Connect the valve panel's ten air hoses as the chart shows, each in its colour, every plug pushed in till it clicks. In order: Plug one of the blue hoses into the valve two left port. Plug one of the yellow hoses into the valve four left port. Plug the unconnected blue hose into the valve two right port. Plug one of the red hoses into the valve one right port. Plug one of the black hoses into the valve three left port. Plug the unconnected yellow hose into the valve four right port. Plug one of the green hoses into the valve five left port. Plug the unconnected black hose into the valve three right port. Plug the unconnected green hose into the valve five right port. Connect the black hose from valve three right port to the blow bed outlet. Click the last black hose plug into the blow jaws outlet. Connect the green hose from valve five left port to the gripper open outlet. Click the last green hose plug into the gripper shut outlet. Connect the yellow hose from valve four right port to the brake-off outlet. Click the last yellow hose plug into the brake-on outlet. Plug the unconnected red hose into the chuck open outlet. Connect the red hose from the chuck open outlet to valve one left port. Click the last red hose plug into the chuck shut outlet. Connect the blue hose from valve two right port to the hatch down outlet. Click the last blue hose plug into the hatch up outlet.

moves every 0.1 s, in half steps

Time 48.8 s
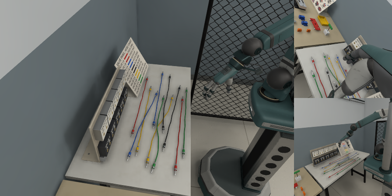C542 R584650426500600499405500468096t515488623i521606624m504606625e690571467

hold
Rm500498500
Ri498500500m500481499
Ri496500500m500456485
Ri495500500m501445462
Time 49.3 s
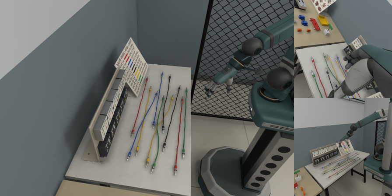C542 R584650426500600499405500468086t515488623i518605624m504572617e690571467

Rm502459456
Ri498500500m502482469
Rm501496487
Rm500499494
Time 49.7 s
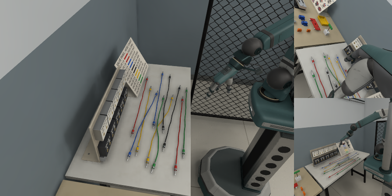C542 R584650426500600499405500468072t515488623i516605624m506544579e690571467

Rm500500495
R500496500
R500488500e500488500
R500476500e500474500
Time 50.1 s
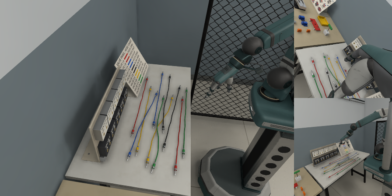C542 R584648426500600499405500468072t515488623i516605624m506544574e690571467

R500464500e500462500
R500456500e502458501
R500446500e503458502
R500448500e502458501
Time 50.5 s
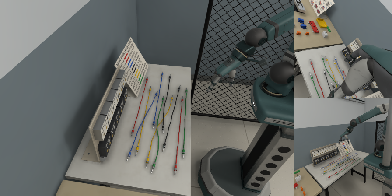C542 R584638426500600499405500468072t515488623i516605624m506544574e690562467

R500456500e500458500
R500460500e500458500
R500458500e500458500
R500458500e500458500
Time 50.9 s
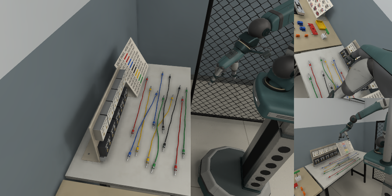C542 R584629426500600499405500468072t515488623i516605624m506544574e690554467

R500458500e500458500
R500460500e500458500
R500460500e500458500
R502460501e500458500
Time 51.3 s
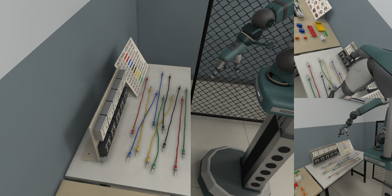C542 R584621426500600499405500468072t515488623i516605624m506544574e690545467

R501456503e500458500
R499458502e500456500
R500458500e500456500
R500456500e500456500
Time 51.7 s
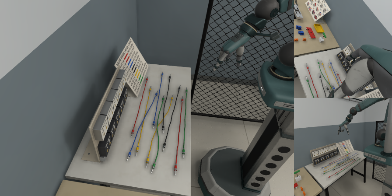C542 R584612426500600499405500468072t515488623i516605624m506544574e690536467

R500456500e500456500
R500464500e497456498
R500476500e496462500
hold
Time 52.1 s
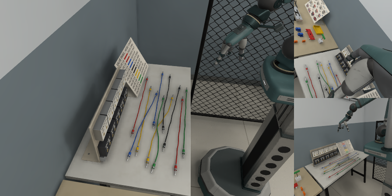C542 R584605426500600499405500468072t515488623i516605624m506544574e690527467

hold
hold
hold
hold
hold
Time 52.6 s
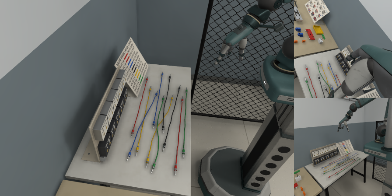C542 R584605426500600499405500468072t515488623i516605624m506544574e690526467

B504500506
B514500518
B526501533
R493502500 B536501547
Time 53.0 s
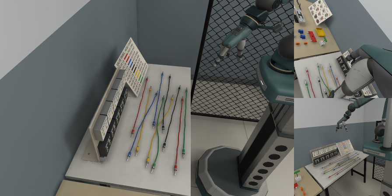C542 R580605421500600499408500462072t515488623i516605624m506544574e684526468

B545502558
R499500497 B552503567
B557504574
B558504575
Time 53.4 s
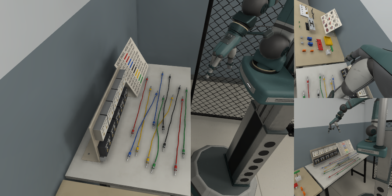C542 R567605404500600499417500444072t515488623i516605624m506544574e662526471

B559504574
B555504570
B550503564
B542502553
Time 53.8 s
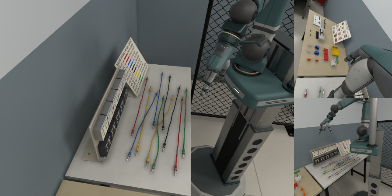C542 R558605385501600499430500429072t515488623i516605624m506544574e636526470

B533502541
B521501528
R503498502 B509501511
hold
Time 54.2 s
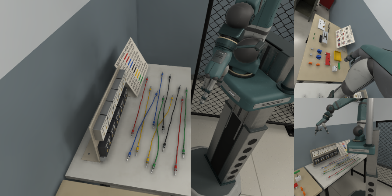C542 R555605378501600500435500424072t515488623i516605624m506544574e626526467

hold
hold
hold
hold
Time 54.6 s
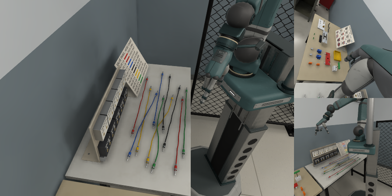C542 R556605378501600499435500424072t515488623i516605624m506544574e626526467

hold
R491518506503506495500t500504501i500496501 B500500500
R477542511506512490500t500512501i500489501
R463564515508516486500t500512501i500488501
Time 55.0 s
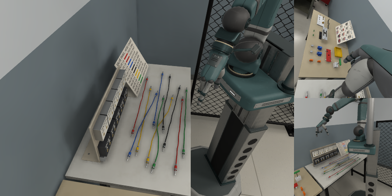C542 R554609379504600502432504427064t515493624i516600625m506544574e624526464

R455576520509520485500t500512499i499487495
R451586526509526482500t500510494i500487488
R446592530508530484500t500512486i501487483
R444596531505532484500t500511484i501490487
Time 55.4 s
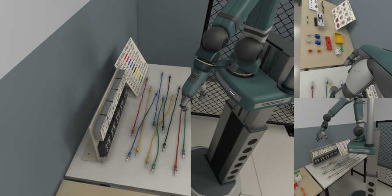C542 R544629385519598506420519443035t516511615i516579611m506544574e613525452

R444596531504532486500t501510488i501490494
R445596532501532487500t501512494i501490499
R446596535499534490500t501510498i501490500
R446596535498534492500t501510499i500495500
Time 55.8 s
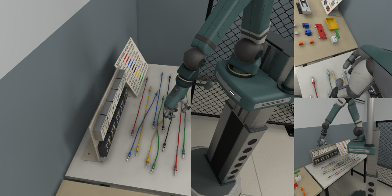C542 R533649390529596501411528464016t517524607i517567608m506544574e596528440

R446594535497532493500t500501499i500498499
R446596535495532497500t500503498i501493497m500500498
R446596535494532499500t500499500i500499500m500500501
R448596536493530500500t501502501i500500501m500500501
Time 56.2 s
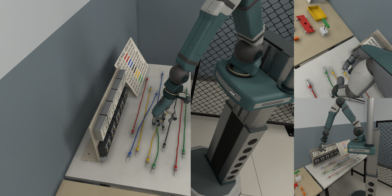C542 R523669396532594491406531484012t517527606i518564607m506543574e577537433

R448596536492530502500t500503500i500497500m500500501
R449596534490530505500t501510497i502490496m500500497
R449594534490528508500t500501500i500501500m500500501
R450594535489526510500m500500501
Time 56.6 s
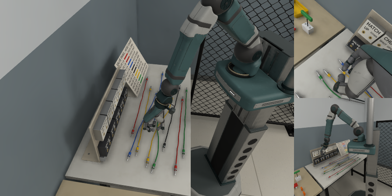C542 R514687401528594480404528500003t518533605i519559605m506543573e560550430

R450594535490524513500
R450596535489524514500
R450596535488522516500
R451596534488520520500
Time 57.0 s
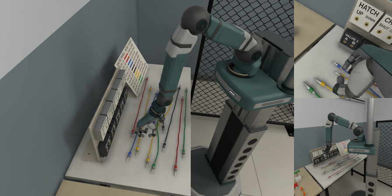C542 R503707407516594469403521515010t517529606i518565607m506543574e545568430

R451596534488518523500
R454596533489516526500
R461596530491512527500
R470592522493508524500
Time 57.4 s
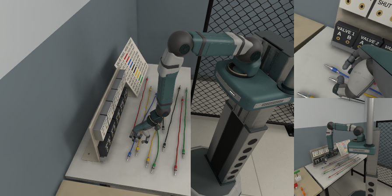C542 R493730413495592460403505525010t517529606i518565607m506543574e535591432

R479584515495506516500
R487566511
R494548506500500504500
R498526503500500504500
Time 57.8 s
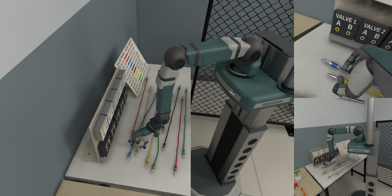C542 R490742414490591459404501526010t517529606i518565607m506543574e532608434

hold
hold
hold
hold
R497502498498502499500
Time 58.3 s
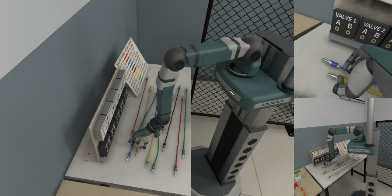C542 R490743415488590459404500527010t517529606i518565607m506543574e532609434

R491504495
R489504495498502499500
R490504497497502498500
R490504497497504498500
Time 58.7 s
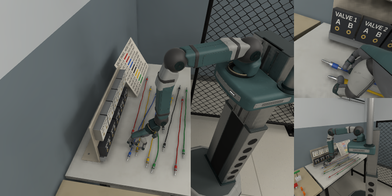C542 R488744413489590457404502529010t517529606i518565607m506543574e532610433

R491504495
R489504495497502501500
R490504497496504500500
R490504497
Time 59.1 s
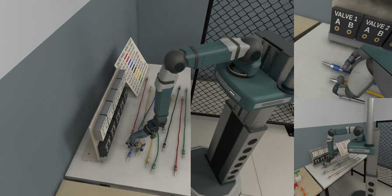C542 R486745412488589455405503531010t517529606i518565607m506543574e532612433

R490504497498502499500
R489504495497502498500
R491504495497504498500
R491504495
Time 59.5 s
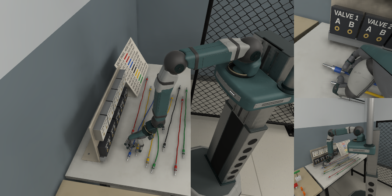C542 R484746411488588454406504533010t517529606i518565607m506543574e533613433

R490504497497502501500
R490504497496504500500
R490504497
R489504495498502499500
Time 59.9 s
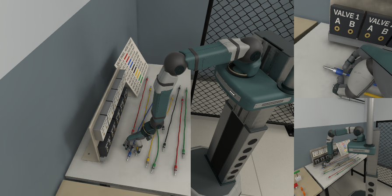C542 R482747410488587452406505534010t517529606i518565607m506543574e533614433

R490504497498502499500
R490504497497504498500
R490504497
R490504497498502499500
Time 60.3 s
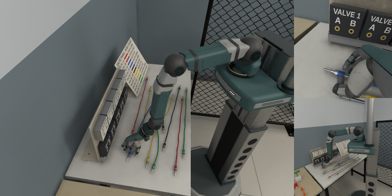C542 R480748409488586451407507536010t517529606i518565607m506543574e533616433

R492506498497502501500
R493508496497502501500
R495510497498502499500
R494510499498502499500
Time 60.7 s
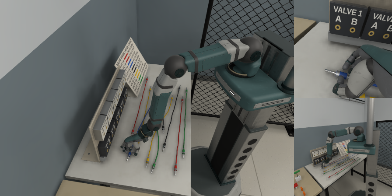C542 R478749408487586450408508537010t517529606i518565607m506543574e533618432

R496510500498502499500
R496510500
R498510499
R500510500
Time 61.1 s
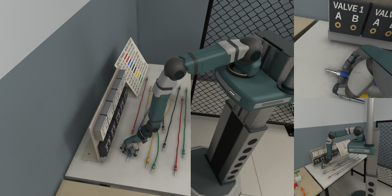C542 R478751408487585449408509538010t517529606i518565607m506543574e533620432

R500508500
R502510501
R502512501
R500500500i499501501
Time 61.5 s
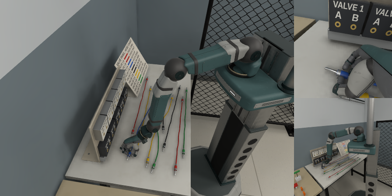C542 R477752408487585449408508538010t517529606i518564606m506543573e533621433

Rm500500502
hold
hold
hold
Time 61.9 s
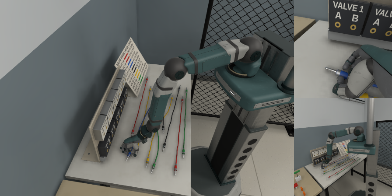C542 R477752408487585449408508538010t517529606i517565607m506543574e533621433

hold
R503506499i500500501
R504510498498502499500
hold
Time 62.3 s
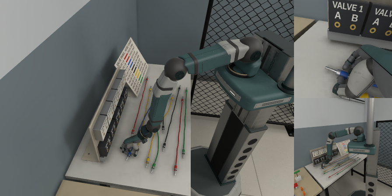C542 R477752408486585449408508538010t517529606i518565607m506543574e533621433

hold
R502506497t500505500i500496501
R502504497i500496501
Rt500499500i500496501
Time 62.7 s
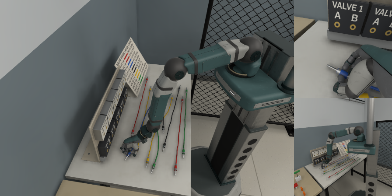C542 R477752408487585449408509538006t518532607i518562608m506543574e533621433

R504502498i500495500
Rt500498499i501495500
Rt500499500i501495500
R501502498i501495500
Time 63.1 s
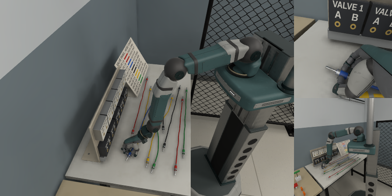C542 R478752408487585449408509538006t518529606i519556608m506543575e533621432

Rt500503499i500499499m500500499
R500498500t500507497i500497497m500500497
R500492500t501509496i501495496
R500482500t501505498i501495497m500500497
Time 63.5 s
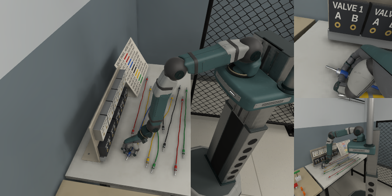C542 R478751408487585449408509538003t518533605i519558608m506544572e533620432

R500480500t500501499i501495497m500500497
Rt499499500i500496498m500500497
Rm500500497
Rm500500497
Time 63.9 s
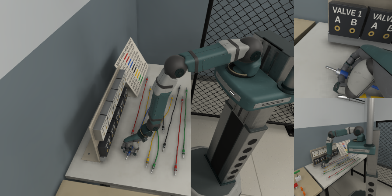C542 R478749408487585449408509538004t517532606i518557608m506544568e533618432

Rm500500497
R500498500502498501500
R497498501506494501500
R492498502510490503500
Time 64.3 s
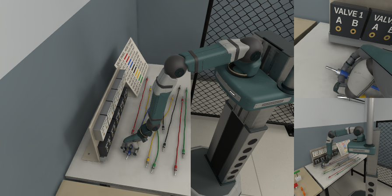C542 R477749408488586451407507536004t517531606i518557608m507544566e533618432

R488498504514486504500
R487500506516484505500
R488506504514486504500
R493512503511488502500
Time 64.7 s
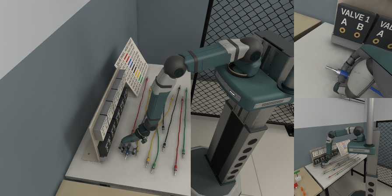C542 R475750409490590459404502526004t517531606i518557608m507544566e533618433

R496516502506494501500
R499514502
R500508500
R500502500
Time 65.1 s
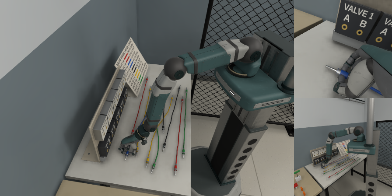C542 R475752410490591460403501525004t517532606i518557608m507544566e533621433

hold
hold
Ri500498499
Ri500499500
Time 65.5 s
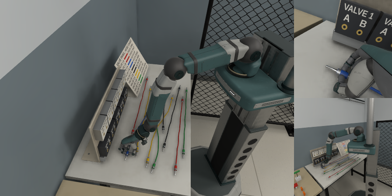C542 R475752410490591460403501525004t517532606i518557608m507544566e533621433

R500500500502498501500t500498500i500502500
Rt500496502i500504500
R500500500500500500500t500495500
Rt500497500i499505500m500500501
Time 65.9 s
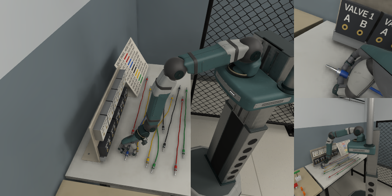C542 R475752410490591460403500524010t517527607i518561608m506544566e533621433

Rt500501499i499504500m500500504
Rt500502500m500500506
R500502500m500500506
R500506500m500500504
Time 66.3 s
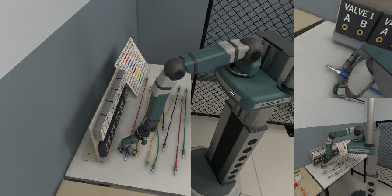C542 R475752410490591460403500524010t517529606i518564608m507543572e533621433

R500508500
Rm500500501
Ri500501500
hold
Rm500500501
R502506501
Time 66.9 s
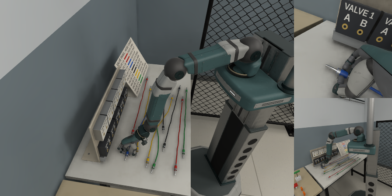C542 R475752410490591460403500524010t518529606i518565607m507543573e533621433

R503506502503498499500t500500501
R505506503504496498500m499501501
R505506503i499501501
Rt498499501
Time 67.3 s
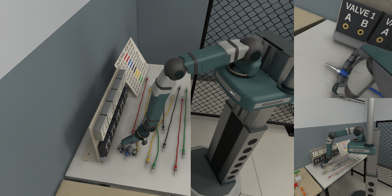C542 R475752410491592462403500523010t519530606i518565607m506544574e533621433

R503506502500500500500m500500501
hold
hold
hold
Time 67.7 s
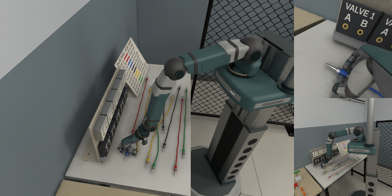C542 R475752410491592462403500523010t518530606i517565607m506544575e533621433

Rt499504500i501496500
hold
Rt499504500i500495500
R503506499t499503500i500495500
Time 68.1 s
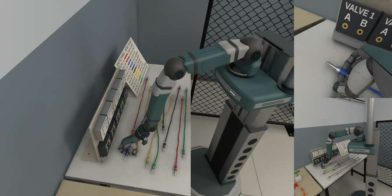C542 R475752410491592462403500523005t519532606i518561607m506544575e533621433

hold
Rt499497500i500500501
Rt499500499i500498499m500500499
Rt500503498i501496498m500500497
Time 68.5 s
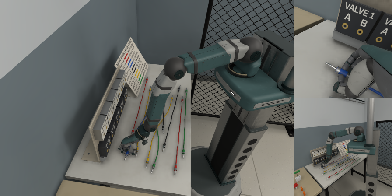C542 R475752410491592462403500523005t518532606i518560607m506544574e533621433

Rt500506497i501495497
Rm500500497
Rt500506498i501494498m500500497
Rt500505499m500500497
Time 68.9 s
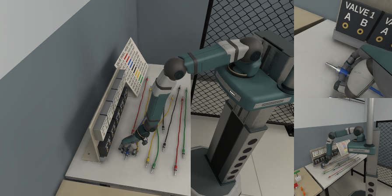C542 R475752410491592462403500523002t518534605i519559606m506544570e533621433

R501500498m500500497
R501492498m500500497
R501480498
R500468500t500503499i500496499m500500497
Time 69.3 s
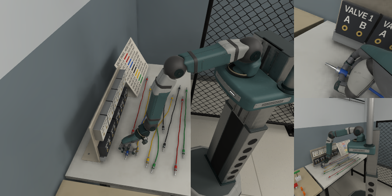C542 R476751410491592462403500523002t518534606i519559607m506544567e533619433

R500468500t500501499i500498499m500500497
Rm500501498
hold
hold
hold
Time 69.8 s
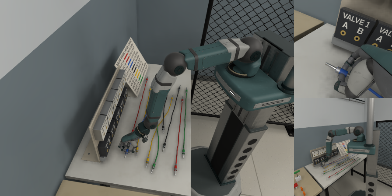C542 R475747410491592462403500523003t518534606i518559608m506545564e533615433

R501494503495506497500
R500488507491514492500t501503499i501495498m500500501
R500482512486522489500t501506497i501492496
R502480513482526487500t501507497m500500499
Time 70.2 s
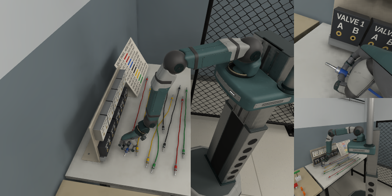C542 R476745411492590458404505529003t518534606i518559607m506545565e532612434

R501480514482528487500t501508497i502492496
R501480514482530487500
R501482514482530484500
R501484514482530484500i501492496
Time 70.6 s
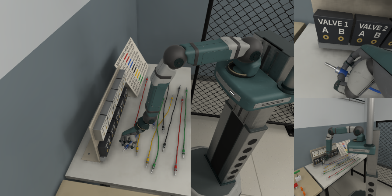C542 R476740414491584447415521549002t518534606i519558607m506545563e532607436

R501486514482530487500
R501488514482530487500
R501488514483532485500
R501490514485532486500
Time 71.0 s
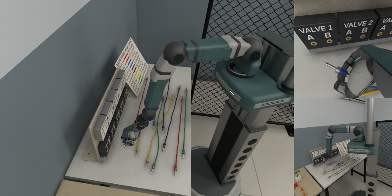C542 R476737416486578439431536563002t518534606i519558607m506545563e532604437

R501490514485532486500
R501490514485532486500
R501488514487532487500
R501488514487532487500
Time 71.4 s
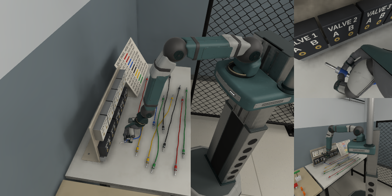C542 R476735419478573435451550572002t518534606i519558607m506545563e532601438

R502488513487532487500
R502490513487534487500
R502490513487534487500
R501490514488534488500
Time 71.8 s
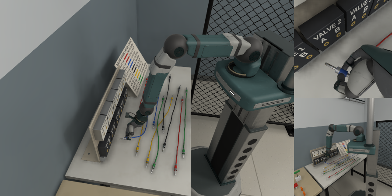C542 R476733421470569434472560575002t518534606i519558607m506545563e532598439

R501488514488534488500
R501490514488534488500
R499490513490532489500
R495492511491532488500
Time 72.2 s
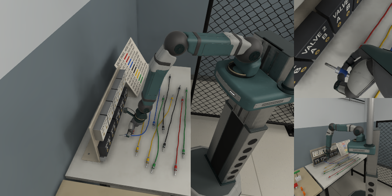C542 R475730424458566437498568573002t518534606i519558607m506545563e532595440

R483508508494524491500
R469524505496516495500
R468528502498508496500t501509496i501491495m500500499
R477520500t501508497i501492496
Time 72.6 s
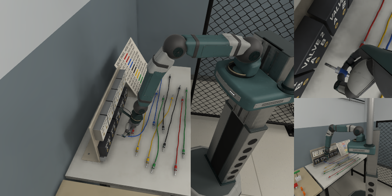C542 R470734425454566441511571570002t518534606i518558607m506545563e532600441

R490510501
R497502501
hold
hold
R493500500499502502500
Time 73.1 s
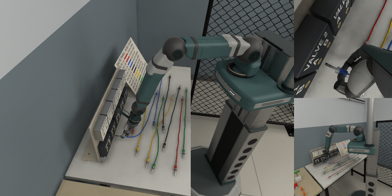C542 R469735425454566441511570570002t518534606i518558607m506545563e531602441

R488498500498504503500
R486498501
R487500502
R489500503
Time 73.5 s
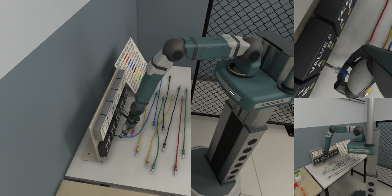C542 R466735425452565441512571569002t518534606i518558607m506545563e531603441

R491500504
R495500501
R497500501500500500500
hold
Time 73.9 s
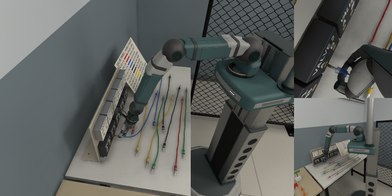C542 R465735426452565441512571569002t518534606i518558607m506545563e531603441

hold
R497498501
R495498501
R490498501
R486498501
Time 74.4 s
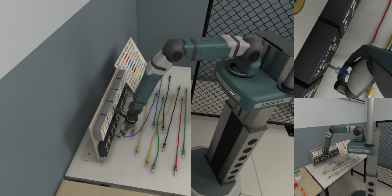C542 R463734426452565442512571569002t518534606i518558607m506545563e531604441

R483498501
R483498501t502508496
Rt503510496i502490495
Rt503512494i503488493
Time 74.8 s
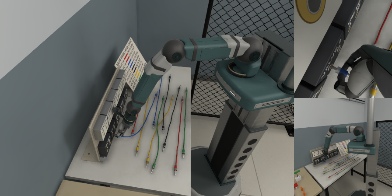C542 R461734426452565442512571569002t518535606i518558607m506545563e531605442

R495500501t503513493i503487492
Rt502514493i501485491
Rt502516492i500483489
Ri503484490
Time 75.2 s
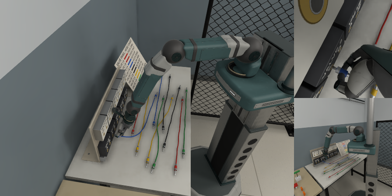C542 R461735426452565442512571570001t519535606i519558607m506545563e531605442

Rt503515492i503485491
R500498500t501508496i501492496
R504500498t500499500i501500500
R508500498t500498500i500502500
R511502497499500502500t500497501i500503500
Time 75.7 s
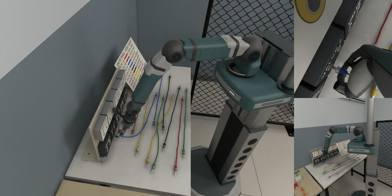C542 R461734426451565442512571569004t519533606i519560608m506545563e531605442

R515504498498502503500t500498500
R520504498497504505500
R517502499497504505500i500501500m500499502
Rm500499506
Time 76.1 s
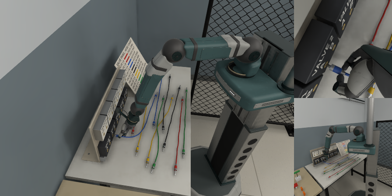C542 R465735425448562442511572568007t519531606i518562608m506544563e531604441

Rt499500500m500500507
Rm500500506
Rt499501500i500499500m500500507
R500500500t499505500i500495500
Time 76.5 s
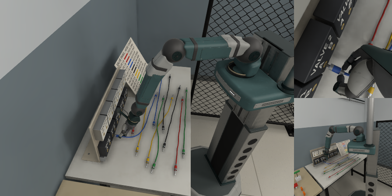C542 R465735425448562442511573568006t518532606i518562608m506544571e531604441

R503500499t500505500m500500503
Ri500495500
R500500500i500495500
R496500500t500497500i501495500
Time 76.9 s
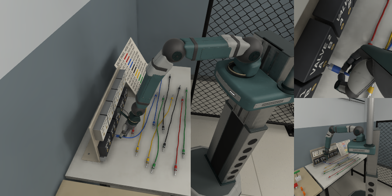C542 R465735425448562442511573568000t518536606i518557608m506543574e531603441

R491500499t500500499i500497499
R484498500t501506497i502493496m500500498
R479496499t501512494i502489493m500500497
R474496501t502513494i503488493m500500497
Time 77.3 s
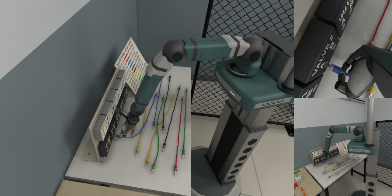C542 R464735425448563442511572568000t517536605i520555608m506543572e531604441

R468496502i501488493m500500497
R467494501m500500497
Rm500500497
Rm500500497
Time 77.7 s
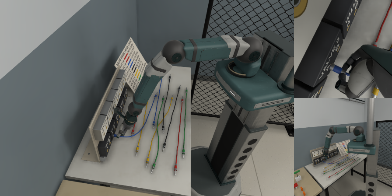C542 R461735426448563442511572568000t517537605i519555607m506544569e531606441

R487496499
Rm500500498
R493494500t502509495i502490494
R503492502t501502498i500499498m500500502
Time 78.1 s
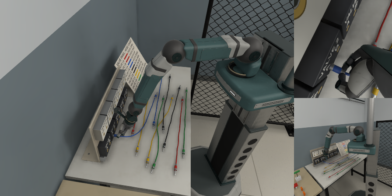C542 R462735426448563442511572568000t517537606i520555608m506544566e531605441

R516482508t501495501i499507500m500500506
R532468520502498501500t500492502i498509500m500499507
R540462519505490503500t500492502i499509500m500500502
R534468509509478505500t500496500i499505500m500500502
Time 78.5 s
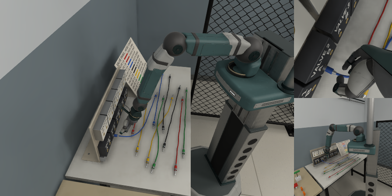C542 R468729429449563441506571570010t518529607i518565608m506543572e531597443

R524474498512470507500m500500502
R522476495514468508500m500500503
R523478493514468508500i500499500
R521480492514468508500
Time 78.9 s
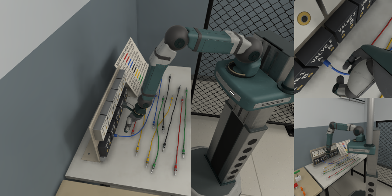C542 R473724428460566436485564575010t518529606i517565608m506543574e533591443

R521484492514466508500
R519488493515466509500
R520492494515468509500
R521496492515468509500
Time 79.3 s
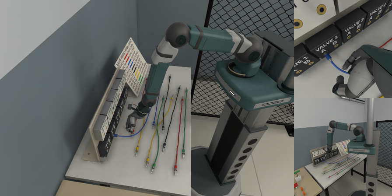C542 R478722427471570435463554575010t518529606i517565608m506543574e534587443

R521498492515468509500
R520498491515468509500
R520500491515468509500
R520500491515468509500
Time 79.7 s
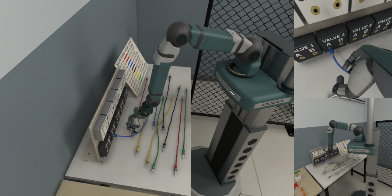C542 R482722425481576438442542570010t518529606i517565608m506543574e534586442

R521500492517468510500
R521500492517470510500
R521502492517470510500
R520504491517470510500
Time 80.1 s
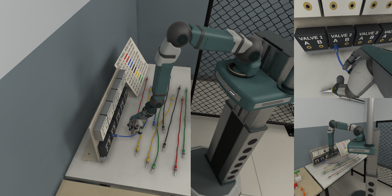C542 R487722424488582444424529559010t518529606i517565608m506543574e534586441

R520512491518470509500
R520522491518470509500
R521532492517470510500
R521542492519470511500
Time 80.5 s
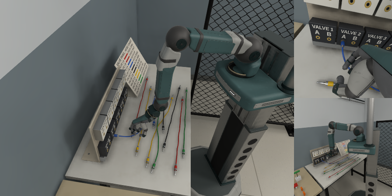C542 R491728423493588454411516544010t518529606i517565608m506543574e534590440

R520552491519470511500
R520560491520470510500
R519558493518474509500
R516550493515478509500
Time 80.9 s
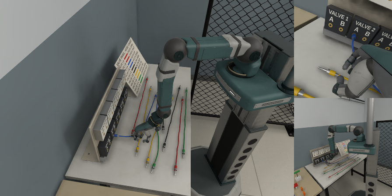C542 R495740422496594465403505526010t518529606i517565608m506543574e532601438

R514540497512482507500
R511530497509486505500
R507518497505492503500
hold
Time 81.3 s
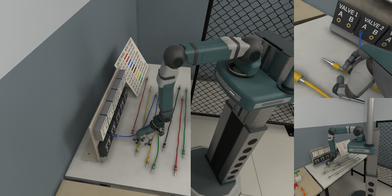C542 R497745421495595470401500517010t518529606i517565608m506543574e532608436

hold
R500500500500500500500
R497502498
R492502498
R490502497
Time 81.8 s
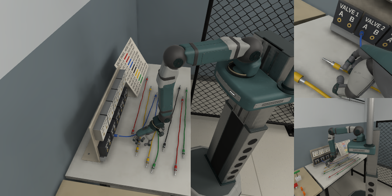C542 R496746421495595470401500517010t518529606i517565608m506543574e532609436

R491504495
R490504494500498500500
R490504494
R490504497
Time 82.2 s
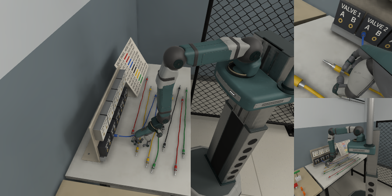C542 R494747420495595470401500516010t518529606i517565608m506543574e532610436

R490506497
R490506497
R491506495
R491504495
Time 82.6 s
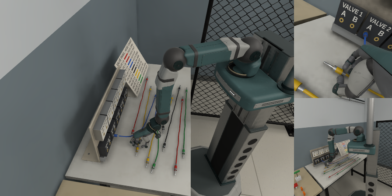C542 R492748419496595470401500516010t518529606i517565608m506543574e532611435

R491504495500498500500
R490504497
R490506497
R492508498
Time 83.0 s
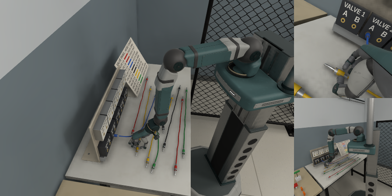C542 R491749418496595470401500515010t518529606i517565608m506543574e532612435

R497510498
R497512498
R498510499
R500508500
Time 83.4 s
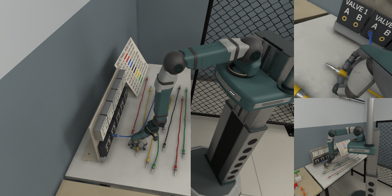C542 R490751417496595470401500515010t518529606i517565608m506543574e532615435

R499508502
R499508502
R500508500
R502510501
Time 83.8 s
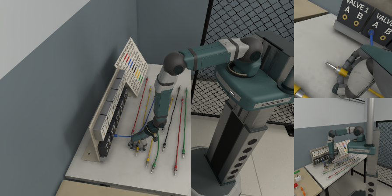C542 R489752417496595470401500515010t518529606i518565607m506543574e532616435

R500500500
hold
hold
hold
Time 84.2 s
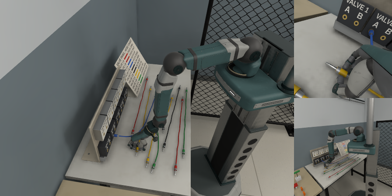C542 R489752417496595470401500515010t518529606i518565608m506543574e532616435

hold
hold
R502500501502498501500
R502498501i500501500
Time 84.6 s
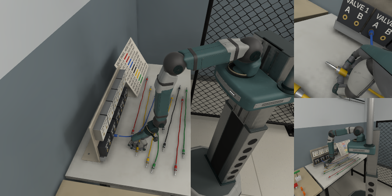C542 R490752418496595471401500515010t518529606i518565608m506543574e532616435

hold
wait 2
Rt500505500i501495500
hold
hold
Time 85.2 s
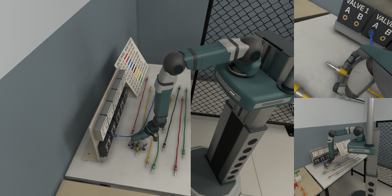C542 R490752418496595471401500514007t518531606i518563608m506543574e532616435

Ri500495500
Rt500499500i500498500
Rt500499499i500498499m500500499
Rt500502498i500497498m500500497
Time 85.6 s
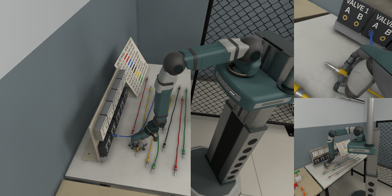C542 R490752418496595471401500514004t518532606i518560608m506543574e532616435

Rt500505497i501495497
Rm500500497
Rt500506498i501493497m500500497
R500496500t501506498m500500497
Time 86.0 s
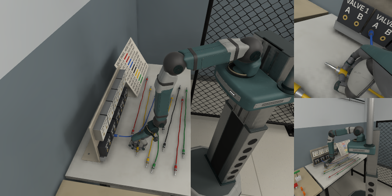C542 R490752418496595471401500514002t518534605i518558607m507543570e532616435

R500486500m500500497
R500476500m500500497
R500466500m500500497
R500470500
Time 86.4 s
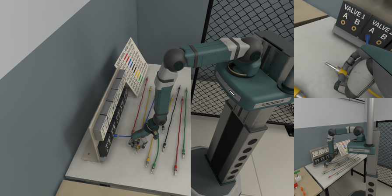C542 R490747418495595471401500514002t518534605i518558607m507543566e532611435

R500484500m500500497
hold
hold
R499476509497506498500t500507498i501493497m500501499
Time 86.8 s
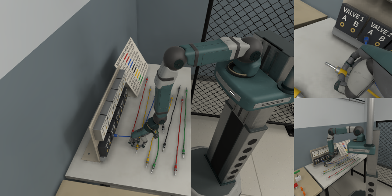C542 R490745418496595470401500515002t518534606i518558607m507543564e532609435

R497448520494514494500t500507497i501492496
R497424528491520492500t501508497i502491496m500502499
R497416536487524490500
R497422540487528487500
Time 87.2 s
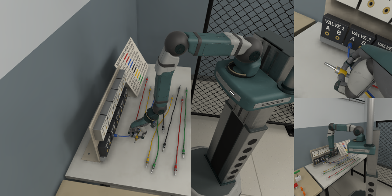C542 R489729424496593464405507530003t518534606i519558608m507545563e533595439

R497438543487530487500
R496460545487532487500
R495478546486532489500
R497492547486532489500
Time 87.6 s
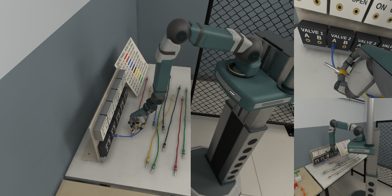C542 R488722432495590457414518547003t518534606i519558608m507545563e534585445

R497500547486532489500
R496504545487532490500
R495504546487532490500
R497504547487532490500
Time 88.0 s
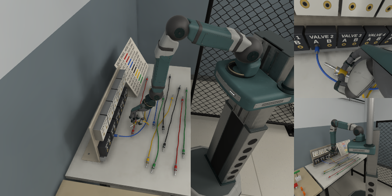C542 R487722441490585449431531565003t518534606i519558608m507545563e534584451

R497506547487534490500
R497506547487534490500
R497506547487534490500
R497506547489534491500
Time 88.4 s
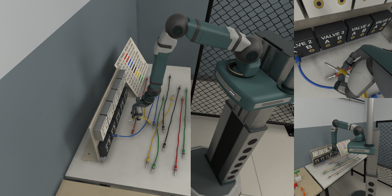C542 R486723449483582445449541576003t518534606i519558608m507545563e534584457

R498508546489532491500
R497508547489532491500
R497508547489534491500
R497510547488534493500
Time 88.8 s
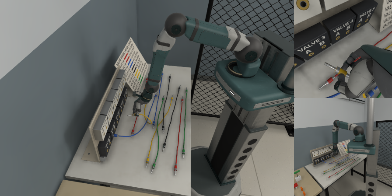C542 R485725460474578443474551582003t518534606i519558608m507545563e534586463

R496510545490534494500
R497512547489534491500
R497510547489534491500
R495512546491534492500
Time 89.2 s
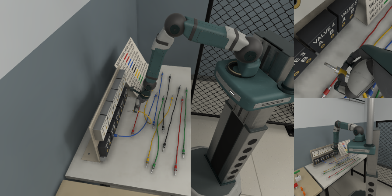C542 R484727468465576445495557582003t518534606i519558608m507545563e534588468

R491514541493532493500
R480524532494522494500
R469532521496514495500
R469530509498506499500
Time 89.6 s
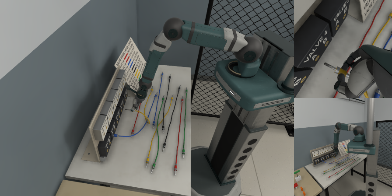C542 R479733475459575448512561578003t518534606i519558608m507545563e533594471

R476522504
R489510503
hold
hold
hold
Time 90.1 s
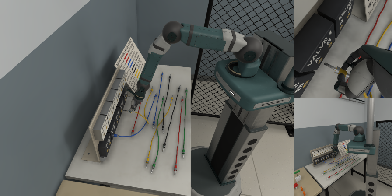C542 R477735475459575448512561578003t518534606i519558608m507545563e532598471

R493500500500502500500
R488502500499504502500
R486502501499504502500
R487500502
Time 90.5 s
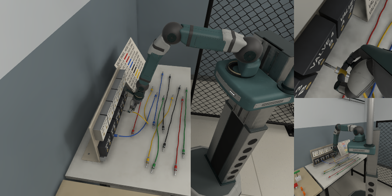C542 R475735475457574448513562578003t518534606i519558608m507545563e532599471

R489498503
R492500502
hold
hold
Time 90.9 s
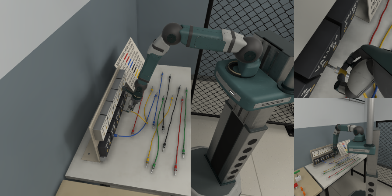C542 R473735475457574448513562577003t518534606i519558608m507545563e532600471

hold
R497498501t502510495i501490494
R493498500t502516492i502485491m500499501
R490498501t502517491i503484490
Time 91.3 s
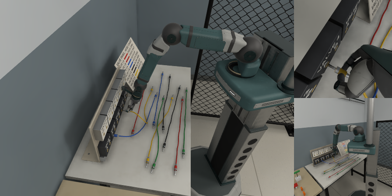C542 R472735475457574448513562578002t518534606i518558608m507545563e532600471

R487500502
R485498502500502504500t502517491i503483489m500500499
R482498503501504510500
R485498502
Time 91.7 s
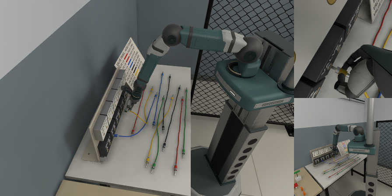C542 R469735476454573449512562577002t518535606i519558608m507545562e532601471

R490498501
hold
hold
hold
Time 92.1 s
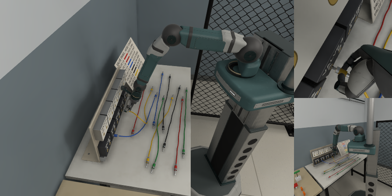C542 R469735476453572449512562577002t518535606i519558608m507545562e532601471

hold
R497498501t502512494i502488493
R503498499t501504498i501496498
R515500498500502504500t500499500i500501500
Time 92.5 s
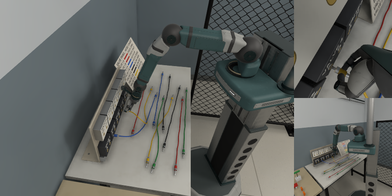C542 R469735476453572449512562577002t518534606i518558608m507545562e532601471

R528502496500504507500t500497500i500503500
R525502497500504504500t499497501
hold
Rt499500500i500502500m500499503
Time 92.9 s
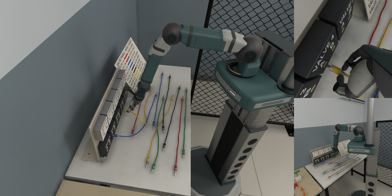C542 R473735475450571450512563577007t518531607i518561608m507545562e532599471

Rt500500499m500499507
Rm500499509
R503500499t500505500i500495500m500500509
R503500499
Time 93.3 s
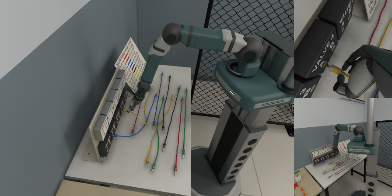C542 R473735475450571450512563577005t518532606i518561608m507543572e532599471

R503500499i500495500
R500500500t500499500i501495500
R497500501t500500498i500497498
R492498502t501504497i501495497m500500497
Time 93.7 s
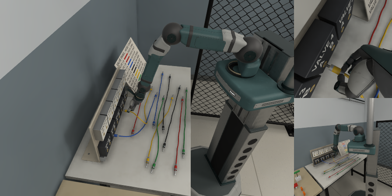C542 R473735475450571450512563577001t518534607i519556608m507543574e532599471

R487498502t501507496i501495496
R480498502i501494497m500500497
R476496502t501508496i501493496m500500497
R470496503t502509496i502492496m500500497
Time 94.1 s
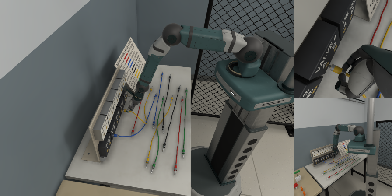C542 R471735475450571450513563577000t516535605i519556607m507544570e532600471

R469496505t503510495i502491494m500500497
R471494506t503512494i502488494m500500497
R480496502m500500497
Rm500500497
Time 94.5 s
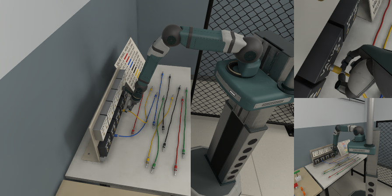C542 R469735476450571450513563577000t517536606i523556608m507544566e532601471

hold
R489492503t502511494m500500498
R501490503501500503500t501505497i497493495m500500502
R513480506t501497501i495504498m500500506
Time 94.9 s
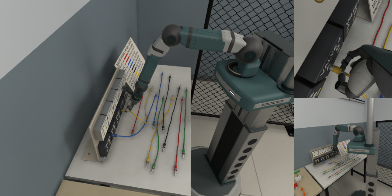C542 R470735476449571450513563577000t517535606i521557608m507544566e532601471

R530466516502500501500t500494501i495508499
R544458520503496502500t500493501i498508499m499500506
R545464511508484502500i499505501m499500505
R536472499512470503500t500498500
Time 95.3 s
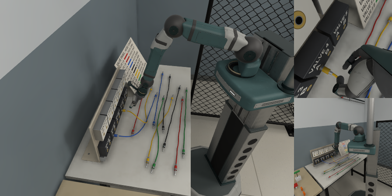C542 R477728479451571450508561579010t517529607i518565608m506543573e534592473

R533476492515466502500
R534478490515464502500
R534480490515464502500
R531484491515466502500
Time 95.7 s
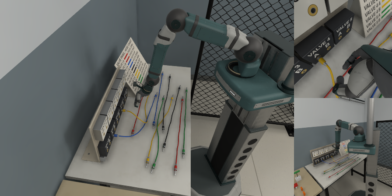C542 R484723477462577448486551585011t517529607i517565608m506543574e536585474

R531490491515466502500
R532494489517466503500
R532498489518466501500
R531502491518466501500
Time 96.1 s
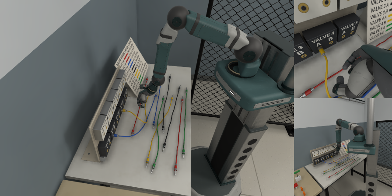C542 R493722475475583450461538584011t517529607i517565608m506543574e537582474

R530502490518466501500
R532502489518466501500
R532502489518468501500
R531504491518468501500
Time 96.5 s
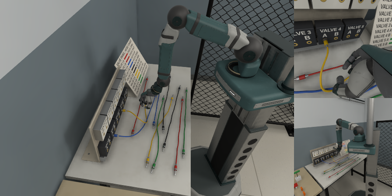C542 R500723474486589457441527576011t517529607i517565608m506543574e537582474

R530504490518466501500
R531504488520466503500
R531506488520468503500
R532512489519468500500
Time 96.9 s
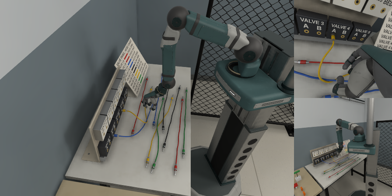C542 R506724473492594467426517565011t517529607i517565608m506543574e537583473

R532520489519468500500
R531528488521468501500
R530538490521468501500
R530546490521468501500
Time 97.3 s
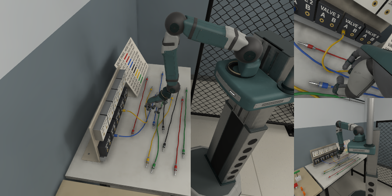C542 R513731471499598482411507545011t517529607i517565608m506543574e535588473

R530552490521468501500
R530552490520470503500
R527548491518474501500
R523540493515478502500
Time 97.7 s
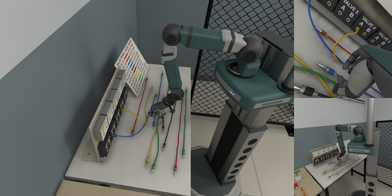C542 R519741470501600495403502526011t517529607i517565608m506543574e532600472

R516530496511484502500
R511520497507490500500
hold
hold
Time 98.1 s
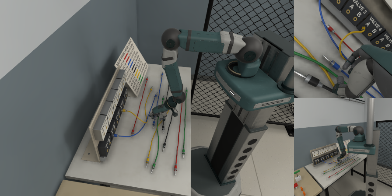C542 R521745470500600500402500520011t517529607i517565608m506543574e532606471

hold
R483506497499498495500
R467514492499494490500
R463524492498494487500
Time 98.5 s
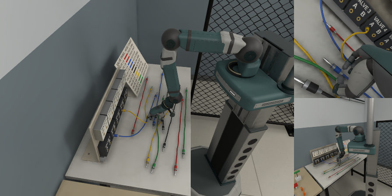C542 R517747468505600500402505517011t517529607i517565608m506543574e531606470

R469528493499496490500
R483524497499498495500
R494518499
hold
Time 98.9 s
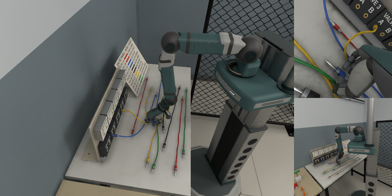C542 R514752468509600499402509516011t517529607i517565608m506543574e531609469

hold
hold
Rt500505500i500495500
hold
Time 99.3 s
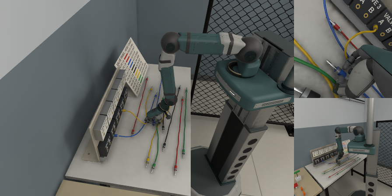C542 R514752468509600499402509516008t517531607i518563608m506543574e531609469

Ri501495500
Ri501495500
Ri501495500
Rt500499499i500498499
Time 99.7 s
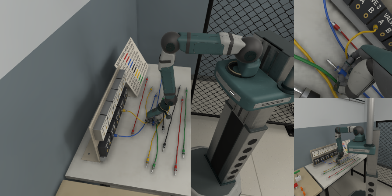C542 R514752468509600499402509516004t517533607i518559609m506543574e531609469

Rt501503497i501495497m500500498
Rt501507497i501492496m500500497
Rt501508497i501492496m500500497
Rm500500497
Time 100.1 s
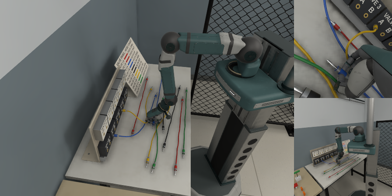C542 R514752468509600499402509516003t518533606i518558608m506543571e531609469

R500498500m500500497
R500488500m500500497
R500474500m500500497
R499458497
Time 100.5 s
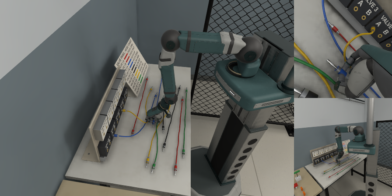C542 R514748468509600499402509516002t518534606i518558608m506543567e531606469

R496448491496502502500m500500497
R490464470491508506500
R482486452484514511500m500500497
R479500443481516512500
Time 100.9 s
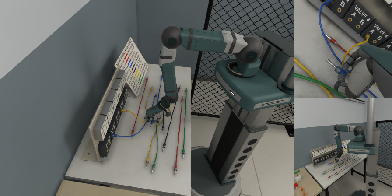C542 R511742460503600491403505523002t518534606i518558608m506544564e531600465

R474500442480514514500
R476500443480514514500m500501499
R479500443478514513500
R479500443478514510500
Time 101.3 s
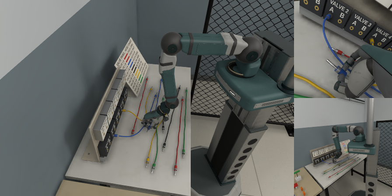C542 R507742450493597478405501531003t518534606i518558608m506544563e530604456

R478502444478514510500
R480508448478512510500
R481518454480510509500
R488532469487506506500
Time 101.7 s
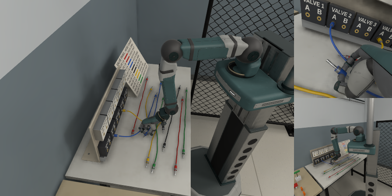C542 R502744438484592463408500540003t518534606i518558608m506544563e530608449

R497544486
R501540498
R502526501
R501512503
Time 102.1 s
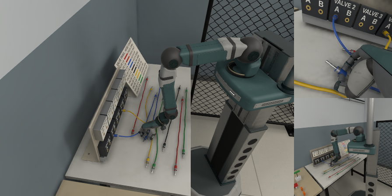C542 R501751437483591463408500540003t518534606i518558608m506544563e530617447

hold
hold
R500502500
Rm500501500
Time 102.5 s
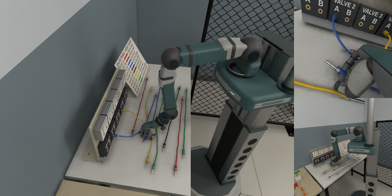C542 R501751437483591463408500540003t518534606i518558608m506544563e530617448

Rt500504498i501496498m500500502
Rt500499501i500502499m500499507
Rt499496501i499507500m500499507
Rt499495501i499507500m500500506
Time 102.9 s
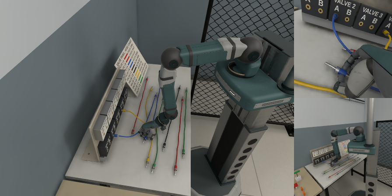C542 R501752437483591463408500540007t518531607i518562608m506544569e530617448

Rt499495500m500500502
Ri500502500m500500502
Rm500500502
Ri500499500m500500503
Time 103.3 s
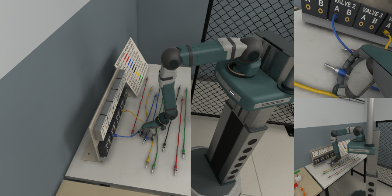C542 R501752437483591463408500540012t517528607i518566608m506544573e530617447

hold
R500502500t501501500
Rm500500501
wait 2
Rt500503500i500497500
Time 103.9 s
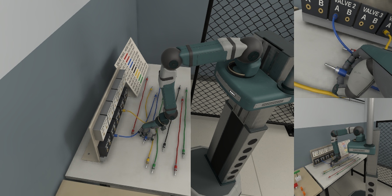C542 R502752437484591463408500540011t517528607i518565608m506543574e530617447

R500502500503498499500t500505500i500495500
Ri501495500
R498500499i501495500
R500492500t500503500i501495500
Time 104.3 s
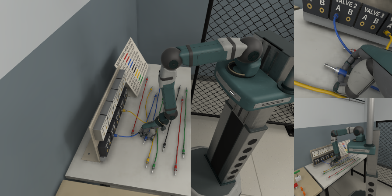C542 R502752437484592463408500539005t518532607i518560608m506543574e530617447

R500480500t500498499i500499499
R500470500t500502498i500496498m500500499
R500466500t501506497i501493497m500500497
R500476500t501508497i502492496
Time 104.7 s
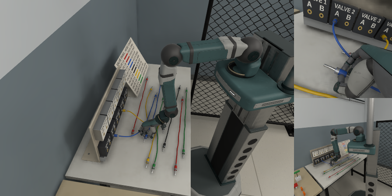C542 R502747437484592463408500539003t518533606i518558608m506543573e530612447

R500492500m500500497
Rt501507497i501492496m500500497
Rm500500497
R500498500498502499500t501508496m500500497
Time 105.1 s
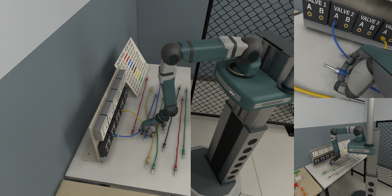C542 R501746437484592463408500539002t518533606i518557608m506544569e530611447

R496486500495506497500i502491495m500500497
R490472501490512494500m500500497
R487460502485520491500m500500497
R485450502481524489500
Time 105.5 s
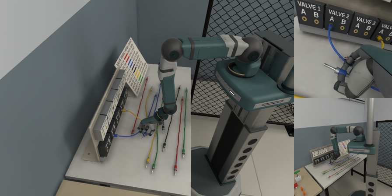C542 R500740437485590458412507547002t518534606i519557608m506544565e530605448

R483448501480526488500t500508496m500501498
R480452502480528488500
R480460502480528488500
R480466502481528489500
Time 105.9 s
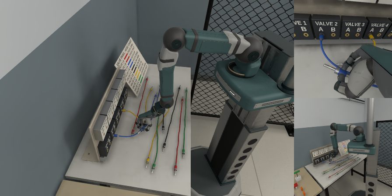C542 R496730437483584449424522561002t518534606i519557608m506545563e532593448

R483474501482528487500
R483480501482528487500
R480486502482528487500
R480488502484530488500
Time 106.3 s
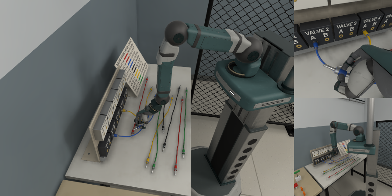C542 R493726436480579442438535570002t518534606i519557608m506545563e533588449

R480490502484530488500
R483490501484530488500
R483490501484530488500
R482490503486530489500
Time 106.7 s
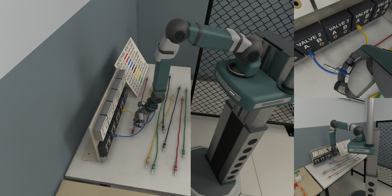C542 R488724436473574438458549577002t518534606i519557608m506545563e534585448

R482494503487530487500
R480496502487532487500
R481502500487532487500
R480508502488532488500
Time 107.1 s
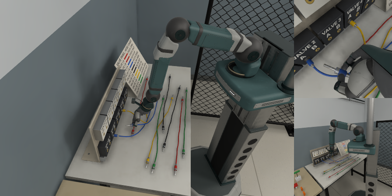C542 R484722436464570438484561578002t518534606i519557608m506545563e534585448

R480514502489532487500
R480518502489532487500
R481524500491532488500
R478528501492530490500
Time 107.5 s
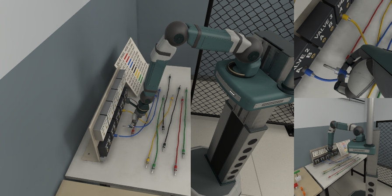C542 R480726437458569441505567574002t518534606i519557608m506545563e533589447

R469534500495522492500
R461536499496512495500
R466530498499506497500
R477522500
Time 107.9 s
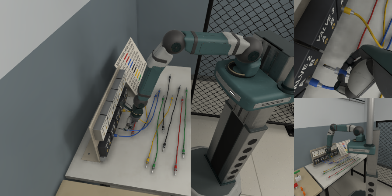C542 R473733436453569444519569570002t518534606i519557608m506545563e531598447

R490510501
hold
hold
R500500500
R497500501
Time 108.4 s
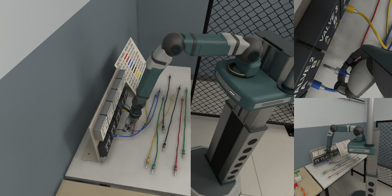C542 R471735436453569445519569570002t517534606i519557608m506545563e531600447

R493500500
R487500502500502500500
R487500502
R487498502
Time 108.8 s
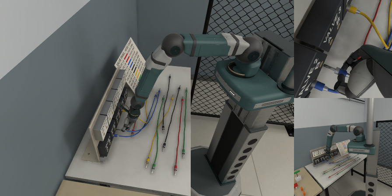C542 R468735436453569445520569569002t517534606i519557608m506545563e531601447

R489498503
R491500504
R495500501
R497500501
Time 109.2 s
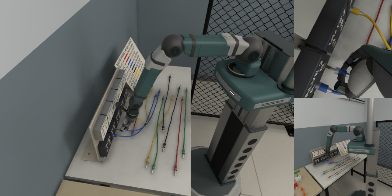C542 R466735437453569445519569570002t517534606i519557608m506545563e530602447

hold
hold
R497500501t501510495i501489494
R496500500t502515491i503484490
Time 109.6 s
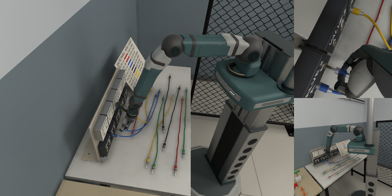C542 R466735437453569445519569570002t517534606i519557608m506545563e530602447

R490500501499500502500t503517491
R486500501500500504500i504483489
R485500502499500506500t502517490
R482498503500500507500
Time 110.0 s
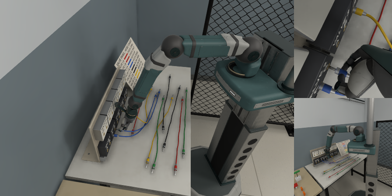C542 R465735437452568445518570570002t517534606i518557608m506545563e530603448

hold
hold
hold
hold
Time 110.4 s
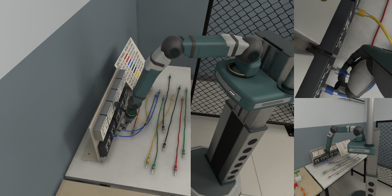C542 R463735437450567445517570569002t517534606i518557608m506545563e530603448

R498498499t501509496i502491496
R501498498t499500500i500499500
R505498499501498503500t500498500i500502500
R511500497500498504500t500495501i499503499
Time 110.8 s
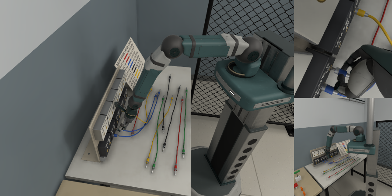C542 R463734437450566445516570570004t517533607i518559609m506545563e530603448

R518502497501496505500
R521500496500494507500t500498499
R513500498t500501499
Rt500502499i500502500m500499503
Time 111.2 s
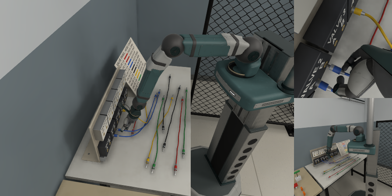C542 R467734436449564443511570570008t517530606i518561607m506545563e530602447

R502500501500500500500m500500506
Rm500500506
Rm500500506
R500500500t500505500i500495500m500499506
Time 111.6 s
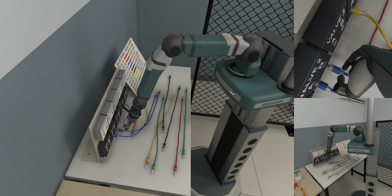C542 R467735437449564443511570570007t517531606i518563607m506544570e531601447

R501500498i500495500
R503500499m500500502
Ri501495500
R497500501
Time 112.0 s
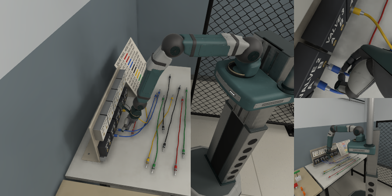C542 R467735436449564443511570570000t517536606i518558608m506543574e531601447

R493500500t500501500i500498500
R488498500t501500499i500497498
R481496500t501506497i501493496m500500498
R474496501t502511494i502488493m500500497
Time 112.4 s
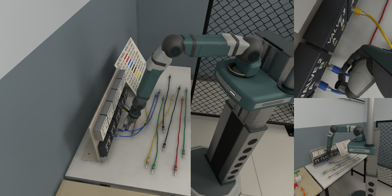C542 R466735436449565443511570570000t517536605i519556607m506543574e531602447

R468496502t502512494m500500497
R463494503m500500497
Ri499488493m500500497
Rm500500497
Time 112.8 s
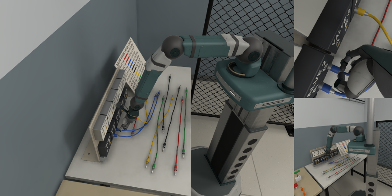C542 R464735437449565444512570570000t519537605i522555607m506543569e530603448

Rm500500497
Rm500500497
hold
R493494500t501506497i501493496m500500501
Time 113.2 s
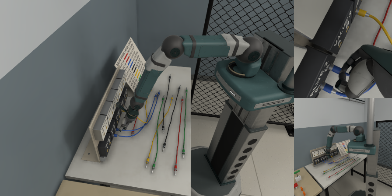C542 R464735437449565444511570570000t517537605i519555607m506544566e530603448

R505490503t501498501i500503499m500501504
R520476512t501492502i499509501m500500504
R536464522502498501500t501491502i499509500
R533464523508486502500t500493502i499507501m500500502
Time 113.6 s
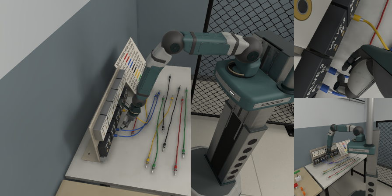C542 R466731439448565444511570571004t518533606i518561607m506544570e531597449

R522470518511474505500t499497500m500500505
R511474513515466507500m500500504
R510476511515466507500t500500499
R510478511516466505500
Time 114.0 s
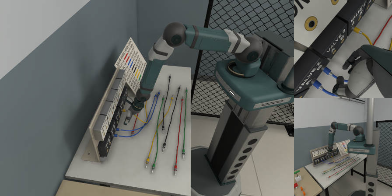C542 R471725442456568441494564577011t517529607i518565608m506543574e532590452

R508482510517466506500
R506486509516466508500
R508490510517466506500
R508492510517466506500
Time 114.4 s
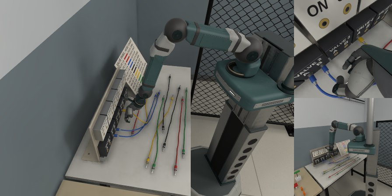C542 R473722445470574440469552580011t518529606i518565608m506544574e533587454

R508496510517466506500
R508500510517468506500
R506500509517468506500
R508500510518468504500
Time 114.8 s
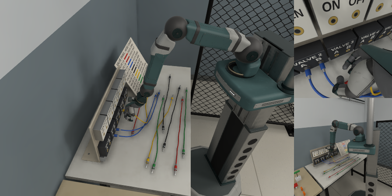C542 R475721447480580444448540575011t518529606i518565608m506544574e533586456

R508500510520466505500
R509500508520468505500
R509498508520468505500
R509500508520468505500
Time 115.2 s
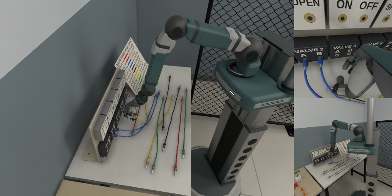C542 R477722449490587453430527565011t518529606i518565608m506544574e533586457

R507500507520468505500
R507504507520468505500
R506506509520468505500
R509512508520470505500
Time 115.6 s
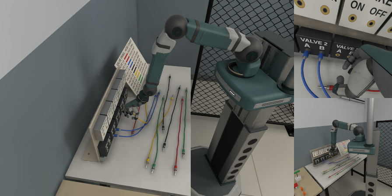C542 R479723452496594465415515550011t518529606i518565608m506544574e533586458

R509516508520470505500
R509520508523468505500
R506520509523468505500
R506522509523470505500
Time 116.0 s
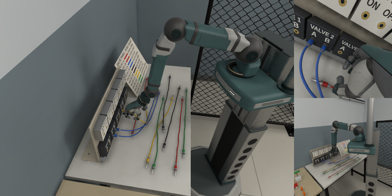C542 R481726454499598480405506531011t518529606i518565608m506544574e533589458

R508528510521472504500
R507546511517480503500
R506560513510490503500
R504558509
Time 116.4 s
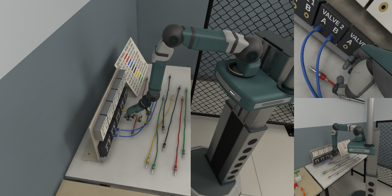C542 R483736457499600491401500517011t518529606i518565608m506544574e531597459

R502544508
R502524504500500500500
hold
hold
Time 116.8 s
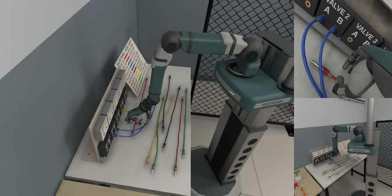C542 R483742458499600492401500517011t518529606i518565608m506544574e530603460

hold
R500514500
R498528499
R498540499500498500500
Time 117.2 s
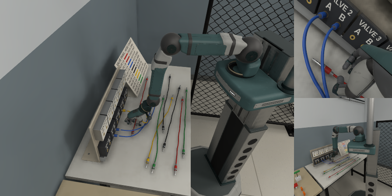C542 R483745458499600492401500517011t518529606i518565608m506544574e530606460

R501544498
R501536498
R501522498
R497510493497502501500
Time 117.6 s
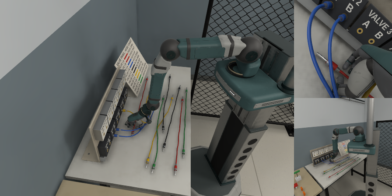C542 R483752457499600492401500516011t518529606i518565608m506544574e530613459

R497504486495506501500
R494500480492508502500
R494498475489510503500
R495498474489510503500
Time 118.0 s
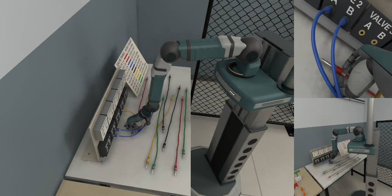C542 R481752452497599485403500522011t518529606i518565608m506544574e530614457

R494500475489510503500
R493500481491510504500
R493500489491510504500
R493500496491510504500
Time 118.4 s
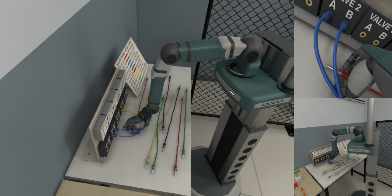C542 R480752449493597479404500529011t518529606i518565608m506544574e530615455

R493500500491510504500
R495500501492510505500
R495502501491510504500
R493502503491512504500
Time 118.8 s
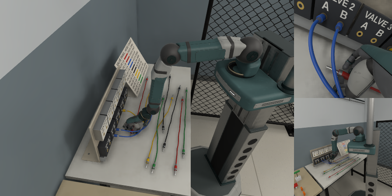C542 R479752449489596474407499536011t518529606i518565608m506543574e530616455

R492500502491510504500
R492500502492510505500
R492502502491510504500
R492502502491510504500
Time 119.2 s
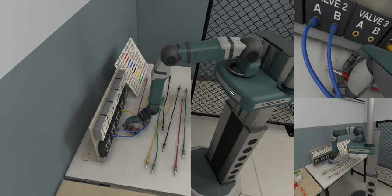C542 R477752449484594469410499543011t518529606i518565608m506544574e530618456

R492502502491510504500m499500501
R492502502491510504500t499501500
R495502501491510504500
R495502501492508505500
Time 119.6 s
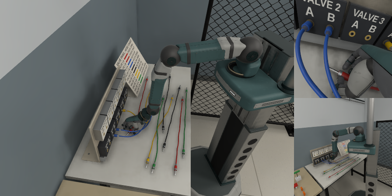C542 R475752449479591464414500550011t517529606i518565608m506543574e530619456

R495502501493506503500m500500501
hold
hold
R500502500500500500500
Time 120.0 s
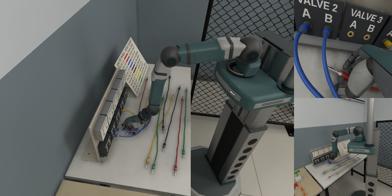C542 R474752449477590463415500552011t517529606i518566608m506544574e530620456

Rm501500501
hold
R502502501499502502500
R505502503496506502500
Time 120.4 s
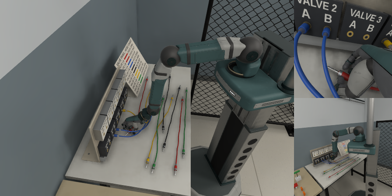C542 R474752449477590462415500553011t517529606i518565608m507544575e530620456

R510502503493508503500t500501500
R511504505492508505500
R512504503494506506500t500501500m499500500
R508502502495506504500
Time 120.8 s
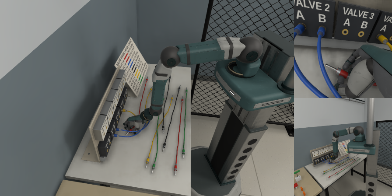C542 R476752450471587459418500557011t517529607i518565608m506544575e531621457

Rm499500499
Rt500499500
hold
Rm500499500
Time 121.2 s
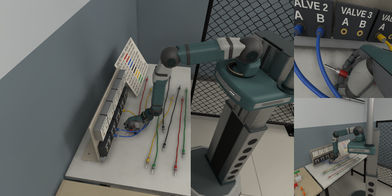C542 R477752450471586459419500558011t517528607i518565608m506544574e531621457

hold
Rm501500500
Rt500505500i500495500
hold
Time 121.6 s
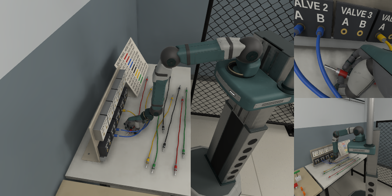C542 R477752450471586459419500558008t517530607i518563608m507543574e531621457

Ri500495500
Rt500498500i501495500
Ri501495500
Rt500498499i500499499
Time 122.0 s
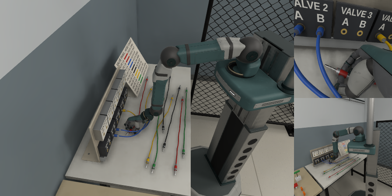C542 R476752450471586459419500558006t517530607i519558608m507543574e531621457

Rt500503498i500499498
Rt500505498i500498498m500500497
Rt500503499i500498499
Rm500500497
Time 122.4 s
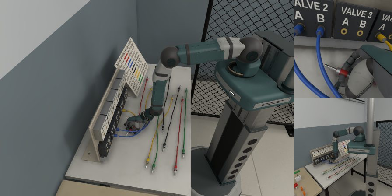C542 R477752450471586459419500558004t517532606i518558607m507544571e531621457

R502498501t501501499i501497499m500500497
R504488505t501503499i501495498m500500497
R506476509500502500500m500500497
R510460511m500500497
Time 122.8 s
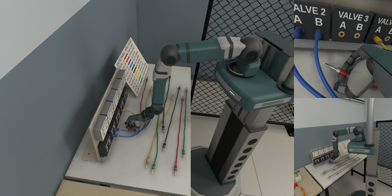C542 R478748451470586459419500559003t518533606i519558607m507544568e530619458

R512444512500502500500t500504498i501495498m500500497
R512430507500502500500m500500497
R510426503i501494497m500500497
R507436500t500505498i501493497m500501498
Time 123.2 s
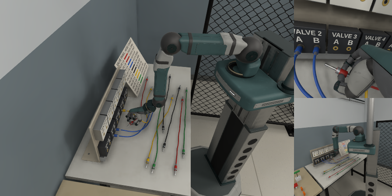C542 R480734453470586460420500560003t518533606i519558607m507544564e530605459

R504454498t500505497
R501476498
Ri501493496
hold
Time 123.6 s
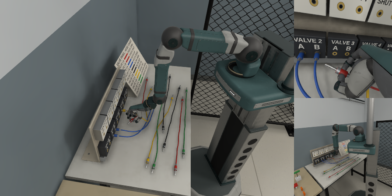C542 R480730453470586460420500560003t518534606i519558608m507545563e531599459

hold
R499494490492506498500t500506497i501492496
R497486482484512495500
R497480475478516494500
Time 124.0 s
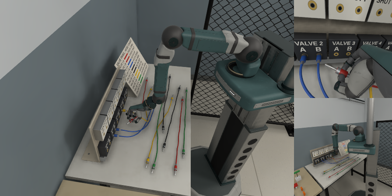C542 R480728450469584455423506564003t517534606i518558607m507545563e531597458

R495476469475518492500
R495476466474522489500
R493478465472522488500
R492482463472524488500
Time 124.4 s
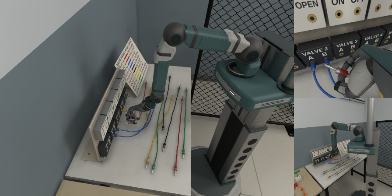C542 R479723443467576444435525572003t517534606i518558607m507545563e532591454

R492486463474524489500
R494492464474524489500
R494496464475524487500
R494500464476526485500
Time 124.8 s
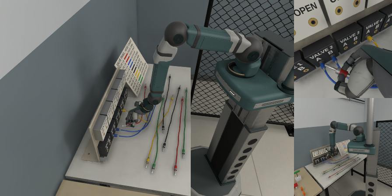C542 R477721435463568437452544576003t517534606i518558607m507545563e533589449

R492500463476526485500
R492500463478526486500
R494500464478528486500
R494500464479528485500
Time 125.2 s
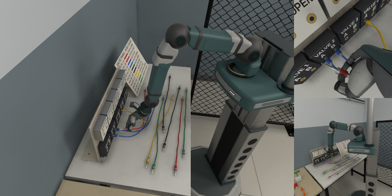C542 R475721427457562434473561575003t517534606i518558607m507545563e533588443

R493502461481528486500
R493506461481528486500
R493512461482530484500
R493516461484530483500
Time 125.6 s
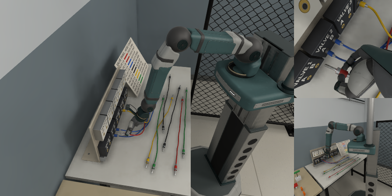C542 R474722420450558436493571570003t517534606i518558607m507545563e534589438

R493522461484530483500
R493526461486530484500
R491530464488528486500
R477534472492522490500
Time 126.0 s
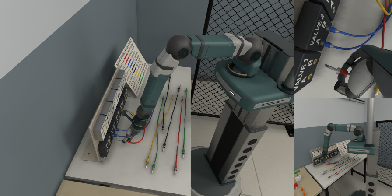C542 R472729411443558442518578560003t517534606i518558607m507545563e534595432

R465538484494514494500
R467532492
R476522497500502500500
R488510500
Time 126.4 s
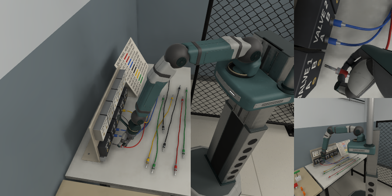C542 R465735409441558444522578558003t517534606i518558607m507545563e533604431

R497502501500500500500
hold
hold
R492500505
R485500505500502500500
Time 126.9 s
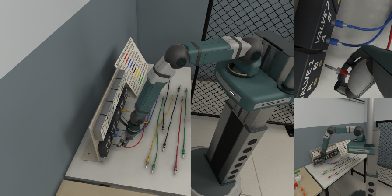C542 R464735410441558444522578559003t517534606i518558607m507545563e533605431

R488500504
hold
hold
hold
R496500502
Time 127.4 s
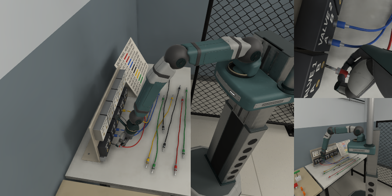C542 R463735410441558444522578558003t517534606i518558607m507545563e533606432

R491500504
R491498504
R492498502
R496498507
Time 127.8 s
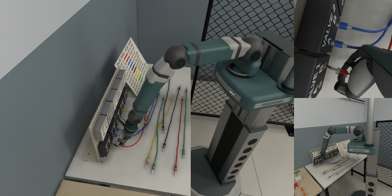C542 R462734411441558445522578558003t517534606i518558607m507545563e533606432

R498500511
R499500509500500500500t502508496i502491496
hold
hold
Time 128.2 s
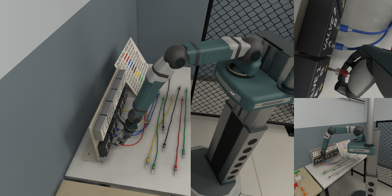C542 R461735412441559445522578559002t517534606i519557608m507545563e533606433

hold
R499498502499502502500t502514493i502486492
R497498501497504501500t503519489i503481488
R493498500497506501500t503520488
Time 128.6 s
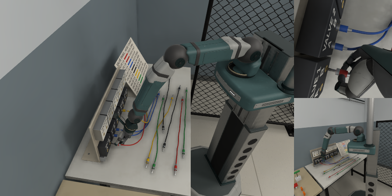C542 R461734412439558445523578558002t516534607i519557608m507545563e533606433

R491500499497508501500t504520488
R490498501496508502500i504481488
R488498500496506502500
R483498501496510502500
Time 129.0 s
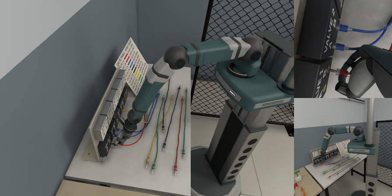C542 R460734412436556447525580555002t515534606i519556608m507545563e533607433

R477498503495512501500
R480498502
hold
hold
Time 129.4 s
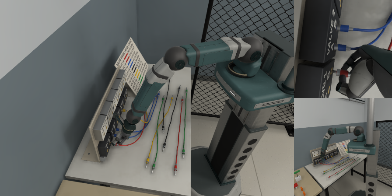C542 R458734412433555450528581551001t514534606i519557608m507545563e533608433

R496496500
R501496498t505516491i503485491m500500501
R507498497500498500500t504507496i501495496m500499506
R511498497501496498500t503498500i499504499m499499509
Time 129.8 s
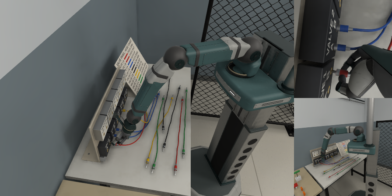C542 R458734412433555449528581551002t515534607i519557608m507544565e533608433

R521500496503494499500t503497501i499506500m499501507
R530502497504492498500t502496501i499506500m500501505
R522502499t501498500m500500503
R507500500i500501500m500500503
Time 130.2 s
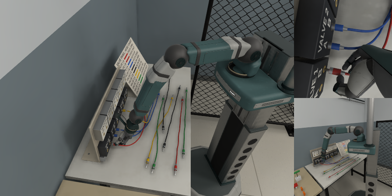C542 R462734412436556447526580554009t518530607i518564608m506544573e533606433

Ri500499500m500500503
Rm500500503
hold
Rt500505500i501495500m500500501
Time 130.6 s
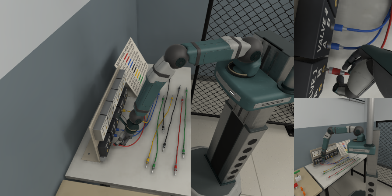C542 R462734412436556447526580554008t518530607i518563608m506543575e533606432

R503502499m500500499
Ri501495500
Rt499498500i500495500
R497500501i500495500
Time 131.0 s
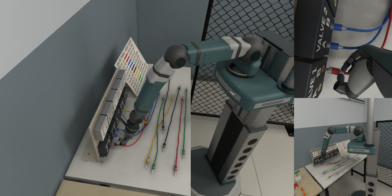C542 R463734412436556447526580554002t518534607i519558608m506543574e533606432

R493498500t500497499i501494499
R487498499t501504498i501496498m500500499
R477496500t501510496i502492495m500500497
R467494501t501514493i502488492m500500497
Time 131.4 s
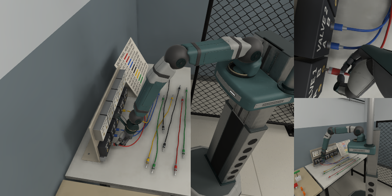C542 R462735412437557448527580554002t518533606i519556608m506543573e533606432

R460494501t501514493m500500497
R458494500t502513493m500500497
R471496501m500500497
Ri500490496m500500497
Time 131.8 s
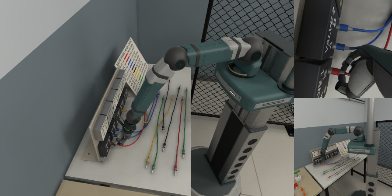C542 R459735412437558448527579555000t516535607i521553605m506543569e533609433

Rm500500497
hold
Rt503512493m500500497
Rm500500497
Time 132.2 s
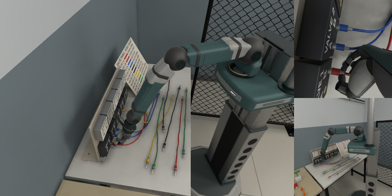C542 R459735412437557448527579555000t516535607i521553605m506544566e533609433

R482490499t503510494i500492497m500500499
R492488498t503504497i499499500m500500504
R510482503t502496500i498508502m500500506
R532472513t502494500i498511503m500500506
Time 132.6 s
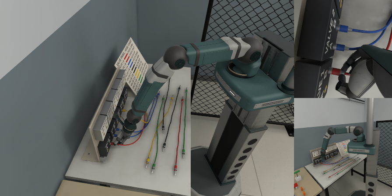C542 R459734413436556448526580554001t516534607i519556606m506543568e532606433

R552464522504490500500t502493500i498511501
R554460526510478503500t501497500i499509501m500500502
R547462526512470507500m500500502
R541466525514466508500m500500503
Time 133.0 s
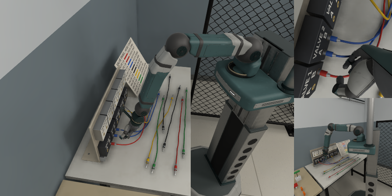C542 R470726418441558443517577561012t518529607i517568608m506543572e533594436

R541472525516464508500i500498500
R540478527516464508500i500497500
R538486526516466508500i500497500
R537492527516468508500
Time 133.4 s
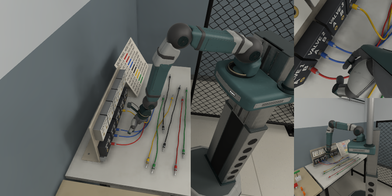C542 R478721423452561437497571571011t518529607i517566608m506543574e535586440

R540498527516466508500
R540498527517466506500
R541500525517466506500
R540502527519468507500
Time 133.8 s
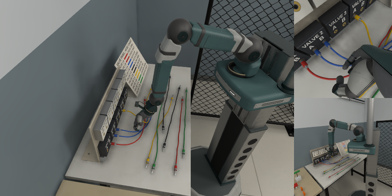C542 R488721429466568435473559576011t518529607i517565608m506543574e535584443

R540506527519468507500
R539508524519468507500
R539510524519468507500
R540510527519468507500
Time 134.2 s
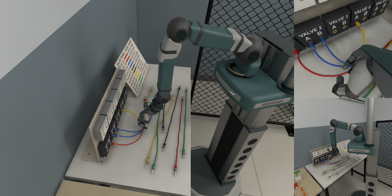C542 R497723434477575438452546575011t518529607i517565608m506543574e534584447

R540510527520468505500
R541508525520468505500
R539508524522468506500
R539510524522468506500
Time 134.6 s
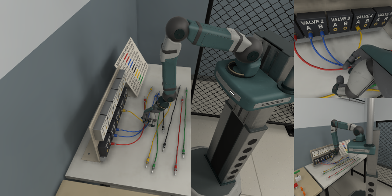C542 R505725440487584447434533567011t518529607i517565608m506543574e534585451

R541512525523468505500
R539512524523470505500
R539514524523470505500
R541514525523470505500
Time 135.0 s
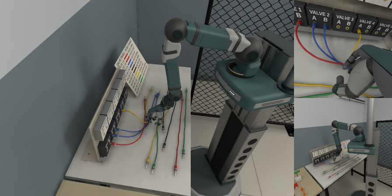C542 R514728446495591459419520555011t518529607i517565608m506543574e533588455

R541516525524470503500
R541518525524470503500
R539522524524470503500
R539526524524470503500
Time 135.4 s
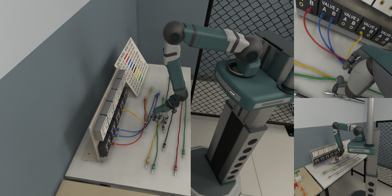C542 R523732452500597475408509538011t518529607i517565608m506543574e532593459

R538532526524472503500
R541538525526472504500
R538540523524474503500
R532538520521476501500
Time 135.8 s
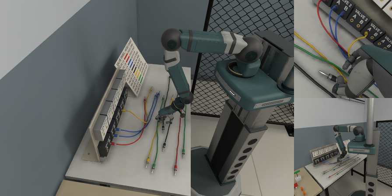C542 R531739458501600493402502519011t518529607i517565608m506543574e530603463

R526532516516482500500
R519524511513486501500
R512514507
hold
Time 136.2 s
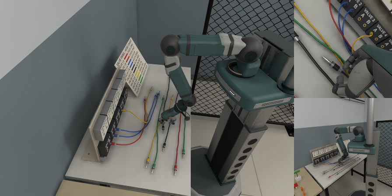C542 R535745461500600502400500509011t518529607i517565608m506543574e530610465

R502500501500500500500
hold
hold
R498502499497502501500
R492504498495508501500
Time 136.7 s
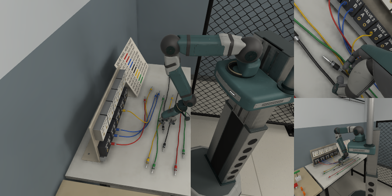C542 R535745461500600502400500509011t518529607i517565608m506543574e530610465

R489506495490512501500
R485508493486516503500
R481510493484520504500
R481510493484520504500
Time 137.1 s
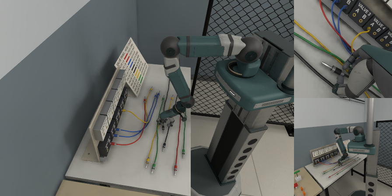C542 R531747459497600492403499523011t518529607i517565608m506543574e530612464

R484514495486518503500
R490522497489512503500
R493524496495508501500
R497520498
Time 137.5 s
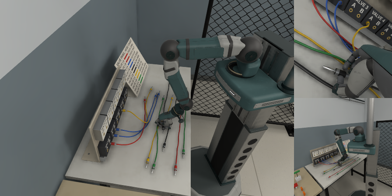C542 R529751458495599485405500530011t518529607i517565608m506543574e530616463

R500512500
R502504501500500500500
hold
Rt499500500
Ri500498500
Rt500504500i501495500
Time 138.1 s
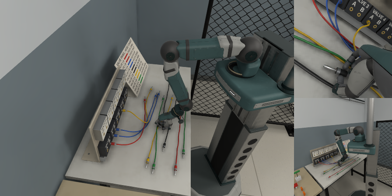C542 R529752458495599485405500530011t518529607i517565608m506543574e531617463

hold
Rt500504500i501494500
Ri500494500
Rt499502499i500494499
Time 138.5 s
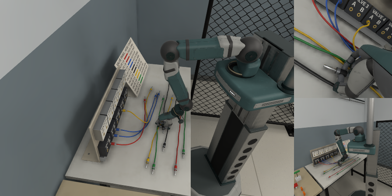C542 R529752458495599485405500531005t518532607i518561609m506543574e531617464

Rt499498499i500498499
Rt500502498i501495497m500500499
Rt501506497i502493496m500500497
Rt501508497i502492496
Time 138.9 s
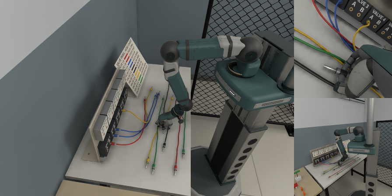C542 R529752458495599485405500531004t518532606i518559608m507543573e531617464

Rm500500497
Rm500500497
Rm500500497
R500496500i500492497m500500497
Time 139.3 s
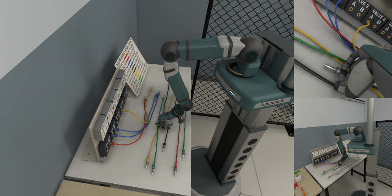C542 R529752458495599485405500531002t518534606i519558607m507544569e531617464

R500486500
R500476500m500500497
R500466500
R500472500t500507497m500500497
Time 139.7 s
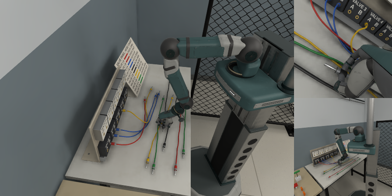C542 R529747458495599485405500530002t518534606i518558608m507544566e530613464

R500486500
hold
Rm500501499
hold
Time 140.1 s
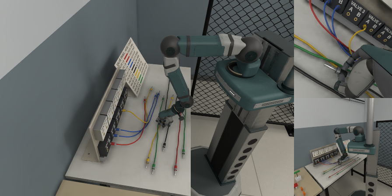C542 R529746458495599485405500530003t518534606i518558608m507544563e530611464

R494492499496504500500t501508496i502491495m500501499
R485478498490512497500
R475466499484520495500
R469456497480526495500
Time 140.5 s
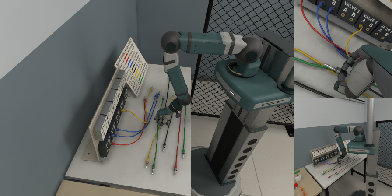C542 R526742457496598479408504538003t518534606i519558608m507545563e530605463

R464452497478528494500
R463450496477530491500
R460456497477532491500
R460464497479532492500
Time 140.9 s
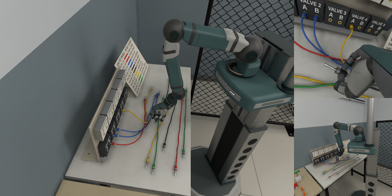C542 R517731456494593463420518558003t518534606i519558608m507545563e532592463

R460472497479532492500
R460478497479532492500
R462484498481532493500
R462488498481534493500
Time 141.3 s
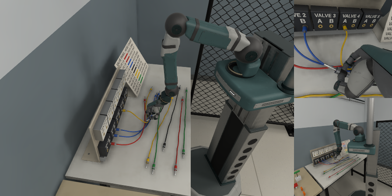C542 R510727454490588453435530569003t518534606i519558608m507545563e534585462

R462488498482534491500
R460488497482534491500
R462490498483534490500
R460490497485534491500
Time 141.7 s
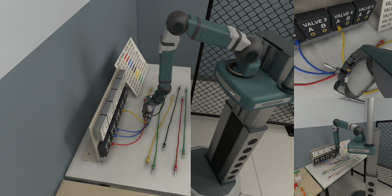C542 R501724453482581444459545579003t518534606i519558608m507545563e535582460

R460490497485534491500
R461492495485536491500
R461500495485536491500
R461508495486536492500
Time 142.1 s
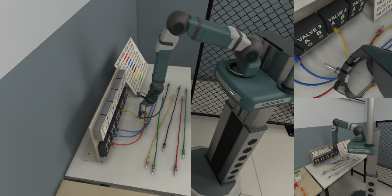C542 R492723452472576441483557581003t518534606i519558608m507545563e535582458

R460516497487534490500
R460522497487534490500
R460526497489536491500
R460528497489536491500
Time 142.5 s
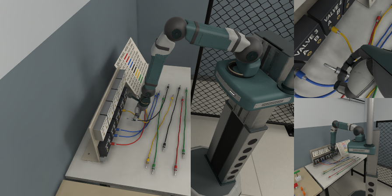C542 R483728451462573443508564577003t518534606i519558608m507545563e533587457

R458534496493528493500
R454540498496518495500
R459538498498510496500
R468528499
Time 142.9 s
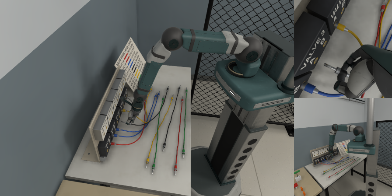C542 R474735450458573445520566573003t518534606i519558608m507545563e531598455

R482514499
R495506501
hold
hold
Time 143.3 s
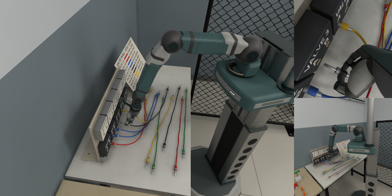C542 R472737450458573445519566573003t518534606i519558608m507545563e530601455

R500498500
R493498500
R487498502
R486500503
R487500502
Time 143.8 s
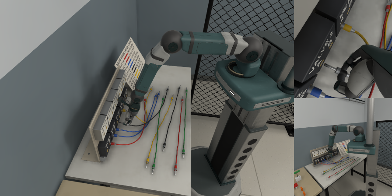C542 R470736450458573446519566573003t518534606i519558608m507545563e530602456

R490500501
R493498500
R496492502
R498486503
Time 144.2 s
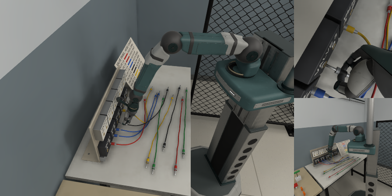C542 R469736450458573446519566573003t518534606i519558608m507545563e530602456

hold
hold
hold
hold
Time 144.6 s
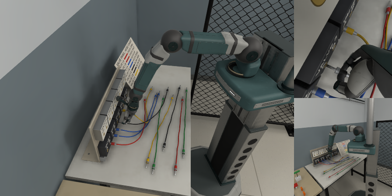C542 R469735451458573446520566573003t519534606i519558608m507545563e530601456

R497500501500500504500t501510495i502490495
R495500501500500507500t501516491i503485491m500500501
R490500501500502507500t501517490i503484490
R485500502500502507500t501518490i503483490
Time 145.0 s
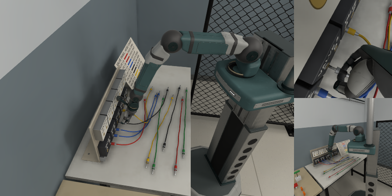C542 R467735451455571446517567573002t519534606i518557608m507545563e530601456

R485500502499502509500m500500499
R484498504500502512500
R485498502
R490500501500500504500
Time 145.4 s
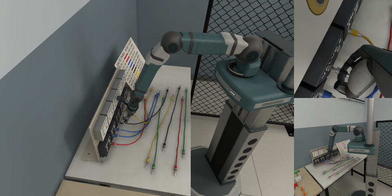C542 R465735451451568446514567572002t518534606i518557608m507545562e530602456

hold
hold
R497498501t501513493i503487493
R501498498t500505498i501495498
R505500499t500499500i500501500
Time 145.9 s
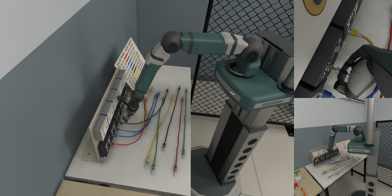C542 R465735451450568446514568572002t519534606i518558608m507545562e530602456

R511500497t500496501i500503500
R518500497501498503500t500496500i500503499
R523500497501498505500
R515500498t500500499
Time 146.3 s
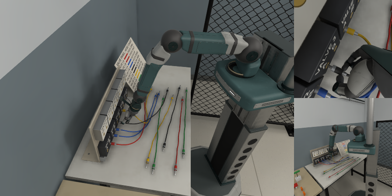C542 R468735451449567446512568573008t519530607i518561608m507545562e530600456

Rt499501499i499502500m500499503
R500500500m500499506
Ri500501500m500500507
Rt500505500i501495500m500500509
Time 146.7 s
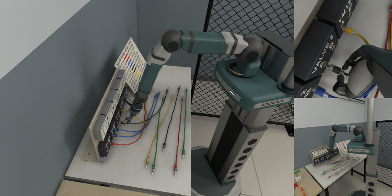C542 R469735450449567446511568573008t518531606i518563608m507544568e530600456

R503500499t500505500
hold
Ri500495500
R497500501t499497500i500495500
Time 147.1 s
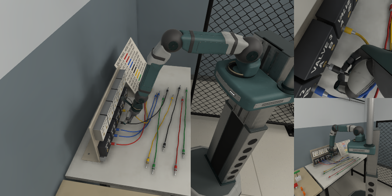C542 R469735450449567446511568573000t518535606i519558608m507544574e530600456

R493500500t500499499i500498499
R488498500t501505497i501496497m500500498
R481496500t501510495i502492494m500500497
R476496502t501511495i502490494m500500497
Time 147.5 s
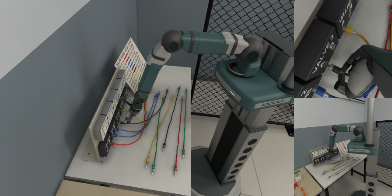C542 R469735450449567446512568573000t518535606i519556607m507544573e530601456

R470496503t501512494i502489494m500500497
R465496504t502512494i502489495m500500497
R468496502m500500497
Rt501511494m500500497
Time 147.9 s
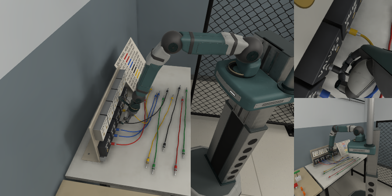C542 R466735451449567446512568573000t518537606i520555606m507544569e530602456

R481494500
Rm500500497
R483494501
R490492501t501507496i500493496m499500500
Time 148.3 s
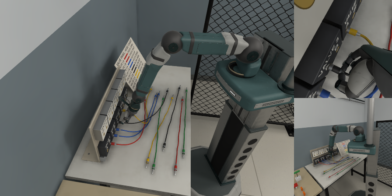C542 R466735451449567446512568573000t518537606i520555606m507544565e530602456

R503488502t500499500i499502500m500500506
R520476510t500493501i498509501m500500506
R538464514502498501500t500491502i498510501m500500503
R545456499504488505500m500500504
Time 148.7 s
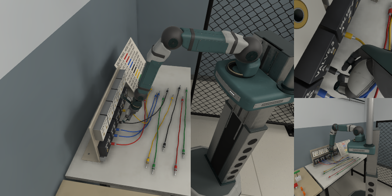C542 R470730453449567446511567573007t518531607i518562608m506544571e531596457

R542454477508476510500t500497500i499503500
R537462462510470511500t500500499
R535470458511468509500
R533482457511466509500
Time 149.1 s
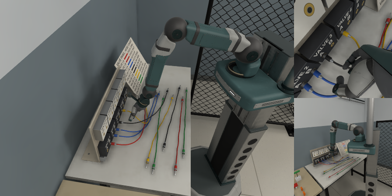C542 R478722447455567441492562578011t517529607i517566608m507543574e533586454

R532490456512466512500
R532498456512466512500
R533500454512468512500
R533502457512468512500
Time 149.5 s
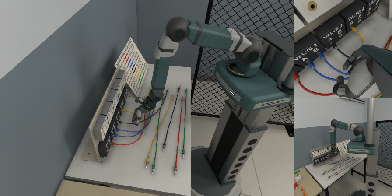C542 R485721438464569437468554578011t518529607i517566608m507544574e534585449

R533502457512468512500
R533502457512468512500
R532502456513468513500
R530504458513468513500
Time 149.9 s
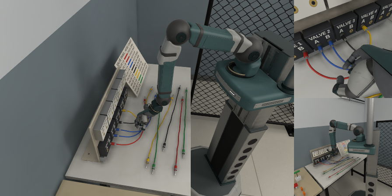C542 R493722430473572437446543572011t518529607i517566608m507544574e534586444

R530504458513468513500
R533508457513468513500
R533508457513468513500
R533512457513468513500
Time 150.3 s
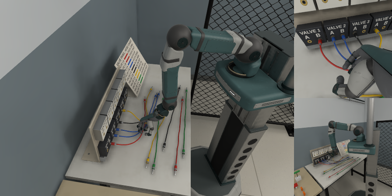C542 R500723421480577439426530561011t518529607i517566608m507544574e534588438

R530514458512470514500
R530522458512470514500
R530532458512470514500
R532546459514468516500
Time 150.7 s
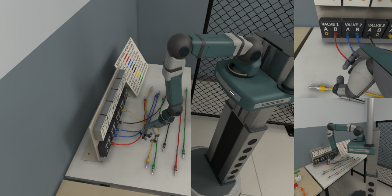C542 R506728413485581443412516545011t518529607i517566608m507544574e534595431

R531556460514470516500
R526560465512474512500
R523556470510478511500
R519546476508482510500
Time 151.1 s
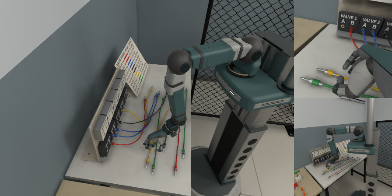C542 R511739407488584447405505529011t518529607i517566608m507544574e535609424

R513534482505488508500
R506518490502494504500
hold
R500500500
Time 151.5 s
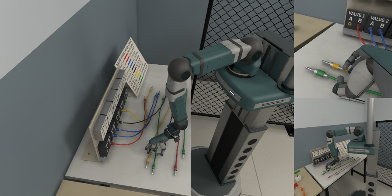C542 R514745404489585449402500522011t518529607i517566608m507544574e536614422

hold
R498500499
R487502494501500498500
R475508487500500496500
R462512482501500494500
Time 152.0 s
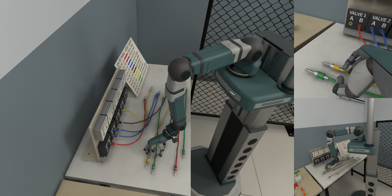C542 R511746403490586449402501522011t518529607i517566608m507543574e536614422

R457516478501500494500
R465520484
R480524490501500498500
R490522497
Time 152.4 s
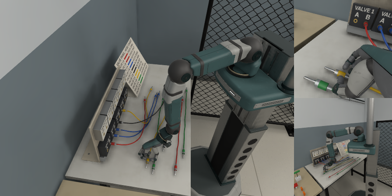C542 R505750399493586450402504522011t518529607i517566608m507544574e537617422

R496514500
hold
hold
hold
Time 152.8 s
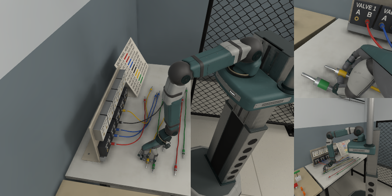C542 R504752399493586450402504522011t518529607i517566608m507544574e537619422

Rt500505500i501495500
hold
Ri501495500
Ri500495500
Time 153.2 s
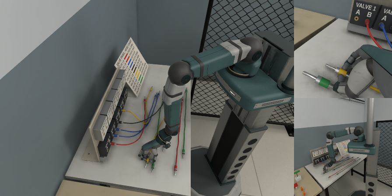C542 R504752399493586450402504522005t518533607i518561608m507544574e537619422

Ri500495500
Rt500499499i500498499
Rt500504498i501495498m500500498
Rt500507496i501493496m500500497
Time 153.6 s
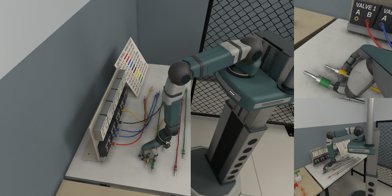C542 R504752399493586450402504522003t518532606i518558608m507544573e537619422

Rt500508496m500500497
Ri501493497m500500497
R500496500m500500497
R500488500m500500497
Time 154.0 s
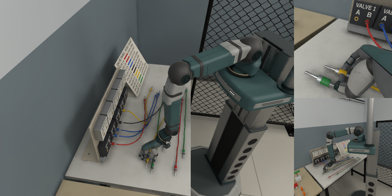C542 R504751399493586450402504522002t518534606i518558608m507544569e537619422

R500476500t500507497m500500497
R500466500
R500470500i502492496m500500497
R500484500
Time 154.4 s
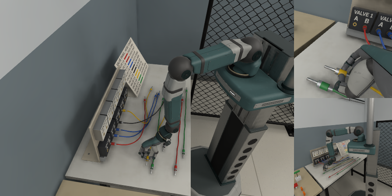C542 R504745399492586450402504522002t517534606i519558608m507544565e536613422

hold
Rt501507497i501492496m500501498
hold
R500488507499502497500t501508496i501491495
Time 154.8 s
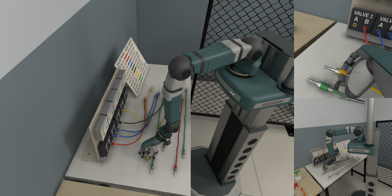C542 R504745399493586450403504522003t517534606i519558608m507545563e536612422

R496468521498510496500
R492444537494518491500
R490428548492524490500
R489424557491528488500
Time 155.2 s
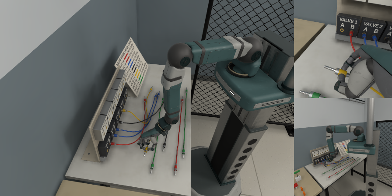C542 R502733407491584447407511535003t517534606i519558608m507545563e535601426

R490434562489530487500
R488450565489532487500
R487466567488532488500
R486480569488534488500
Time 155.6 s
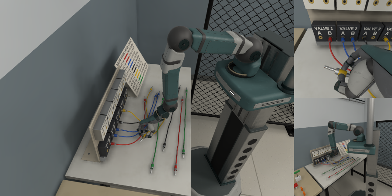C542 R500723420485581443419523554003t517534606i519558608m507545563e535588436

R487490567488534488500
R485492566488534488500
R486494569490532489500
R488498570490532489500
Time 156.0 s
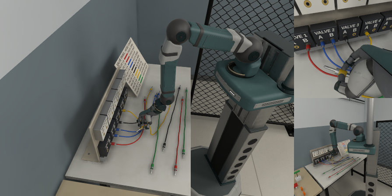C542 R496721434478578441436534569003t517534606i519558608m507545563e534585445

R486498569489534491500
R487498567489534491500
R488500570489534491500
R488500570489534491500
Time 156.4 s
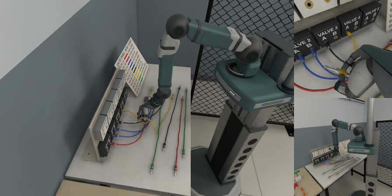C542 R493721447468574441458544579003t517534606i519558608m507545563e534584455

R488500570489534491500
R488500570489534491500
R488500570489534491500
R486500569489534491500
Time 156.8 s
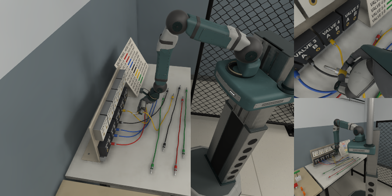C542 R490721461458572444481553583003t517534606i519558608m507545563e535583463

R488502570488534493500
R487508572490534494500
R489514573490534494500
R487522572489534491500
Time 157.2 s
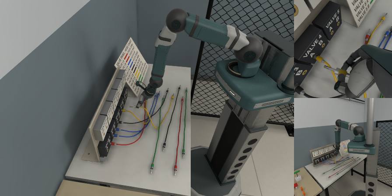C542 R487723474450570450502559581003t517534606i519558608m507545563e536584471

R485532571489534491500
R478538559491528495500
R467542539495516497500
R467538520498506499500
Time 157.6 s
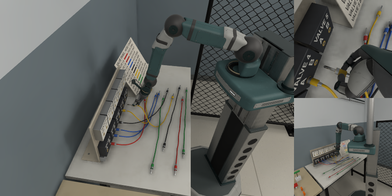C542 R481731485444570455520564574003t517534606i519558608m507545563e535593477

R474528508
R485516502
hold
R499500502
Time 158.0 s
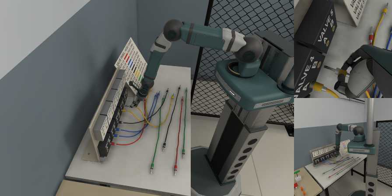C542 R478734486444570456520564574003t517534606i519558608m507545563e534598477

hold
hold
R495500501502498501500
R487500502502496504500
R485500502
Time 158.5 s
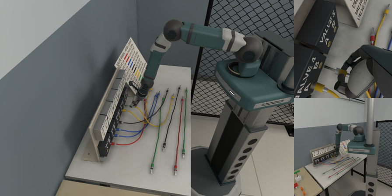C542 R477734486444569455518563575003t517534606i519558608m507545563e534598478

R486498503
R489500503
R492500502
R495500501
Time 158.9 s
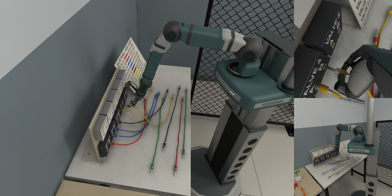C542 R474734487443569455518563575003t517534606i519558608m507545563e534599477

hold
R500500500
hold
Rt502510495i502489494
R497500501t503516491i503484490
R496500500t503517490i503483489
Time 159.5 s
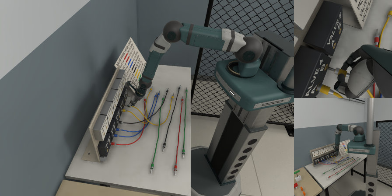C542 R473734487443569455518563575002t518534606i519558608m507545563e534600477

R490500501t503518490
R485500502
R484498504
R482496503
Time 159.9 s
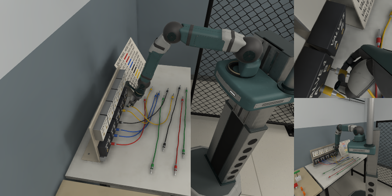C542 R471734487444569455518563575002t517534606i519558608m507545563e533601477

R482498503
hold
hold
hold
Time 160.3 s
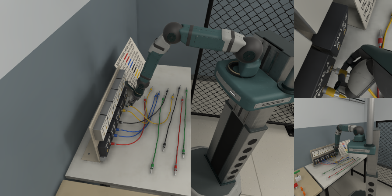C542 R470735487443569455518563575002t517534606i519558608m507545563e533601477

R497498501t502512494i502488493
R501498498t500503499i500497499
R505498499502498501500t500498500i500501500
R511500497503494499500t500496500i500504500
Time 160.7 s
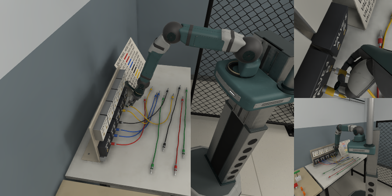C542 R471734487444569455517563576004t517533606i518559609m507545563e533601477

R518502497503490499500
R521502496505488499500
R515500498t500501500i500502500m500499504
Rt500501500m500500506
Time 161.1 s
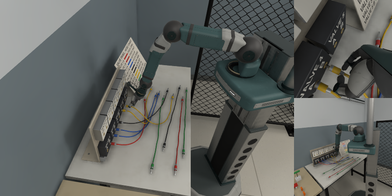C542 R474735486447571453512561578007t517531606i518563608m507544565e534600478

Rm500500506
Rm500500506
Rt500505500i500494499m499499506
R501500498
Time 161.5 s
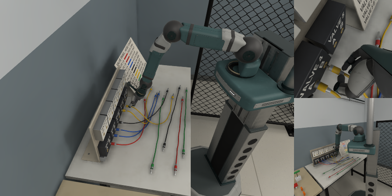C542 R474735486447571453512561578006t517532606i518562608m506544572e534600478

R503500499m500500502
Ri501495500
R497500501
R493500500t500499500i500500501
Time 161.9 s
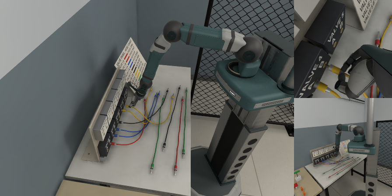C542 R475735486447571453512561578000t517536606i519556608m506543574e534599478

R488500500t501503498i501496497m500500499
R482498503t502508496i502491495m500500497
R474496505t502512494i502488493
R466496505m500500497
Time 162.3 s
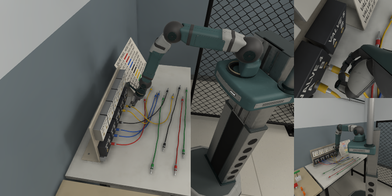C542 R474735487447571453513561578000t518537605i520555607m507544571e534600478

R462494505m500500497
R470496503i501488493m500500497
Rm500500497
Rm500500497
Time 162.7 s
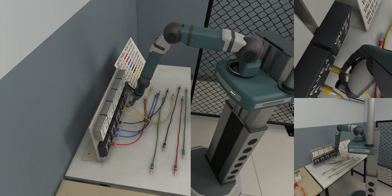C542 R471735487447571453513561578000t517537605i519555607m507544568e533601477

hold
R485496502m500500498
R492494502t502506496i502493496m500500501
R503490502t501498500i500502500m500499503
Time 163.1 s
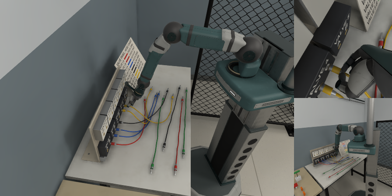C542 R472735487447571453513561578000t517537605i519556607m507544567e533601477

R521476508501502503500t501492501i499509501m500500508
R538462507t500491501i498510500
R546454479505490503500
R542454446509476505500t499498501i499503500
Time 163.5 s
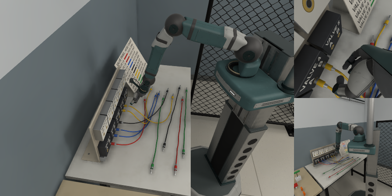C542 R479726485447571453508559580011t518529606i517566608m507544574e535592478

R538462427511468509500
R535472420511466509500i500499500
R534482418511466509500
R534492418511466509500
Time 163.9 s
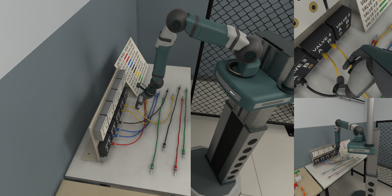C542 R486721471454572448487553584011t517529607i517565608m507544574e535584470

R534500418511466509500
R533502419512466512500
R533504419512466512500
R532506421510466511500
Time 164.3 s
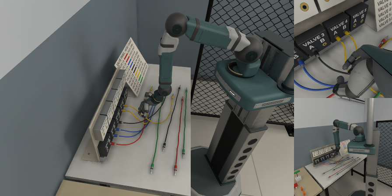C542 R494722453463573443460542581010t517529607i517565608m507544574e534585461

R532508421510466511500
R531510423510466511500
R532510424510466511500
R530510424510466511500
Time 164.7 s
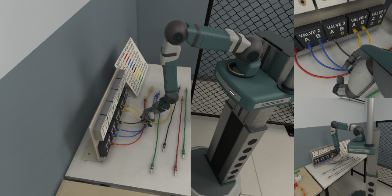C542 R501724438471575441438532572010t517529607i517565608m507544574e533588450

R532512424510466511500
R531514425509466512500
R531514425509468512500
R531518425509468512500
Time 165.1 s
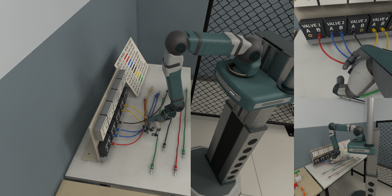C542 R508727423479578441420521556010t517529607i517565608m507544574e533594439

R530524427509466512500
R530530427508466514500
R530540427508466514500
R529548429508468514500
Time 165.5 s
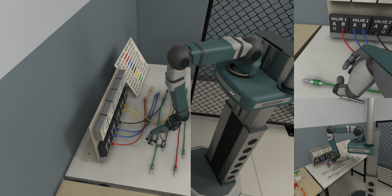C542 R515734408485580442407509536010t517529607i517565608m507544574e535603427

R528550435506472513500
R524548445505476510500
R519538460505480508500
R513528471503486507500
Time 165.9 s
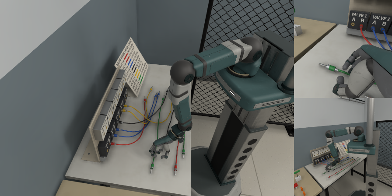C542 R519743398489582443402501521010t517529607i517565608m507544574e538615418

R508514484
hold
hold
hold
R488504493
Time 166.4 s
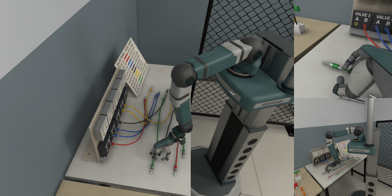C542 R520745397489582443402500519010t517529607i517565608m507544574e539617416

R474508484
R463512475500498500500
R460516473
R468522480
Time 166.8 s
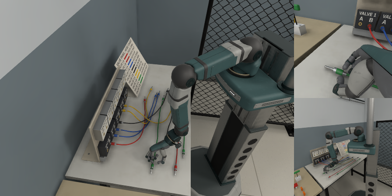C542 R513747392490581443402500518010t517529607i517565608m507544574e540618416

R478526489
R489522495
R497514501
R499506502
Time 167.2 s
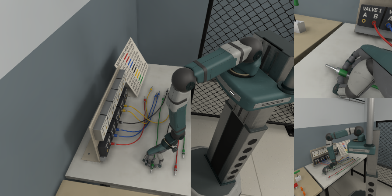C542 R511751390490581443402500518010t517529607i517565608m507544574e540622416

hold
Rm499500501
hold
Rt501500499
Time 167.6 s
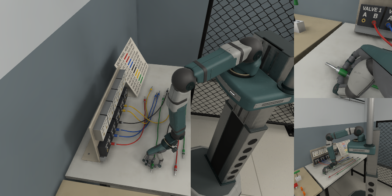C542 R510752390490582443402500518010t517529607i518565608m506543574e540623416

Rt501505499i501495500m500500501
hold
Rt500504500i500495500
Ri500495500
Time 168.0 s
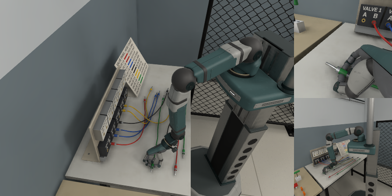C542 R510752391490582443402500518004t518533606i518561608m506543574e540623416

Rt500497500i500499500
Rt500500498i501497498m500500499
Rt500504497i501495496m500500497
Rt500506497i501494496
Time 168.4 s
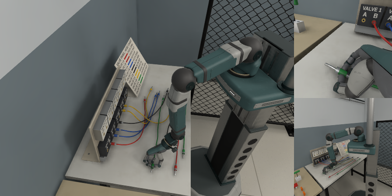C542 R510752390490582443402500518004t518532605i519558607m506543573e540623416

Rt501506498i501494498m500500497
Rm500500497
R500496500t501504499i501495499m500500497
R500488500t500501500i500497499m500500497
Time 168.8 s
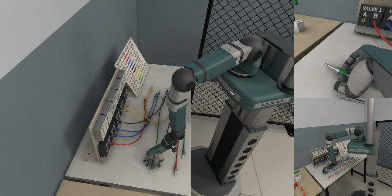C542 R510752390490582443402500518002t518534606i519558608m506543569e540623416

R500480500m500500497
R500470500m500500497
R500468500m500501498
R500478500
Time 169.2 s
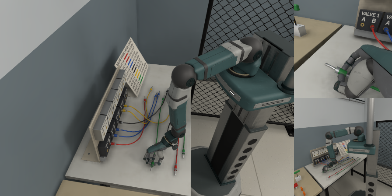C542 R510746391490581443402500518003t518533606i518559608m506544565e539617416

hold
hold
R497480517498506499500
R493460538497514493500t500504498i501495497
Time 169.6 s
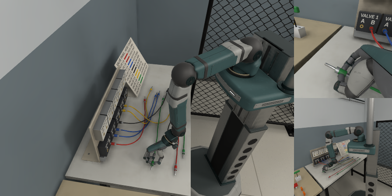C542 R510744392489581443402501520003t518533606i518559608m506544565e539615416

R489442557496520491500t500507497i501492496
R486434569496524488500t500509495i502490494m500500499
R484436579494530487500t501508496i502491495
R485446587492532486500t501510495i502490494m500501498
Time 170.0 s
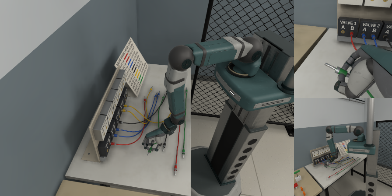C542 R507731405486580442407509536002t518534606i518558607m506544564e535600425

R483462590492534486500t501511495i502489494
R482474592492534486500t502513493i503487492
R482484592492534486500t502514492i503486491
R483488590492534486500t502516491i504484490
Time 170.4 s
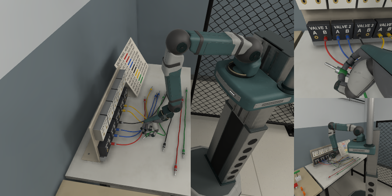C542 R504725421480579442418520554002t518534605i518558607m506545563e533591439

R483490590491536488500
R482490592491536488500
R483492593491534488500t501514493i503486492
R483494593493534489500t501511494i503488493
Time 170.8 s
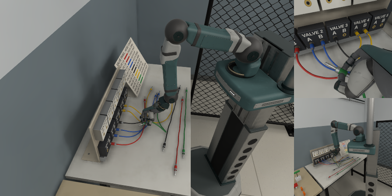C542 R499723442471577443440532573002t518535605i518557607m506545563e533587452

R482496595490534489500t501513493i503487492
R482496595490536489500
R482494595490536489500
R483496597490534489500t501515492i503485491
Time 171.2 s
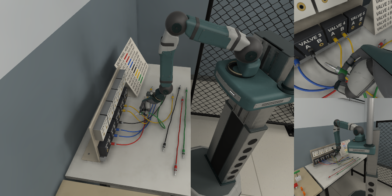C542 R495722461463575446463542583002t518535605i518558607m506545563e535584465

R483498597490534489500t502516491i504484490
R483502597490534489500
R482510599489536491500
R482518602489536491500
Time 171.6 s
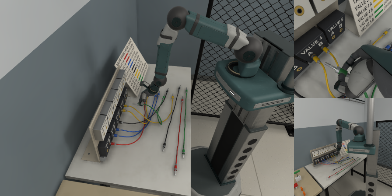C542 R491722480455574450488550586002t518535605i518557607m506545563e537584476

R482530599489534491500
R479538592491530492500
R473544568494520494500
R467542539
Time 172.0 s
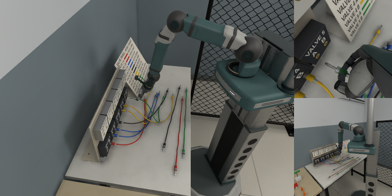C542 R485730498450574455509556582002t518535605i518557607m506545563e538592486

R469534516
R478522505500500500500
R489510503t501514492i503486491
Rt501510495i502489494m500500499
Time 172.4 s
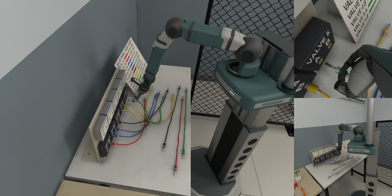C542 R480735500450574455510556582002t518535605i518557607m506545563e537599486

Rt500506498i501493497
hold
Ri502493496
Rt501506497
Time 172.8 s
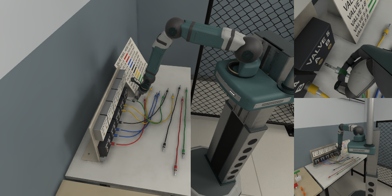C542 R480735500450574455510556582003t517534606i518558608m506545562e537599486

hold
hold
hold
R493500500497498493500
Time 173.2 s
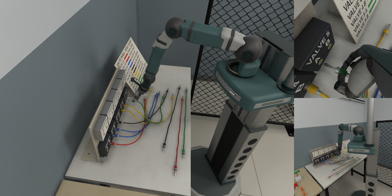C542 R480735500450574455510556582003t518534606i520558608m506545562e537599486

R487500502496498488500
R485500502
R487500502498500496500
R490500501
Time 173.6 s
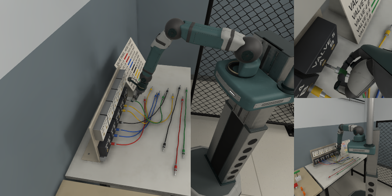C542 R478735500454576453512557581003t518534606i520558608m506545562e536600486

R490498501
R493500500
hold
Rt501507496i501492495m500500501
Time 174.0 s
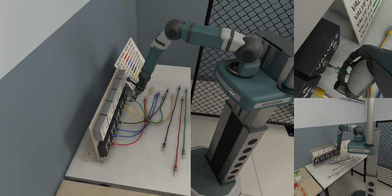C542 R476735500454576453513557581003t518534606i520558608m506545562e536601486

Rt500506497i500492496
hold
R497498501i501493496
R495498501t501506497
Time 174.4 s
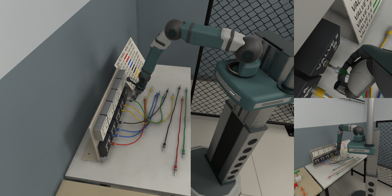C542 R476735500454576453513557581003t518534606i518558608m506545563e536601485

R489498503
R486498503
R485498502501500503500
R482498503501502505500t501508496i501491495
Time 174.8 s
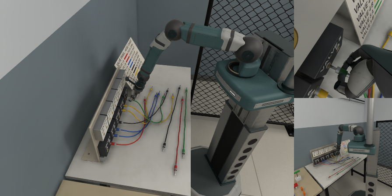C542 R474735500454576453513558581003t518534605i519558607m506545563e536602485

Rt501509496i501489494
R490500501t502511495i502488493
Rt502512494i503487492
Rt502514493i503485491
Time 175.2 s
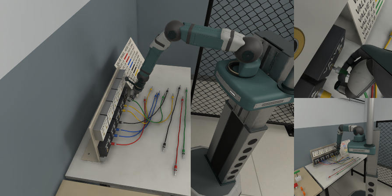C542 R473735501452575454512558581002t518535605i518558607m506545563e536602485

Rt502511494i503488493
R499498502t501504498i501496498
R502498501t500499500i499501500
R504496500t499496500i496502499
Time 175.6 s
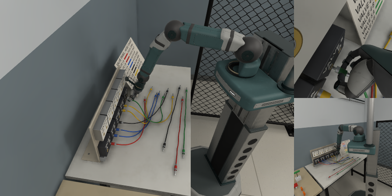C542 R473735501452575454512557581003t518534605i520559608m506545563e536602485

R510500499501502503500t499497500i499502499
R518502497
R524502496i499501500
R515500498500502500500i499501500m500499502
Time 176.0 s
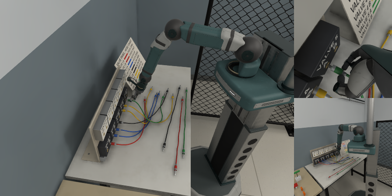C542 R476735500451574455512557581007t517531605i519561607m506545563e536601486

Rt500500501m500498506
Ri499501501m500498507
Rm500499507
Rt500505500i500496500m500500506
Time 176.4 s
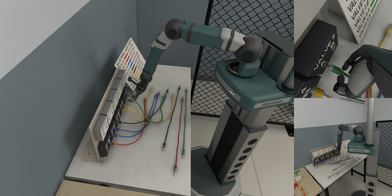C542 R477735500450574455513558581007t517531606i518562608m506543570e536600486

R503500499
Ri501495500
Rt500502500i500495500
R498500499i500495500
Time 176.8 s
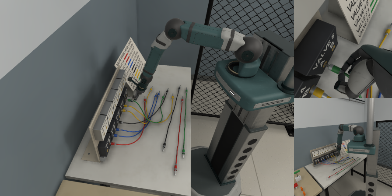C542 R477735500450574455513558581000t517536606i518558608m506543574e536600486

R495500501t500497500i500499500
R489498503t501503498i501495497m500500499
R482498503t502509495i502491494m500500497
R475496503t502513494i503488493
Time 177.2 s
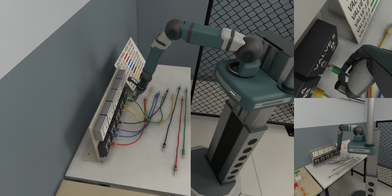C542 R476735500451574455513558581000t517536605i519555607m506543573e536601486

R468496506m500500497
R465496507m500500497
R474498505m500500497
R482496503t502511494m500500497
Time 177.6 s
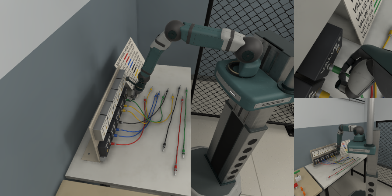C542 R474735501451574455513558580000t517537605i519555607m506543569e536602485

Ri502488494m500500497
hold
R484496504m500500498
R491492504t501506497i500493496m500500501
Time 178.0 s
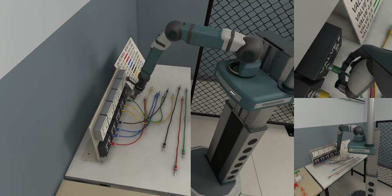C542 R474735501451574455514558580000t518537606i520555607m506543566e536602485

R502488504501500503500t500499500i498502499m500500505
R521474508501502503500t500492501i498509500m500500506
R542458507502500501500t500491501i499510500m500500505
R556450480507490504500m500501505
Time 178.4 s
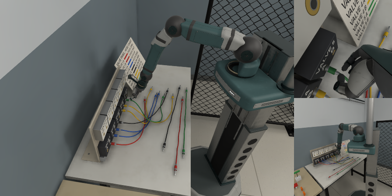C542 R478730502449574456513557581007t518531606i518562608m506543571e537595486

R560452448509478508500t500498500
R560462424513470510500i499500500
R561474415515466509500i500499500
R564490415515466509500
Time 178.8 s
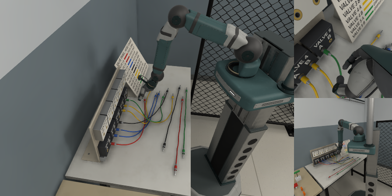C542 R491722489453575453494550586011t518529606i517565608m507544575e539584482

R562502414514466511500
R560512413514466511500
R559518414514464511500
R558522416514464511500
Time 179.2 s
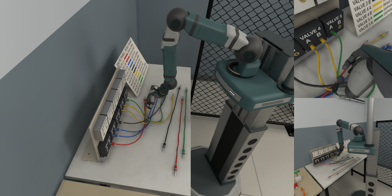C542 R505723472459577451468539587010t518529606i518565608m507544575e536586474

R556524419514466511500
R554526423514466511500
R554526423514464511500
R553526425513464510500
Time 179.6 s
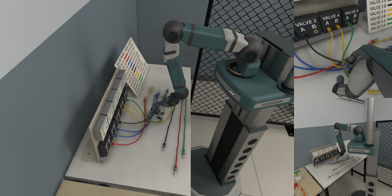C542 R517729457466580450444526579010t518529606i518565608m507544575e532596464

R551526428512466512500
R550530430512466512500
R549532431512464512500
R548536433511464513500
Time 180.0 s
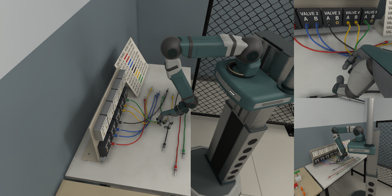C542 R528735443472582450424514564010t518529606i518565608m507544575e530609452

R547538435511466513500
R542536443509468512500
R534530453506474509500
R525524463505480508500
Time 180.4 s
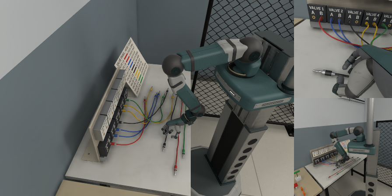C542 R537742431477583450411503546010t518529606i518565608m507544575e532623440

R517518475504486505500
R511510486502492501500
hold
hold
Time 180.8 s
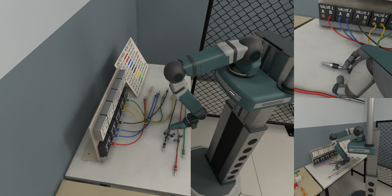C542 R539745428479584450408500539010t518529606i518565608m507544575e534627436

hold
R486504496
R473508491499498502500
R460512485
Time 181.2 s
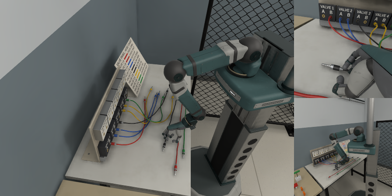C542 R536746427478583449408500539010t518529606i518565608m507544575e534626435

R456516485500498500500
R465522488
R478526494
R489522498
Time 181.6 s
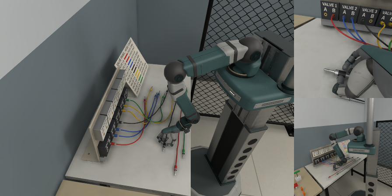C542 R529750424479583449408500538010t518529606i518565608m507544575e534627434

R496512500
R500506500
hold
hold
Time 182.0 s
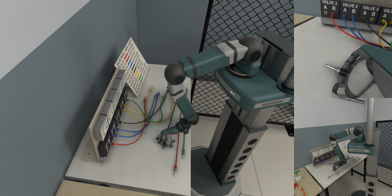C542 R529752424479583449408500538010t518529606i518565608m507544574e534628434

R500500500m499499500
Rt500504500i501495500
hold
Rt500504500i501495500
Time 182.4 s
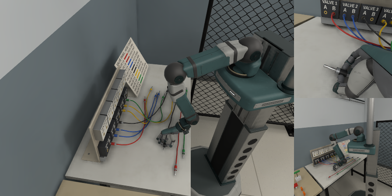C542 R529752424479583449408500538006t518532606i518561608m506543574e534628435

Rt500503500i500495500m501501501
Rt500498500i500499500
Rt500500499i500497498m500500499
Rt500503497i501495496m500500497
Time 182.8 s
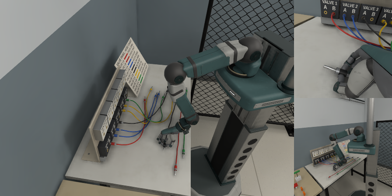C542 R529752424479583449408500538005t518532606i518559608m506544574e534628435

Rt501506497i501494496
Rm500500497
Rt500505498i501494498m500500497
R500498500t500503499i501497499m500500497
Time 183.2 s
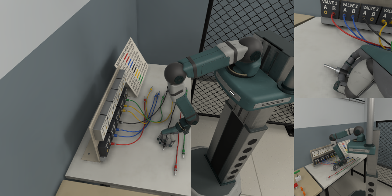C542 R529752424479583449408500538002t518534606i519558607m506544570e534628435

R500490500t499502500i500497500m500500497
R500482500i500497499m500500497
R500472500m500500497
R500466500m500501498
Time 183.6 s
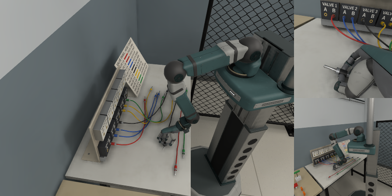C542 R529749424479583449408500538003t517533606i518559608m506544566e534625434

R500476500
hold
hold
hold
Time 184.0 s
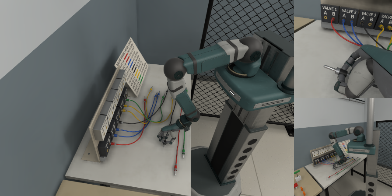C542 R529745424479583449408500538003t517533606i518559608m506544565e533622434

R491484506495508497500t501504497i501494497
R482468515491516492500t501507496i501492496
R473454521488522488500m500500499
R468448525485526486500t501508497i502491496m500500498
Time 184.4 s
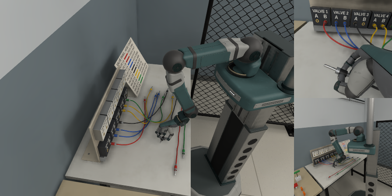C542 R525738427478581446413509549003t518534606i518558608m506545564e532615437

R464452528483530485500
R463460529482530487500
R463470529482530487500
R463476529483530485500
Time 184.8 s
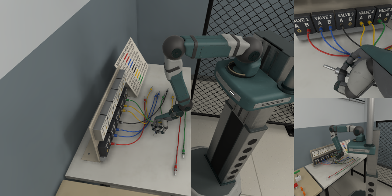C542 R517730433473576441427524564003t518534606i519558608m506544563e531601443

R462480531483532485500
R461480533482532487500t501509495i501491495m500501500
R461482533484532488500t501508496
R462482531485532486500
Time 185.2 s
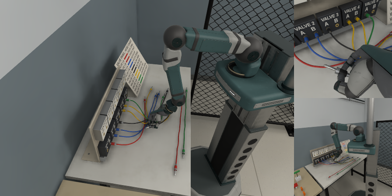C542 R509726438466571439447539575003t518534606i519558608m506545563e532593448

R464482532483532485500
R461482533485532486500t501509496
R461484533484532488500
R461486533484532488500
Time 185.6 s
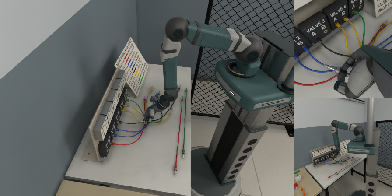C542 R500723445459568439470553579003t518534606i518558608m506545563e533586453

R461490533485532486500t501511495i502489494
R461492533487532487500t500508496i501492495m500500499
R461496533486534489500t501510495i502490494
R460500534486534489500t501512494i503488493
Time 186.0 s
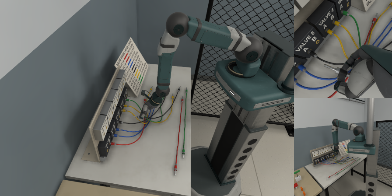C542 R492721451450565443495563577003t518534606i519557608m506545562e534583457

R459510533487534487500t501514493i503487492
R459518533487534487500t501515492i501485491
R459530533488534488500t503514493i498488492
R458540531490530489500t503515492i502486492
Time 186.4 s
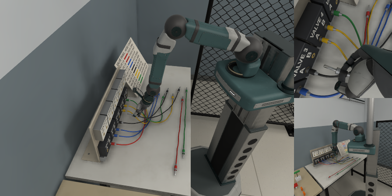C542 R483726458443565450519569570002t517534606i518557607m506545562e533586460

R456546522494522491500t503517490i503484490
R455544512496512495500t503518490
R464534506
R476522502i503482489
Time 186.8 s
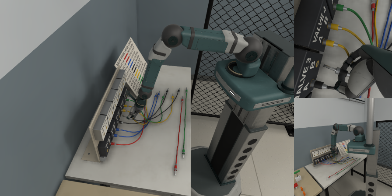C542 R474734460441566453526570566002t517534606i520557608m506545562e531597461

R489510503500500500500t502517491i502484490
Rt502515492i502485491
R500500500t502511495i502489494
Rt501508496i501491496
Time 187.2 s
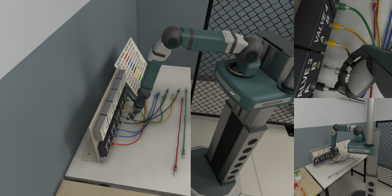C542 R473735460441566453526570566002t517534606i520557608m506545562e531599461

hold
hold
hold
hold
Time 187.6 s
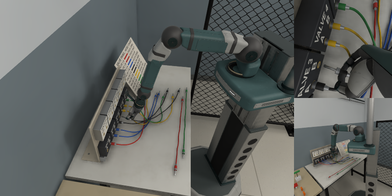C542 R473735460441566453526570566003t517534606i518557609m506545562e531599461

hold
hold
R498502499
R491504499499502497500
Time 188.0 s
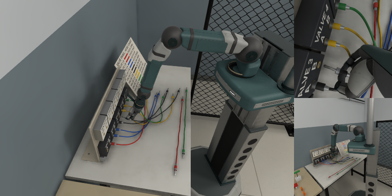C542 R473735460441566453526570566003t517534606i518557609m506545562e531599461

R486504501
R488502500499502497500
R496500500
Rt502511495i503488494
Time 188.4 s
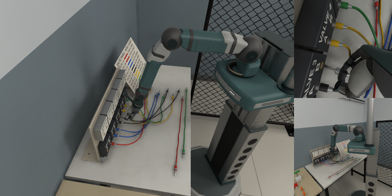C542 R471736460442567453529570565003t517534606i518557609m506545562e531600461

R500500500t502513493i503487492
Rt502511495i501488493
R496498502t502512494
R493500500t502508496i500491495
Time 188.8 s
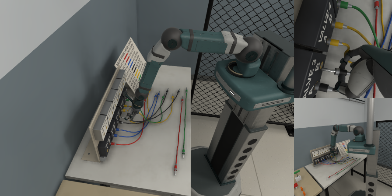C542 R471736460442567454529570565002t517534606i524556608m506545562e531600460

R487500502t502507497i496493496
R488498504t502508497
R493496507t502508496i499491495
R495492511t503509496
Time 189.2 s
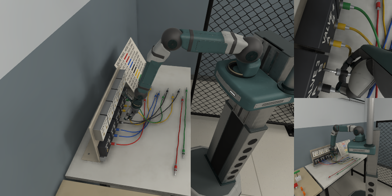C542 R470736460442567454529570565002t514534606i519558609m506545562e531601461

R495492511i501490495
R495494509i502490494
hold
Ri502490495
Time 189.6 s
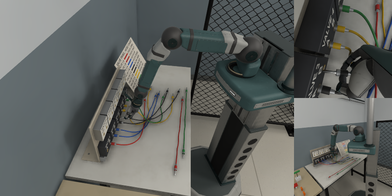C542 R470735461442567454529570565002t514534606i520557608m506545562e531600461

hold
hold
R504498500500498500500
R515498498
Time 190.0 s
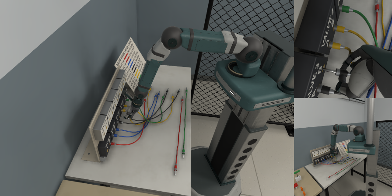C542 R471735461442567454528570566002t515534606i520557609m506545562e531600462

R518500497
R512500500t503507497i500492496
Rt502505498i499495497
R500500500t502504498m500500501
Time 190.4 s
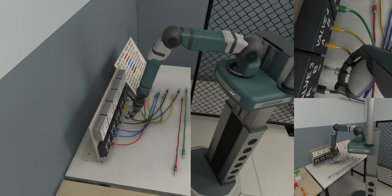C542 R473735461442567453528570566003t517534607i519558609m506545562e531599462

hold
Rm500499502
hold
R498500496499500502500
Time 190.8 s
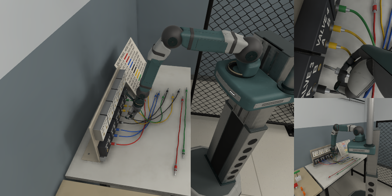C542 R473735461442567453528570566003t518533607i518558609m506544564e531599462

R491502492500500504500
R489504491500498504500
R494502494
R499500497499500502500
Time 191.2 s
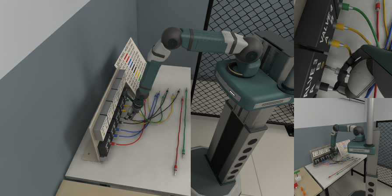C542 R471735460441566453526570566003t518533607i518558609m506544564e531600461

hold
hold
R496500500500500500500
R492502502
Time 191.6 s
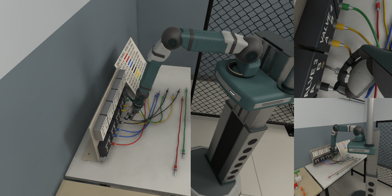C542 R471735460441566453526571566003t518533607i518558609m506544564e531600461

R492502502
R492500502t500505498i501494497
R493496507
R497494512
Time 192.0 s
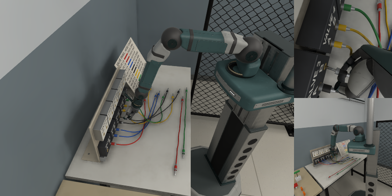C542 R470735460441566453526570566003t517533607i518558609m506544564e531600461

Rt501506497i501493496m500501499
Rt501507497i501492496
R501498503t502508496i502491495
Rt502509496
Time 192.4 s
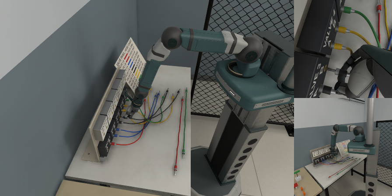C542 R470734462441566454526570566003t517533607i518557609m506545563e531600462

Rt502508496
Rt502509496
R499500502500500500500t502514493i502487492
R496500502499502502500t503520489i504481488
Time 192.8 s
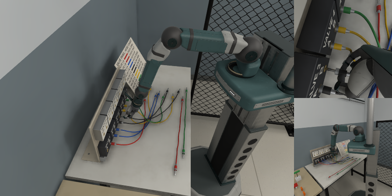C542 R470734462441566454526570566003t517534607i520557608m506545563e531600462

R493500503498506503500t503521488i502481487
R491498504498506503500t503521487
R492500502498506503500i503481487
R490500501497510505500
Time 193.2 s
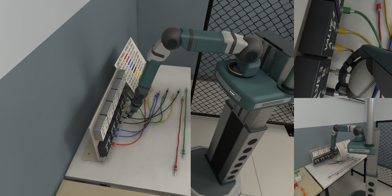C542 R468734462437564456528572564002t515534607i519557608m506545563e531600462

R486500501497510505500
R480500502
R477498503499502502500
hold
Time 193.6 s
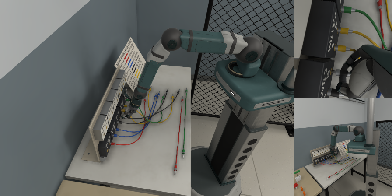C542 R466734462434562457529573562002t514534607i519557608m506545563e531602462

hold
hold
R496500500500500500500
R501500498t506516491i503486491m500499502
R505500499500498500500t505506496i501496496m500498506
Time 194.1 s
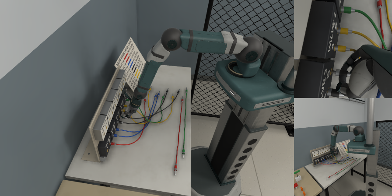C542 R466734463434562457529573562002t514534607i519557608m506545564e531601462

R511500497501496498500t504498499i500505499m500499507
R519500495502494497500t503497500i499506500
R527502493502494497500t502497500i499506500m500500503
R520502494t501498500m500500506
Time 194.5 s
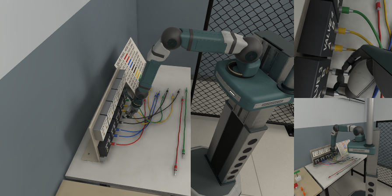C542 R469734462437563456528572563007t518531607i518562608m506544570e531600462

R508500495501498498500i499503500m500500503
Rt499500500m500500503
hold
R502502501t499505500i500496500
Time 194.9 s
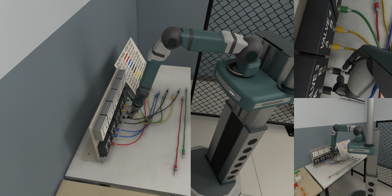C542 R470734461438564455528572564009t517530607i517565608m507543574e531599461

R503502499t500505500
Ri501495500
R503500499t501499500i501495500
R500500500t500497500i500495500
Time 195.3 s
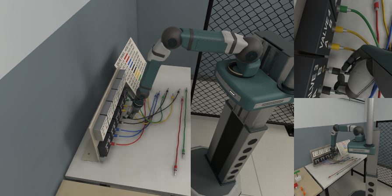C542 R470735461438564455528572564003t517534607i518560608m507543574e531600461

R493500500i500495500
R488498500i500497500
R480498502t501504498i501497498m500500499
R475498503t501510496i502493495m500500497
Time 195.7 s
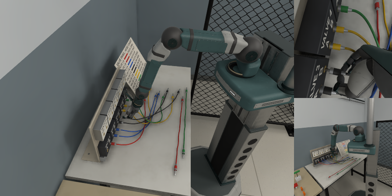C542 R469735462438564455528572564003t517532606i519556608m507543574e531600461

R467496504t501514494i502489493m500500497
R462494505t502513494i502488493m500500497
R465496504m500500497
Rm500500497
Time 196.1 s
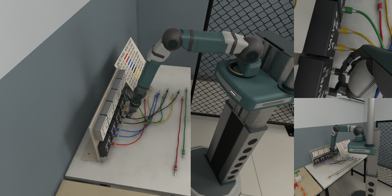C542 R466735462438564456529572564002t515534606i521557608m507544570e531602462

Ri500487493m500500497
hold
Rm500500497
hold
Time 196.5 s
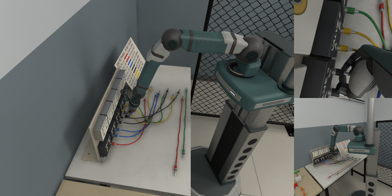C542 R465734462438564456528572564001t514534606i518557608m507544567e530602462

Rm500500497
hold
hold
R485498498m500501499
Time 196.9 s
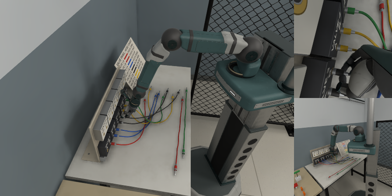C542 R465734462438564455528572564001t514534606i518557608m507544564e531602462

R482498499
R482498499
R482498499
hold
R482498499
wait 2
R487500499
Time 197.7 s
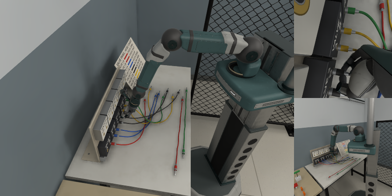C542 R465734462437564456528572564002t514534606i518557608m507545563e531602462

R492500498
R497500498
R501500498
R504502498
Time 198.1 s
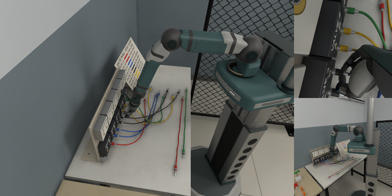C542 R465734462437564456528572564002t515534606i519557608m507545563e531602462

R509502496
hold
Rt504513493i503486492
hold
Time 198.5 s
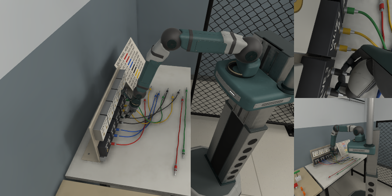C542 R466734462437564455527572564002t516534607i518557608m507545563e530601462

hold
R513496501498502499500t503512493i503489493
R523488505t502506497i501496496m500499504
R534474509501502503500t501498499i498505498m500500506
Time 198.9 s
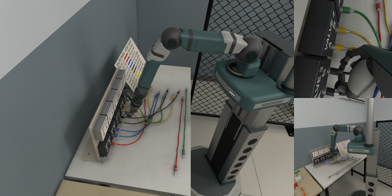C542 R468734462438564456529572564000t517535606i524556609m507544564e531600462

R547456512502498504500t500493501i494508498m500498508
R560452494506486506500i497511501m500499507
R562456475509474508500i497508501m500500505
R565464462513468510500t500499500i499502501
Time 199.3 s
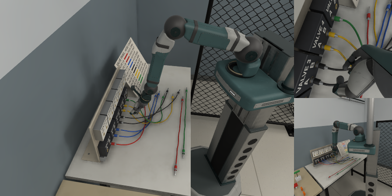C542 R481724461440564451517569570011t518529607i517566607m507543573e533588462

R567474459513468510500
R567486459513468510500
R565496458514466511500
R564504457514466511500
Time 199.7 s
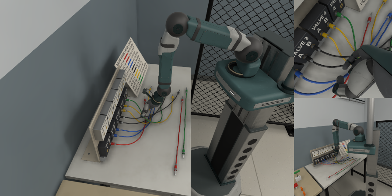C542 R496722452448564444493562578011t518529607i517565608m507544574e534583458

R563508459514468511500
R564514460514468511500
R564518460513468513500
R562520460513468513500
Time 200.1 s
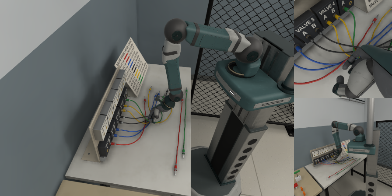C542 R509725444456566439469553579011t518529607i517565608m507544574e533588454

R560520459514468511500
R561522462514468511500
R561522462514468511500
R559522461514468511500
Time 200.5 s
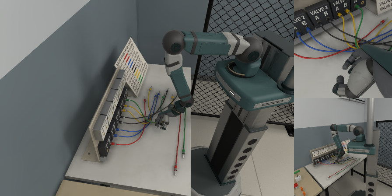C542 R522729437465570437447541574011t518529607i517565608m507544574e531598448

R556522462513468513500
R557522464513468513500
R557520464513468513500
R554520465513468513500
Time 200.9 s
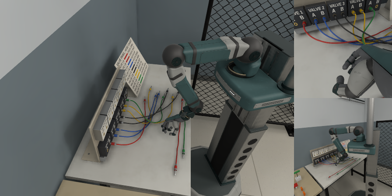C542 R534734430474573437428528563011t518529607i517565608m507544574e531609440

R554520465513468513500
R553522467513468513500
R553522467513468513500
R550522467512468514500
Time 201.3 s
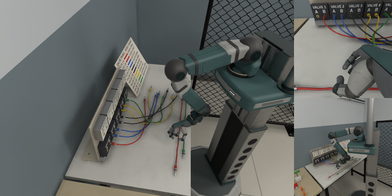C542 R544738424480577439414516548011t518529607i517565608m507544574e534621431

R550524467511468513500
R544522470509470512500
R535518477508476510500
R527514483506482506500
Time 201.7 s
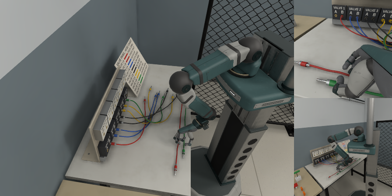C542 R554743418486580442404505529011t518529607i517565608m507544574e539631422

R519510488504486505500
R511504493
hold
hold
hold
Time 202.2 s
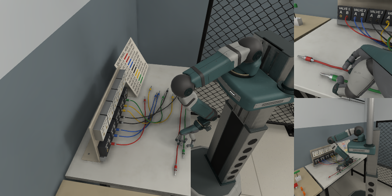C542 R556744417488581442403503524011t518529607i517565608m507544574e541634420

R499510490501494505500
R499520483502488508500
R500530481502488508500
R499534483502490508500
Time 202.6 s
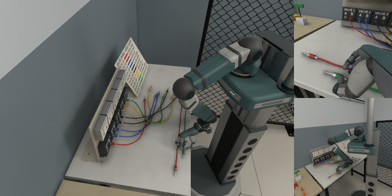C542 R556747414488581442402498518011t518529607i517565608m507544574e543637418

R499528490
R500518496
R500510500500500500500
hold
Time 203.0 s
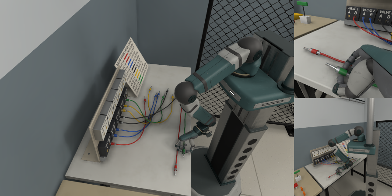C542 R556752413487581442401496515011t518529607i517565608m507544574e545641417

Rm499500501
R500500500
Rt500505500i501494500
hold
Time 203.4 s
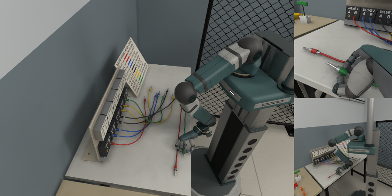C542 R556752413487581442401496516009t518530607i518564608m506543574e545641417

Ri501494500
Ri500500499
Rt500499500i500499499
R500492500t500499499i500496498m500500499
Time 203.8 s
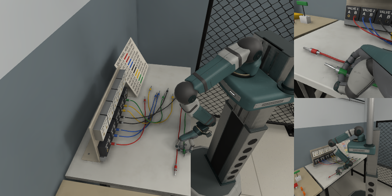C542 R556752413487581442401496516004t518533607i518561608m506543574e545641417

R500482500t500502498i501493497m501500497
R500470500t500505497i501492497
R500466500i501494497m500500497
R500476500t501506498i501494498m500500497
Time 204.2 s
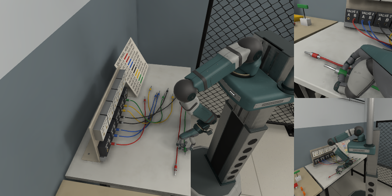C542 R556746413488581442401496516003t518533606i518558607m507543571e544637417

Rt501503499i501497499m500500497
Rt500502499m500500497
Rm500500497
R499500502t500503498i500496498
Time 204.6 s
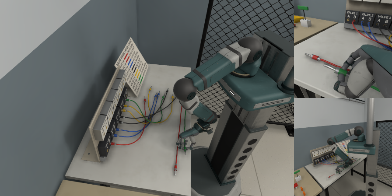C542 R556745413487581442401496516003t518533606i519558608m506543567e543636416

R492494514499508497500t501506497i501493497m500501498
R481486528497518493500t500507497i501491496m500501498
R472478542496526491500m500501498
R467474550495530490500t501508497m500501498
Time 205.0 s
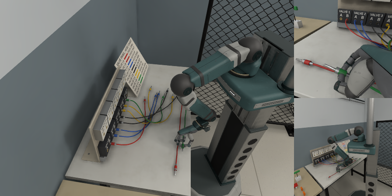C542 R553743417485580442403499524002t518534606i518558608m507544565e539632422

R463472557496534488500t501508496
R461474560496536488500
R460476562493536489500t501509496i502490495
R461478563493536489500t501508496i502491495
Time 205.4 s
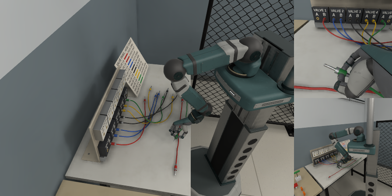C542 R545738429478580444412508547003t518534606i518558608m507545563e533623437

R459480564493534489500
R457482567493534489500t501509496i502490495
R456482569493536489500
R456482572491536488500t501511495i502489494
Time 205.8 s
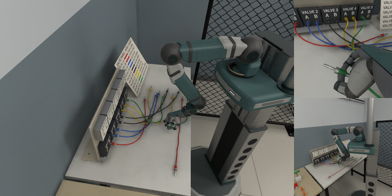C542 R535733443469578446430520569003t518534606i519557608m507545563e530611453

R454480572491534488500t501513493i502487492
R452480574490534489500t502515492i502485491
R450480578490534489500t502516491i502484490
R448478581490534489500t502518490i503483489
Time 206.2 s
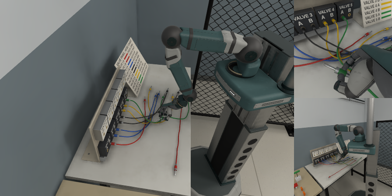C542 R526730456463577449449529581002t518534606i518557608m507545563e531599467

R446478584488534488500
R447478587488534488500
R445480591488534488500
R444482592488534488500
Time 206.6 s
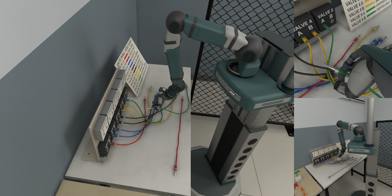C542 R513725475456576452476541588002t518534606i519557608m507545563e536587478

R441484593487532487500
R441490593487532487500
R442500596487530490500
R443512594487530490500
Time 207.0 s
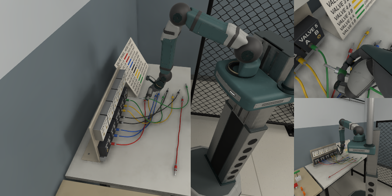C542 R500723494452576456500551586002t518534606i519557608m507545563e541583486

R443526589489528491500
R445538579489522491500
R451542554494514494500
R455540531497506498500
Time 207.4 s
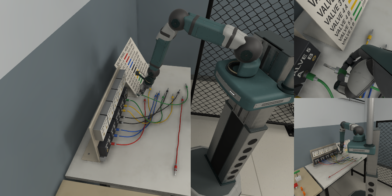C542 R487730509450575458517556581002t518534606i519557608m507545563e540593492

R467532512
R479522504500498500500
R490510501t502516491i503485490
Rt501512493i501488493m500500499
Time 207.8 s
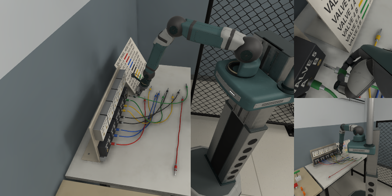C542 R482735510450576457517557581002t518534606i519557608m507545563e539600492

Rt501508496i501492496
hold
Ri496492495
hold
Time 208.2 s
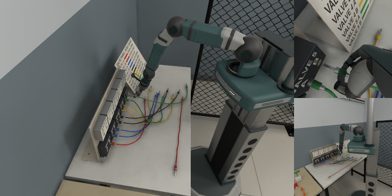C542 R482735511450576457517557581003t518534606i519557608m507545562e539600492

hold
R500500500
R499502502499502497500
R496504502494506491500
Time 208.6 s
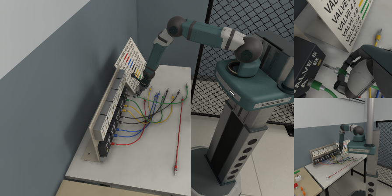C542 R482735511450576457518557580003t518534606i520557608m507545562e539600492

R495506504489510484500
R493506503487512483500
R493504503491510485500
R492502502
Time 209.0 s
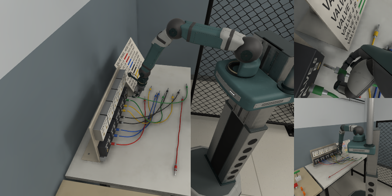C542 R481736511455577455530560574003t518534606i520557608m507545562e539603492

R489500503
R490500501
R493498500500500500500
R494492499
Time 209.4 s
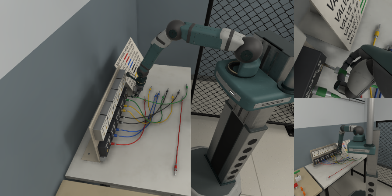C542 R479736511456578455531560573003t518534606i520557608m507545562e539604492

R495488497500500500500t502511495i501489493
Rt502513494i502487492
R496496500t502515492i503486491
Rt502516491i504484490
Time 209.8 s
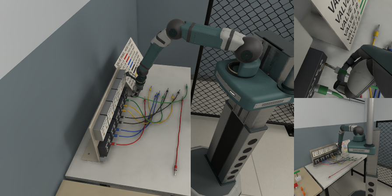C542 R479735511456578455531561573002t519534606i518557608m507545562e539603491

Rt502518490i504483489
R503498499
R514498497
R521500496500502500500t502516491
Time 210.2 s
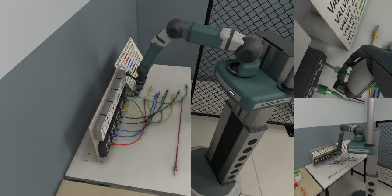C542 R480735511456578455531560573002t519534606i518557608m507545562e539602491

R515500498t501512494i503487493
R507500500t500508496i502491495m500500499
Rt500507497i502492496
R500500500m500500501
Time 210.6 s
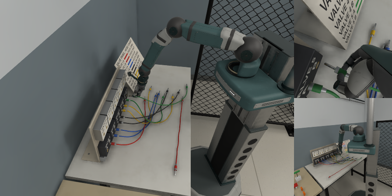C542 R482735510456578455532561573003t519534606i519557608m507545561e539601492

Ri501491495m500500501
hold
R498500499501496503500
R497500501505492508500
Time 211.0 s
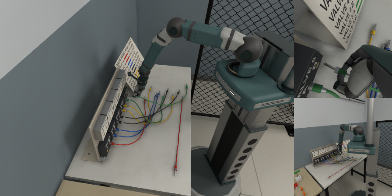C542 R482735510456577455531560574003t519534606i518557608m507545562e539601492

R496500502509488512500
R496500502512484514500
R495500501512482514500
R496502500512484512500
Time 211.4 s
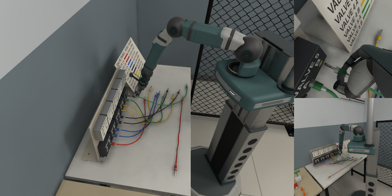C542 R481735511454577456519557580003t519534606i518557608m507545562e539601492

R495502501508490510500
R492500502
R490500501
R490500501
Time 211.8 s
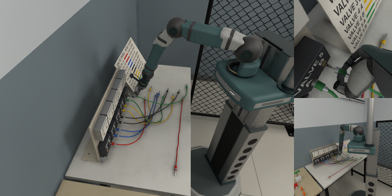C542 R479735511452576457511554583003t519534606i518557608m507545562e539601492

R492500502
hold
hold
R501500498
hold
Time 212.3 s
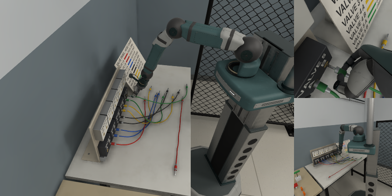C542 R478735511452576457511554583003t519534606i518557608m507545562e539602492

hold
R497500501
R495500501501500503500
R490500501504504509500
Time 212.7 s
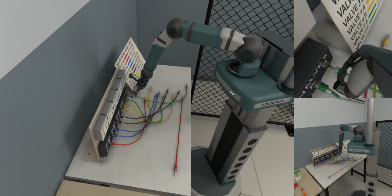C542 R477735511451576457510554584003t519534606i518557608m507545562e539602491

R487500502504508516500
R485498502503508514500
R481498505t500508496
Rt500510495i502489493
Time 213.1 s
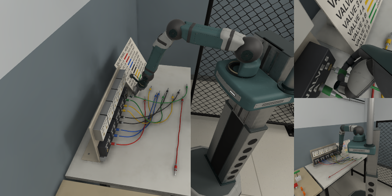C542 R475735512443572460510554584003t518534606i518557608m507545562e538603491

Rt501512494i503487492
Rt501514493i503486491
Rt502515492i504485490
Rt502512494i503488493
R497498501t501504498i501495498
R500498500t500499500i500501500
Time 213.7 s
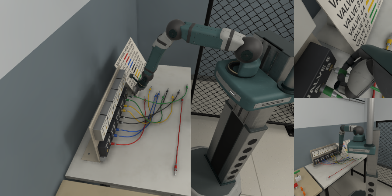C542 R475735512443572460510554584003t518534606i518557608m507545562e538604491

R504498498499500497500t500496501i500503500
R508498498498500496500t500496500i500503499
R516498496497500493500
R521498496496500491500t500500499
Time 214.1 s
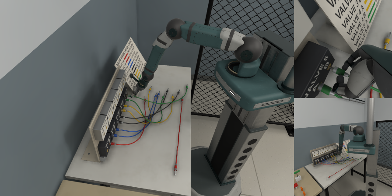C542 R476735512445573460511554583008t518530606i518561607m507545562e539602491

R515500498t499501500i499502501m500499505
Rm500498507
Rm500498507
Ri500501500m500500506
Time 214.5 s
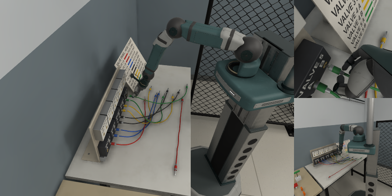C542 R478735511447574459513555583007t518531606i518563608m507543569e539601492

Rt500505500i501494500m500500505
R501500498i501494500
R503500499
Rt500502500i500494500
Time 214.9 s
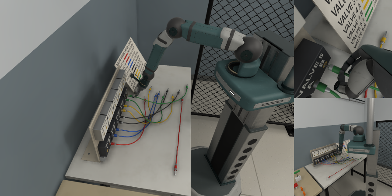C542 R479735511447574459513555583001t518535607i519558608m507543574e539601492

R499500502t500497500
R493500500t500497500i500499499
R487498502t500505497i501494496m500500499
R482496503t501511495i502490494m500500497
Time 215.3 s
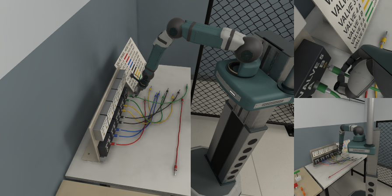C542 R478735511448574459513555582001t517533606i519555608m507543574e539602491

R478496505t502514493i503487492
R471496506m500500497
R466496505m500500497
R468494506m500500497
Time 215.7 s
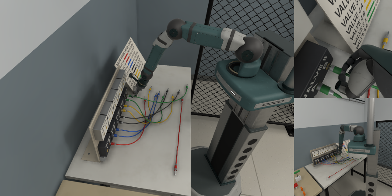C542 R476735512448574458513556582000t516535606i519555608m507543570e538603491

Rm500500497
hold
R486494503m500500497
hold
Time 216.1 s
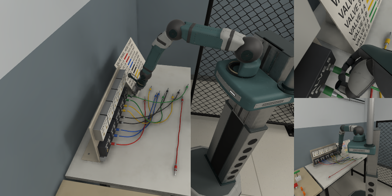C542 R475735512448574458513556582000t517536606i519555608m507543566e538604491

hold
Rm500501498
R489494503i502488493m500501499
R500490504t502505497i501495496m500500502
R512482507500502500500t501498500i499505499m500500506
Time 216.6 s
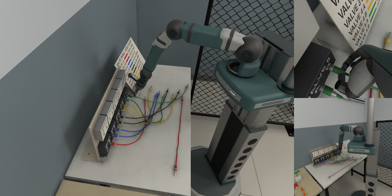C542 R475735512448574458513555582000t517535606i520555608m507544564e538603491

R527466514502502501500t500494500i498510499m499501508
R546454521504498500500t500493500i499509499m500500504
R556456520510486499500t500495501m500500502
R555464517515476498500t500498500i500502500m500500502
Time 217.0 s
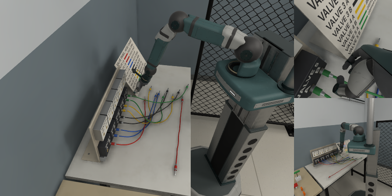C542 R483727516449576460511552585011t517529607i518565608m507544571e541593494

R556470515518470497500m500500503
R557474514521468496500i500499500
R557480514521468496500
R557488514521470496500
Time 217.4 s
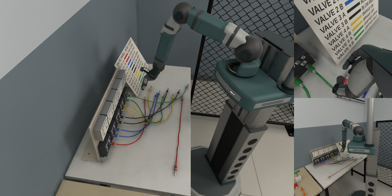C542 R494722519458582460494541591011t518529606i518565607m507544574e546585498

R557496514522470495500
R557500514522470495500
R557504514521470492500
R557506514521472492500
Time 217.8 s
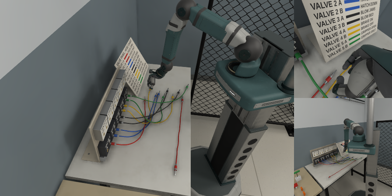C542 R508722522471590467473525593011t518529606i518565608m507544574e550583502

R557510514523472493500
R556514515524472491500
R556518515522472490500
R557520514523474489500
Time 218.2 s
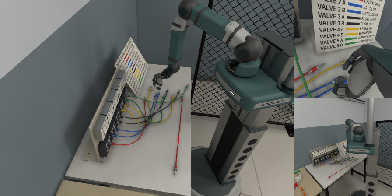C542 R519724525481595476457513589011t518529606i518565608m507544574e553584507

R557520514523474489500
R557520514523474489500
R559522515524474487500
R559522515524474487500
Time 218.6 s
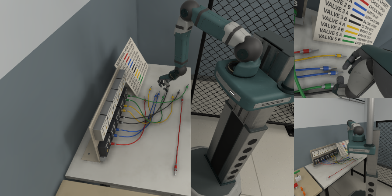C542 R531729529492599490441503581011t518529606i518565608m507544574e557589513

R557520514524476487500
R557520514524476484500
R557522514524476484500
R559522515525478482500
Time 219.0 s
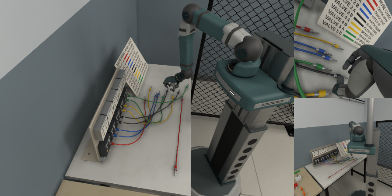C542 R545734533504599510426496567011t518529606i518565608m507544574e561594518

R560524513525478482500
R559524515525478482500
R557528514524480480500
R555530513521482480500
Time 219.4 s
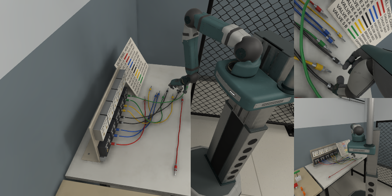C542 R556738536513595527417495555011t518529606i518565608m507544574e566602524

R549528511520484482500
R540522511517486484500
R531516507513490487500
R522512506510494492500
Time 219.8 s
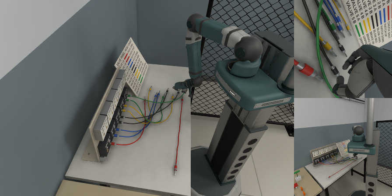C542 R566743539521588542410500544011t518529606i518565608m507544574e570610527

hold
hold
hold
R489508507497498498500
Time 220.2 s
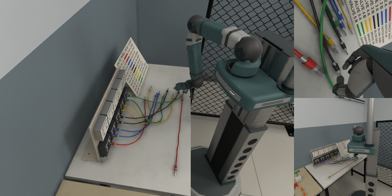C542 R567744540521587544410500543011t518529606i518565608m507544574e571611528

R477516514493496496500
R473524517493496496500
R479530511495496497500
R488526504
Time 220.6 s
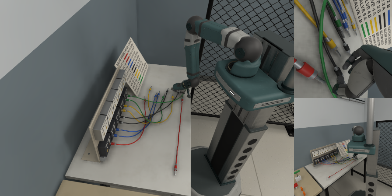C542 R563749542523588542409504541011t518529606i518565608m507544574e570613526

R496516500
R498508499
hold
R500500500
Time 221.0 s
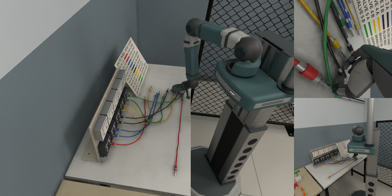C542 R562751542523588541409505541011t518529606i518565607m507544574e569615526

hold
Rt500505500i500496500
hold
Ri500495500
Ri500495500
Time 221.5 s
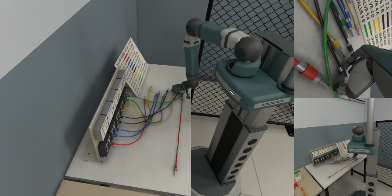C542 R562751542523588541409505541005t518533606i518561608m507544574e569615526

Rt500499500i501495500
Rt500499499i500499499
Rt501503498i501498498m500500498
Rt501506497i501496497m500500497
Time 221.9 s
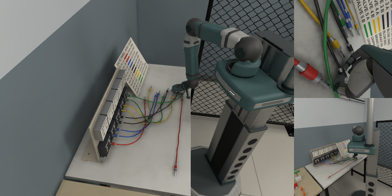C542 R562751542523588541409505541005t517531606i518559607m507544574e569615526

Rt500504498i500498499m500500497
Rt500502499m500500497
R500498500m500500497
R500490500i500497499m500500497
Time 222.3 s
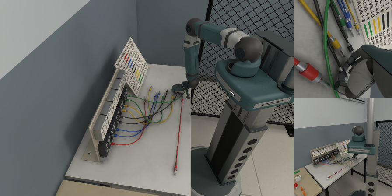C542 R562751542523588541409505541003t518533606i518559607m507544569e569615526

R500482500m500500497
R500472500
R500466500
R500476500
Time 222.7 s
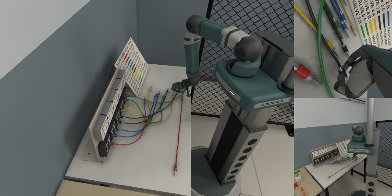C542 R562746542523588541409505541003t518533606i518559607m507544567e569610526

hold
hold
hold
R489488495500492496500t500504498i501494498m500500499
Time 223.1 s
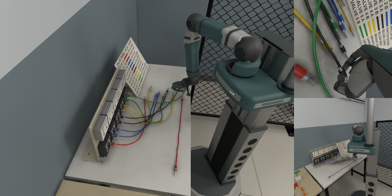C542 R562745542523588541409505541003t518533606i518559607m507544566e569609526

R476478490501482491500t501507497i502491496
R464468485503474488500t501508496m500501498
R458464481504470486500t501510495i502490495m500501498
R454462479503468483500m500501498
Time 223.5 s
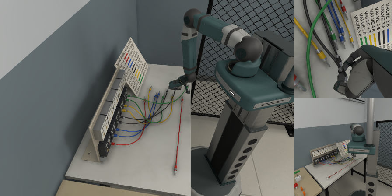C542 R555738539523585548403513522004t518533606i519558608m507545564e564601522

R451462480503466483500
R451464477503464483500m500500499
R451466477505464484500
R451468477505464484500
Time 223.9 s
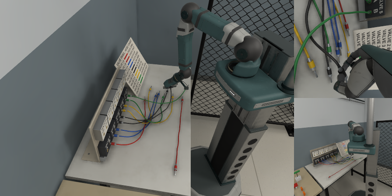C542 R545730535520580556403525498004t518533606i519558608m507545563e558592515

R450468479505466484500
R450468479505466484500
R451468477505464484500
R449468476507464485500
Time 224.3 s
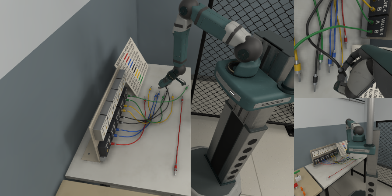C542 R534723531513576564410537475003t518533606i519558608m507545563e554584507

R449468476507464485500
R449468476507466485500
R449466476507466485500i501489494
R449466476507466485500i501490494
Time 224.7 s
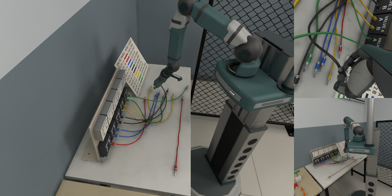C542 R523716527503571570424547456004t518533606i518558608m507545563e551577499

R448466478507464485500t501511495i502489494
R446466477507464485500
R447466475507464488500t501513494i503487493
R447466475507466488500t501515492i503486491
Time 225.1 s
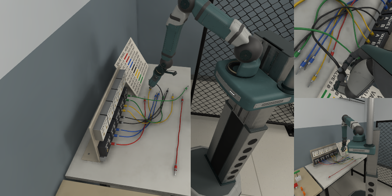C542 R512709522491567573443557441003t518534606i522558608m507545563e549571492

R447466475507466488500t501517491i502484490
R446466477507464488500t502518489i500482488
R446466477507464488500t503520487i503480486
R447464475506464487500
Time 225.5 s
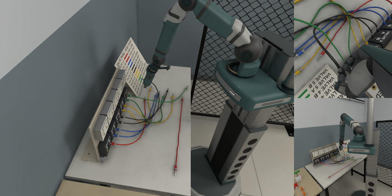C542 R500702517478565573465565432003t517534607i519558608m507545563e549566486

R447464475506464487500
R446464477507464488500
R445470478506466490500
R445492490505476491500
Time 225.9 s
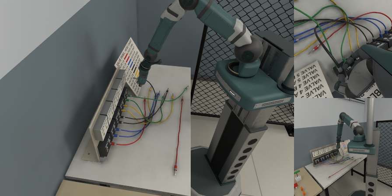C542 R490695513467564570486570430003t517534607i519558608m507545563e548564480

R446512500503484495500
R459522506
R474518508
R488510504t503519488i504482487
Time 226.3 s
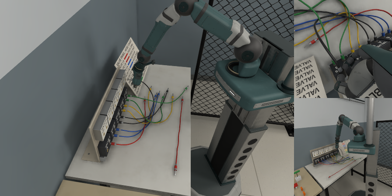C542 R481699513464563568492571430003t517534607i519558608m507545563e545570480

R497504501t503515491i503485490m500500499
Rt502511494i502489493m500501498
Rt501509496i502491495m500500499
hold
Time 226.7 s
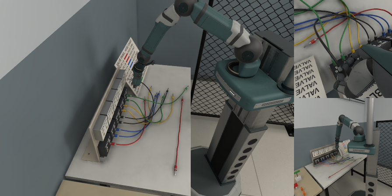C542 R481699513464563568492571430003t519534606i518558608m507546562e544570480

R498498499498500496500
R496498500495502490500
R491500499493502484500
R490500501493504481500
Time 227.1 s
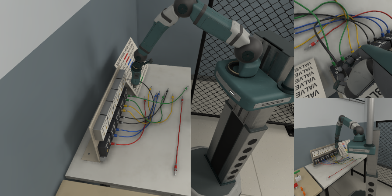C542 R480699513468567567496569428003t519534606i519558608m507545562e544572480

R490500501493504484500
R490500501
R490500501
R489500503
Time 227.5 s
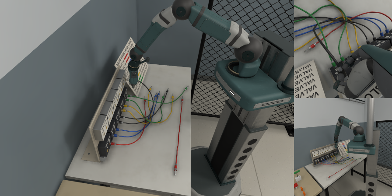C542 R478699513474571565499567426003t519534606i519558608m507545562e542574481

R492500502
R496500500
hold
hold
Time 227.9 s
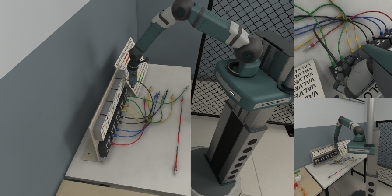C542 R477699514474571565499567426003t519534606i519558608m507545562e542575481

hold
R497500501
R495500501t499508496m500500501
R489500503
R486500503i501492495
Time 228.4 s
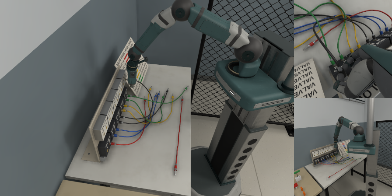C542 R476699514474571565499567426003t519534606i519558608m507545563e542576481

R484500504
R481500505t500510495i502490494
R482500503t499511494i502489493
Rt500513494i503487492
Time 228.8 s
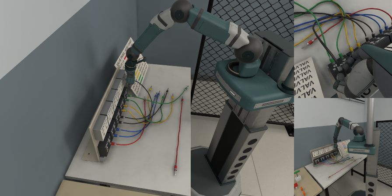C542 R474699514475572565499567426003t520534606i518558607m507545563e541578481

Rt499514493i503486491
Rt500516492i504484490
Rt500513494i503487493
R499498502500500500500t500505498i501495498
R502498501t500499500i500501500
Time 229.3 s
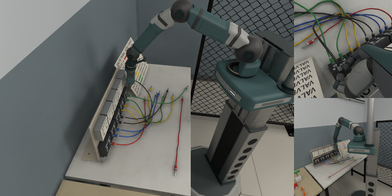C542 R474699514474571565500567426003t520534606i518558608m507545563e541578481

R504500500501502503500t500496500i500503499
R509500501501506505500t500496501i500503500
R517500499499512509500i500502500
R523502497501514510500t500501500
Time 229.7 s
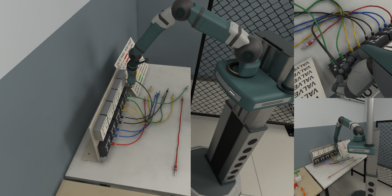C542 R476699514475570567492567426009t520530607i518561608m507545563e542576481

R515502498500508507500i500501500m500499502
R505500499t499501499m500499506
Rt498500500m500498507
Ri499501500m500499507
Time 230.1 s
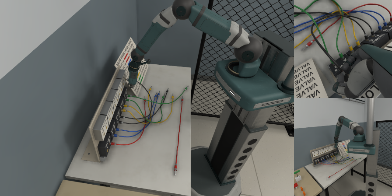C542 R477699514475569567489567427007t518531606i518562608m507543569e542574481

Rt499505500i500495500m499500506
R503500499
R504500500
R502500501t500498500i501495500m500500501
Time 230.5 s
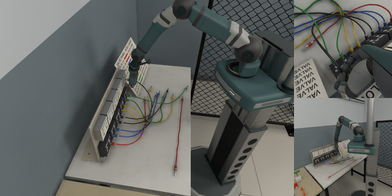C542 R478699514475569567489567427000t518535606i518558608m506543574e543574481

R497500501i501495500
R493500500i500497500
R489498503t500504498i500497498m500500499
R485496505t501509495i501494495m500500497
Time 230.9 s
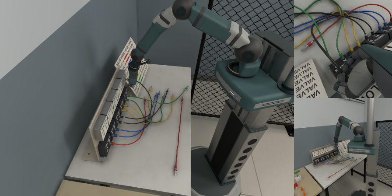C542 R477700514475570567489567427001t518533606i519554608m506543574e542574481

R477496507t501513493i502491493
R471496508t501513494i502489494m500500497
R467494508i502490495m500500497
R468494506m500500497
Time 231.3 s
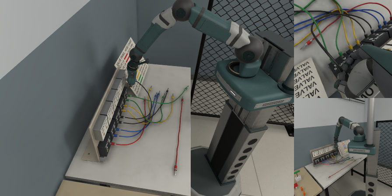C542 R475700515475570567490567426000t519536606i519554606m506543569e542576481

Ri501489495m500500497
Rm500500497
hold
R489494503m500500498
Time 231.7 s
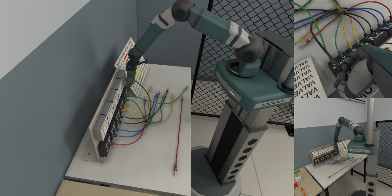C542 R474700515475570567489567427000t520536606i521554607m506543566e541577481

R498492499t499508496i500493496m500500501
R507486493t498500500i498502499m500500505
R519472481t498494501i497509501m500500506
R530458474499502502500t498493501i497510500m500500506
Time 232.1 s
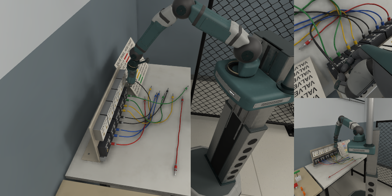C542 R476696512474569567489567427003t518533607i519560607m506543571e543573480

R543454487499514506500m500500504
R550458510497526510500t500497499
R550466526494534513500
R551472528496534514500
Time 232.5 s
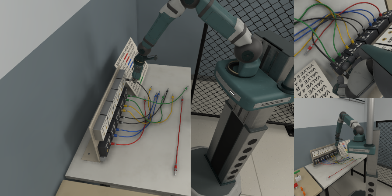C542 R487688514482569570470563429010t517529606i517565608m506543574e549562479

R552482527496534514500
R552490527494534513500
R551496528494534513500
R551498528495534516500
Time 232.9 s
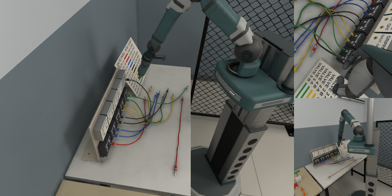C542 R497686520492571570447557437011t517529606i517565608m506543574e555556482

R552498527495534516500
R552500527493534515500
R549500527493534515500
R551500528495534516500
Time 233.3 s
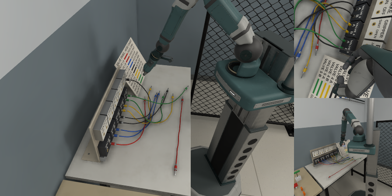C542 R508686525501573568427547451011t517529606i517565608m506543574e560553486

R551500528495532516500
R552502527495532516500
R550508526495532516500
R549518527495532516500
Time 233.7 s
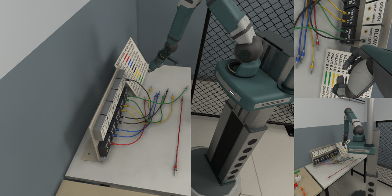C542 R519687530508576564412536469011t518529606i517565608m506543574e564552490

R549532527495532516500
R549544527495534516500
R549558527494534517500
R550572526496532518500
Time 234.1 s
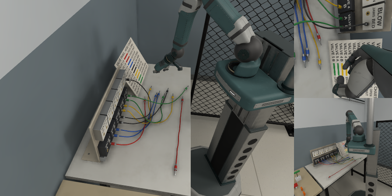C542 R529697535514580558403524490011t518529606i517565608m506543574e563558498

R548584525497530517500
R546592524497530517500
R543596522497528517500
R540598519498526515500
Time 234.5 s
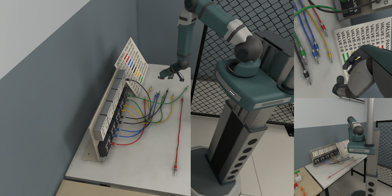C542 R538717540516584553401512511011t517529606i517565608m506543574e560577510

R536600517499522513500
R533600515499520513500
R528590512500518512500
R523576512499516509500
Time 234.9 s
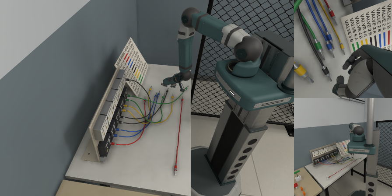C542 R545737543515586549403503525011t517529606i517565608m506543574e560599519

R518556509500512507500
R513540506500508504500
R506522501
hold
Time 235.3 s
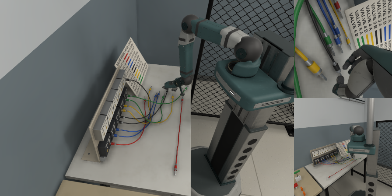C542 R547744544515586548404501530011t517529606i517565608m506543574e562609521

hold
hold
R487508506497502501500
R477518511496502502500
R477526511496502502500
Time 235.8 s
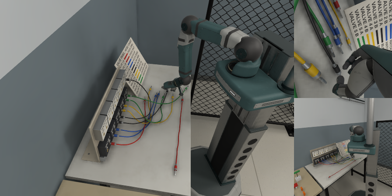C542 R545746545515587547405500530011t517529606i517565608m506543574e561610520

R484530507496502502500
R491524504
R496516500
hold
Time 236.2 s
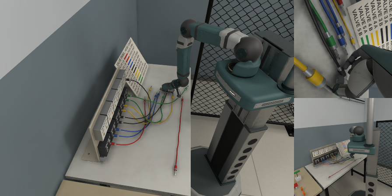C542 R542751546515588545405500531011t517529606i517565608m506543574e561615520

hold
hold
Rt500505500i500495500
hold
Ri501495500
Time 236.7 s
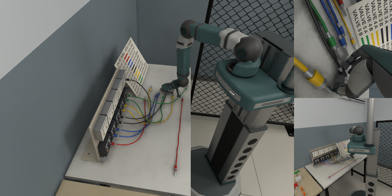C542 R542751546515588545405500531007t518531606i518563608m506543574e561615520

Ri501495500
Ri500497500
Rt500499499i500498498
Rt501502498i501496497m500500497
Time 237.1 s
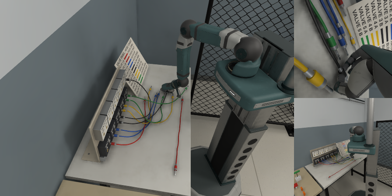C542 R542751546515588545405500531004t517533606i518559608m506543574e561615520

Rt501505497i501495496
Ri501495498m500500497
Rt500506498i501493498m500500497
Rm500500497
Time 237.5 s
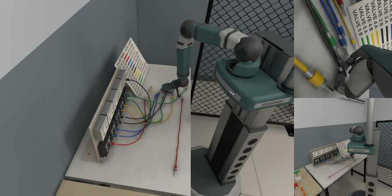C542 R542751546515588545405500531003t518534605i518559607m506543571e561615520

R500492500m500500497
R500482500t500506497i501493496m500500497
R500470500
R500466500m500500497
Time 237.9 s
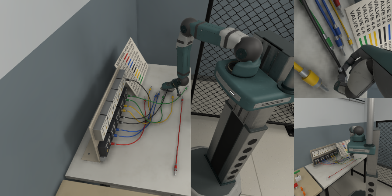C542 R542748546515588545405500531003t518533606i518559608m506543566e561611520

R500476500
hold
Rm500501498
hold
R500498496499498497500t501508496i502491495m500501499
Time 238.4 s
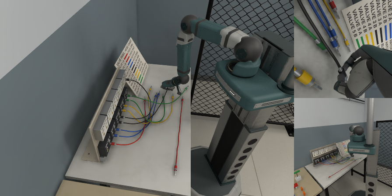C542 R542745546515588545405500531003t518533606i518559608m506544563e561608520

R504490474499494495500t501512494i503488493m500501500
R508482449497486489500i503487493
R514472424498478485500t501513493i501486492
R512462411497474482500
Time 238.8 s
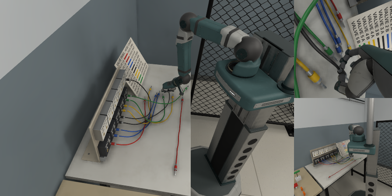C542 R544741537516588545403507522001t517535605i526557608m506545563e558603517

R507448411497470482500
R498434422500468481500
R486416442500468484500t505512494i497487491
R475402461502470485500
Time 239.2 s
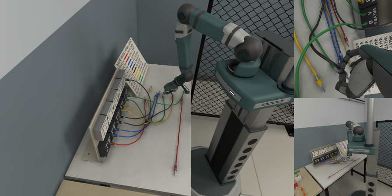C542 R544728521517585549402519500001t516535605i523558608m506545563e552588508

R466396475504470486500
R460398481506470487500
R456406485507468488500
R451416484508466486500
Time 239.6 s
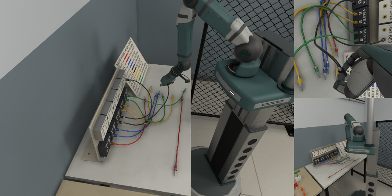C542 R537709517513582555406528482002t519535605i518558608m506545563e556565496

R449430483508464486500
R449442483508464486500t501511495i503489493m500500499
R449452483510464487500t500509496i502490494
R448462482509466489500t500508497i501491495
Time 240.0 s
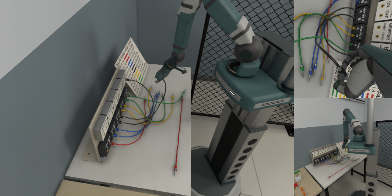C542 R525693513504577564418540458002t519534606i521558608m506545562e560553486

R448472482509466489500t501509496i500489494
R449478480510464487500t501506498i501493496
R447482479510464487500t501507497i500492495
R447484479509464489500t501508496i499491494
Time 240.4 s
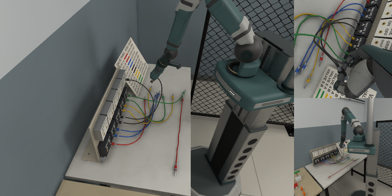C542 R514688510493572569435550442003t519534606i519558608m506545562e560551480

R447486479509466489500t501510496i501490494
R446490481509464489500t501511495i503489493
R446494481509464489500t501513494i503488492
R445498478509464489500i502487492
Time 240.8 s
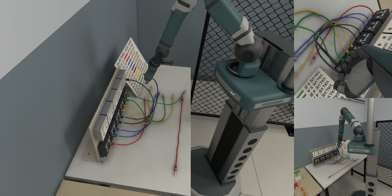C542 R504686507482568571453558433002t519534606i522558608m506545562e557552476

R445506478509464489500i497486491
R445516478510464492500
R444530480510466492500i503487492
R445540483508468491500
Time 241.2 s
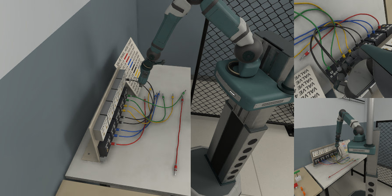C542 R491689502467565569479566428002t519535606i520558608m506545562e551557474

R446546493506476494500
R451544503504486498500
R464534506
R476522504
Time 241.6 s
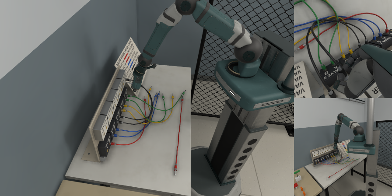C542 R481698502462564567490569428002t519535606i518558608m506545562e544567475

R489510503
hold
R500500500
hold
R500500500498500499500
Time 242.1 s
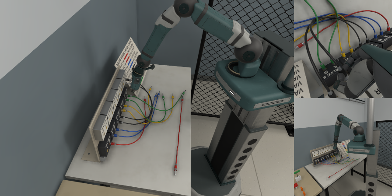C542 R479699502461563567489569428002t519535606i518558608m506545562e543569475

R498500499497502493500
R497500501495504490500
R497500501492508486500
R496500502492510483500
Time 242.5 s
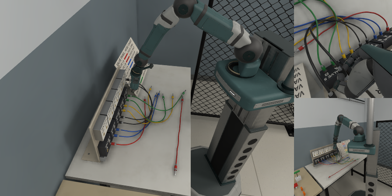C542 R479699502466567566491568427002t519535606i518558608m506545562e542570475

R495500501493510481500
R495500501493508481500
R496500500493506484500
R497500501496506488500
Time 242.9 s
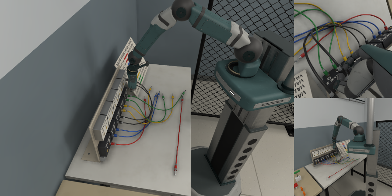C542 R478700502481575564496564424002t519535606i518558608m506545562e541574475

hold
hold
hold
R497500501
R495500501
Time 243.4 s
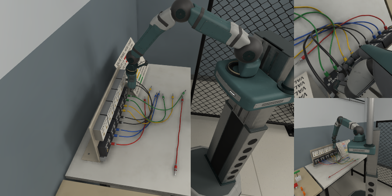C542 R478700502484576563496564423002t519535606i518558608m506545562e540575476

R492500502
R490500501
R490500501
R490500501
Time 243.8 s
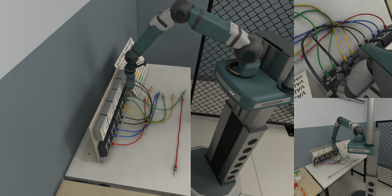C542 R476700503484576563496564423002t519535606i518558608m506545562e540576476

hold
hold
hold
R497498501t500515492i503484489
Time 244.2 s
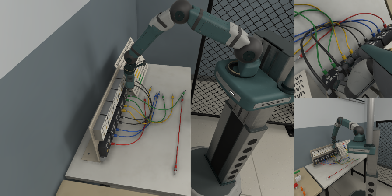C542 R476700503484576563496564423002t519535606i518558608m506545562e540577476

R493498503t501516492i504483489
R489498503
R486500503
R482498503t500512494i503486491
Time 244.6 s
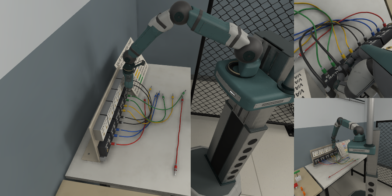C542 R474700503484576563496564423002t519535606i518558608m506545562e539578476

R479498504t500513494
R482498503t500514493i503485490
Rt500516491i503483488
Rt500516492
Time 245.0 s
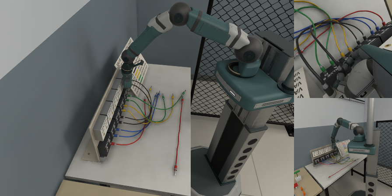C542 R472699504484576563496564423002t520535606i520558608m506545562e538579476

hold
Rt500512494i502487492
R497500501t500504498i500495497
R499500502t500499500i500501500
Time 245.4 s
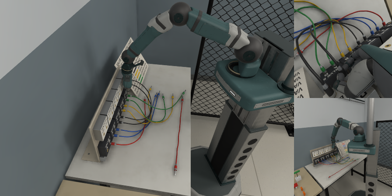C542 R472700504484576563496564423002t520534606i518558608m506545562e539579476

R504498500501500503500t500496501i501503500
R510500499501502505500t500497500i501503500
R518502497503504511500
R523500497503504514500
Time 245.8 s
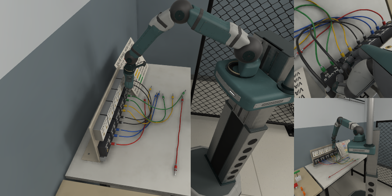C542 R474700503480574565491564424007t520531606i519561608m506545562e540576475

R518500497503504511500
Rt499501500i499502500m500499505
R500500500500500500500m500498507
Rt498500500i499501500m500498508
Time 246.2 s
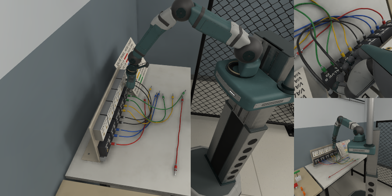C542 R476700503479573565488564424007t519532606i518563608m506543568e541574475

Rt499505500i500495500m500500508
R503500499
R504500498i500495500
R501500498i500495500
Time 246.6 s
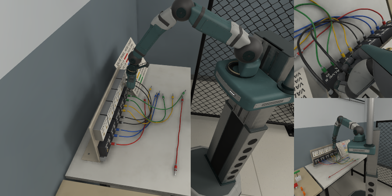C542 R476699503479573565488564424000t518536606i518558608m506544574e541574475

R497500501t499498500i500495500
R495500501t499496500i500497500
R489498503t500503498i501495497m500500499
R485498505t501510495i502491494m500500497
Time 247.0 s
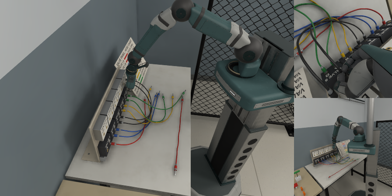C542 R476700503479573565489564424000t518534606i519554607m506543573e541574475

R477496507t501514494i502488493
R473496507m500500497
R468496506m500500497
R470496507m500500497
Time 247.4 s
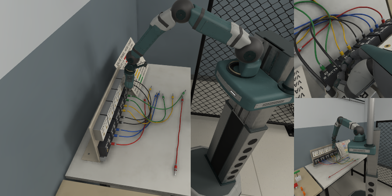C542 R473699504479573565489564424000t520537605i521554608m506544569e540576476

Ri500488493m500500497
hold
Rt499512494m500500497
R489498503t500511494
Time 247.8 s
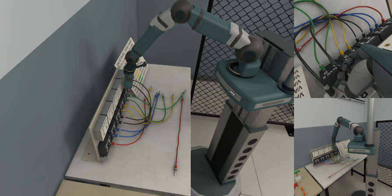C542 R473699504479573565489564424000t519537606i520554608m507544566e540576476

R496494500t500507496i501493495m500500501
R504488493t499499500i499502498m500500505
R516472482t498493501i498509500m500500506
R530458474501500503500t499491502i498510500m500500506
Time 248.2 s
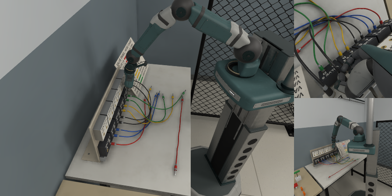C542 R474696501478573565488564424003t518533606i519560607m507543571e541573474

R545450488499510509500i498508501m500500504
R553452509498524515500t500497500i499503500
R557462525497530520500
R558476528497532520500
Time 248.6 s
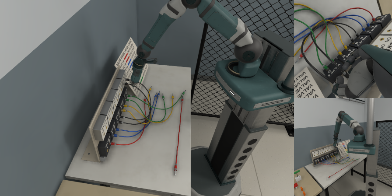C542 R486687503481571568469561427011t518528607i517565608m507543574e549560474

R559486526496532518500
R558494528496532518500
R558498528497532520500
R558500528497530520500
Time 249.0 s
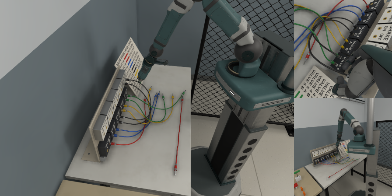C542 R496686508486571569447554435011t518528607i517565608m507543574e555554477

R556500527497530520500
R556500527496532521500
R556504527496532521500
R558510528496530521500
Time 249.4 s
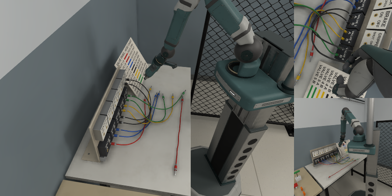C542 R510686514492571570424541449011t518528607i517565608m507543574e559551481

R556524527496530521500
R555540529496530521500
R553562528497528520500
R553580525497528520500
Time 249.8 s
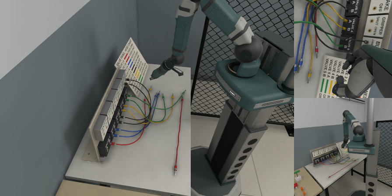C542 R521696520496572569410527466011t518528607i517565608m507543574e557558489

R549592523497526520500
R546596521499524518500
R541600518497522517500
R539600517498520515500
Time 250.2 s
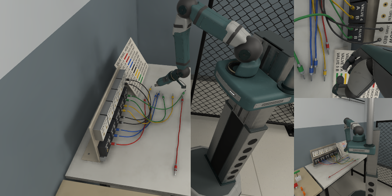C542 R530716524499574568403514483011t518528607i517565608m507543574e550580501

R536602517498518515500
R533600515501518514500
R529590510499516513500
R525576508498512511500
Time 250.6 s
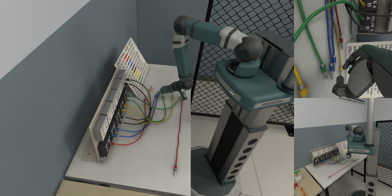C542 R537736527500574567400504495011t518528607i517565608m507543574e549605509

R519558507500508507500
R513540506501506505500
R505522503
hold
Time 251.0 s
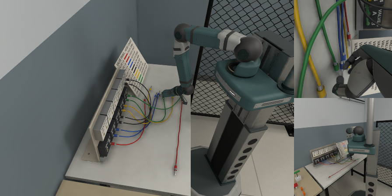C542 R539744528500574567400501499011t518528607i517565608m507543574e551616511

hold
hold
R493502503493504500500
R489506507487508502500
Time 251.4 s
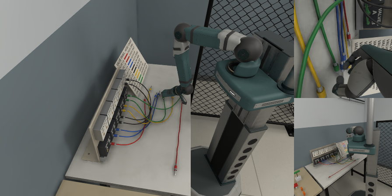C542 R538744528501576565400501500011t518528607i517565608m507543574e551616510

R482510510482512503500
R480514509478514501500
R480520509480512502500
R484524507486510501500
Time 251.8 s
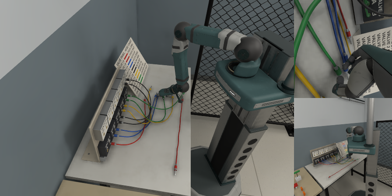C542 R535748530505584554400500509011t518528607i517565608m507543574e551614511

R492522502
R496516500497502501500
R499510497
hold
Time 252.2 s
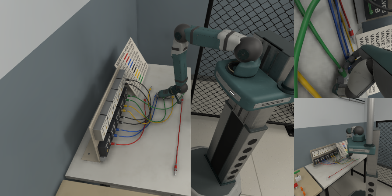C542 R534751530506585552401500511011t518528607i517565608m507543574e551617510

R500500500
hold
Rt500505500i501495500
hold
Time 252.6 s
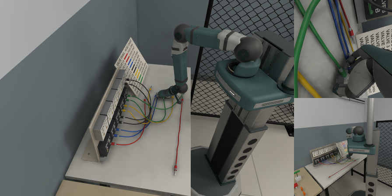C542 R534751530506585552401500511008t518531607i518563608m507543574e551617510

Ri501495500
Rt500502500i500495500
Rt500497500i500499500
Rt500500498i500498498m500500499
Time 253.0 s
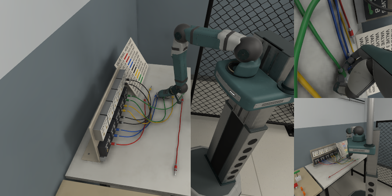C542 R534751530506585552401500511005t518531607i518560608m507543574e551617510

Rt500504497i501496497m500500497
Rt500506497i501494497
Rt500502499i500497499m500500497
Rt500501500m500500497
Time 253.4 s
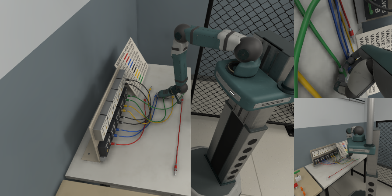C542 R534751530506585552401500511003t518533605i518559607m507543570e551617510

R500498500m500500497
R500490500m500500497
R500482500m500500497
R500472500
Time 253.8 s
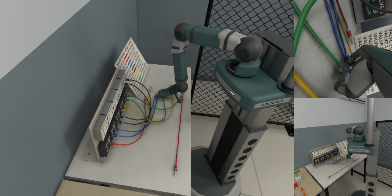C542 R534749530506585552401500511003t518533606i518559608m507544567e551615510

R500466500
R500476500
hold
hold
hold
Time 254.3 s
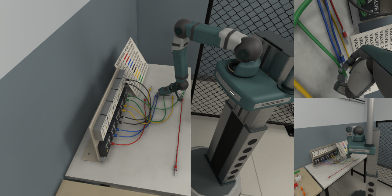C542 R534745530506585552401500511003t518533606i518559608m507544566e551610510

R505490526499504495500t500503499i501494497m500501500
R510480553497506489500t501507497i502491495m500501499
R514472577494508482500t501508496i502489494m500501498
R519466584494506480500i502491495
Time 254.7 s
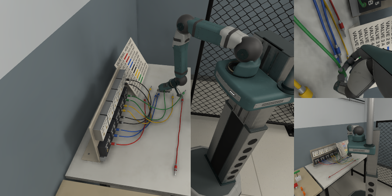C542 R536742539513586550401507514003t518533606i518559607m507545565e555604515

R528450554497496477500t500509496i502490494m500500498
R536438510501484475500t500511495i502488493
R537440459504476479500t501513494i503486492
R532450424508470484500t501515492i504484490
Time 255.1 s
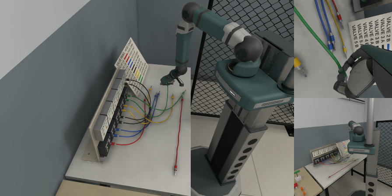C542 R541731544522583551403521508003t518533606i518559608m507545563e559590516

R527456406510466487500t501517490i504483488
R521456405509466489500t501519489i504481487
R511454413509466489500
R497450423509464489500t501520488i504480486
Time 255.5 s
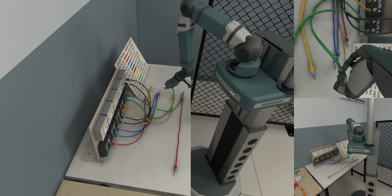C542 R546720524514577562406531483003t519533606i519558608m507545563e555581507

R475442440506464490500
R455436454506464490500
R441430462505464489500
R435428465505464489500
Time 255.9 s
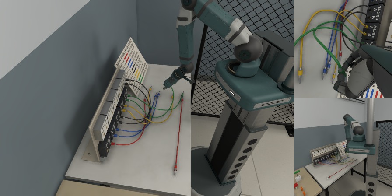C542 R538707513503573568417539461003t518534606i519558608m507545563e554567495

R430430465506464490500
R430436465506464490500
R429446463506464490500
R427456462506464490500
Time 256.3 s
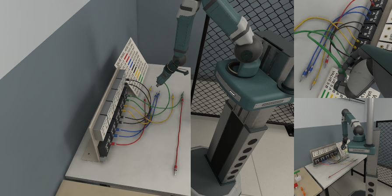C542 R523693506490570571433548444003t518534606i519558608m507545563e557554482

R425464461506466490500
R423470460506466490500
R422478459508464491500
R420484458508464491500
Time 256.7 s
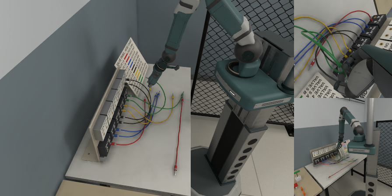C542 R507687499477567571453556432003t518534606i519558608m507545563e557550473

R421496457508464491500
R421508457508464491500
R420528458508466491500
R421544464507470493500
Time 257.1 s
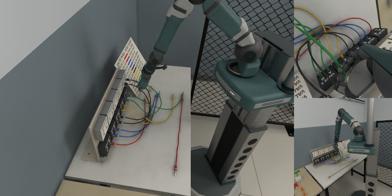C542 R490688490464565567475563426003t518534606i519558608m507545563e551555468

R433550480506480494500
R448544494
R464534501500498500500
R476522504
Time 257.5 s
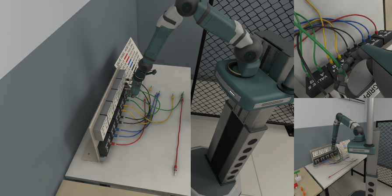C542 R479697488460564565484565426003t518534606i519558608m507545563e543566467

R489510503t502518489i504481486
Rt501514493i503484490m500501499
Rt500510495i502487492m500501498
Rt499509496i502489493m500501499
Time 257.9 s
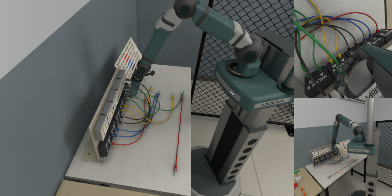C542 R477699489460564565484565426003t519533607i518558608m507545562e542568468

R498500499500498500500
R493500500501494494500t500509496m500500501
R490498501502490489500
R487498502502492492500
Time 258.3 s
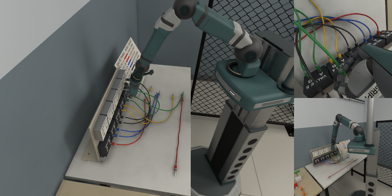C542 R476699488460565564489566426004t518533607i518558608m507546562e542569467

R487500502
R490500501
R492498502
R493498500
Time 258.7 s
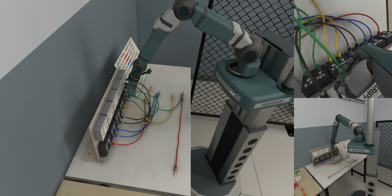C542 R474699489460565564491567426004t518533607i518558608m507546562e541570468

hold
hold
hold
hold
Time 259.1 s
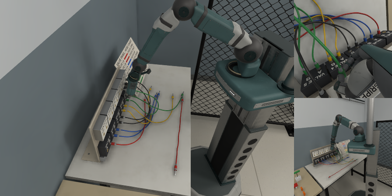C542 R473699489459565564491567426004t518533607i518558608m507546562e541570467

R499500502
R495500501
R490498501
R486498503t500508496i502490494
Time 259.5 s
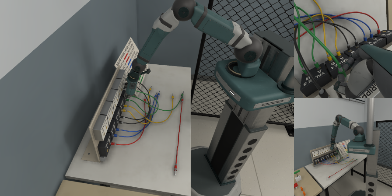C542 R472699489459565564491567426004t518533607i518558608m507546562e541570468

R482498503
R479498504t500509496
R482498503t500511495i503488493
Rt499512494i503487492
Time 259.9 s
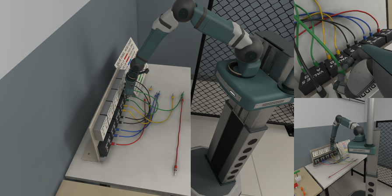C542 R470698489460565564491567426004t519533607i519558608m507546562e540572468

Rt500514493i501486491
Rt500516492i498485490
Rt501517491i503482489
hold
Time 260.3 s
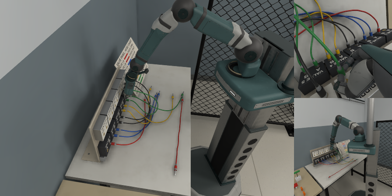C542 R470699489460565564491567426004t518533607i519558608m507546562e540572468

R493500503501500503500t501519489i504481487
R497500501500502507500
R501500498499504509500
R497500501
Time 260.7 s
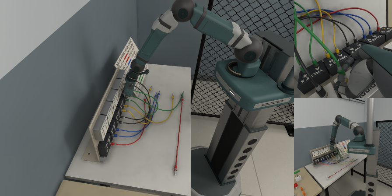C542 R469699489458564565488567426004t518533607i519558608m507546562e540571468

R492500502
R486500503i504482487
R485498502i504481487
R489498503
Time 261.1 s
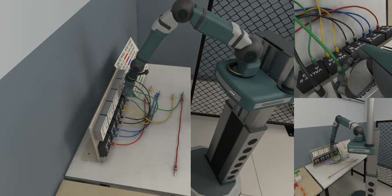C542 R468699489458564565487566426004t518533607i519558608m507546562e540572468

hold
hold
R496498502t501512494i502488493
R502498501t500502499i500498499
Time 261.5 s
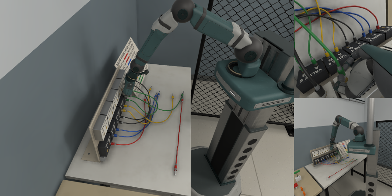C542 R468699489458564565487566426004t518533607i518558608m507546562e540572468

R506500501498502499500t500498500i500502500
R512500500498502496500t500496500i500504500
R522502499496504491500
R527502498496506491500
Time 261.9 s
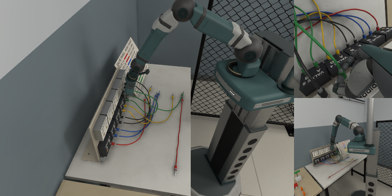C542 R472699489462566564488566426009t518529607i518562608m507546562e540571468

R520502498497504493500t500501500i500502500m500499505
R507502500m500499506
Rm500500506
Rm500500506
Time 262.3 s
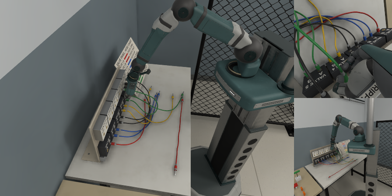C542 R473699489464567564489565425009t518530607i518563608m507545569e541571468

Rt500505500i500495500m500499506
R503500499
Ri500495500
Ri501495500
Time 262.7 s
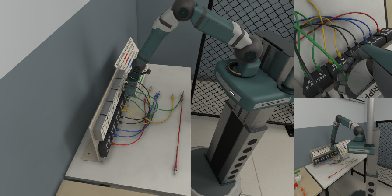C542 R474699489464567564489565425001t518535607i518558608m507544574e541571468

R497500501t500502500i501495500
R495498501t500497499i501495499
R489498503t500501498i500497498
R484498504t500507496i501493496m500500498
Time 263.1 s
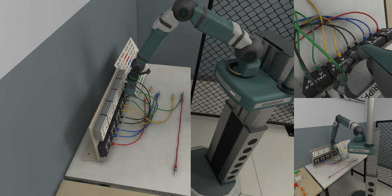C542 R473699489464568564489565425000t519534606i519554607m507544574e541571468

R477496507t500513494i502490494m500500497
R470496507t500513494i502489494m500500497
R465496507m500500497
Rm500500497
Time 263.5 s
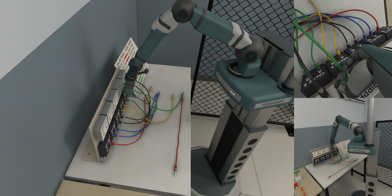C542 R471699490464568564489565425000t519536605i519554607m507544571e540573468

Rm500500497
Ri502488494m500500497
hold
Rm500500498
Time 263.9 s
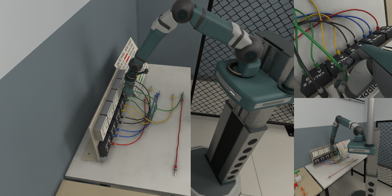C542 R470700490464568564489565425000t519536605i519554607m507544567e540573468

R496492500t500507497i501494496m499500500
R506488494t499499500i499504499m499500505
R519476484t499494501i498510500m500500506
R536462475499500502500t499492502i498510500m500500503
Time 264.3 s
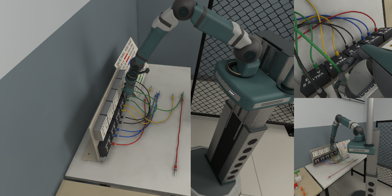C542 R473696488463567564488565425004t518533606i518560607m506544571e541570467

R556454492497510505500m500500502
R570456517495522509500t500497500m500500502
R575462534494532510500
R577470540493534512500m500500502
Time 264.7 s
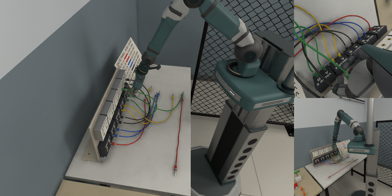C542 R487688491470568567472561426011t518529607i517566608m506543573e549557468

R577480540493534512500i500499500
R577490540493534512500
R574500540493534512500
R574508540493534512500
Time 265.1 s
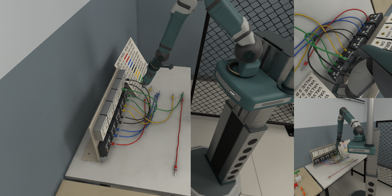C542 R503686499480569569449553432011t518529606i517565608m506543574e556551472

R572518539493534512500
R570526538493534512500
R570536538494534513500
R570544538494534513500
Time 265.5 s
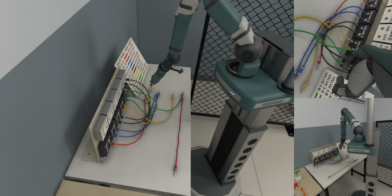C542 R518692506491571569429544445011t518529606i517565608m506543574e557553479

R569546537494534513500
R567546536494534513500
R566548533494534513500
R565550535496534514500
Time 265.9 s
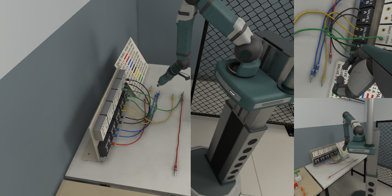C542 R531701512500574567415535461011t518529606i517565608m506543574e555562490

R565552535496534514500
R564554534496534514500
R563558531496534514500
R563560531496534514500
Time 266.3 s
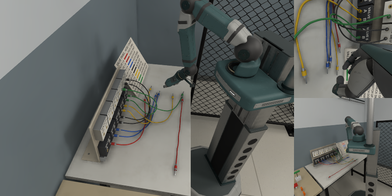C542 R546714520509577563404524485011t518529606i517565608m506543574e554576503

R563562531496534514500
R561562530498534515500
R561562530499534513500
R559562529499534513500
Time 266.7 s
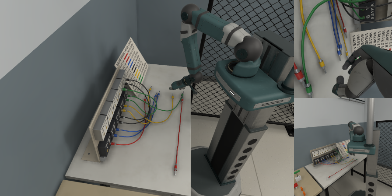C542 R558728526517580558401514509011t518529606i517565608m506543574e558594516

R559562529499534513500
R558560528501534514500
R553552525502530513500
R544544520501524510500
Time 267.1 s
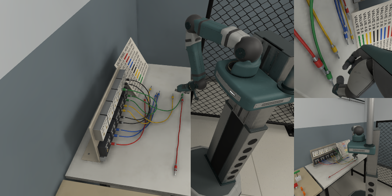C542 R570740531521582553405504532011t518529606i517565608m506543574e567610525

R533534515500518507500
R525524513499514506500
R514512508500508504500
hold
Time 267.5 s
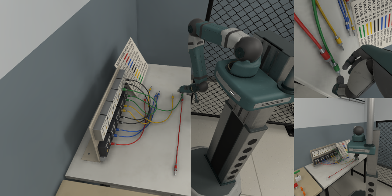C542 R574744533522583551408500540011t518529606i517565608m506543574e573617528

hold
R500500500
R499502502500500500500
R492506509495504501500
R485512517490508505500
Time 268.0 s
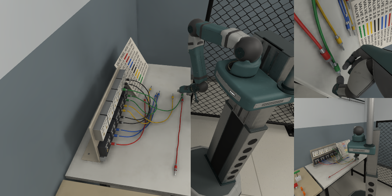C542 R574744534522583551408500540011t518529606i517565608m506543574e573616528

R482522517487510506500
R484530514490508505500
R490526508493504503500
R495518504
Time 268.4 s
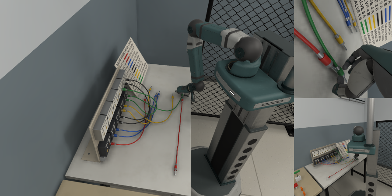C542 R570750537522588543411500546011t518529606i517565608m506543574e572618528

R498510499
hold
R500500500
hold
Rt500505500i501495500
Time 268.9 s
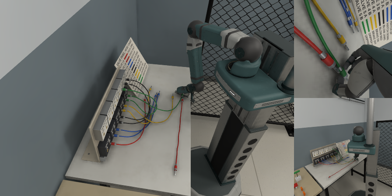C542 R570751537522588542411500546011t518529606i517565608m506543574e572619528

hold
Ri501495500
Rt500502500i500495500
Rt500497500i500499500
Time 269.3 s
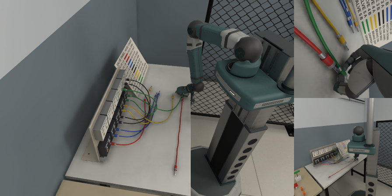C542 R570751537522588542411500546004t518533607i518560608m506543574e572619528

Rt500500498i500497498m500500499
Rt500504497i501495497m500500497
Rt500506497i501494496
Rt501503499i501497498m500500497
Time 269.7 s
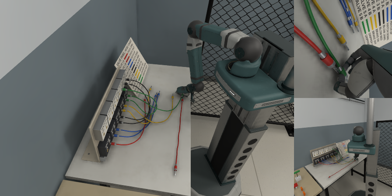C542 R570751537522588542411500546003t518533605i518559607m506543571e572619528

Rt500501500i500497499m500500497
R500498500m500500497
R500492500m500500497
R500482500i501496498m500500497
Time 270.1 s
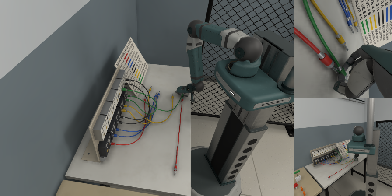C542 R570750537522588542411500546003t518533606i518559608m506543567e572618528

R500470500
R500466500
R500478500
R500492500
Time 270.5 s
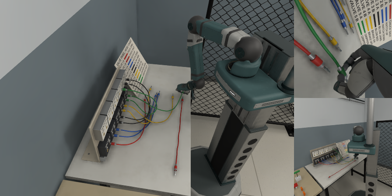C542 R570745537522588542411500546003t518533606i519559608m506543566e572613528

hold
hold
R486480492499492497500t500504498i501494497m500501500
R472460481500482493500t500507497i501491495m500501499
R459442471502474489500t501508497i502490495m500501498
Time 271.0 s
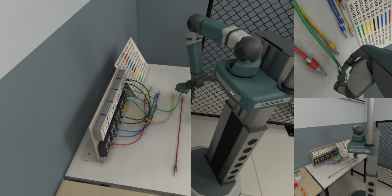C542 R567741535522587544408503540003t518533606i518559608m506544566e569608526

R451434465501468487500t500509496
R447430463502466485500t500510496i502488494m500500498
R444432461502464485500t501512494i502487492
R442434460502464485500t501514492i503485490
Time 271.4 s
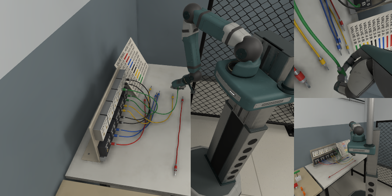C542 R557727528519584550402512517003t518533606i518558608m506545563e560591517

R442436460504464486500t502516491i504483489
R442440460503464488500t502518489i504482487m500501500
R442442460504464486500t502520488i504480485
R443444458504464486500
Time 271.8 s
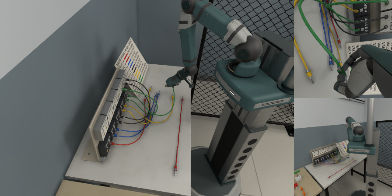C542 R545714520513581557403522491003t518534606i519558608m506545563e555575504

R442446457504464486500
R442448457504464486500t501518490i503482487m500500499
R440448456505464489500t502520488i504480485
R440450456505464489500
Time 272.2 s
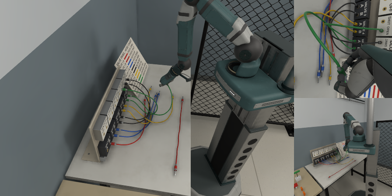C542 R533702511505578562411532467003t518534606i519558608m506545562e555562491

R440452456506464487500t502518489i504481486
R437452457506464487500t502519489
R437452454507464488500t502520488i505480485
R437458454506464490500
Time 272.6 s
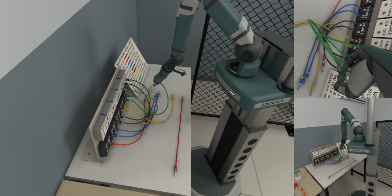C542 R520692503495575566426541447003t518533606i518558608m506545562e557552479

R438466453507464488500
R436474452507464488500
R434482450507464488500
R432492449507464488500
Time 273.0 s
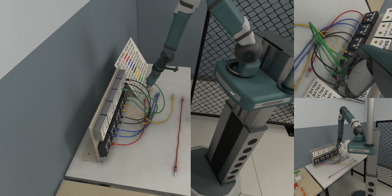C542 R506686493483572567446550433003t518533606i518558608m506545562e557549471

R431502448509464489500
R431512448508464491500
R431518448508464491500
R431528448509464489500
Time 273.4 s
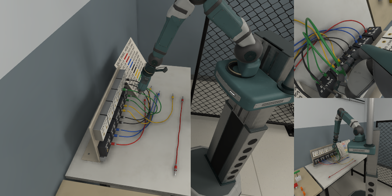C542 R491688483471570565469558424003t518533606i518558608m506545562e551554465

R431536451508466491500
R437542469504478493500
R446540488502490497500
R461532502
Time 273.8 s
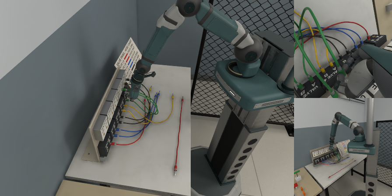C542 R479695477465569563485562423003t518533607i518558608m506545562e543565462

R476522504
R489512503t501518489i504481486
Rt501514492i504484489
Rt500510495i502488492m500500499
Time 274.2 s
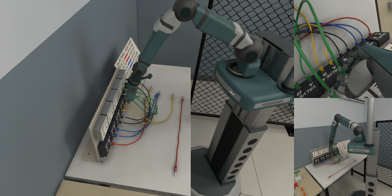C542 R475699478464569563486562423003t518533606i519558608m506545562e541569462

Rt500509496i502489493
hold
Rm500500501
R498500499500498500500
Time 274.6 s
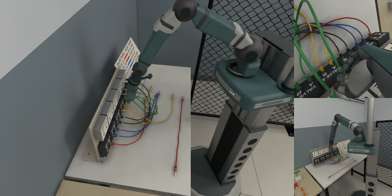C542 R475699478464569563485562423004t518533607i518558608m506545561e541569462

R493498500502494497500
R488498500501492494500
R486498501501496494500
R486500501
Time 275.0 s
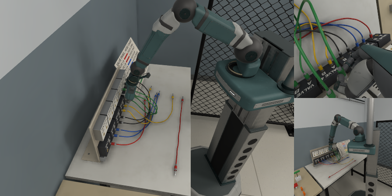C542 R473699478464570562490563423004t518533607i518558608m506545562e540570462

R487500502500500500500
R492500502
R495500501
hold
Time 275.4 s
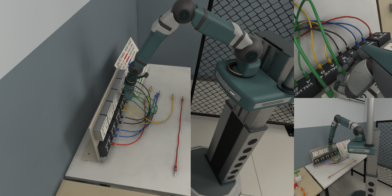C542 R471699478464570562490563423004t518533607i518558608m506545562e540571462

hold
hold
R497500501
R495500501t499508496i502490494
R490500501
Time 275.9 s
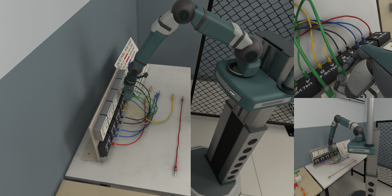C542 R470699478464570562490563423004t518533607i518558608m506545562e540571462

R487498502
R482498503
R479498504i502490493
Rt500510495i503488492
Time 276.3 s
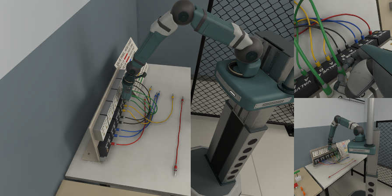C542 R468699478464570562491564423004t518533607i518558608m506545562e539573462

Rt500512494i503487491
Rt500514493i502485491
R496500500t499515492i499485490
Rt501517490i503483488
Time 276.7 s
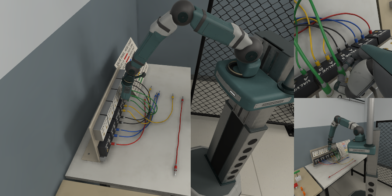C542 R467699478464570562491564423004t518533607i519558608m506545562e539573462

hold
hold
R497498501t500510495i502490494
R502498501t500501500i501499500
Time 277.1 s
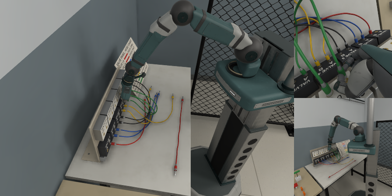C542 R467699478464570562491564423004t518533607i519558608m506545562e539573462

R507500500t500498500i500502500
R513500498t500496500i499504500
R520502498499502502500
R524502498498504503500
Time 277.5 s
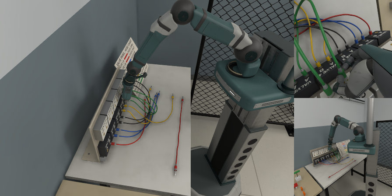C542 R469699478464570562490563423009t518530607i519561608m506545562e539572462

R517502499t500501500i500502500m500499505
Rm500499506
Ri499501500m500500506
R500500500500500500500m500500506
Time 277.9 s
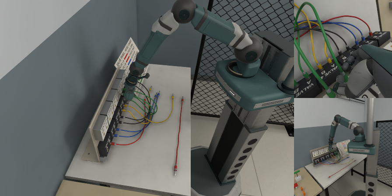C542 R472699478464569562488563423008t518530607i519563608m506544568e540571462

Rt500505500i500495500m500499506
R503500499t499505500
Ri500494500
Ri501494500
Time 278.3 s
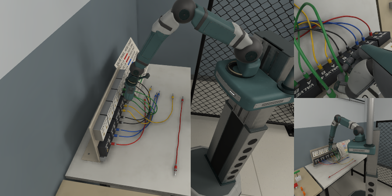C542 R472699478464569562488563423001t518534607i518558608m506543574e540570462

R497500501t500497499i501494499
R495500501t500498499i500499499
R489498503t500504497i500496497m500500499
R484498504t501510496i501494496m500500497
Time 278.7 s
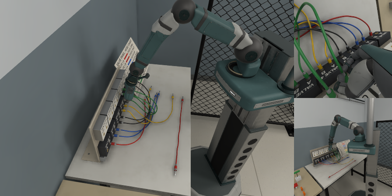C542 R472700478464570562488563423001t518533606i519555607m506543574e540571462

R476496504t501513493i502490494
R471496506i502489495m500500497
R466496505m500500497
R468496506t500512494m500500497
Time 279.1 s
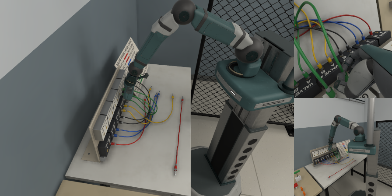C542 R470700479465570562489563423000t519535606i520553606m507543570e539572462

Ri501489495m500500497
hold
Rt500513493m500500497
R487494502t500513493
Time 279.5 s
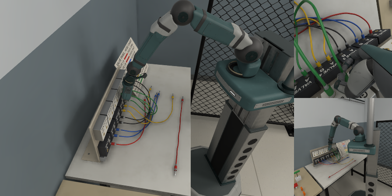C542 R468700479464570562488563423000t519535606i520553607m507543566e539573462

R495492497t500509496i501494497m500500501
R504486493t499501500i499504500m500500506
R519474484500498500500t499495501i499511501m500501507
R535460477499498502500t499493501i498511500m500500506
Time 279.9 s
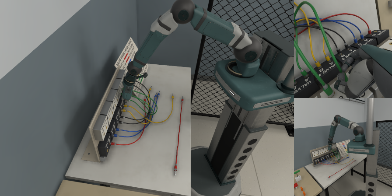C542 R470697478464569562488563423001t518535607i519558607m507543571e540570462

R554452496497510505500i498508500m500500504
R565452523494522510500t500497499i499503500
R570460543493530515500
R571472548493532515500t500500499
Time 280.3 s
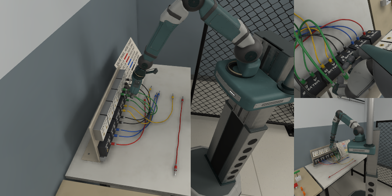C542 R482688480467569564474559423011t518529606i518566608m507543574e549557463

R571484548492534514500
R571494548492534514500
R571502548493532515500
R569508549493532515500
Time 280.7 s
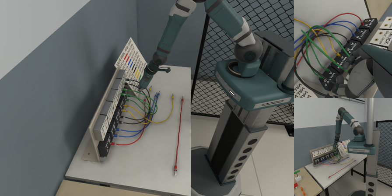C542 R498686490475570567450551429011t518529606i518566608m507543574e555551468

R568512546492534514500
R568516546493534515500
R567520548493532515500
R565522547493532515500
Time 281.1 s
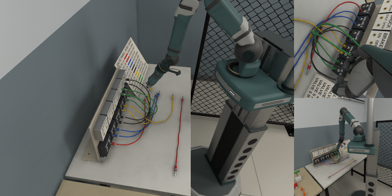C542 R512689499484571568430540442011t518529606i518566608m507543574e556552475

R565526544493532515500
R565528544495532516500
R565534544495534516500
R563540543495534516500
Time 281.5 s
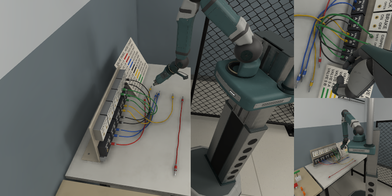C542 R524694507491573568415531456011t518529606i518566608m507543574e555558485

R563550543496532514500
R561558542496532514500
R560568539497532517500
R559576538497532517500
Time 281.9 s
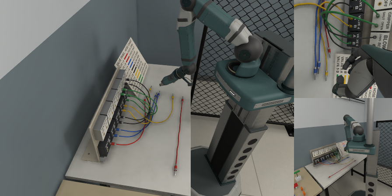C542 R536705515499575566405519477011t518529606i518566608m507543574e552573499

R554584535498530515500
R550588533499528513500
R546592528498524511500
R541594525498522511500
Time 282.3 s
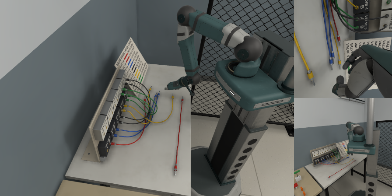C542 R549726523506577564400508500011t518529606i518566608m507543574e553597512

R536584522499520509500
R529570518499516509500
R520554512500512507500
R515540509500508504500
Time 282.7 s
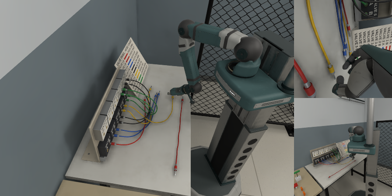C542 R555741526509578562401501512011t518529606i518566608m507543574e557615517

R509520505
R503506502500502500500
hold
hold
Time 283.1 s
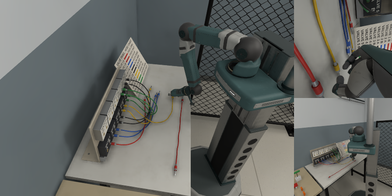C542 R556744527509578562401500514011t518529606i518566608m507543574e558618518

R493502503495504501500
R489506507489508503500
R485510509484512504500
R482514510481514505500
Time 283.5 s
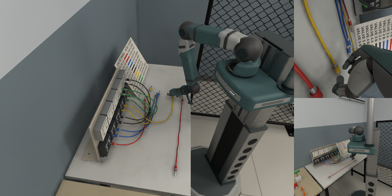C542 R554746528511583554402500520011t518529606i518566608m507543574e558616518

R482520510482512503500
R487524506486510503500
R492522502492506502500
R497518501
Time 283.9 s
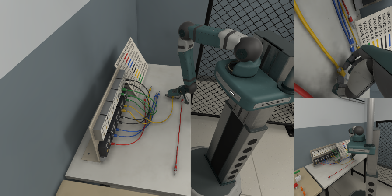C542 R552750529513588546404500526011t518529606i518566608m507543574e558617518

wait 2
Ri500499500
hold
Rt500505500i500495500
hold
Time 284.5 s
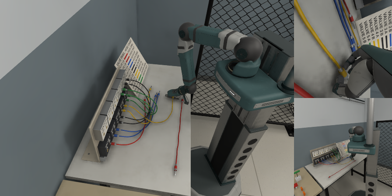C542 R551751529513588546404500526007t518531606i518563608m507543574e558618518

Ri501495500
Ri501495500
Rt500498499i500499499
Rt500500498i500497498m500500498
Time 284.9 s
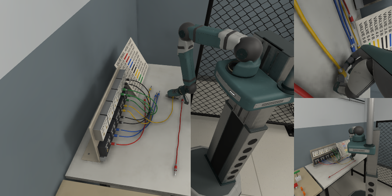C542 R551751529513588546404500526005t518532606i518560608m507543574e558618518

Rt500504497i500495497m500500497
Ri501496498m500500497
Rt500503500i500497499m500500497
Rt500501500m500500497
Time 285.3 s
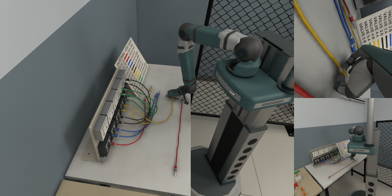C542 R551751529513588546404500526003t518533605i518559608m507544570e558618518

Rm500500497
R500492500m500500497
R500482500m500500497
R500470500
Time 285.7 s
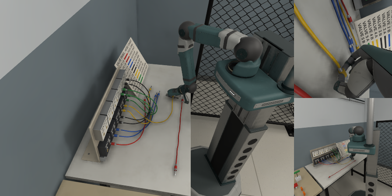C542 R551749529513588546404500526003t518533606i518559608m507544567e558616518

R500466500
R500476500
hold
hold
R500500500
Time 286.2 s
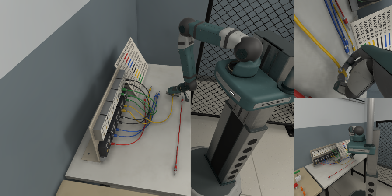C542 R551745529513588546404500526003t518533606i518559608m507544566e558611518

R498496499t500502499i501496498m500501499
R493474493501494498500t500505498i501493496
R485450486500490496500t501507497i502491495m500501499
R479426478501484494500m500500498
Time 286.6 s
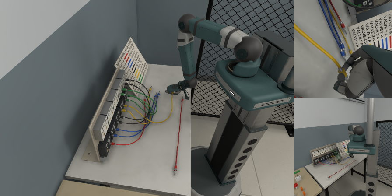C542 R549738527512587547402502522003t518534606i518559608m507545565e557606516

R473412474502482492500t500510496i502489494m500500498
R470404472502478489500
R468402469502478489500t500512495i502487493
R464404464503474490500t501514493i503485491
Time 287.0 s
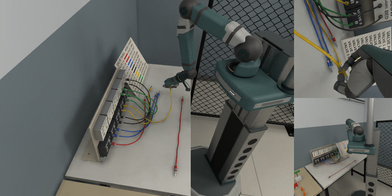C542 R543717521510585551401508506003t518534606i518559608m507545563e554584508

R458410461505472489500t502516491i504483489
R453420457504468486500t502518490i504482488
R451430454504466486500t502520489i504480486
R450442451506466487500
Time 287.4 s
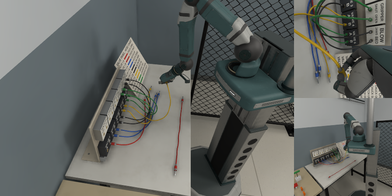C542 R533701512505583556403518483003t519534606i518559608m507545563e555564494

R449454450506466487500
R449462450506466487500t501518490i504481487m500501499
R447466449507464488500t501518489i504481486
R447470449507464488500i504481487
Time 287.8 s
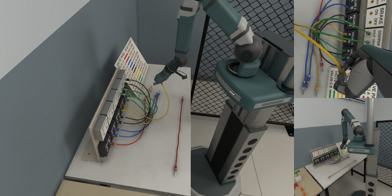C542 R524694504499580560411527463003t519534606i518559608m507545563e557554482

R447474449506466490500t500515492i503484489
R446478446506466490500t500512494i503486491
R444480445507466488500t500510495i502488492
R444482445507464488500t501512494i502486491
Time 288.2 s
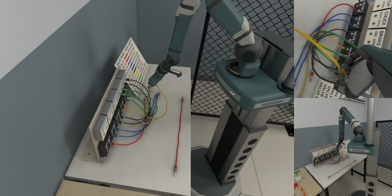C542 R511688492489577563428537442003t519534606i518559608m507546562e557550473

R446484443509464489500t501515492i503484489
R447488442508466491500t501517491i504483488
R444490442508466491500t501519489i504481486
R442496441509466489500i504480485
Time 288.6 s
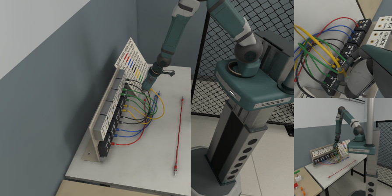C542 R501686482479574564445545430003t519534606i518559608m507546562e556550465

R440502440509464489500
R441510439509464489500i504480485
R441518439508466491500
R440530440508468491500
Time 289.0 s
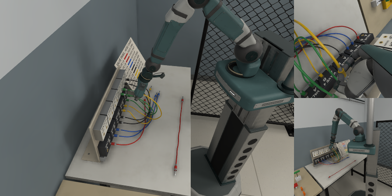C542 R487688469467572562471555421003t519534606i518559608m507546562e551554458

R440538445508470491500
R444542466506478494500
R452542487
R465534500502496501500
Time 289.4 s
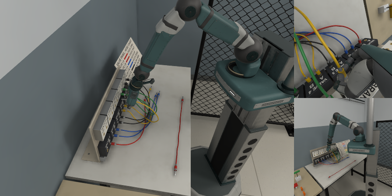C542 R475697463463571560483558421003t519534606i518559608m507546562e543565455

R477522503
R489510503500500500500t501518490i504481487
Rt500514493i503485490m500500499
Rt499510495i502488492
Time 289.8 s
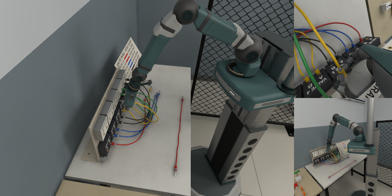C542 R473699464462571560483559421003t519534606i519559608m507546562e541569455

Rt499508496i501490493
Rt500508496
Rm500500501
R498500499
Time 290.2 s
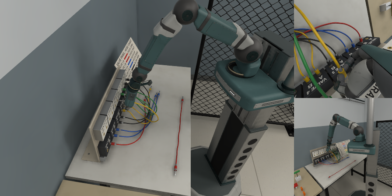C542 R473699464462571560483559421003t518534606i518558608m507545562e541569455

R493498500500498496500
R488496500502494492500
R487498502
R487500502
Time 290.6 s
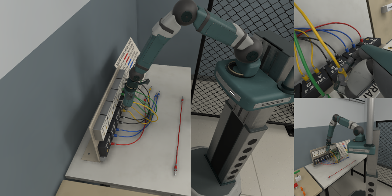C542 R471699464463571560488560421004t518534606i518558608m507546562e540570455

R487500502
R490498501
hold
R497500501
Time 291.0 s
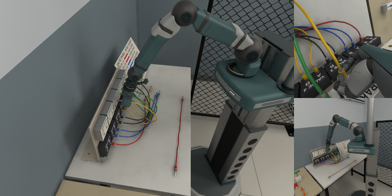C542 R469699464463571560488560421004t518533606i518558608m507546562e540571455

hold
hold
R497500501
R495500501
R489500503
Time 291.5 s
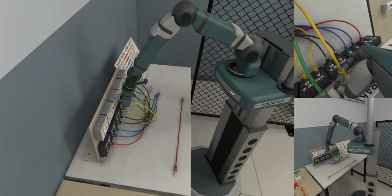C542 R469699464463571560487560421004t518533606i518558608m507546562e539571455

R486500503t500507497i502491494
R485498502
R480498502t499509497i502490494
R482498503t499511495i502488493
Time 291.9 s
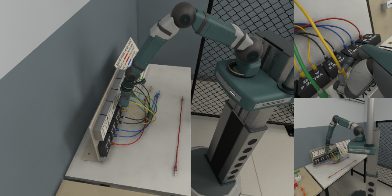C542 R466699465463571560488560421004t519533606i518558608m507546562e538573455

Rt499513494i503487492
Rt499514493i503485490
Rt500516492i504484489
Ri504483489
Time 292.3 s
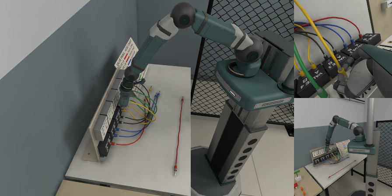C542 R466699465463571560488560421003t519534606i518558608m507546562e538573455

R497500501t500510496i502489494
R499498502t500502499i501498499
R502498501t500498500i500502500
R507500500t500496502i499503500
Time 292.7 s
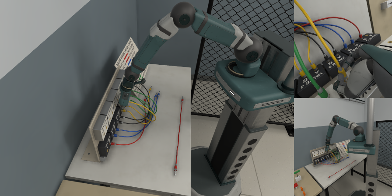C542 R466699465463571560487560421005t519533606i519560608m507546562e538573455

R513502498t500497501
R518502497t500498500
R521502496t499501499i499502500m500499504
Rt499501499m500498507
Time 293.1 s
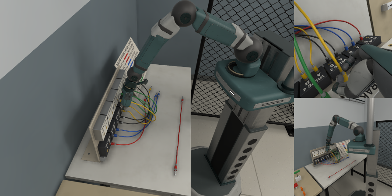C542 R469699464463571560487560421008t519531607i518562608m507545565e539571455

Rm500498507
Rt499500500m500499507
hold
Rt499505500i500495500m499500504
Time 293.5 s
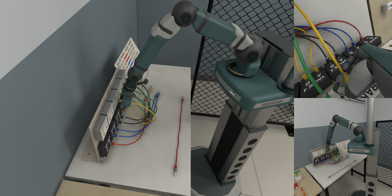C542 R469699464463571560487560421007t518531606i518563608m507543572e539571455

R503500499i501495500
Ri501495500
Rt500498500i501495500
R497500501i500495500
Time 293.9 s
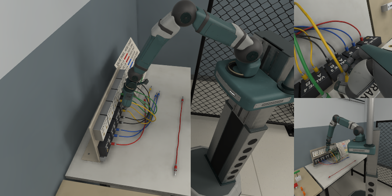C542 R470699464463571560487560421001t517534607i519557608m506543574e539571455

R492500502i500495500
R487498502t500500499i500499499
R481496505500500500500t501506497i501495497m500501498
R474496505t501511495i502491495m501500497
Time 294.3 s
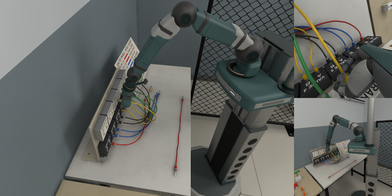C542 R469700464464571560488560421000t518533606i519554606m506543573e539572455

R468496506t501513494i502489494m501500497
R466496505t500513494m500500497
Ri501489495m500500497
Rm500500497
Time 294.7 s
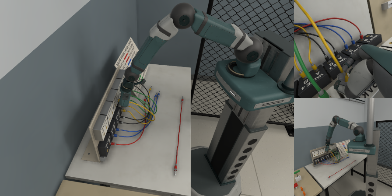C542 R466700465464571560488560421000t519535606i519553606m506543569e538573455

Rm500500497
Rt500513493m500500497
hold
R490492501t501511494i502491495
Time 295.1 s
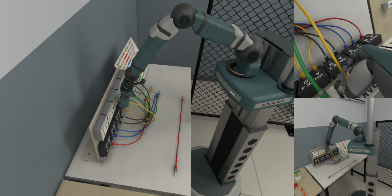C542 R466700465464571560488560421000t519535606i519553607m507543566e538574455

R499488497t500504497i500500498m500500502
R513478489499498502500t499497499i499509500m500500505
R527462479t499494501i498511501
R538452495498508503500t499493502i499510500
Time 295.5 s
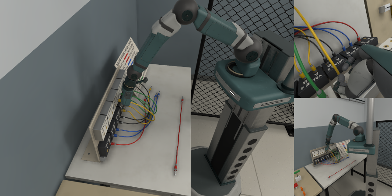C542 R470694462463571559488560421007t518531606i518562607m507543570e541568454

R535454531494522506500t499496501i499505501m500500502
R532462559491532506500t500499500m500500504
R531470568491534506500
R531478568490534508500i500499500
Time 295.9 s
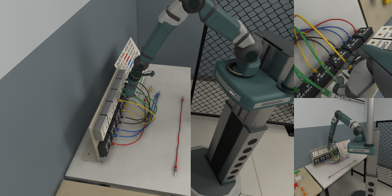C542 R477687474472573562467554422010t517529607i517566608m507543574e547559459

R531486568492536509500
R530494570492536509500
R530498570492536509500
R531498568492536509500
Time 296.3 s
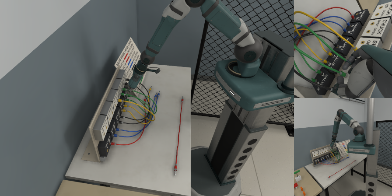C542 R484686487484576563444546431010t518529607i517565608m507543574e550556466

R531498568492534509500
R531500568492534509500
R531500568492536509500
R531500568491536511500
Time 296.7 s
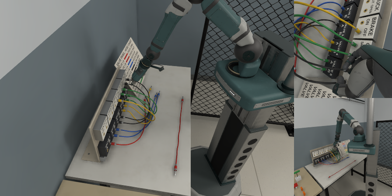C542 R490686499493579562428539443010t518529607i517565608m507543574e553555473

R531500568493534512500
R532502566493534512500
R531504568493534512500
R531510568493534512500
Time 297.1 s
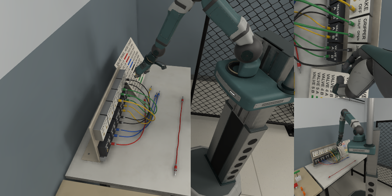C542 R496686513501582557412529461010t518529607i517565608m507543574e556555481

R534518567493534512500
R534526567493534512500
R534534567493534512500
R531546568493534515500
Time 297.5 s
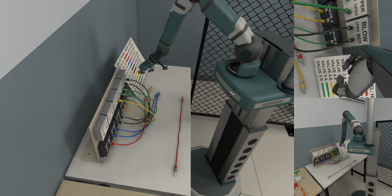C542 R503692526508585551403519483010t518529607i517565608m507543574e556559489

R532560566493534515500
R530576563494530513500
R528588554495526511500
R523596547497522510500
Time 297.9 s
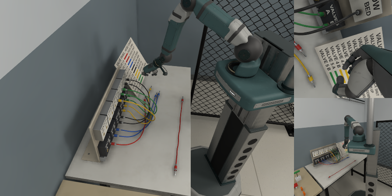C542 R509707539511589545401510505010t518529607i517565608m507543574e554572500

R519600538497518510500
R517602534498516508500
R516604531499516509500
R514596527499514509500
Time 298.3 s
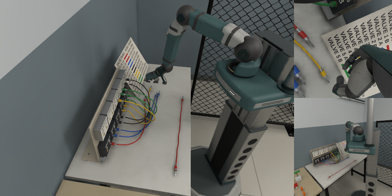C542 R513731547511591541402503519010t518529607i517565608m507543574e552593509

R513584524499512506500
R510564518500508504500
R506548513500506504500
R502528508
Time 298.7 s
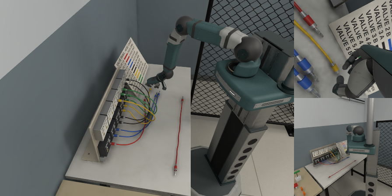C542 R515744551510591539403500525010t518529607i517565608m507543574e553607512

R501512503
R500502500500500500500
hold
hold
R492504502
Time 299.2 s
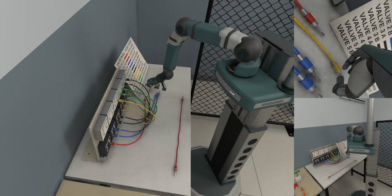C542 R515744551511591539403500525010t518529607i517565608m507543574e553609513

R481512505500498500500
R476522504502496501500
R480530502
R487528502500498500500
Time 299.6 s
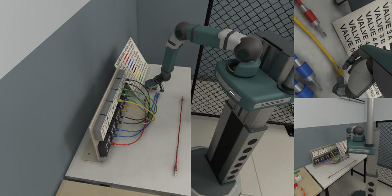C542 R510750552510591540403500523010t518529607i517565608m507543574e552614512

R493520500
R498510499
hold
hold
Rt500505500i501495500
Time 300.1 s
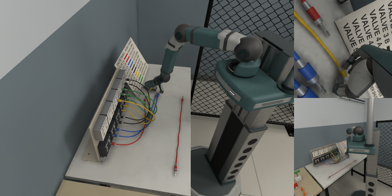C542 R510751552510591540403500523010t518529607i517565608m507543574e552617511

hold
Ri501495500
R500502500i500495500
Rt500498499i500499499
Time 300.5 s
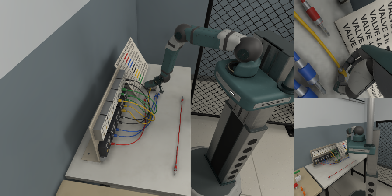C542 R510751552510591540403500523004t518533607i518560608m507543574e552617511

Rt500501498i500497498m500500498
Rt501504497i501495497m500500497
R500500500t501506497m500500497
Rt501507497i501493497m500500497
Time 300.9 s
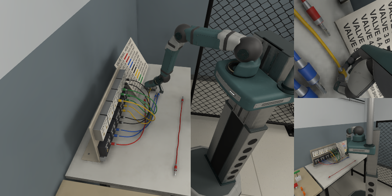C542 R510752552510591540403500523003t518533605i518559607m507543572e552617511

Rt500505498i501494498m500500497
R500498500t500502499i501496499m500500497
R500490500i501497499m500500497
R500480500m500500497
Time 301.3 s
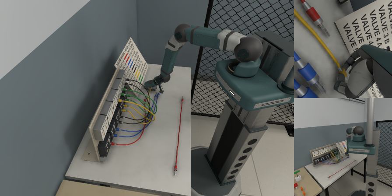C542 R510751552510591540403500523003t518534606i519559608m507543568e552617511

R500470500t500501499m500500497
R500466500m500501498
R500478500
R500492500
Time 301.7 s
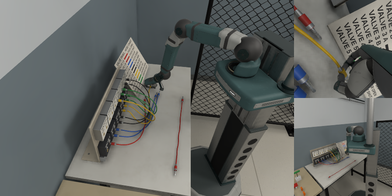C542 R510745552509591540403500523003t518534606i519559608m507544565e552611511

hold
hold
hold
R521492485500498496500t500502500i500495498
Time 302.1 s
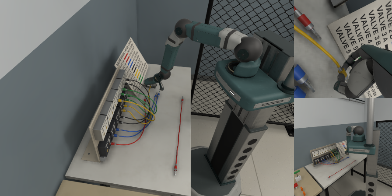C542 R510745552510591540403500523003t518534606i519559608m507544565e552611511

R542484465500496493500t500505498i501493496
R562476449499494490500t500508497i501490495m500500499
R572474439497494489500t500511495i502489494
R577470432498490487500t501513493i503487492m500501498
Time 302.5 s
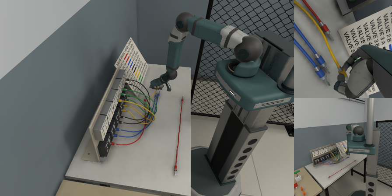C542 R521740542514591540402506519003t518534606i518558608m507544564e552602511

R574466425499486486500t501515492i503486490
R565464416501482487500t502517491i504484489
R555462409501478487500t502518490i504482488
R544462405504472486500t502519489i504481487
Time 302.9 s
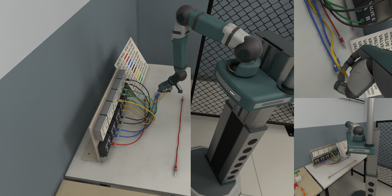C542 R537732523517589543401516505003t518534606i518558608m507545563e551592508

R534460401506466487500
R529460403505464489500
R521460408505464489500
R513460414506464490500
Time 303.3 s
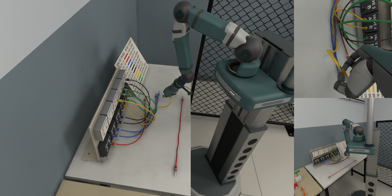C542 R542724505512586550404524483003t518534606i518558608m507545563e546584497

R501458421505462491500
R486452431505462491500
R469444439503462490500
R451434446505464489500
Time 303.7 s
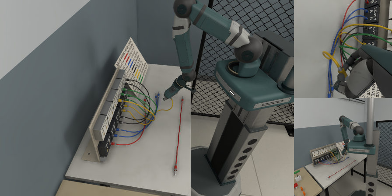C542 R538712490502583556416532456003t518534606i518558608m507545563e544573483

R439428451505464489500
R430426453506464490500
R427428451506464490500
R424438449506464490500
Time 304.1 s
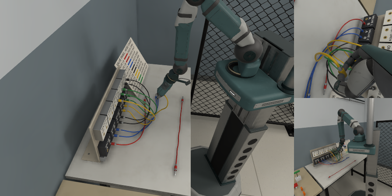C542 R523697480493580559433540438003t518534606i518558608m507545563e551555469

R422448448506464490500
R418456446506464490500
R416464442506464490500
R414472441506464490500
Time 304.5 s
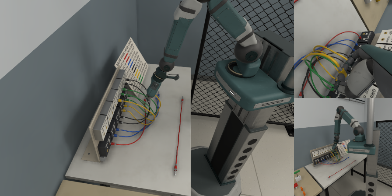C542 R506688469483578560455548425003t518534606i518558608m507545563e556549459

R413480440507464488500
R409492438507464488500
R409508438508466491500
R413528442507468493500
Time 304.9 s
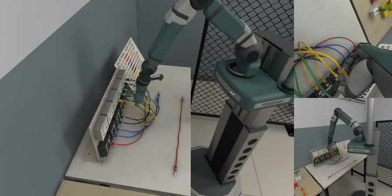C542 R487688457474576559479555419003t518534606i518558608m507545563e551554452

R420544451507472493500
R433550471503484495500
R448546489501494498500
R464534501
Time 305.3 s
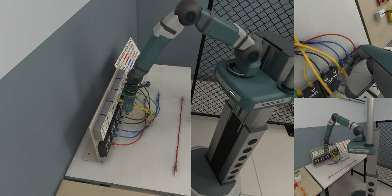C542 R474697452470576558489558419003t518534606i518558608m507545563e541567449

R477522507
R490510505t501517491i504482487
Rt500513493i503486490m500500499
R500500500t499508496i502489493m500500498
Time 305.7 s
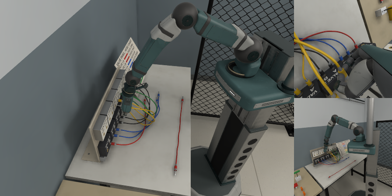C542 R472699453470576558489558419003t518534606i519558608m507545563e539571449

Rt499507497i502490494m500500499
R500500500500500500500
R497500501500500496500
R494498499502500489500
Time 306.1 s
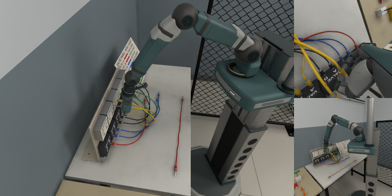C542 R471699453472576558490558419003t517534606i520558608m507545562e539571449

R491498499501498487500
R490498501501498487500
R490500501501500491500
R490500501
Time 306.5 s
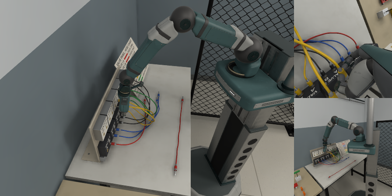C542 R469700453477578559495559420003t517534606i520558608m507545562e538575449

R489500503
R491498504
R492498502t501508497i501489493m500500501
Rt501510495i501488491
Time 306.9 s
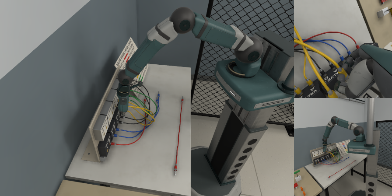C542 R469699453478578559496559420003t517534606i519558608m507545562e537576449

R493500500t501513494i502486490
Rt501515493i501484489
Rt502516492i500483488
Rt503518491i502481486
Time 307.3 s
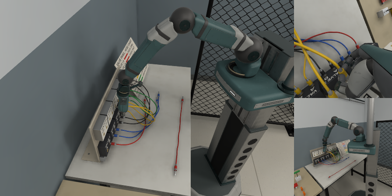C542 R469699453478578559496560420003t517534606i519558608m507545563e537576449

R497498501t504518490
R508498498
R518498497
R518500497500500500500t502516492i504483487
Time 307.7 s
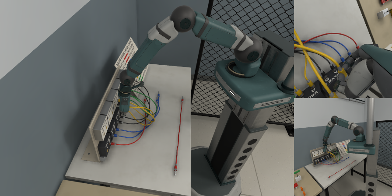C542 R471699453477578559495559420003t519534606i519558608m507545563e538574449

Rt501512495i503486491m500500499
Rt500508497i502490493
Rt500507498i502491494
R497500501t500507497
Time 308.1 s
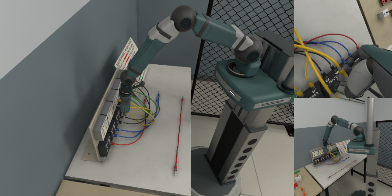C542 R471699453477578559495559420003t519534606i518558608m507545562e538574449

R495500501501498498500
R492500502500498496500
R489500503
R487500502
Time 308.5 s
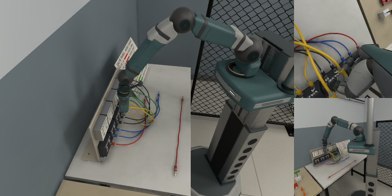C542 R469699453478578559497560420003t519534606i518558608m507545562e537575449

R489500503
R490500501
R495500501
hold
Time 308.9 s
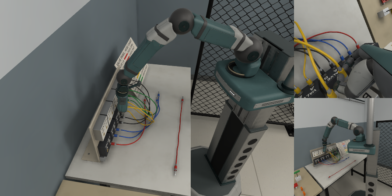C542 R468700453478578559497560420003t519534606i518558608m507545562e537577449

hold
R498500499
R496500500500498500500
R490500501t499507498m500500501
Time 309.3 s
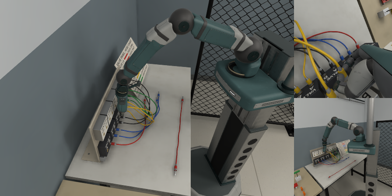C542 R467700453478578559498560420003t519534606i518558608m507545562e537577449

R485498502t499506498
R482498503
R480498502t499507497i502491494
R482500503t499509496i502489493
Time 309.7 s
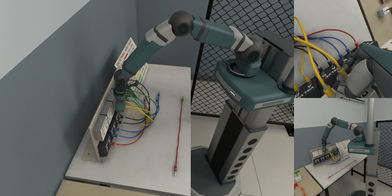C542 R465699454478578559498560420003t519533606i518558607m507545563e536579450

R489500503t499511495i502488492
Rt499513494i503487491
Rt499514493i502485489
Rt499516492i498485489
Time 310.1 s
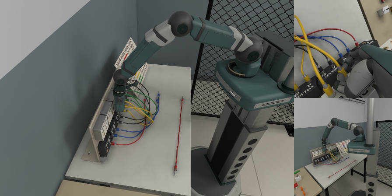C542 R464700454478578559498560420003t519534606i520557607m507545563e536579450

R496498500t500510496i501490494
R496498500t501501500i503497499
R501498498499502502500t501498500i503501500
R507500497498504503500t500496500i501503500
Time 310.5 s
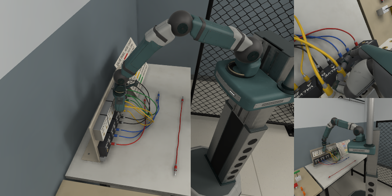C542 R464699454477578559496560420005t521532606i523559608m507545563e536579450

R515502498498506503500
R523502497498510508500
R523500497497512510500t499501500i499502500m500499504
Rt498501500i497502500m500498507
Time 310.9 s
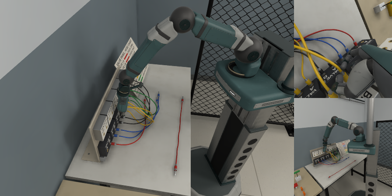C542 R468700453477578559489558419008t520530606i523561608m507545564e537575450

Ri497502500m500498507
R500500500i497501500m500499507
Rt499500500
Rt499505500i498495500m499501504
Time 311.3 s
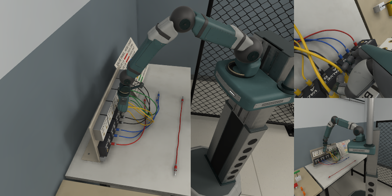C542 R468700453478578559488558419007t518531606i519562608m507543573e538575450

R503500499
Ri500495500
R500500500t500502500i501495500
R497500501t500497500i501495500
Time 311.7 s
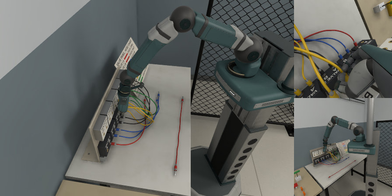C542 R468700453478578559488558419000t518535606i519556608m506544574e538574450

R493500500i500495500
R487498502t500502498i500497498m500500499
R482498503t501509496i501493495m500500497
R476496504t501514494i502490493
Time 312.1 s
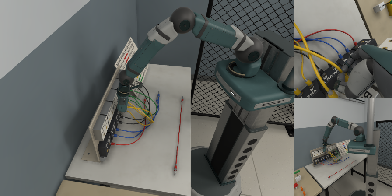C542 R467700453478578559488558419000t519535605i519554607m506544572e537576450

R469496505m500500497
R466496505i502489494m500500497
Rt500512494m501500497
R485498502m501500497
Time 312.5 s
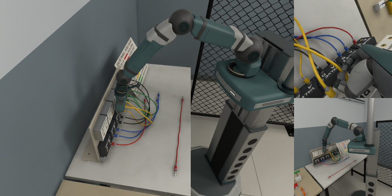C542 R465700454478578559488558419000t519536605i519554607m506544569e536577450

hold
Rt500512494i502488493m500500497
R488496500t500511495i502489494
R498492496t500505498i501496497m500500501
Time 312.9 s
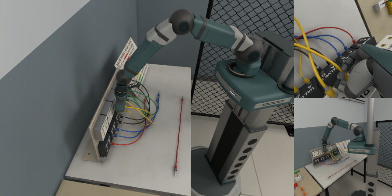C542 R465699454478578559488558419000t519536606i520554608m507544566e536577450

R510484492499498502500t499497500i499506499m500500506
R523468481t499492502i498510500
R540456485498502503500t499491502i498510499m499500506
R561454511498510508500t499495501i498506501
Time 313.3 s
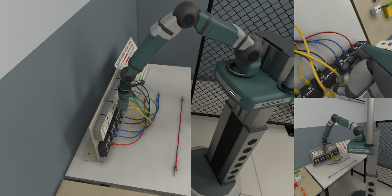C542 R470693451476577559486557419010t518529607i518564607m506544573e540570449

R574460540495518511500t499499499i499502500
R583466555494524513500
R588476559494528513500
R589486561493530515500
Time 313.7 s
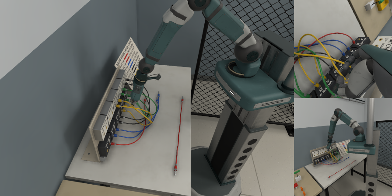C542 R488686462479577560466551421011t517529606i517565608m506544574e550555454

R588496563495530516500
R587508565496530514500
R585520564494530513500
R584532563496532514500
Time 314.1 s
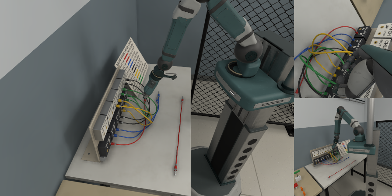C542 R506689475483578561444543429010t517529606i517565608m506544574e555550461

R582542562496532514500
R579548562496532514500
R576552560496534514500
R577554559496534514500
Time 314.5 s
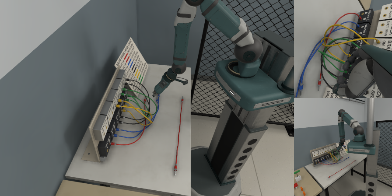C542 R523699487490579561425534444010t517529606i517565608m506544574e551556471

R576556556497534512500
R574558555499534513500
R575560553501534514500
R575562550501534514500
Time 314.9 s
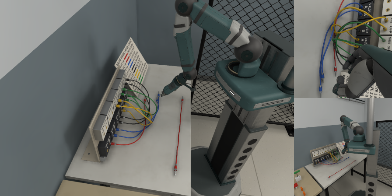C542 R538711498497579561410525464010t517529606i517565608m506544574e546572486

R574564548501534514500
R572564544502534515500
R570564543502534515500
R568564542503534514500
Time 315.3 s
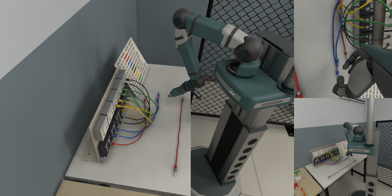C542 R551723506503579561402516485010t517529606i517565608m506544574e546595503

R566564542503534514500
R566564542503536514500
R560560539502534513500
R554552535503530511500
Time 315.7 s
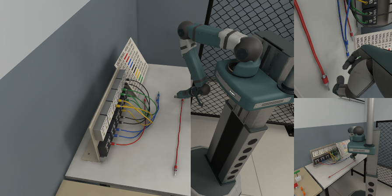C542 R565736514510579560401506510010t517529606i517565608m506544574e556615516

R543542529502524508500
R532532520501518505500
R522522514502512504500
R512510507
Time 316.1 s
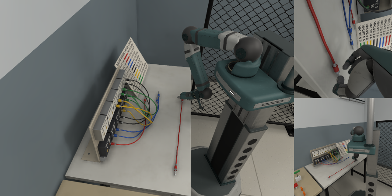C542 R572744519515579560403500524010t517529606i517565608m506544574e564625521

hold
hold
R495502504495504501500
R490506508489508503500
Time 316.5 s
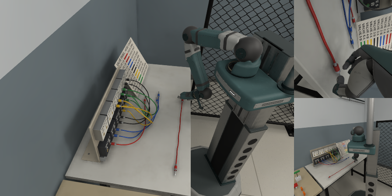C542 R572744519515580559403500525010t517529606i517565608m506544574e565625522

R484510511485510505500
R481514512482512506500
R484520511484512504500
R488524509488510504500
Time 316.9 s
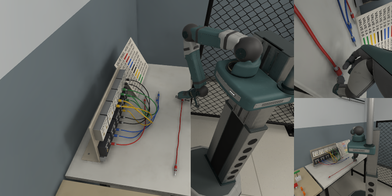C542 R569748521517586548405500533010t517529606i517565608m506544574e564621522

R492522505493506503500
R497516501
R498508499
hold
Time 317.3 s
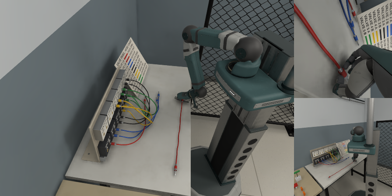C542 R568751522517588545406500535010t517529606i517565608m506544574e565623522

hold
R500500500
Rt500505500i500495500
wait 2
Ri501495500
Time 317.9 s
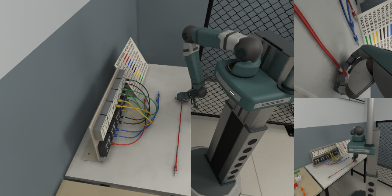C542 R568751522517588545406500535004t517533606i518561608m506544574e565623522

Rt500496500i500499500
Rt501499499i501497499m500500499
Rt501503498i501496497m500500497
Rt501507497i501493496
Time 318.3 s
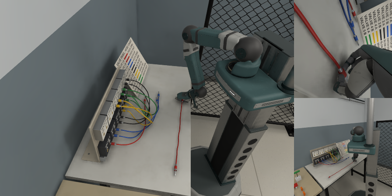C542 R568751522517588545406500535004t518532606i519559607m506544573e565623522

Rm500500497
Rt500506498i501493497m500500497
Rm500500497
R500492500m500500497
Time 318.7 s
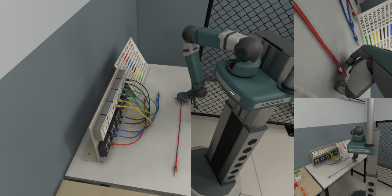C542 R568751522517588545406500535003t518534606i518559608m506544569e565623522

R500482500m500500497
R500470500
R500466500m500500497
R500476500
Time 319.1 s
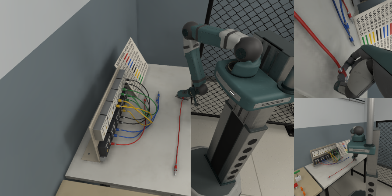C542 R568745522517588545406500535003t518534606i518559608m506544565e564618522

hold
Rm500501498
hold
R499498497500498500500t500507497i502491495
R488484488499492497500t501511495i503487493
R474466477500482493500t501512494
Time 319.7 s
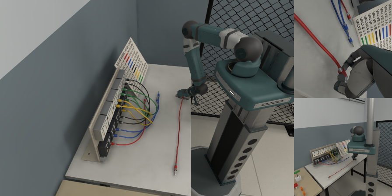C542 R568744521517588545406500534003t518534606i519559608m506545563e563616522

R459450463501474491500t501513494i501486492
R452442456501468491500t501511495i496489493
R446438453502466489500t502509496i497490494
R445438452502464489500t502511495i503488493
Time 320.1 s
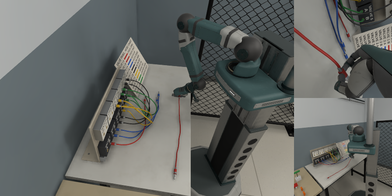C542 R558732513512586549401507512002t517534606i518558608m506545563e553602512

R444440450502464489500t502512494i503487492
R444442450502464489500t502513493
R441444450502464489500
R439444451502464489500
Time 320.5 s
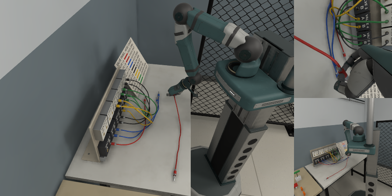C542 R546720503505584553402515486002t518534606i518558608m506545563e546585498

R438444448502464489500
R439446446503464490500t500509496i502490494
R440446445503464490500t500510495i502489493
R439446442503464490500t501512494i503488492
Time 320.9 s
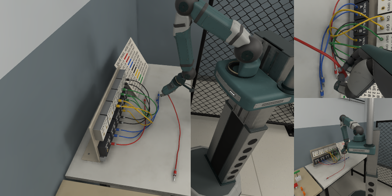C542 R533708492497583556411523462002t518534606i518558608m506545563e546569482

R440448440505464491500t501513494i503487492
R440448437505464491500
R439448435505464491500
R437448434507464493500t502511495i502488492
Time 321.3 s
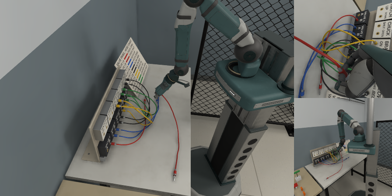C542 R521697480488580558425531441002t517535606i518558608m506545563e551556467

R436450433507464493500t502512494i503486491
R432456431507464493500
R430466427508464491500
R428476426508464491500
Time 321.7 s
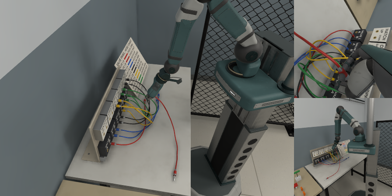C542 R506688466477578558445539426002t517535606i519558608m506545563e556549457

R425488424508466491500
R423500423508466491500
R423512423508466491500
R423520423509468494500
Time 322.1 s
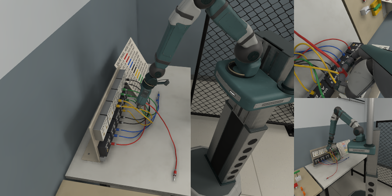C542 R490687451468576557468548418002t517535606i519558608m506545563e552553449

R424528428509470494500
R429536436507474493500
R438540460505484496500
R449540483
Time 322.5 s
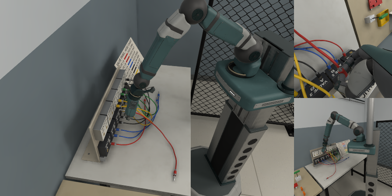C542 R475694438462575554485553417002t517535606i519558608m506545563e544565442

R465532500
R478522505
R489510503t502510495i502488492
R497502501500500500500t501506498i501491495
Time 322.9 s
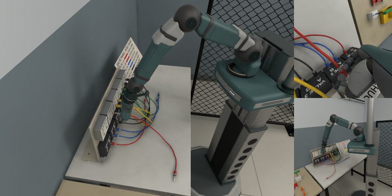C542 R469699439462574555485553417002t517535606i519558608m506545563e540571442

Rt501504499i501493496
hold
R500500500
hold
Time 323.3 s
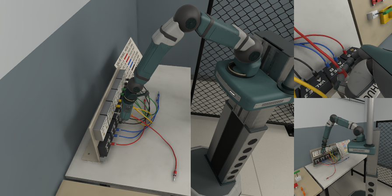C542 R469699439462574555485553417003t518534606i518558608m506545563e540571442

R500500500499502497500
R497500501500504493500
R495500501499506486500
R495500501501508479500
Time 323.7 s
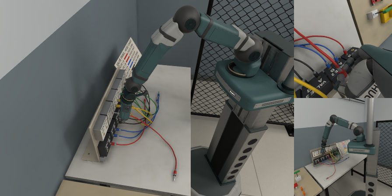C542 R469699439467576555486554417003t518534606i518558608m506545563e540572442

R492500502501510479500
R492500502500508481500
R495500501500506484500
R492500502501504491500
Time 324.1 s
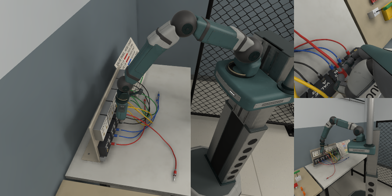C542 R468699439481580557489556418003t518534606i518558608m506545563e538576442

R490500501
R489500503
R492500502
hold
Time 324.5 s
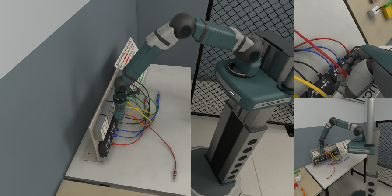C542 R466699440482580558489557418003t518534606i518558608m506545563e537578443

hold
R500500500
hold
Rt501507497i502492495
R496498500
R493498500i502491495
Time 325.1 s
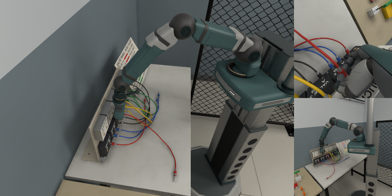C542 R465699440482580558489557418003t518534606i519558608m506545563e537579443

R487498502
R485498502
R482500503
R482498503t500509496i501490494
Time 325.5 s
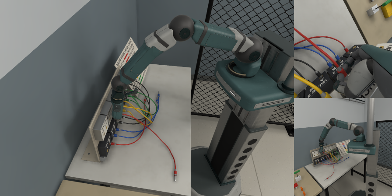C542 R464699440483580558489557418003t519534606i519558608m506545563e536580443

R485498502t500511495i502488493
Rt500513494i503487491
Rt500514493i502485490
Rt500516492i501484489
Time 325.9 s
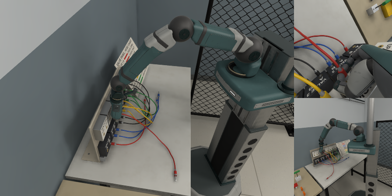C542 R462699440482580558489557418002t519534606i519557608m506545563e536581443

Ri504483488
Rt501515493i503485490
R496498500t500507497i501492496
R497498501t500499500i501500500
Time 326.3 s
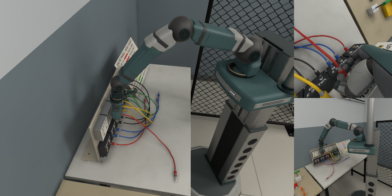C542 R462699440482580558489557418002t519534606i518558608m506545563e536581443

R502498501499500502500t500497501i500502500
R507500500500500504500t500496500i500503499
R515502498499498506500
R523502497499498506500i500502500
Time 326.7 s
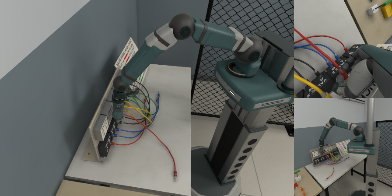C542 R464700440479579557488556418008t519530606i518561608m506545563e536579443

R520500498500498504500t500501500i500503500m500499504
Rt499501500m500499506
R501500498499500502500m500500506
Ri499500500m500500506
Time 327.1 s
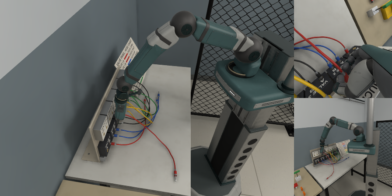C542 R466700439477579557487556418008t518531606i518563608m506544569e537577443

R500500500500500500500m500500506
Rt500502500i500498500
R502500501t500505500i501495500
R503500499
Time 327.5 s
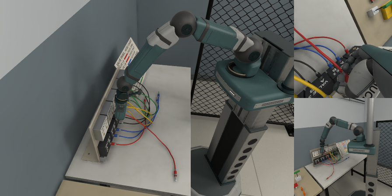C542 R466700440478579557487556418005t518533606i518562608m506544574e538577443

R503500499i501495500
R500500500i500495500
R495500501t500501500i500495500
R490500501t500497500i500497500
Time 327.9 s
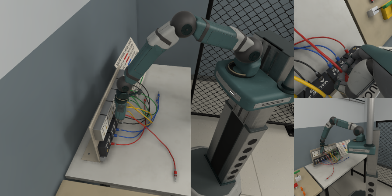C542 R466700439478579557488556418000t518535606i519556608m506544574e537577443

R485498502t500502498i501496498
R479496504t500508496i501492495m500500497
R474496505t500513494i502489493
R467496504m500500497
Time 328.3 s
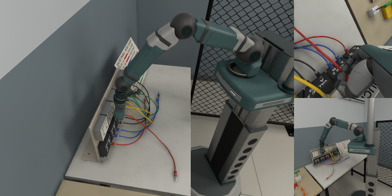C542 R464699440478579557488556418000t519536605i519554607m506544571e537578443

R466496505m500500497
Rt500512494m500500497
Ri502488493m500500497
hold
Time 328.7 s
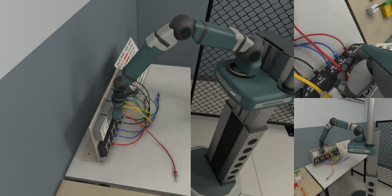C542 R463700440478579557488556418000t519536605i519554607m506544568e536580443

Rm500500497
hold
hold
Rm500501497
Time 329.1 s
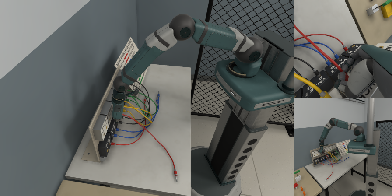C542 R463700440478579557488556418000t519536605i519554607m506544565e536580443

R487496502m500500498
R495492497t500507497i501493496m500500501
R503486490499500502500t500499500i500503499m500500504
R515470479499498502500t499493501i499510500m500499509
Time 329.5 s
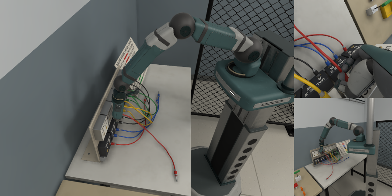C542 R463698439477579557488556418000t518536606i519557607m506544566e537578443

R527456467499500502500t499492501i499510500
R542454465493512503500m500501504
R550462467490526505500t500497500m500500502
R554468470487532506500m500500502
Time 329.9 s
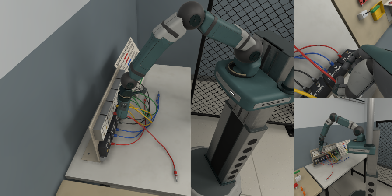C542 R471690433479581555480552417011t517529607i518565608m506544572e543567440

R555474468484534507500
R555482468484534507500i500499500
R556488469482534506500
R556494469482534506500
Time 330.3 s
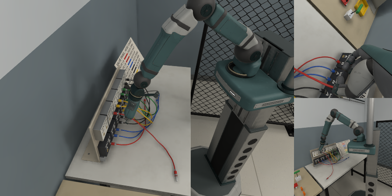C542 R484686425489587548454539420011t518528606i518565608m506543574e550558438

R556500469481534505500
R556508469481532505500
R558516467479532504500
R556526466479532504500
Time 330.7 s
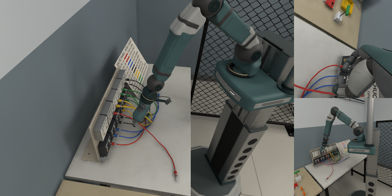C542 R497689418497593537435526429011t518528606i518565608m506543574e554554435

R558536467477532503500
R559542468477530503500
R558544467476528504500
R559544465475528503500
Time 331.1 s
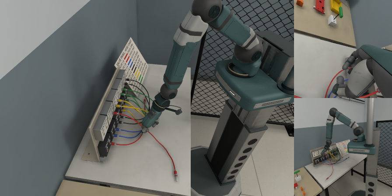C542 R509698411501598521420513441011t518528606i518565608m506543574e553557431

R560546466474528501500t500501500
R560554466472528499500
R560562466472526499500
R560570466472526499500
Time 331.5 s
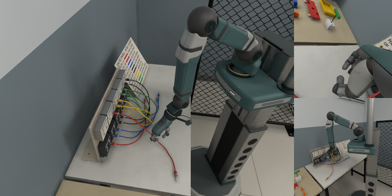C542 R521709404503600501410503457010t518529606i518565608m506543574e549566423

R562578468471524498500
R563582466469524497500
R561584465470522496500
R563586466468520495500
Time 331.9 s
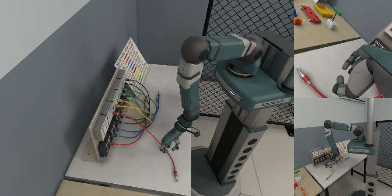C542 R534727396505598478404498472010t518529606i518565608m506543574e545587412

R560586466468520495500
R555578471471516494500
R546564474476512493500
R536548480481510493500
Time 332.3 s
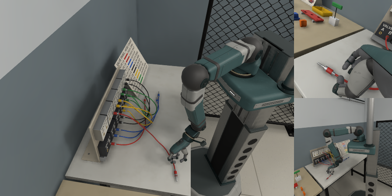C542 R544740390506592461402499483010t518529606i518565608m506543574e547609403

R524534487486506496500
R514518492492504498500
hold
hold
hold
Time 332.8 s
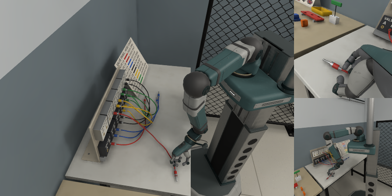C542 R547745388507589455401500486010t518529606i518565608m506543574e549616401

R486506484497500501500
R472516469496502500500
R468524464494502499500
R474528470496502500500
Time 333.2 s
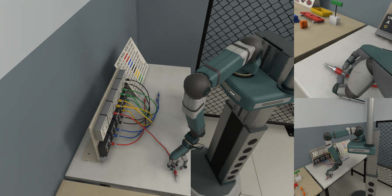C542 R543748383506588452401500487010t518529606i518565608m506543574e550618400

R484526483497502501500
R493518496
R497510501
hold
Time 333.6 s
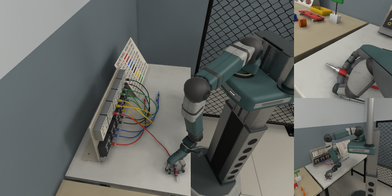C542 R541752381506587451401500488010t518529606i518565608m506543574e550622400

hold
hold
Rt500505500i501495500
hold
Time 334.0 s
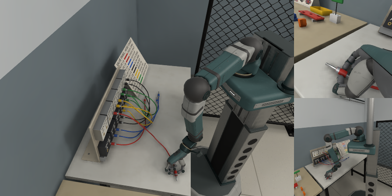C542 R541752381506587451401500488010t518529606i518565608m506543574e550622400

Ri501495500
Ri500495500
Rt500498499i500498499
Rt500501498i500496497m500500498
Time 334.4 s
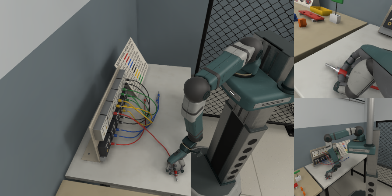C542 R541752381506587451401500488004t518533607i518559609m506543574e550622400

Rt501505497i501495496m500500497
Ri501495497m500500497
Rt500507498i501494498m500500497
Rt500506498m500500497
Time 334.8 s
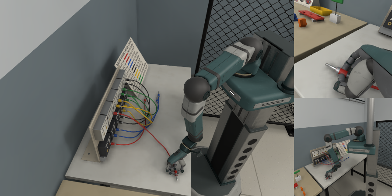C542 R541752381506587451401500488002t518533605i518558607m506543571e550622400

R500496500i501493498m500500497
R500486500t501507497i501493497m500500497
R500476500m500500497
R502468501
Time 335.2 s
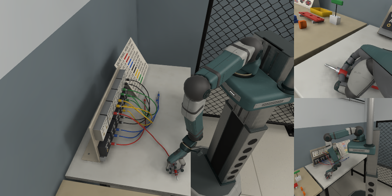C542 R541749381506587451401500488002t518534606i518558608m506543567e550619400

R502470501m500500497
hold
hold
R501500498m500501499
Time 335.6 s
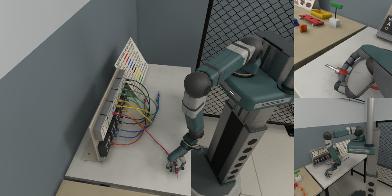C542 R541745381506587451401500488002t518534606i518558608m507543564e550616400

hold
R500498500i502492496m500501499
R491490504498508496500t501507497i502491495
R480478506494516491500
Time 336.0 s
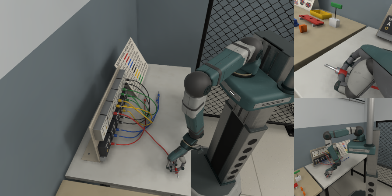C542 R541745381506587451401500488002t518534606i519558608m506545563e550615400

R470464510491522488500
R462456512491526485500
R458454514489530484500
R456452515487532483500
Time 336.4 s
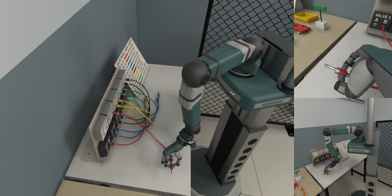C542 R533736383505582443401511507002t518534606i519558608m506545563e546605404

R456452515487532483500
R456454515487532483500
R456456515489532484500
R455456517489530484500
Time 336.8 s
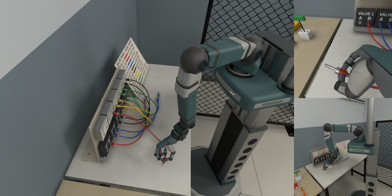C542 R524726385501576435407525528002t518534606i519558608m506545563e544593410

R455456517489532484500
R455458517487532483500
R455460517488532486500
R455462517488532486500
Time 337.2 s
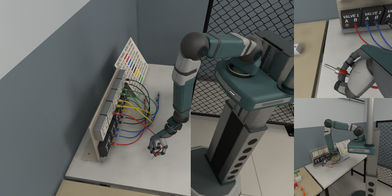C542 R514717388494570429420539545002t518534606i519558608m506545563e544583415

R453462516488532486500
R453462516488532486500
R453462516488532486500
R453464516488532486500
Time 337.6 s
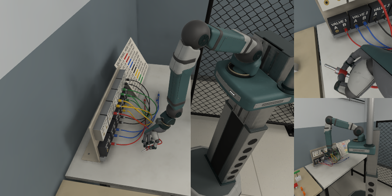C542 R505710391485565425435550557002t518534606i519558608m506545563e545575420

R453468516488532486500
R453470516488534486500
R453474516488534486500
R452480518489532487500
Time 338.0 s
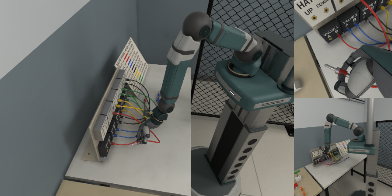C542 R494703394472560425459563565002t518534606i519558608m506545563e546570424

R452488518488532488500
R453498516488534488500
R453520516489534487500
R450542516489534487500
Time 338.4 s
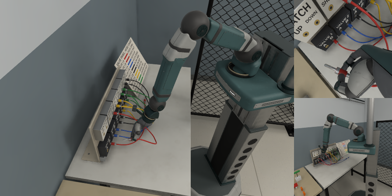C542 R484702397460556428481572567002t518534606i519558608m506545563e544572426

R453570516490532489500
R458588514492530490500
R461596514492526490500
R461594514493524493500
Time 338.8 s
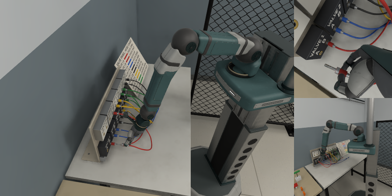C542 R475717399450555433499577564002t518534606i519558608m506545563e537589426

R462580509496516495500
R461560507498510496500
R466538503
R476524502499502502500t501508496i501491495
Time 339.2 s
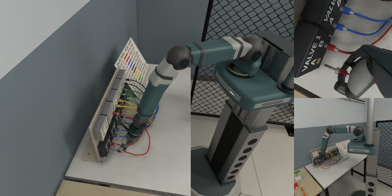C542 R466733400445556437509578562002t518534606i519558608m506545563e535604427

R487512502
hold
R499500502
hold
hold
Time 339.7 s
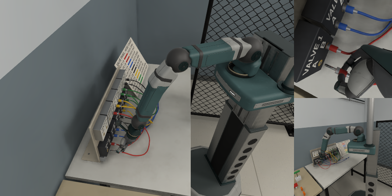C542 R464734400445555437509579561002t518534606i518558608m506545563e534607427

R493500500501500498500
R486500501
R486498501501500498500
hold
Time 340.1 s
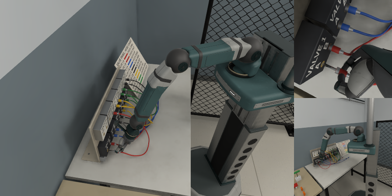C542 R463735401445556438510578562002t518534606i518558608m506545563e534608428

hold
hold
R495498501
R490498501
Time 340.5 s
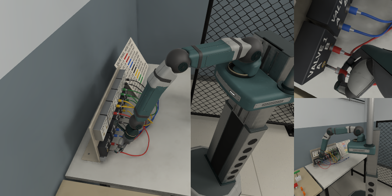C542 R462734401445556438510578562002t518534606i518558608m506545563e534608428

R487498502
R489498503
R492498502
hold
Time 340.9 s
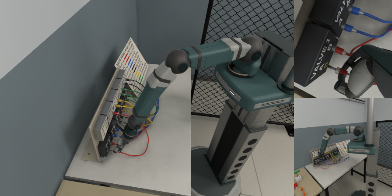C542 R460735401445556438510578562002t517534606i518558608m506545563e534609428

hold
hold
R495496501t502513493i503486492m500500501
R492496502t502518490i504481488
R489496503t502519490
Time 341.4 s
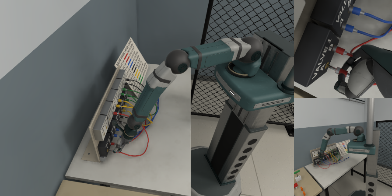C542 R460735401445556438510578562002t517534606i518557608m506545563e534609428

R489496503m500500499
R486494503t503519489
R485494502
R479494504503498499500
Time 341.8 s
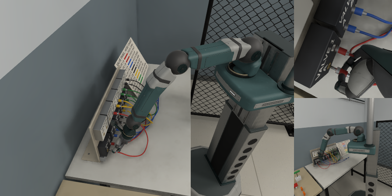C542 R458735401445556438511578562001t517535606i518558608m507545563e534610428

R474494505
hold
hold
R486494501
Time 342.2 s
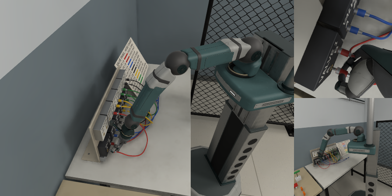C542 R457734401445557439511578562001t517535606i518558608m507545562e534611429

hold
hold
hold
R494494499
R499494497t502512494i502488493m500500504
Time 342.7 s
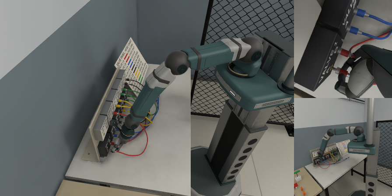C542 R457734401445556439511578562001t517535606i518558608m507545563e534611429

R502494497500500500500t501502499i500499498m500500507
R504496498498506499500t500496501i499505500m500501508
R508498498495512497500i499505500m500497505
R513498498494518494500t500496501m500498504
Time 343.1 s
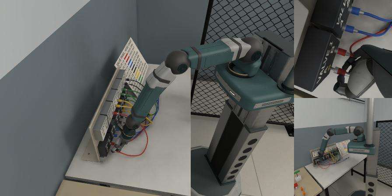C542 R458734401442555440515579559007t517532607i518563608m507544571e534610428

R515500498493520493500t500498500i500502500m500499504
R515502498493522493500t500500499
R510502499495514497500i500500499
hold
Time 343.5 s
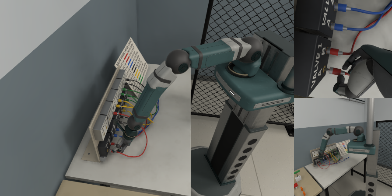C542 R460734401436555446526582552008t517531606i518564608m507543574e534608427

Ri500499500m499501500
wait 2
R503500499t500504500i500495500m500500501
R504500500
Ri501495500
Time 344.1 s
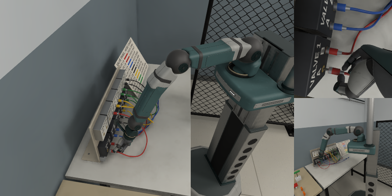C542 R461734401436555446526582552004t517533606i518561608m506543574e534608427

R497500501t500500501i501495500
R493500500t500497500i501495500
R488498500i500495500
R480496497t500502499i500497498
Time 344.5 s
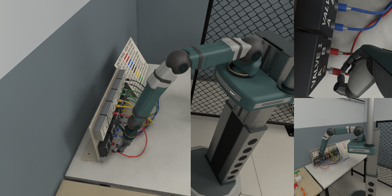C542 R460734401436555446526582552003t517532606i519556609m506543574e534609427

R475496499t501508497i501493495m500500497
R467496501t501513494i502489493
R462496500500500500500t502513494i503487493m500500497
R467496501m500500497
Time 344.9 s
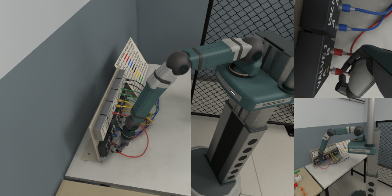C542 R458734401436555446527581552001t514534605i518558607m506544571e534611428

Rm500500497
R477496500499500502500m500500497
Rm500500497
R486496496
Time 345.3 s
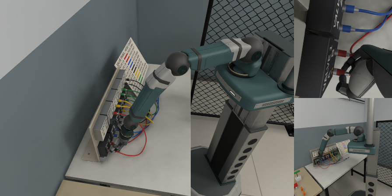C542 R456734402436555447527581552001t514534606i518558607m506544568e534612428

Rm500500497
Ri503487494
R494496494t505508496i502491496m500500501
R501496494t504502499i500499499m500501504
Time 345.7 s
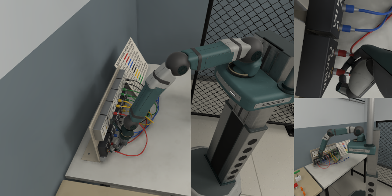C542 R456734402435555447527581551002t515534606i518558607m506544565e534612428

R509498496t503497501i499505500m500500505
R517500499t502497501i499505500m500500503
Rt502497501i500504500m500498504
Rt501498499i500503500m500499504
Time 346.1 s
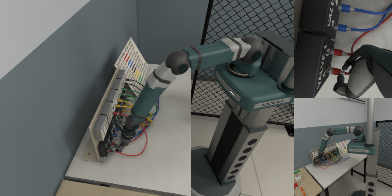C542 R458734401436555446526582552007t518531607i518563608m506543570e534610428

R502502501t500500499
Rm500501502
hold
Rt500505500i500496500
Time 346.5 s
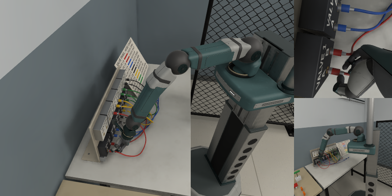C542 R459734401436555446526581552008t518531606i518565608m506543574e534610428

R503500499
Ri500495500
R500500500t500498500i501495500
R496500500i501495500
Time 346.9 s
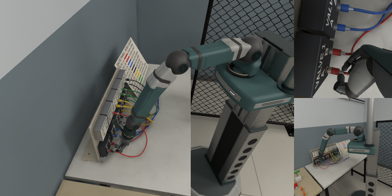C542 R459734401436555446526581552003t518533607i518560608m506543574e534609427

R491500499i501495500
R488498500i501495500
R484496500t500499500i500495500
R479494499t500503499i500497498
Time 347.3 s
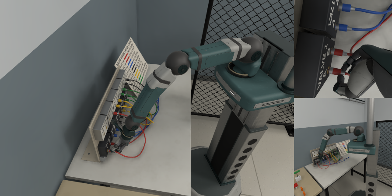C542 R458734401436555446527581552004t518531607i519556608m506543574e534611428

R477494500t501507497i501494496m500500498
R475494499t501505499i501496498m500500497
Rt501504498m500500497
Ri501495498m500500497
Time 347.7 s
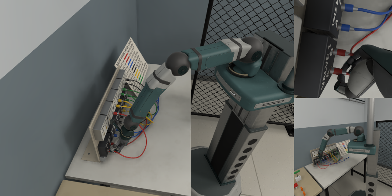C542 R456734401436555447527581552002t517534606i518557608m506544571e534612428

R482496499t501505498i501494498
Ri501493497m500500498
hold
Rt501506497i501492496m500500498
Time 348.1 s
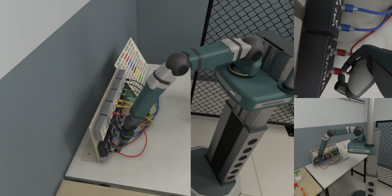C542 R456734401436555447527581552002t517534606i518557607m506544569e534612428

hold
Rt502507496i502491496m500500498
hold
Rt502508496i502490496m500500498
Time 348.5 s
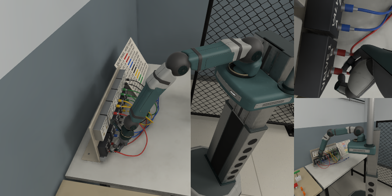C542 R456734401436555447527581552002t517534606i519557607m506544567e534612428

hold
Rt502510496i502488495
hold
R484494500t502510495i502488494m500500499
R494492499t501507496i501493496m500500501
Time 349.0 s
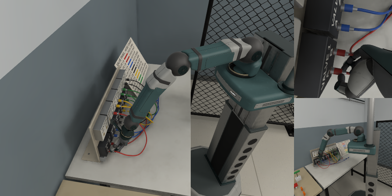C542 R456734401436555447527581552002t517534606i519557608m506544565e534612428

R506488501t501500500i500501499m500500506
R523476509t500495502i499507500m500499509
R540460519t500494501i499508500
R547432515i499507500
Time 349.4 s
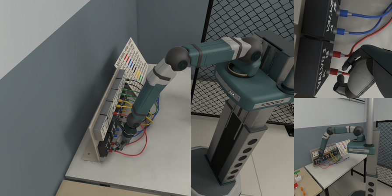C542 R459731403435554447526582551005t518532607i518561608m507543572e534604428

R546414505501496498500i499503500
R543402498503494499500
R543398503502492501500i500499500
R543396517505486503500
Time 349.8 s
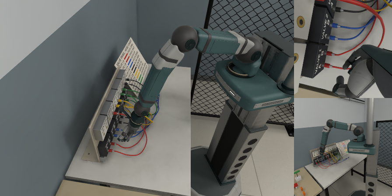C542 R469713404437555445525581553011t518529607i517566608m506543574e539582429

R541402537510480503500
R537412555515474507500
R533424569517470510500
R531440575520468510500
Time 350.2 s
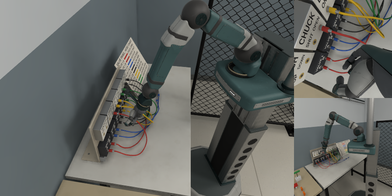C542 R478692415444557439509577563011t518528607i518565608m506543574e547563436

R531456580521468508500
R530474582523468509500
R528488580523468509500
R530496582523470509500
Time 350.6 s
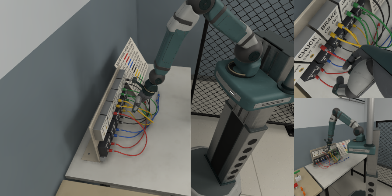C542 R484686429453562437491567573011t518528607i518565608m506543574e551555446

R530500582524472507500
R532500583525472506500
R532500583527472505500
R531500584527472505500
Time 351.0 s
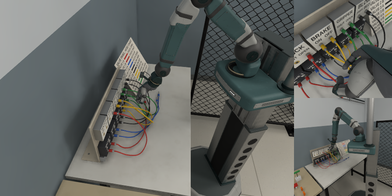C542 R492686448464572441469551580011t518528607i518565608m506543574e552552456

R529500583527472505500
R531500584528472503500
R531498584528474501500
R532498583529474499500
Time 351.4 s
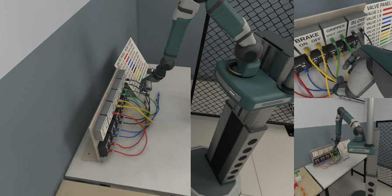C542 R499686465474583450451533581011t518528607i518565608m506543574e555551465

R530500582529474499500
R530500582530474497500
R530500582530474497500
R531500580531476495500
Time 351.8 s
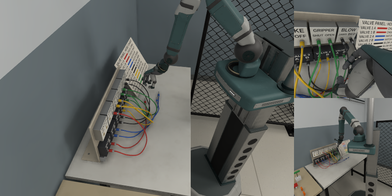C542 R505687483483592465437517575011t518528607i518565608m506543574e558550474

R531500580529476494500
R531498580530476493500
R529500579529476492500
R530504577530476490500
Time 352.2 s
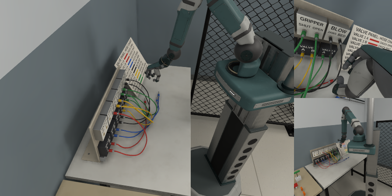C542 R511687499492598483425505566011t518528607i518565608m506543574e561550481

R531512575530476490500
R530534574528476489500
R526558572528476489500
R525580567526478488500
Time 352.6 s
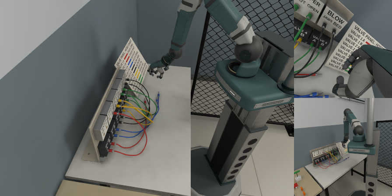C542 R517694515501600503414499552011t518528607i518565608m506543574e560555491

R525592560523482489500
R523596554521482489500
R520596552521482489500
R502598539517482492500
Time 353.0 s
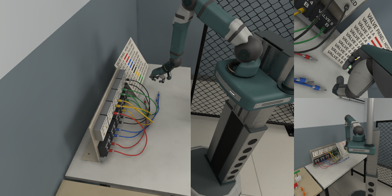C542 R522713527508598519408500539011t518528607i518565608m506543574e555574502

R480598521513482494500
R455590501508484498500
R438582483503486499500
R435572477500488500500
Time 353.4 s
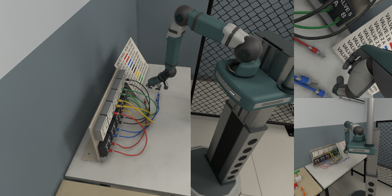C542 R514733529508596526404501528011t518528607i518565608m506543574e548593504

R443560479501490503500
R455544482501492503500
R467532485500494500500
R483516490
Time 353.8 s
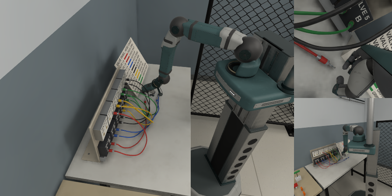C542 R505742526506596527403500522011t518528607i518565608m506543574e544605501

hold
hold
R498500499
R498502496502498501500
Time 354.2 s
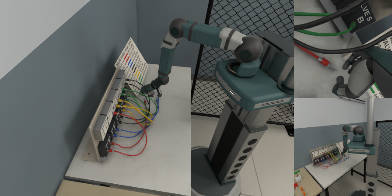C542 R504744525506596526402500521011t518528607i518565608m506543574e543605500

R492510483503494499500
R484520469504488500500
R483530462504486500500
R488534462504486500500
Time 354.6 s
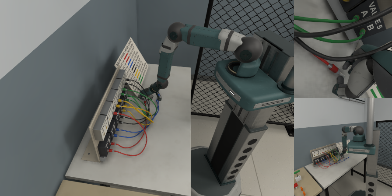C542 R501748519504595530401500513011t518528607i518565608m506543574e541609497

R493526473503492499500
R499518483500496500500
hold
hold
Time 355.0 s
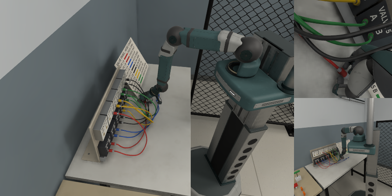C542 R500752516503595530401500510011t518528607i518565608m506543574e540613495

hold
R500500500t500505499i500495500
hold
Rt500504500i501495500
Rt500502500i501495500
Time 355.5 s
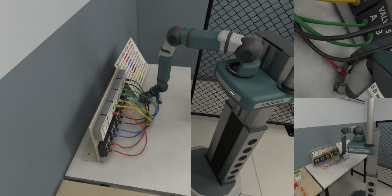C542 R500752516503595530401500510004t518533606i518561608m507543574e540613495

Rt500497500i500499500
Rt500500498i500498498m500500499
Rt501504497i501496497m500500497
Rt501506498i501494497
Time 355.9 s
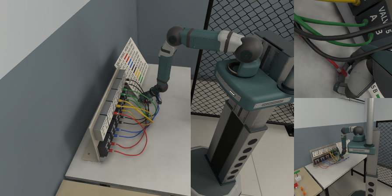C542 R500752516503595530401500511003t518533605i519559607m507543572e540613495

Rm500500497
Rt500505498i501493497m500500497
R503496499t500506498m500500497
R507488500i502492496m500500497
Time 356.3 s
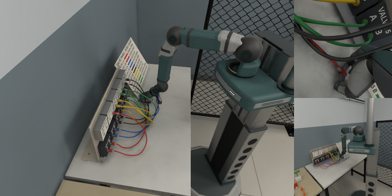C542 R501751516503595530401500511002t518534605i518559608m507543568e540613495

R518480501500502500500m500500497
R532476501500504500500
R538476502500504500500m500500497
R540480503500504500500
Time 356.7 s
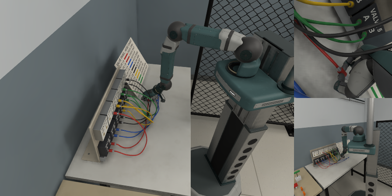C542 R507746516504595530401500513002t518534605i519559608m507543565e541608496

R530486504500504500500
R517496503m500501499
hold
hold
Rm500501499
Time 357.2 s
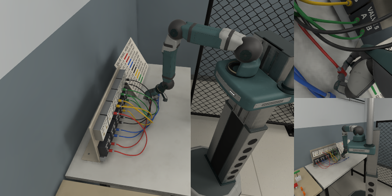C542 R510745517504595530401500515002t518534605i519559608m507544564e542606498

R511494497t500509496i501489494
R530488490501500498500t501511495i502487492
R551482482t500512495i502486492
R568476469500500496500
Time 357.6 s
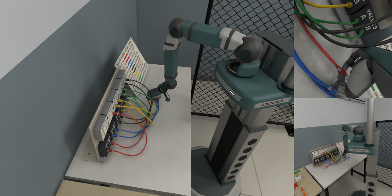C542 R516743515505595531401500515003t518534606i518558608m507545563e542604498

R575472454500496496500
R573472437501490494500
R566472423502482492500t502513494
R555474409502476492500
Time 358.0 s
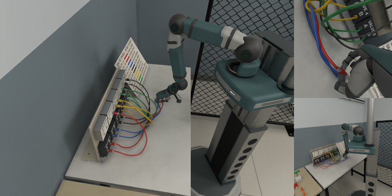C542 R529738505506595532401504510002t517534606i521558608m507545563e541598495

R541474406502470492500
R529472406503466490500
R518470408503464490500
R508468414503464490500
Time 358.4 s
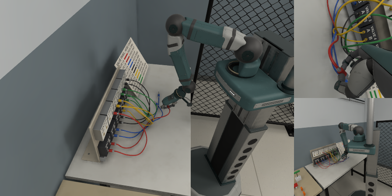C542 R538731484504593536402511484002t518535606i521558609m507545563e536594482

R500466420502464489500
R494464426503464488500
R487464429503464488500
R486462431505464489500
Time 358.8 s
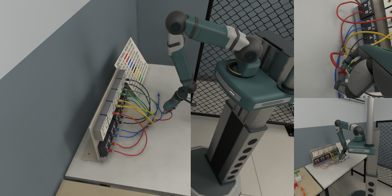C542 R537724470502592539409518463002t518535606i521558608m507545563e535584466

R485462428503464490500
R485462428503464490500
R481460427505464489500
R477458430506464490500
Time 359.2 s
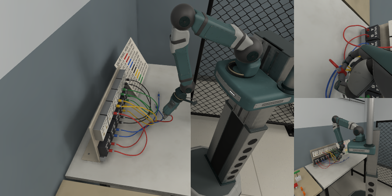C542 R534715454497590543426527439002t518535605i521558608m507545563e539572451

R466456433506466490500
R453452434508466491500
R440450437509466494500
R429448443510468495500
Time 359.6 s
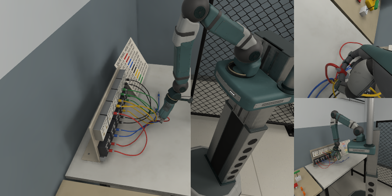C542 R524705442491588547445535424001t518535605i521558608m507545563e547560442

R421446449510470495500
R416444453509470496500
R415450455509472496500
R410456459508474495500
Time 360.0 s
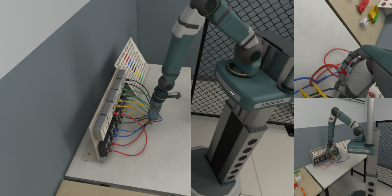C542 R507694432483584551464543417001t517535605i521558608m507545563e553554438

R404470465509478494500
R396488474509482494500
R394506485506486494500
R396520493505488496500
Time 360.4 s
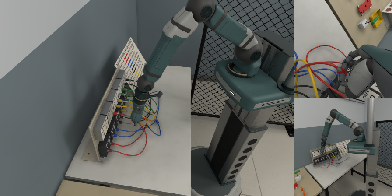C542 R485691426480582553478549416001t517535605i521558608m507545563e548560436

R411528500505492496500
R430532507
R450532509500500500500
R468526511499502502500
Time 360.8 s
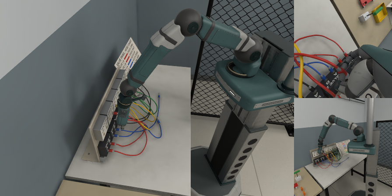C542 R470697427480581555482552417001t517535605i521558608m507545563e540574437

R483516508499502502500
R493506503
hold
hold
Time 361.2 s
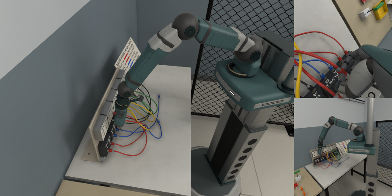C542 R468699428480581555481552417001t517535605i521558608m507545563e539576437

hold
R496498502497506501500
R493498503497512501500
R492500502495514501500
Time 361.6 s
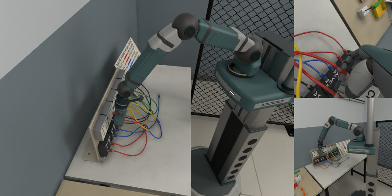C542 R467699428482582555477551417001t517535605i521558608m507545563e539576437

R490500501495514501500
R489498503497510501500
R489498503
R489500503
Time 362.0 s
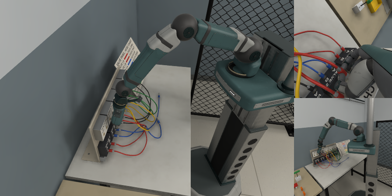C542 R465699429486583554471549418001t517535605i521558608m507545563e538578438

R490500501
R495500501
hold
hold
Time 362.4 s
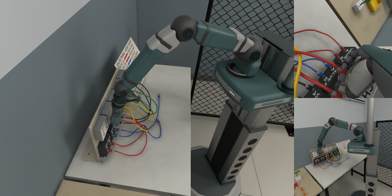C542 R464699429485583554471549418001t517535605i521558608m507545563e538579438

hold
R497500501
R495498501t502515492i501483489
R490498501t502516491
R486498501i502482488
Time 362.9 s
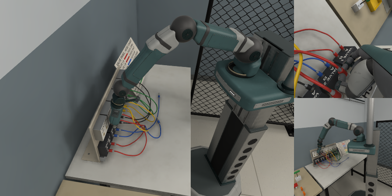C542 R463699429486583554471549418001t516535605i519558609m507545563e537579438

R480498502501498503500
R479496504501496503500
R482496503501496503500
hold
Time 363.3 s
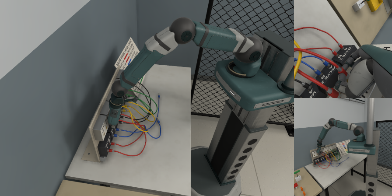C542 R461700429484582555473550417001t517535605i518558609m507545563e537581438

hold
R496496500t502512494i503486491
R500496500t501504498i501495497
R503496499500498500500t500499500i500501500
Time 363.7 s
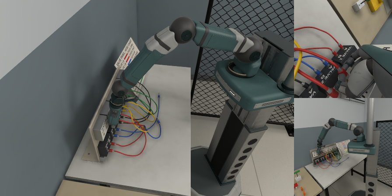C542 R461699429483582555473549417002t517535605i518559609m507545563e537581438

R505498499503494499500t500497501i500503500
R510500499504488498500t500496501i500503499
R514502497505484496500i500502499
R515502498505484496500t501499499
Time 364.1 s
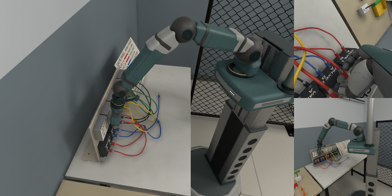C542 R462699429480581555480552417007t517531606i518562608m507545563e537580438

R515502498505484496500t501501499i500502500m500499504
R510502499504490498500t501501500i500501500m500498507
Rt500500501m500498508
R500500500m500500506
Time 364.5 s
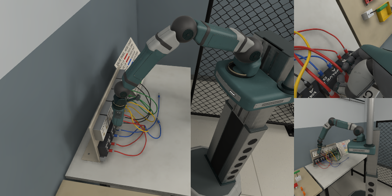C542 R464700429478580556487554417007t518531606i518563608m507543570e537579437

R500500500500500500500m500501504
Rt500505500i500495500m500501503
R503500499
Ri500494500
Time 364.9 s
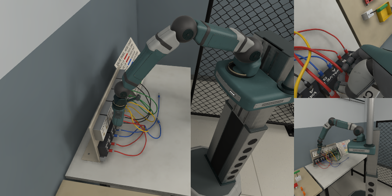C542 R464700429477580556487554417001t517535606i518559608m507544574e538579437

Ri501494500
R498500499t500496500i501494500
R495498501t500497500i500499499
R490498501t501504497i501494496m500500499
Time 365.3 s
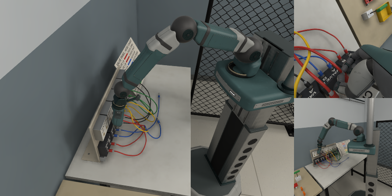C542 R464700429478580556487554417001t518533606i519555609m507544574e537579437

R485498502t501511495i502491494m500500497
R477496503t501514493i502488493
R472496504m500500497
R467496504m500500497
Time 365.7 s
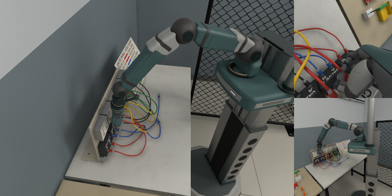C542 R462700429478580556487554417000t520535606i521553607m507544570e537581437

R470496503m500500497
Rm500500497
hold
Rm500500497
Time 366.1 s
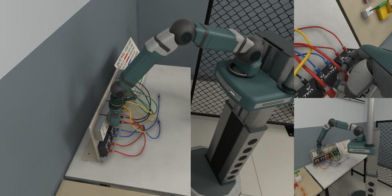C542 R460700429478580556487554417000t520535606i521554607m507544567e536582438

hold
R490496501500500500500i500489494m500500498
R498492496500498500500t499508496i499493496m500500501
R505484491t498500499i498502499m500500506
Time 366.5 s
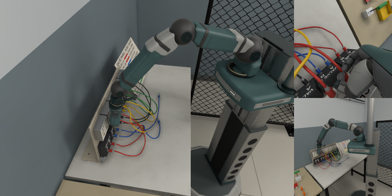C542 R461699429477580556488555417000t518535607i519554607m507544566e536582438

R517466487499498502500t499495500i499510500m499500509
R528450489498500503500t500493501i499511500
R545450523496510507500t500494502m500499503
R551458562495522509500t500497500i499503500m500500501
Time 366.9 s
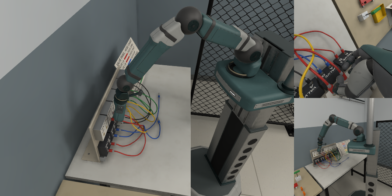C542 R468690431476580555482552417010t518529607i518565608m506543574e541571438

R555468587494528510500
R558476594493530512500
R559486595494532513500
R560494597494532513500
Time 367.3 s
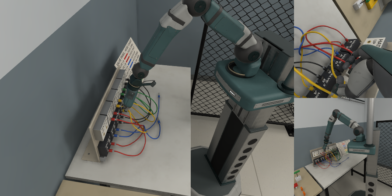C542 R478686447480581556462546420011t518529606i518565607m506543574e548558448

R559498599494534513500
R559498599493534515500
R558500596493534515500
R558500596494536513500
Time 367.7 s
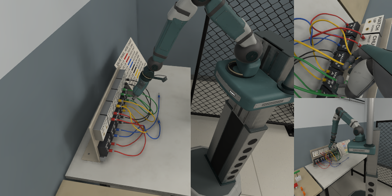C542 R492686469486582556436536432011t518529606i518565607m506543574e553552458

R558500596496536514500
R557500595496534514500
R555500594496534514500
R556502593498536515500
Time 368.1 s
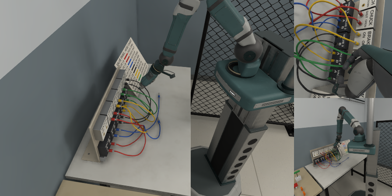C542 R502686486491583556420527447011t518529606i518565607m506543574e556550468

R557504591498536515500
R555508590498536515500
R554516589498536515500
R553528586499534513500
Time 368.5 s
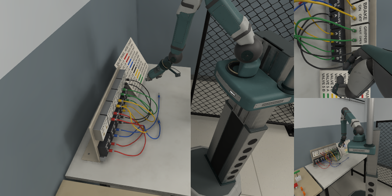C542 R515688506497583555405515472011t518529606i518565607m506543574e559551479

R550552580500530512500
R544574569500526512500
R534592556501522510500
R525602543502516508500
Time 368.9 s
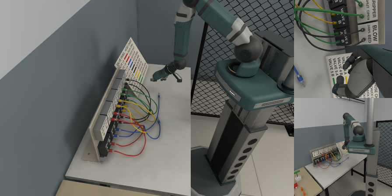C542 R523704519501584555401508490011t518529606i518565607m506543574e554565493

R523608535501514505500
R521608531501512505500
R519608530501512505500
R520606529501512505500
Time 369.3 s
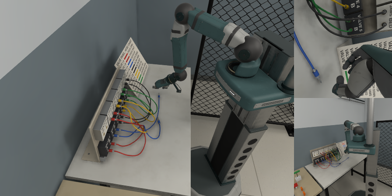C542 R527727526503584555400504500011t518529606i518565607m506543574e549589504

R518594525501510505500
R514578520500510504500
R509560515501506503500
R507542511501504503500
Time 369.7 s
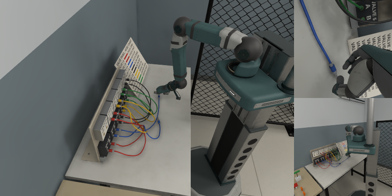C542 R530742530504583555400501506011t518529606i518565607m506543574e549607509

R504522505
R502508501
R501502498500500500500
R500500500
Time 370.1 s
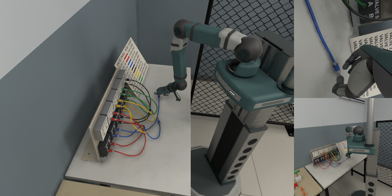C542 R531744530504583555400500507011t518529606i518565607m506543574e550610509

R497500501
R489506503495504501500
R481514505490506501500
R477524507487508502500
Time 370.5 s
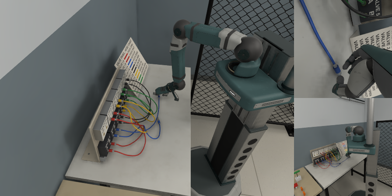C542 R528746531505586551400500509011t518529606i518565607m506543574e550611509

R478528505488508500500
R487526502493504500500
R496518500
R498510499
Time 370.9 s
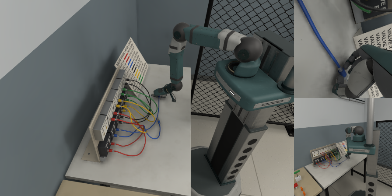C542 R526751531506588547401500512011t518529606i518565607m506543574e549614509

hold
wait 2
Rt500505500i501496500
hold
Ri501496500
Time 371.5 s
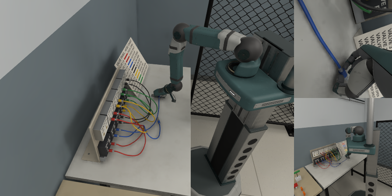C542 R526751531506588547401500512006t518532606i518563607m506543574e549615508

Ri500496500
Ri500496501
Rt500498500i499500500
Rt500501498i500498498m500500499
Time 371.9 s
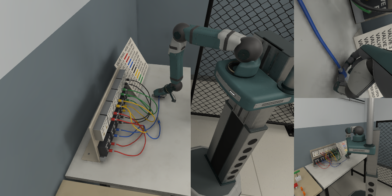C542 R526751531506588547401500512004t518533607i518560608m506543574e549615508

Rt500504497i501496497m500500497
Rt500505497i501495497
Rt500503499i500496499m500500497
R500494500t500501501i500497500m500500497
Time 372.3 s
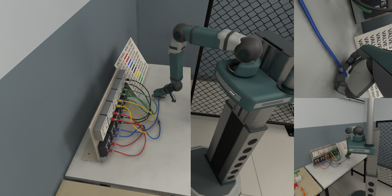C542 R526751531506588547401500512003t518534605i518560607m506544571e549615508

R500486500t500501500m500500497
R500476500m500500497
R500466500t500503499i501496498m500500497
R500470500
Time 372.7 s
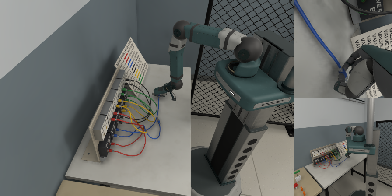C542 R526748531506588547401500512003t518533606i518559608m506544567e549610508

R500484500
hold
hold
R511488478501496498500t500504499i500495498m500501500
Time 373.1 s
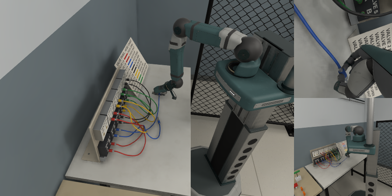C542 R526745531506588547401500512003t518533606i518559608m506544566e549608508

R524478454501492498500t501507497i501493496
R533468431502488497500t501509496i502490495m500501499
R540462419500486496500t501512494i502488493m500501498
R542458411500482496500t502514493i503487492
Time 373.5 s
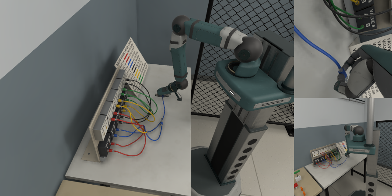C542 R532739518504588548400503504003t518534606i518559608m506545565e546603504

R543458407501480494500t502516492i504485491m500500498
R538456404500476493500t502518490i504483489
R531454404501472491500t502520488i504481487
R518454405500468488500
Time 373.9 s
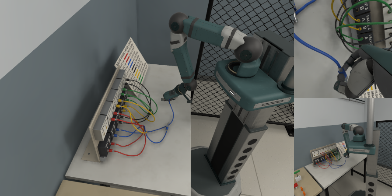C542 R540729499500587549401507487003t518534606i518559608m506545563e541596494

R506454410499466486500
R494454417499464486500
R487456422500464484500
R483458424500464484500
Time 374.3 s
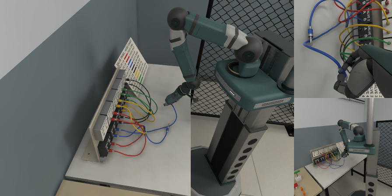C542 R540719481497587550409518463003t518534606i519559608m506545563e537584478

R483458424500464484500
R483458424502466485500
R482458426502466485500
R479458424502464485500
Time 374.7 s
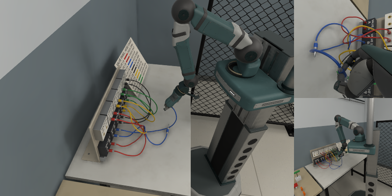C542 R536711466494586550424528442003t518534606i519559608m506545563e540569461

R474458423503464488500
R465458423503464490500
R455456421505464491500
R440458421505464496500
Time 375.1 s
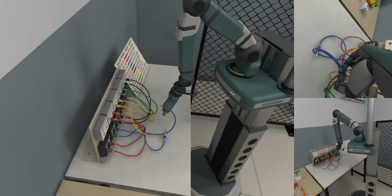C542 R529702451487585551444536425003t518534606i519559608m506545563e549557448

R430460422506466501500
R426462425505468503500
R423462427505472503500
R422464429504474505500
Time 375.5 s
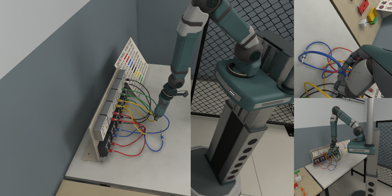C542 R514693436474583550462539416003t518534606i519559608m506545563e555552440

R421468431506474506500
R417476433506476506500
R412484437505478503500
R406498443506482501500
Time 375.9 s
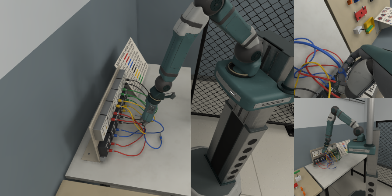C542 R496688422463580548476541412003t518534606i519559608m506545563e555553435

R402512450504486500500
R404526458505488499500
R408532467505490499500
R424536482504496498500
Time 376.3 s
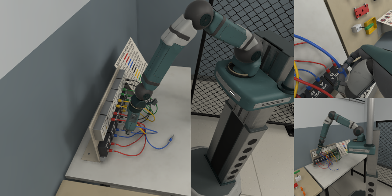C542 R475692413459578548484546412003t518534606i519559608m506545563e547565431

R443536498
R461530507
R476522509499502502500
Rt502519489i503482487
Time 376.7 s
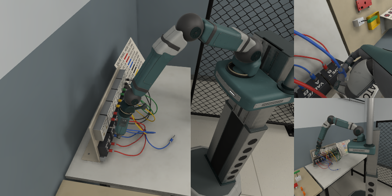C542 R466699414461578549484547413003t518534606i519559608m506545563e541575431

R497502501t502515492i503485490m500501499
Rt501510495i501489493m500501498
R500500500t501509496i502490494m500500499
hold
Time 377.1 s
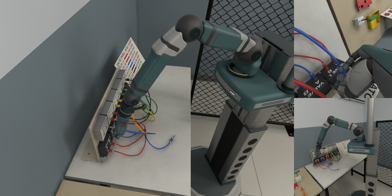C542 R466699414460578549484546413004t519534607i518559608m506546561e541575431

Rm500500501
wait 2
R500500500
R498500499500498500500
R491500499504492498500
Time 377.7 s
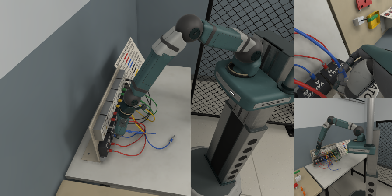C542 R465699414460578549484546413004t519534607i518559608m506546562e541575431

R486502501508488495500
R485502502506490494500
R488500504
R489498503500500500500
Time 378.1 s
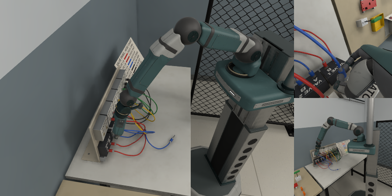C542 R462699414459577550491551414004t519534607i518559608m506546562e540578431

R492500502
R495500501
R497500501
hold
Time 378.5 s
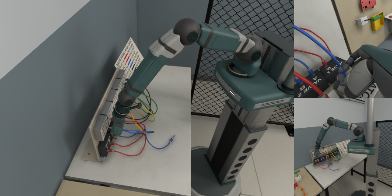C542 R461699414459577550490550414004t519534607i518559608m506546562e539578431

hold
R497500501
R495500501
R489500503t499508496i502491494
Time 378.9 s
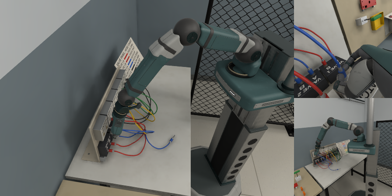C542 R460699415459577550490550414004t519534607i518559608m506546562e539579431

R486498503500500500500
R482498503i502491495
R479498504t500509496i502490495
R482498503t499511495i502489494
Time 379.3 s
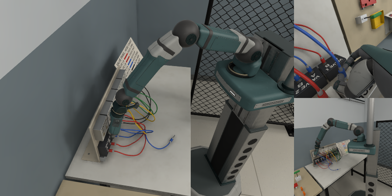C542 R458699415459576550490551414003t519534606i519558607m506546562e538581431

R490500501500500500500t499513494i502487492
Rt500515493i503486491
Rt500516492i502484490
Rt500517491
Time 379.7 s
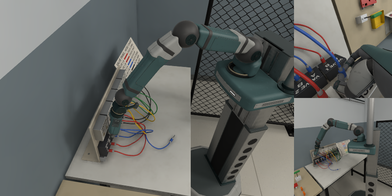C542 R458699415459576550490551414003t519534606i518558607m506546562e538581431

Ri504484489
Rt500515492i503486491
R495498501t500506497i501494497
R497498501t500499500i500501500
R503498499t500497501i499503500
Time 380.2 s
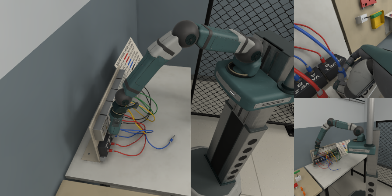C542 R458699415459576550490551414004t520533606i518559608m506546562e538581431

R507500500498502499500t500496502
R517502499498506499500t500497501
R523502497496508500500t500500499i500502500m500499502
R517500499t499501499m500498506
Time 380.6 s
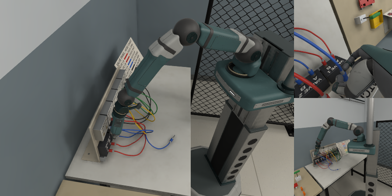C542 R461699415461578550487549414008t520530607i518562608m506545563e539579431

Rm500498507
Rt499500500m500499507
R500500500t499500500m500500506
Rt499504500i500497500m500500505
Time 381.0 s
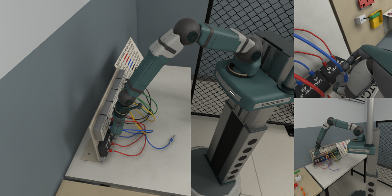C542 R461700415462578550487549414007t518531607i518563608m506543571e539578431

R503500499t499505500i500495500
R503500499
Rt500503500i501495500
Ri501495500
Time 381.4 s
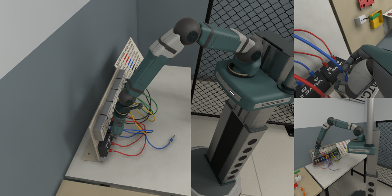C542 R462699415462578550487549414000t518536607i519557608m506543574e540578431

R495500501t500497500i501495500
R490498501t500499499i500498499
R485498502t501506496i501494496m500500498
R477498503t501512494i502490494m500500497
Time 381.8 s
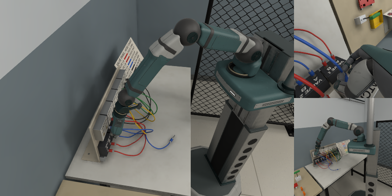C542 R461700415462578550487549414000t519535606i519555607m506543574e539579431

R472498504t500513493i502489493m500500497
R466496505t500512494m500500497
R469496505499502502500i501489494m500500497
Rm500500497
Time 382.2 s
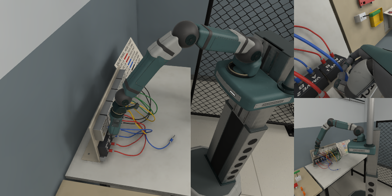C542 R458700415462578550487550414000t520536605i520554607m506543569e538581431

Rm500500497
hold
Rm500500497
hold
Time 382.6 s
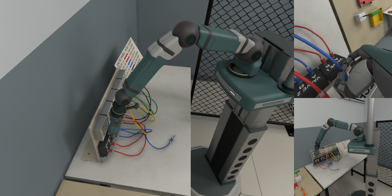C542 R458700415462578550487549414000t520536605i520554607m506543566e538581431

R488496500500500500500t499511495m500500498
R498492496500498500500t499506498i500495497m500500502
R510484492t498497501i498504499m500500506
R525468482t498493501i498510500m500500506
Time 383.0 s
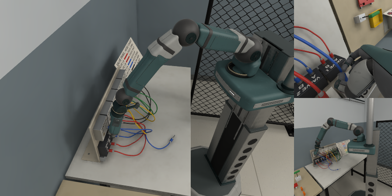C542 R459698414461578550488549414000t518535606i519557607m506543569e539580431

R539454479496504500500t498492501i498510500m500500506
R550456491490516501500t499494501m500500504
R554464507486528501500t500498500i499502500
R552470518484534500500
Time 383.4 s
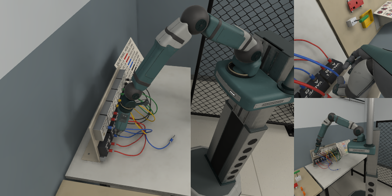C542 R470689413467581549475543413011t517529607i518565608m506543574e545568431

R554476519484536500500
R555482517483536501500
R552488518483536501500
R551494520481534500500
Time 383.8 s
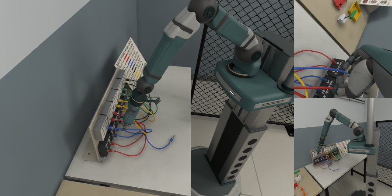C542 R480686416477586545456532416010t518529606i518565607m506543574e550558434

R552500518482534499500
R554504519482534499500
R552508518481534500500
R552514518481534500500
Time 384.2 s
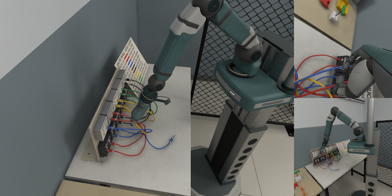C542 R493687420489593536434520428010t518529606i518565607m506543574e554554436

R551520520481534500500
R553524521481534500500
R554526519481534500500
R553528516478534501500
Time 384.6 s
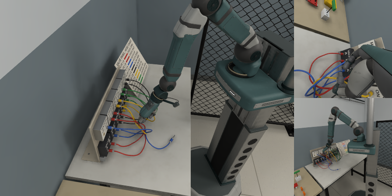C542 R505692424496597524418511444010t518529606i518565607m506543574e554553437

R552530518478534501500
R552532518479532499500
R552532518478532501500
R554538519478532501500
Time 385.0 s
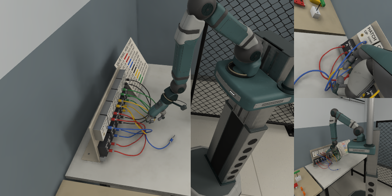C542 R516699427500600509406503465010t518529606i518565607m506543574e550557438

R552542518478532501500
R552550518478532501500
R552556518478532501500
R554560519478532501500
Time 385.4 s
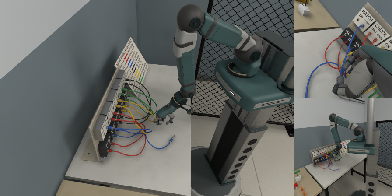C542 R527710430500600493401499487010t518529606i518565607m506543574e542569438

R552564518477532503500
R552570518477532503500
R552578518478532501500
R552586518478530501500
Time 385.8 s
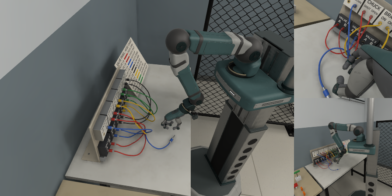C542 R536723432496598478400498508010t518529606i518565607m506543574e533592438

R551588517477530503500
R544582515479526504500
R538570514483522501500
R529554510487516502500
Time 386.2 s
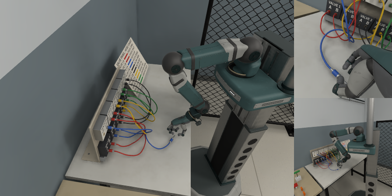C542 R546740435489593466404499527010t518529606i518565607m506543574e531619440

R519538507490512501500
R510518503
hold
hold
hold
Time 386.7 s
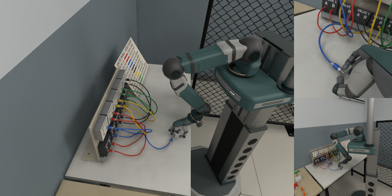C542 R548745435487592462405500532010t518529606i518565607m506543574e532626441

R481508493498500499500
R462516486497500501500
R457524486497500501500
R465528488
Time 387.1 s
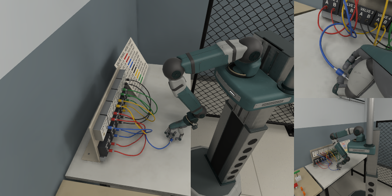C542 R541749433487591461405500532010t518529606i518565607m506543574e532625440

R479526492498500499500
R492518498
hold
R499502502
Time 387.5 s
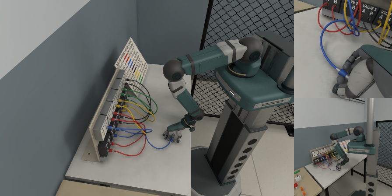C542 R539752432487591460405501532010t518529606i518565607m506543574e533627439

R500502500
Rm500501501
hold
Rt500505500i500495500
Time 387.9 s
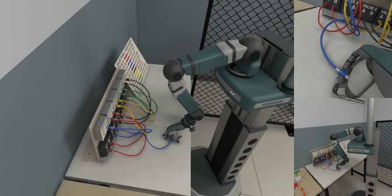C542 R539752432487591460405501532011t518529606i518565607m506544574e533628439

hold
hold
Rt500498500i501495500
Rt500499499i500498499m500500499
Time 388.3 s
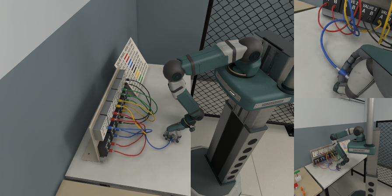C542 R539752432487591460405501532006t518531607i518560608m506544574e533628439

Rt501503498i501496498m500500497
Rt501507497i501496497
Rm500500497
Rt500507498i501494498m500500497
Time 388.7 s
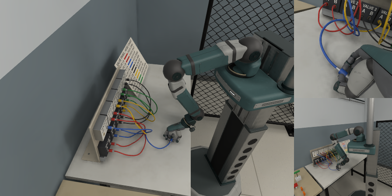C542 R539752432487591460405501532004t518533605i519559607m506544571e533628439

Rm500500497
R500494500t501505499m500500497
R500482500t501503499i501496498m500500497
R499468502t500502499i500497498m500500497
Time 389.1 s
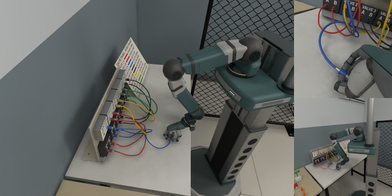C542 R539749432487591460405501532003t518533606i519559608m506544567e533626439

R500452504502500501500t500502499m500500497
R499450513509496501500
R498470527518490501500t501502499
R496490537522486502500
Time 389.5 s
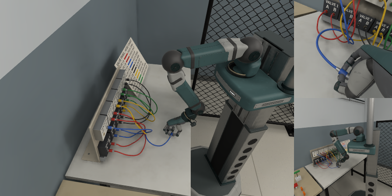C542 R539742436488594468404497528003t518533606i518559608m507544565e531618442

R497498540525486501500
R496498542526484499500
R496498542526484499500
R496498542526484499500
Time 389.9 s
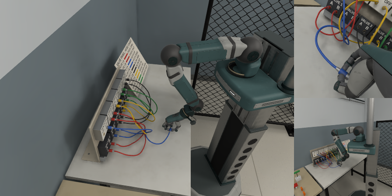C542 R538742445490598485402493516003t518533606i518559608m507544565e530615450

R496500542526484499500
R496500542527484498500
R496498542525484497500
R496498542525484497500
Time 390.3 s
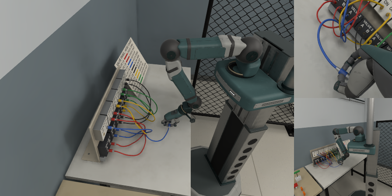C542 R537741454492600500400492504003t518533606i518559608m507544565e530613458

R497500543525484497500
R496500542525482497500
R496498542526482495500
R496500542525482494500
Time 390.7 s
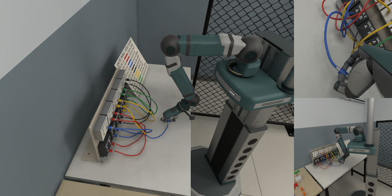C542 R536741463493598518401495490004t518533606i518559608m507544565e530611465

R497506540525484494500
R498518534519486495500
R500538519511492497500
R500548507
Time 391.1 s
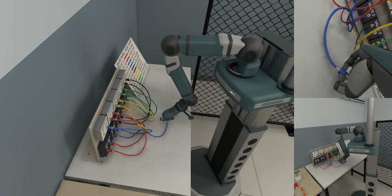C542 R536745470494595530402500480004t518533606i518559608m507544565e531613470

R501540503
R500524500i501496498
Rt500503499
Rm500501499
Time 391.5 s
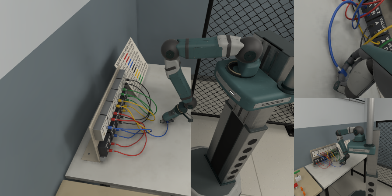C542 R536751470494595530402500480003t518533606i519558607m507544565e532619470

hold
hold
hold
Rt500502499i500498499
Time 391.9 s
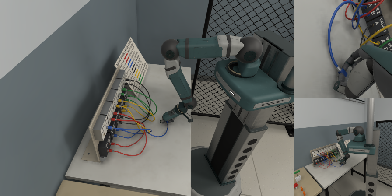C542 R536751470494595530402500480004t518533606i519559607m506545564e532619470

Rt500500499i500499500
Rt500498501i500502500
Rt500495501i500504500
hold
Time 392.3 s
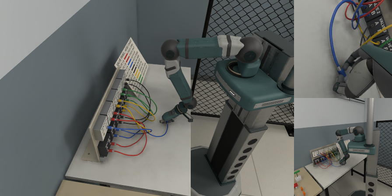C542 R536751470494595530402500480009t518530607i518562607m506545564e532619470

Rt500498500
Ri500502500m500499505
Ri499502500m500498507
Rt499500499m500499508
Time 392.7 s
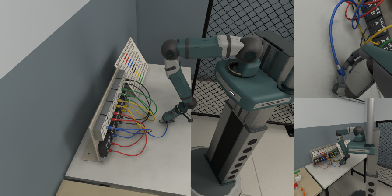C542 R536751470494595530402500480010t518529607i518564607m506543569e532619470

R500502500m500500505
Rm500500503
Rm500500502
hold
hold
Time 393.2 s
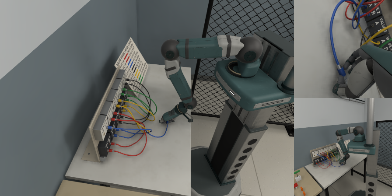C542 R536751470494595530402500480010t517529606i518565607m507543574e532619470

R500500500496506500500
R501500498491512499500
R501500498488514500500
R501500498488514500500
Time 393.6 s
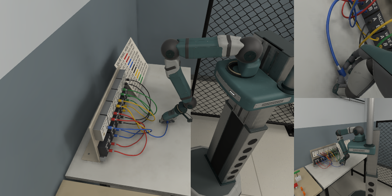C542 R536751470496597525401499487010t517529606i518565607m507543574e532619471

R501502498489514498500
R501502498489514498500
R501500498489514498500
R501500498491512499500
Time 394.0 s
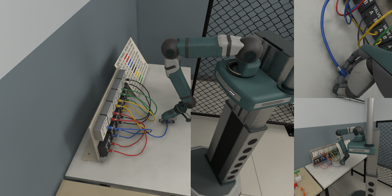C542 R536752469499598518400500497010t517529606i518565607m507543574e532618471

hold
hold
hold
Rt500505500i500495500
hold
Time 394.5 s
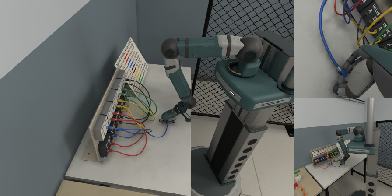C542 R536752469500599516400500499007t517531606i518563608m507543574e532618471

hold
Ri500495500
Rt500498500i500499500
Rt501500499i501497498m500500499
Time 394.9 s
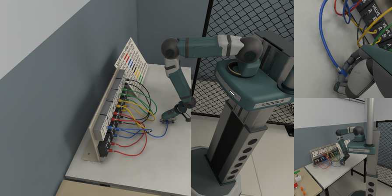C542 R536752469500599516400500499005t517532606i518560608m507543574e532618471

Rt501504498i501495497m500500497
Rt501506497i501495497
Rt501507498i501494498m500500497
Rt500506498m500500497
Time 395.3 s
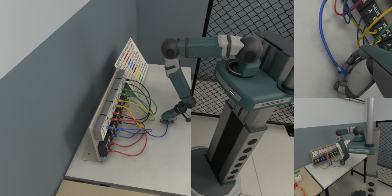C542 R536752469500599516400500499002t518534605i519558607m507544570e532618471

R500494500m500500497
R500486500t500507497i501493497m500500497
R500476500m500500497
R500466500
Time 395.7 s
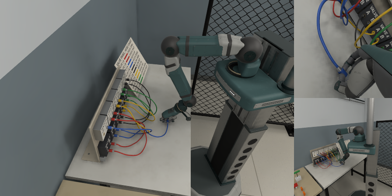C542 R536748469500599516400500499002t517534606i518558608m507544566e532615471

R500470500m500500497
hold
hold
R500500500m500501498
hold
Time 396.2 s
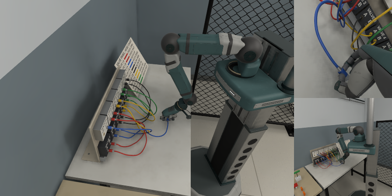C542 R536745469500599516400500499002t517534606i518558608m507544564e532612471

R498492492501496498500t501510495i502489494m500501499
R495480478502488497500t502512494i503487493
R492468463504478493500t502513494
R492458451505472491500i502487493
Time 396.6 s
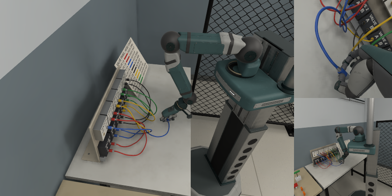C542 R536743466500599517400501494002t517535605i521558608m507545563e531607467

R490452443507468493500
R491448438508466491500
R489448437508464491500
R487448436508464491500
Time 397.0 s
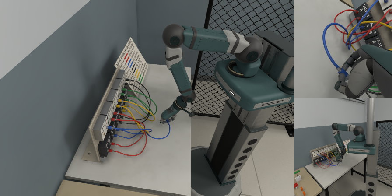C542 R534732455502597523405509471002t517535606i518558608m507545563e532592453

R482448437508466491500
R476448439509466489500
R473448441509466489500
R467448442511466490500
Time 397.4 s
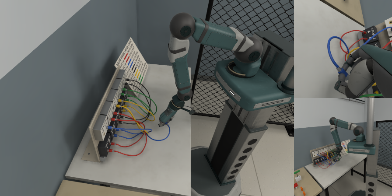C542 R529720441502595531418519446002t517535606i518558608m507545563e538576442

R459448444511466490500
R453450446512468488500
R451450446512468488500
R446448446512468488500
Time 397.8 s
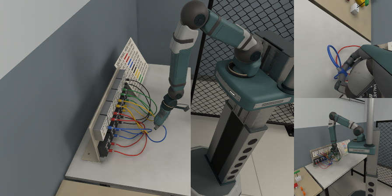C542 R520709430500592539435530430002t517535606i518558608m507545563e546564435

R444446445512466488500
R446446446512466488500
R444446445512468488500
R441446443512468488500
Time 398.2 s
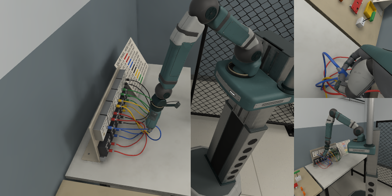C542 R510699421497589546453540421002t517535606i518558608m507545563e552558431

R433454445512468488500
R420468447512470488500
R411484450510472487500
R405500456509476489500
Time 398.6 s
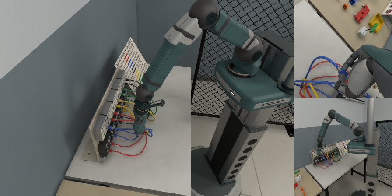C542 R492690409493584553479551417002t517535606i518558608m507545563e550563427

R402512464508480491500
R401518470505482491500
R413524482503488495500
R430532495501496498500
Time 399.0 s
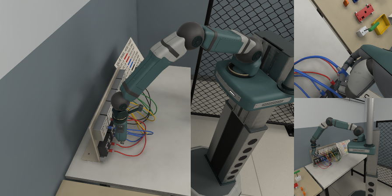C542 R474693403492582556492556417002t517535606i518558608m507545563e541582424

R450530505500500500500
R467524508
R481516507499502502500
hold
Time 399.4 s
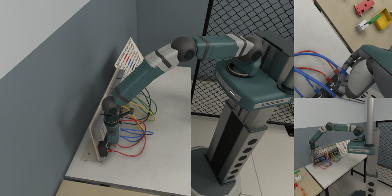C542 R465699403493582557493557418002t517535606i518558608m507545563e537593424

hold
hold
R493500500500506500500
R485500502499510497500
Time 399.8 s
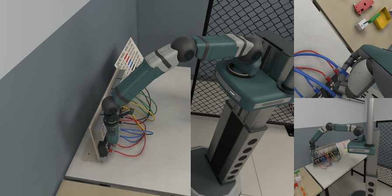C542 R464699404494582557491556418002t517535606i518558608m507545563e537594425

R483500501499508497500t503512494i503487491
R487500502
R489500503500502500500
R489498503
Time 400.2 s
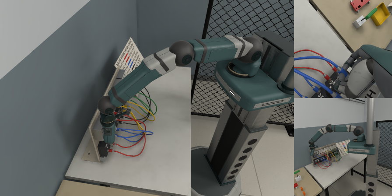C542 R461700404497582557488557418002t518535606i518558608m507545563e536598425

hold
hold
hold
hold
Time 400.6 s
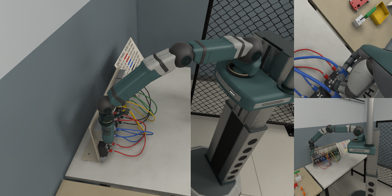C542 R460699404497582557488557418002t518535606i518558608m507545563e536599425

R500500500
R499500502t503515493i504484490
R496500502t503516492i504483489
R493498503
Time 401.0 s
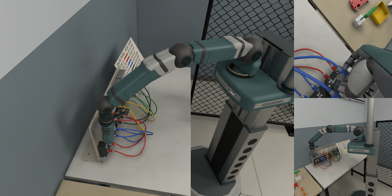C542 R460700404497582557488557418002t518535606i518558608m507545563e536600425

R488498504
R482498503
R480498502
R482498503
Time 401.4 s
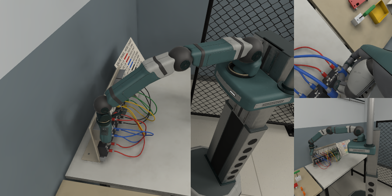C542 R458700404497582557488557418001t519535605i518558608m507545563e535604426

hold
hold
hold
hold
R497498501500500500500t501508497i502491495
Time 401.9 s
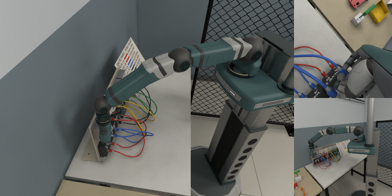C542 R457700405497582557489557418001t519535605i518558608m507545563e535606426

R500498500t499500500i500499500
R503498499498498503500t500498500i500502500
R505498499498496508500t500496500i499503500
R510500499496492514500
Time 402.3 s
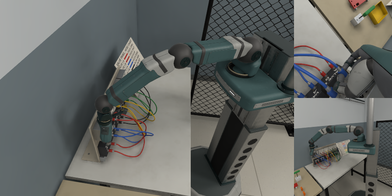C542 R457700405493582556488555418006t518532606i518561608m507545563e535601426

R515500498494492517500
R518500497495490520500t500501500i500502500m500499502
R516500496496490518500t500501500m500499506
R511500497497494512500
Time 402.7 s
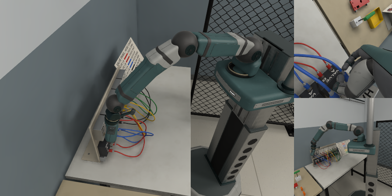C542 R460700404479582553487551415007t518531606i518562608m507544565e538589426

Rt499500500m500500506
Rm500500506
hold
Rt500505501i501494500m500500503
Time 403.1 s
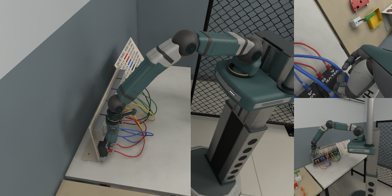C542 R460700404477582552487550415007t518531606i518563608m507543573e538587426

R502500501
R504500500t500504500i500494499
R502500501i500494500
R497500501t500496500i501495500
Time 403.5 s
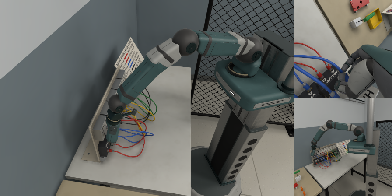C542 R461700404477582552487550415000t518535607i519556609m507543574e538587426

R493500500t500500498i500497498
R488498500t501507496i502493495m500500498
R485498502t501513494i502489493m500500497
R477496503t501513494i502489493m500500497
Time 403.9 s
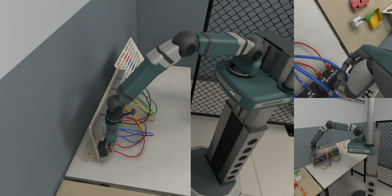C542 R460700404477582552487551415000t519535605i520554607m507544571e538588426

R472498504m500500497
R469498505t500512494i501488493m500500497
R475498503m500500497
Rm500500497
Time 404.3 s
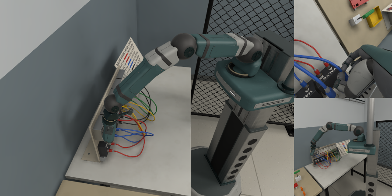C542 R457700404477582552487551415000t520536605i520554607m507544568e537591426

hold
Rt500512494m500500497
hold
R497494498500498500500t499508496i500493495m500500501
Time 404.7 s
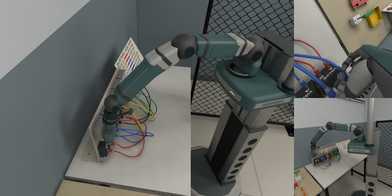C542 R457700404477582552487551415000t520536605i520554607m507544565e537591426

R504488493t499499501i499502499m500500506
R512472484500496500500t498494501i498510500
R522454476499494502500t499492502i499511500
R535438477500494500500m499500502
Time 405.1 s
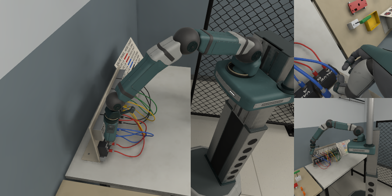C542 R460693401475582552489551414009t518530607i518564608m507544571e539585425

R544428482500496500500t500497500i499503500m499500504
R558428486501494498500
R573438488501492498500m500500502
R584448485501492498500
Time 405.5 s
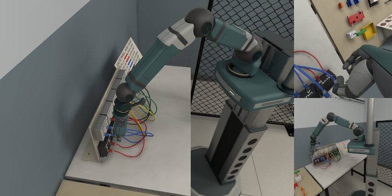C542 R471680398472582550493551414011t518529607i517566608m506543574e547568425

R587458485501492498500
R578466487501492498500
R567472489501492498500
R552478492
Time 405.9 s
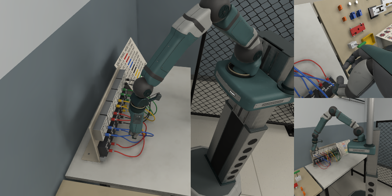C542 R488672395469582548499551414011t518528607i517566608m506543574e558555425

R537486492501496498500
R519494495
R507498497
hold
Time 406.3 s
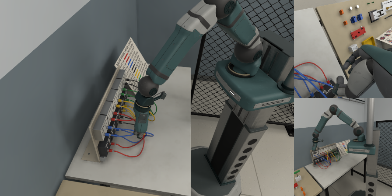C542 R492671395469582548501551414011t518528607i517566608m506543574e561551425

hold
hold
hold
hold
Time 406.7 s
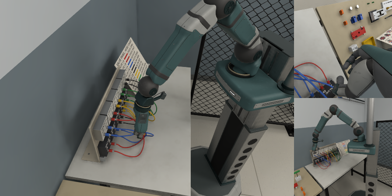C542 R492671395469582548501551414011t518528607i517566608m506543574e561552425

hold
hold
hold
hold
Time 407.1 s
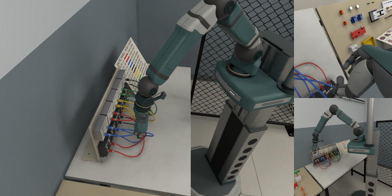C542 R492671395469582548501551414011t518528607i517566608m506543574e561552425

done
